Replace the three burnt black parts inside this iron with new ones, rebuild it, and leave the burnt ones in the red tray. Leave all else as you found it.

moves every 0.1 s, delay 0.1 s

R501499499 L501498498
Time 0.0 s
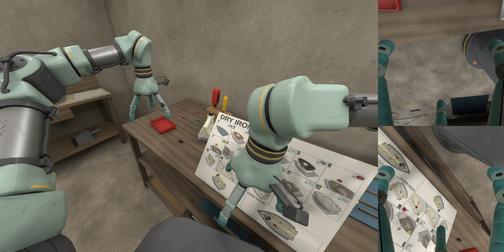C534 R533580292500600500406500534142t500418647i571541647m429541647e602523282 L459564372500600500594500466142t500582647i571459647m429459647e410519323 E520534

E491500
E467502
E433503
R500499498 E399505
E375506
E366507
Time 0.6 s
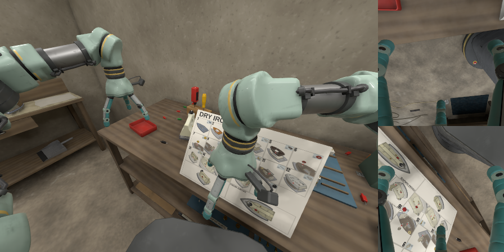C534 R519579298500600500401500513142t500418647i571541647m429541647e589523302 L430563360500600500599500487142t500582647i571459647m429459647e392518302 E508534

L501499499 E373506
E396505
L501499499 E432503
hold
hold
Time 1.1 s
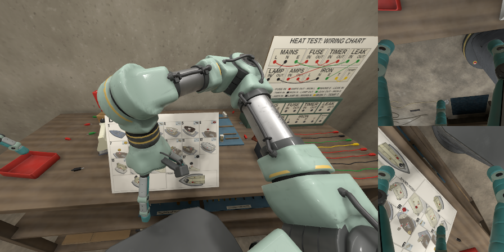C536 R476579297500600500411500454142t500418647i571541647m429541647e531522341 L367563297500600500589500546142t500582647i571459647m429459647e369518228 E473536

hold
hold
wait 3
R501495500e500498501 L501494499e500497503
R501487500e500491501 L501487499e500489503
R502478500e501482501 L502477500e501480503
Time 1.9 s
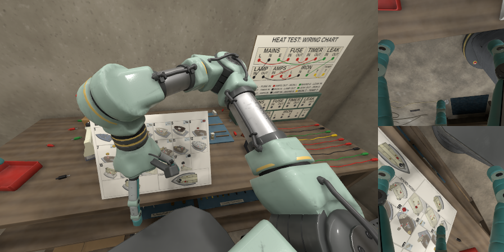C536 R473579296500600500413500450142t500418647i571541647m429541647e525522342 L364563290500600500587500550142t500582647i571459647m429459647e369518221 E470536

R502472499e501475500 L502471500e501474504
R502470499e501474500 L502470500e501472504
R502474499e500477501 L502474499e500475503
R501482500e499485502 L502482499e499482503
hold
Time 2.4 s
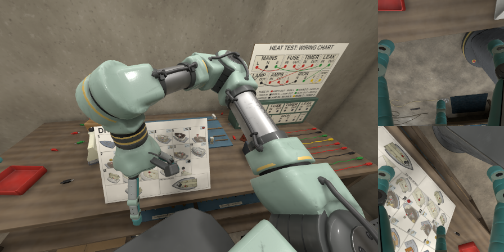C536 R473578296500600500413500450142t500418647i571541647m429541647e525521342 L364562290500600500587500550142t500582647i571459647m429459647e370517221 E470536

hold
hold
L501498500
hold
hold
B501501501
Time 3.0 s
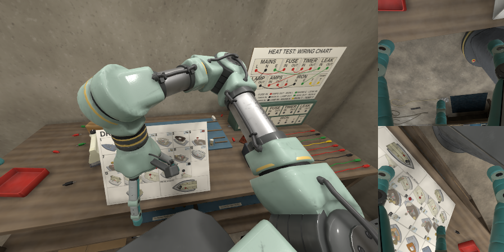C536 R473579296500600500413500450142t500418647i571541647m429541647e525522342 L364563290500600500587500550142t500582647i571459647m429459647e369518221 E470536

B505508507
B513521517
B521534527
L492503498 B527544535
B530549539
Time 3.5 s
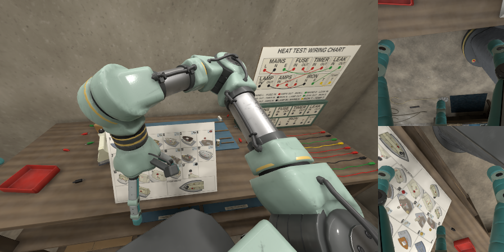C536 R471579296499600500413499450142t500418647i571541647m429541647e521523342 L363562290499600500587501550142t500582647i571459647m429459647e366518221 E470536

B531549539
B527544535
B521534528
B513521517
B506510508
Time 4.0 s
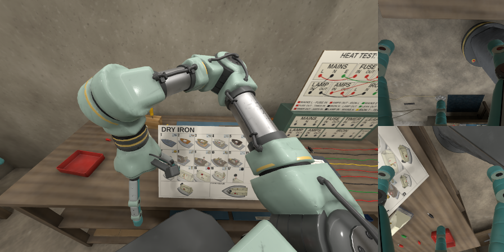C536 R474579296501600500413501450142t500418647i571541647m429541647e528522342 L365564290501600500587499550142t500582647i571459647m429459647e372518221 E470536

B508510509
B518519518
B528531529
B535540536
B539544539
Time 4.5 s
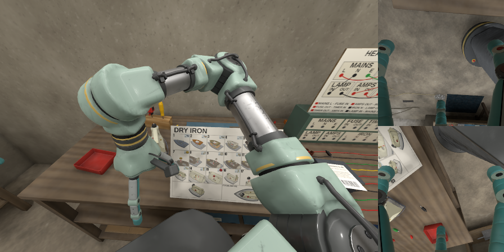C536 R471579297499600500413499450142t500418647i571541647m429541647e521523343 L363561291499600500587501550142t500582647i571459647m429459647e365518222 E470536

B538543538
B533538534
B525529526
B515517516
B507507508
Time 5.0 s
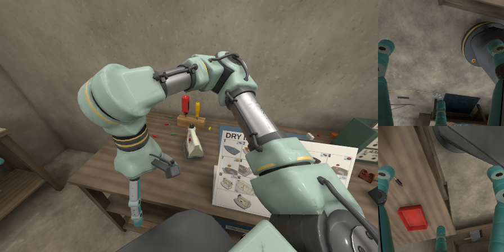C536 R474579296501600500413501450142t500418647i571541647m429541647e528522341 L365563290501600500587499550142t500582647i571459647m429459647e372518220 E470536

B510508510
B521516519
B533525530
B541531537
B545535540
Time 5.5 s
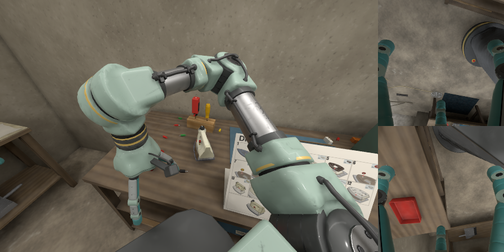C536 R471578297499600500413499450142t500418647i571541647m429541647e521523343 L363561291499600500587501550142t500582647i571459647m429459647e366518223 E470536

B544535540
B538531535
B529523527
B518514517
B508506508
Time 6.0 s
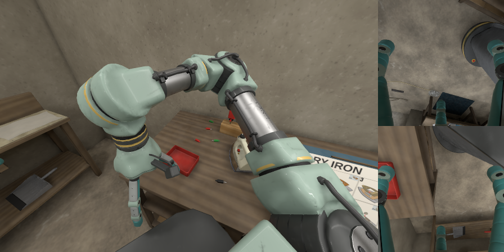C536 R474579295501600500413501450142t500418647i571541647m429541647e528522341 L365563290501600500587499550142t500582647i571459647m429459647e372518220 E470536

B509505507
B519509514
B531515523
B540520530
B545523534
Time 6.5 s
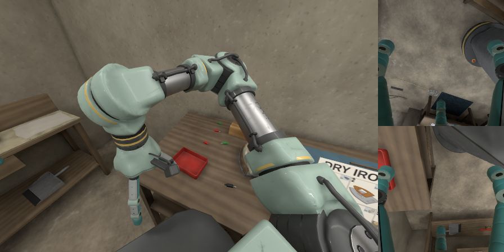C536 R471578297499600500413499450142t500418647i571541647m429541647e522523344 L363562291499600500587501550142t500582647i571459647m429459647e366518223 E470536

B547524535
B544523533
B539520529
B530516523
B519510515
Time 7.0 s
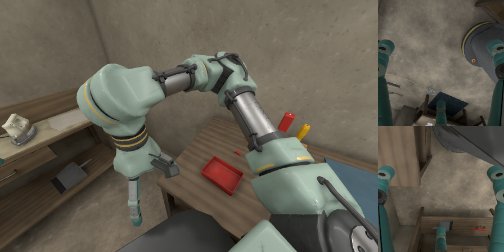C536 R473579295500600500413500450142t500418647i571541647m429541647e526522341 L364563290500600500587500550142t500582647i571459647m429459647e371518220 E470536

B508504507
hold
hold
hold
hold
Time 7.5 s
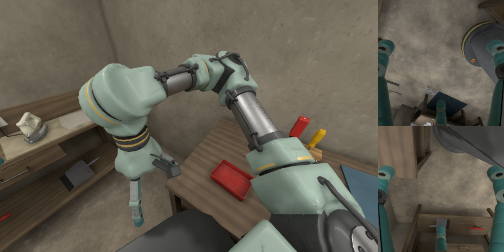C536 R473579296500600500413500450142t500418647i571541647m429541647e525522342 L365562290500600500587500550142t500582647i571459647m429459647e369518221 E470536

hold
hold
hold
hold
L503498499 E497501
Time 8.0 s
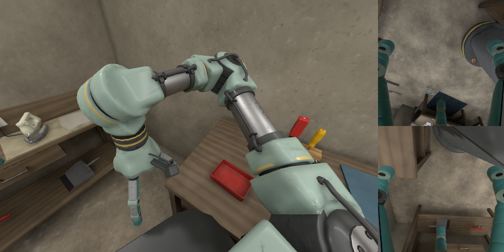C536 R473579296500600500413500450142t500418647i571541647m429541647e526522342 L364563290500600500587500550142t500582647i571459647m429459647e370518221 E470536

R501499500 E479502
E449504
E420506
E407507
E417506
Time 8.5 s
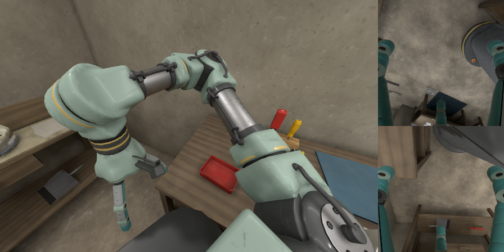C537 R462579291500600500422500437142t500418647i571541647m429541647e507522345 L356563268500600500578500563142t500582647i571459647m429459647e372518201 E461537

E445504
hold
hold
hold
hold
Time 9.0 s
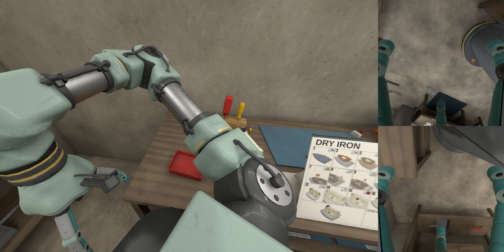C538 R446578278500600500444500417142t500418647i571541647m429541647e473522342 L351562226500600500556500583142t500582647i571459647m429459647e386517166 E444538

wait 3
R501499500
R498499499499500502500
R494499497497500504500e501503502
R489498496496500507500e503502504
R484497494494499509500e504502504
R478495493493498512500e505502505
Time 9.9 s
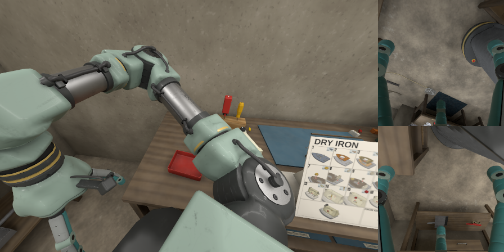C538 R443578277495600497444495417142t500418647i571541647m429541647e473522342 L351562225500600500556500583142t500582647i571459647m429459647e386517165 E444538

R473493492492498515500e506503506
R468489491491497519500e507504508
R464485491490496522500e508504508
R460481490489493525500e509505509
R457476490490492527500e510505510
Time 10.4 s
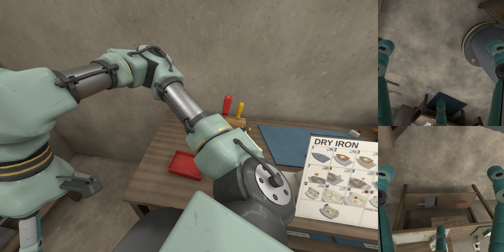C538 R429575273472595484452472417142t500418647i571541647m429541647e476522344 L351562225500600500556500583142t500582647i571459647m429459647e386517165 E444538

R456469490490490530500e511505510
R456462491492488533500e511505510
R458455491493486536500e513506512
R462449492495485538500e513506511
R468445492497483540500e513507511
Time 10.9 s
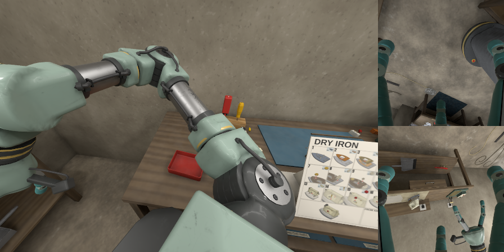C538 R410560268439572467484447416142t500418647i571541647m429541647e480523348 L351562225500600500556500583142t500582647i571459647m429459647e386517165 E444538

R474441493500482542500e513507511
R482439492503481543500e513507511
R491439492505481543500e513507510
R500442492508481542500e513507510
R508445492510481542500e513508510
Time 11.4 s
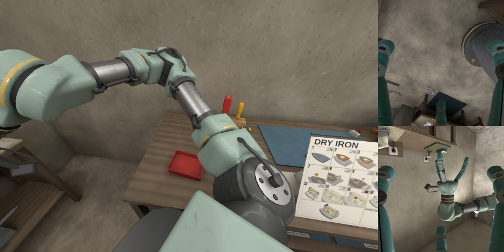C538 R399535264420530448536456418142t500418647i571541647m429541647e486524352 L351562225500600500556500583142t500582647i571459647m429459647e386517165 E444538

R515451491512481541500e512507509
R521458491514482539500e512507508
R525466491515483537500e511506507
R527473491515484534500
R528480491515485531500
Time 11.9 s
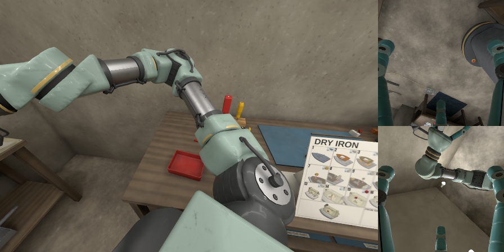C538 R406516260428498430570502428142t500418647i571541647m429541647e491525355 L351562225500600500556500583142t500582647i571459647m429459647e386517165 E444538

R528486492515486528500
R526491494514488525500
R524495495513490522500
R521498496511491518500
R518500497509493515500
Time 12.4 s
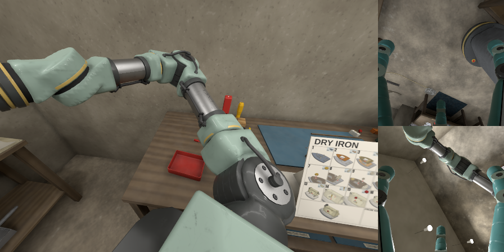C538 R417511257445490417572543446142t500418647i571541647m429541647e495526357 L351562225500600500556500583142t500582647i571459647m429459647e386517165 E444538

R514500498507494511500
R510500498505496507500
R506499499503498504500
hold
hold
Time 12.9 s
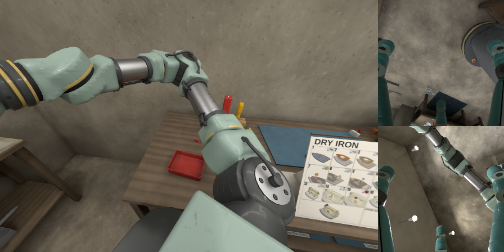C538 R421511256452490413569556455142t500418647i571541647m429541647e497527358 L351562225500600500556500583142t500582647i571459647m429459647e386517165 E444538

hold
hold
hold
R503498500
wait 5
R503499499501499502500
R506500499503498504500
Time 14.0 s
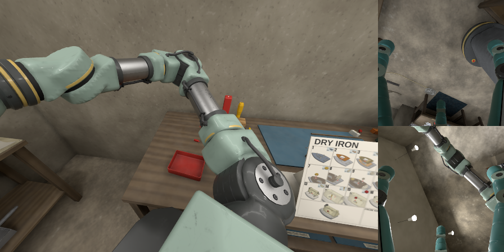C538 R422511256452490413569557455142t500418647i571541647m429541647e497527358 L351562225500600500556500583142t500582647i571459647m429459647e386517165 E444538

R509502499506496507500
R513503499508495510500e503503502
R517506499511493514500
R521509500513492517500
R523514501516490520500
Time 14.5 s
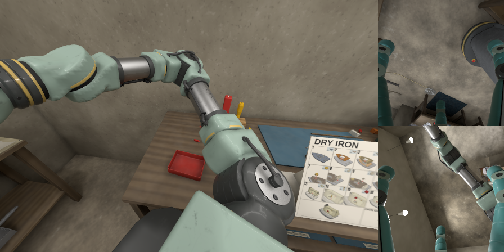C538 R425512255457493410565567464142t500418647i571541647m429541647e498527358 L351562225500600500556500583142t500582647i571459647m429459647e386517165 E444538

R526519502519489522500
R527525504522487523500
R528530508525486524500
R528537512527485524500e510505505
R527542518529484525500e511506505
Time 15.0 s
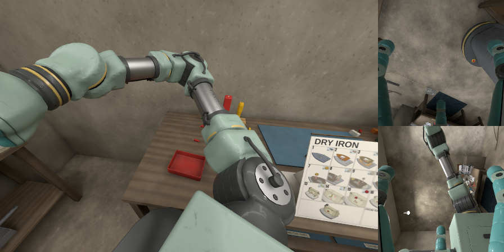C538 R435521256472508404543590495142t500418647i571541647m429541647e503527360 L351562225500600500556500583142t500582647i571459647m429459647e386517165 E444538

R525548524532484524500e511507505
R522552531534484523500e512505504
R520554538535484521500e513504504
R517554545536484518500e512504504
R516553551537484515500e512504504
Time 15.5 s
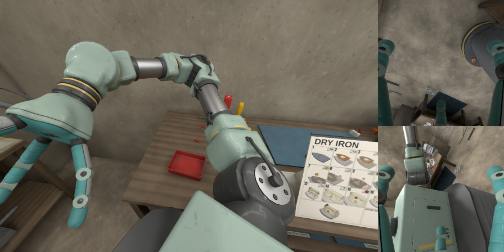C538 R446542267485543411507590542142t500418647i571541647m429541647e508530362 L351562225500600500556500583142t500582647i571459647m429459647e386517165 E444538

R514550557537486512500e512504503
R513546561536487509500e513503503
R512540564535489506500e513503503
R513534565534490504500e512502502
R513528564532492501500e511502502
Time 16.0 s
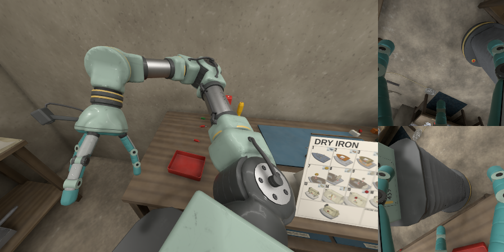C538 R451565291490579440481557580142t500418647i571541647m429541647e515532364 L351562225500600500556500583142t500582647i571459647m429459647e386517165 E444538

R514522562529494499500e510503502
R514516558527497498500e509501501
R514512553524498497500e509503502
R515508546521499496500e508501501 L501499499
R514506540517500496500e506503501
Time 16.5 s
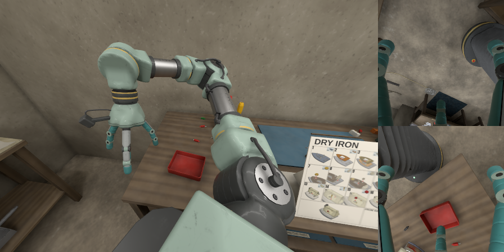C538 R457575318494597476473522594142t500418647i571541647m429541647e521533365 L351562225500600500556500583142t500582647i571459647m429459647e386517165 E444538

R513503534515501496500e505502501
R511502527512501497500e504503501
R510500521509501497500e502501500
R508500515507501498500e502501500
R505499509
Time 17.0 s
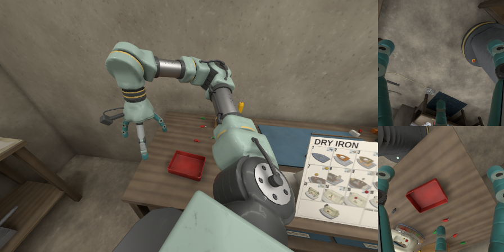C538 R462577333499600496475504597142t500418647i571541647m429541647e524535365 L351562225500600500556500583142t500582647i571459647m429459647e386517165 E444538

R503499504
R502499501501500499500
hold
hold
hold
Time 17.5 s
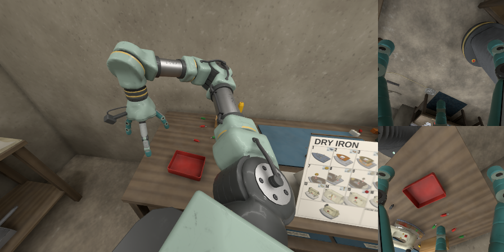C538 R463577335501600500475500597142t500418647i571541647m429541647e524534365 L351562225500600500556500583142t500582647i571459647m429459647e386517165 E444538

hold
hold
R500499498
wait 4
R503499502500502500500t500507500i494496500m506496500
R505500505500504500500t500512500i490494500m510494500
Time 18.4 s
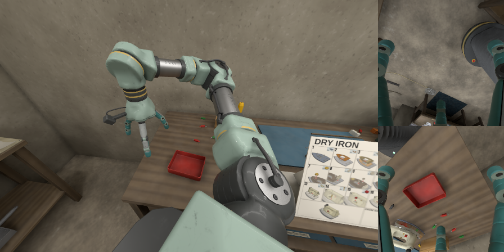C538 R463577335501600500475500597142t500418647i571541647m429541647e524534365 L351562225500600500556500583142t500582647i571459647m429459647e386517165 E444538

R508501508500509500500t500511500i490494500m510494500
R509502511500513500500t500509499i491495499m509495499
R511503513500519500500t500506500i491495500m509495500
R513503516500523500500t500505500i490495500m510495500
R515504518500529500500t500506500i496498500m504498500
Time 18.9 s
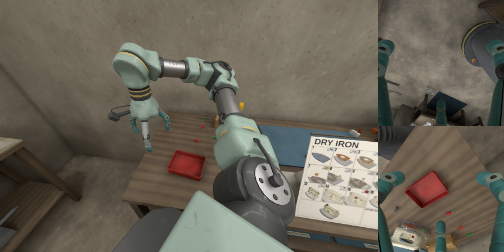C538 R465578339501600499489501599115t500434647i556532647m444532647e528536366 L351562225500600500556500583142t500582647i571459647m429459647e386517165 E444538

R516505520500534499500t500507500i496498500m504498500
R518506522500540499500i500500499m500499500
R519506524499545499500t500506501i486491500m515491500
R520505525499549500500t500499500i498499500m502499500
R520505525499552499500t500501500i496498500m503498500
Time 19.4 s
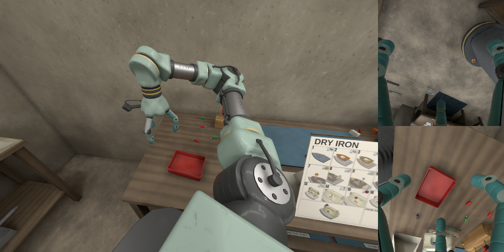C538 R472581347501600498538501593097t500442647i548528647m452527647e537540366 L351562225500600500556500583142t500582647i571459647m429459647e386517165 E444538

R520506525499553499500i505503500m495503500
R520506524499554499500t500502500
R520506524499554500500
R520506524499554500500
R520506525500554500500
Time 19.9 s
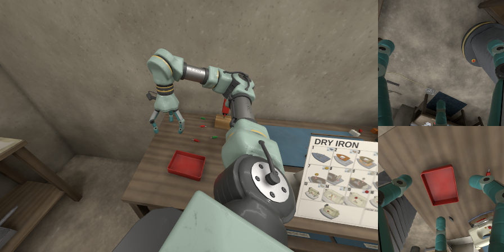C538 R480584358500600496591502540096t500443647i548528647m452527647e547545365 L351562225500600500556500583142t500582647i571459647m429459647e386517165 E444538

R520506525499554500500
R520506525500554501500
R519506524500554501500
R519506524500554501500
R519506524500554501500
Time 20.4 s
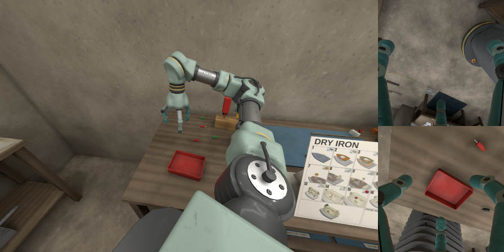C538 R488587369495600496593503464096t500444647i548528647m452528647e557550362 L350562225500600500556500583142t500582647i571459647m429459647e386517165 E444538

R520505524500555501500
R520506524500554501500
R520505524500554501500
R520506523500554501500
R519505523501554501500
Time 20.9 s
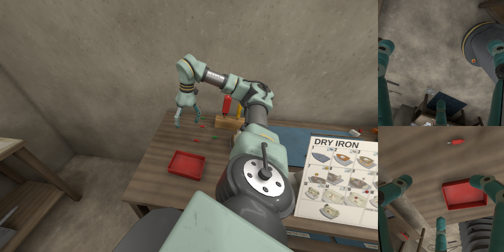C538 R495590379493600500541503409096t500444647i548528647m452528647e564552360 L350562225500600500556500583142t500582647i571459647m429459647e385517165 E444538

R519506524501555501500
R519506524502555501500
R519506524502555501500
R519505523502554501500
R519505524502554501500
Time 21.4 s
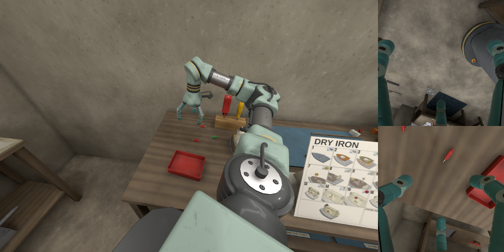C538 R503593390494600507464505407096t500444647i548528647m452528647e568553357 L350562225500600500556500583142t500582647i571459647m429459647e385517165 E444538

R519505524501554500500
R519506524501554500500
R518506524501554500500
R518506524502554499500
R518505524502555499500
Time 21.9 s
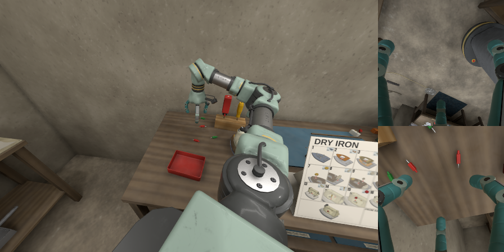C538 R511596400501599511409505459096t500444647i548528647m452528647e569554357 L350562225500600500556500583142t500582647i571459647m429459647e385517165 E444538

R519505524502555499500
R519505524502554499500e486499506
R519506524502554499500e483499507
R519506524501552499500e481499508
R519506524501550499500e479501508
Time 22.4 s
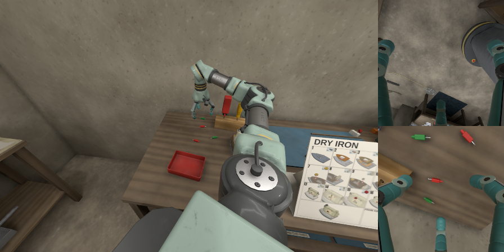C538 R519599411510599508407507536096t500444647i548528647m452528647e564555359 L350563225500600500556500583142t500582647i571459647m429459647e385518165 E444538

R517505523501546498500e478500509 Le500501503
R516504521501541498500
R515503519501536499500
R514502517501530499500
R512502514501525499500
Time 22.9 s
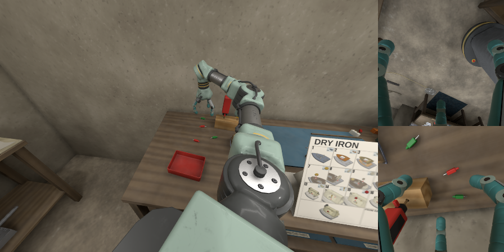C538 R526602421515599500448508585096t500444647i548528647m452528647e556554362 L350562225500600500556500583142t500582647i571459647m429459647e385517165 E444538

R510502511500519499500
R508501509500514500500
R506500506500509500500
R504499504
R502499501
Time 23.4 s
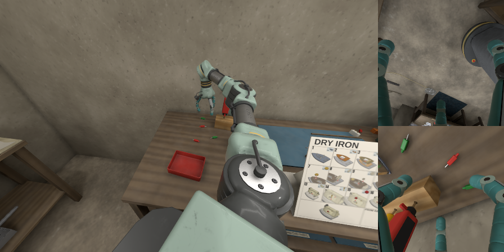C538 R531603426515599495474508596096t500444647i548528647m452528647e550554364 L350562225500600500556500583142t500582647i571459647m429459647e385517165 E444538

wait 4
R500498498
hold
hold
R507501499500500496500
R515505501499501492500e491496502 Le499501503
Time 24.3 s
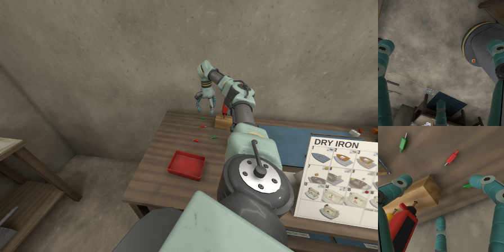C538 R531603426515599495475508597096t500444647i548528647m452528647e549554365 L350562225500600500556500583142t500582647i571459647m429459647e385517165 E444538

R525510504498501487500e485496502
R533513505498501484500e480496504
R538515503497500482500e481499504
R539515500497500482500
R535511500500500485500
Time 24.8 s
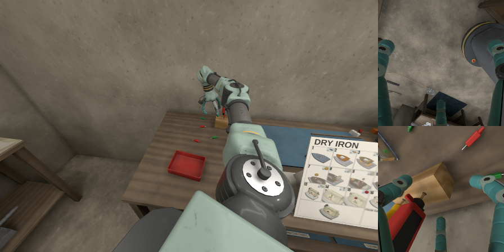C538 R543609428534594492479516596096t500444647i548528647m452528647e545553366 L350562225500600500556500583142t500582647i571459647m429459647e385517165 E444538

R528507502502500488500
R520503505505500492500
R511498508506500495500
R506496509507500497500
R503496508506500498500
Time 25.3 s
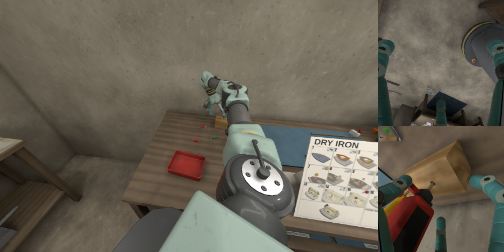C538 R553611431547588495481515597096t500443647i548528647m452528647e545555366 L350562225500600500556500583142t500582647i571459647m429459647e385517165 E444538

R502497505
Rt500504500
hold
Rt500501500
hold
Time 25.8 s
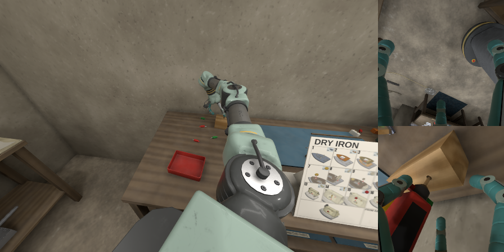C538 R554611433548587499482511598096t500444647i548528647m452528647e545555366 L350562225500600500556500583142t500582647i571459647m429459647e385517165 E444538

hold
R499497492497500501500t500499500i493496500m506496500
R497494487494500502500i490494500m510495500
R497481484493500502500i490494500m510495500
R498468485493500503500t500505499i496498499m504498499e497480500
R501463488496500507500t500521497i481489495m519489495e507476496
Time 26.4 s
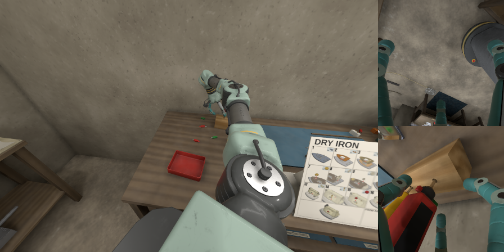C538 R553608429547588494481517597083t500443647i539523647m461523647e546554365 L350562225500600500556500583142t500582647i571459647m429459647e385517165 E444538

R505467490499500513500t500507500i498499500m502498500
R510479492502500517500t500505501
R513489493503500520500t500501501
R513495494504500521500
R513497495504500521500m499501500
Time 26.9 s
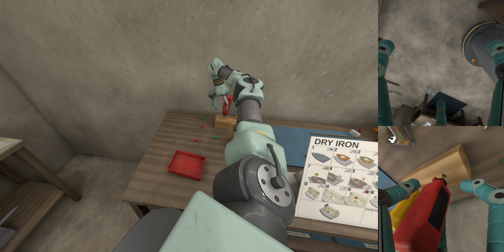C538 R555599427528596494478513597069t500456647i536521647m464520647e555547363 L350562225500600500556500583142t500582647i571459647m429459647e385517165 E444538

R511498495505499520500
R511499495504500518500
R508505496503500514500
R505510497502500509500
R502510498
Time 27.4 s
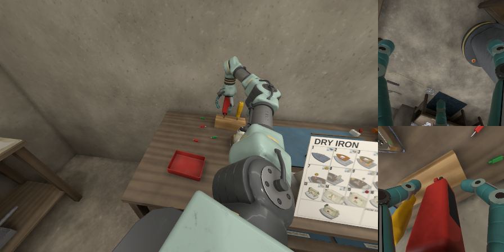C538 R558600426502600499475501597069t500458646i537521647m464521647e568552358 L350562225500600500556500583142t500582647i571459647m429459647e385517165 E444538

hold
hold
hold
hold
Rt500505500i496497500m505497500
hold
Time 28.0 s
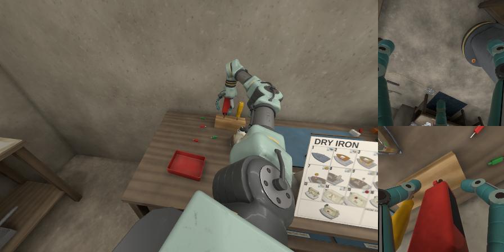C538 R558602425500600500475500597068t500458646i536521647m464521647e570553357 L350562225500600500556500583142t500582647i571459647m429459647e385517165 E444538

Rt500505500i496497500
Rt500505500i495498500m505497500
Rt500505500i495498500m505497500
Rt500505500i495498500m505497500
Rt500505500i496497500m500500499
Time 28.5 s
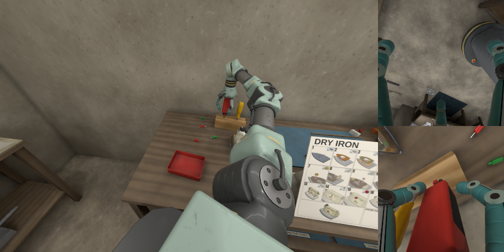C538 R558602425500600500475500597052t500466647i530517647m471517647e570553356 L350562225500600500556500583142t500582647i571459647m429459647e385517165 E444538

Rt500505500i496497500m499501500
Rt500499500i496497500
Rt500498500i495498500
Ri495498500
Ri495498500
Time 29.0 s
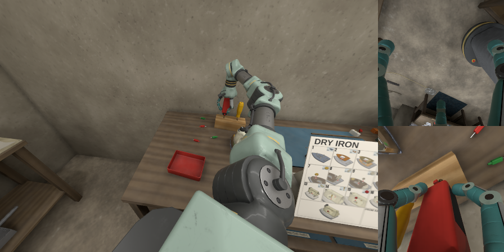C538 R558602425500600500475500597047t500468647i523514647m470518647e570553357 L350562225500600500556500583142t500582647i571459647m429459647e385517165 E444538

Ri495497500
Rt500508498i491494496m510494497
Rt500523491i474485484m528483486
Rt500534482i462478468m541476471
Rt500536479i460477463m543474467
Ri460478465m541474468
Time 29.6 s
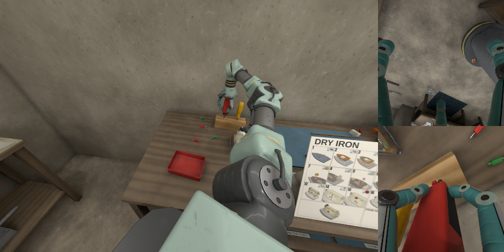C538 R558602425500600500475500597037t500472646i519510645m475516646e570553356 L350562225500600500556500583142t500582647i571459647m429459647e385517165 E444538

Rt500534480
hold
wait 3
Ri460479466m539472469
hold
hold
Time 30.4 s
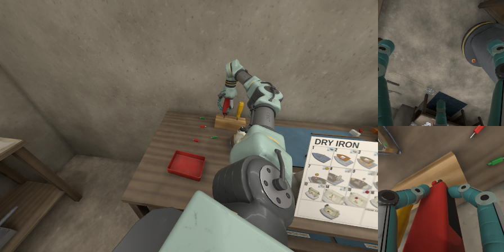C538 R558602425500600500475500597036t500473645i518510645m475517645e570553356 L350562225500600500556500583142t500582647i571459647m429459647e385517165 E444538

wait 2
R501490498
R501478498
R501461498
R500446498
R499448497500499500500
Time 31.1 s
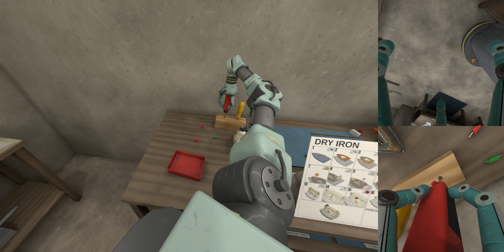C538 R558596425500600500475500597036t500473645i518510645m475517645e569552356 L350562225500600500556500583142t500582647i571459647m429459647e385517164 E444538

R499461497500497500500
R499479498500492500500
R500490498500485500500
R500495498500478500500i461480467m540472468
R501495498500470499500e498493499
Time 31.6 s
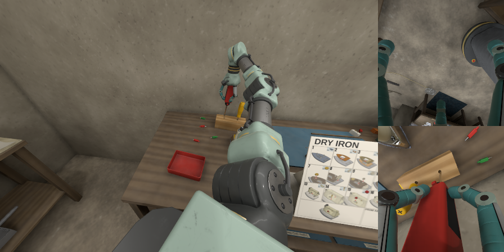C538 R558584425500600500465500594036t500473645i517510645m474516645e565546358 L350562225500600500556500583142t500582647i571459647m429459647e385517165 E444538

R501495498500463499500
R500494498500456500500
R500495497500452500500
R500495497500449500500
R500495498500447500500
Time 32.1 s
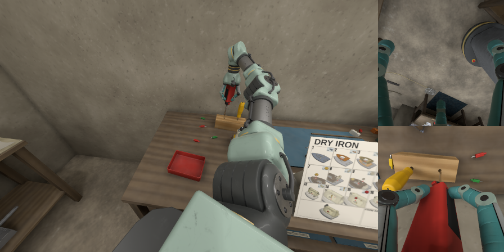C538 R558584425500600500420500560036t500473645i517510645m474516645e565545358 L350562225500600500556500583142t500582647i571459647m429459647e385517165 E444538

R501495498500447500500
R500495498500447500500
R500495497501447500500
R500495497501447500500
R501495497500447500500
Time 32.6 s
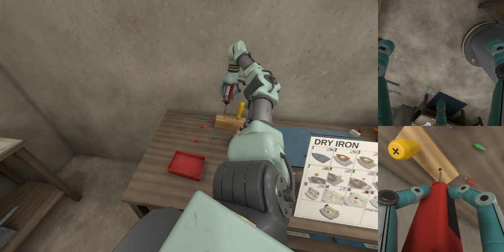C538 R558583425500600500401500488036t500473645i517510645m474516645e565544358 L350562225500600500556500583142t500582647i571459647m429459647e385517165 E444538

R501495498500447500500
R500495498500447500500
R500495498501446500500
R500496497501446500500
R501496497500446500500
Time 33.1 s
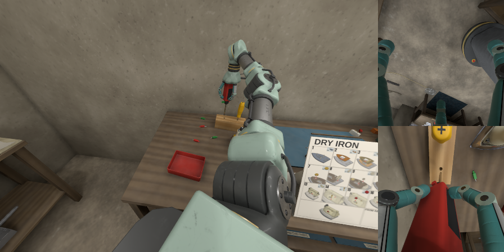C538 R558582425500600500437500422036t500473645i517510645m474516645e565543358 L350562225500600500556500583142t500582647i571459647m429459647e385517165 E444538

R501496497500447500500
R501495498500447500500
R500495498501447500500
R500496497500447500500
R500496497500447500500
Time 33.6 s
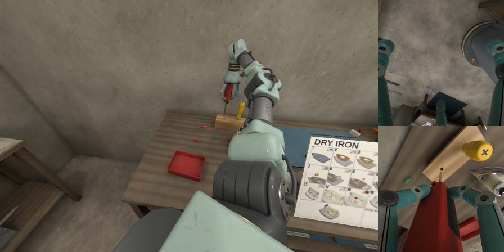C538 R558581426500600500509500400036t500472645i517510645m474516645e564542358 L350562225500600500556500583142t500582647i571459647m429459647e385517165 E444538

R500496497500447500500
R500496498501447500500
R501496497500450500500
R501496497500454500500
R501496497500461500500i462480468m540471467
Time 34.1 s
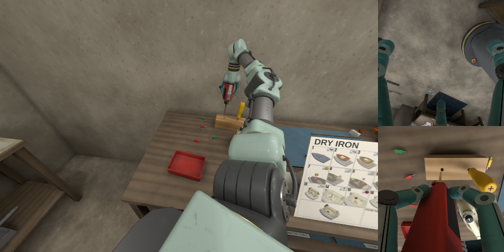C538 R558581425500600500574500433036t500472645i517510645m474516645e565542358 L350562225500600500556500583142t500582647i571459647m429459647e385517165 E444538

R500496497500467500500
R500496497500475500500
R500496497500483500500
R500496498500490500500
hold
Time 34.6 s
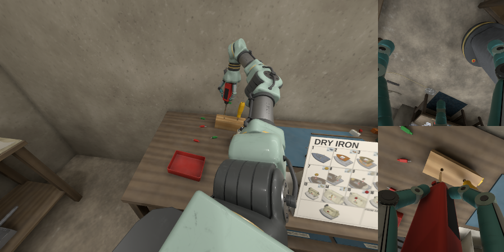C538 R558581425500600500595500468036t500472645i517511645m474516645e565541358 L350562225500600500556500583142t500582647i571459647m429459647e385517165 E444538

hold
R501497497
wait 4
R500497496
hold
hold
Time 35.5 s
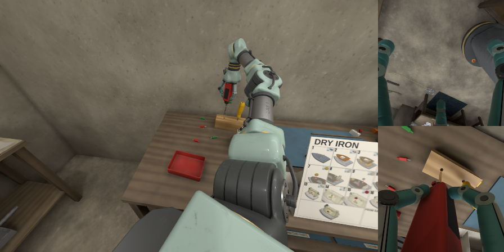C538 R558581425500600500595500470036t500472645i517511645m474516645e564541358 L350562225500600500556500583142t500582647i571459647m429459647e385517165 E444538

hold
R500496497
R500493497i463479469m541472467e499497501 L500496498e499497504
R500487497e499491501 L500490498e499491504
R501480497e499483500 L500482498e499483503
R500472497e498475500 L501474498e500475504
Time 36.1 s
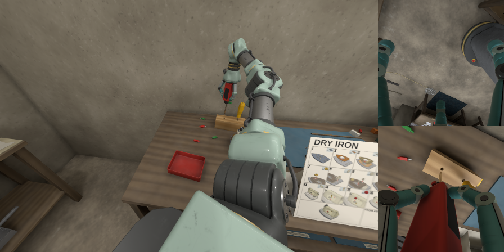C538 R558581425500600500595499470036t500472645i517510645m474516645e565541358 L350562225500600500556500583142t500582647i571459647m429459647e385517165 E444538

R501465497e496469501 L501467498e500471505
R500464497e496468501 L501466498e500470505
R500466497e497469501 L500469499e499471504
R500468497e498470500 L500471499e499471504
R501469497e499470500 L500472499e499471504
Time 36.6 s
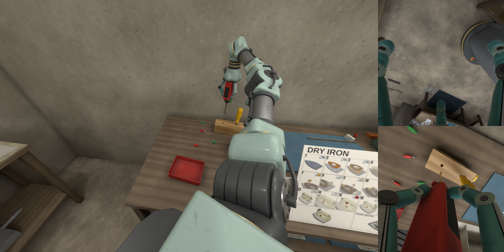C538 R558579425500600500595500470036t500472645i517510645m474516645e564540358 L350560225500600500556500583142t500582647i571459647m429459647e386516165 E444538

R501468497e498470500 L501470498e500471503
R501470497e499472500 L501472498e499473503
R500470497e498472501 L501472498e499473503
R500471497e498472501 L500472498e499473503
R500470497e498471501 L500471498e499472503
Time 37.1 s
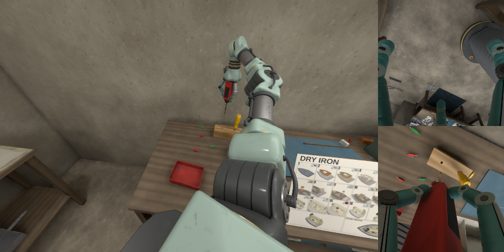C538 R558579425500600500595500470036t500472645i517510645m474516645e564540358 L350560225500600500556500583142t500582647i571459647m429459647e386516165 E444538

R501469497e498470500 L500471498e499472503
R501470497e499471500 L500473498e499473503
R501476497e501475500 L501478498e498476502
R500484497 L501486498
hold
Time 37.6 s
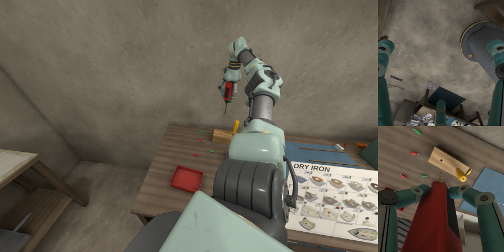C538 R558579425500600500595500470036t500472645i517510645m474516645e564540357 L350561225500600500556500583142t500582647i571459647m429459647e386517165 E444538

hold
L500499498
hold
hold
hold
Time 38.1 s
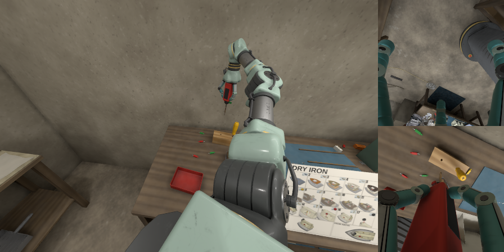C538 R558581425500600500595500470036t500472645i517510645m474516645e565541357 L350562225500600500556500583142t500582647i571459647m429459647e385517165 E444538

R501505497501500501500
R501512497
R501513497
hold
Ri464479470m541472466
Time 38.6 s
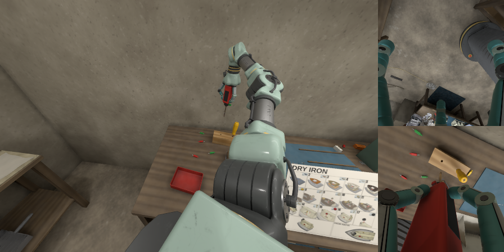C538 R558585425500600500595500470036t500472645i517510645m474516645e566544357 L350562225500600500556500583142t500582647i571459647m429459647e385517165 E444538

hold
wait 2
R501496496
R501491497e498494501 L501493498e499494503
R501483497500499500500e498486501 L501485498e499486503
R500475497e498477501 L500477498e499478503
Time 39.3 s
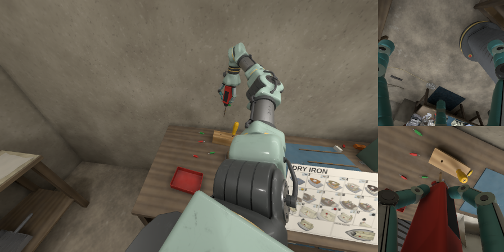C538 R558585425500600500595501470036t500472645i517510645m474516645e567544357 L350562225500600500556500583142t500582647i571459647m429459647e385517165 E444538

R500473496e498474501 L500475498e498476503
R500478496e499478501 L500480497e498480503
hold
hold
hold
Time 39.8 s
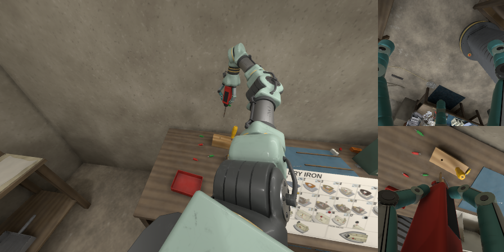C538 R558585425500600500596500471036t500472645i517510645m474516645e567545357 L350562225500600500556500583142t500582647i571459647m429459647e385518165 E444538

hold
hold
hold
R501506494
R501519491
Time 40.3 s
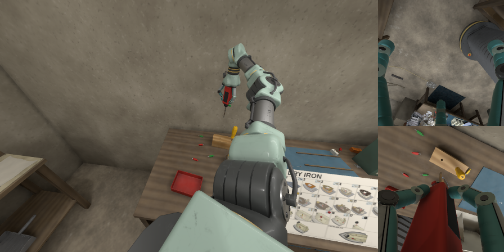C538 R558586425500600500596500471036t500472645i517510645m474516645e567545357 L350562225500600500556500583142t500582647i571459647m429459647e385518164 E444538

R502537486
R503549482
R505553471e534545479
R507549460e540541471
R510536446e548532461
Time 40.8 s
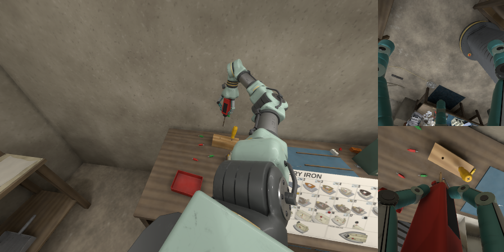C538 R559603419500600500596500471036t500472645i517510645m474516645e575558353 L350562225500600500556500583142t500582647i571459647m429459647e385517164 E444538

R512522434i463480471e551524454
R512509430e548513452
R512504428e544506451
R511503428e540498451
R511504429e537496449
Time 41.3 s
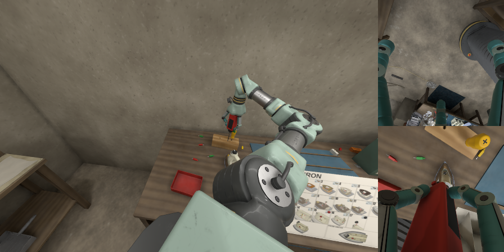C538 R563612393500600501596500471036t500472645i517510645m474516645e595569335 L350562225500600500556500583142t500582647i571459647m429459647e385518165 E444538

R510504432e531499451
R510504436499501501500e525505453
R508503447e518507461
R506502459e511506472
R503500475499500500500
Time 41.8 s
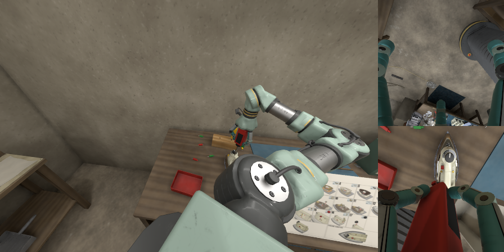C538 R567615368500600501595501470036t500472645i517510645m474516645e609570313 L350562225500600500556500583142t500582647i571459647m429459647e385517165 E444538

hold
hold
hold
hold
hold
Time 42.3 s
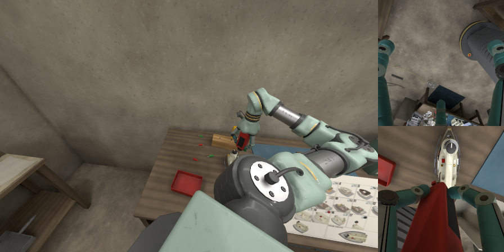C538 R568615363500600500595500470036t500472645i517510645m474516645e610571309 L350562225500600500556500583142t500582647i571459647m429459647e385517165 E444538

hold
hold
R501498499
hold
hold
hold
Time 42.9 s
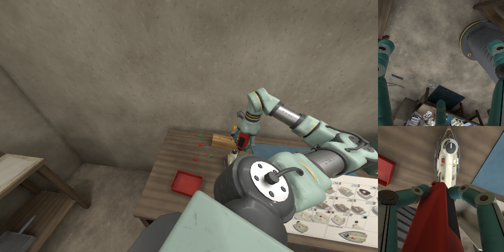C538 R568615364500600500595500470036t500472645i517510645m474516645e610571309 L350562225500600500556500583142t500582647i571459647m429459647e385517165 E444538

R502507499
R504519500
R504533500
R503541500
R501539499e498514497
R500533499e499508498
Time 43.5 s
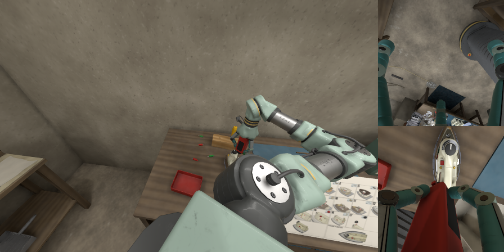C538 R569625364500600500595500470036t500472645i517510645m474516645e610575308 L350562225500600500556500583142t500582647i571459647m429459647e385517165 E444538

R500522498e499503500
R500515498e500499500
R500512498
R500512498i464480472m541471465
R501511498
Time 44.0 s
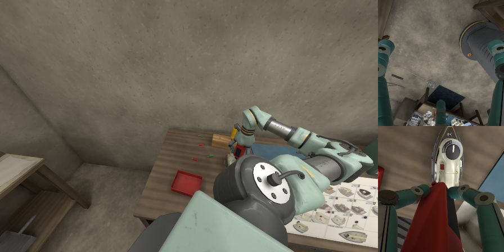C538 R569635364500600500595500470036t500472645i517510645m474516645e610577307 L350562225500600500556500583142t500582647i571459647m429459647e385517166 E444538

Ri463478466m542475469
hold
hold
hold
hold
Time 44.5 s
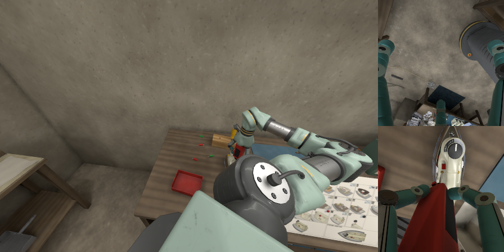C538 R569636365500600501595500470036t500472645i515510644m473515645e610577308 L350563225500600500556500583142t500582647i571459647m429459647e385518167 E444538

hold
hold
hold
hold
hold
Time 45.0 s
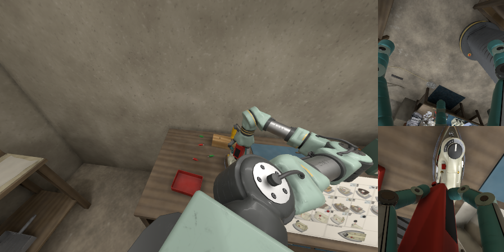C538 R569636365500600501595501470036t500472645i515510643m473515645e610577308 L350563226500600500556500583142t500582647i571459647m429459647e385518167 E444538

R504511501
R505511502
hold
R505510502
hold
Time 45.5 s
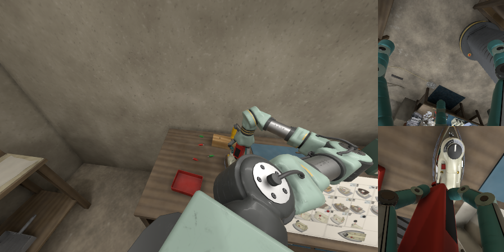C538 R569635365499600500595501470036t500472645i515510643m472515645e610577309 L350563226500600500556500583142t500582647i571459647m429459647e385518167 E444538

hold
hold
hold
R504510501
hold
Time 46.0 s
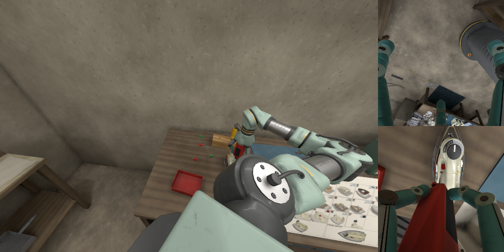C538 R569635366499600500595501470036t500472644i515510643m472515645e610576309 L350563226500600500556500583142t500582647i571459647m429459647e385518167 E444538

hold
Ri465478469m543476469
hold
hold
hold
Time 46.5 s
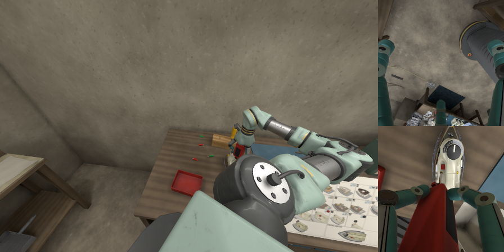C538 R569635366499600500595501470035t500472644i515510643m473515645e610576309 L350563226500600500556500583142t500582647i571459647m429459647e385518167 E444538

R504509500
hold
hold
hold
hold
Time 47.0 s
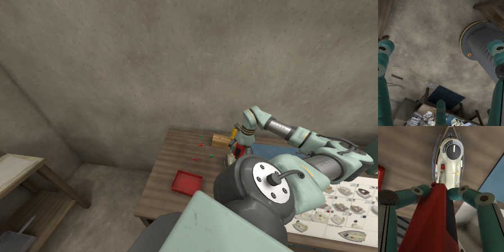C538 R569635365499600500595501470035t500472644i515510643m473515645e610576308 L350563225500600500556500583142t500582647i571459647m429459647e385518167 E444538

R502505499500500500500
R500499499
R500487499
R500473499e502489502
R500457499
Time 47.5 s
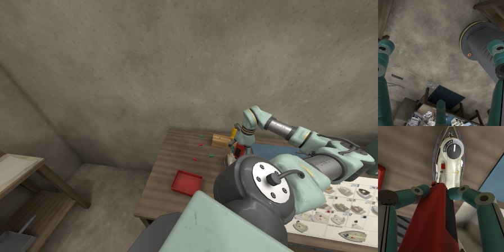C538 R569634364499600500595501470035t500472645i516510644m474516645e610575307 L350562225500600500556500583142t500582647i571459647m429459647e385517166 E444538

R502448499
R511454501499500500500
R522465505498499500500i464479467
R531480509497499500500e502483500
R534489511497499500500e501489500
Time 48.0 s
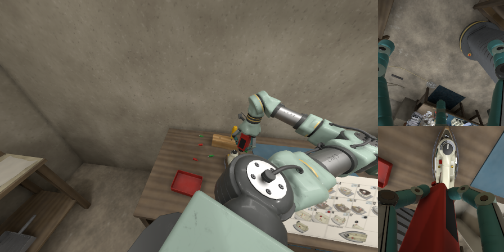C538 R570619365499600500595501470035t500472645i516510644m474516645e612566308 L350562225500600500556500583142t500582647i571459647m429459647e385517165 E444538

R525495508498499501500e500494501
hold
hold
R501497498500500499500
hold
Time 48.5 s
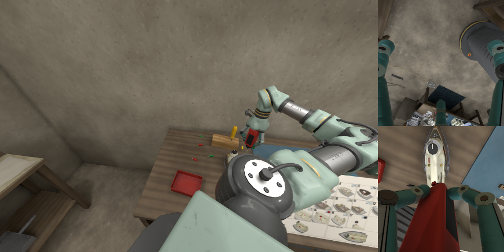C538 R580616368498600496596501471035t500473644i516510644m474516645e612563307 L350562225500600500556500583142t500582647i571459647m429459647e385517165 E444538

Rm541474469
hold
L501499499
hold
R500499499
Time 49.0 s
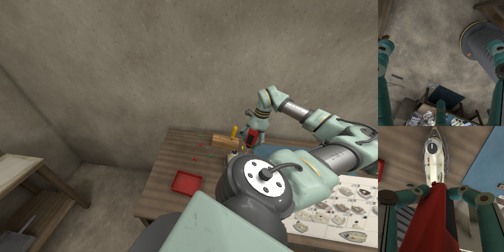C538 R581615368499600496596500471035t500472645i515510644m473516645e612562307 L350562225500600500556500583142t500582647i571459647m429459647e385517165 E444538

hold
hold
hold
R499507497
R498518496
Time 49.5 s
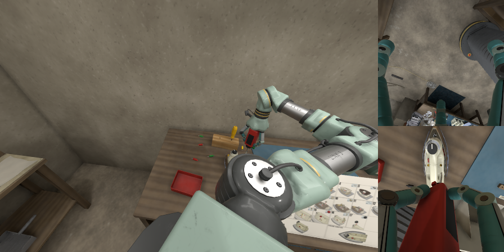C538 R580616368499600496596500471035t500472645i515510644m473516645e612563307 L350562225500600500556500583142t500582647i571459647m429459647e385517165 E444538

R498532496
R498540497e497525499
R499539498e496526500
R500533498
R500523498
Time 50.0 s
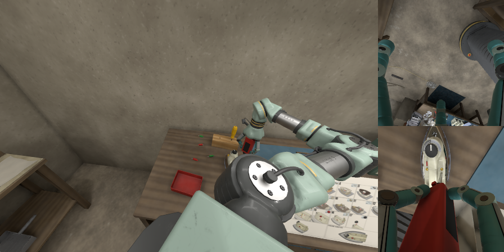C538 R580630368499600496596500471035t500472645i515510644m473516645e611570307 L350562225500600500556500583142t500582647i571459647m429459647e385517165 E444538

R500515498
R500512498
R500511498
R501510498
hold
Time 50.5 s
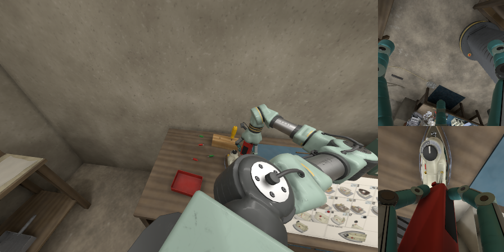C538 R580636368499600497596500471035t500472644i515510643m473515645e611574307 L350562225500600500556500583142t500582647i571459647m429459647e385518166 E444538

Ri465478469m543476469
R503509500
hold
hold
hold
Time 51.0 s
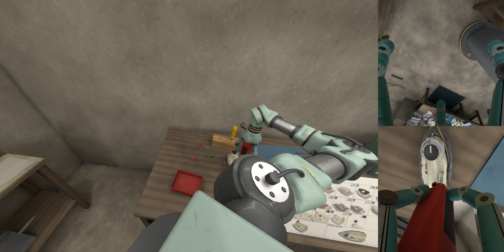C538 R580636368499600497596500471035t500472644i514510643m472515645e611574308 L350563225500600500556500583142t500582647i571459647m429459647e385518167 E444538

hold
hold
hold
R504509500
hold
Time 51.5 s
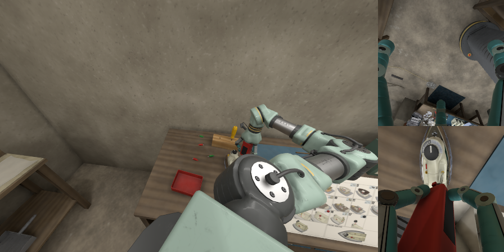C538 R580636369499600497596500471035t500473644i514510643m472515645e611574308 L350563226500600500556500583142t500582647i571459647m429459647e385518167 E444538

R505509500
hold
hold
R505509500
hold
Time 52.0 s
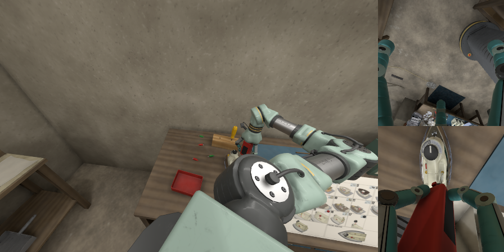C538 R580636369499600496596500471035t500472644i514510643m472515645e611574308 L350563226500600500556500583142t500582647i571459647m429459647e385518167 E444538

hold
hold
hold
hold
hold
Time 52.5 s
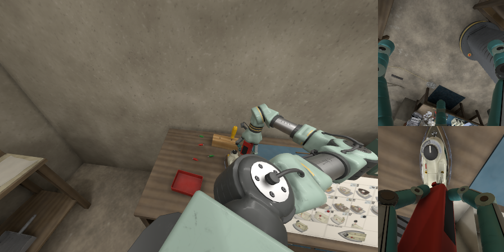C538 R580635369499600496596500471035t500472644i514510643m472515645e611574308 L350563226500600500556500583142t500582647i571459647m429459647e385518167 E444538

R504510500
hold
R504510500
hold
hold
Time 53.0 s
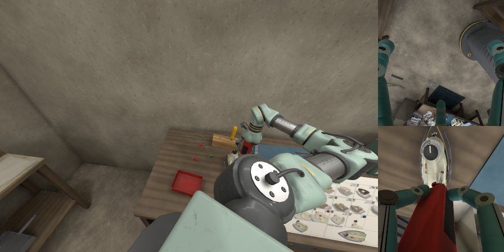C538 R580635369499600496596500471035t500472644i514510643m472515645e611574308 L350563226500600500556500583142t500582647i571459647m429459647e386518167 E444538

R504509499
hold
hold
hold
R502505499500500500500
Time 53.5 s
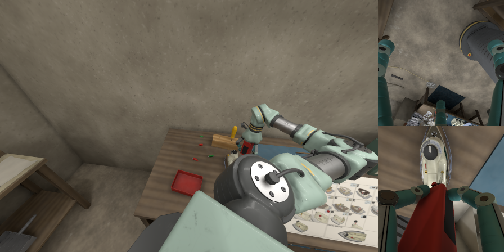C538 R580635369499600496596500472035t500472644i514510643m472515645e611573308 L350563226500600500556500583142t500582647i571459647m429459647e385517167 E444538

R500500499
R500488499e501497499
R500475500
R500458500
R499449498
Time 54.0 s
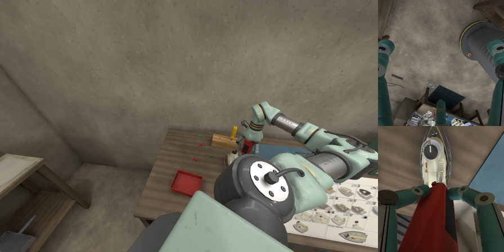C538 R579631368499600496596500471035t500472645i515510644m473516645e611572306 L350562225500600500556500583142t500582647i571459647m429459647e385517165 E444538

R499456498500502500500
R498469501500505500500e499487507
R497481506500511500500e496498511
R496488511500518500500
R495490515500526501500
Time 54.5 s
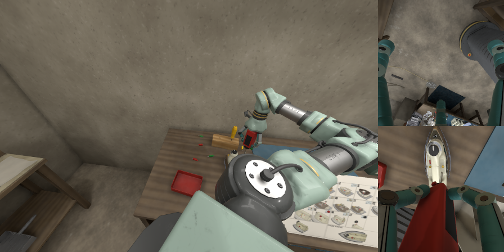C538 R579617369498600497593500464035t500472645i515510644m473516645e612564308 L350562225500600500556500583142t500582647i571459647m429459647e385517166 E444538

R493492518500533501500
R492493521500540500500i464479467m542474468e489510522
R490493522500546500500e487512524
R489494525500550500500e487508524
R489495526500552500500
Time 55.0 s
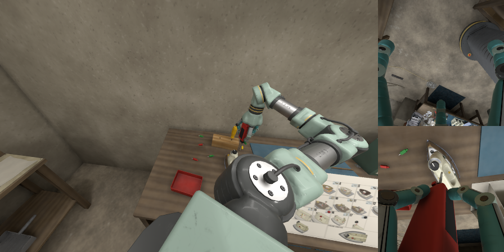C538 R575615378496600498563501422035t500472645i515510644m473515645e608568315 L350562225500600500556500583142t500582647i571459647m429459647e385517165 E444538

R489496527500552500500e487500523
R489496527500553500500e486501523
R489496527501553500500e485502523
R489497526501553500500e485499523
R489497526501553500500e485500521
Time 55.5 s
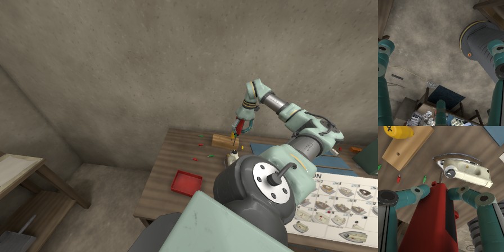C538 R571614389496600501492500400035t500472645i515510644m473515645e602569325 L350562225500600500556500583142t500582647i571459647m429459647e385517165 E444538

R489497527501553500500e484495523
R488498527501553501500
R488498527501553500500
R488499527501553500500
R489499527501553500500
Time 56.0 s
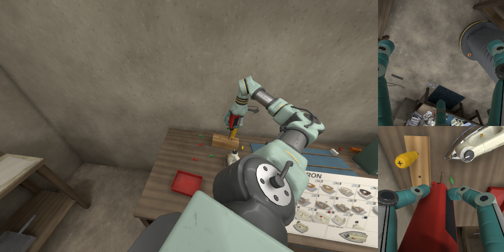C538 R566614401497600504425501434035t500472645i515510644m473515645e596568334 L350562225500600500556500583142t500582647i571459647m429459647e385517165 E444538

R489501527501554500500
R489502526501554500500
R489503526501553500500
R489504526501553500500
R490506525501553500500
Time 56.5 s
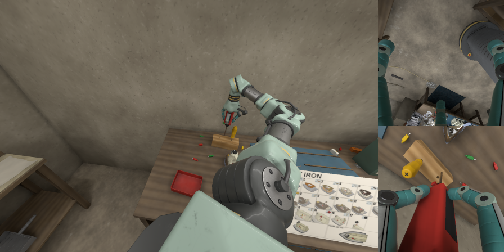C538 R562616413502600505400501504035t500472645i515510644m473515645e587566344 L350562225500600500556500583142t500582647i571459647m429459647e385517165 E444538

R490508524501553499500
R491511520501553499500
R493512517501552499500
R495513513501549500500
R496513510501544500500
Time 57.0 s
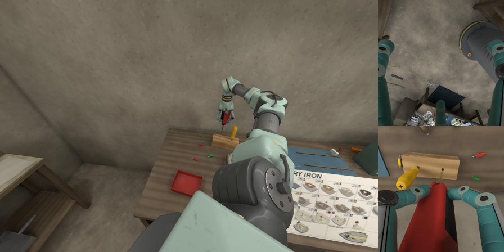C538 R558622423506600502430502572035t500472645i515510644m473515645e576560353 L350562225500600500556500583142t500582647i571459647m429459647e385517165 E444538

R497512506501536500500t500533482m541474469
R498510503501529500500
R499508500501520500500
R500506499500513500500
R501503498500507500500
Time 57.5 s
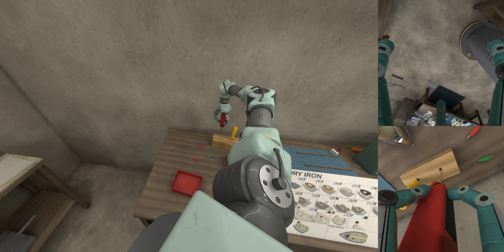C538 R557628425506600500469502595035t500472645i515510644m473515645e568556357 L350562225500600500556500583142t500582647i571459647m429459647e385517164 E444538

hold
hold
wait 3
R500496497i464479466
R499495497
hold
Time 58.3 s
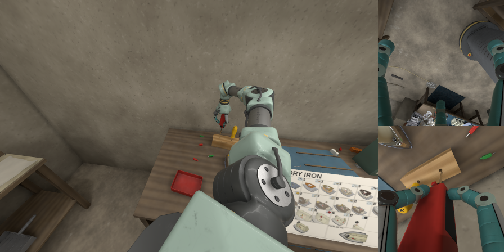C538 R557629425506600500473502596035t500472645i515510644m473515645e567556358 L350562225500600500556500583142t500582647i571459647m429459647e385517165 E444538

hold
R500496497
hold
hold
R501504497500499499500
R502511497500498499500
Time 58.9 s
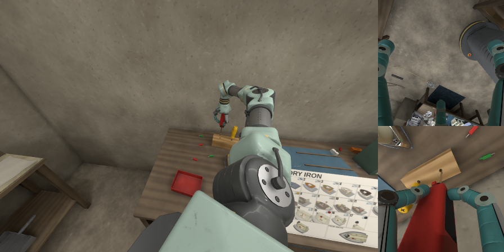C538 R557628425506600500473502596035t500472645i515510643m473515645e568556357 L350562225500600500556500583142t500582647i571459647m429459647e385517165 E444538

R502515497
R502516497500499499500
R501517497
R501521497e489508505 Le499501503
R500526498e486510505
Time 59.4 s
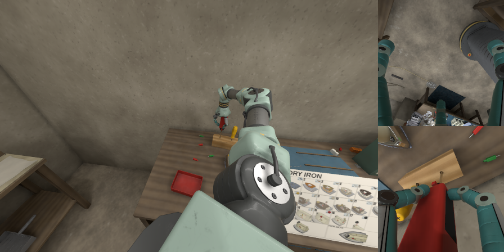C538 R557635425508600499471503596035t500472645i515510643m473515645e566556358 L350562225500600500556500583142t500582647i571459647m429459647e385517165 E444538

R500530498e483514507
R500527498
R500521498
R500511498
hold
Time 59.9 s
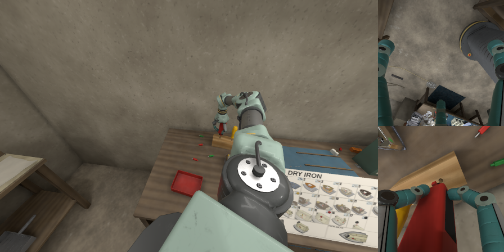C538 R557647425508600499472503596035t500472645i515510643m473515645e561561360 L350562225500600500556500583142t500582647i571459647m429459647e385518164 E444538

hold
hold
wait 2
R500498498t500518493i479488486m524485489
Rt500501500i499500500m501500500
Rt500499500i501501500m499501500
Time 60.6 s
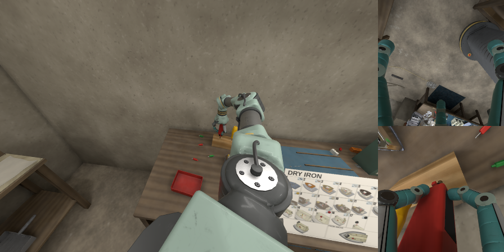C538 R557649425508600500472503596037t500472645i515511644m472515646e560562361 L350562225500600500556500583142t500582647i571459647m429459647e385518165 E444538

Rt500498500i502501500m499501500
Rt500497500i502501500m498501500
Rt500492500i512506501m494503500
Rt500486501i519509502m490506500
Rt500490501m493505500
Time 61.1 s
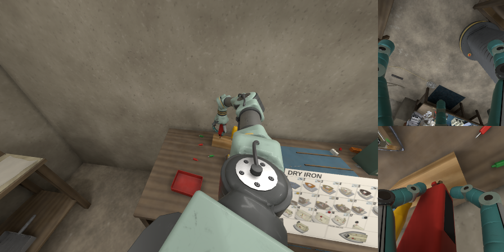C538 R557649425508600499472503596051t500464645i522515645m467518646e560562361 L350562225500600500556500583142t500582647i571459647m429459647e385518165 E444538

Rt500496501m498502500
Ri505502500
hold
Ri502501501
Rt500499500
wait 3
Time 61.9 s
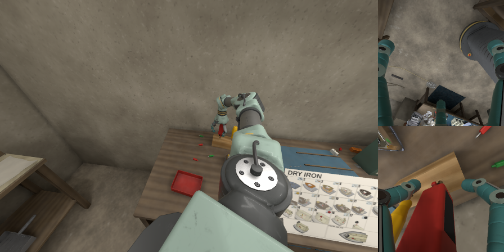C538 R557649425508600499472503596071t500457647i538522647m463521646e560562361 L350562225500600500556500583142t500582647i571459647m429459647e385518165 E444538

R500491498
R500478498
R501460498
R501442498
R501436498500499500500
R500442497
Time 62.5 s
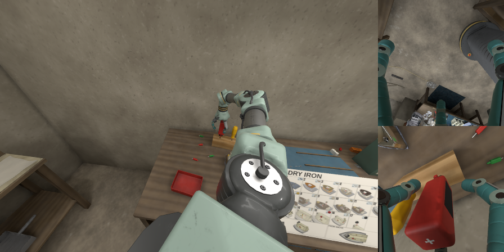C538 R557639425508600499471503596071t500457647i538522647m463521646e565558359 L350562225500600500556500583142t500582647i571459647m429459647e385518165 E444538

R499456497500498500500
R496472496500496500500
R493483495500491500500
R491489493500485500500
R488491492500479500500
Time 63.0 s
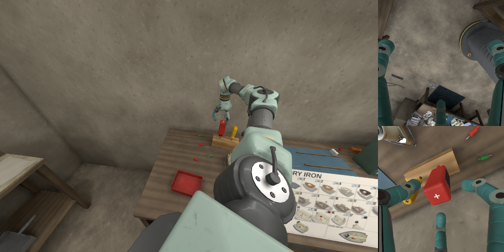C538 R556622425507600500467502594071t500457647i538522647m463521646e570556356 L350562225500600500556500583142t500582647i571459647m429459647e385518165 E444538

R486493490500473500500
R483494489500467500500
R481494488499461500500
R479495487499455500500
R477496487499451501500
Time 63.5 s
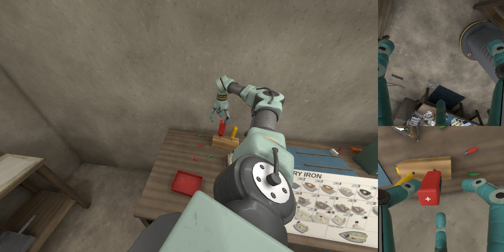C538 R550619421507600503433502574071t500457647i538522647m463521646e573557354 L350562225500600500556500583142t500582647i571459647m429459647e385518165 E444538

R476497486500448501500
R476497486500447501500
R476497485499446501500
R476497486499446500500
R476497486499445500500
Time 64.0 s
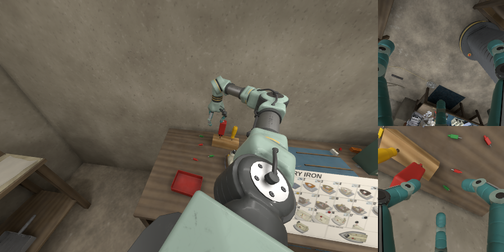C538 R540619416503600506400502510071t500457647i538522647m463521646e576557353 L350562225500600500556500583142t500582647i571459647m429459647e385518165 E444538

R476498486499445500500
R476498486499445500500
R476499486499446500500
R476499486500446500500
R476499486500446500500
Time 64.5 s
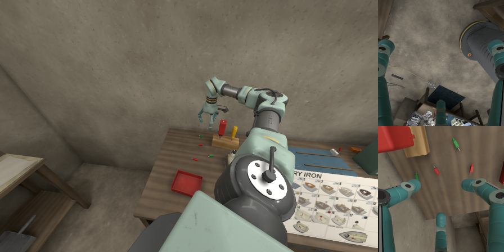C538 R530619411499600505423502436071t500457647i538522647m463521646e575557353 L350562225500600500556500583142t500582647i571459647m429459647e385518165 E444538

R476499486500446500500
R476498487499446500500
R475499486499446499500
R476499487500446499500
R476499486500445499500
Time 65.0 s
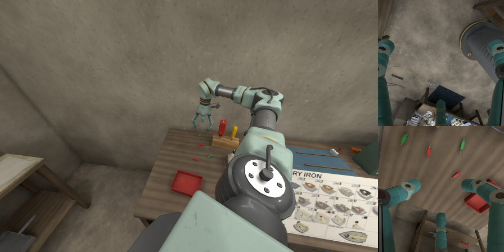C538 R519619406496600502490502400071t500457647i538522647m463521646e572556355 L350562225500600500556500583142t500582647i571459647m429459647e385518165 E444538

R476499486500445500500e485494508 Le500500503
R476499486500446500500
R475498486500445500500
R474498486501442499500
R476499486501444499500
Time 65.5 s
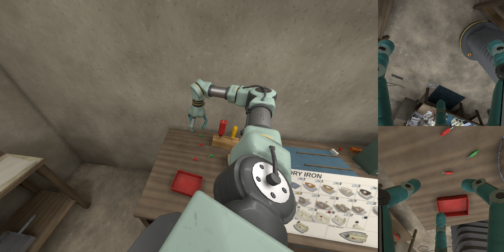C538 R509619401497600499563501422071t500457647i538522647m463521646e567554358 L350562225500600500556500583142t500582647i571459647m429459647e385517165 E444538

R476499486501445499500
R476499486500446500500
R476499486500446500500
R476499486501446500500
R476499486501446500500
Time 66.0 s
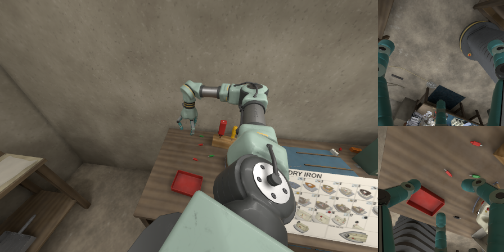C538 R499620396499600498600501490071t500457647i538522647m463521646e560552361 L350562225500600500556500583142t500582647i571459647m429459647e386517165 E444538

R477499487501446500500e480491506
R479499487501448500500
R480499488501452500500
R483499490501457500500
R484499491500463500500
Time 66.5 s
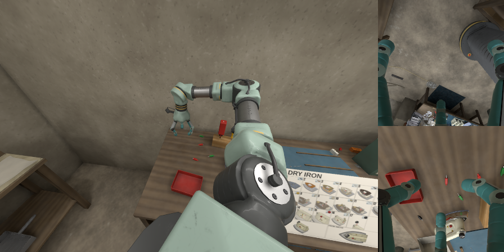C538 R490620391500600500579500562071t500457647i538522647m463521646e554550363 L351562225500600500556500583142t500582647i571459647m429459647e386517165 E444538

R487499492500469500500
R488499492500475501500
R491499493500481501500
R493498495500487501500
R495498496500492500500
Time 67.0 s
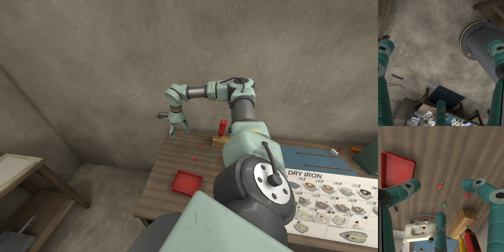C538 R484620388500600500544500590071t500457647i538522647m463521646e549548364 L351562225500600500556500583142t500582647i571459647m429459647e386517165 E444538

hold
hold
hold
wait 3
R501499500
hold
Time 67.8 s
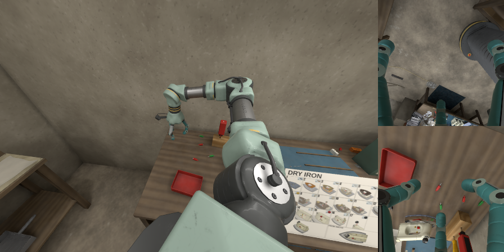C538 R482620388500600500538500592071t500457647i538522647m463521646e548548365 L351562225500600500556500583142t500582647i571459647m429459647e386517165 E444538

hold
R501499499
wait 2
B501501498
B502502491
B503505481
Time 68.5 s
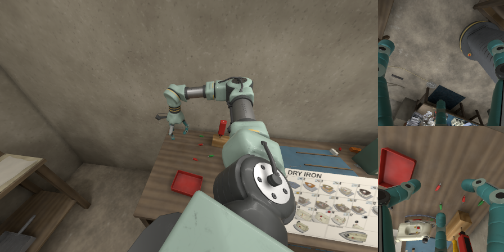C538 R482620388500600500538500592071t500457647i538522647m463521646e548548365 L350562225500600500556500583142t500582647i571459647m429459647e386517165 E444538

B505508471
B508511462
B510512452
B511514444
B513516436
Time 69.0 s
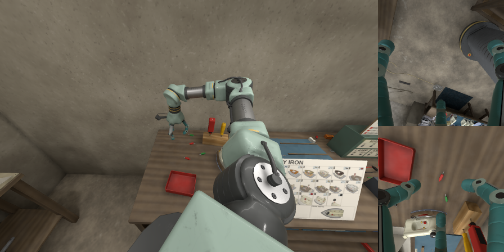C538 R482620388500600500538500592071t500457647i538522647m463521646e546548366 L350562225500600500556500583142t500582647i571459647m429459647e388517163 E444538

B515518430
B516520424
B516521420
B517521417
B517521416
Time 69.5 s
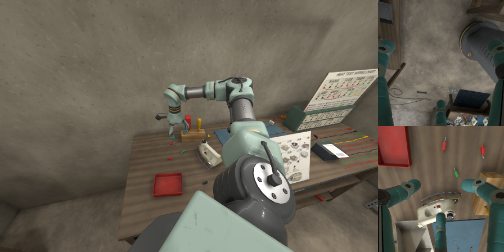C538 R482620388500600500538500592071t500457647i538522647m463521646e545548366 L350562225500600500556500583142t500582647i571459647m429459647e389517162 E444538

B518521415
B518521416
B517521418
B516520422
B515519426
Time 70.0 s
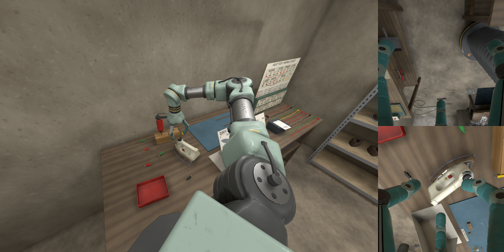C538 R482620388500600500538500592071t500457647i538522647m463521646e546548366 L351562225500600500556500583142t500582647i571459647m429459647e389517162 E444538

B514518432
B512516439
B511514447
B509511455
B507509464
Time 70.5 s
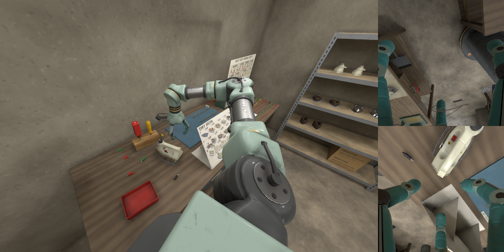C538 R482620388500600500538500592071t500457647i538522647m463521646e547548366 L351562225500600500556500583142t500582647i571459647m429459647e388517163 E444538

B505507474
B503504485
hold
hold
hold
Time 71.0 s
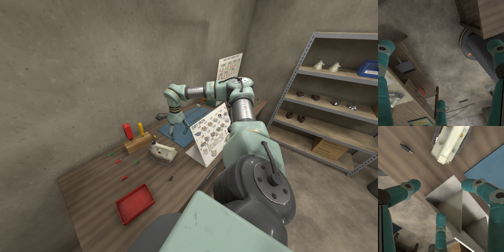C538 R483620388500600500538500592071t500457647i538522647m463521646e549548365 L351562225500600500556500583142t500582647i571459647m429459647e386517165 E444538

hold
hold
R491507501
R482517503
R468532506500499500500
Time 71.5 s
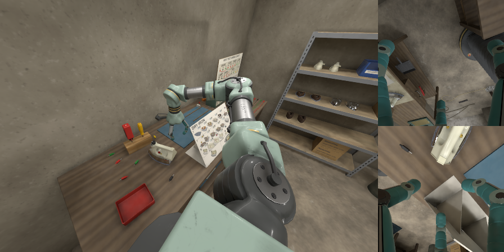C538 R481622388500600500538500592071t500457647i538522647m463521646e548548365 L350562225500600500556500583142t500582647i571459647m429459647e386517165 E444538

R458543509
R451550510
R451550510
R458542508501499501500
R469531506
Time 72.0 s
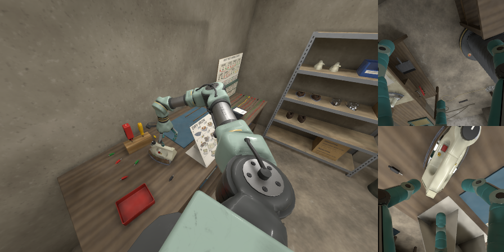C538 R464640392501600499537500593071t500457647i538522647m463521646e527554367 L351562225500600500556500583142t500582647i571459647m429459647e386517165 E444538

R482518503
hold
hold
hold
hold
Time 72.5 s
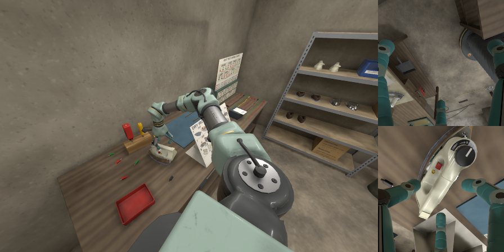C538 R457647394500600500537500593071t500457647i538522647m463521646e517560367 L351562225500600500556500583142t500582647i571459647m429459647e386517165 E444538

hold
R501505499500499500500
R502511499500499501500
R502517499
R502519499501499501500
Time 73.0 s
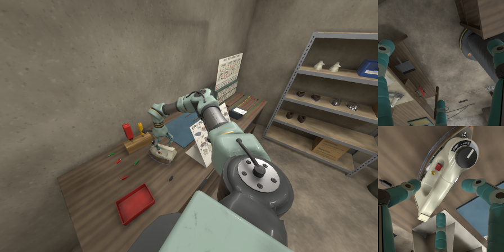C538 R457649394499600500536500593071t500457647i538522647m463521646e517561367 L351562225500600500556500583142t500582647i571459647m429459647e386517165 E444538

R502516499
R502513499
hold
hold
hold
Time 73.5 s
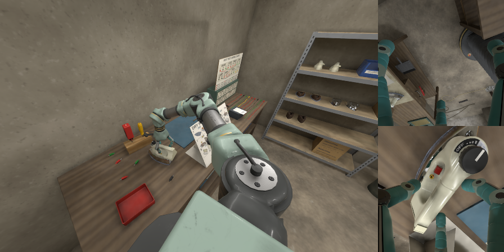C538 R457655394499600501535500594071t500457647i538522647m463521646e516564366 L351562225500600500556500583142t500582647i571459647m429459647e386517165 E444538

hold
R501499498t500521500i489493500m511494501
Rt500518503
Rt500519501m509495500
Rt500517499i493496499
Ri493495498m504497499
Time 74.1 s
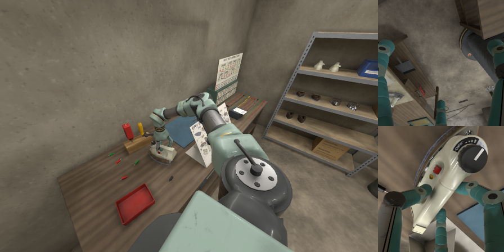C538 R457656394499600501535500594043t500477649i528517647m472516647e516565366 L351562225500600500556500583142t500582647i571459647m429459647e386517165 E444538

R501498499t500518496i492494498m505496499
Rt500523492i491491497m506493498
Rt500528487i491489496m507490497
Rt500530483i491484495m507486496
Rt500532479i492480494m508481495
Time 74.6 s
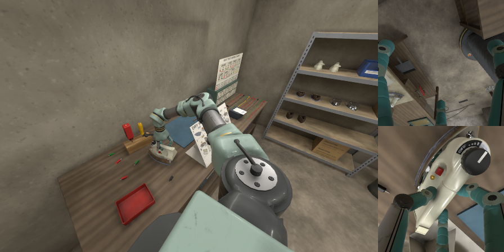C538 R457655394499600500535500594039t500484649i526520647m473520647e516565366 L351562225500600500556500583142t500582647i571459647m429459647e386517165 E444538

hold
hold
Rt500504497i500493499m501493499
Rt500507495i500489498m501489498
R501497499t500511493i500485497m502485497
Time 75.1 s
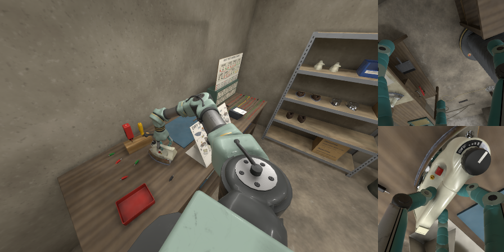C538 R458655394499600501535500594040t500483649i527519647m473519647e516565366 L351562225500600500556500583142t500582647i571459647m429459647e386517165 E444538

R500495499t500518490i499483496m503483496
R500492498t500525487i498482496m504482495
R500489498t500531483i497482496m504482495
R501488498
R501488499
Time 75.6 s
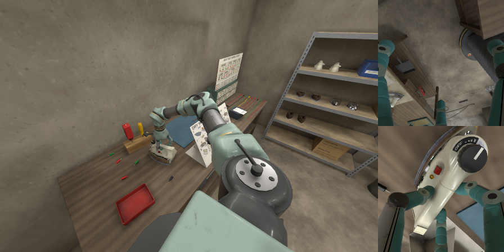C538 R457654394499600501535500594039t500480648i527515646m473516646e516564366 L351562225500600500556500583142t500582647i571459647m429459647e386517164 E444538

R501490499
hold
hold
hold
Rt500510497i498499500m501499500
Rt500517495i497499500m501498501
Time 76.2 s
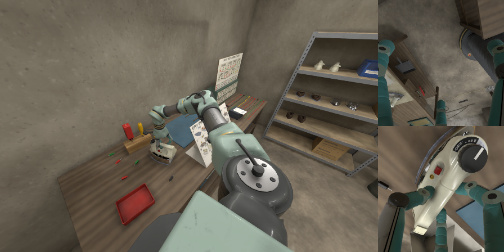C538 R457651394499600501535500594039t500481648i527515646m473516646e517562367 L351562225500600500556500583142t500582647i571459647m429459647e386517164 E444538

Rt500524492i496498500m501496501
Rt500526490i496493499m502491500
Rt500529486i496486498m503485498
Rt500528483i497478496m505479496
hold
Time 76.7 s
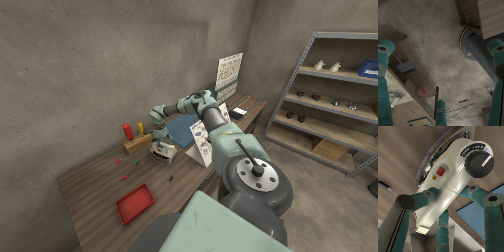C538 R457651394499600501535500594040t500487649i526524648m472522648e517562367 L351562225500600500556500583142t500582647i571459647m429459647e386517164 E444538

hold
Rt500502496i500490498m502491497
Rt500503494i500484496m503486495
Rt500506492i500479495m502482495
Rt500514490i499479494m503481494
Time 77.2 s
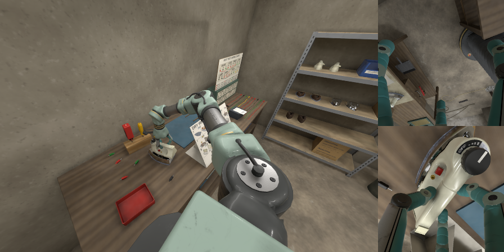C538 R457651394499600501535500594040t500481648i527518647m473518647e517562367 L351562225500600500556500583142t500582647i571459647m429459647e386517164 E444538

Rt500524488i498481495m504482495
Rt500530487i496486497m504485497
hold
hold
hold
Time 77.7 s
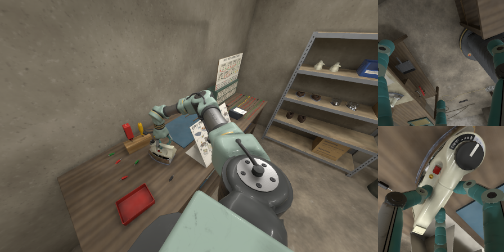C538 R457651394499600501535500594039t500478648i528513646m474514646e517562367 L351562225500600500556500583142t500582647i571459647m429459647e386517164 E444538

hold
hold
Rt500516497i497504501m500501501
Rt500523494i496506501
Rt500524493i495505501
Rt500528487i496496499m502494500
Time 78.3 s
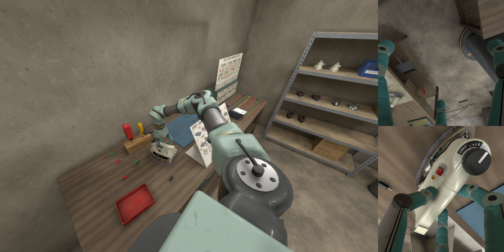C538 R457651394499600501535500594040t500486649i526523648m472521648e517562367 L351562225500600500556500583142t500582647i571459647m429459647e386517164 E444538

Rt500526484i498484497m504486498
Rt500523483i497477495m506477495
hold
Rt500498499i502486499
Rt500500498i503480498
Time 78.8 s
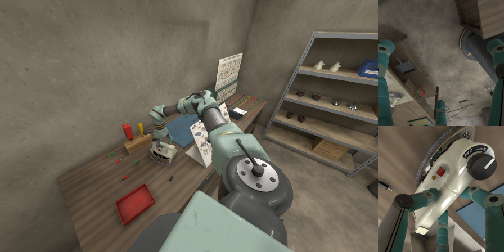C538 R457651394499600501535500594039t500487648i525524647m472521648e517562367 L351562225500600500556500583142t500582647i571459647m429459647e386517164 E444538

Rt500504497i501479498
Rt500516493i501479497
Rt500528488i500483497m504490497
Rt500533484i499488497
hold
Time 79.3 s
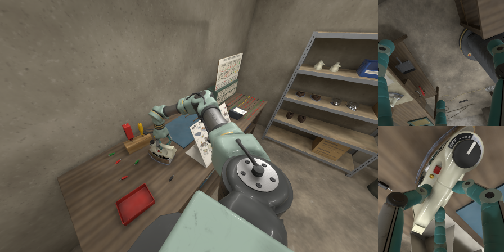C538 R457651394499600501535500594039t500477650i528511647m475514646e517562367 L351562225500600500556500583142t500582647i571459647m429459647e386517164 E444538

hold
hold
hold
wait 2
R497494490499501500500
R492491479499502501500
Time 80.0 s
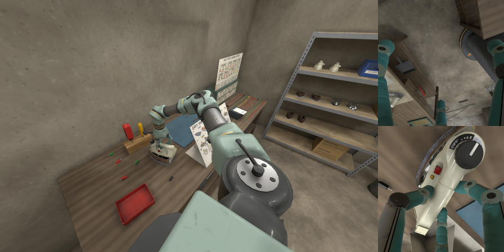C538 R457651394499600501535500594039t500480649i529513647m475517646e517562367 L351562225500600500556500583142t500582647i571459647m429459647e386517164 E444538

R484490463499503501500
R478492450499504502500
R472497440498505502500
R471504436498505502500
R474517443497505501500
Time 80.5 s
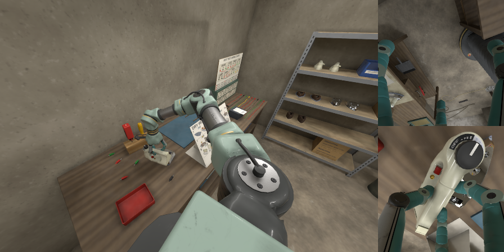C538 R449649377497600499540502592039t500480649i529514647m475517646e516561367 L351562225500600500556500583142t500582647i571459647m429459647e386517165 E444538

R480529454498504501500
R488536472
R495537485
R499529495e489516495
R501520499
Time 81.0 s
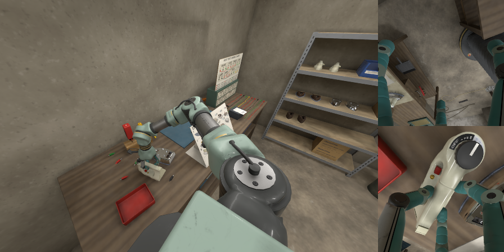C538 R442662362496600497544504590039t500480649i529514647m475517646e508568365 L351562225500600500556500583142t500582647i571459647m429459647e386517165 E444538

R502509499500500501500
hold
R501499499
hold
hold
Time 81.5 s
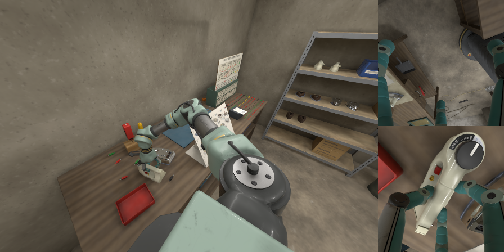C538 R442666362495600497544505590039t500480649i529514647m475517646e506570364 L351562225500600500556500583142t500582647i571459647m429459647e386517165 E444538

hold
Rt500525488i500503500m503490498
Rt500504499i510509503m491497503
Rt500471505i527516504m473511505
Rt500444501i538519500m460519501
Rt500443497i533517496m464522497
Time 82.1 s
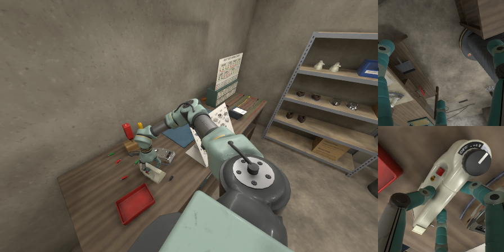C538 R442666362495600497544505590056t500477650i538524650m465519650e506570364 L351562225500600500556500583142t500582647i571459647m429459647e386517165 E444538

Rt500464493m478514495
hold
Rt500495498
hold
R501496499t500506500i496498500m504498499
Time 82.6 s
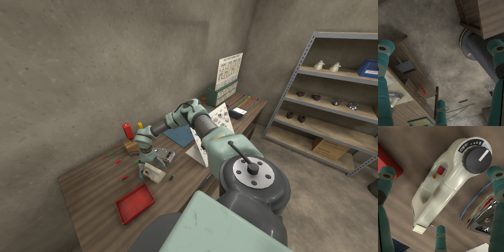C538 R442666362495600497544505590142t500419647i571541647m430540647e506570364 L351562225500600500556500583142t500582647i571459647m429459647e386517165 E444538

R501487499t500515500i490494500m510495500
R502475500t500512500i490494500m510495500
R504466504500502500500t500508499i491495499m508495499
R508464510500504499500t500506502i487493503m513492503
R518470525501509499500t500496500i498499500m501499500
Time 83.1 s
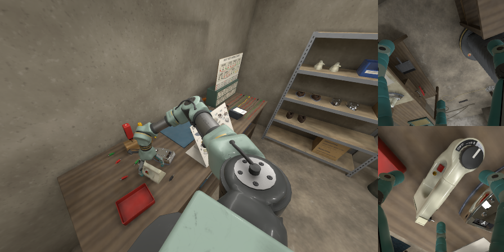C538 R443660363495600497544505590121t500432647i559534647m441534647e508567365 L351562225500600500556500583142t500582647i571459647m429459647e386517165 E444538

R529479540501514498500t500498499m499501499
R538491553501518498500t500500499
R542502558501520498500t500511501i487493500m512493500
R539516554501521498500t500526500i468482497m532482497
R533528545501520497500t500499499i503501499m497501499
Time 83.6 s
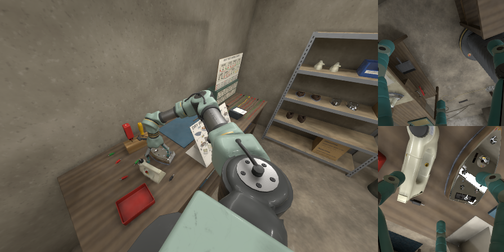C538 R454652379497600499561503579111t500435647i554532647m445532647e518562367 L351562225500600500556500583142t500582647i571459647m429459647e386517165 E444538

R522532530501517498500m487507499
R512530516501513498500t500486499m481511500
R505519505501508499500i508505499
hold
hold
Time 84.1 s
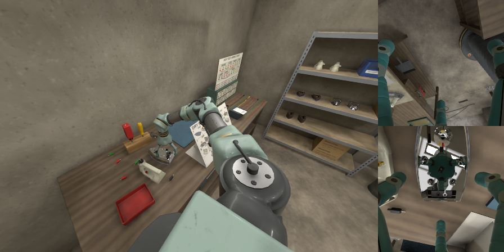C538 R463664392500600499577500563114t500435647i556532647m444532647e519569366 L351562225500600500556500583142t500582647i571459647m429459647e386517165 E444538

hold
hold
R501500499
R501507499
R502515499
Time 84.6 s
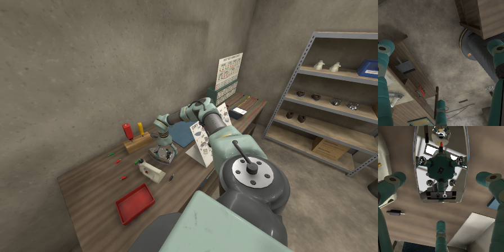C538 R463665392500600500578500563115t500434647i557533647m443533647e518570366 L351562225500600500556500583142t500582647i571459647m429459647e386517165 E444538

R502523499500499500500
R502526499
R502523499
R501517499
R501509499
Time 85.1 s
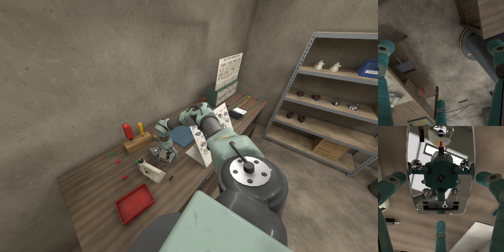C538 R463674392500600500577500563115t500434647i557533647m443533647e516576365 L351562225500600500556500583142t500582647i571459647m429459647e386517165 E444538

hold
hold
hold
Rt500506500i496498500m503498500
Rt500514500i490494500m510494500
Rt500510500i490494500
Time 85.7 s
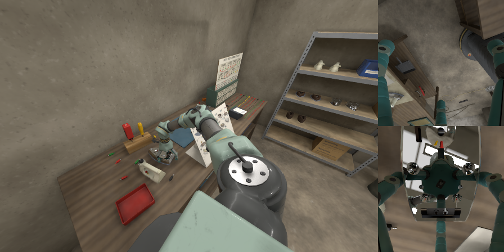C538 R463676392500600500577500563114t500435647i556533647m444533647e515577364 L351562225500600500556500583142t500582647i571459647m429459647e386517165 E444538

Rt500498500i501499500m510494500
Rt500504501i491492501m507496500
Rt500523499i470479497m526485495
Rt500541494i451470487m542476485
Rt500545490i449465481m541476481
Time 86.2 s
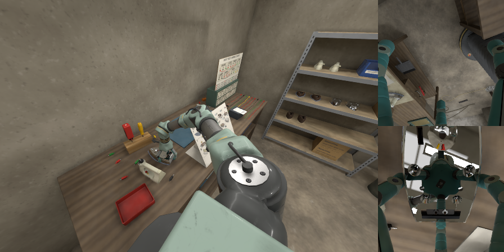C538 R463676392500600500577500563096t500439647i551533647m461523646e515577364 L351562225500600500556500583142t500582647i571459647m429459647e386517165 E444538

Rm539478482
Ri451464481
Ri451463481
Rt500543491i451462481m538477482
hold
hold
Ri452461481
hold
hold
Ri452460481
hold
Ri453459481m537477483
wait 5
Ri453459481m536478484
hold
hold
hold
Ri454458480m535478484
R501498499
R501496499
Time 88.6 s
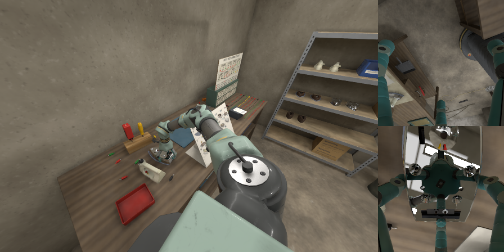C538 R463676392500600500577500563092t500440646i550533647m464521646e515577364 L351562225500600500556500583142t500582647i571459647m429459647e386517165 E444538

R501493499
R501489499
R501487499t500543491i454458480m533479485
R500489499
R500493499
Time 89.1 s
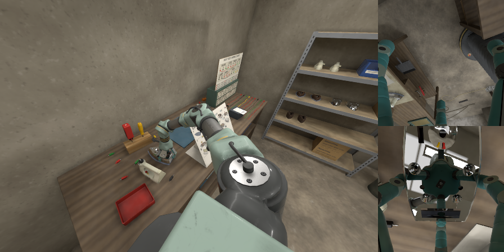C538 R463674392500600500577500563092t500440646i551532647m464521646e516576364 L351562225500600500556500583142t500582647i571459647m429459647e386517165 E444538

hold
hold
R501486499t500544492m532479486
R500473498
R494458493
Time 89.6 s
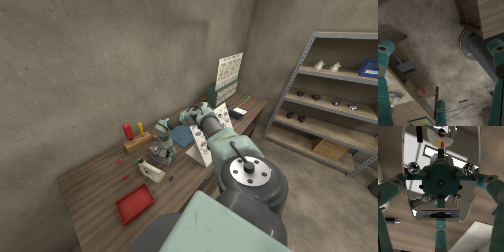C538 R463671392500600500577500563092t500439646i552531647m465520646e516575365 L351562225500600500556500583142t500582647i571459647m429459647e386517165 E444538

R485451486500501500500
R470454474500503500500m531479487
R456462462500504500500
R445474453500505500500e458487494
R440483449500505500500
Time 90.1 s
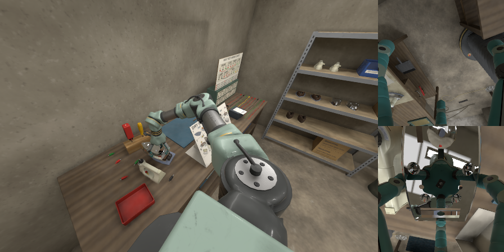C538 R452654383500600500579500561092t500439646i551531647m465520646e515565366 L351562225500600500556500583142t500582647i571459647m429459647e386517165 E444538

R439491448500505500500
R439496447500505500500i454458480m530479487
R439498447499505501500
R439497447500505501500
R442497450500505501500
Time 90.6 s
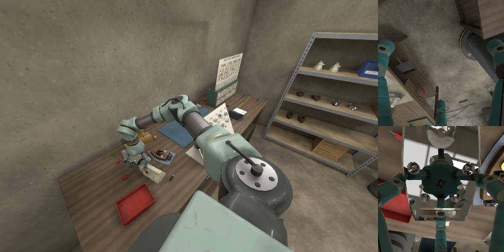C538 R427652362500600499584500555092t500439646i552531647m465520646e494565361 L351563225500600500556500583142t500582647i571459647m429459647e386517164 E444538

R446498453500504501500m529479487
R456499462500504501500
R467499471
R482498483m528480488
hold
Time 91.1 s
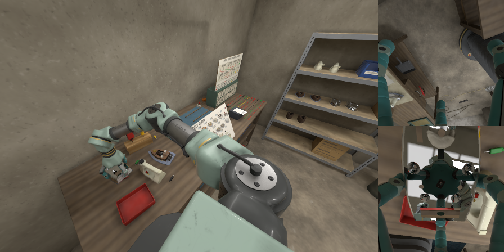C538 R407652346500600499587500550092t500439646i552531647m465520646e475567350 L351563225500600500556500583142t500582647i571459647m429459647e387517165 E444538

R499498498
hold
hold
R502498499
Ri455457480m527479489
hold
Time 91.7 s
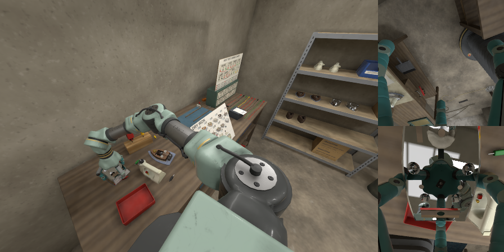C538 R406652344500600499587501550092t500439646i552531647m465520646e472568348 L351563225500600500556500583142t500582647i571459647m429459647e386517164 E444538

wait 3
R503498501m526480489
hold
hold
R502499501
hold
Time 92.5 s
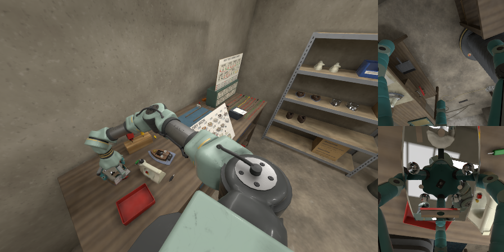C538 R406652345500600499587501550092t500439646i552530647m464520646e473567349 L351563225500600500556500583142t500582647i571459647m429459647e386517165 E444538

Rm525479489
hold
R501500499e496504497 L502501500e499503505
R501507499e496510497 L502507500e499510505
R502516499e496519497 L502517500e499519505
R502525500e496528497 L502525500e498527504
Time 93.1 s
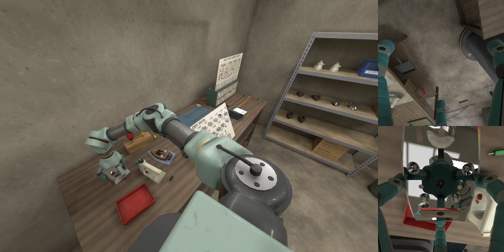C538 R406652345500600499587501550092t500439646i552530647m464519646e472567349 L351563225500600500556500583142t500582647i571459647m429459647e386517165 E444538

R501528500e496531497 L502529500e498530504
R501527500e497531497 L502527500e499529504
R501520500e497525498 L502520500e500524505
R502510500i454458480m524479490e498515499 L502510499
Re498507499
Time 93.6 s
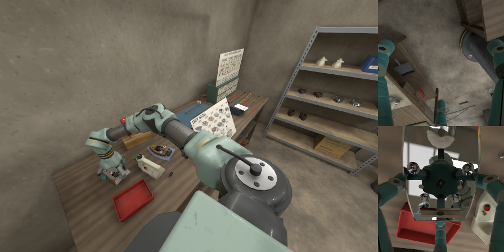C538 R406653345500600499587500550092t500439646i552530647m464519646e472567348 L351563225500600500556500583142t500582647i571459647m429459647e386517164 E444538

hold
L502499500
hold
hold
R500499498
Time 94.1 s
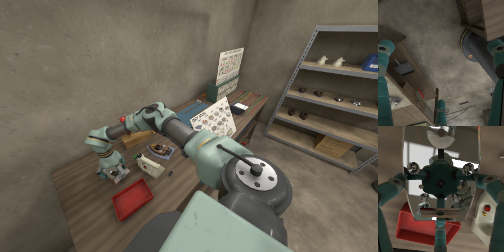C538 R406651345500600499587501550092t500439646i551530647m464519646e472566349 L351562225500600500556500583142t500582647i571459647m429459647e386517165 E444538

R493500492
R484501485
R470502474500500500500
R460504466m523478490
R457510463
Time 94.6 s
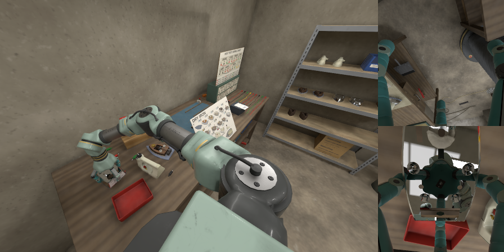C538 R399652340500600499587501550092t500439646i551530647m464519646e468568345 L351562225500600500556500583142t500582647i571459647m429459647e386517165 E444538

R461516467500501500500
R475524477
R488527488
R498525496
R502518499
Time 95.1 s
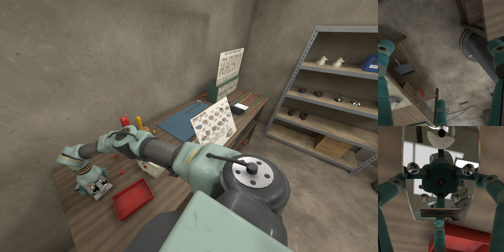C538 R387661330501600499587500549092t500439646i551530647m463518646e454576326 L351562225500600500556500583142t500582647i571459647m429459647e387517165 E444538

R502510500
Ri454458479m524481490
hold
hold
hold
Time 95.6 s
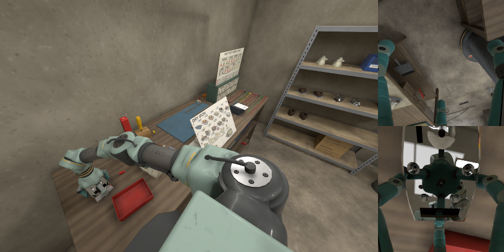C538 R386665330500600499587500549092t500439646i551531647m463518646e452580323 L351562225500600500556500583142t500582647i571459647m429459647e386517165 E444538

hold
Rt501524499i472477495m513490497
Rt500501500i500500501m501500500
Rt500499500i501500500m499501500
Rt500498500i503500500m498501500
Rt500497500i503500500m497501500
Rt500494500i506502500m490507500
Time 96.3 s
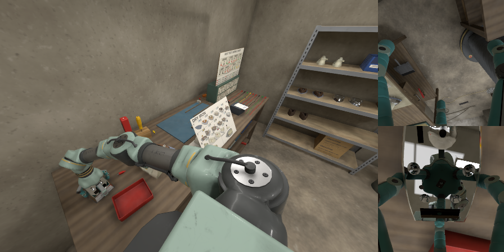C538 R386665330500600499587500549098t500436646i553533646m461519646e452580322 L351562225500600500556500583142t500582647i571459647m429459647e386517165 E444538

Rt500494500i509503500m481513500
Rt500499500i506502500m485511500
Rt500503501i500499500m492507500
Rt500504501i496498500
Ri495497500
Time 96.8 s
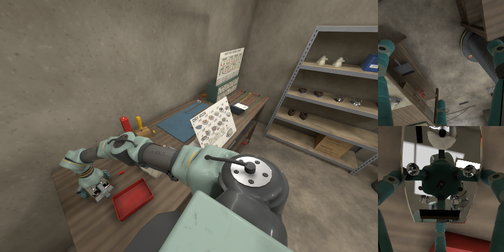C538 R386665330500600499587500549118t500433646i560535647m444532647e452580322 L351562225500600500556500583142t500582647i571459647m429459647e387517165 E444538

hold
Rt500501500
hold
R503494499i498499500m501499500
R503485499t500505501i492495501m508496501
R503478500t500510501i486492501m513493501
R503475500t500507501i490494501m510495501
R503480500t500505500i495496500m505497500
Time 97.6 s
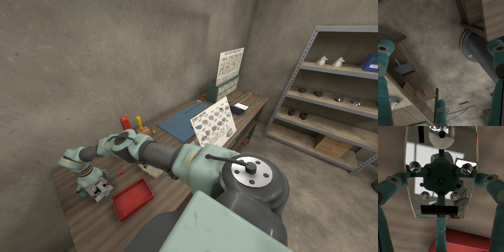C538 R386662329500600499587500549103t500438647i551530647m450529648e453578325 L351562225500600500556500583142t500582647i571459647m429459647e387517165 E444538

R503487499t500504499m501500499
Ri500498499m499500499
Rt500496499i506504499m492504499
Rt500491500i510506500m489506500
hold
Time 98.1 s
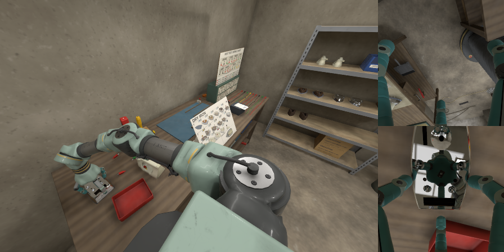C538 R386657329500600499587500549095t500443647i548527647m453527647e453574327 L351562225500600500556500583142t500582647i571459647m429459647e387517165 E444538

Ri505503500
R503495500t500513500i493496500m507496500
R503489500t500517500i491495500m509495500
R505481502500501500500t500513499i491495499m509495499
R509473506i491495499m509495499
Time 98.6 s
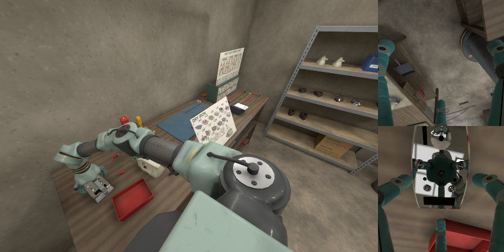C538 R386656330500600499587500549097t500446647i550529647m450529647e454573328 L351562225500600500556500583142t500582647i571459647m429459647e387517165 E444538

R516468512500503500500i490494499m510494499
R524467519500504500500t500501500i489494495m511494495
R532470526500505500500t500507498i489494492m511494491
R538476531500505500500t500512493i488493488m512493488
R542481535500505500500t500511491i490494491m510494491
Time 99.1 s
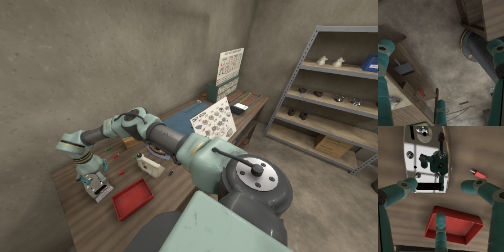C538 R393645335500600500589500546068t500453646i534520642m466520642e461564338 L351562225500600500556500583142t500582647i571459647m429459647e387517165 E444538

R544487536499505500500t500512489i491495494m509495495
R544491537499505499500t500510493i492495498m508495498
R545495537500506499500i489494499m511494499
R544497537500506499500t500505499i490494500m509495500
R545498537500506500500t500504499i495497500m505497500
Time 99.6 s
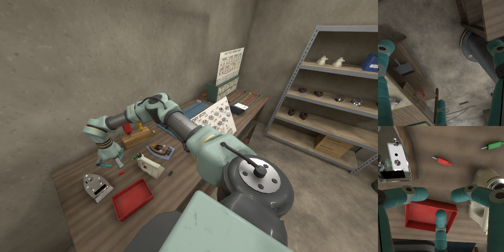C538 R410640350500600499592500539033t500472633i520511633m480511633e477558353 L351562225500600500556500583142t500582647i571459647m429459647e386517165 E444538

R544499537500505500500t500506500i497498500m503498500
R545499537500505500500t500508500
R544499537500505500500t500505500
R544499537500506500500t500505500
R544499537500506500500t500501499i498499499m502499499
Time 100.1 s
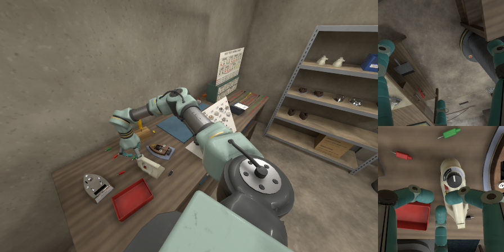C538 R428640365500600499595500532018t500480633i514508633m487508633e495557362 L351562225500600500556500583142t500582647i571459647m429459647e386517165 E444538

R544500536500506500500t500504497i494496496m506497496
R544502536500505499500t500501499i499499499m501500499
R543505536500505499500t500504498i496498497m504498497
R543509535501505499500t500501501i503502502m497502502
R541515534501506500500
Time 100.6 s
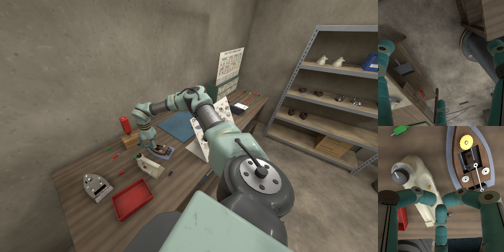C538 R445641381500600499597500524010t500484631i510506631m490506631e510557366 L351562225500600500556500583142t500582647i571459647m429459647e386517165 E444538

R537520530501505500500
R529525523500504500500t500500501
R520526516500503500500
R512524509
R506518504500502500500
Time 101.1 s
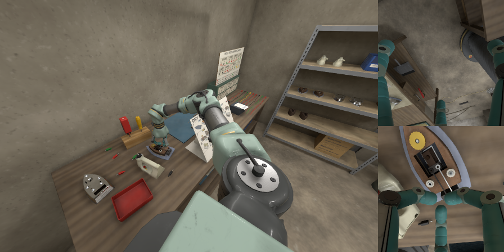C538 R459649393500600499599500517014t500485632i513507632m487508632e518562367 L351562225500600500556500583142t500582647i571459647m429459647e386517165 E444538

hold
R501503499
hold
hold
hold
hold
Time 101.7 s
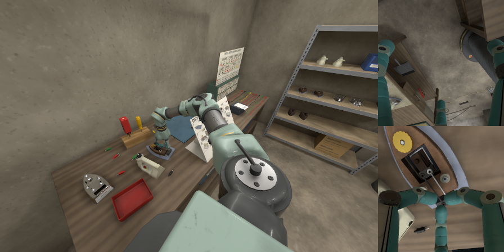C538 R460654394501600499599500516014t500485633i513507632m487508632e518565367 L351562225500600500556500583142t500582647i571459647m429459647e386517165 E444538

R500498498
hold
hold
R500498498
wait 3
R501508500
R501516500501499500500
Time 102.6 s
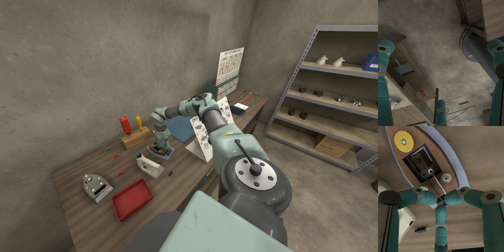C538 R460654393501600499599500516014t500485633i513507632m487508632e518565367 L351562225500600500556500583142t500582647i571459647m429459647e386517165 E444538

R501521500
R500518499
R501511500
R501504499
hold
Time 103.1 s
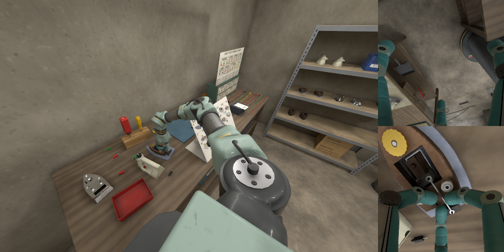C538 R460661394501600500599499516014t500485632i513507632m487508632e516569366 L351562225500600500556500583142t500582647i571459647m429459647e386517165 E444538

hold
hold
Rt500503501i497498500m503498501
Rt500504500i496498500
Rt500504500i496498500m504498500
Rt500504500i496498500m504497500
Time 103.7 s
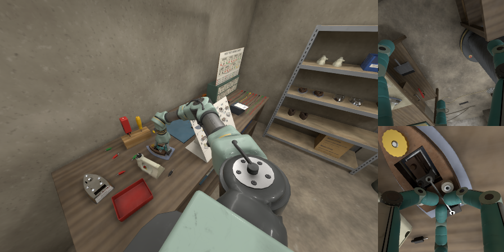C538 R460661394500600500599500516009t500488632i511506633m490506632e516569366 L351562225500600500556500583142t500582647i571459647m429459647e386517165 E444538

Rt500504501i496498500m504498501
Rt500504501i498499500m501499501
Rt500500501i499499499
Rt500501498i496497496m503498497
Rt500502497i494496495m504497496
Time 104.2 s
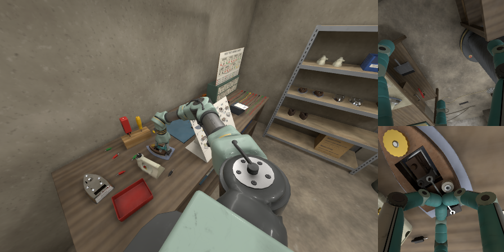C538 R460661394500600500599500516002t500492633i509505634m493504633e516569366 L351562225500600500556500583142t500582647i571459647m429459647e386517165 E444538

Rm504498497
hold
hold
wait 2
R502498499
R503490498
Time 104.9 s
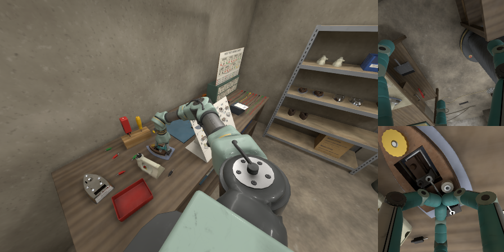C538 R460661394500600500599500516002t500492632i509505633m493504632e516569366 L351562225500600500556500583142t500582647i571459647m429459647e386517165 E444538

R506481496500502500500
R517477485500505501500
R531480473500509500500
R547488459500512500500
R556495451500515500500
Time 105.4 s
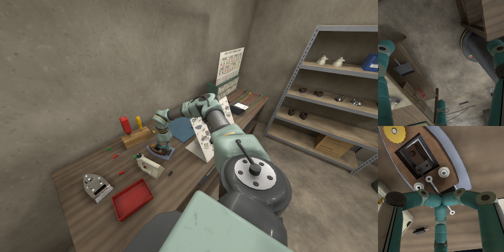C538 R465656390500600500599500512002t500492632i509505633m493504632e524565367 L351562225500600500556500583142t500582647i571459647m429459647e386517165 E444538

R562502446500516500500
R562507445499516500500
R558512448499515500500
R550517455499514500500
R535524468499510500500
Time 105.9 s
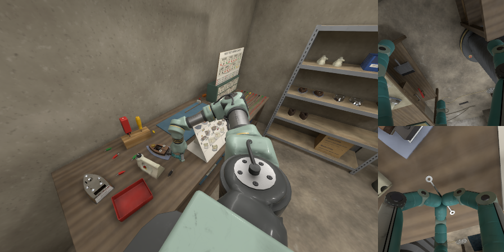C538 R488657370500600501600500490002t500492632i509505633m493504632e549563364 L350562225500600500556500583142t500582647i571459647m429459647e386517165 E444538

R520529481
R508527491e491508502
R503521497500501500500
R501511499
hold
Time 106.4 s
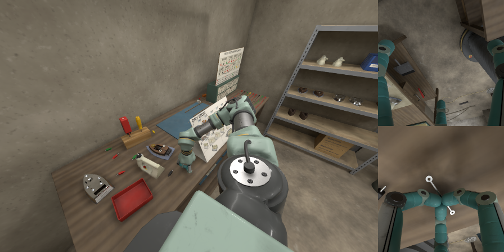C538 R497668361500600500598500481002t500492632i509505633m493504632e553566363 L350562225500600500556500583142t500582647i571459647m429459647e386517165 E444538

hold
hold
hold
hold
Rt500502499i495497496
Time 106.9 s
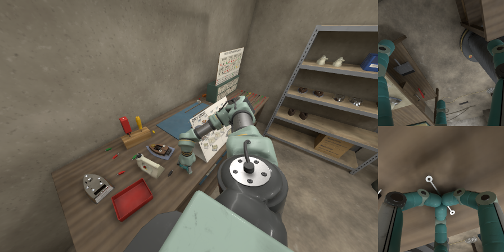C538 R497669361500600500598500481002t500492632i509505633m493504632e553567363 L350562225500600500556500583142t500582647i571459647m429459647e386517165 E444538

Rt500499500i499499498m500501499
Rt500495500i503502499m496503500
Rt500493501i504503500m494504501
Ri504503500
hold
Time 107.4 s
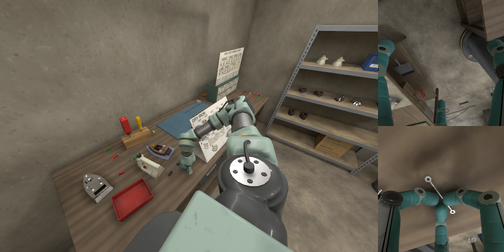C538 R497669361500600500598500481011t500486632i511507633m489506632e553567363 L350562225500600500556500583142t500582647i571459647m429459647e386517165 E444538

hold
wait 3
R500492500500499500500
R499481500500498500500
R491470506500489500500
R480464515500476500500
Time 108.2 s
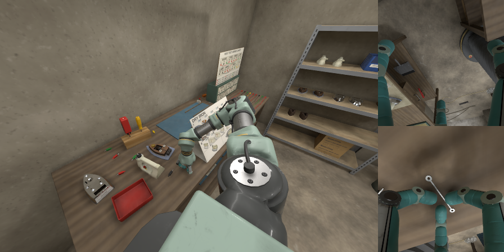C538 R497667361500600500598500482015t500485633i513508633m487508633e554566363 L350562225500600500556500583142t500582647i571459647m429459647e386517165 E444538

R466466527500463500500
R454474536500453500500
R446483542500448500500
R442490545500445500500e438496510
R443494544500444500500e435498507
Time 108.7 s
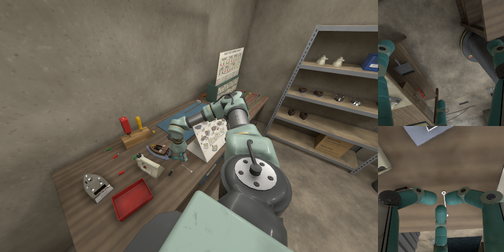C538 R483656373500600500595500531015t500485633i513508633m487508633e545562366 L350562225500600500556500583142t500582647i571459647m429459647e385517165 E444538

R447496542501444500500e436498503
R455497535501449501500
R464496528501458501500
R477497518500471501500
R488498509
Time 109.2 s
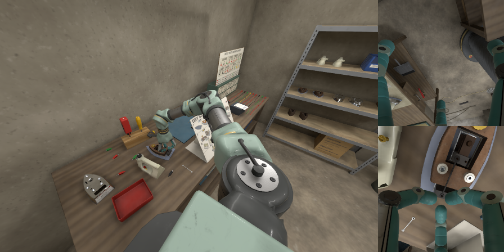C538 R463655389500600500549500587015t500485633i513508633m487508633e521562367 L351562225500600500556500583142t500582647i571459647m429459647e386517165 E444538

hold
R500499500501498500500
hold
hold
R501508499
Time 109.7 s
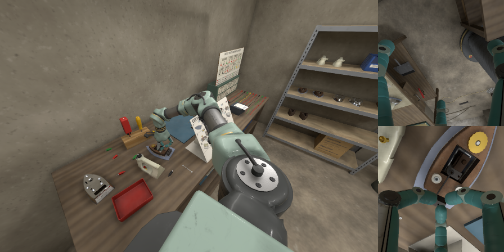C538 R459655392500600500536500593015t500485633i513508633m487508633e517563367 L351562225500600500556500583142t500582647i571459647m429459647e386517165 E444538

R501516500
R501521500500499500500
R501518500
R501511499
hold
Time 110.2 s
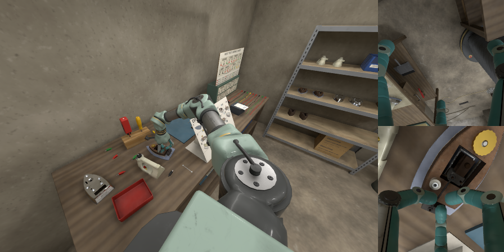C538 R459661392500600500535500594015t500485633i513508633m487508633e515567366 L351562225500600500556500583142t500582647i571459647m429459647e386517165 E444538

hold
hold
R501498499t500505500i497498500m504498500
Rt500506500i496497500m505497500
Ri496497500
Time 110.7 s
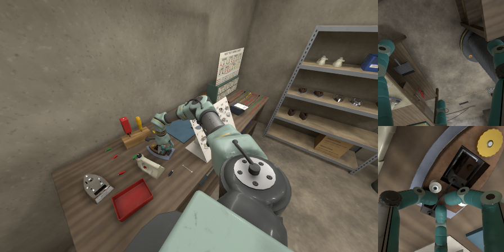C538 R460662392500600500535500594011t500487633i512507633m489507633e515567366 L351562225500600500556500583142t500582647i571459647m429459647e386517165 E444538

Rt500505500i496497500m505497500
Rt500505500i496498500m505497500
Rt500500499i495497500
Rt500502498i498499498m501498498
Rt500504497i496497496m504497496
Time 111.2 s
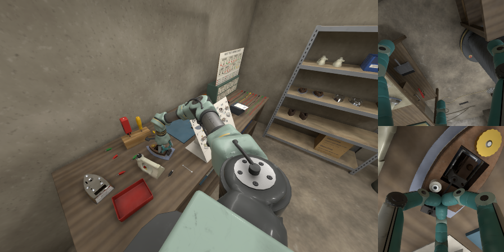C538 R459662392500600500535500594001t500491633i507504634m494504634e515567366 L351562225500600500556500583142t500582647i571459647m429459647e386517165 E444538

Rt500505497i496497495m505497495
hold
hold
hold
hold
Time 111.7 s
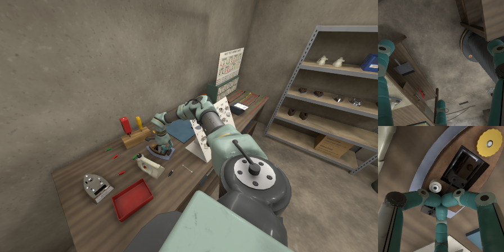C538 R460662392500600500535500594001t500491633i507505633m494505633e515567366 L351562225500600500556500583142t500582647i571459647m429459647e386517165 E444538

hold
R501497499
R501487499
R500474496500501500500
R496459486500504500500
R493451472500506500500
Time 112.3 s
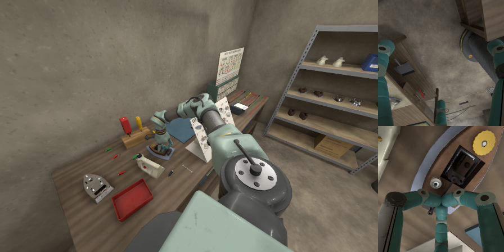C538 R459658391500600500535500594001t500491633i507505633m494505633e516566366 L351562225500600500556500583142t500582647i571459647m429459647e386517164 E444538

R487454453500510500500
R483463438500513500500
R479476427500515500500
R477485422500515500500
R477493420500515500500
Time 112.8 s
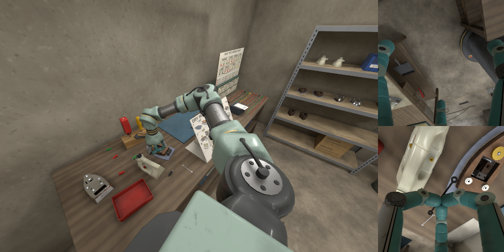C538 R453642370500600500550500587001t500491633i508505633m494505633e519556367 L351562225500600500556500583142t500582647i571459647m429459647e386517165 E444538

R477498420500515500500
R478505420499516500500e455507491
R479513422499516500500e451513488
R481524429499516500500e451524485
R484533440500514500500e456531484
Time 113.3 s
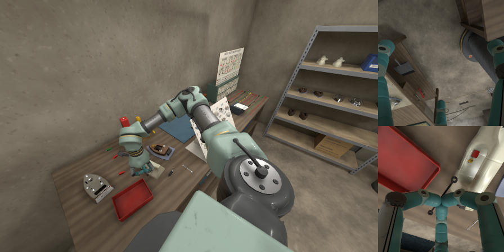C538 R443644338500600501568500574001t500491633i508505633m494505633e504557365 L351562225500600500556500583142t500582647i571459647m429459647e386517165 E444538

R489536459500512500500
R494534476500508501500
R498522490499505501500
R501511497
hold
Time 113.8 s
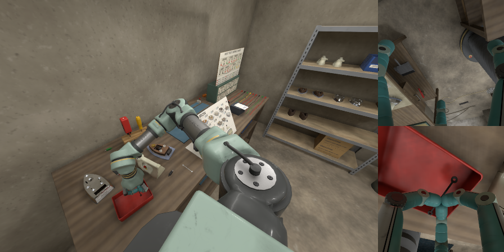C538 R439657324500600500577500564001t500491633i508505633m494505633e492568360 L351562225500600500556500583142t500582647i571459647m429459647e386517165 E444538

hold
hold
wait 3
R501499501
hold
hold
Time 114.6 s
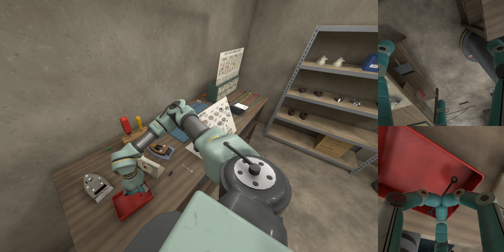C538 R439657324500600500577500564001t500491633i508505633m494505633e492569360 L351562225500600500556500583142t500582647i571459647m429459647e386517165 E444538

hold
R501501500500497500500
R501504501500494500500
R501508502500490500500
R501511503501488500500
R501516503501489500500
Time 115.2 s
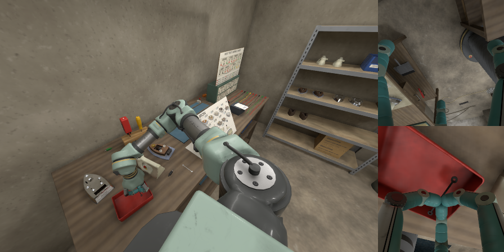C538 R439659325500600500574500568001t500491633i508505633m494505633e492569360 L351562225500600500556500583142t500582647i571459647m429459647e386517165 E444538

R500521502500491500500
R501521501
R501518500
R501510500
hold
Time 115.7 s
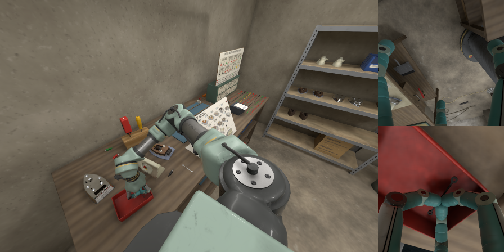C538 R439667325500600500565500576001t500491633i508505633m494505633e491574358 L351562225500600500556500583142t500582647i571459647m429459647e386517165 E444538

R501500500
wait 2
Rt500503498i496497497m504497497
Rt500499499i500500498m499499498
Rt500495499i505502499m494502499
Rt500493500i506503500m493503500
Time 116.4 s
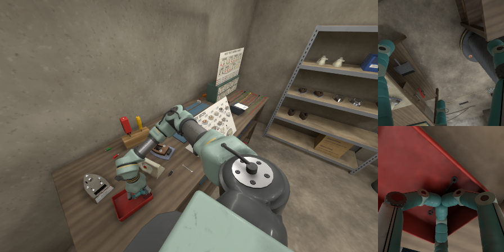C538 R439668326500600500565500576001t500491632i508505633m494504633e491574358 L351562225500600500556500583142t500582647i571459647m429459647e386517165 E444538

Rt500494501m494504501
hold
Rm498501500
hold
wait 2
R501493500
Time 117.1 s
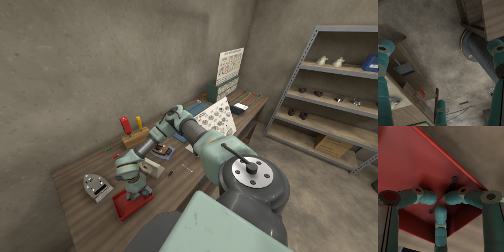C538 R439668326500600500565500576016t500484633i513508633m486508632e491574358 L351562225500600500556500583142t500582647i571459647m429459647e386517165 E444538

R501482500
R501466501
R501451502
R503443512
R504444529500502500500
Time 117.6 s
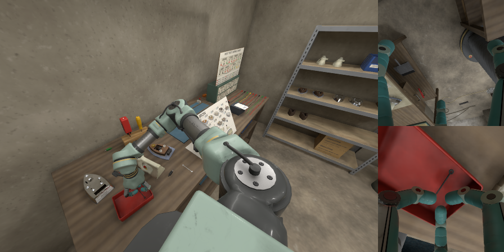C538 R439657326500600500565500576016t500484633i513508633m486508632e492569360 L351562225500600500556500583142t500582647i571459647m429459647e386517165 E444538

R506453548500503500500
R507466563500504500500
R508478572500505500500
R509487577500505500500
R509493579500505500500
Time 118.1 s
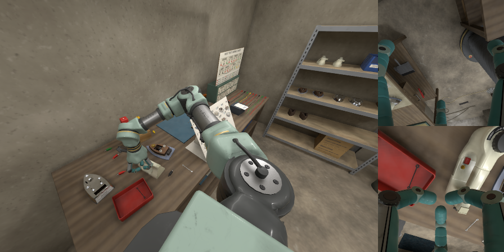C538 R441641348500600500569500573016t500484633i513508633m486508632e503557365 L351562225500600500556500583142t500582647i571459647m429459647e386517165 E444538

R509497579500505500500
R508501578501505500500
R508506577501505500500
R508514574501505500500
R508523567501505500500
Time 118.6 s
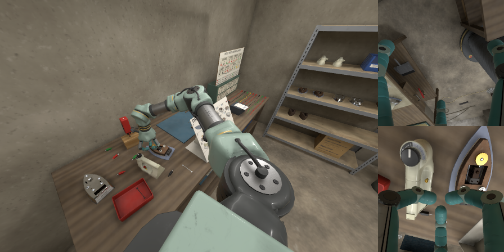C538 R443641378500600500574500568016t500484633i513508633m486508632e509557366 L351562225500600500556500583142t500582647i571459647m429459647e386517165 E444538

R506528552501504500500
R505530533501503500500
R503524516501502500500
R502514506
hold
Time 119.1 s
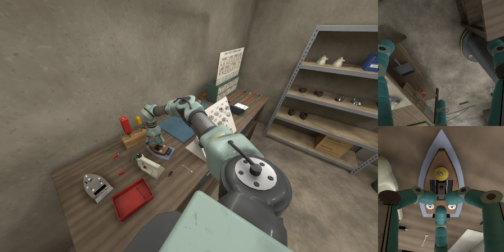C538 R446652398501600499577500564016t500484633i513508633m486508632e502566363 L351562225500600500556500583142t500582647i571459647m429459647e386517164 E444538

R501500499
hold
hold
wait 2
R501498498
R501498497
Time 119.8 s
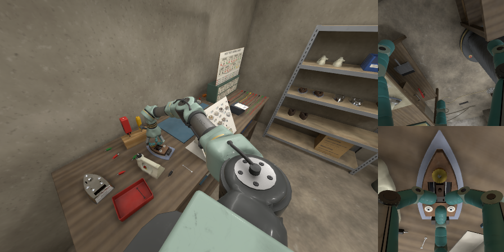C538 R446654399500600500577500563016t500484633i513508633m486508632e501567363 L351562225500600500556500583142t500582647i571459647m429459647e386517165 E444538

hold
hold
hold
R501507499
R502516498
R502521498
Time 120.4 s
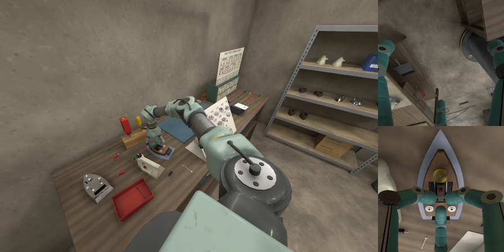C538 R446654399500600500577500563016t500484633i513508633m486508632e501568363 L351562225500600500556500583142t500582647i571459647m429459647e386517165 E444538

R501518498
R501511499
hold
hold
hold
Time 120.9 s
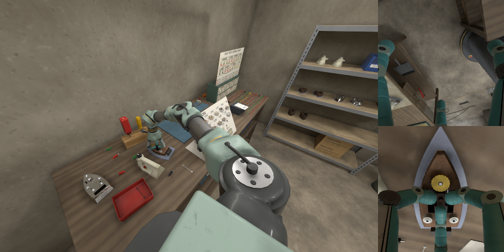C538 R446661398501600500578500563016t500484633i513508633m486508632e499572361 L351562225500600500556500583142t500582647i571459647m429459647e386517165 E444538

Rt500505500i496498500m504498500
hold
Rt500505500i495497500m504498500
Rt500505500i495497500m504498500
Rt500505500i495497500m504498500
Rt500505500i495497500m504498500
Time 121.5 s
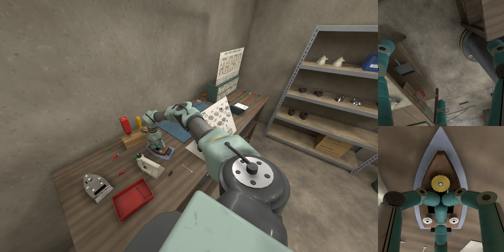C538 R446661398500600500577500563005t500490633i508505633m490506633e499572361 L351562225500600500556500583142t500582647i571459647m429459647e386517165 E444538

Rt500500499i500500499m504497500
Rt500503497i496497496m503498497
Rt500508494i490493491m509495492
Rt500510493i487492489m511494490
hold
Rt500511492i486491488m512493489
Rt500510493i487492489m511494490
hold
R502497499
R502486499
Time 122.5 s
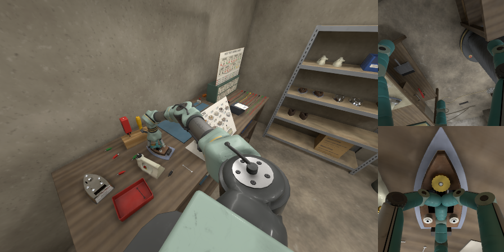C538 R446661398500600500577500563001t500492633i507505633m493504633e499572362 L351562225500600500556500583142t500582647i571459647m429459647e386517165 E444538

R501471497
R499453490500502501500
R497443478500504500500
R492446457500509500500
R488456438500513500500i487491489m512493489
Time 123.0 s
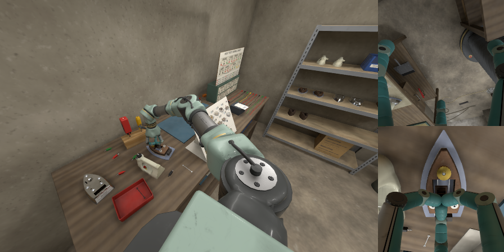C538 R445649396500600500579500562001t500492633i507505633m493505633e504564364 L351562225500600500556500583142t500582647i571459647m429459647e386517164 E444538

R485470424500516500500t500511492i485490487m513492488
R484481418500518500500t500512491i484489485m515491486
R483490415499519500500i483489484m515491485
R483496414499519500500i484490486m514492487e474497493
R483498413499519500500t500509493i487491489m511493490e467501491
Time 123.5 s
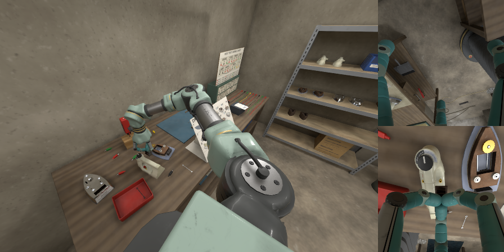C538 R439637367500600501590500544001t500492633i507505634m493504633e506555365 L351562225500600500556500583142t500582647i571459647m429459647e386517165 E444538

R483500413499519500500t500510493m512493489
R483503414499519500500t500509494m511494490
R483509416499519500500
R484519421500519500500t500510492i486491488m513493488
R486527430500518500500t500512491i485490486m514492487
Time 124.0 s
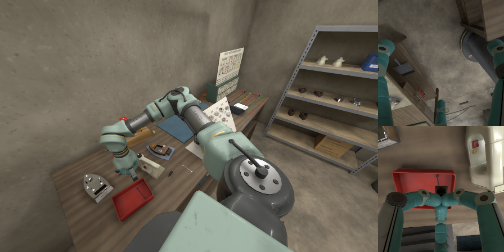C538 R432637335500600500598500521001t500492633i507505634m493504633e492557361 L351562225500600500556500583142t500582647i571459647m429459647e386517165 E444538

R491533450500514500500t500509493i488491489m511494489
R495532470499510500500
R499522487
R501511495m511494490
R502503499500501501500
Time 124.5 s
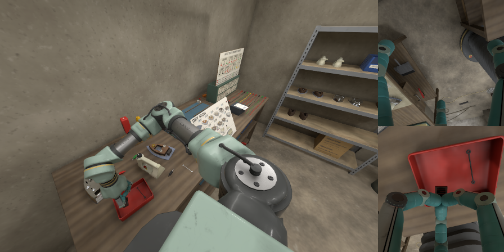C538 R427650312501600500600499499001t500492633i507505634m493504633e479568353 L351562225500600500556500583142t500582647i571459647m429459647e386517165 E444538

R502500500
hold
hold
hold
hold
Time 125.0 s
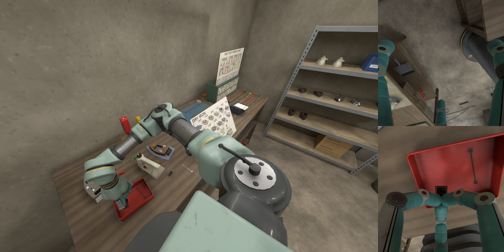C538 R427651311500600500600500498001t500492633i507505634m493504633e479569353 L351562225500600500556500583142t500582647i571459647m429459647e386517165 E444538

R502498502
hold
hold
R501499501
hold
hold
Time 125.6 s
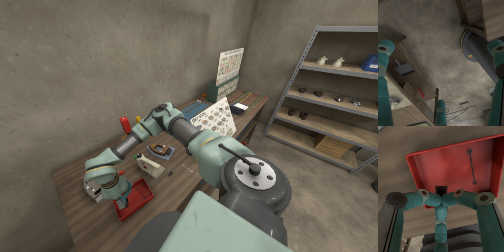C538 R427651312500600500600500498001t500492633i507505634m493504633e479569353 L351562225500600500556500583142t500582647i571459647m429459647e386517165 E444538

hold
R500502501500503500500
R498505503500505500500
R495508506500509500500
R494511508500510500500
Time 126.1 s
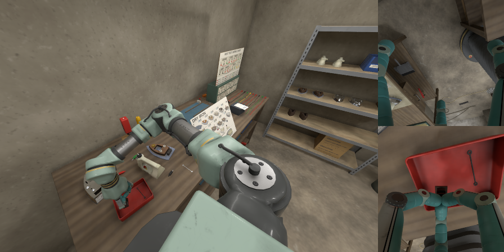C538 R426652313500600500600500495001t500492633i507505634m493504633e479570353 L351562225500600500556500583142t500582647i571459647m429459647e386517165 E444538

R495517507500509500500
R497522504500506500500
R499521502
R500516501500502501500
R501509500
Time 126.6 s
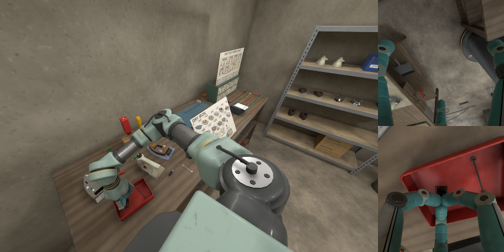C538 R424660315501600500599499485001t500492633i507505634m493504633e479575351 L351562225500600500556500583142t500582647i571459647m429459647e386517165 E444538

hold
hold
Rt500510493i487490489m512493490
Rt500509493i488491489m511494490
hold
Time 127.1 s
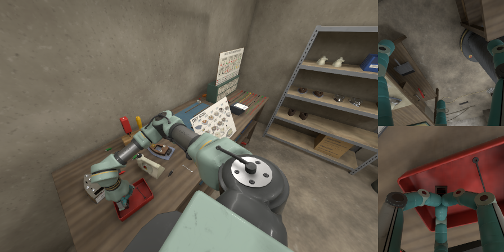C538 R424662315500600500599500484001t500492633i507505634m493504633e479577351 L351562225500600500556500583142t500582647i571459647m429459647e386517165 E444538

Rt500505497i493495495m506497495
Rt500500501i499500500m501500500
Rt500498500i501501500m499501500
Rt500497500i503501500m497502500
Rt500495500i504502500m496502500
Rt500493500i506503500m494503500
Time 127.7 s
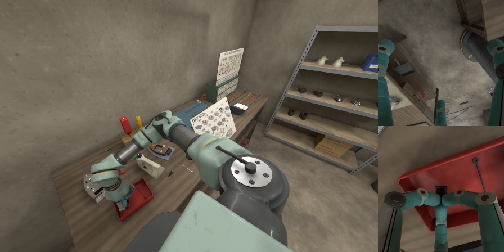C538 R424662315500600500599500484005t500490633i509506634m491506633e479577351 L351562225500600500556500583142t500582647i571459647m429459647e386517165 E444538

Rt500495499i505502499m496502500
Ri503501499
hold
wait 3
R501495500
R501490500
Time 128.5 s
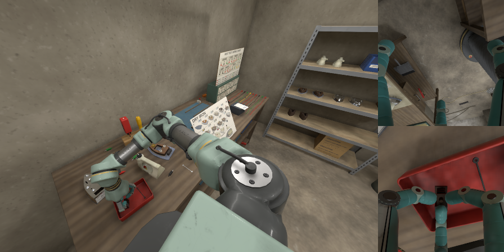C538 R424662315500600500599500484016t500484633i514508633m487508633e479577351 L351562225500600500556500583142t500582647i571459647m429459647e386517165 E444538

R501485500
R502483500
R502485500
hold
hold
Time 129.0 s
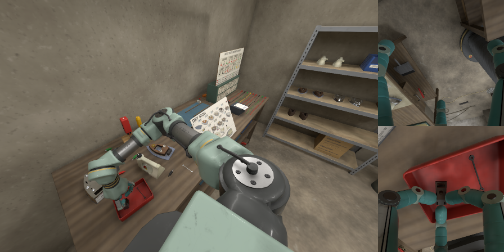C538 R424657315500600500599500484016t500484633i514508633m487508633e479574352 L351562225500600500556500583142t500582647i571459647m429459647e386517165 E444538

hold
hold
R502487502500498500500t500492500i507504500m493504500
R505475506500496500500t500483501i514508500m485508500
R512462519500491500500t500482506i520512510m479512510
R522458532500487500500t500484509
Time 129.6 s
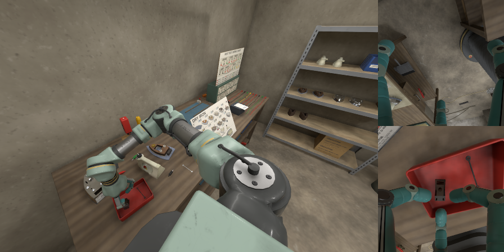C538 R425652316500600500599500487037t500472633i523513633m478513633e480571353 L351562225500600500556500583142t500582647i571459647m429459647e386517165 E444538

R532463548500483500500t500491508
R539471558500482500500t500496504
R543482565500481500500i501501501
R545489568500480500500
R545495569500480499500
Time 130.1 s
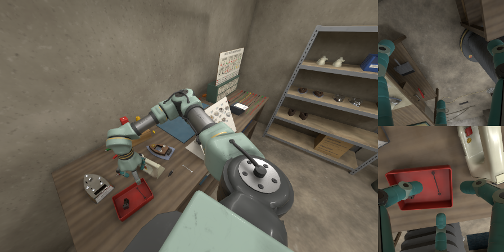C538 R438639337499600500599501511065t500461643i535520643m465520643e497559363 L351562225500600500556500583142t500582647i571459647m429459647e386517165 E444538

R545497569500480499500t500498500
R545499568500480500500
R545501568500480500500
R545506568500479500500
R544512566501479500500
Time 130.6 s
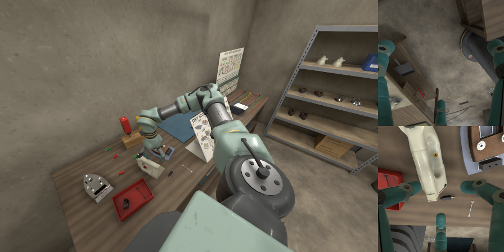C538 R457639366500600500592500539066t500459643i535521643m465520643e521555367 L351562225500600500556500583142t500582647i571459647m429459647e386517165 E444538

R540523560501480500500
R534532550501483500500
R523534535501486500500e498515500
R514532519501490500500e492512500
R506521508e491509500
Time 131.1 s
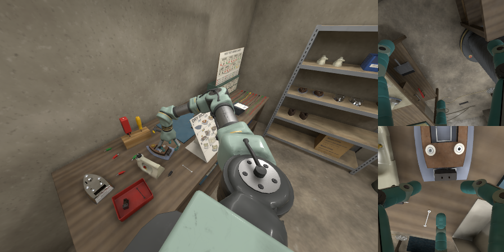C538 R470650387500600500580500561066t500459643i535521643m465520643e531559367 L351562225500600500556500583142t500582647i571459647m429459647e386517165 E444538

hold
hold
R501498499500500500500
hold
hold
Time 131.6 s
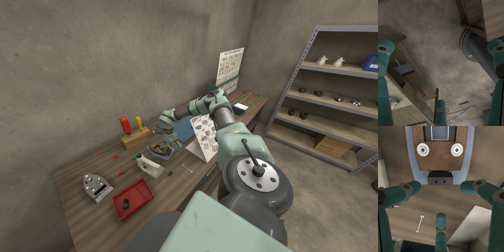C538 R472655389500600500577500563066t500459643i535521643m465520643e530561367 L351562225500600500556500583142t500582647i571459647m429459647e386517165 E444538

hold
hold
R500498498
R499498497
hold
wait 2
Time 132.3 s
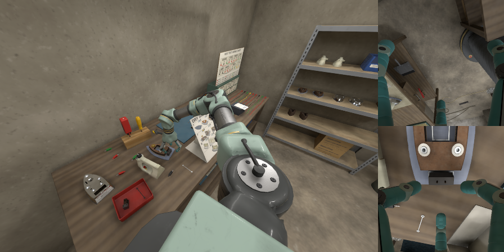C538 R471655388500600500578500563066t500459643i535521643m465520643e530561367 L351562225500600500556500583142t500582647i571459647m429459647e386517165 E444538

hold
R501508499500501500500
R501516499
R502521499
R501518499
R501511499
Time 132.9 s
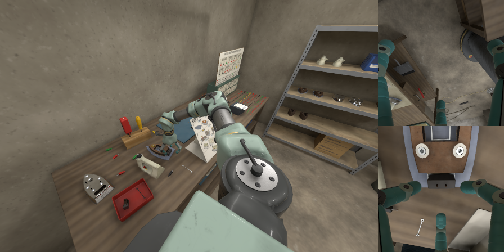C538 R471659388500600500578500563066t500459643i535521643m465520643e528564367 L351562225500600500556500583142t500582647i571459647m429459647e386517165 E444538

hold
hold
R501499499
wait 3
Rt500503503i496498502m503498502
hold
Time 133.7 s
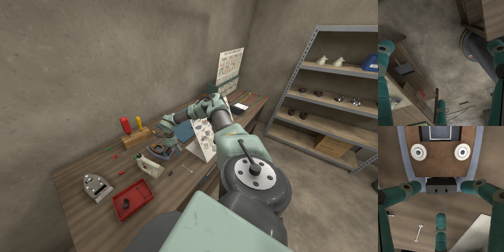C538 R471662388500600500578500562066t500459643i535521643m465520643e528565367 L351562225500600500556500583142t500582647i571459647m429459647e386517165 E444538

Rt500504503i496498502m502499502
Rt500505502i496497502m499501502
Ri496497502m498501502
Rm498501501
Ri496498502
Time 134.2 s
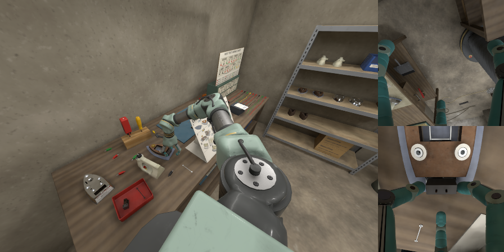C538 R471662388500600500578500562058t500465647i530517646m465520646e528565367 L351562225500600500556500583142t500582647i571459647m429459647e386517165 E444538

Ri496497501
Ri496498501
Rt500501499i495497500
Rt500502499i495496500
Rt500503499
hold
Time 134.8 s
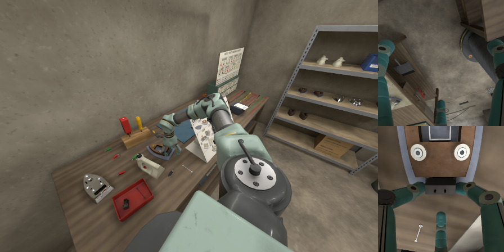C538 R471662389500600500578500562055t500466646i527516649m465520646e528565367 L351562225500600500556500583142t500582647i571459647m429459647e386517165 E444538

Rt500504499i496497499
R500492498
R500480498
R498464493500501500500
R494449483
R488445467500503500500
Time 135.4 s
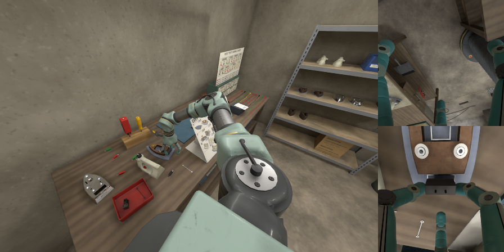C538 R471657388500600500578500562054t500466646i526517649m465520646e529563367 L351562225500600500556500583142t500582647i571459647m429459647e386517164 E444538

R481449451500503500500
R476462437500504500500
R472474429500504500500
R470485424500505500500e466494500
R469492422500505500500e455497498
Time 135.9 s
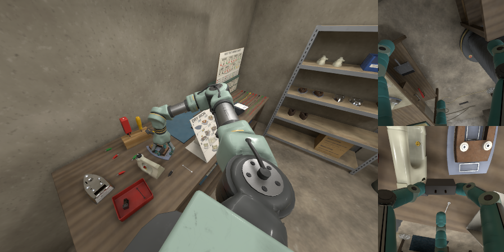C538 R463639369500600500581500559054t500466646i526517649m464520646e529555368 L351562225500600500556500583142t500582647i571459647m429459647e386517165 E444538

R469496421500505500500
R470500421499504500500
R471502422499504500500
R471506422499504500500
R472514426500505500500
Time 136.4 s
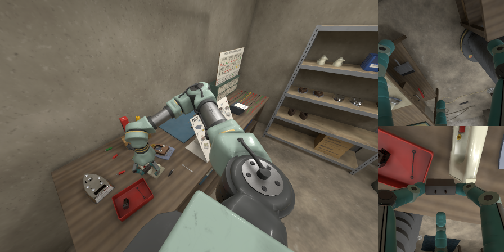C538 R450637337500600500585500553054t500466646i526517649m464520646e510554366 L351562225500600500556500583142t500582647i571459647m429459647e386517165 E444538

R474524432500505500500
R480531446
R488533465499503501500
R495527482
hold
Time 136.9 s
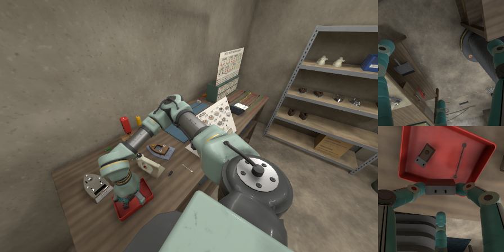C538 R440647311501600501588499548054t500466646i526517649m464520646e487564358 L351562225500600500556500583142t500582647i571459647m429459647e387517165 E444538

R501506498
hold
R501499500500500500500
hold
R501499500500501500500
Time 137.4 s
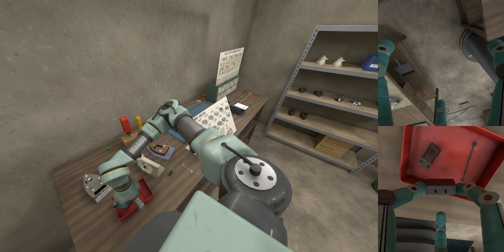C538 R439651309500600500588500548054t500466646i526517649m464520646e485568357 L351562225500600500556500583142t500582647i571459647m429459647e386517165 E444538

R499499501500508500500
R497499503500518500500
R496499504500532500500
R495498505500543500500
R494498505500549500500
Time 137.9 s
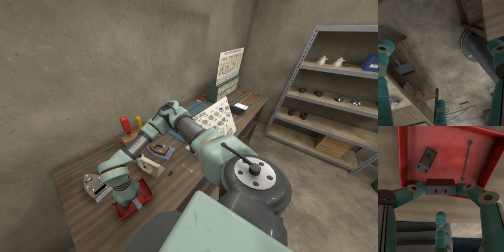C538 R438651310500600500595500532054t500466646i526517649m464520646e486569357 L351562225500600500556500583142t500582647i571459647m429459647e386517165 E444538

R493499506500552500500
R493499506500552500500
R494499505501551500500
R495499504501544500500
R496499503501535500500
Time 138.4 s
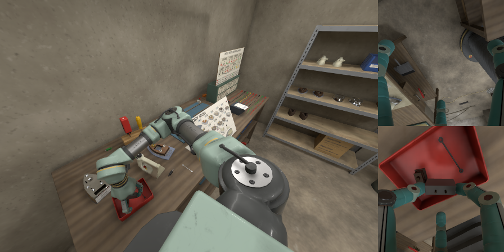C538 R435651313500600500592500461054t500466646i526517649m464520646e488575356 L351562225500600500556500583142t500582647i571459647m429459647e386517165 E444538

R498499502500522501500
hold
hold
hold
hold
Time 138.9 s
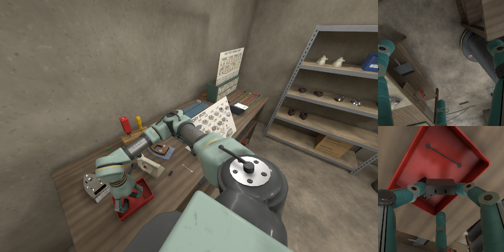C538 R434651313500600500575500434054t500466646i526517649m464520646e488578356 L351562225500600500556500583142t500582647i571459647m429459647e386517165 E444538

hold
hold
R502499501
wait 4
R500502501500503500500
R499505502500506500500
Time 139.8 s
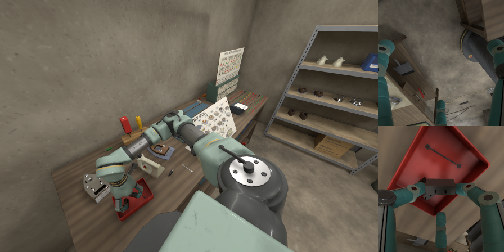C538 R434652314500600500575500434054t500466646i526517649m464520646e489578356 L351562225500600500556500583142t500582647i571459647m429459647e386517165 E444538

R498509504500509500500
R498512505500510500500
R498517504500509500500
R499521503500506500500
R500521501
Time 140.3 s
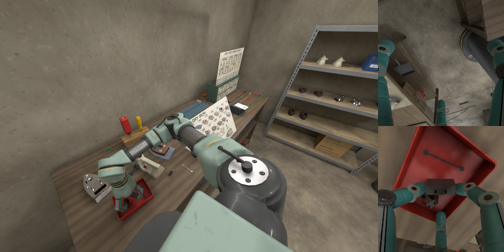C538 R433657315500600500566500425054t500466646i526517649m464520646e489582355 L351562225500600500556500583142t500582647i571459647m429459647e386517165 E444538

R501516501
R501509500
hold
hold
hold
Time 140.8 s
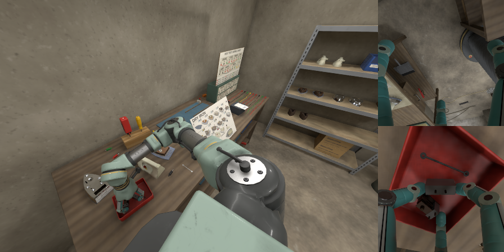C538 R433662316500600500565500424054t500466646i526517649m464520646e489586354 L351562225500600500556500583142t500582647i571459647m429459647e386517165 E444538

Rt500491500i507504500
Rt500490500
Rt500490499i507504500
Rt500496500i505502499
Rt500501500i504501498
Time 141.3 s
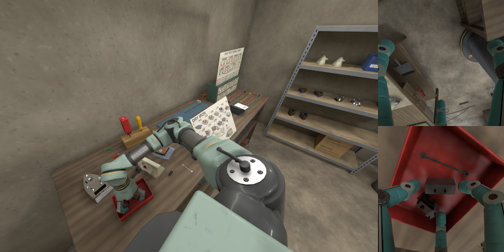C538 R433662315500600500565500424066t500456646i533520649m464520646e489586354 L351562225500600500556500583142t500582647i571459647m429459647e386517165 E444538

hold
hold
Ri501500499
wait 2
R502487500
R502474499500502500500
R504465498500508500500
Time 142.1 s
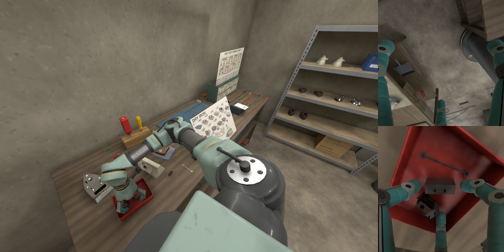C538 R433662315500600500565500424067t500458646i536521647m464520646e489585354 L351562225500600500556500583142t500582647i571459647m429459647e386517165 E444538

R506464495500517500500
R510464492500530500500
R513462489500541500500
R516461487500549500500
R517460486500553500500
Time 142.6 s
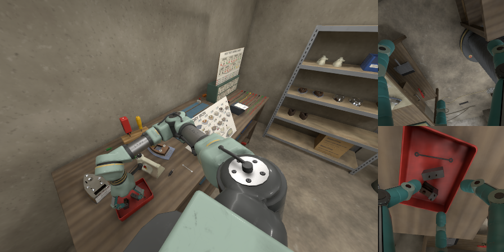C538 R435647313500600500541500409067t500458646i536521647m464520646e490580356 L351562225500600500556500583142t500582647i571459647m429459647e386517165 E444538

R517462487500555500500
R516464488500555500500
R514469489500554499500
R512474490500552499500
R509479492500544500500
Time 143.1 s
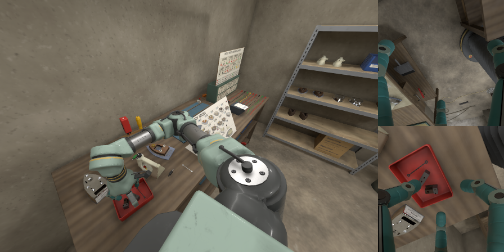C538 R441632308500600500465500406067t500458646i536521647m464520646e491579357 L351562225500600500556500583142t500582647i571459647m429459647e386517165 E444538

R508484494500533500500
R505490497500519500500
R503495498500509500500
hold
hold
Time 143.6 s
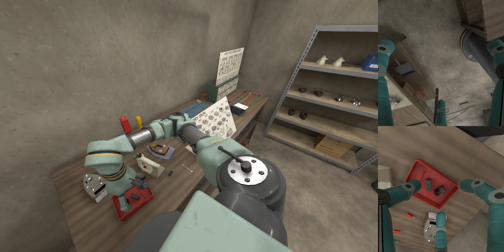C538 R444626306500600500428500430067t500458646i536521647m464520646e490580356 L351562225500600500556500583142t500582647i571459647m429459647e386517165 E444538

hold
R502499500
B498495503
B495485510
B492474518
B489464525
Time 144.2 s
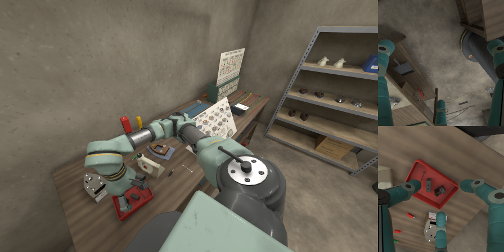C538 R445626306500600501428501431067t500458646i536521647m464520646e492581357 L351562225501600500556499583142t500582647i571459647m429459647e388517166 E444538

B487455531
B485447537
B483440541
B482436544
B481433546
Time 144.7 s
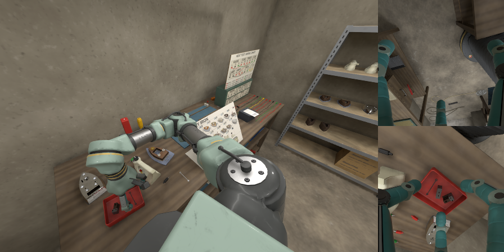C538 R444626306500600500428500431067t500458646i536521647m464520646e491581357 L351561225500600500556500583142t500582647i571459647m429459647e386517166 E444538

B481433547
B481434546
B482437544
B483441540
B485448536
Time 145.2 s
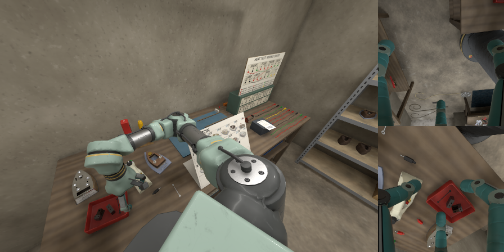C538 R444626306500600500428500431067t500458646i536521647m464520646e489581356 L350561225500600500556500583142t500582647i571459647m429459647e385517165 E444538

B488456530
B490466524
B493476517
B496487510
B497494505
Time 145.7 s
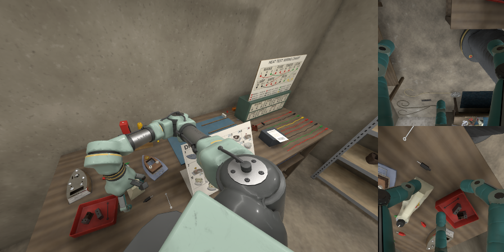C538 R443626305500600500428500431067t500458646i536521647m464520646e489581356 L350561225500600500556500583142t500582647i571459647m429459647e386517164 E444538

B493493507
B486485514
B479475522
B472467529
B466460535
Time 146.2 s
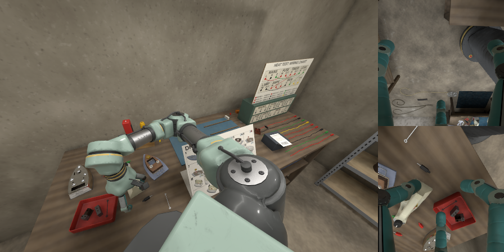C538 R446626306501600501428501431067t500458646i536521647m464520646e494580357 L352563225501600500556499583142t500582647i571459647m429459647e390517166 E444538

B462454540
B459450544
B457447547
B456446548
B456446548
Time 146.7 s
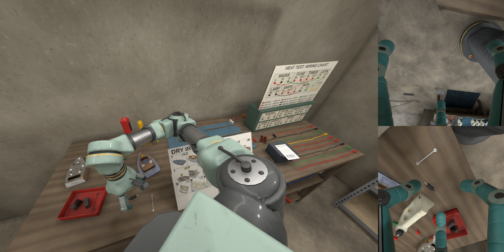C538 R444626306500600500428500431067t500458646i536521647m464520646e490581357 L351562225500600500556500583142t500582647i571459647m429459647e386517166 E444538

B457448546
B459451543
B463457539
B469463534
B475470527
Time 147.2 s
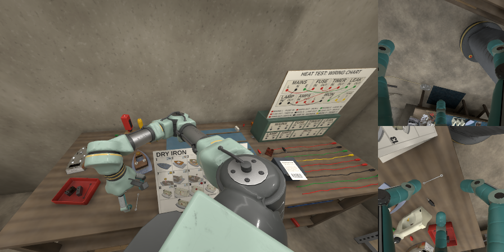C538 R443626306500600500428500431067t500458646i536521647m464520646e489581356 L350561225500600500556500583142t500582647i571459647m429459647e385517165 E444538

B481478520
B489487512
B495494505
B493496505
B484494511
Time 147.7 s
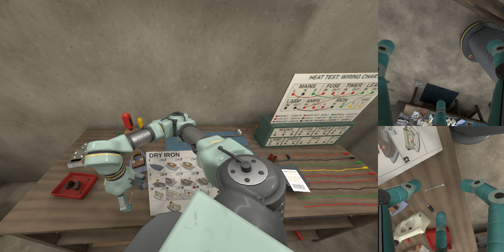C538 R443626306500600500428500431067t500458646i536521647m464520646e488581356 L350561225500600500556500583142t500582647i571459647m429459647e384517165 E444538

R503498498500500500500 B474488520
B464483527
B456478534
B449475539
B443471543
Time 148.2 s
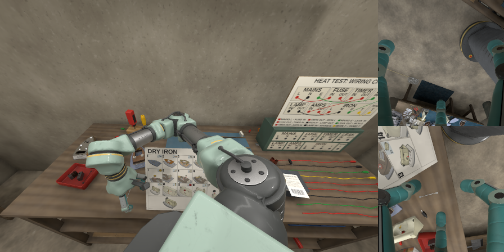C538 R445626305500600500428500431067t500458646i536521647m464520646e492581357 L352562224500600500556500583142t500582647i571459647m429459647e388517164 E444538

R499500501 B440469546
B438468548
B438469548
B439469547
B442471544
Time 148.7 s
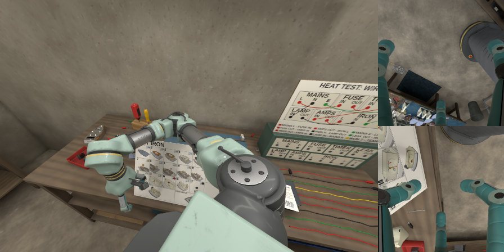C538 R444626306500600500428500431067t500458646i536521647m464520646e490581356 L351562225500600500556500583142t500582647i571459647m429459647e386517165 E444538

B446473541
B453477536
B461480530
B469485523
B479490516
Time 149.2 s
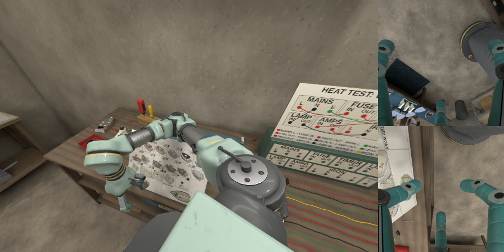C538 R443626306500600500428500431067t500458646i536521647m464520646e488581357 L350561225500600500556500583142t500582647i571459647m429459647e384517166 E444538

B490495508
hold
hold
hold
hold
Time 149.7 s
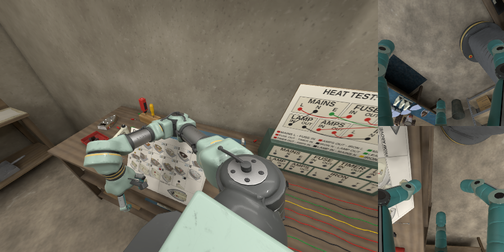C538 R443627306500600500428500431067t500458646i536521647m464520646e490581356 L350562225500600500556500583142t500582647i571459647m429459647e386517166 E444538

hold
hold
hold
hold
hold
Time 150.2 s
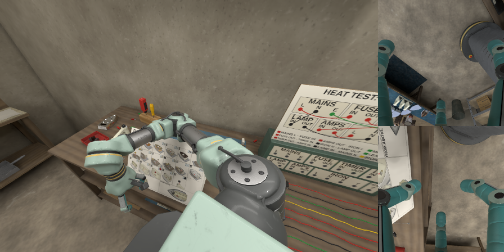C538 R444626306500600500428500431067t500458646i536521647m464520646e490581356 L351561225500600500556500583142t500582647i571459647m429459647e386517165 E444538

hold
hold
hold
R502500500 L502499500
R501506500e500507500 L502505500e499507504
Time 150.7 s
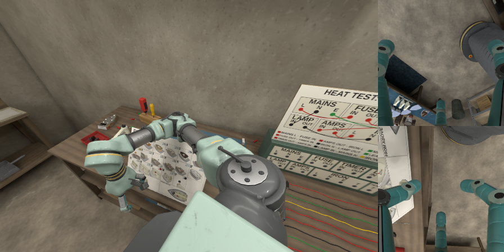C538 R444626306500600500428500431067t500458646i536521647m464520646e490581356 L351562225500600500556500583142t500582647i571459647m429459647e386517165 E444538

R501515500e500516500 L501515500e499516504
R501524500e500525500 L501524500e499525504
R501528500e500529500 L501529500e498530504
R501527500e500528500 L502527500e499529504
R501521500e499523500 L502520500e499524504
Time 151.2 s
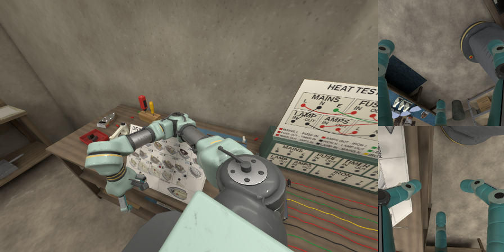C538 R444627306500600500428500431067t500458646i536521647m464520646e490581356 L350563225500600500556500583142t500582647i571459647m429459647e386517165 E444538

Re499514500 L502511500
hold
hold
hold
L502499502
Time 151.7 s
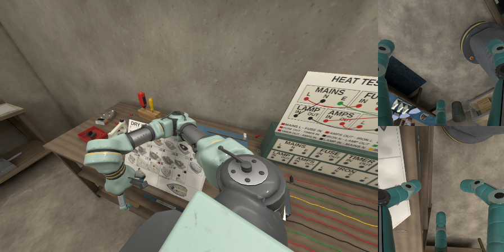C538 R443625307499600501428500431067t500458646i536521647m464520646e490580358 L350562225500600500556500583142t500582647i571459647m429459647e386517167 E444538

hold
hold
R504491500
R505476501
R506453503
R507435506
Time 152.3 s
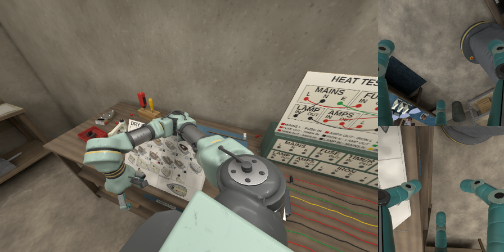C538 R444623307500600500428500431067t500458646i536521647m464520646e490579358 L351562226500600500556500583142t500582647i571459647m429459647e386517167 E444538

R513424509
R521421513
R532426520
R541435528
R551450537
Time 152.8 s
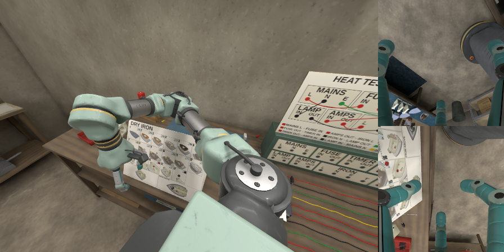C538 R450594310500600500428500431067t500458646i536521647m464520646e492558361 L351562225500600500556500583142t500582647i571459647m429459647e386517165 E444538

R559463543
R565478547
R569488549
R570495549
R571498549
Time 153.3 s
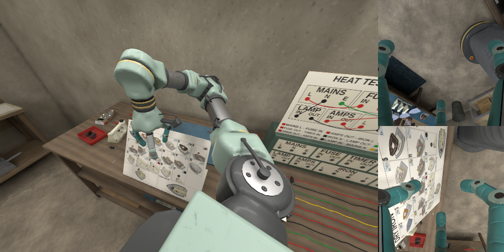C538 R473579328500600500428500431067t500458646i536521647m464520646e524548367 L351562225500600500556500583142t500582647i571459647m429459647e386517165 E444538

R570499549500500499500
R570499550
R569499550
R570499549
R569499549
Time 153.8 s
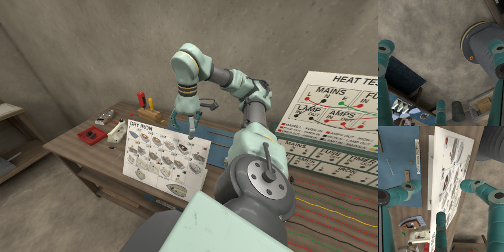C538 R502579349500600499428499431067t500458646i536521647m464520646e564550359 L350562225500600500556500583142t500582647i571459647m429459647e385517165 E444538

R570499549e553506465 Le499501503
R570500550e547494463
R570499550e542481463
R570498551501500499500e535472465
R570497550e526466469
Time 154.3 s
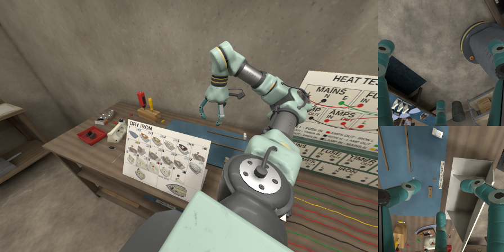C538 R530579370500600499428499431067t500458646i536521647m464520646e588551344 L350561225500600500556500583142t500582647i571459647m429459647e385517165 E444538

R569497551
R569498551
R569499551
R569503550
R565512547e489499513
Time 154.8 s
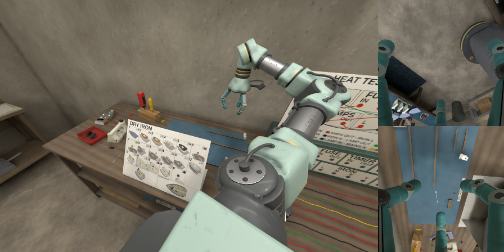C538 R559579391500600498428499431067t500458646i536521647m464520646e595540334 L350562225500600500556500583142t500582647i571459647m429459647e385517166 E444538

R560523544
R553539538
R547553533
R537567526
R529575521
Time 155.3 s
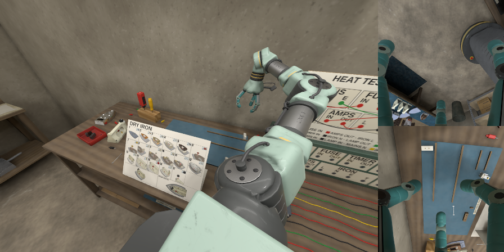C538 R584590408499600499428499431067t500458646i536521647m464520646e591542340 L350562225500600500556500583142t500582647i571459647m429459647e385517165 E444538

R521580515
R515581511
R510576507 L500499498
R506570504501500499500
R504558502
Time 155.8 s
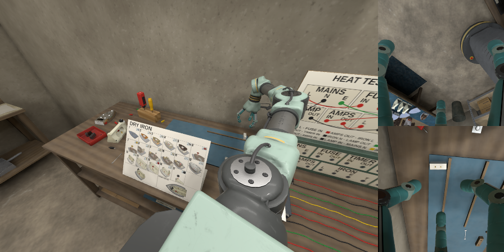C538 R593623415500600498428499431067t500458646i536521647m464520646e585554346 L350562225500600500556500583142t500582647i571459647m429459647e385517165 E444538

R503546500
R502529499
R502514499
R501504499
hold
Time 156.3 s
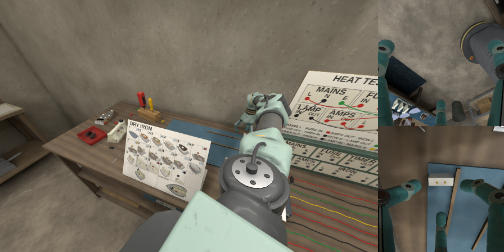C538 R595641416501600499428500431067t500458646i536521647m464520646e578560351 L350562225500600500556500583142t500582647i571459647m429459647e385517165 E444538

hold
hold
R500498498
hold
R500504498
R499512498
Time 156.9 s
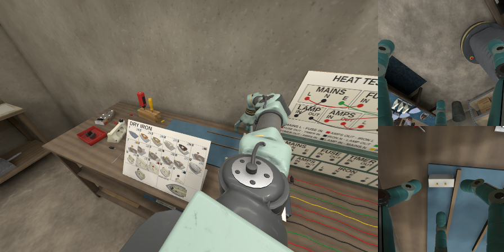C538 R595642416501600499428500431067t500458646i536521647m464520646e577560352 L350562225500600500556500583142t500582647i571459647m429459647e385517165 E444538

R499517498
R499517498
R500512498
hold
hold
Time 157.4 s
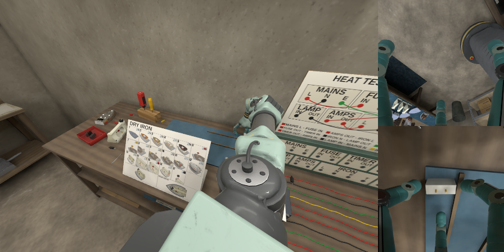C538 R594649415501600499428500431067t500458646i536521647m464520646e573562354 L350562225500600500556500583142t500582647i571459647m429459647e385517165 E444538

hold
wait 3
Rt500503501i497498500
Rt500508500i496497501
Ri496497501
Rt500505500i496498501
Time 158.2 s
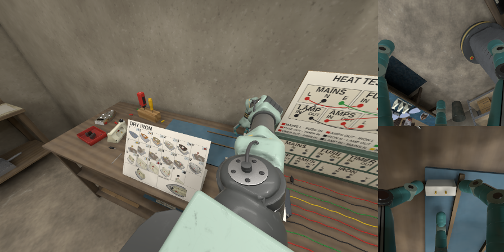C538 R595649415501600499428500431062t500463647i534519647m464520646e573563354 L350562225500600500556500583142t500582647i571459647m429459647e385517165 E444538

Ri496498501
Ri496498501
Ri496498501
R499499499501500500500i495497501
hold
hold
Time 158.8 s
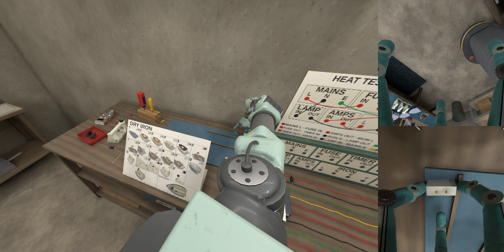C538 R595648415501600499428500431058t500466647i530518649m464520646e573563355 L350562225500600500556500583142t500582647i571459647m429459647e385517166 E444538

hold
hold
R498492499
R494484497500497500500
R485479493500489500500
R473479488501479499500i497498500
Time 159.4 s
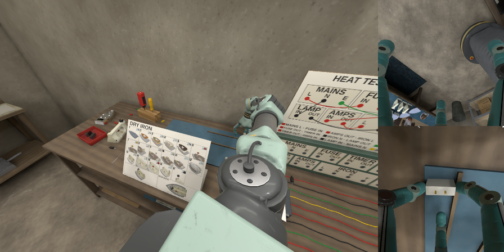C538 R594647415501600499428500430056t500466647i528517650m464520646e576561353 L350562225500600500556500583142t500582647i571459647m429459647e385517165 E444538

R458482484502467498500t500501499
R447486481502457498500t500502499i496498500
R440490479502450497500t500503499
R437494477502447498500
R437496476502446498500
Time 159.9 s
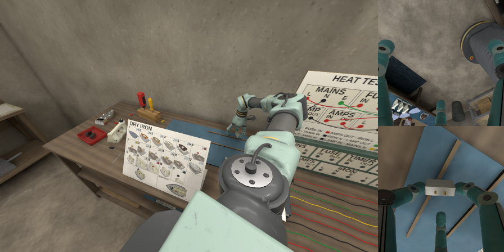C538 R577641410503600501467502406055t500466646i526517650m464520646e587555345 L350562225500600500556500583142t500582647i571459647m429459647e385517165 E444538

R437497475502447499500
R437497475502447499500
R437497475502447500500
R437498475503446500500
R438498476503447501500
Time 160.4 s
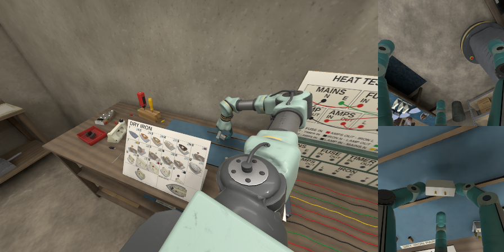C538 R551640400503600507543506410055t500466646i526517650m464520646e588552344 L350562225500600500556500583142t500582647i571459647m429459647e385517165 E444538

R442498478503449501500
R449498480502453502500
R460498484502463502500
R470498488501474501500
R483498492501486501500
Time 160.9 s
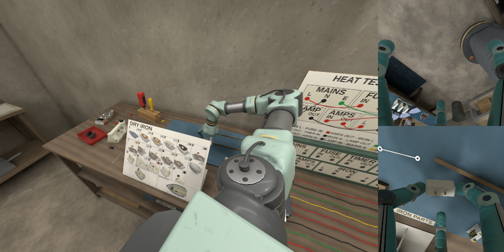C538 R527640392495599510591509460055t500466646i526517650m464520646e583553348 L350562225500600500556500583142t500582647i571459647m429459647e385517165 E444538

hold
hold
hold
hold
hold
R500498498500500500500
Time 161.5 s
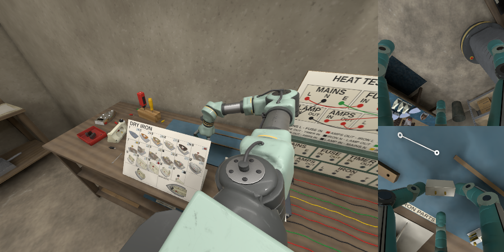C538 R523640390493599510595510471055t500466646i526517650m464520646e582553349 L350562225500600500556500583142t500582647i571459647m429459647e385517165 E444538

R499498498
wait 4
R500494499e499499501 L501495498e500495503
R500487499e499492501 L500487498e500488503
R501477499e499483501 L500477498e500479503
R501468499e500475500 L501469499e500472504
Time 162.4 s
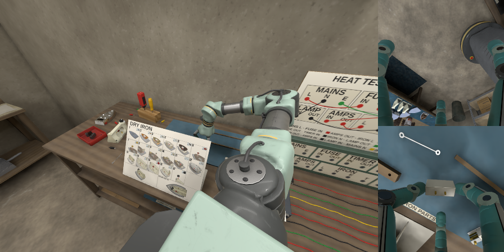C538 R523639390493599510595510472055t500466646i526517650m464520646e582554349 L350561225500600500556500583142t500582647i571459647m429459647e386517165 E444538

R501467498e499473501 L501468499e500471503
R500467498e499473501 L501469499e500471503
R500471498e498474502 L500472498e499473503
R500471499e498474502 L500472498e499473502
R500472499e497473502 L500472498e499473502
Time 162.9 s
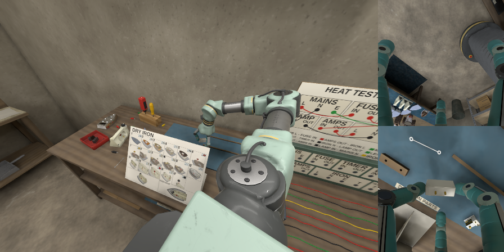C538 R523638390493599510595510471055t500466646i526517650m464520646e583554348 L350560225500600500556500583142t500582647i571459647m429459647e386516166 E444538

R500471499e497473502 L501472498e499473502
R500474499e497474502 L501475498e499475502
R500479499e496477503 L501481498e498479501
Re496485503 L500489498e497487501
hold
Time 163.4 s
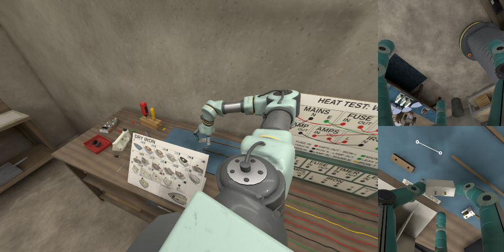C538 R523638390493599510595510472055t500466646i526517650m464520646e582554348 L350560225500600500556500583142t500582647i571459647m429459647e386516166 E444538

hold
hold
hold
R501497498
hold
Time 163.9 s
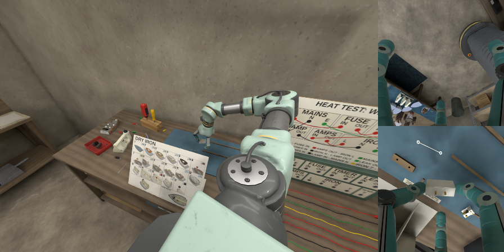C538 R523640390493599510595510472055t500466646i526517650m464520646e582554349 L350562225500600500556500583142t500582647i571459647m429459647e385517165 E444538

B502501499
B508503497
B516506493
B524508489
B531511486
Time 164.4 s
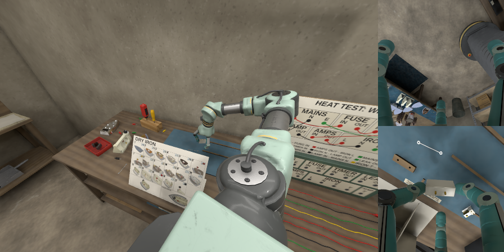C538 R522640390492599510595510472055t500466646i526517650m464520646e580554350 L349561225500600500556500583142t500582647i571459647m429459647e383517166 E444538

B538513484
B544516481
B549517479
B553518477
B556519476
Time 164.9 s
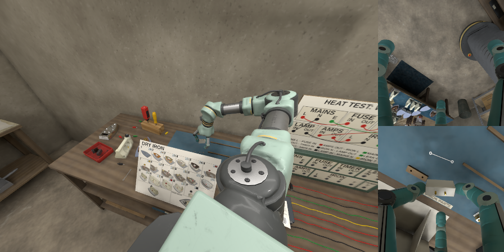C538 R522640390493599510595510472055t500466646i526517650m464520646e581554349 L350562225500600500556500583142t500582647i571459647m429459647e385517166 E444538

B557520475
B557520475
B556519476
B554518477
B550517478
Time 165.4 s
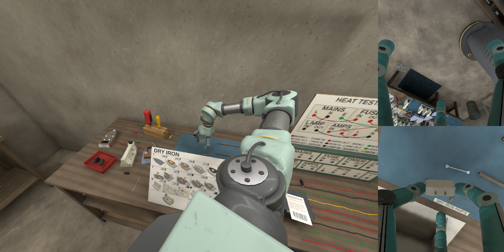C538 R523640390493599510595510472055t500466646i526517650m464520646e583554349 L350562225500600500556500583142t500582647i571459647m429459647e386517165 E444538

B546516480
B540514482
B534512485
B526510488
B519507492
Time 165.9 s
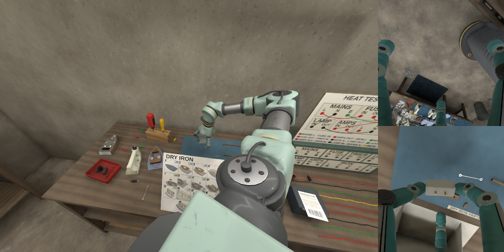C538 R524640390493599510595510472055t500466646i526517650m464520646e584554348 L351562225500600500556500583142t500582647i571459647m429459647e387517164 E444538

B510504496
hold
hold
hold
hold
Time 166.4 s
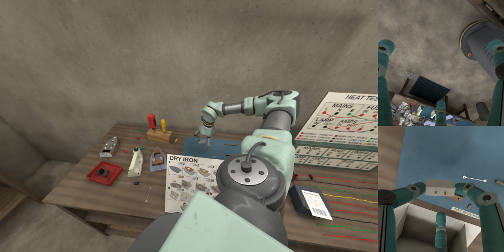C538 R523639390493599510595510472055t500466646i526517650m464520646e583554348 L351562225500600500556500583142t500582647i571459647m429459647e386517164 E444538

hold
hold
hold
hold
hold
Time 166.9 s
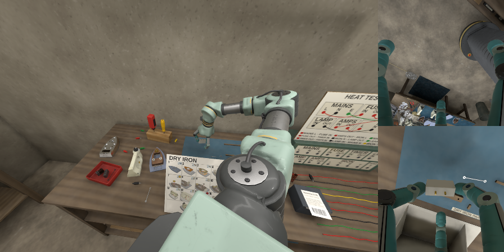C538 R523640390493599510595510472055t500466646i526517650m464520646e582554349 L350562225500600500556500583142t500582647i571459647m429459647e386517165 E444538

hold
hold
hold
hold
R489502495
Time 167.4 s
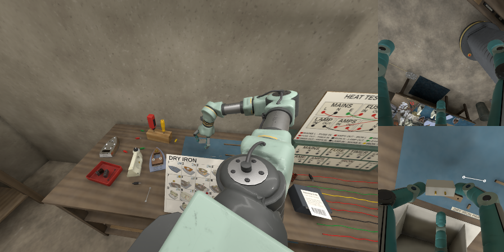C538 R523640390493599510595510472055t500466646i526517650m464520646e582554349 L350562225500600500556500583142t500582647i571459647m429459647e385517165 E444538

R476507490
R456515483
R441520479
R430524475
R425525474
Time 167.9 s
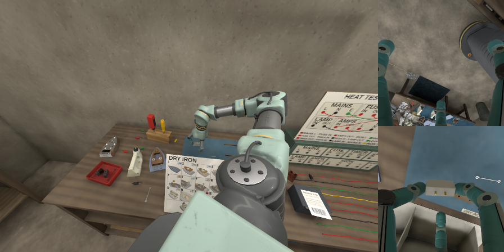C538 R511644386493599510595510472055t500466646i526517650m464520646e574558354 L350562225500600500556500583142t500582647i571459647m429459647e385517165 E444538

R423526472
R423526472
R424527472e425528517
R425528472e424529511
R427528474501500501500e425528505
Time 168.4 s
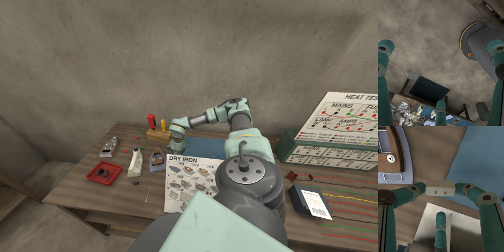C538 R480656376493599510595510471055t500466646i526517650m464520646e549569364 L350562225500600500556500583142t500582647i571459647m429459647e386517165 E444538

R432528476
R446526480
R461522485
R479514491
hold
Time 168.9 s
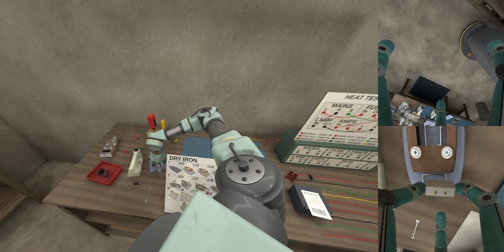C538 R454668367493599510595510471055t500466646i526517650m464520646e523580364 L351562225500600500556500583142t500582647i571459647m429459647e386517165 E444538

hold
hold
hold
hold
R501499500500498499500
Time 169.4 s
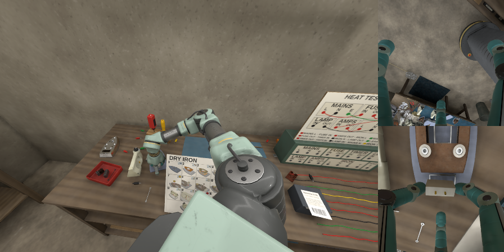C538 R451670366492599511595511472055t500466646i526517650m464520646e520582364 L351562225500600500556500583142t500582647i571459647m429459647e386517165 E444538

R501499501499496498500
R501499502499495497500
R501500503498495496500
R501503503499496496500
R501505502499496497500
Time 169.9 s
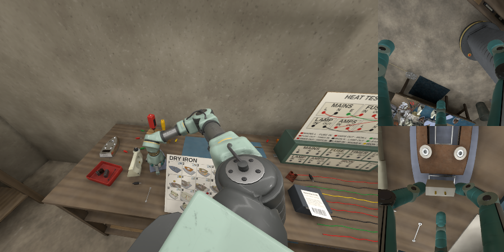C538 R451670367495599509597507476055t500466646i526517650m464520646e519581364 L351562225500600500556500583142t500582647i571459647m429459647e386517165 E444538

R501506500
R501505499
R501503499
R501501499
R502500499
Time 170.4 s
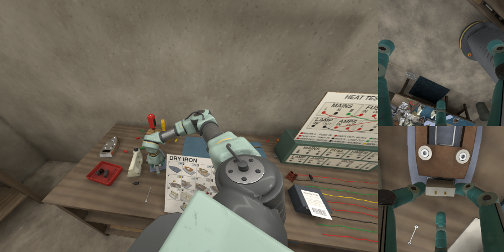C538 R451673367497600508598504479055t500466646i526517650m464520646e517582363 L351562225500600500556500583142t500582647i571459647m429459647e386517165 E444538

R503500498499500500500
R503500499496500497500
R501500501493500495500
R498500503492500494500
R498501503492500494500
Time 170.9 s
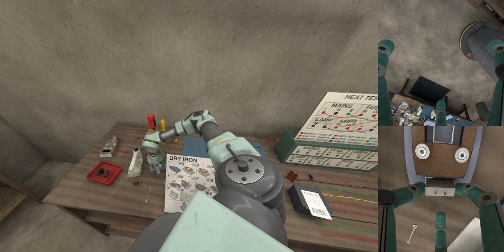C538 R452673367500600505598501479055t500466646i526517650m464520646e516583363 L351562225500600500556500583142t500582647i571459647m429459647e386517165 E444538

hold
hold
hold
R501499499
hold
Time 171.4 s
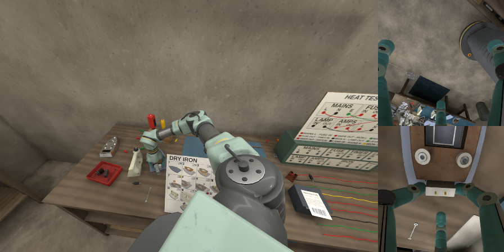C538 R452674368505600497598495479055t500466646i525517650m464520646e512583362 L351562225500600500556500583142t500582647i571459647m429459647e386517165 E444538

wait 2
Rt500491500i507504500
Rt500490500
Rt500490499i507504500
Rt500496500i504501498
Rt500501500i505501498
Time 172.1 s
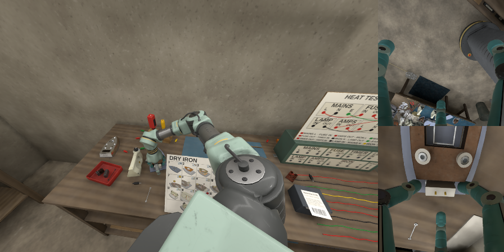C538 R451674368505600497598495479065t500457646i532521650m464520646e512583362 L351562225500600500556500583142t500582647i571459647m429459647e386517165 E444538

Rt500503501i505501498
Ri503500498
Ri501499498
Ri501499498
Ri500499498
Ri500499499
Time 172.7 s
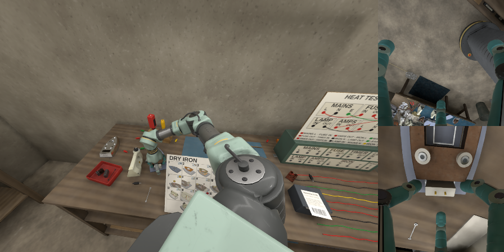C538 R451674368505600497598495479066t500459647i535521646m464520646e512583362 L351562225500600500556500583142t500582647i571459647m429459647e386517165 E444538

Ri500499500
Ri501499502
Ri499498502
R500492499t500504493i495497490m505497490
R500481499t500508489i492496485m508495486
R507472500t500509487i494497487m508496488
R518471503t500509492i492496494m508495494
R537476506500499500500i491495499m509495499
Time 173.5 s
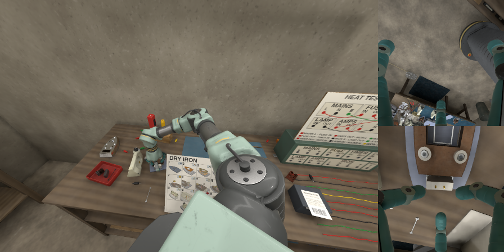C538 R452668368505600498598495479047t500468634i527516633m473515633e513580363 L351562225500600500556500583142t500582647i571459647m429459647e386517165 E444538

R556483509500498500500t500504499i490494500m511494500
R572489512500496500500t500503500i491494500m509495500
R582494513500495501500t500506500i495497500m505497500
R586497512500494501500t500506500i496498500m503498500
R587499510500494501500t500505500
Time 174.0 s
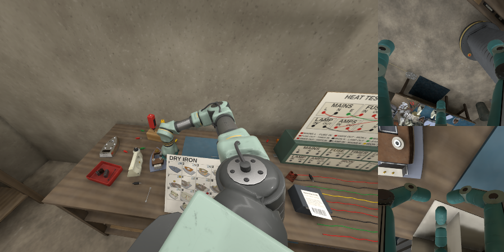C538 R477663372504600498599496484023t500476633i515509633m485509633e535573365 L351562225500600500556500583142t500582647i571459647m429459647e386517165 E444538

R586500507500494501500t500504500
R586501505500494501500t500505500
R587501502500494500500t500501499i499499499m501499499
R587501500500494500500t500503498i495497497m505497497
R587500497500494500500t500502500i501500500m500500499
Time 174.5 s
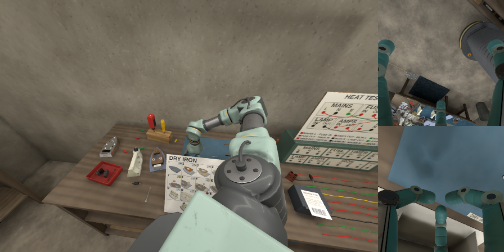C538 R513664375503600499600497493017t500482632i513508632m487508632e564565359 L350562225500600500556500583142t500582647i571459647m429459647e386517165 E444538

R587500494500494501500i501501501m499501501
R587500490501494501500e545472470
R586501487501494501500m499501501e541475469
R585501483500493501500
R584500481500494501500
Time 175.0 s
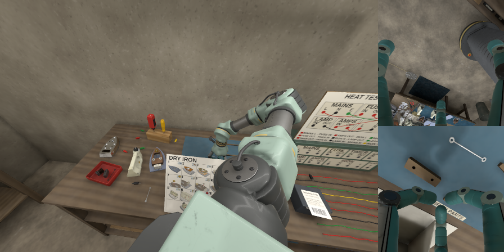C538 R549664372502600500600498501015t500484633i513508633m487508633e584553347 L350562225500600500556500583142t500582647i571459647m429459647e385517165 E444538

R585501479500494501500
R584501477501494501500e525482471
R582500476501494501500e525487469
R579500475501495501500e526495467
R570500477500496500500e524500468
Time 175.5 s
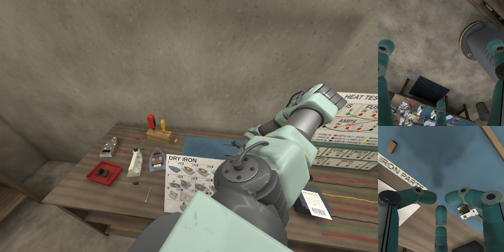C538 R583665364500600500599500510015t500484633i513508633m487508633e596545335 L350562225500600500556500583142t500582647i571459647m429459647e385517165 E444538

R556500481500497500500e520502472
R537499487
R520499492
hold
hold
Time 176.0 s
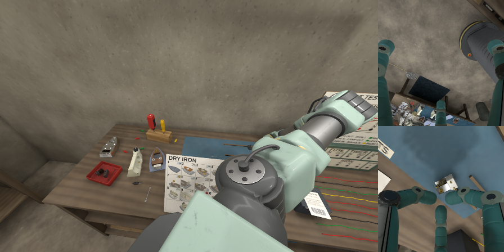C538 R601666358500600500599500513015t500484633i513508633m487508633e603545324 L350562225500600500556500583142t500582647i571459647m429459647e385517166 E444538

hold
hold
R501507499
R501516499
R501520500
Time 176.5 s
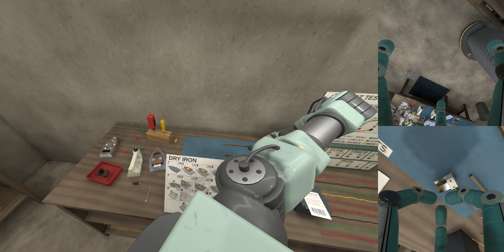C538 R602667358500600500599500514015t500484633i513508633m487508633e604546324 L350562225500600500556500583142t500582647i571459647m429459647e385517166 E444538

R501518500
R500511500
hold
hold
hold
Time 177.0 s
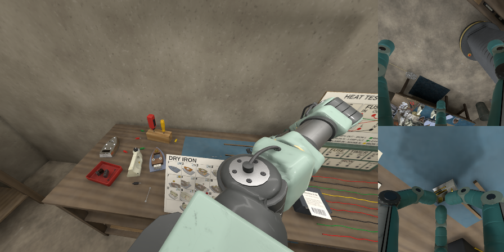C538 R602673358500600500599500514015t500484633i513508633m487508633e603551326 L350562225500600500556500583142t500582647i571459647m429459647e385517166 E444538

Rt500504500i496497500m504498500
Rt500505500m504497500
Rt500505500i495497500m504497500
Rt500505500i495497500m505497500
Rt500505500i495497500m505497500
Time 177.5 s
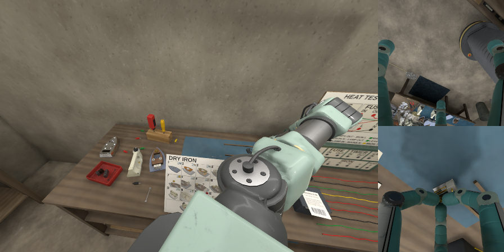C538 R602673358500600500599500514005t500489633i509505633m491505633e602551326 L350562225500600500556500583142t500582647i571459647m429459647e385517166 E444538

Rt500505500i495497500m505497500
Rt500502498i497498497m503498497
Rt500504496i494496494m506496494
Rt500505495i493496493m507496493
hold
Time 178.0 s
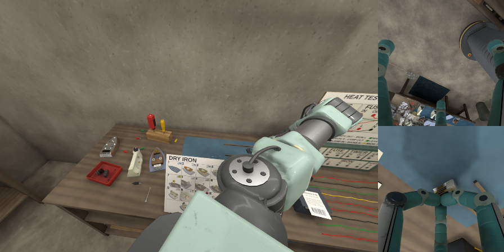C538 R602673358500600500599500514001t500491633i507504633m492504633e603551327 L350562225500600500556500583142t500582647i571459647m429459647e385517166 E444538

R500497499i492495493m508496493
R499486499t500506496i491495493m509495493
R493474500500502500500t500507495i490495492m510495492
R476465504500506500500i490494491e494469503
R455465509500512499500t500508494i489494491m511494491e486468513
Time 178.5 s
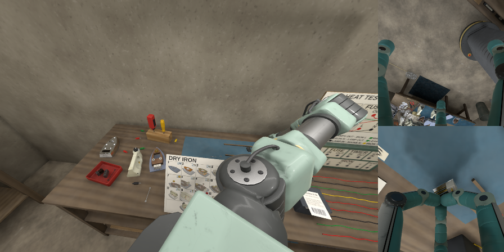C538 R601669358500600500599500513001t500491633i507504633m492504633e602548326 L350562225500600500556500583142t500582647i571459647m429459647e385517166 E444538

R436472513500519499500i488493490m512493490e479477523
R426481515500525498500t500509493i488493489e477490528
R421490516500532498500i487493489m513493489e477503529
R418495517499538498500t500510492i486492488m514492488e476516531
R417497518499542498500i486492487e476526531
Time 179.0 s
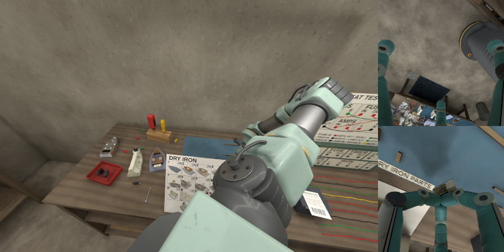C538 R574659364503600499598497481001t500491633i507504633m492504633e596540334 L350562225500600500556500583142t500582647i571459647m429459647e385517166 E444538

R416498518499544497500t500511492i485492487m515491487
R415497519499544497500t500511491i484491486m515491486
R415498519498544497500
R414498519498544498500
R414498518498544498500
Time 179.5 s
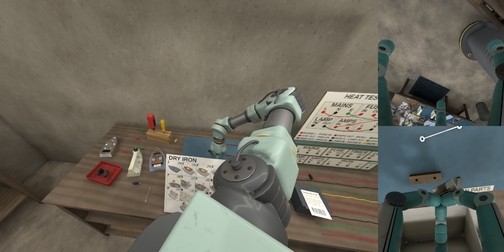C538 R539659373505600495569493428001t500491633i507504633m492504633e583552348 L350562225500600500556500583142t500582647i571459647m429459647e385517165 E444538

R415498518498544499500
R415498518498544499500
R416498517497544500500e438529525
R415498517497544500500
R415498518497544500500
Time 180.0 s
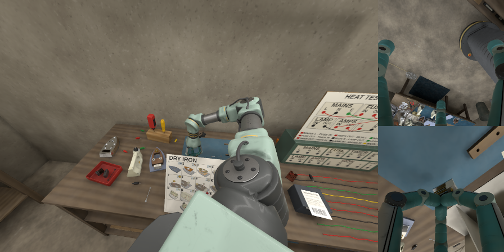C538 R503659380501599488512488401001t500491633i507504633m492504633e562566360 L350562225500600500556500583142t500582647i571459647m429459647e386517165 E444538

R415498518498544500500
R416499518498543501500
R416500517498542502500
R419503517498538502500
R423507516499532502500
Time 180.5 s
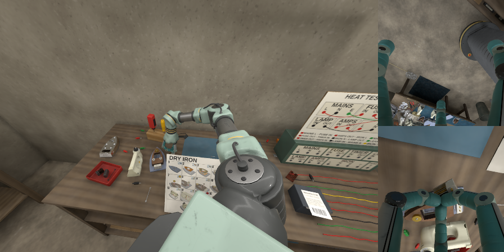C538 R468659388492599486453484413001t500491633i507504633m492504633e534575365 L350562225500600500556500583142t500582647i571459647m429459647e386517165 E444538

R438512512499524501500
R454515509500516501500
R475513505501509501500
R489508502
R498502500501502501500t500511492m515491487
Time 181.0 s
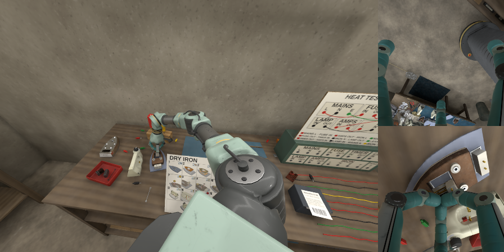C538 R446665393487598488430482431001t500491633i507504633m492504633e509583361 L351562225500600500556500583142t500582647i571459647m429459647e387517165 E444538

Rt500508494i488493489m512493490
hold
hold
R501504498499500499500
R501509498498501499500
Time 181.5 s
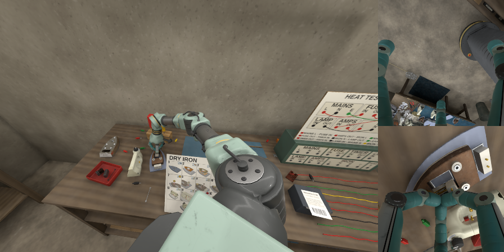C538 R446665394486598488429482432001t500491633i507504633m492504633e508584361 L351561225500600500556500583142t500582647i571459647m429459647e386517165 E444538

R501513498498501499500
R501513498
R501510499
R501507498
R501504499
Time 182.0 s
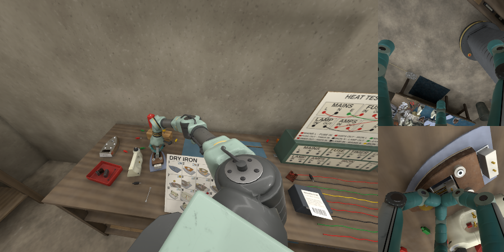C538 R446671393487598486429481433001t500491633i507504633m492504633e504587359 L351562225500600500556500583142t500582647i571459647m429459647e386517165 E444538

R502502498
R501501499
R502500499
R502499501
R503498501501500499500
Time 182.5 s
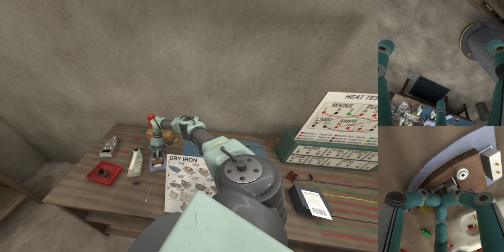C538 R446672394487598486429481433001t500491633i507504633m492504633e503588358 L351562225500600500556500583142t500582647i571459647m429459647e386517165 E444538

R501499500504500496500
R499500498507501492500
R497501496510501489500
R497501495511501488500
hold
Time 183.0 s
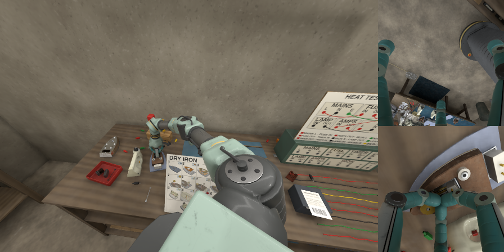C538 R445673394496600494427493432001t500491633i507504633m492504633e501587358 L351562225500600500556500583142t500582647i571459647m429459647e386517165 E444538

R500500497505500495500
R501499499
hold
Rt500509493i487493489
Rt500508494i488494490
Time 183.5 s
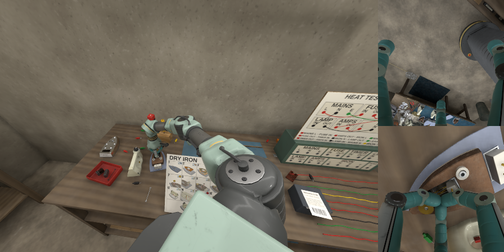C538 R445673393502600500427501432001t500491633i507504633m492504633e499586358 L351562225500600500556500583142t500582647i571459647m429459647e386517165 E444538

Rt500504497i493497495m506496495
Rt500499500i499500500m501500500
Rt500498500i501501500m499501500
Rt500497500i503502500m497502500
Rt500496500i504502500m496502500
Rt500493500i508504500m493504500
hold
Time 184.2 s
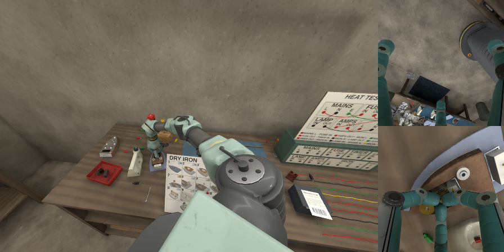C538 R445673394502600500427502432007t500488633i509505633m490506633e499586357 L351562225500600500556500583142t500582647i571459647m429459647e386517165 E444538

Ri504502500
Rm499501500
hold
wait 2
R501494498
R502487498499499500500
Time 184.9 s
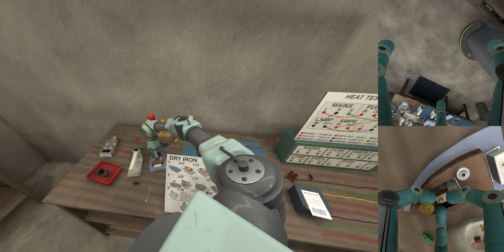C538 R445673394502600500427502432019t500482633i515508633m485509633e499586357 L351562225500600500556500583142t500582647i571459647m429459647e386517165 E444538

R503483498499495500500
R505483498500489500500
R507486498500480500500
R510488498500470501500
R513490498500461501500
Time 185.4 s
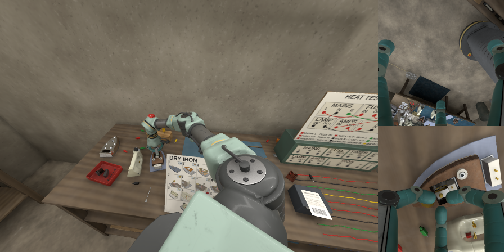C538 R446668393502600500437501422019t500482633i515508633m485509633e502583360 L351562225500600500556500583142t500582647i571459647m429459647e386517165 E444538

R516493498500454500500
R518494497500450500500
R520495497500448500500
R523496497499447500500
R524498497499447500500
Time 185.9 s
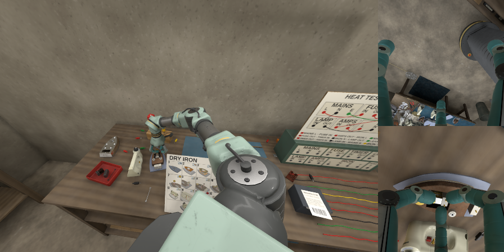C538 R453666393502600501500501400019t500482633i515508633m485509633e510579363 L351562225500600500556500583142t500582647i571459647m429459647e386517165 E444538

R525499497499448500500
R525499497499448501500
R524500497499448501500
R523500497499447501500
R521501497500447500500
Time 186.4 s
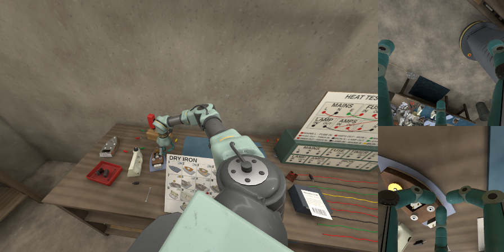C538 R463666392500600500568500427019t500482633i515508633m485509633e520576365 L351562225500600500556500583142t500582647i571459647m429459647e386517165 E444538

R520501497500447500500
R517501497500448500500
R515501498500448500500
R513501498500451500500
R511502498500456500500
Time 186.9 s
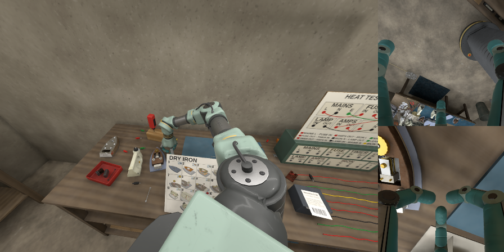C538 R470667391500600501600500494019t500482633i515508633m485509633e527574366 L351562225500600500556500583142t500582647i571459647m429459647e386517165 E444538

R509503498499466500500
R506503498499476500500
R505502499500485500500
R503501499
hold
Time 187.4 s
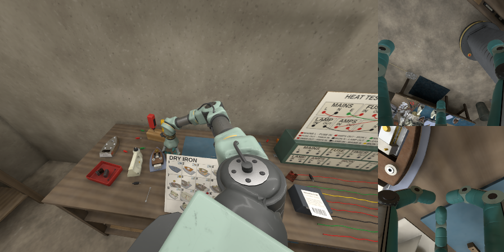C538 R473668391500600500594500535019t500482633i515508633m485509633e529574366 L351562225500600500556500583142t500582647i571459647m429459647e386517165 E444538

hold
hold
B499500499
B494496490
B484489473
R503498499500500500500 B474482454
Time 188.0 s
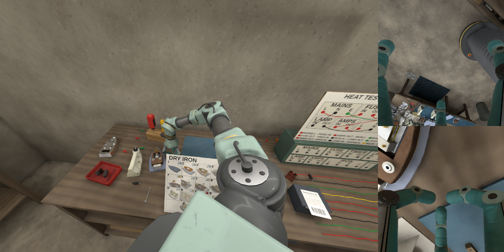C538 R473669391500600500593500536019t500482633i515508633m485509633e530574366 L351562225500600500556500583142t500582647i571459647m429459647e387517165 E444538

B466478442
B463476438
R504499500 B465477442
B473482454
B484489472
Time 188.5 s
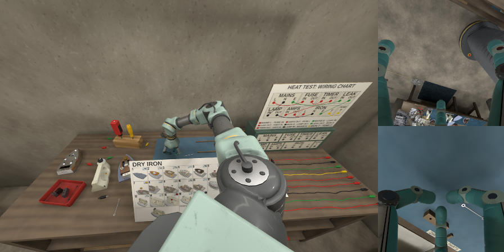C538 R473669390500600500593500536019t500482633i515508633m485509633e528573365 L351560224499600500556501583142t500582647i571459647m429459647e384517163 E444538

hold
hold
hold
hold
hold
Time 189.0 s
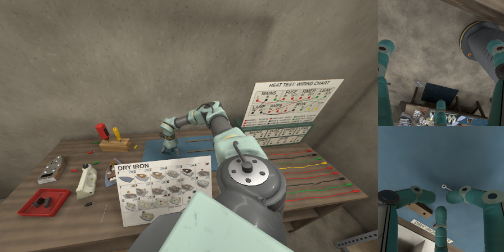C538 R472669391501600500593499536019t500482633i515508633m485509633e529574366 L349563225501600500556500583142t500582647i571459647m429459647e387517166 E444538

hold
hold
hold
hold
hold
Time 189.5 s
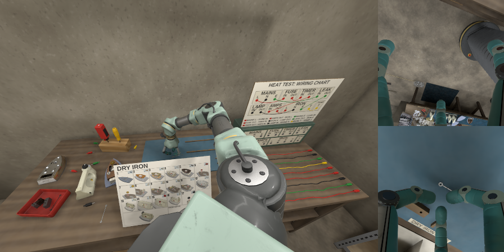C538 R472669391500600500593500536019t500482633i515508633m485509633e528574366 L350561225500600500556500583142t500582647i571459647m429459647e385517165 E444538

hold
hold
hold
R500506499
R497512500
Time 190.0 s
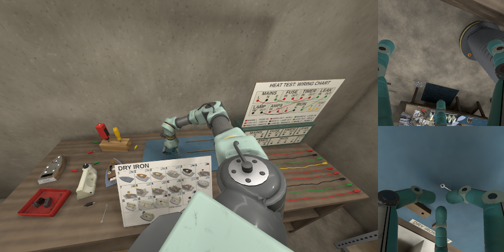C538 R473669391500600500593500536019t500482633i515508633m485509633e529574366 L351562225500600500556500583142t500582647i571459647m429459647e386517165 E444538

R497512499
hold
R500501499 L500500499
hold
hold
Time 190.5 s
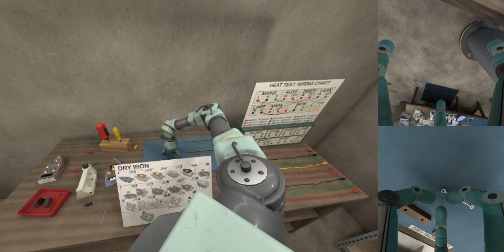C538 R472672391500600500593500536019t500482633i515508633m485509633e527576365 L351562225500600500556500583142t500582647i571459647m429459647e386517165 E444538

R503507501500498501500
R504516502500497501500
R504521502500497500500
R502518500
R501511499
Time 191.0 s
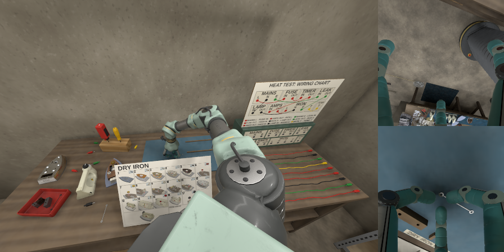C538 R473677392500600500592500538019t500482633i515508633m485509633e526579365 L350562225500600500556500583142t500582647i571459647m429459647e386517165 E444538

hold
hold
hold
Ri500501500
hold
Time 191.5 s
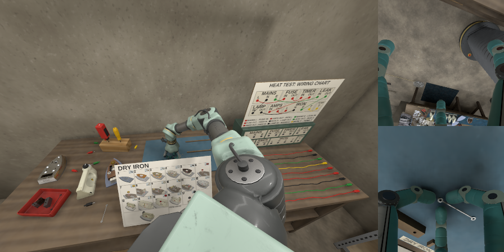C538 R473680392500600500592500539019t500482633i515508633m485509633e525580364 L350562225500600500556500583142t500582647i571459647m429459647e386517165 E444538

Rt500505500i495498500m504497500 L501499499
hold
Rt500505500i496497500m504497500
Rt500504500i496497500m504497500
Rt500504500i496497500m504498500
Rt500504500i496498500m504498500
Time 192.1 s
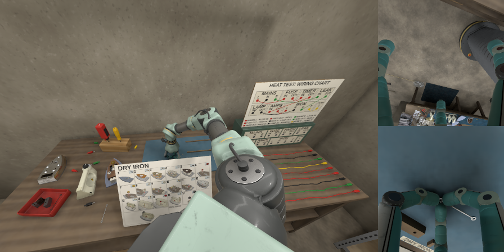C538 R473680392500600500592500539006t500489633i509505633m491505633e525580364 L350562225500600500556500583142t500582647i571459647m429459647e386517165 E444538

Rt500502500i498499500m504498500
Rt500501499i498499498m502499498
Rt500503497i495497496m505498496
hold
Rm504498497
hold
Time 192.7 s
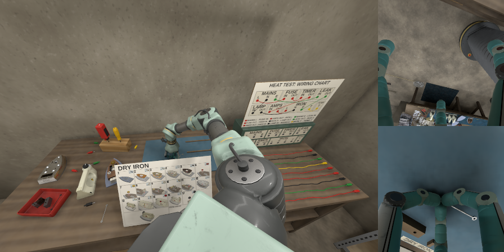C538 R473680392500600500592500539003t500490633i508505633m492504633e525580364 L350562225500600500556500583142t500582647i571459647m429459647e386517165 E444538

hold
Rm505498497
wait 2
R501495500
R502487500500502501500
R505479502500509501500
R511474505500522502500
R518473508500533502500
R523473511500541502500
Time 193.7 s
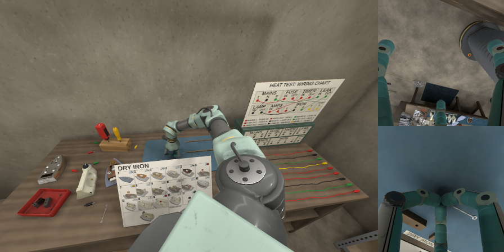C538 R474675393499600500595501530003t500490632i508505633m492504633e528577365 L350562225500600500556500583142t500582647i571459647m429459647e386517165 E444538

R525475512500544502500
R524478512500546502500
R521482510500543502500
R516485507500537502500
R511490504500526501500
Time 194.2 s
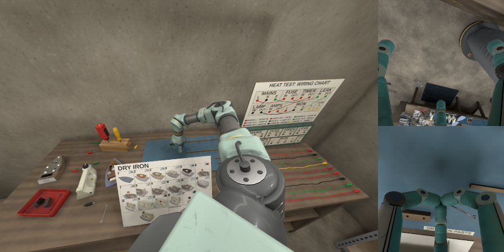C538 R483665398496600502595504470003t500490632i508505633m492504633e539572365 L350562225500600500556500583142t500582647i571459647m429459647e386517165 E444538

hold
R502496500500506500500
hold
R500498499
hold
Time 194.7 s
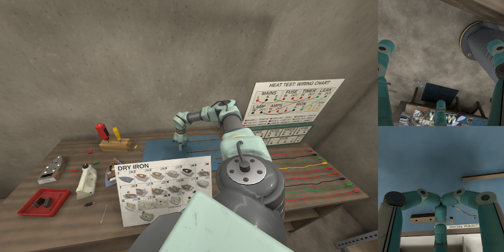C538 R486663399496600502585505448003t500490632i508505633m492504633e542571365 L350562225500600500556500583142t500582647i571459647m429459647e386517165 E444538

hold
B503504498
B510510495
B517518491
B524526488
B530533484
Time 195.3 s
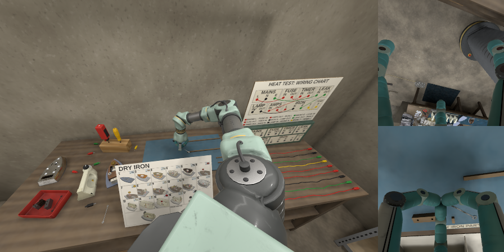C538 R484663399495600502585505448003t500490632i508505633m492504633e539571364 L349561225499600500556500583142t500582647i571459647m429459647e383517165 E444538

R497497497501500500500 B536538481
R500498498 B541543479
B545547477
B547549475
B549551474
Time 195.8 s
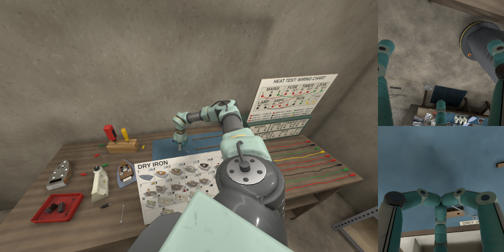C538 R485663399496600503585505448003t500490632i508505633m492504633e542571365 L350562225500600500556500583142t500582647i571459647m429459647e385517165 E444538

B550552474
B549552475
Rt500503498m505498496 B547550476
B545547477
B541543478
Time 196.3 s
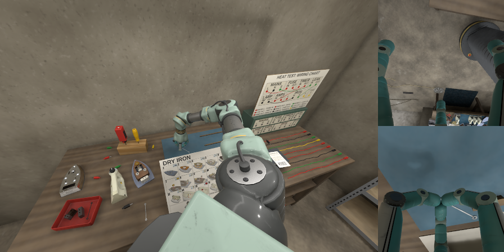C538 R486663399496600503585505448003t500490632i508505633m492504633e543571365 L350562225500600500556500583142t500582647i571459647m429459647e386517165 E444538

B536538481
B530532484
B524525487
B517518491
B510511495
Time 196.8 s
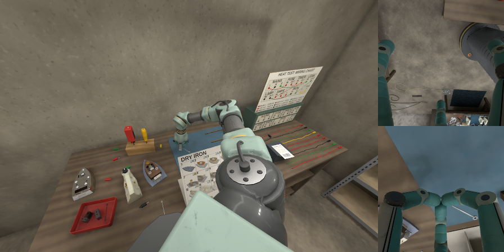C538 R487663399496600503585505448003t500490633i509505633m492504633e545571365 L351562225501600500556500583142t500582647i571459647m429459647e388517165 E444538

B504505498
B504507497
B507515494
B513525489
B518533486
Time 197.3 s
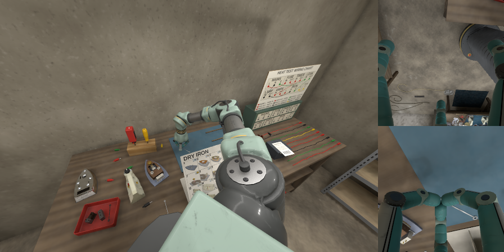C538 R485664399495600503585506448003t500490633i509505633m492504633e541571364 L350560224499600500556501583142t500582647i571459647m429459647e384517163 E444538

B523542483
B526549481
B529554478
B531558476
B533561474
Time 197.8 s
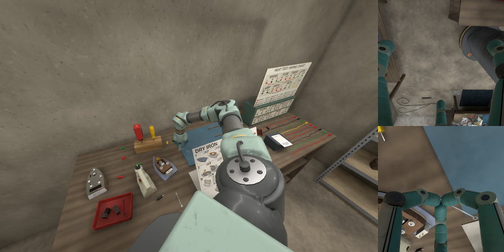C538 R485663399496600503585505448003t500490633i509505633m492504633e542571365 L350562225500600500556500583142t500582647i571459647m429459647e386517165 E444538

B534562474
B534562474
B533561475
B532559476
R501498499 B530555477
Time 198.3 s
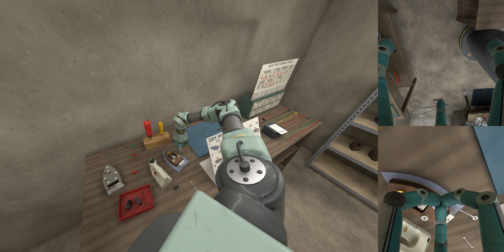C538 R486663399496600503585505448003t500490633i509505633m492504633e542571365 L350562225500600500556500583142t500582647i571459647m429459647e386517165 E444538

B526549479
B522542482
B518535486
B514526489
B509517493
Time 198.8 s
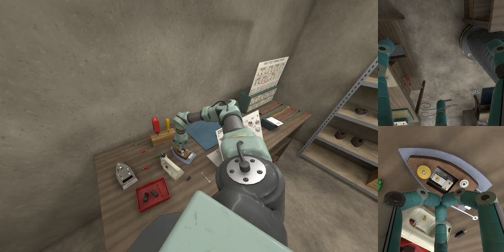C538 R487663399496600503585505448003t500490633i509505633m492504633e544571366 L351562225500600500556500583142t500582647i571459647m429459647e387517166 E444538

hold
hold
hold
hold
hold
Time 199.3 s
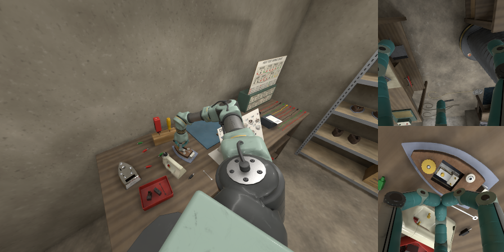C538 R487663399496600503585505448003t500490633i509505633m492504633e544571365 L351562225500600500556500583142t500582647i571459647m429459647e387517165 E444538

hold
hold
hold
hold
hold
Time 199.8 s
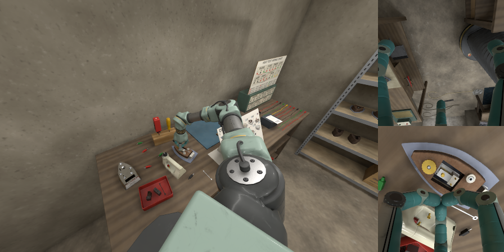C538 R486663399496600503585505448003t500490633i509505633m492504633e543571365 L350562225500600500556500583142t500582647i571459647m429459647e386517165 E444538

hold
hold
Rt500502499i495497496m505499496
R501499499
R506503501
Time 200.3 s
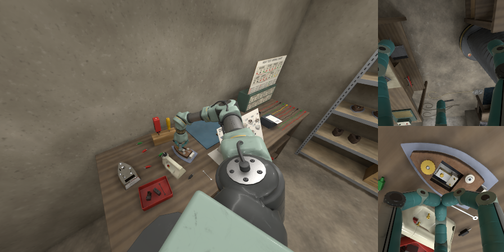C538 R486663399495600503585505448003t500490633i509505633m492504633e542571365 L350562225500600500556500583142t500582647i571459647m429459647e386517165 E444538

R512508503
R513514503500499500500
R510516502
R505513501
hold
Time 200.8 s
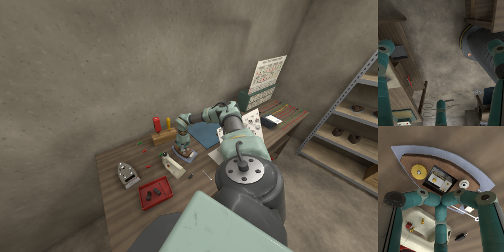C538 R489667400496600503586505449003t500490633i509504633m492504632e543573364 L350562225500600500556500583142t500582647i571459647m429459647e386517165 E444538

hold
hold
hold
R501499498502502502500
R502500498504505504500
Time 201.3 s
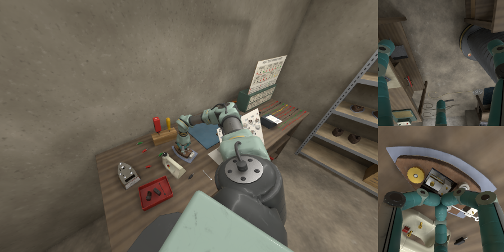C538 R490669401496600503586505449003t500490633i509504633m492504632e542574364 L350562225500600500556500583142t500582647i571459647m429459647e386517165 E444538

R502501498505506505500
R502501498505506505500
R502501498
R501501498
Ri494497496m504499498
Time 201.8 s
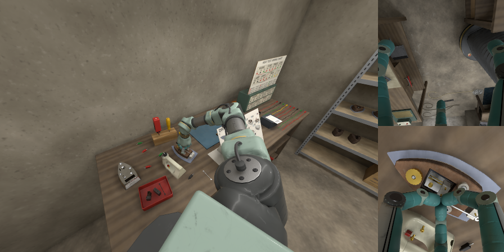C538 R490671401490599509582513444003t500490633i509504633m492504632e546574363 L350562225500600500556500583142t500582647i571459647m429459647e386517165 E444538

R500500499
hold
hold
hold
hold
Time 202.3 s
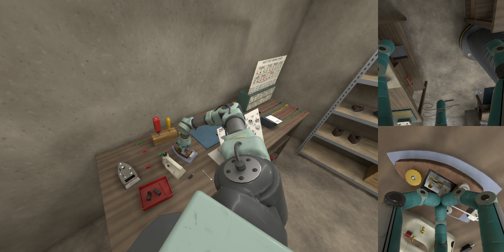C538 R490671401490599509581513444003t500490633i508504633m492504633e546574363 L350562225500600500556500583142t500582647i571459647m429459647e386517165 E444538

R500498499499500500500
R500499499
R500500499
R500501499500500501500
R501501499
R501501499
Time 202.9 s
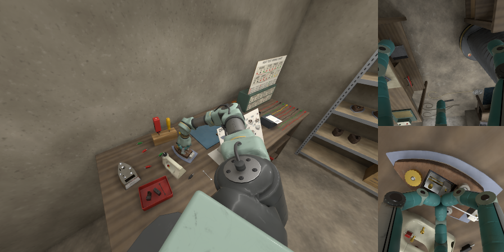C538 R490672401490599508581513443003t500490633i508504633m492504633e546574363 L350562225500600500556500583142t500582647i571459647m429459647e386517165 E444538

hold
hold
hold
R500498499501500501500
hold
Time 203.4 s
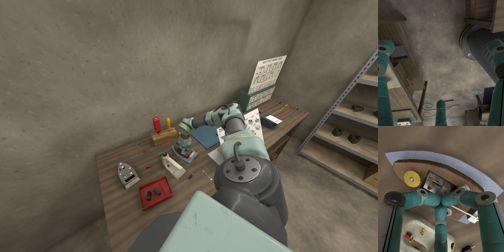C538 R490672401489599508581514443003t500490633i508504633m492504633e546575363 L350562225500600500556500583142t500582647i571459647m429459647e386517165 E444538

R500499499500501500500
R500500499499501499500
R499501498499500498500
R500501499499500498500
R500500499
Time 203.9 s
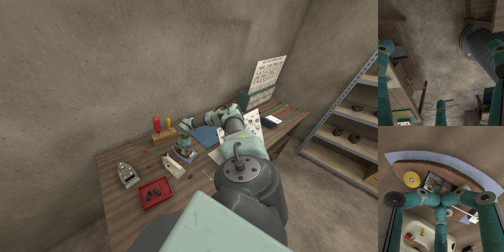C538 R490673401490599508581513443003t500490633i508504633m492504633e545575363 L350562225500600500556500583142t500582647i571459647m429459647e386517165 E444538

hold
hold
R500499498t500503498i494498496
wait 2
R501499498
R501499499
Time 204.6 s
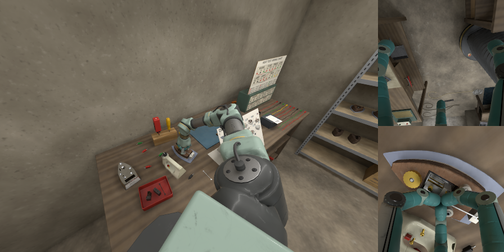C538 R490673401491599508581512443003t500490633i508504633m492505633e545575364 L350562225500600500556500583142t500582647i571459647m429459647e386517165 E444538

R502499500
R502499501
hold
R500499500
R500499498
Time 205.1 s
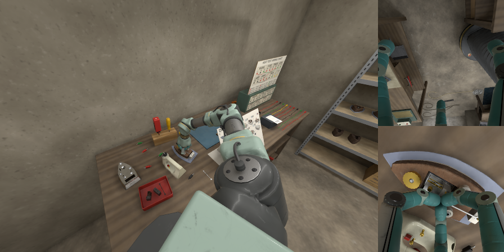C538 R490673401491599508581512443003t500490633i508504633m492505633e545575364 L350562225500600500556500583142t500582647i571459647m429459647e386517165 E444538

hold
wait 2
Rt500502499i497499498m502499499
Rt500501500i499500500m501500500
Rt500498500i501501500m499501500
Rt500497500i503502500m497502500
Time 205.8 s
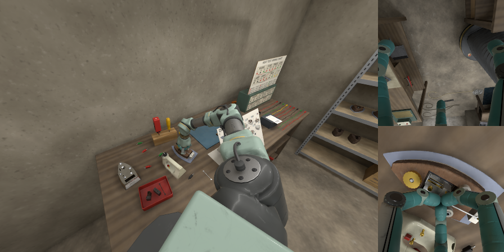C538 R490673401491599508581512443003t500490633i508504633m492505633e545575364 L350562225500600500556500583142t500582647i571459647m429459647e386517165 E444538

Rt500495500i504503500m496502500
Rt500494500i507504500m494503500
Ri507505501
Ri507504501
Ri504503501m498502500
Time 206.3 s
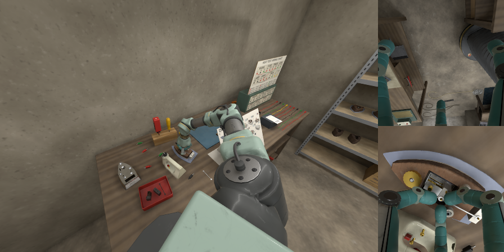C538 R490673401491599508581512443015t500484633i514507632m487507632e545575364 L350562225500600500556500583142t500582647i571459647m429459647e386517165 E444538

Ri503503501
hold
Rm499501501
R502494498m499501501
R502485498i501501502
R509478491499502500500
R519477480499505499500i498499500
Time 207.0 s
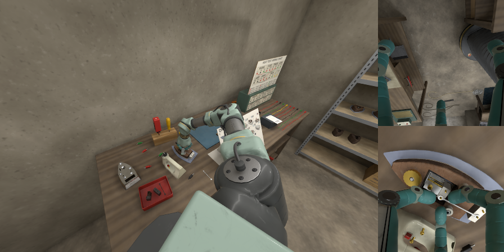C538 R490672400491599508581512443021t500483633i517510633m484509633e546575363 L350562225500600500556500583142t500582647i571459647m429459647e386517165 E444538

R532483466498508498500i498498499m501500500
R543490454497510497500
R550497447497512497500
R554502443496513497500
R553508444496513497500i499500500
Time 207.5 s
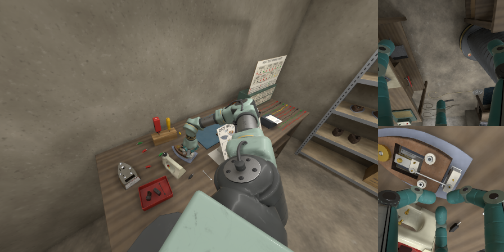C538 R503666387495600506575508434019t500483633i516509633m485509633e560568360 L350562225500600500556500583142t500582647i571459647m429459647e386517165 E444538

R550513447496513497500
R541517456496512497500
R529520468497510498500
R517518481498507499500
hold
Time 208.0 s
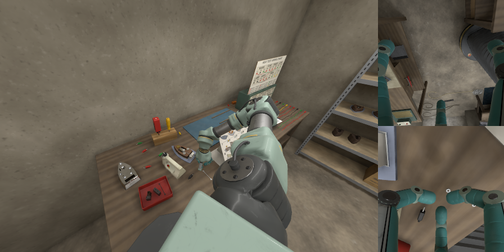C538 R522672368499600501562502422019t500483633i515509633m485509633e571563356 L350562225500600500556500583142t500582647i571459647m429459647e385517165 E444538

hold
R501500499
hold
hold
R500502498500498500500
R499507498500495500500
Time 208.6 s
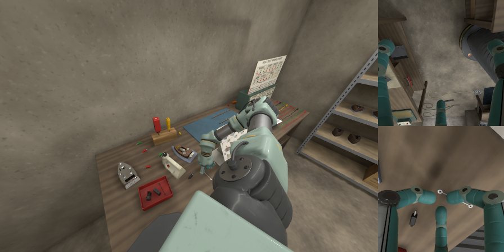C538 R524675366500600501560501420019t500483633i515509633m485509633e571564356 L350562225500600500556500583142t500582647i571459647m429459647e385517165 E444538

R499513498500494500500
R500516498500495500500
R500516498
R500513499500498500500
R500507499
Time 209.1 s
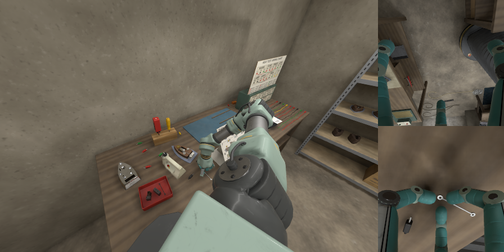C538 R523681365500600500564500424019t500483633i515509633m485509633e568567357 L350562225500600500556500583142t500582647i571459647m429459647e385517165 E444538

hold
hold
Rt500504500i496498500m503497500
Rt500505500i496497500m504497500
Rt500505500i496497500m504497500
Rt500504500i496497500m504498500
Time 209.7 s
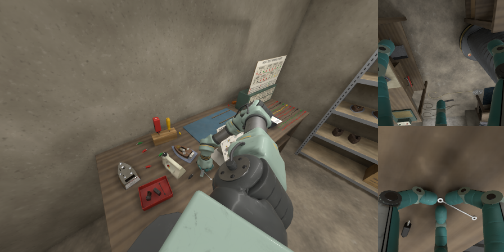C538 R523682365500600500565500424013t500486633i512507633m487507633e567568357 L350562225500600500556500583142t500582647i571459647m429459647e385517165 E444538

Rt500504500i496498500m504498500
Rt500504500i496498500m504498500
Rt500504500i496498500m504498500
Rt500500499i499499499m501499499
Rt500502497i496498496m504498496
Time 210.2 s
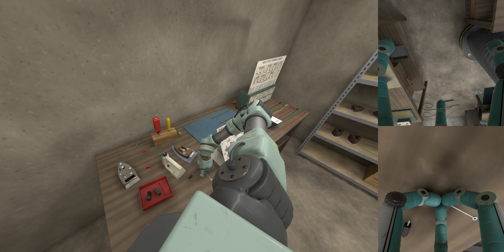C538 R523682365500600500565500424003t500491633i508505633m492505633e568568357 L350562225500600500556500583142t500582647i571459647m429459647e385517165 E444538

Rt500503497i495497496m505497496
hold
Ri495498497m505498497
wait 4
R500498499
R499487500
R497475504500499500500
R487462516501495500500
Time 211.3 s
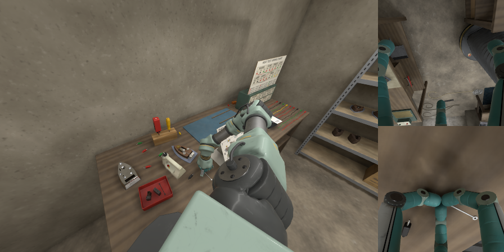C538 R523681365500600500565500424003t500491632i508505633m492505633e568568357 L350562225500600500556500583142t500582647i571459647m429459647e385517165 E444538

R475458530501491501500
R462462545501488501500
R454470555501486501500e470505514
R449480560501486501500e458511517
R448486562502486502500
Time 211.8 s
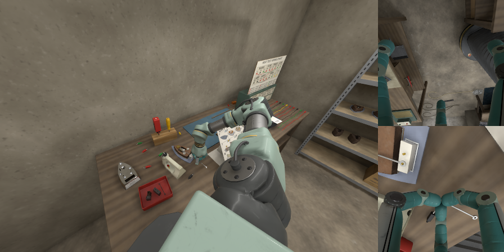C538 R512667379499600501574502432003t500491632i508505633m492505633e566565358 L350562225500600500556500583142t500582647i571459647m429459647e385517166 E444538

R452494558502486502500
R458500550502487502500
R471510534502491501500
R483516519
R494514507501498500500
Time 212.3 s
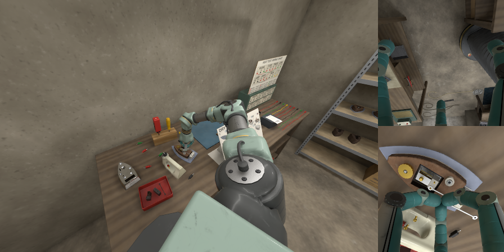C538 R494665401496600502585504447003t500491632i508505633m492505633e547571364 L350562225500600500556500583142t500582647i571459647m429459647e386517165 E444538

hold
hold
R500499499
hold
hold
R500500499
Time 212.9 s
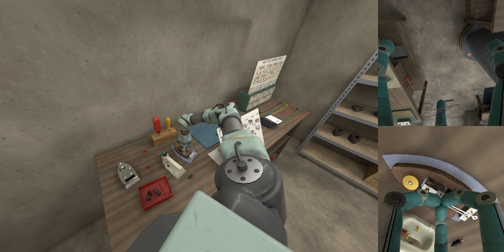C538 R492669404496600503586505449003t500491632i508505633m492505633e542574364 L350561225500600500556500583142t500582647i571459647m429459647e386517165 E444538

R499502500499501499500
R499503500
R500503499
hold
hold
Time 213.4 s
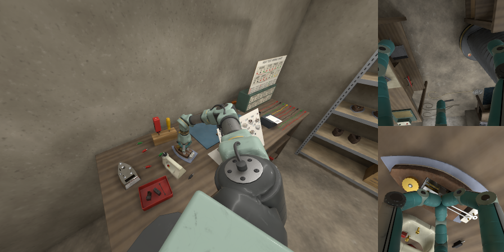C538 R492671404497600502585504448003t500491632i508505633m492505633e541575364 L350562225500600500556500583142t500582647i571459647m429459647e386517165 E444538

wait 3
R500498499
R500499499
hold
R500501499
R500501498500500501500
R501501498
hold
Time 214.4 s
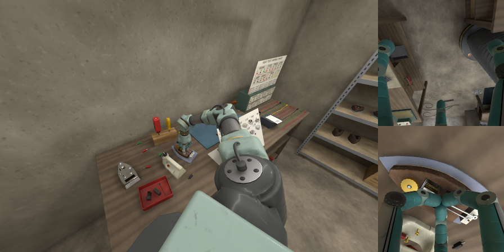C538 R492672404497600502585504448003t500491632i508505633m492505633e540576364 L350562225500600500556500583142t500582647i571459647m429459647e386517165 E444538

hold
R500498499
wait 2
Rt500502499m505497496
hold
R500498499501500501500
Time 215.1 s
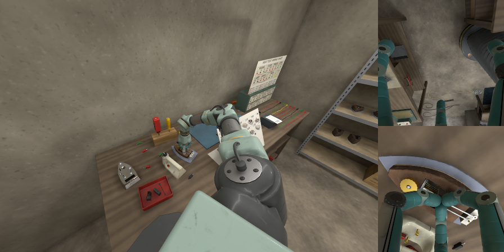C538 R492672404496600502585504448003t500491632i508505633m492505633e541576364 L350562225500600500556500583142t500582647i571459647m429459647e386517165 E444538

R500499499
R500500499501500500500
R500500498500500498500
R500501499499500498500
R500501499498500498500
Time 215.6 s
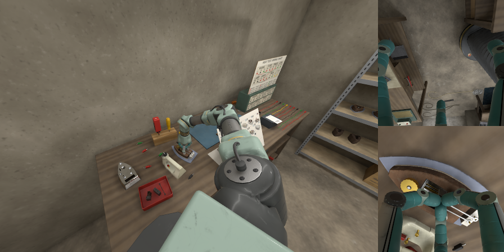C538 R492672404496600502585505448003t500491633i508504633m492505632e541576364 L350561225500600500556500583142t500582647i571459647m429459647e386517165 E444538

hold
hold
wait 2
Rt500501499i497499498m503499498
Rt500501500i499500500m501500500
Rt500498500i501501500m499501500
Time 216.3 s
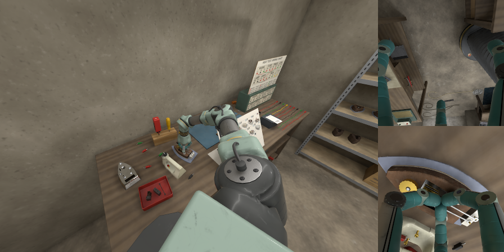C538 R492673404498600500585502448003t500491633i508504633m492505632e539577364 L350562225500600500556500583142t500582647i571459647m429459647e386517165 E444538

Rt500497500i503502500m497502500
Rt500495500i504502500m496502500
Rt500495500i504502500m496502500
Rt500497500
hold
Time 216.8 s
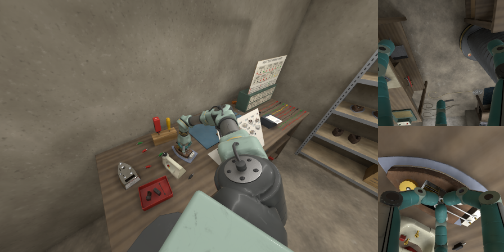C538 R492673404498600500585502448011t500486633i512507633m488507632e539577364 L350562225500600500556500583142t500582647i571459647m429459647e386517165 E444538

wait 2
R501495498
R501488498
R501482499
R501480499
R500483499
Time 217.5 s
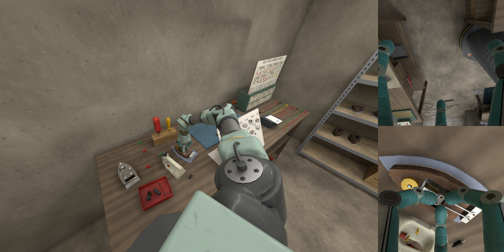C538 R492670404498600500585502448014t500485633i513507633m487507632e540575364 L350562225500600500556500583142t500582647i571459647m429459647e386517165 E444538

R500489498
hold
hold
hold
Rt500499500i501501500
Rt500492506i507504506m493504506
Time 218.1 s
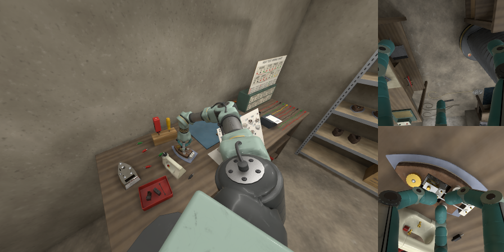C538 R492667404498600500585502448014t500485633i513507633m487507632e542573365 L350562225500600500556500583142t500582647i571459647m429459647e386517165 E444538

Rt500474515i525514516m475515516
Rt500451516i543525516m457525516
Rt500446508i544526508m456526508
Rt500461499i535521498m465520498
Rt500480496i519511496m481511496
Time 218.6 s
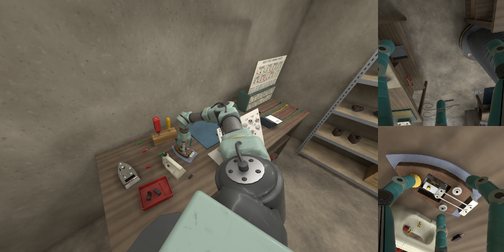C538 R492667404498600500585502448105t500438651i552530651m448530650e541573365 L350562225500600500556500583142t500582647i571459647m429459647e386517165 E444538

hold
hold
hold
R500496498t500501500i499500500m501500500
R498486497500499500500t500513500i492495500m508495500
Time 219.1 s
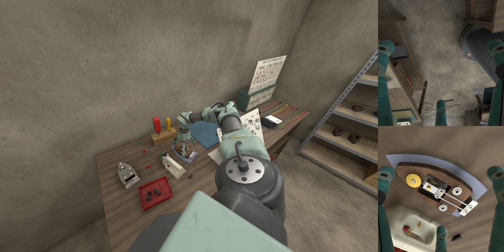C538 R492667404498600500585502448142t500418647i571541647m430541647e541573365 L350562225500600500556500583142t500582647i571459647m429459647e386517165 E444538

R493473494500496499500i490494500m510494500
R480461485500492499500t500510500i491495500m510494500
R464456475500488499500t500501500i499500500m501500500
R448462464500485500500t500500501i496497501m505497501
R437471457500482500500t500499500i497498500m502499500
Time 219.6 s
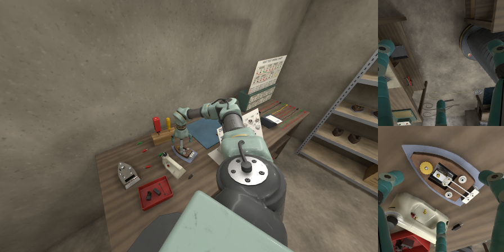C538 R486656400498600500589502454122t500431647i560535647m440534647e542569365 L350561225500600500556500583142t500582647i571459647m429459647e386517165 E444538

R431483453500481500500t500502499i498498499
R428490452500481499500t500504499i499499499
R428495451500481499500t500503500i498499500m503498500
R428497450500481500500i499500500m500500499
R428499450500481500500t500502500i496498500m503498500
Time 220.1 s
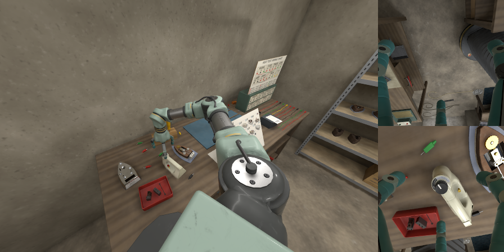C538 R458649382499600500598501479116t500434647i557533647m443533647e524568367 L350562225500600500556500583142t500582647i571459647m429459647e386517165 E444538

R428500451500481500500t500500499i500501500m499501500
R429505451500481500500i501501500
R431511453501481500500t500499500
R437523456501482500500
R446533462501483500500
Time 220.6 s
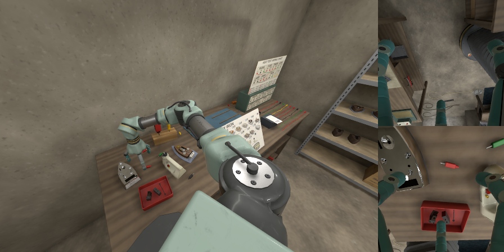C538 R428651362500600500600500506115t500434646i557533647m443533647e496571361 L351562225500600500556500583142t500582647i571459647m429459647e386517165 E444538

R463537473500487500500
R479535484500491500500
R492523494
R499512498500498501500
hold
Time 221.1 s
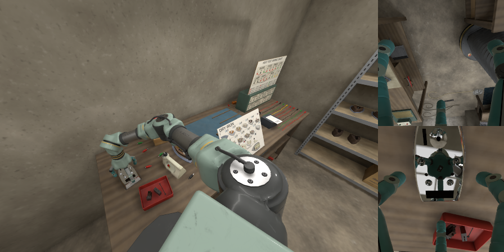C538 R413665352501600500597499524116t500434647i557533647m443533647e479580350 L351562225500600500556500583142t500582647i571459647m429459647e387517165 E444538

hold
hold
hold
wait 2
R502498501
hold
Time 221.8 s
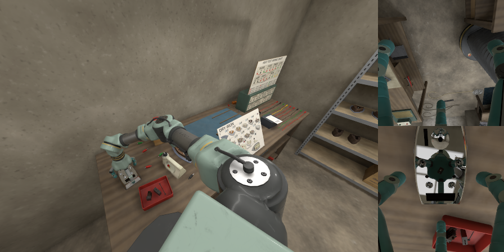C538 R412666352500600500597500525116t500434647i557533647m443533647e479581350 L351562225500600500556500583142t500582647i571459647m429459647e386517165 E444538

hold
hold
hold
R503507498
R504515496
R505524495
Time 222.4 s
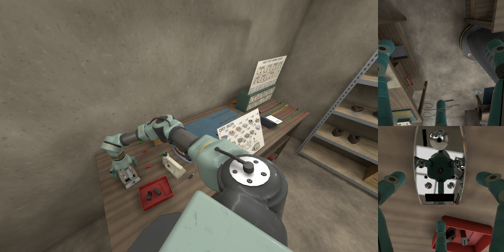C538 R413666352500600500597500525116t500434647i557533647m443533647e479581350 L351562225500600500556500583142t500582647i571459647m429459647e386517165 E444538

R503526497
R503523498
R501517499
R502509499
hold
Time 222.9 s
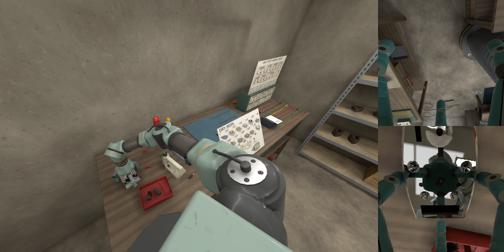C538 R413676351500600500597500525116t500434647i557533647m443533647e478587347 L351562225500600500556500583142t500582647i571459647m429459647e386517165 E444538

hold
R502499500
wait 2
Rt500502500i494496500m506496500
Ri490494500m509494500
Ri490494500m509494500
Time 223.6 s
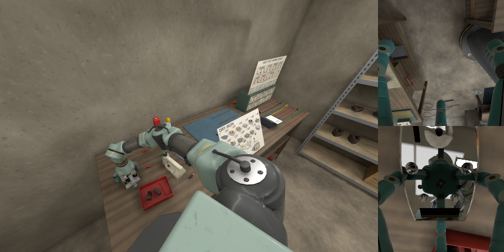C538 R413677351500600500597500525111t500434647i554531647m446531647e478588346 L351562225500600500556500583142t500582647i571459647m429459647e386517165 E444538

Ri502501500m510494500
Rt500510501i492494500m508495500
Rt500528499i470481496m527485495
Rt500543494i451470484m542476484
Rt500545492i449465480m541477481
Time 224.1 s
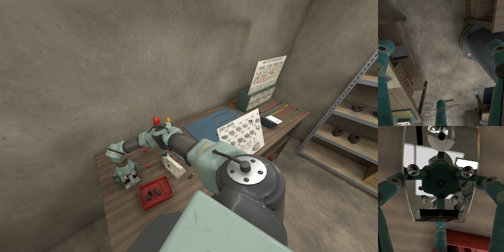C538 R413677351500600500597500525094t500438647i549532647m462522646e478588346 L351562225500600500556500583142t500582647i571459647m429459647e386517165 E444538

Ri450464479
Rt500544492
Ri451463480
Ri452463479
hold
Ri452462479
hold
Ri453461479m539479481
hold
hold
hold
Ri453460479m538479482
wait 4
Rt500544492i453459479m538480483
hold
hold
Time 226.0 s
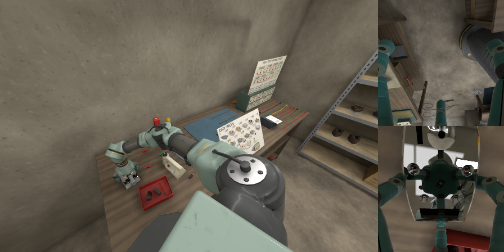C538 R413677351500600500597500525092t500438646i549532647m464521646e478588346 L351562225500600500556500583142t500582647i571459647m429459647e386517165 E444538

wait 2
R501499499t500545492i453459479m537481484
R501497499
R501495499t500545491i454458479
R501491500
R502488500t500544492m535481484
R502487500
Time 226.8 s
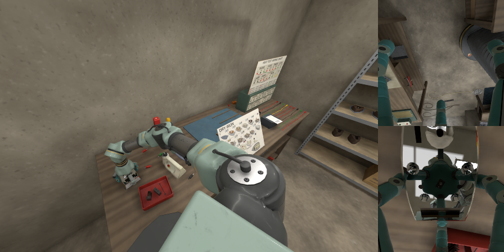C538 R413676351500600500597500525092t500438646i551530647m466522646e478587346 L351562225500600500556500583142t500582647i571459647m429459647e386517165 E444538

hold
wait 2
Ri452460479m533480485
hold
R501496500
R502485500
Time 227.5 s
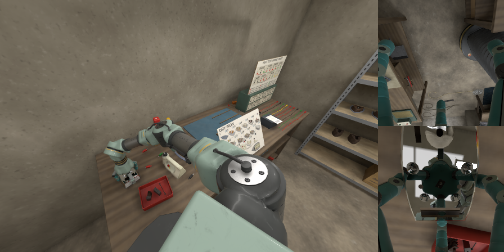C538 R414673351500600500597500525092t500438646i551530647m466522646e478585348 L351562225500600500556500583142t500582647i571459647m429459647e387517165 E444538

R506472501500499501500
R515455505501498501500
R528446511501497501500m532481486
R545447518500496500500
R560455524500495500500
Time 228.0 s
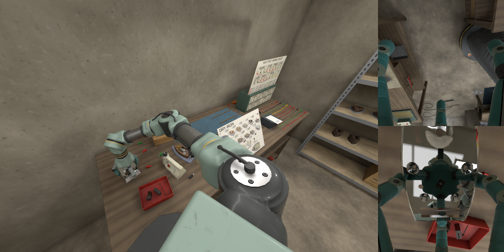C538 R419659353499600501596501527092t500438646i551530647m466522646e484577354 L351562225500600500556500583142t500582647i571459647m429459647e387517165 E444538

R571469528500495500500
R576480531500495500500
R579490532500496500500
R579495532500495500500m531480487
R580498531500495500500
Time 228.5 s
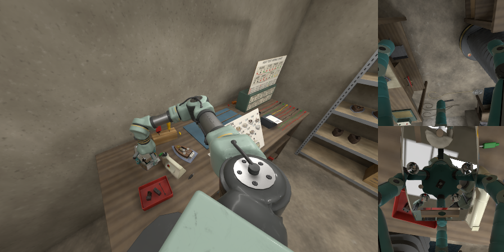C538 R447649365499600501594501534092t500438646i551530647m466522646e512567366 L351562225500600500556500583142t500582647i571459647m429459647e386517165 E444538

R579500531500495500500
R579503531500496500500i452459478m530481487
R578508531500496500500
R573517529500496500500
R564525525500496500500
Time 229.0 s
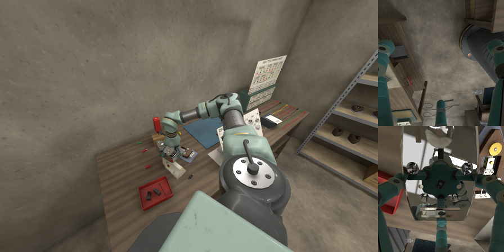C538 R479651378498600501592501540092t500438646i550530647m465521646e542564366 L350562225500600500556500583142t500582647i571459647m429459647e386517165 E444538

R546530518500496499500
R528529511
R512520504
hold
Rm529481488
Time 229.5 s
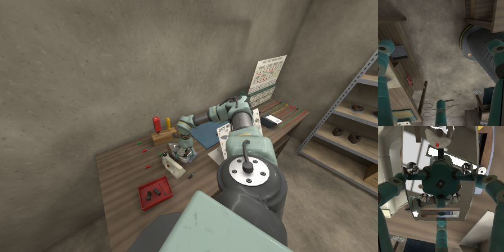C538 R495662385499600500590501544092t500438646i550530647m465521646e552566363 L350562225500600500556500583142t500582647i571459647m429459647e386517165 E444538

hold
hold
hold
hold
hold
R499498498m528482489
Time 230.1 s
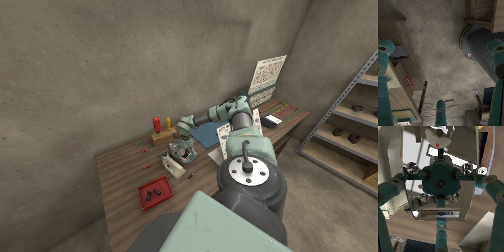C538 R495662385499600501590501544092t500438646i550530647m465521646e552566363 L350561225500600500556500583142t500582647i571459647m429459647e386517165 E444538

R499498498500500501500
R499498498
hold
hold
R505499507
R511500515501500500500i452458478m527482489
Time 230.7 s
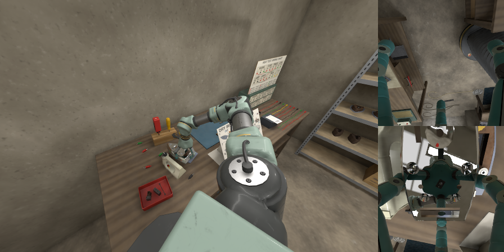C538 R494662384498600500590501544092t500438646i550530647m465521646e552566363 L350562225500600500556500583142t500582647i571459647m429459647e386517165 E444538

R517501524
R519503527e497499501
R516509523
R510516515
R505522506t501544492m526482490
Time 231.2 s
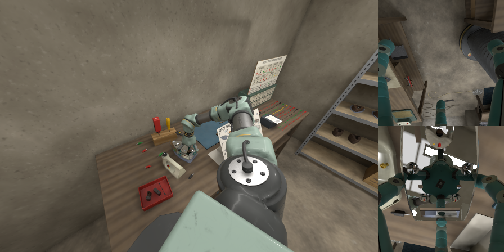C538 R500664393498600501590501544092t500438646i550530647m465521646e552567363 L350562225500600500556500583142t500582647i571459647m429459647e386517165 E444538

R502524501
R501520499
R500514498t501544492i452458476m525482490
hold
hold
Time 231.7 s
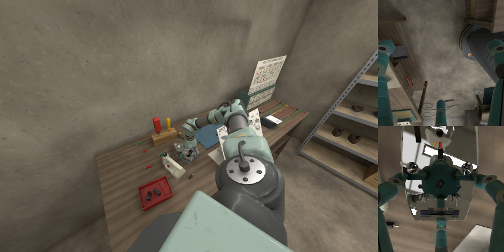C538 R501674395499600501590501544092t500438646i550530647m465521646e549571363 L350562225500600500556500583142t500582647i571459647m429459647e386517165 E444538

R500499499
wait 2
Ri452457477m525484491
R501498499
R502498499500499500500
R502498500
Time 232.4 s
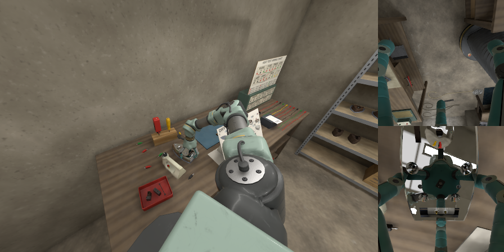C538 R501675395499600501590501544092t500438646i550530647m465521646e548571363 L350562225500600500556500583142t500582647i571459647m429459647e386517165 E444538

hold
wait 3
R501498499t501545492i453458477m524484491
R501499498
R501500498
hold
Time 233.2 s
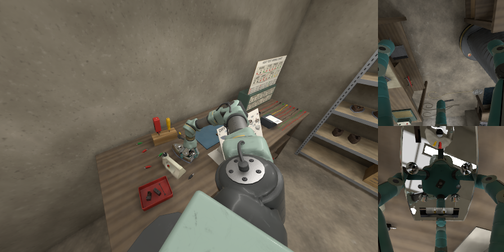C538 R502675395499600501590501544092t500438646i550530647m465521646e548572363 L350562225500600500556500583142t500582647i571459647m429459647e386517165 E444538

hold
R501499499
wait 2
Rt501534497i457467485m518488495
Rt501512501i486488500m506496499
Rt500499500i501500500m499500500
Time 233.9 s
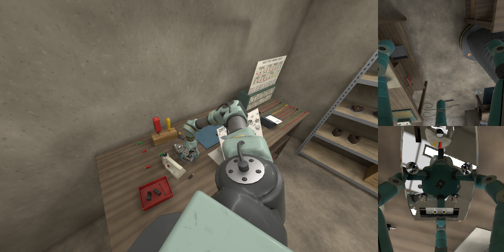C538 R502675396499600501590501544092t500437646i550530647m464521646e548572364 L350562225500600500556500583142t500582647i571459647m429459647e386517165 E444538

Rt500498500i502500500m499501500
Rt500497500i503501500m498501500
R500499499t500497500i503501500m497502500
Rt500492500i510505500m483510500
Rt500496500i509504500m481511500
Rt500501501i504501500
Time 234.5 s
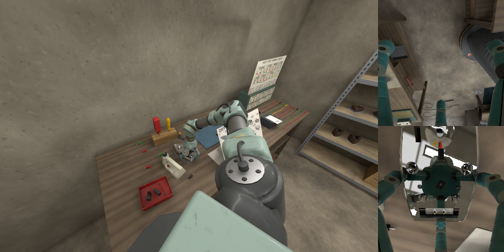C538 R502676395499600501590501544112t500429646i558535647m453527647e548572363 L350562225500600500556500583142t500582647i571459647m429459647e386517165 E444538

Rt500505500i498498499
Ri496498500
Rt500502500
Rt500501500i499499500
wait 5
R500497499
R500492499
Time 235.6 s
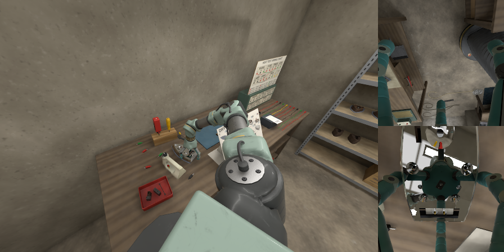C538 R502676395499600501590501544116t500434646i557533647m443533647e548572363 L350562225500600500556500583142t500582647i571459647m429459647e386517165 E444538

R501485499
R501481499
R501481498
R500486498
R500492498
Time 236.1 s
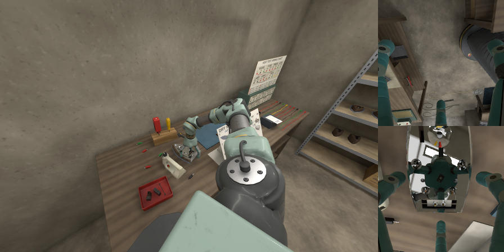C538 R502670396498600501590501544116t500434646i557533647m443533647e550569363 L350562225500600500556500583142t500582647i571459647m429459647e386517165 E444538

hold
hold
hold
R500491499500498500500t500508500i493496500m507496500
R499482498500496500500t500512500i490494500m510494500
R497471496500492500500i490494500m510494500
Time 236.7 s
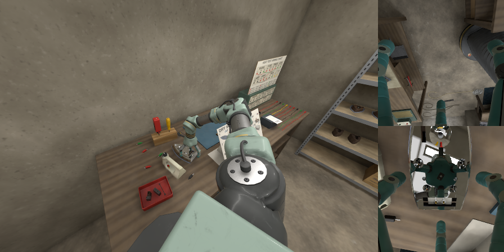C538 R502669395499600501589501545113t500436647i556532647m444532647e551569363 L350562225500600500556500583142t500582647i571459647m429459647e386517165 E444538

R493465491500489500500t500506500i490494500m510494500
R484462484500487500500t500504500i490494500m510494500
R476464476500486499500t500504500i495498500m509495500
R467472469500485499500t500506500i496498500m504498500
R462482464500485499500t500508500i497498500m503498500
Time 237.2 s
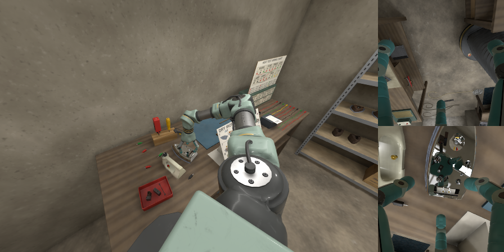C538 R497656391498600501582501558081t500448647i541523647m460523647e554564363 L350562225500600500556500583142t500582647i571459647m429459647e385517165 E444538

R458491462500485499500t500505500i497498500
R459497462500485500500t500505500
R462502465499485500500t500506499i492495498m509495498e466504507
R468506469499486500500t500502500i499500500m501500500e467503506
R477509477500489499500m498501500
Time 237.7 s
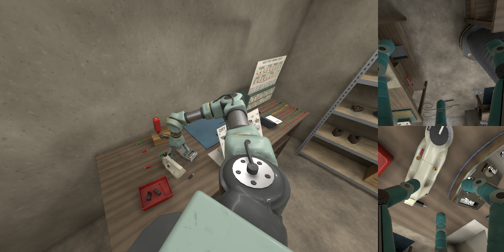C538 R481652377499600501567500574068t500457646i536521646m464520646e545564365 L350562225500600500556500583142t500582647i571459647m429459647e386517165 E444538

R485510484500492500500i503502501
R493508492
hold
R500500499500499500500
hold
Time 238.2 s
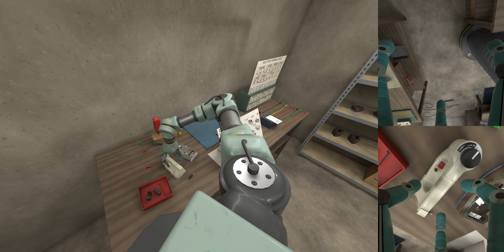C538 R474656371500600500559500581069t500457646i537521647m463521646e538565366 L350562225500600500556500583142t500582647i571459647m429459647e386517165 E444538

hold
hold
R501503500501503501500
R502508500501506502500
R503515501502508502500
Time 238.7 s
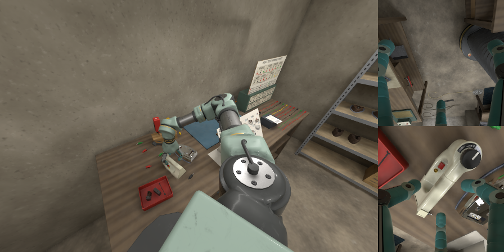C538 R474656371499600501559500580070t500457646i537521647m463521646e538565366 L350562225500600500556500583142t500582647i571459647m429459647e386517165 E444538

R503520501502507502500
R502520500
R501517499501502501500
hold
R500504499
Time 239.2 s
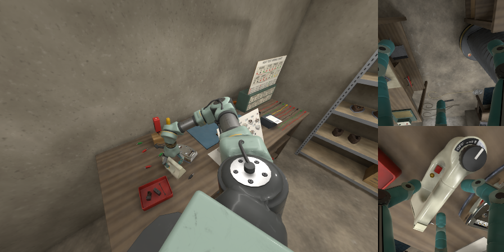C538 R475664371498600502565500576070t500457646i537521647m463521646e537569366 L350562225500600500556500583142t500582647i571459647m429459647e386517165 E444538

hold
R501499499
hold
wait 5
Rt500520500i489494500m511494500
Rt500518503
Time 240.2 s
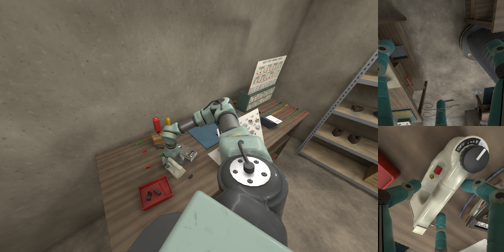C538 R475665372497600503565500576069t500458647i537521647m463521646e537570366 L350562225500600500556500583142t500582647i571459647m429459647e386517165 E444538

Rt500518502
Rt500517499i494495499
Ri497497500
Rt500520494i497496499m502498500
Rt500525490i496493499m502495500
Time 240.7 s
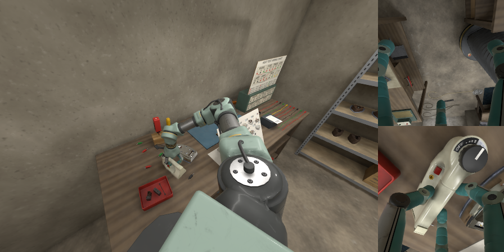C538 R475665372497600503565500576040t500481649i527518647m473518647e537570366 L350562225500600500556500583142t500582647i571459647m429459647e386517165 E444538

Rt500530486i496490498m503491500
Rt500531482i496485496m504485499
Rt500531479i496480495m504478497
Rt500531478i494476493m506475495
hold
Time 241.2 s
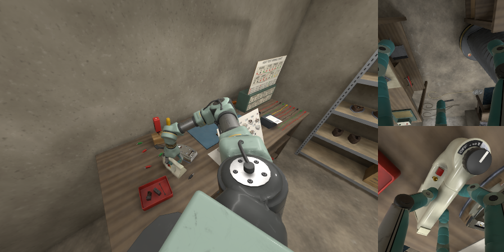C538 R475665372498600503565499576039t500486648i527521647m473522648e537570366 L350562225500600500556500583142t500582647i571459647m429459647e386517165 E444538

hold
hold
hold
R501498499
hold
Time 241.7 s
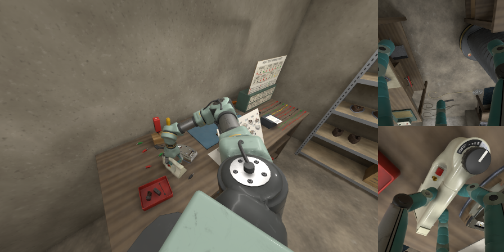C538 R475665372498600503565499576039t500486648i526520647m474521648e537570366 L350562225500600500556500583142t500582647i571459647m429459647e386517165 E444538

R502496500
R504496500
R507495500
R509495500
R511494501
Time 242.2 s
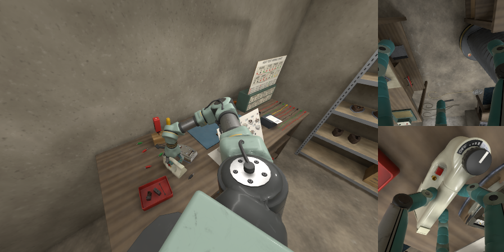C538 R476664372498600503565500576039t500485648i526520647m473521648e538569366 L350562225500600500556500583142t500582647i571459647m429459647e386517165 E444538

R511490501
R511487501
R507489500
R504493499
hold
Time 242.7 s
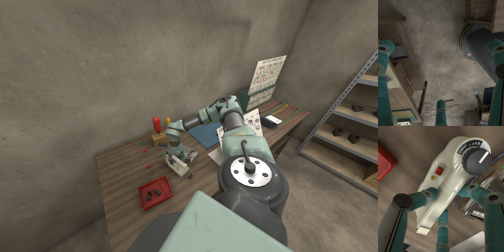C538 R480661372497600503565500576039t500485648i526520647m473521648e543567365 L350562225500600500556500583142t500582647i571459647m429459647e386517165 E444538

hold
hold
R502486501
R505474505500499500500
R513463519500497499500
R523461533501496499500
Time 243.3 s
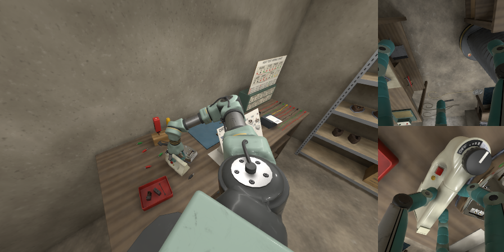C538 R481658373497600503565500576039t500485648i526520647m473521648e545566365 L350562225500600500556500583142t500582647i571459647m429459647e386517165 E444538

R534469549501496498500
R540480558501496498500
R542490562501496498500
R540496559501495498500
R534500548
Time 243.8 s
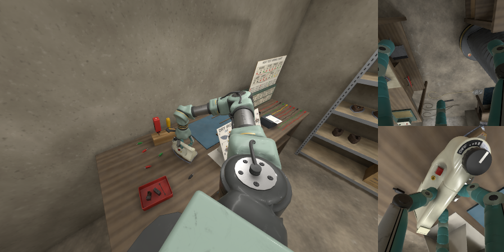C538 R493647392500600503561498579039t500486648i526520647m473521648e553561363 L350562225500600500556500583142t500582647i571459647m429459647e386517165 E444538

R525502535502497499500
R515501520
hold
R502498502501499500500
R501498499
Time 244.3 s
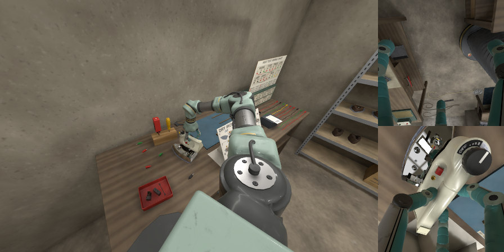C538 R503648407501600504558496582039t500486648i526520647m473521648e554561363 L350562225500600500556500583142t500582647i571459647m429459647e386517165 E444538

hold
hold
hold
R496499493
R491501487
R486503479
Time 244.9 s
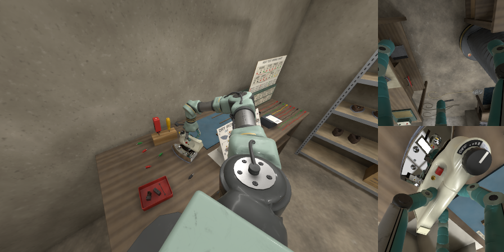C538 R503648407501600505557496582039t500486648i526520647m473521648e554562363 L350562225500600500556500583142t500582647i571459647m429459647e386517165 E444538

R483504476
R484504477
R487503481501499500500
R493501487
R497499493
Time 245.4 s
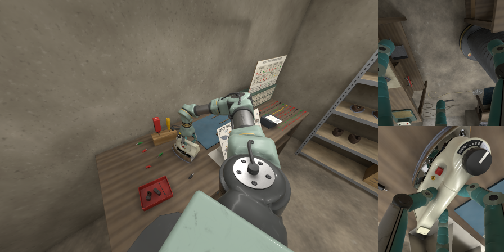C538 R497650399501600505557495582039t500486648i526520647m473521648e553562363 L350562225500600500556500583142t500582647i571459647m429459647e386517165 E444538

R500498497500500500500
hold
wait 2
R499499499
R499500498
R499501498
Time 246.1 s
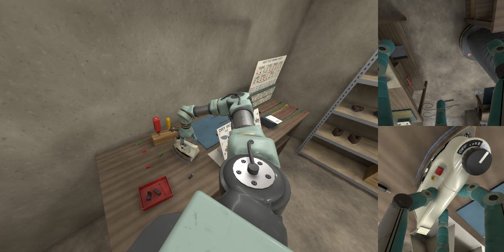C538 R496651397501600505556495582039t500486648i526520647m473521648e552562363 L350562225500600500556500583142t500582647i571459647m429459647e386517165 E444538

R500502498
R500502499
R501503499
R501503499e494499502
R501503499
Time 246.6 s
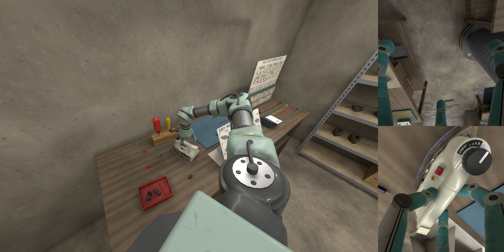C538 R496653397501600505556495582039t500486648i526520647m473521648e552563364 L350562225500600500556500583142t500582647i571459647m429459647e386517165 E444538

R501501499
R501500499
R501499499
R501499499
hold
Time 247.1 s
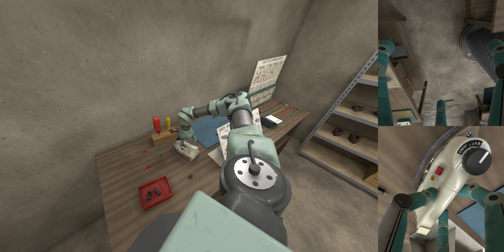C538 R496654398501600505556495582039t500486648i526520647m473521648e551562364 L350561225500600500556500583142t500582647i571459647m429459647e386517165 E444538

hold
Rt500484498i518510500m484509500
Rt500488496i519511500m480511500
Rt500488495i521513500m479513500
Rt500489499i515508498m485508498
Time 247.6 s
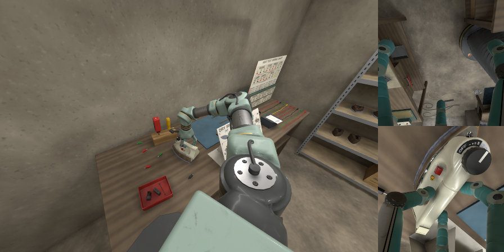C538 R496654398501600505556495582059t500477645i537525647m463525648e551562364 L350561225500600500556500583142t500582647i571459647m429459647e386517165 E444538

Rt500496502i503499499m497499498
Rt500501503i497495500m503494499
Rt500504502i495494501
Rm503496500
hold
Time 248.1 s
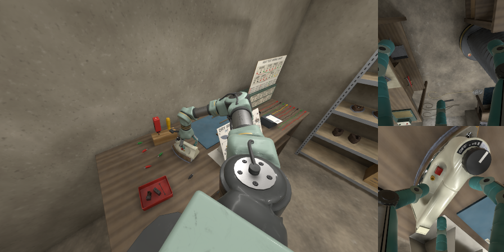C538 R496654398501600505556495582074t500472646i545528646m455527647e551562364 L350561225500600500556500583142t500582647i571459647m429459647e386517165 E444538

Rt500501500i499499500
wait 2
R501486498t500479500i498498500m503498500
R501472498t500471500i505502500m496502500
R500451499
R500436499m495503500
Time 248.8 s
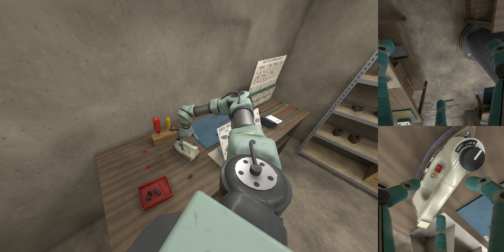C538 R496649397501600505556495582086t500451647i545526647m455526647e552561363 L350561225500600500556500583142t500582647i571459647m429459647e386517165 E444538

R500423499
R501418498
R501417498
R501420498
R500432498
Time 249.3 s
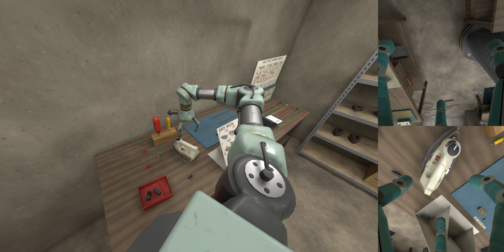C538 R496618398500600506556495582096t500444646i549528647m452528647e559554362 L350561225500600500556500583142t500582647i571459647m429459647e386517165 E444538

R500447498499501499500
R500467499499504499500
R501481500500507499500
R502491500500512499500
R503495501500517499500
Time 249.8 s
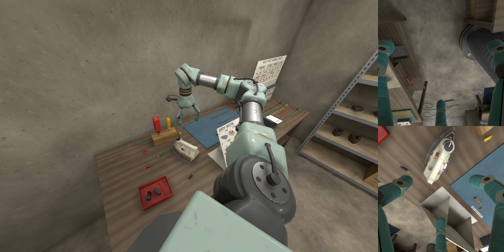C538 R496601398501600505560495580096t500444646i549528647m452528647e558550362 L350561225500600500556500583142t500582647i571459647m429459647e386517165 E444538

R504497501499523500500
R505498502499529500500
R505499501499535500500
R505500502499540500500e496497501
R505501502498545501500
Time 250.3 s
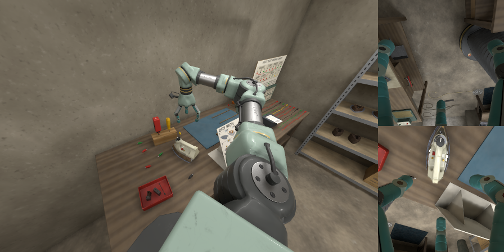C538 R498600399503600503586496551096t500444646i549528647m452528647e557550362 L350561225500600500556500583142t500582647i571459647m429459647e386517165 E444538

R506502502498549501500
R507503503499552501500
R507504503499552501500
R508504503499552501500
R508504503499552502500
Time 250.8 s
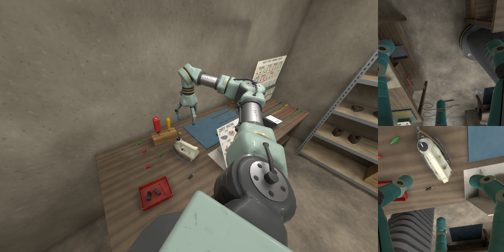C538 R500602400502600498599498483096t500444646i549528647m452528647e557551362 L350562225500600500556500583142t500582647i571459647m429459647e386517165 E444538

R508505503499553502500
R508505503500553502500
R508506503500553502500
R509507504500553502500
R509507504501553502500
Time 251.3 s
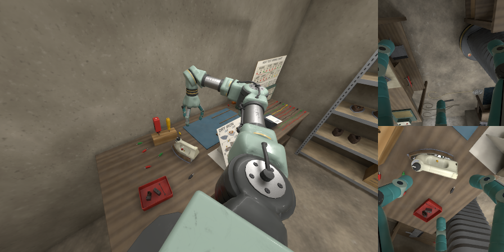C538 R503605402497600497560499420096t500444646i549528647m452528647e560553361 L350562225500600500556500583142t500582647i571459647m429459647e386517165 E444538

R509508504501552502500
R509508504501552502500
R510509504501553502500
R510508504501553501500
R510509503502553501500
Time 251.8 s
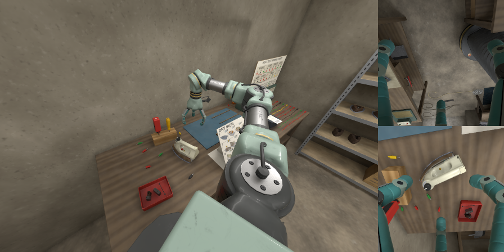C538 R507609405494600502488501401096t500444646i549528647m452528647e565555359 L350562225500600500556500583142t500582647i571459647m429459647e385517165 E444538

R509508504502552501500
R509509504502553501500
R508508504502553500500
R508508503502553500500
R508507503502552500500
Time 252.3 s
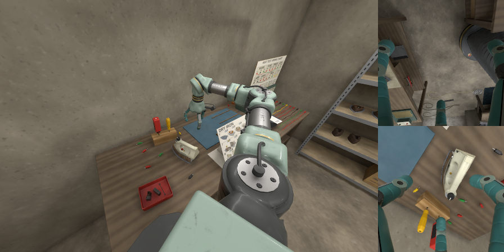C538 R511614407497600508423503436096t500444646i549528647m452528647e567556358 L350562225500600500556500583142t500582647i571459647m429459647e385517165 E444538

R508507503502552499500
R507507503502553499500
R506507503502553498500
R506506503502553499500e488499506 Le499500504
R506505503502552498500
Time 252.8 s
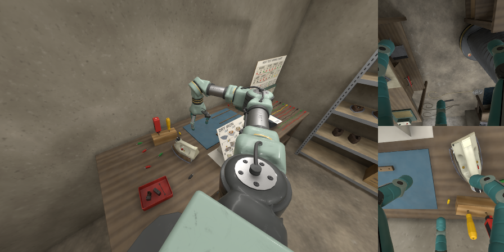C538 R514617409506599509400505507096t500444646i549528647m452528647e566557359 L350562225500600500556500583142t500582647i571459647m429459647e385517165 E444538

R506504503501552498500
R505504502501551498500
R504504502501548498500
R504504502501545498500
R504503502500539499500
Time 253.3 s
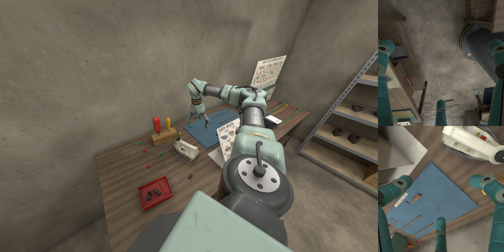C538 R516620411513599504430507571096t500444646i549528647m452528647e561556361 L350562225500600500556500583142t500582647i571459647m429459647e386517165 E444538

R504502501500533499500
R504501500500526499500
R503501500500520499500e491506502
R502501500500515499500e493510502 Le498501504
R502501500500511500500
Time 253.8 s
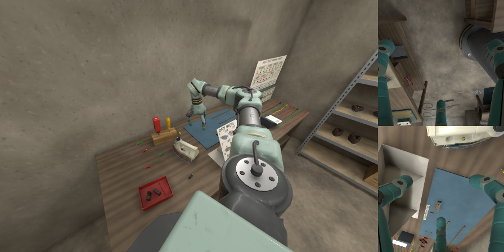C538 R517621412515599497466508594096t500444646i549528647m452528647e558557362 L350561225500600500556500583142t500582647i571459647m429459647e386517165 E444538

Re495510501
R502500499
hold
hold
hold
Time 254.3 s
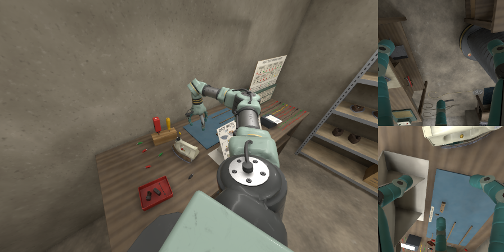C538 R518622412515599496473508596096t500444646i549528647m452528647e557561362 L350562225500600500556500583142t500582647i571459647m429459647e385517165 E444538

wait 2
B500500501
B498498508
B496496519
B494493532
B492490543
B490488554
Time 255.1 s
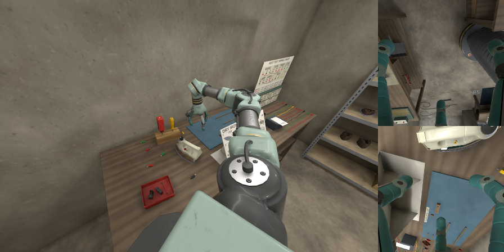C538 R518622412515599496473508596096t500444646i549528647m452528647e558561362 L351562225500600500556500583142t500582647i571459647m429459647e386517165 E444538

B488486563
B487484571
R500498499 B486482577
B486482580
B485482581
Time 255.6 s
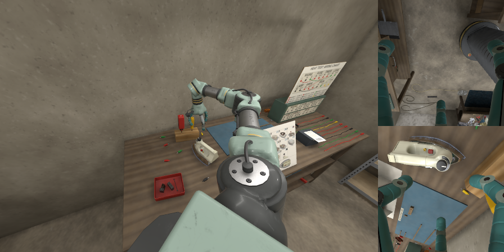C538 R518622412515599496473508596096t500444646i549528647m452528647e557561362 L350562225500600500556500583142t500582647i571459647m429459647e386517165 E444538

B485482581
B485482579
B487483574
B488485567
B489487559
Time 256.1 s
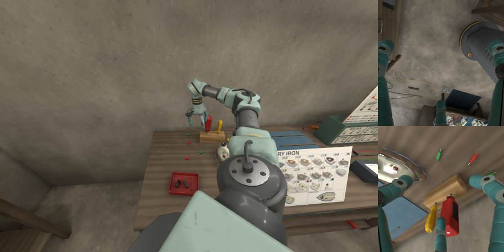C538 R518622412515599496473508596096t500444646i549528647m452528647e557561362 L350562225500600500556500583142t500582647i571459647m429459647e385517165 E444538

B490489550
B493491539
B495494527
B497497514
hold
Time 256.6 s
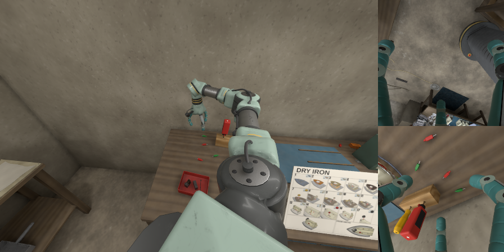C538 R517622412515599496473508596096t500444646i549528647m452528647e556561362 L350562225500600500556500583142t500582647i571459647m429459647e385517165 E444538

hold
hold
R501501498 L501501498
R501507498e497509501 L502507498e499508503
R501515498e496518501 L501516498e499517503
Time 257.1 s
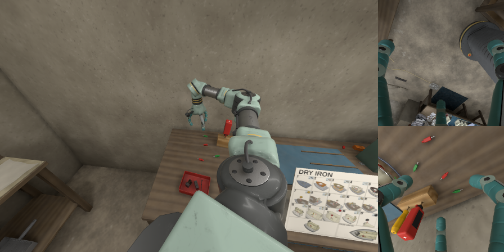C538 R518622412515599496473508596096t500444646i549528647m452528647e557561362 L350562225500600500556500583142t500582647i571459647m429459647e386517165 E444538

R501525498e496526501 L501526498e498527503
R500530499e496530501 L500531498e498531502
R500529499e496529501 L500529498e498530502
R500526499e496528501 L500527498e499527502
R500523498e497526501 L501524498e499525503
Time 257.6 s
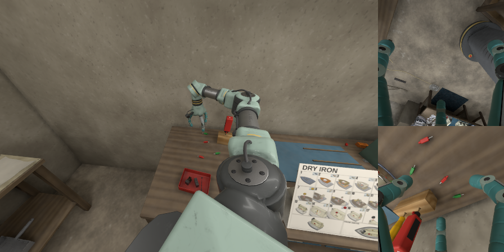C538 R518624412515599496473508596096t500444646i549528647m452528647e557561362 L350564225500600500556500583142t500582647i571459647m429459647e385518165 E444538

R501522498e497525501 L501523498e500525503
R501523498e497527501 L501524498e500526504
R501524499e497529501 L500525499e500528504
R500522498e497529501 L500523499e500527504
R500516499e497523501 L500517499e500521504
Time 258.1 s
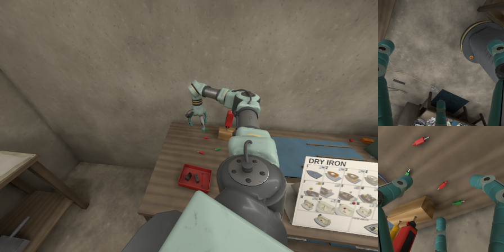C538 R518623412515599496473508596096t500444646i549528647m452528647e557561362 L350563225500600500556500583142t500582647i571459647m429459647e385518165 E444538

hold
L501502498
hold
hold
hold
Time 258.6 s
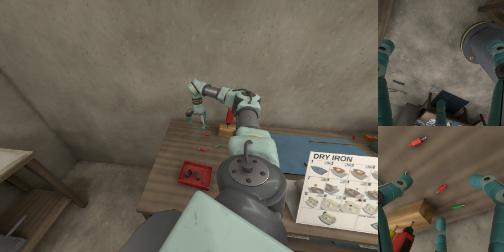C538 R518622412515599496473508596096t500444646i549528647m452528647e557561362 L350562225500600500556500583142t500582647i571459647m429459647e385517165 E444538

hold
R512499505
R526499513
R545498524500501500500
R555498530
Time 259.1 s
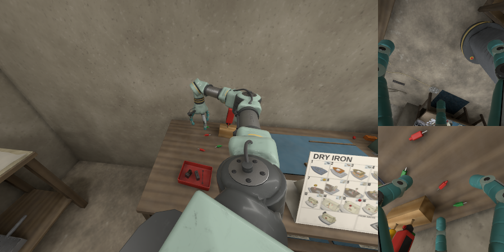C538 R523622415515599496473508596096t500444646i549528647m452528647e558561362 L350562225500600500556500583142t500582647i571459647m429459647e386517165 E444538

R554498529501501500500
R543498523
R526498513
hold
hold
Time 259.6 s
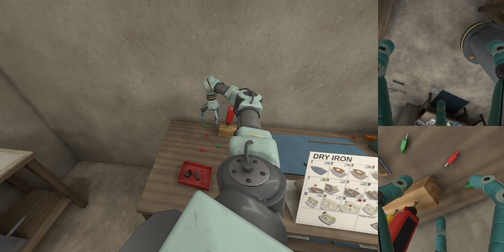C538 R540622425515599496474508596096t500444646i549528647m452528647e558560362 L350562225500600500556500583142t500582647i571459647m429459647e385517165 E444538

R501498499
hold
hold
R508502500500500496500
R516506502499501492500
R527512505498501486500
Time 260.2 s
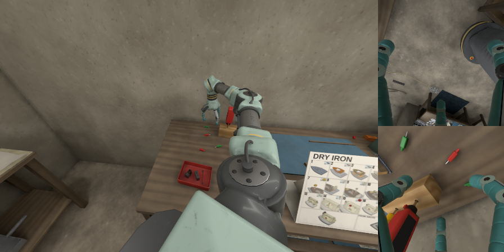C538 R541622425516599496474508596096t500444646i549528647m452528647e558560362 L350562225500600500556500583142t500582647i571459647m429459647e385518165 E444538

R534516507498501482500
R539517505498501480500
R540517501498500481500
R532514492496500485500
R521510485495500491500
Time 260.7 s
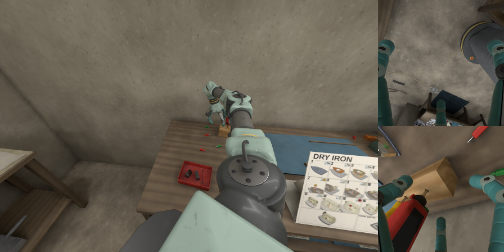C538 R555628428538592493478517596096t500444646i549528647m452528647e550564364 L350562225500600500556500583142t500582647i571459647m429459647e385518165 E444538

R510505481495500495500
R503501481
R499500486
hold
Rm503496500
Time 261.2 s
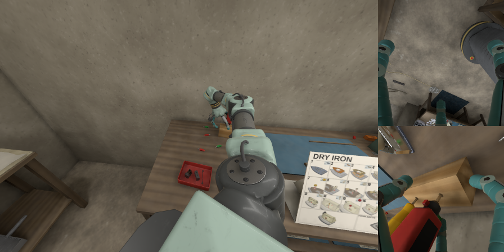C538 R560631422546588488480524595098t500444646i549528647m449532646e554565363 L350562225500600500556500583142t500582647i571459647m429459647e385518165 E444538

Rm504495500
Rm502498500
hold
Rm500500501
Rm500500501
R499498498m500499500
Rm500500499
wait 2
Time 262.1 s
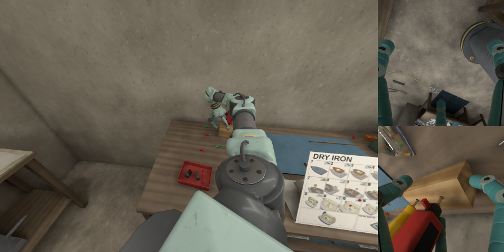C538 R560632421546588488480524595096t500444646i549528647m451528646e554565363 L350562225500600500556500583142t500582647i571459647m429459647e385518165 E444538

R502492506502500500500t500504500i497498500m504498500
R504484513503500500500t500511500i490494500m511494500
R505469515504500500500t500511500m511494500
R505458510504500502500t500502500i499500500m501499500
R508459504504500508500t500510499i486493498m514492498
R511469499504500514500t500503500i497498500m503498500
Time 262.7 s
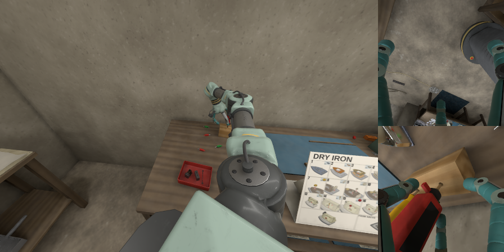C538 R561624426545589491480520596077t500454646i541523647m460523646e553562363 L350562225500600500556500583142t500582647i571459647m429459647e385518165 E444538

R513481496504500519500t500511498i486492497m513492497
R514489495504500522500t500499501i502501501m498501501
R513492495504499523500t500498501m497502501
R513492495504499523500i505503501
R511488496504496520500
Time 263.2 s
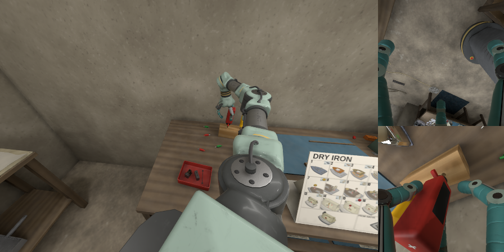C538 R565616426521598496476509597063t500459647i534520647m466519646e566557359 L350562225500600500556500583142t500582647i571459647m429459647e385518165 E444538

R509485496503494516500
R505483497502492510500
R503483498501491505500
R501486498500489502500
R500490498500486500500
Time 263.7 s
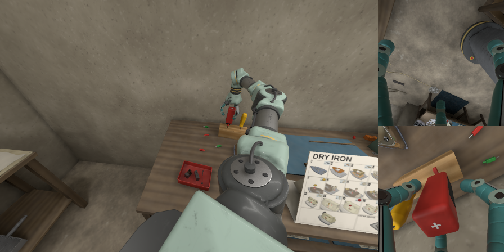C538 R568611425501600500467500594067t500458647i536521647m464521646e573555355 L350562225500600500556500583142t500582647i571459647m429459647e385518165 E444538

R500492499500476500500
R500493499500466500500
R501492498500456500500
R500492498500451500500
R500492498500448500500
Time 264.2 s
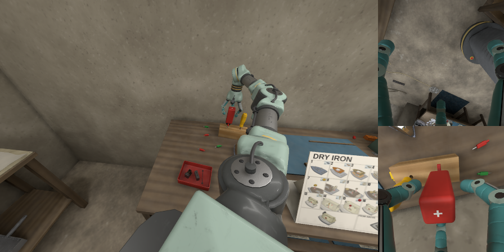C538 R568608425500600500435500576067t500458647i536521647m464521646e573554355 L350562225500600500556500583142t500582647i571459647m429459647e385518165 E444538

R500492498500448500500
R500494498500447500500
R500496498500447500500
R500500498500447500500
R500502498500447500500
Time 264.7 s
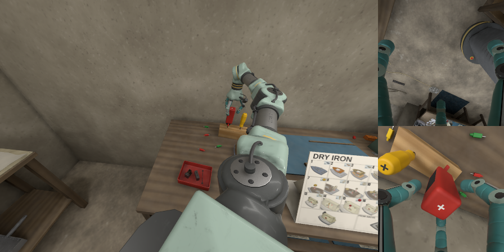C538 R568606425500600500401500511067t500458647i536521647m464521646e573554355 L350562225500600500556500583142t500582647i571459647m429459647e385518165 E444538

R501505498500447500500
R501506498500449500500
R501507498500454500500
R500508498501462500500
R500515499501474500500
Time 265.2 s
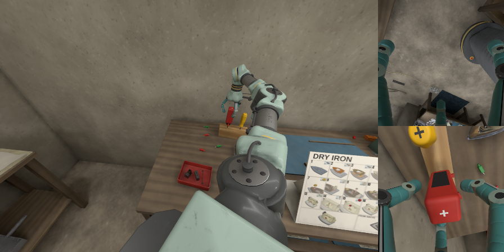C538 R568608425500600499416500446067t500458647i536521647m464521646e573554355 L350562225500600500556500583142t500582647i571459647m429459647e385518165 E444538

R500524498501485500500
R500530498500494500500
R501530498
R501521499
hold
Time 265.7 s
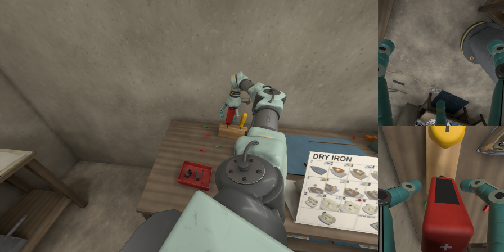C538 R568618425500600500436500423067t500458647i536521647m464521646e573555355 L350562225500600500556500583142t500582647i571459647m429459647e385518165 E444538

hold
R500499498
hold
hold
Rt500505500i496498500m504498500
hold
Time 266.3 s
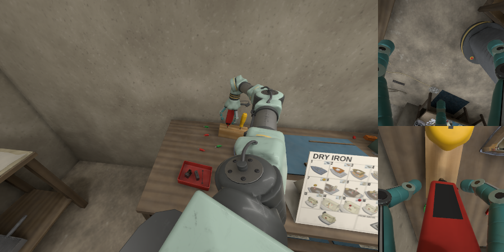C538 R568621425500600500435500424067t500458647i536521647m464521646e573556355 L350562225500600500556500583142t500582647i571459647m429459647e385518165 E444538

Rt500505500i496498500m504497500
Rt500506500i496497500m504497500
Rt500506500i496497500m504497500
Rt500506500i496497500m504498500
Rt500506500i500501500m504498500
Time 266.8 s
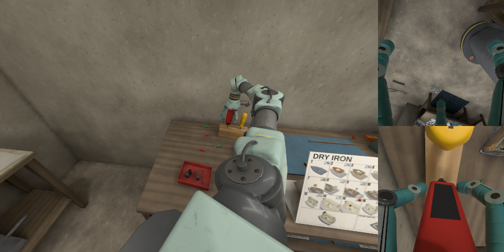C538 R568621425500600500435500424052t500468647i531517647m470517646e573556355 L350562225500600500556500583142t500582647i571459647m429459647e385518165 E444538

Rt500506500i501501500m504498500
Rt500501500m504498500
Rm504498500
Rm504498500
Rm504498500
Rt500502499i498499499m501499499
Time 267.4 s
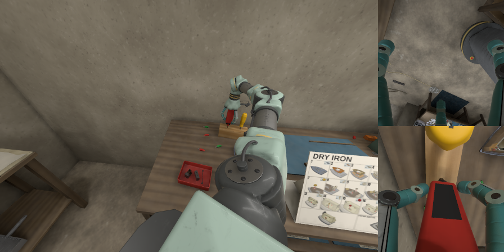C538 R568621425500600500435500424046t500471647i532518647m476514647e573556355 L350562225500600500556500583142t500582647i571459647m429459647e385518165 E444538

Rt500517493i480488492m518490491
Rt500530485i463479480m533481478
Rt500537478i455474468m542476465
Rm540477466
Rt500536478m538477467
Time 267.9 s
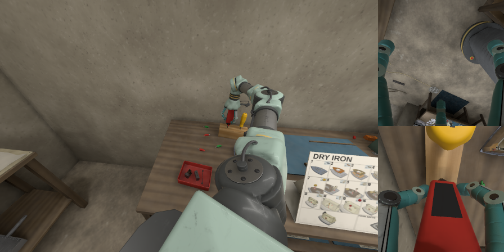C538 R568621425500600500435500424038t500474645i528518646m481511645e573556355 L350562225500600500556500583142t500582647i571459647m429459647e385518165 E444538

Ri458473469
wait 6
Ri459472469
hold
hold
hold
hold
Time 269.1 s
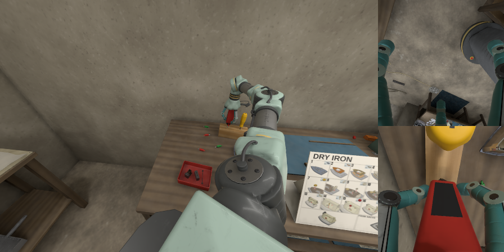C538 R568621425500600500435500424038t500474645i528517646m481511645e573556355 L350562225500600500556500583142t500582647i571459647m429459647e385518165 E444538

R500496497
hold
hold
Ri459471468m537478468
hold
hold
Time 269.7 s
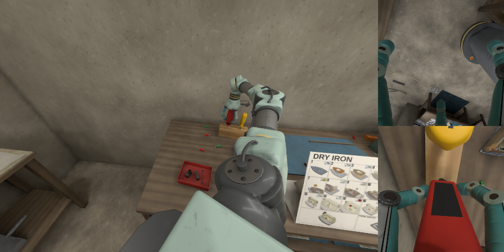C538 R568621425500600500435500424038t500474645i528517646m481512645e573556354 L350562225500600500556500583142t500582647i571459647m429459647e385518165 E444538

R500495498 L500497498
R500490498e497494502 L500492498e499493503
R500481498e497485502 L500483498e499484503
R500472498e497476502 L501473498e499475503
R501464498e498472501 L501466498e500469504
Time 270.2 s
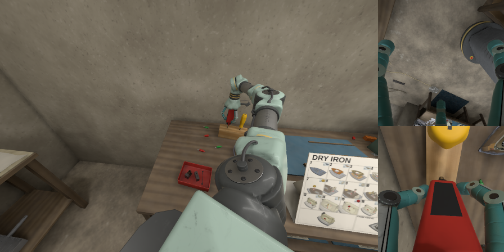C538 R568621425500600500435500424038t500474645i529517646m482512644e573557354 L350561225500600500556500583142t500582647i571459647m429459647e385518165 E444538

R501464498m536477469e497472501 L501466498e500469504
R500465498e498473501 L500468498e500470504
R500469498e497474502 L500472498e499472503
R499470498e497473502 L500472498e499472503
R500469498e497472502 L500471498e499472503
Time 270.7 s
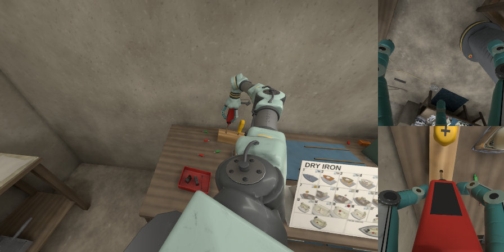C538 R568619425500600500435500424038t500474646i529516646m482512644e573557354 L350560225500600500556500583142t500582647i571459647m429459647e385518165 E444538

R500470498e497472502 L500472498e499472502
R500475497e497473502 L501477498e498475501
R500483498m535476470e497481502 L501485498e498482501
hold
R500496498
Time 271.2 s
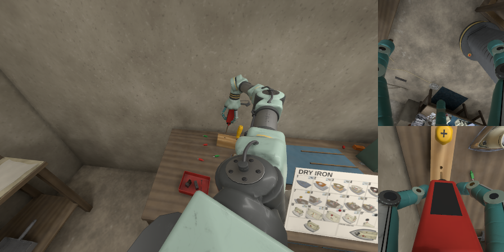C538 R568621425500600500435500424038t500474646i529516646m482511644e573556354 L350562225500600500556500583142t500582647i571459647m429459647e385518165 E444538

hold
hold
hold
hold
R501488495500494500500
R502481490500487500500
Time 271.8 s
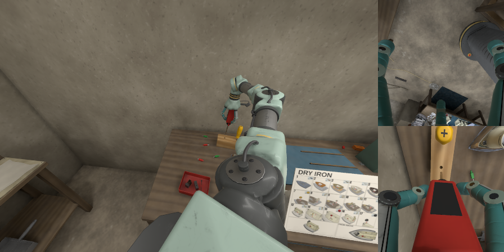C538 R568621425500600500435500424038t500474646i529516646m482511644e573556354 L350562225500600500556500583142t500582647i571459647m429459647e385518165 E444538

R504474479500475500500
R506473466500464500500
R510476452500455500500
R512481441500450500500
R512487435500447500500
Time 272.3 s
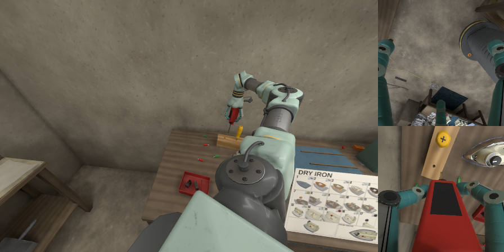C538 R569613416501600500467500405038t500474646i529516646m482511644e584550346 L350562225500600500556500583142t500582647i571459647m429459647e385518164 E444538

R512492433500447501500t500537477i459471468m534476471
R512495434499446501500e536481451
R512497434499447501500
R512499434499446500500t500536478
R512500435499447500500
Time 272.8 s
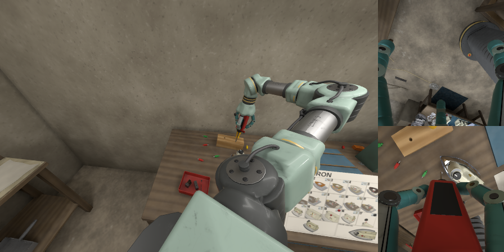C538 R574611390500600501542500409038t500474646i529516646m481511644e601540326 L350562225500600500556500583142t500582647i571459647m429459647e385518165 E444538

R511501440499448500500e520487453
R510503447499452500500
R508505459500462501500
R506507471500473501500
R503505483500485501500
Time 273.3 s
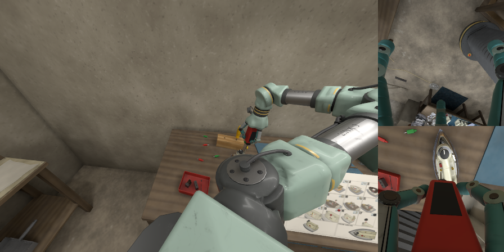C538 R579612367501600500591500459038t500474646i529516646m481511644e610535307 L350562225500600500556500583142t500582647i571459647m429459647e385518166 E444538

hold
hold
Rm534476472 L500499498
hold
hold
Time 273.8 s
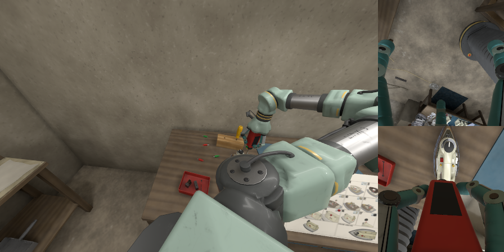C538 R579614363500600500596500472038t500474646i529516646m482511644e611534303 L350562225500600500556500583142t500582647i571459647m429459647e385517166 E444538

hold
hold
R501498499
hold
Rm533476473
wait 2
R499508499
R498519499
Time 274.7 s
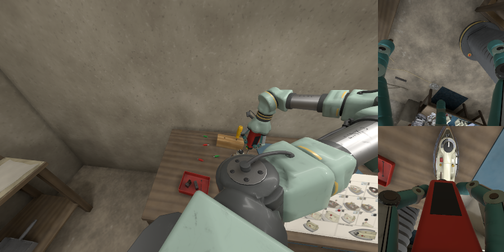C538 R579614363500600500596500471038t500474646i529516646m481511644e611534303 L350562225500600500556500583142t500582647i571459647m429459647e385517166 E444538

R498533499
R499540499e500522512
R500538499e500522511
R500531499e500520509
R500520498
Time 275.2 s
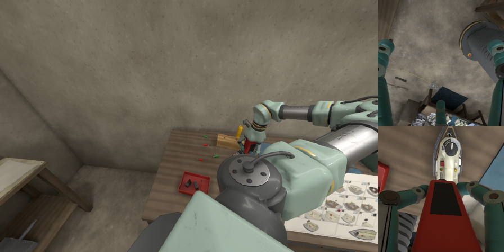C538 R579629363500600500596500471038t500474646i529516646m481511644e611541307 L350562225500600500556500583142t500582647i571459647m429459647e385517166 E444538

R500514498
R500512498
R501512498
R501512498i459471467m532476474
Ri457476469m537478468
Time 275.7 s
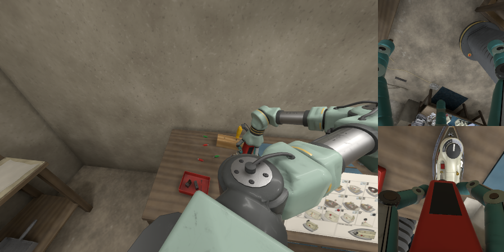C538 R579634364500600501596501471038t500474645i529516645m482511644e612545309 L350563225500600500556500583142t500582647i571459647m429459647e385518167 E444538

hold
hold
Rt500535479m535477470
hold
hold
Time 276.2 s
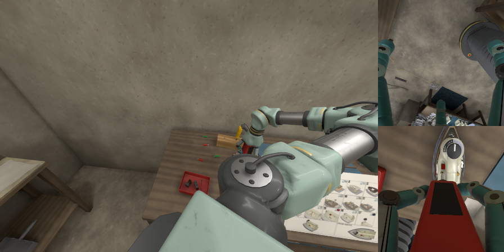C538 R579635364499600501596501471037t500475645i528517645m483512643e612545309 L350563226500600500556500583142t500582647i571459647m429459647e385518167 E444538

hold
hold
R503510499
hold
R504510499
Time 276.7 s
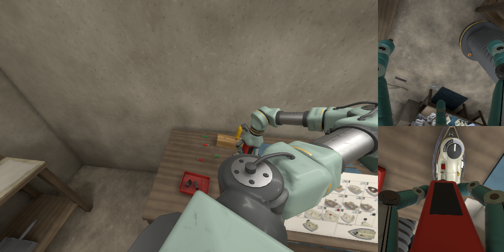C538 R579635364499600501596501471037t500475645i528517645m483512643e612545309 L350563225500600500556500583142t500582647i571459647m429459647e385518167 E444538

R504511499
hold
R504511499
hold
R504511499
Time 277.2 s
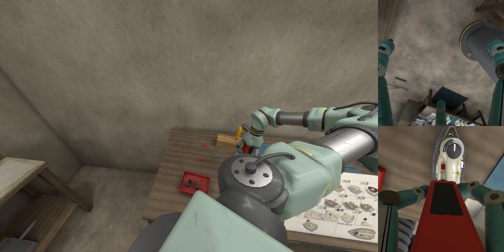C538 R579635364499600502596501471037t500475645i528517645m483512643e612546310 L350563225500600500556500583142t500582647i571459647m429459647e385518167 E444538

R504512499
hold
R503512499
R503512499
hold
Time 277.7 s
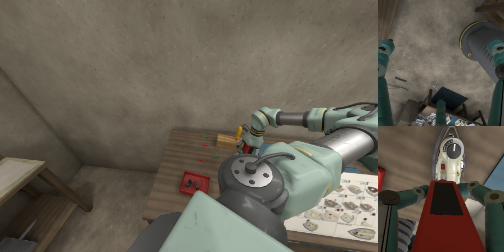C538 R579635365499600502596501471037t500475645i528517645m483512643e612546310 L350563226500600500556500583142t500582647i571459647m429459647e385518167 E444538

hold
hold
hold
hold
hold
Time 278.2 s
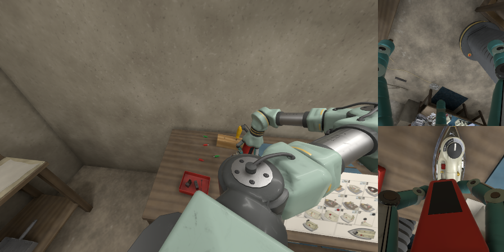C538 R579636364498600501596502472037t500476644i532514645m488516642e612546310 L350563226500600500556500583142t500582647i571459647m429459647e385518167 E444538

hold
hold
hold
hold
hold
R504511501500496498500
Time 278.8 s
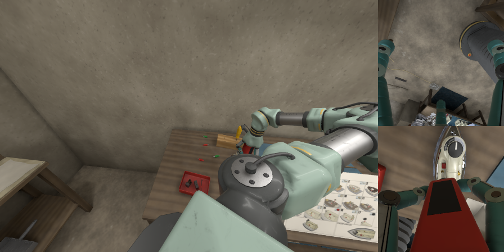C538 R579636364498600500596502473037t500476644i533514645m490517642e612546310 L350563226500600500556500583142t500582647i571459647m429459647e385518168 E444538

R504511501500491498500
R504511501500487498500
R503511501500486499500
R503511500500485499500e498503505
R504511500499486499500e498502505
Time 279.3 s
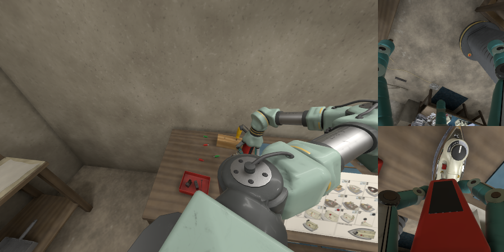C538 R579636364499600501599501487037t500476644i532515645m488515642e612545311 L350563226500600500556500583142t500582647i571459647m429459647e386518167 E444538

R504511500499489499500e499504504
R504510500
R503506499
R502499497500498500500
R502488497
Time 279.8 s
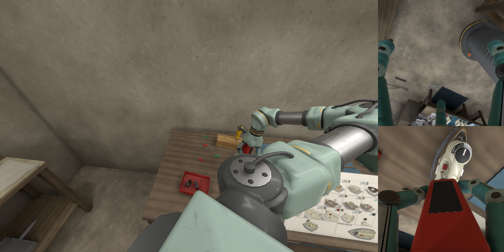C538 R579636364499600500600501498037t500476644i532515645m488515642e611544311 L350562226500600500556500583142t500582647i571459647m429459647e385518167 E444538

R502475498
R502458498
R502448498500501500500e499476489
R510452498501509500500
R520463500502518500500
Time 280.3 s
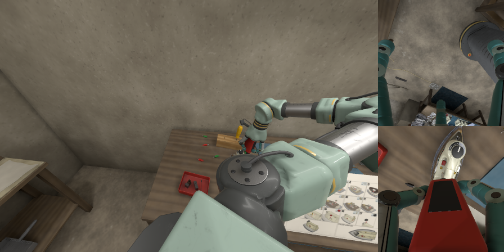C538 R579623363499600500600501498037t500475644i532515645m488515642e611538305 L350562225500600500556500583142t500582647i571459647m429459647e384517165 E444538

R529476502502527499500
R532485504502529499500
R524492503502522499500
hold
R504498499501504500500
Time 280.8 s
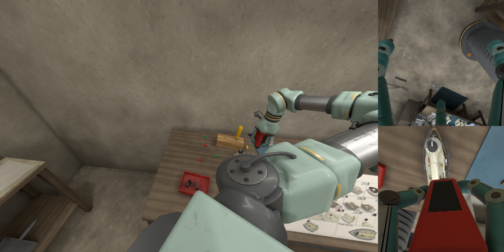C538 R589615364500600503594501466037t500475644i532515645m488515642e612534299 L350562225500600500556500583142t500582647i571459647m429459647e385517166 E444538

hold
R500497498
hold
R499503498
R497513498e501511505
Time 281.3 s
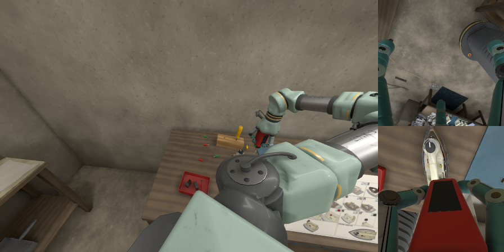C538 R590615364500600503593501464037t500475644i532515645m488515642e612534299 L350562225500600500556500583142t500582647i571459647m429459647e385518166 E444538

R496525498e502518507
R497536498e502525510
R499539499
R500535499
R501526499
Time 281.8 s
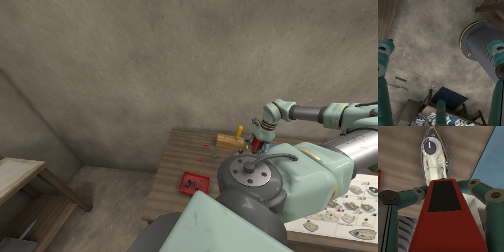C538 R589628364500600503593501464037t500475644i532515645m488515642e613541301 L350562225500600500556500583142t500582647i571459647m429459647e385517166 E444538

R500517498
R500512498
R500513497
R500515498
hold
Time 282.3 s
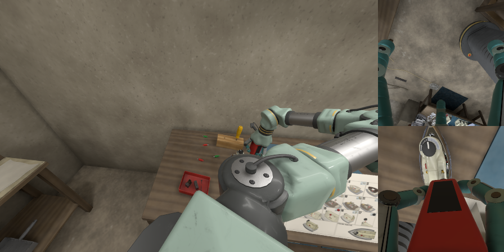C538 R589633365501600504593501464037t500476644i532515645m488515642e614545304 L350562225500600500556500583142t500582647i571459647m429459647e385518167 E444538

hold
Rm530474473
R505514501
hold
hold
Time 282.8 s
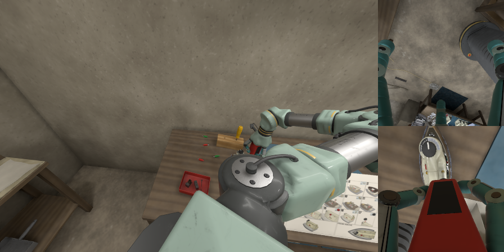C538 R589635365501600505593501464037t500476644i532515645m488515642e614546304 L350562226500600500556500583142t500582647i571459647m429459647e385518167 E444538

hold
hold
hold
hold
R503510500
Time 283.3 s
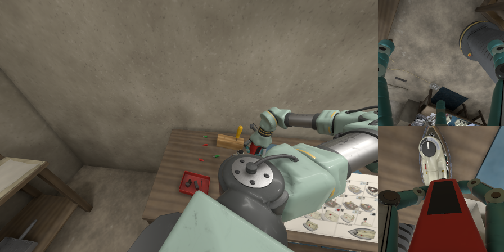C538 R589635365501600505593501464037t500476644i532515645m488515642e614546304 L350562226500600500556500583142t500582647i571459647m429459647e385518167 E444538

R503511499
R503511499
R503511499
R504511500
R504512500
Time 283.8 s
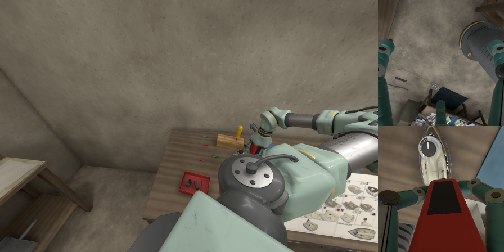C538 R589635365500600505593501464037t500476644i532515645m488515642e614546305 L350562226500600500556500583142t500582647i571459647m429459647e385518167 E444538

hold
hold
R503512499
hold
R503513499
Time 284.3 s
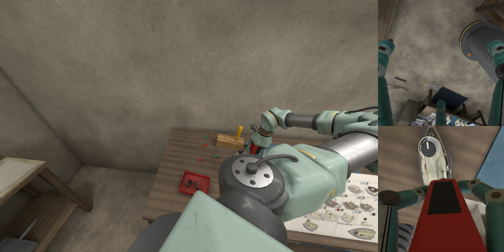C538 R590635365500600505593502464037t500476644i532515645m488515642e614546305 L350562226500600500556500583142t500582647i571459647m429459647e386518167 E444538

hold
hold
hold
hold
hold
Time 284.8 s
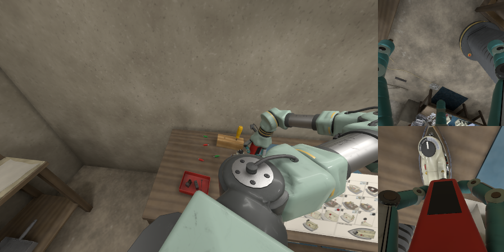C538 R590635365500600505593502464037t500476644i532515645m488515642e614546305 L350562226500600500556500583142t500582647i571459647m429459647e386518167 E444538

hold
hold
hold
hold
hold
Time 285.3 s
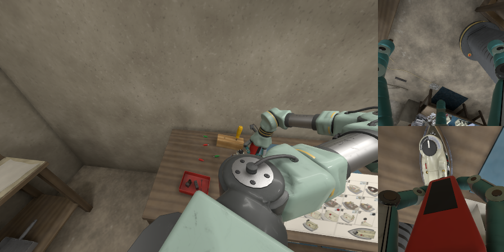C538 R589636365499600504594502466038t500476644i536511645m493517641e614546305 L350562226500600500556500583142t500582647i571459647m429459647e385518167 E444538

R504511501499499499500
R504511501499495499500
R504511501499492499500
R504511500499491499500
R504511500499491499500e500505502
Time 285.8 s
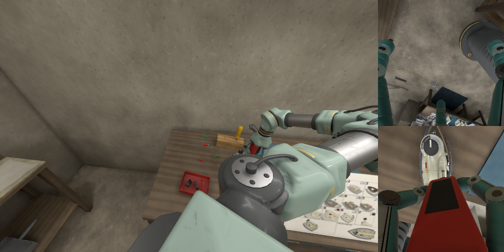C538 R590636365500600504596502472037t500476644i535512645m492517641e614546305 L350562226500600500556500583142t500582647i571459647m429459647e386518167 E444538

R504511499499491500500e500506502
hold
R503510499499496500500
R502506499
R501499498500497500500
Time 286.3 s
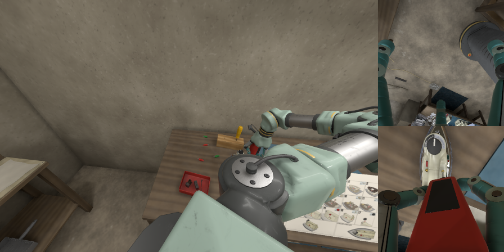C538 R590636365499600504598502480037t500476644i535513645m492516641e614546305 L350563226500600500556500583142t500582647i571459647m429459647e385518167 E444538

R501488498
R501474498
R500456498e498477493
R499445499500501500500e497473492
R496449504500506500500
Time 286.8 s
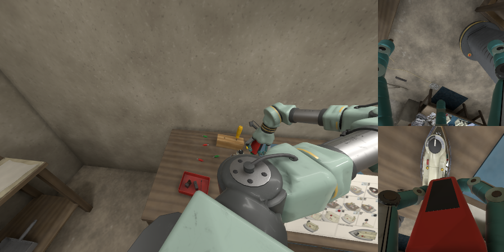C538 R589627363499600504598502483037t500476644i534513645m491516642e613541300 L350562225500600500556500583142t500582647i571459647m429459647e384517165 E444538

R493459513500512500500
R489472528500524500500
R486480542500534500500
R483487551500544501500t500534480i452478469m528474471e484509547
R480491555501550500500
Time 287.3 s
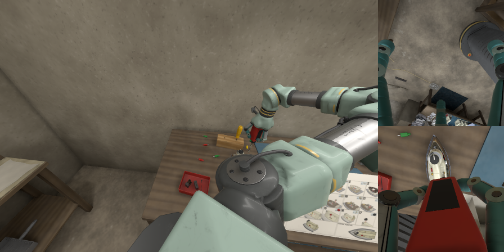C538 R586613374500600504589501455037t500476644i534513645m491516642e610534306 L350562225500600500556500583142t500582647i571459647m429459647e385517166 E444538

R479493556501553500500
R479494556502553499500
R479496556501553500500
R479499556501553499500e464522553
R479503556501554499500
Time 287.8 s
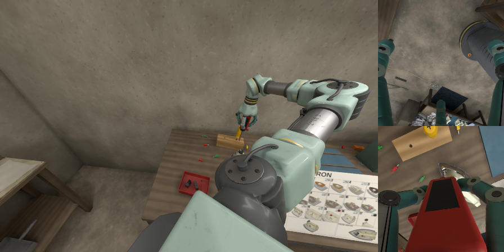C538 R577612397503600503535502406037t500476644i534513645m491516642e600539328 L350562225500600500556500583142t500582647i571459647m429459647e385518165 E444538

R479507556501554499500
R480514553501554499500
R481520549501553499500
R485527539501550499500
R489530528501545499500
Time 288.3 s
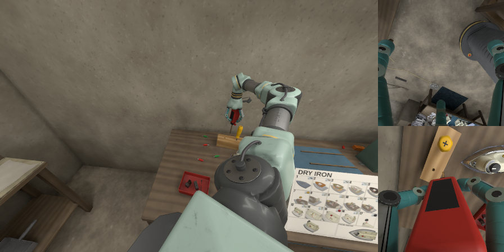C538 R569617420505600500459502409037t500475644i534513645m491516642e581551349 L350562225500600500556500583142t500582647i571459647m429459647e385517165 E444538

R494528516501535499500i452477470m528475472
R498522507501525499500
R500513502501514499500
hold
hold
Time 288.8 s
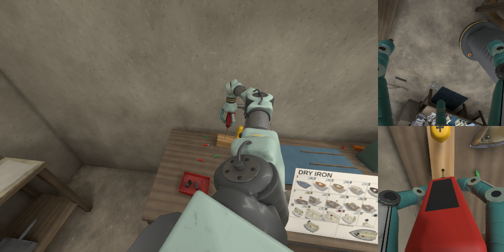C538 R567628427505600498425503434037t500475644i534513645m491516642e567560357 L350562225500600500556500583142t500582647i571459647m429459647e385517164 E444538

hold
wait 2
R500497497
R499497496
hold
hold
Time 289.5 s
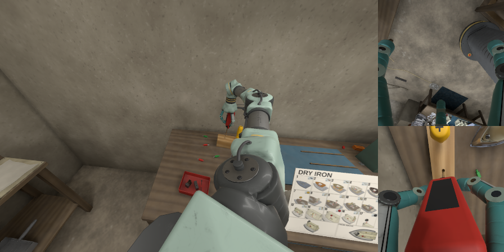C538 R567628427506600498425503434037t500475644i534513645m491516642e567560357 L350562225500600500556500583142t500582647i571459647m429459647e385517165 E444538

hold
hold
R500500498500503500500
R500502498500507499500i453476469
R499505499500509499500
R499508499501509499500
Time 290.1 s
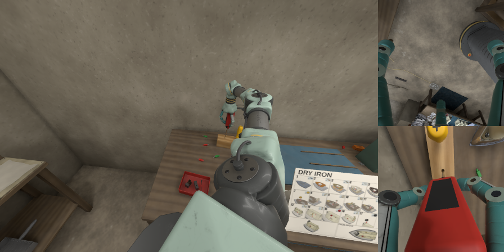C538 R566629427506600498422503437037t500475644i535512645m491516642e567560358 L350562225500600500556500583142t500582647i571459647m429459647e385517165 E444538

R499511498
R501513497
R501516497500501500500
R501520497
R500527498
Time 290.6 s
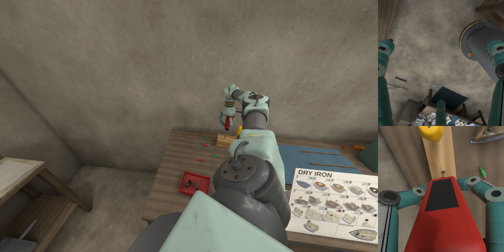C538 R566635427506600498418504443037t500475644i535512645m491516642e565562358 L350562225500600500556500583142t500582647i571459647m429459647e385517165 E444538

R499532498
R500529498
R500522497
R501511497
hold
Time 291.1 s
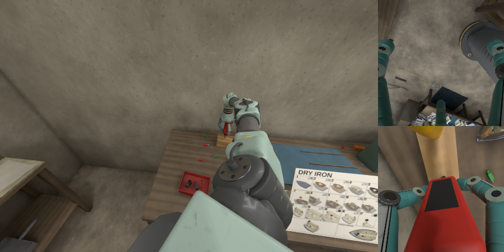C538 R566648427506600498418504443037t500475644i535512645m491516642e560569360 L350562225500600500556500583142t500582647i571459647m429459647e385517165 E444538

hold
hold
R500498498
hold
hold
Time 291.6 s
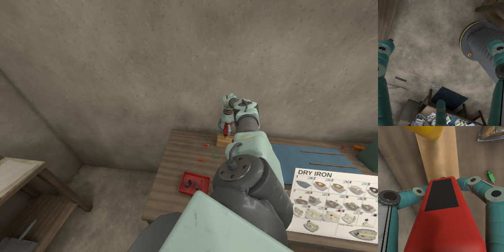C538 R566648427506600498418504443037t500475644i535512645m491516642e559570360 L350562225500600500556500583142t500582647i571459647m429459647e385517165 E444538

Rm528476472
R500499497t500519492i473486489m516486488
Rt500499500i499500500m501500500
Rt500499500i501501500m499500500
Rt500498500i501501500m498501500
Rt500498500i502501500m497501500
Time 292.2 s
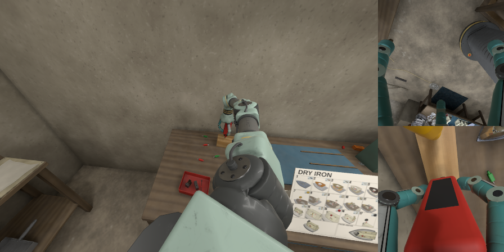C538 R566648427506600498418504443041t500473645i537513646m490517643e560570360 L350562225500600500556500583142t500582647i571459647m429459647e385517165 E444538

Rt500492500i505505500m487504502
Rt500479501i513512501m473509504
Rt500473501i522518499m467511503
Rt500477501i525521498m471510502
Ri520518496
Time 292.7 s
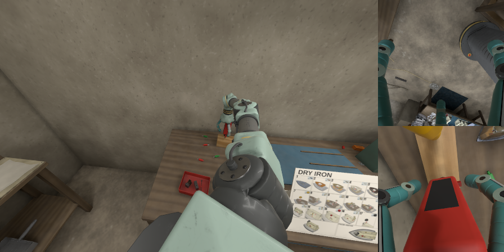C538 R566648427507600498418504443080t500453646i549524647m467524646e559570360 L350562225500600500556500583142t500582647i571459647m429459647e385517165 E444538

Ri513513497
Ri506507498m496501500
Ri500502500
Ri496498501
Ri494495502
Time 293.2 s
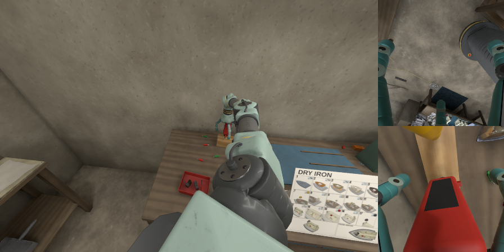C538 R566648427507600498418504443118t500440647i569543643m448530647e559570360 L350562225500600500556500583142t500582647i571459647m429459647e385517165 E444538

Ri493494502
Ri494494502
Ri494495502
R500492498i495496501
R500481498i496496501
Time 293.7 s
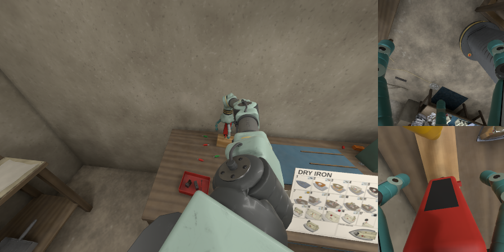C538 R566648427507600498418504443111t500440647i561536646m448530647e559570360 L350562225500600500556500583142t500582647i571459647m429459647e385517165 E444538

R500463499
R500445498i498498500
R501435497i497499500
R501435495i496498500
R499445488i496498500
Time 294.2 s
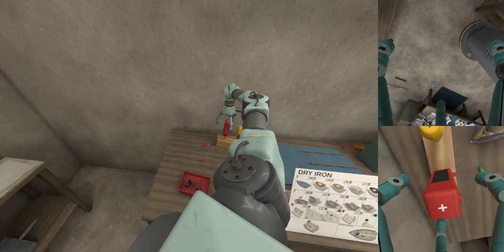C538 R566631427507600498418504442107t500440647i555532647m448530647e565562358 L350562225500600500556500583142t500582647i571459647m429459647e385517165 E444538

R497460475
R496471461
R495481446e550474465
R494486437
R494491440
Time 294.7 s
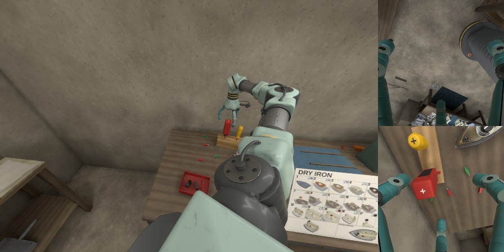C538 R565616414507600499418505442104t500440647i552530647m448530647e580551350 L350562225500600500556500583142t500582647i571459647m429459647e385518165 E444538

R495495452
R497497471
R498499486
hold
hold
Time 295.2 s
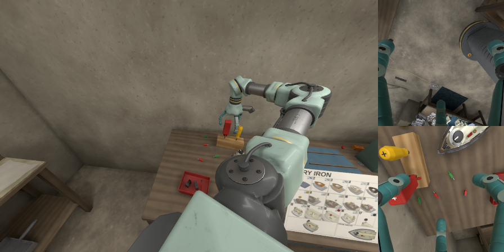C538 R563615400507600498418505443104t500440647i552530647m448530647e592546339 L350562225500600500556500583142t500582647i571459647m429459647e385518166 E444538

hold
hold
hold
hold
R501498499
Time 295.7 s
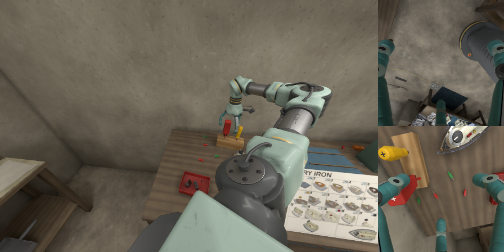C538 R563615399507600498418504443104t500440647i552530647m448530647e592546339 L350562225500600500556500583142t500582647i571459647m429459647e385518165 E444538

hold
hold
hold
hold
hold
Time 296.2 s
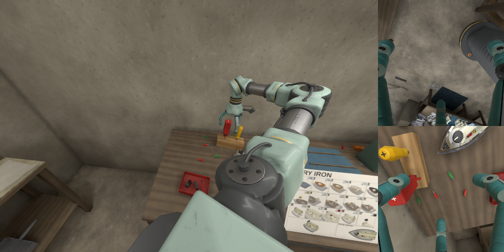C538 R563615400507600498418504443104t500440647i552530647m448530647e592546339 L350562225500600500556500583142t500582647i571459647m429459647e385518165 E444538

hold
hold
hold
hold
hold
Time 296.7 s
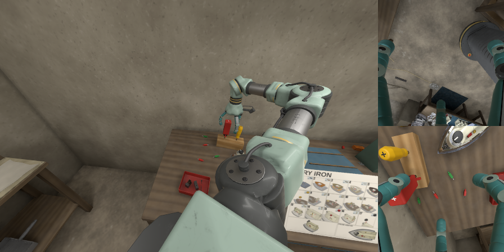C538 R563615400507600498418504443104t500440647i552530647m448530647e592546339 L350562225500600500556500583142t500582647i571459647m429459647e385518165 E444538

done
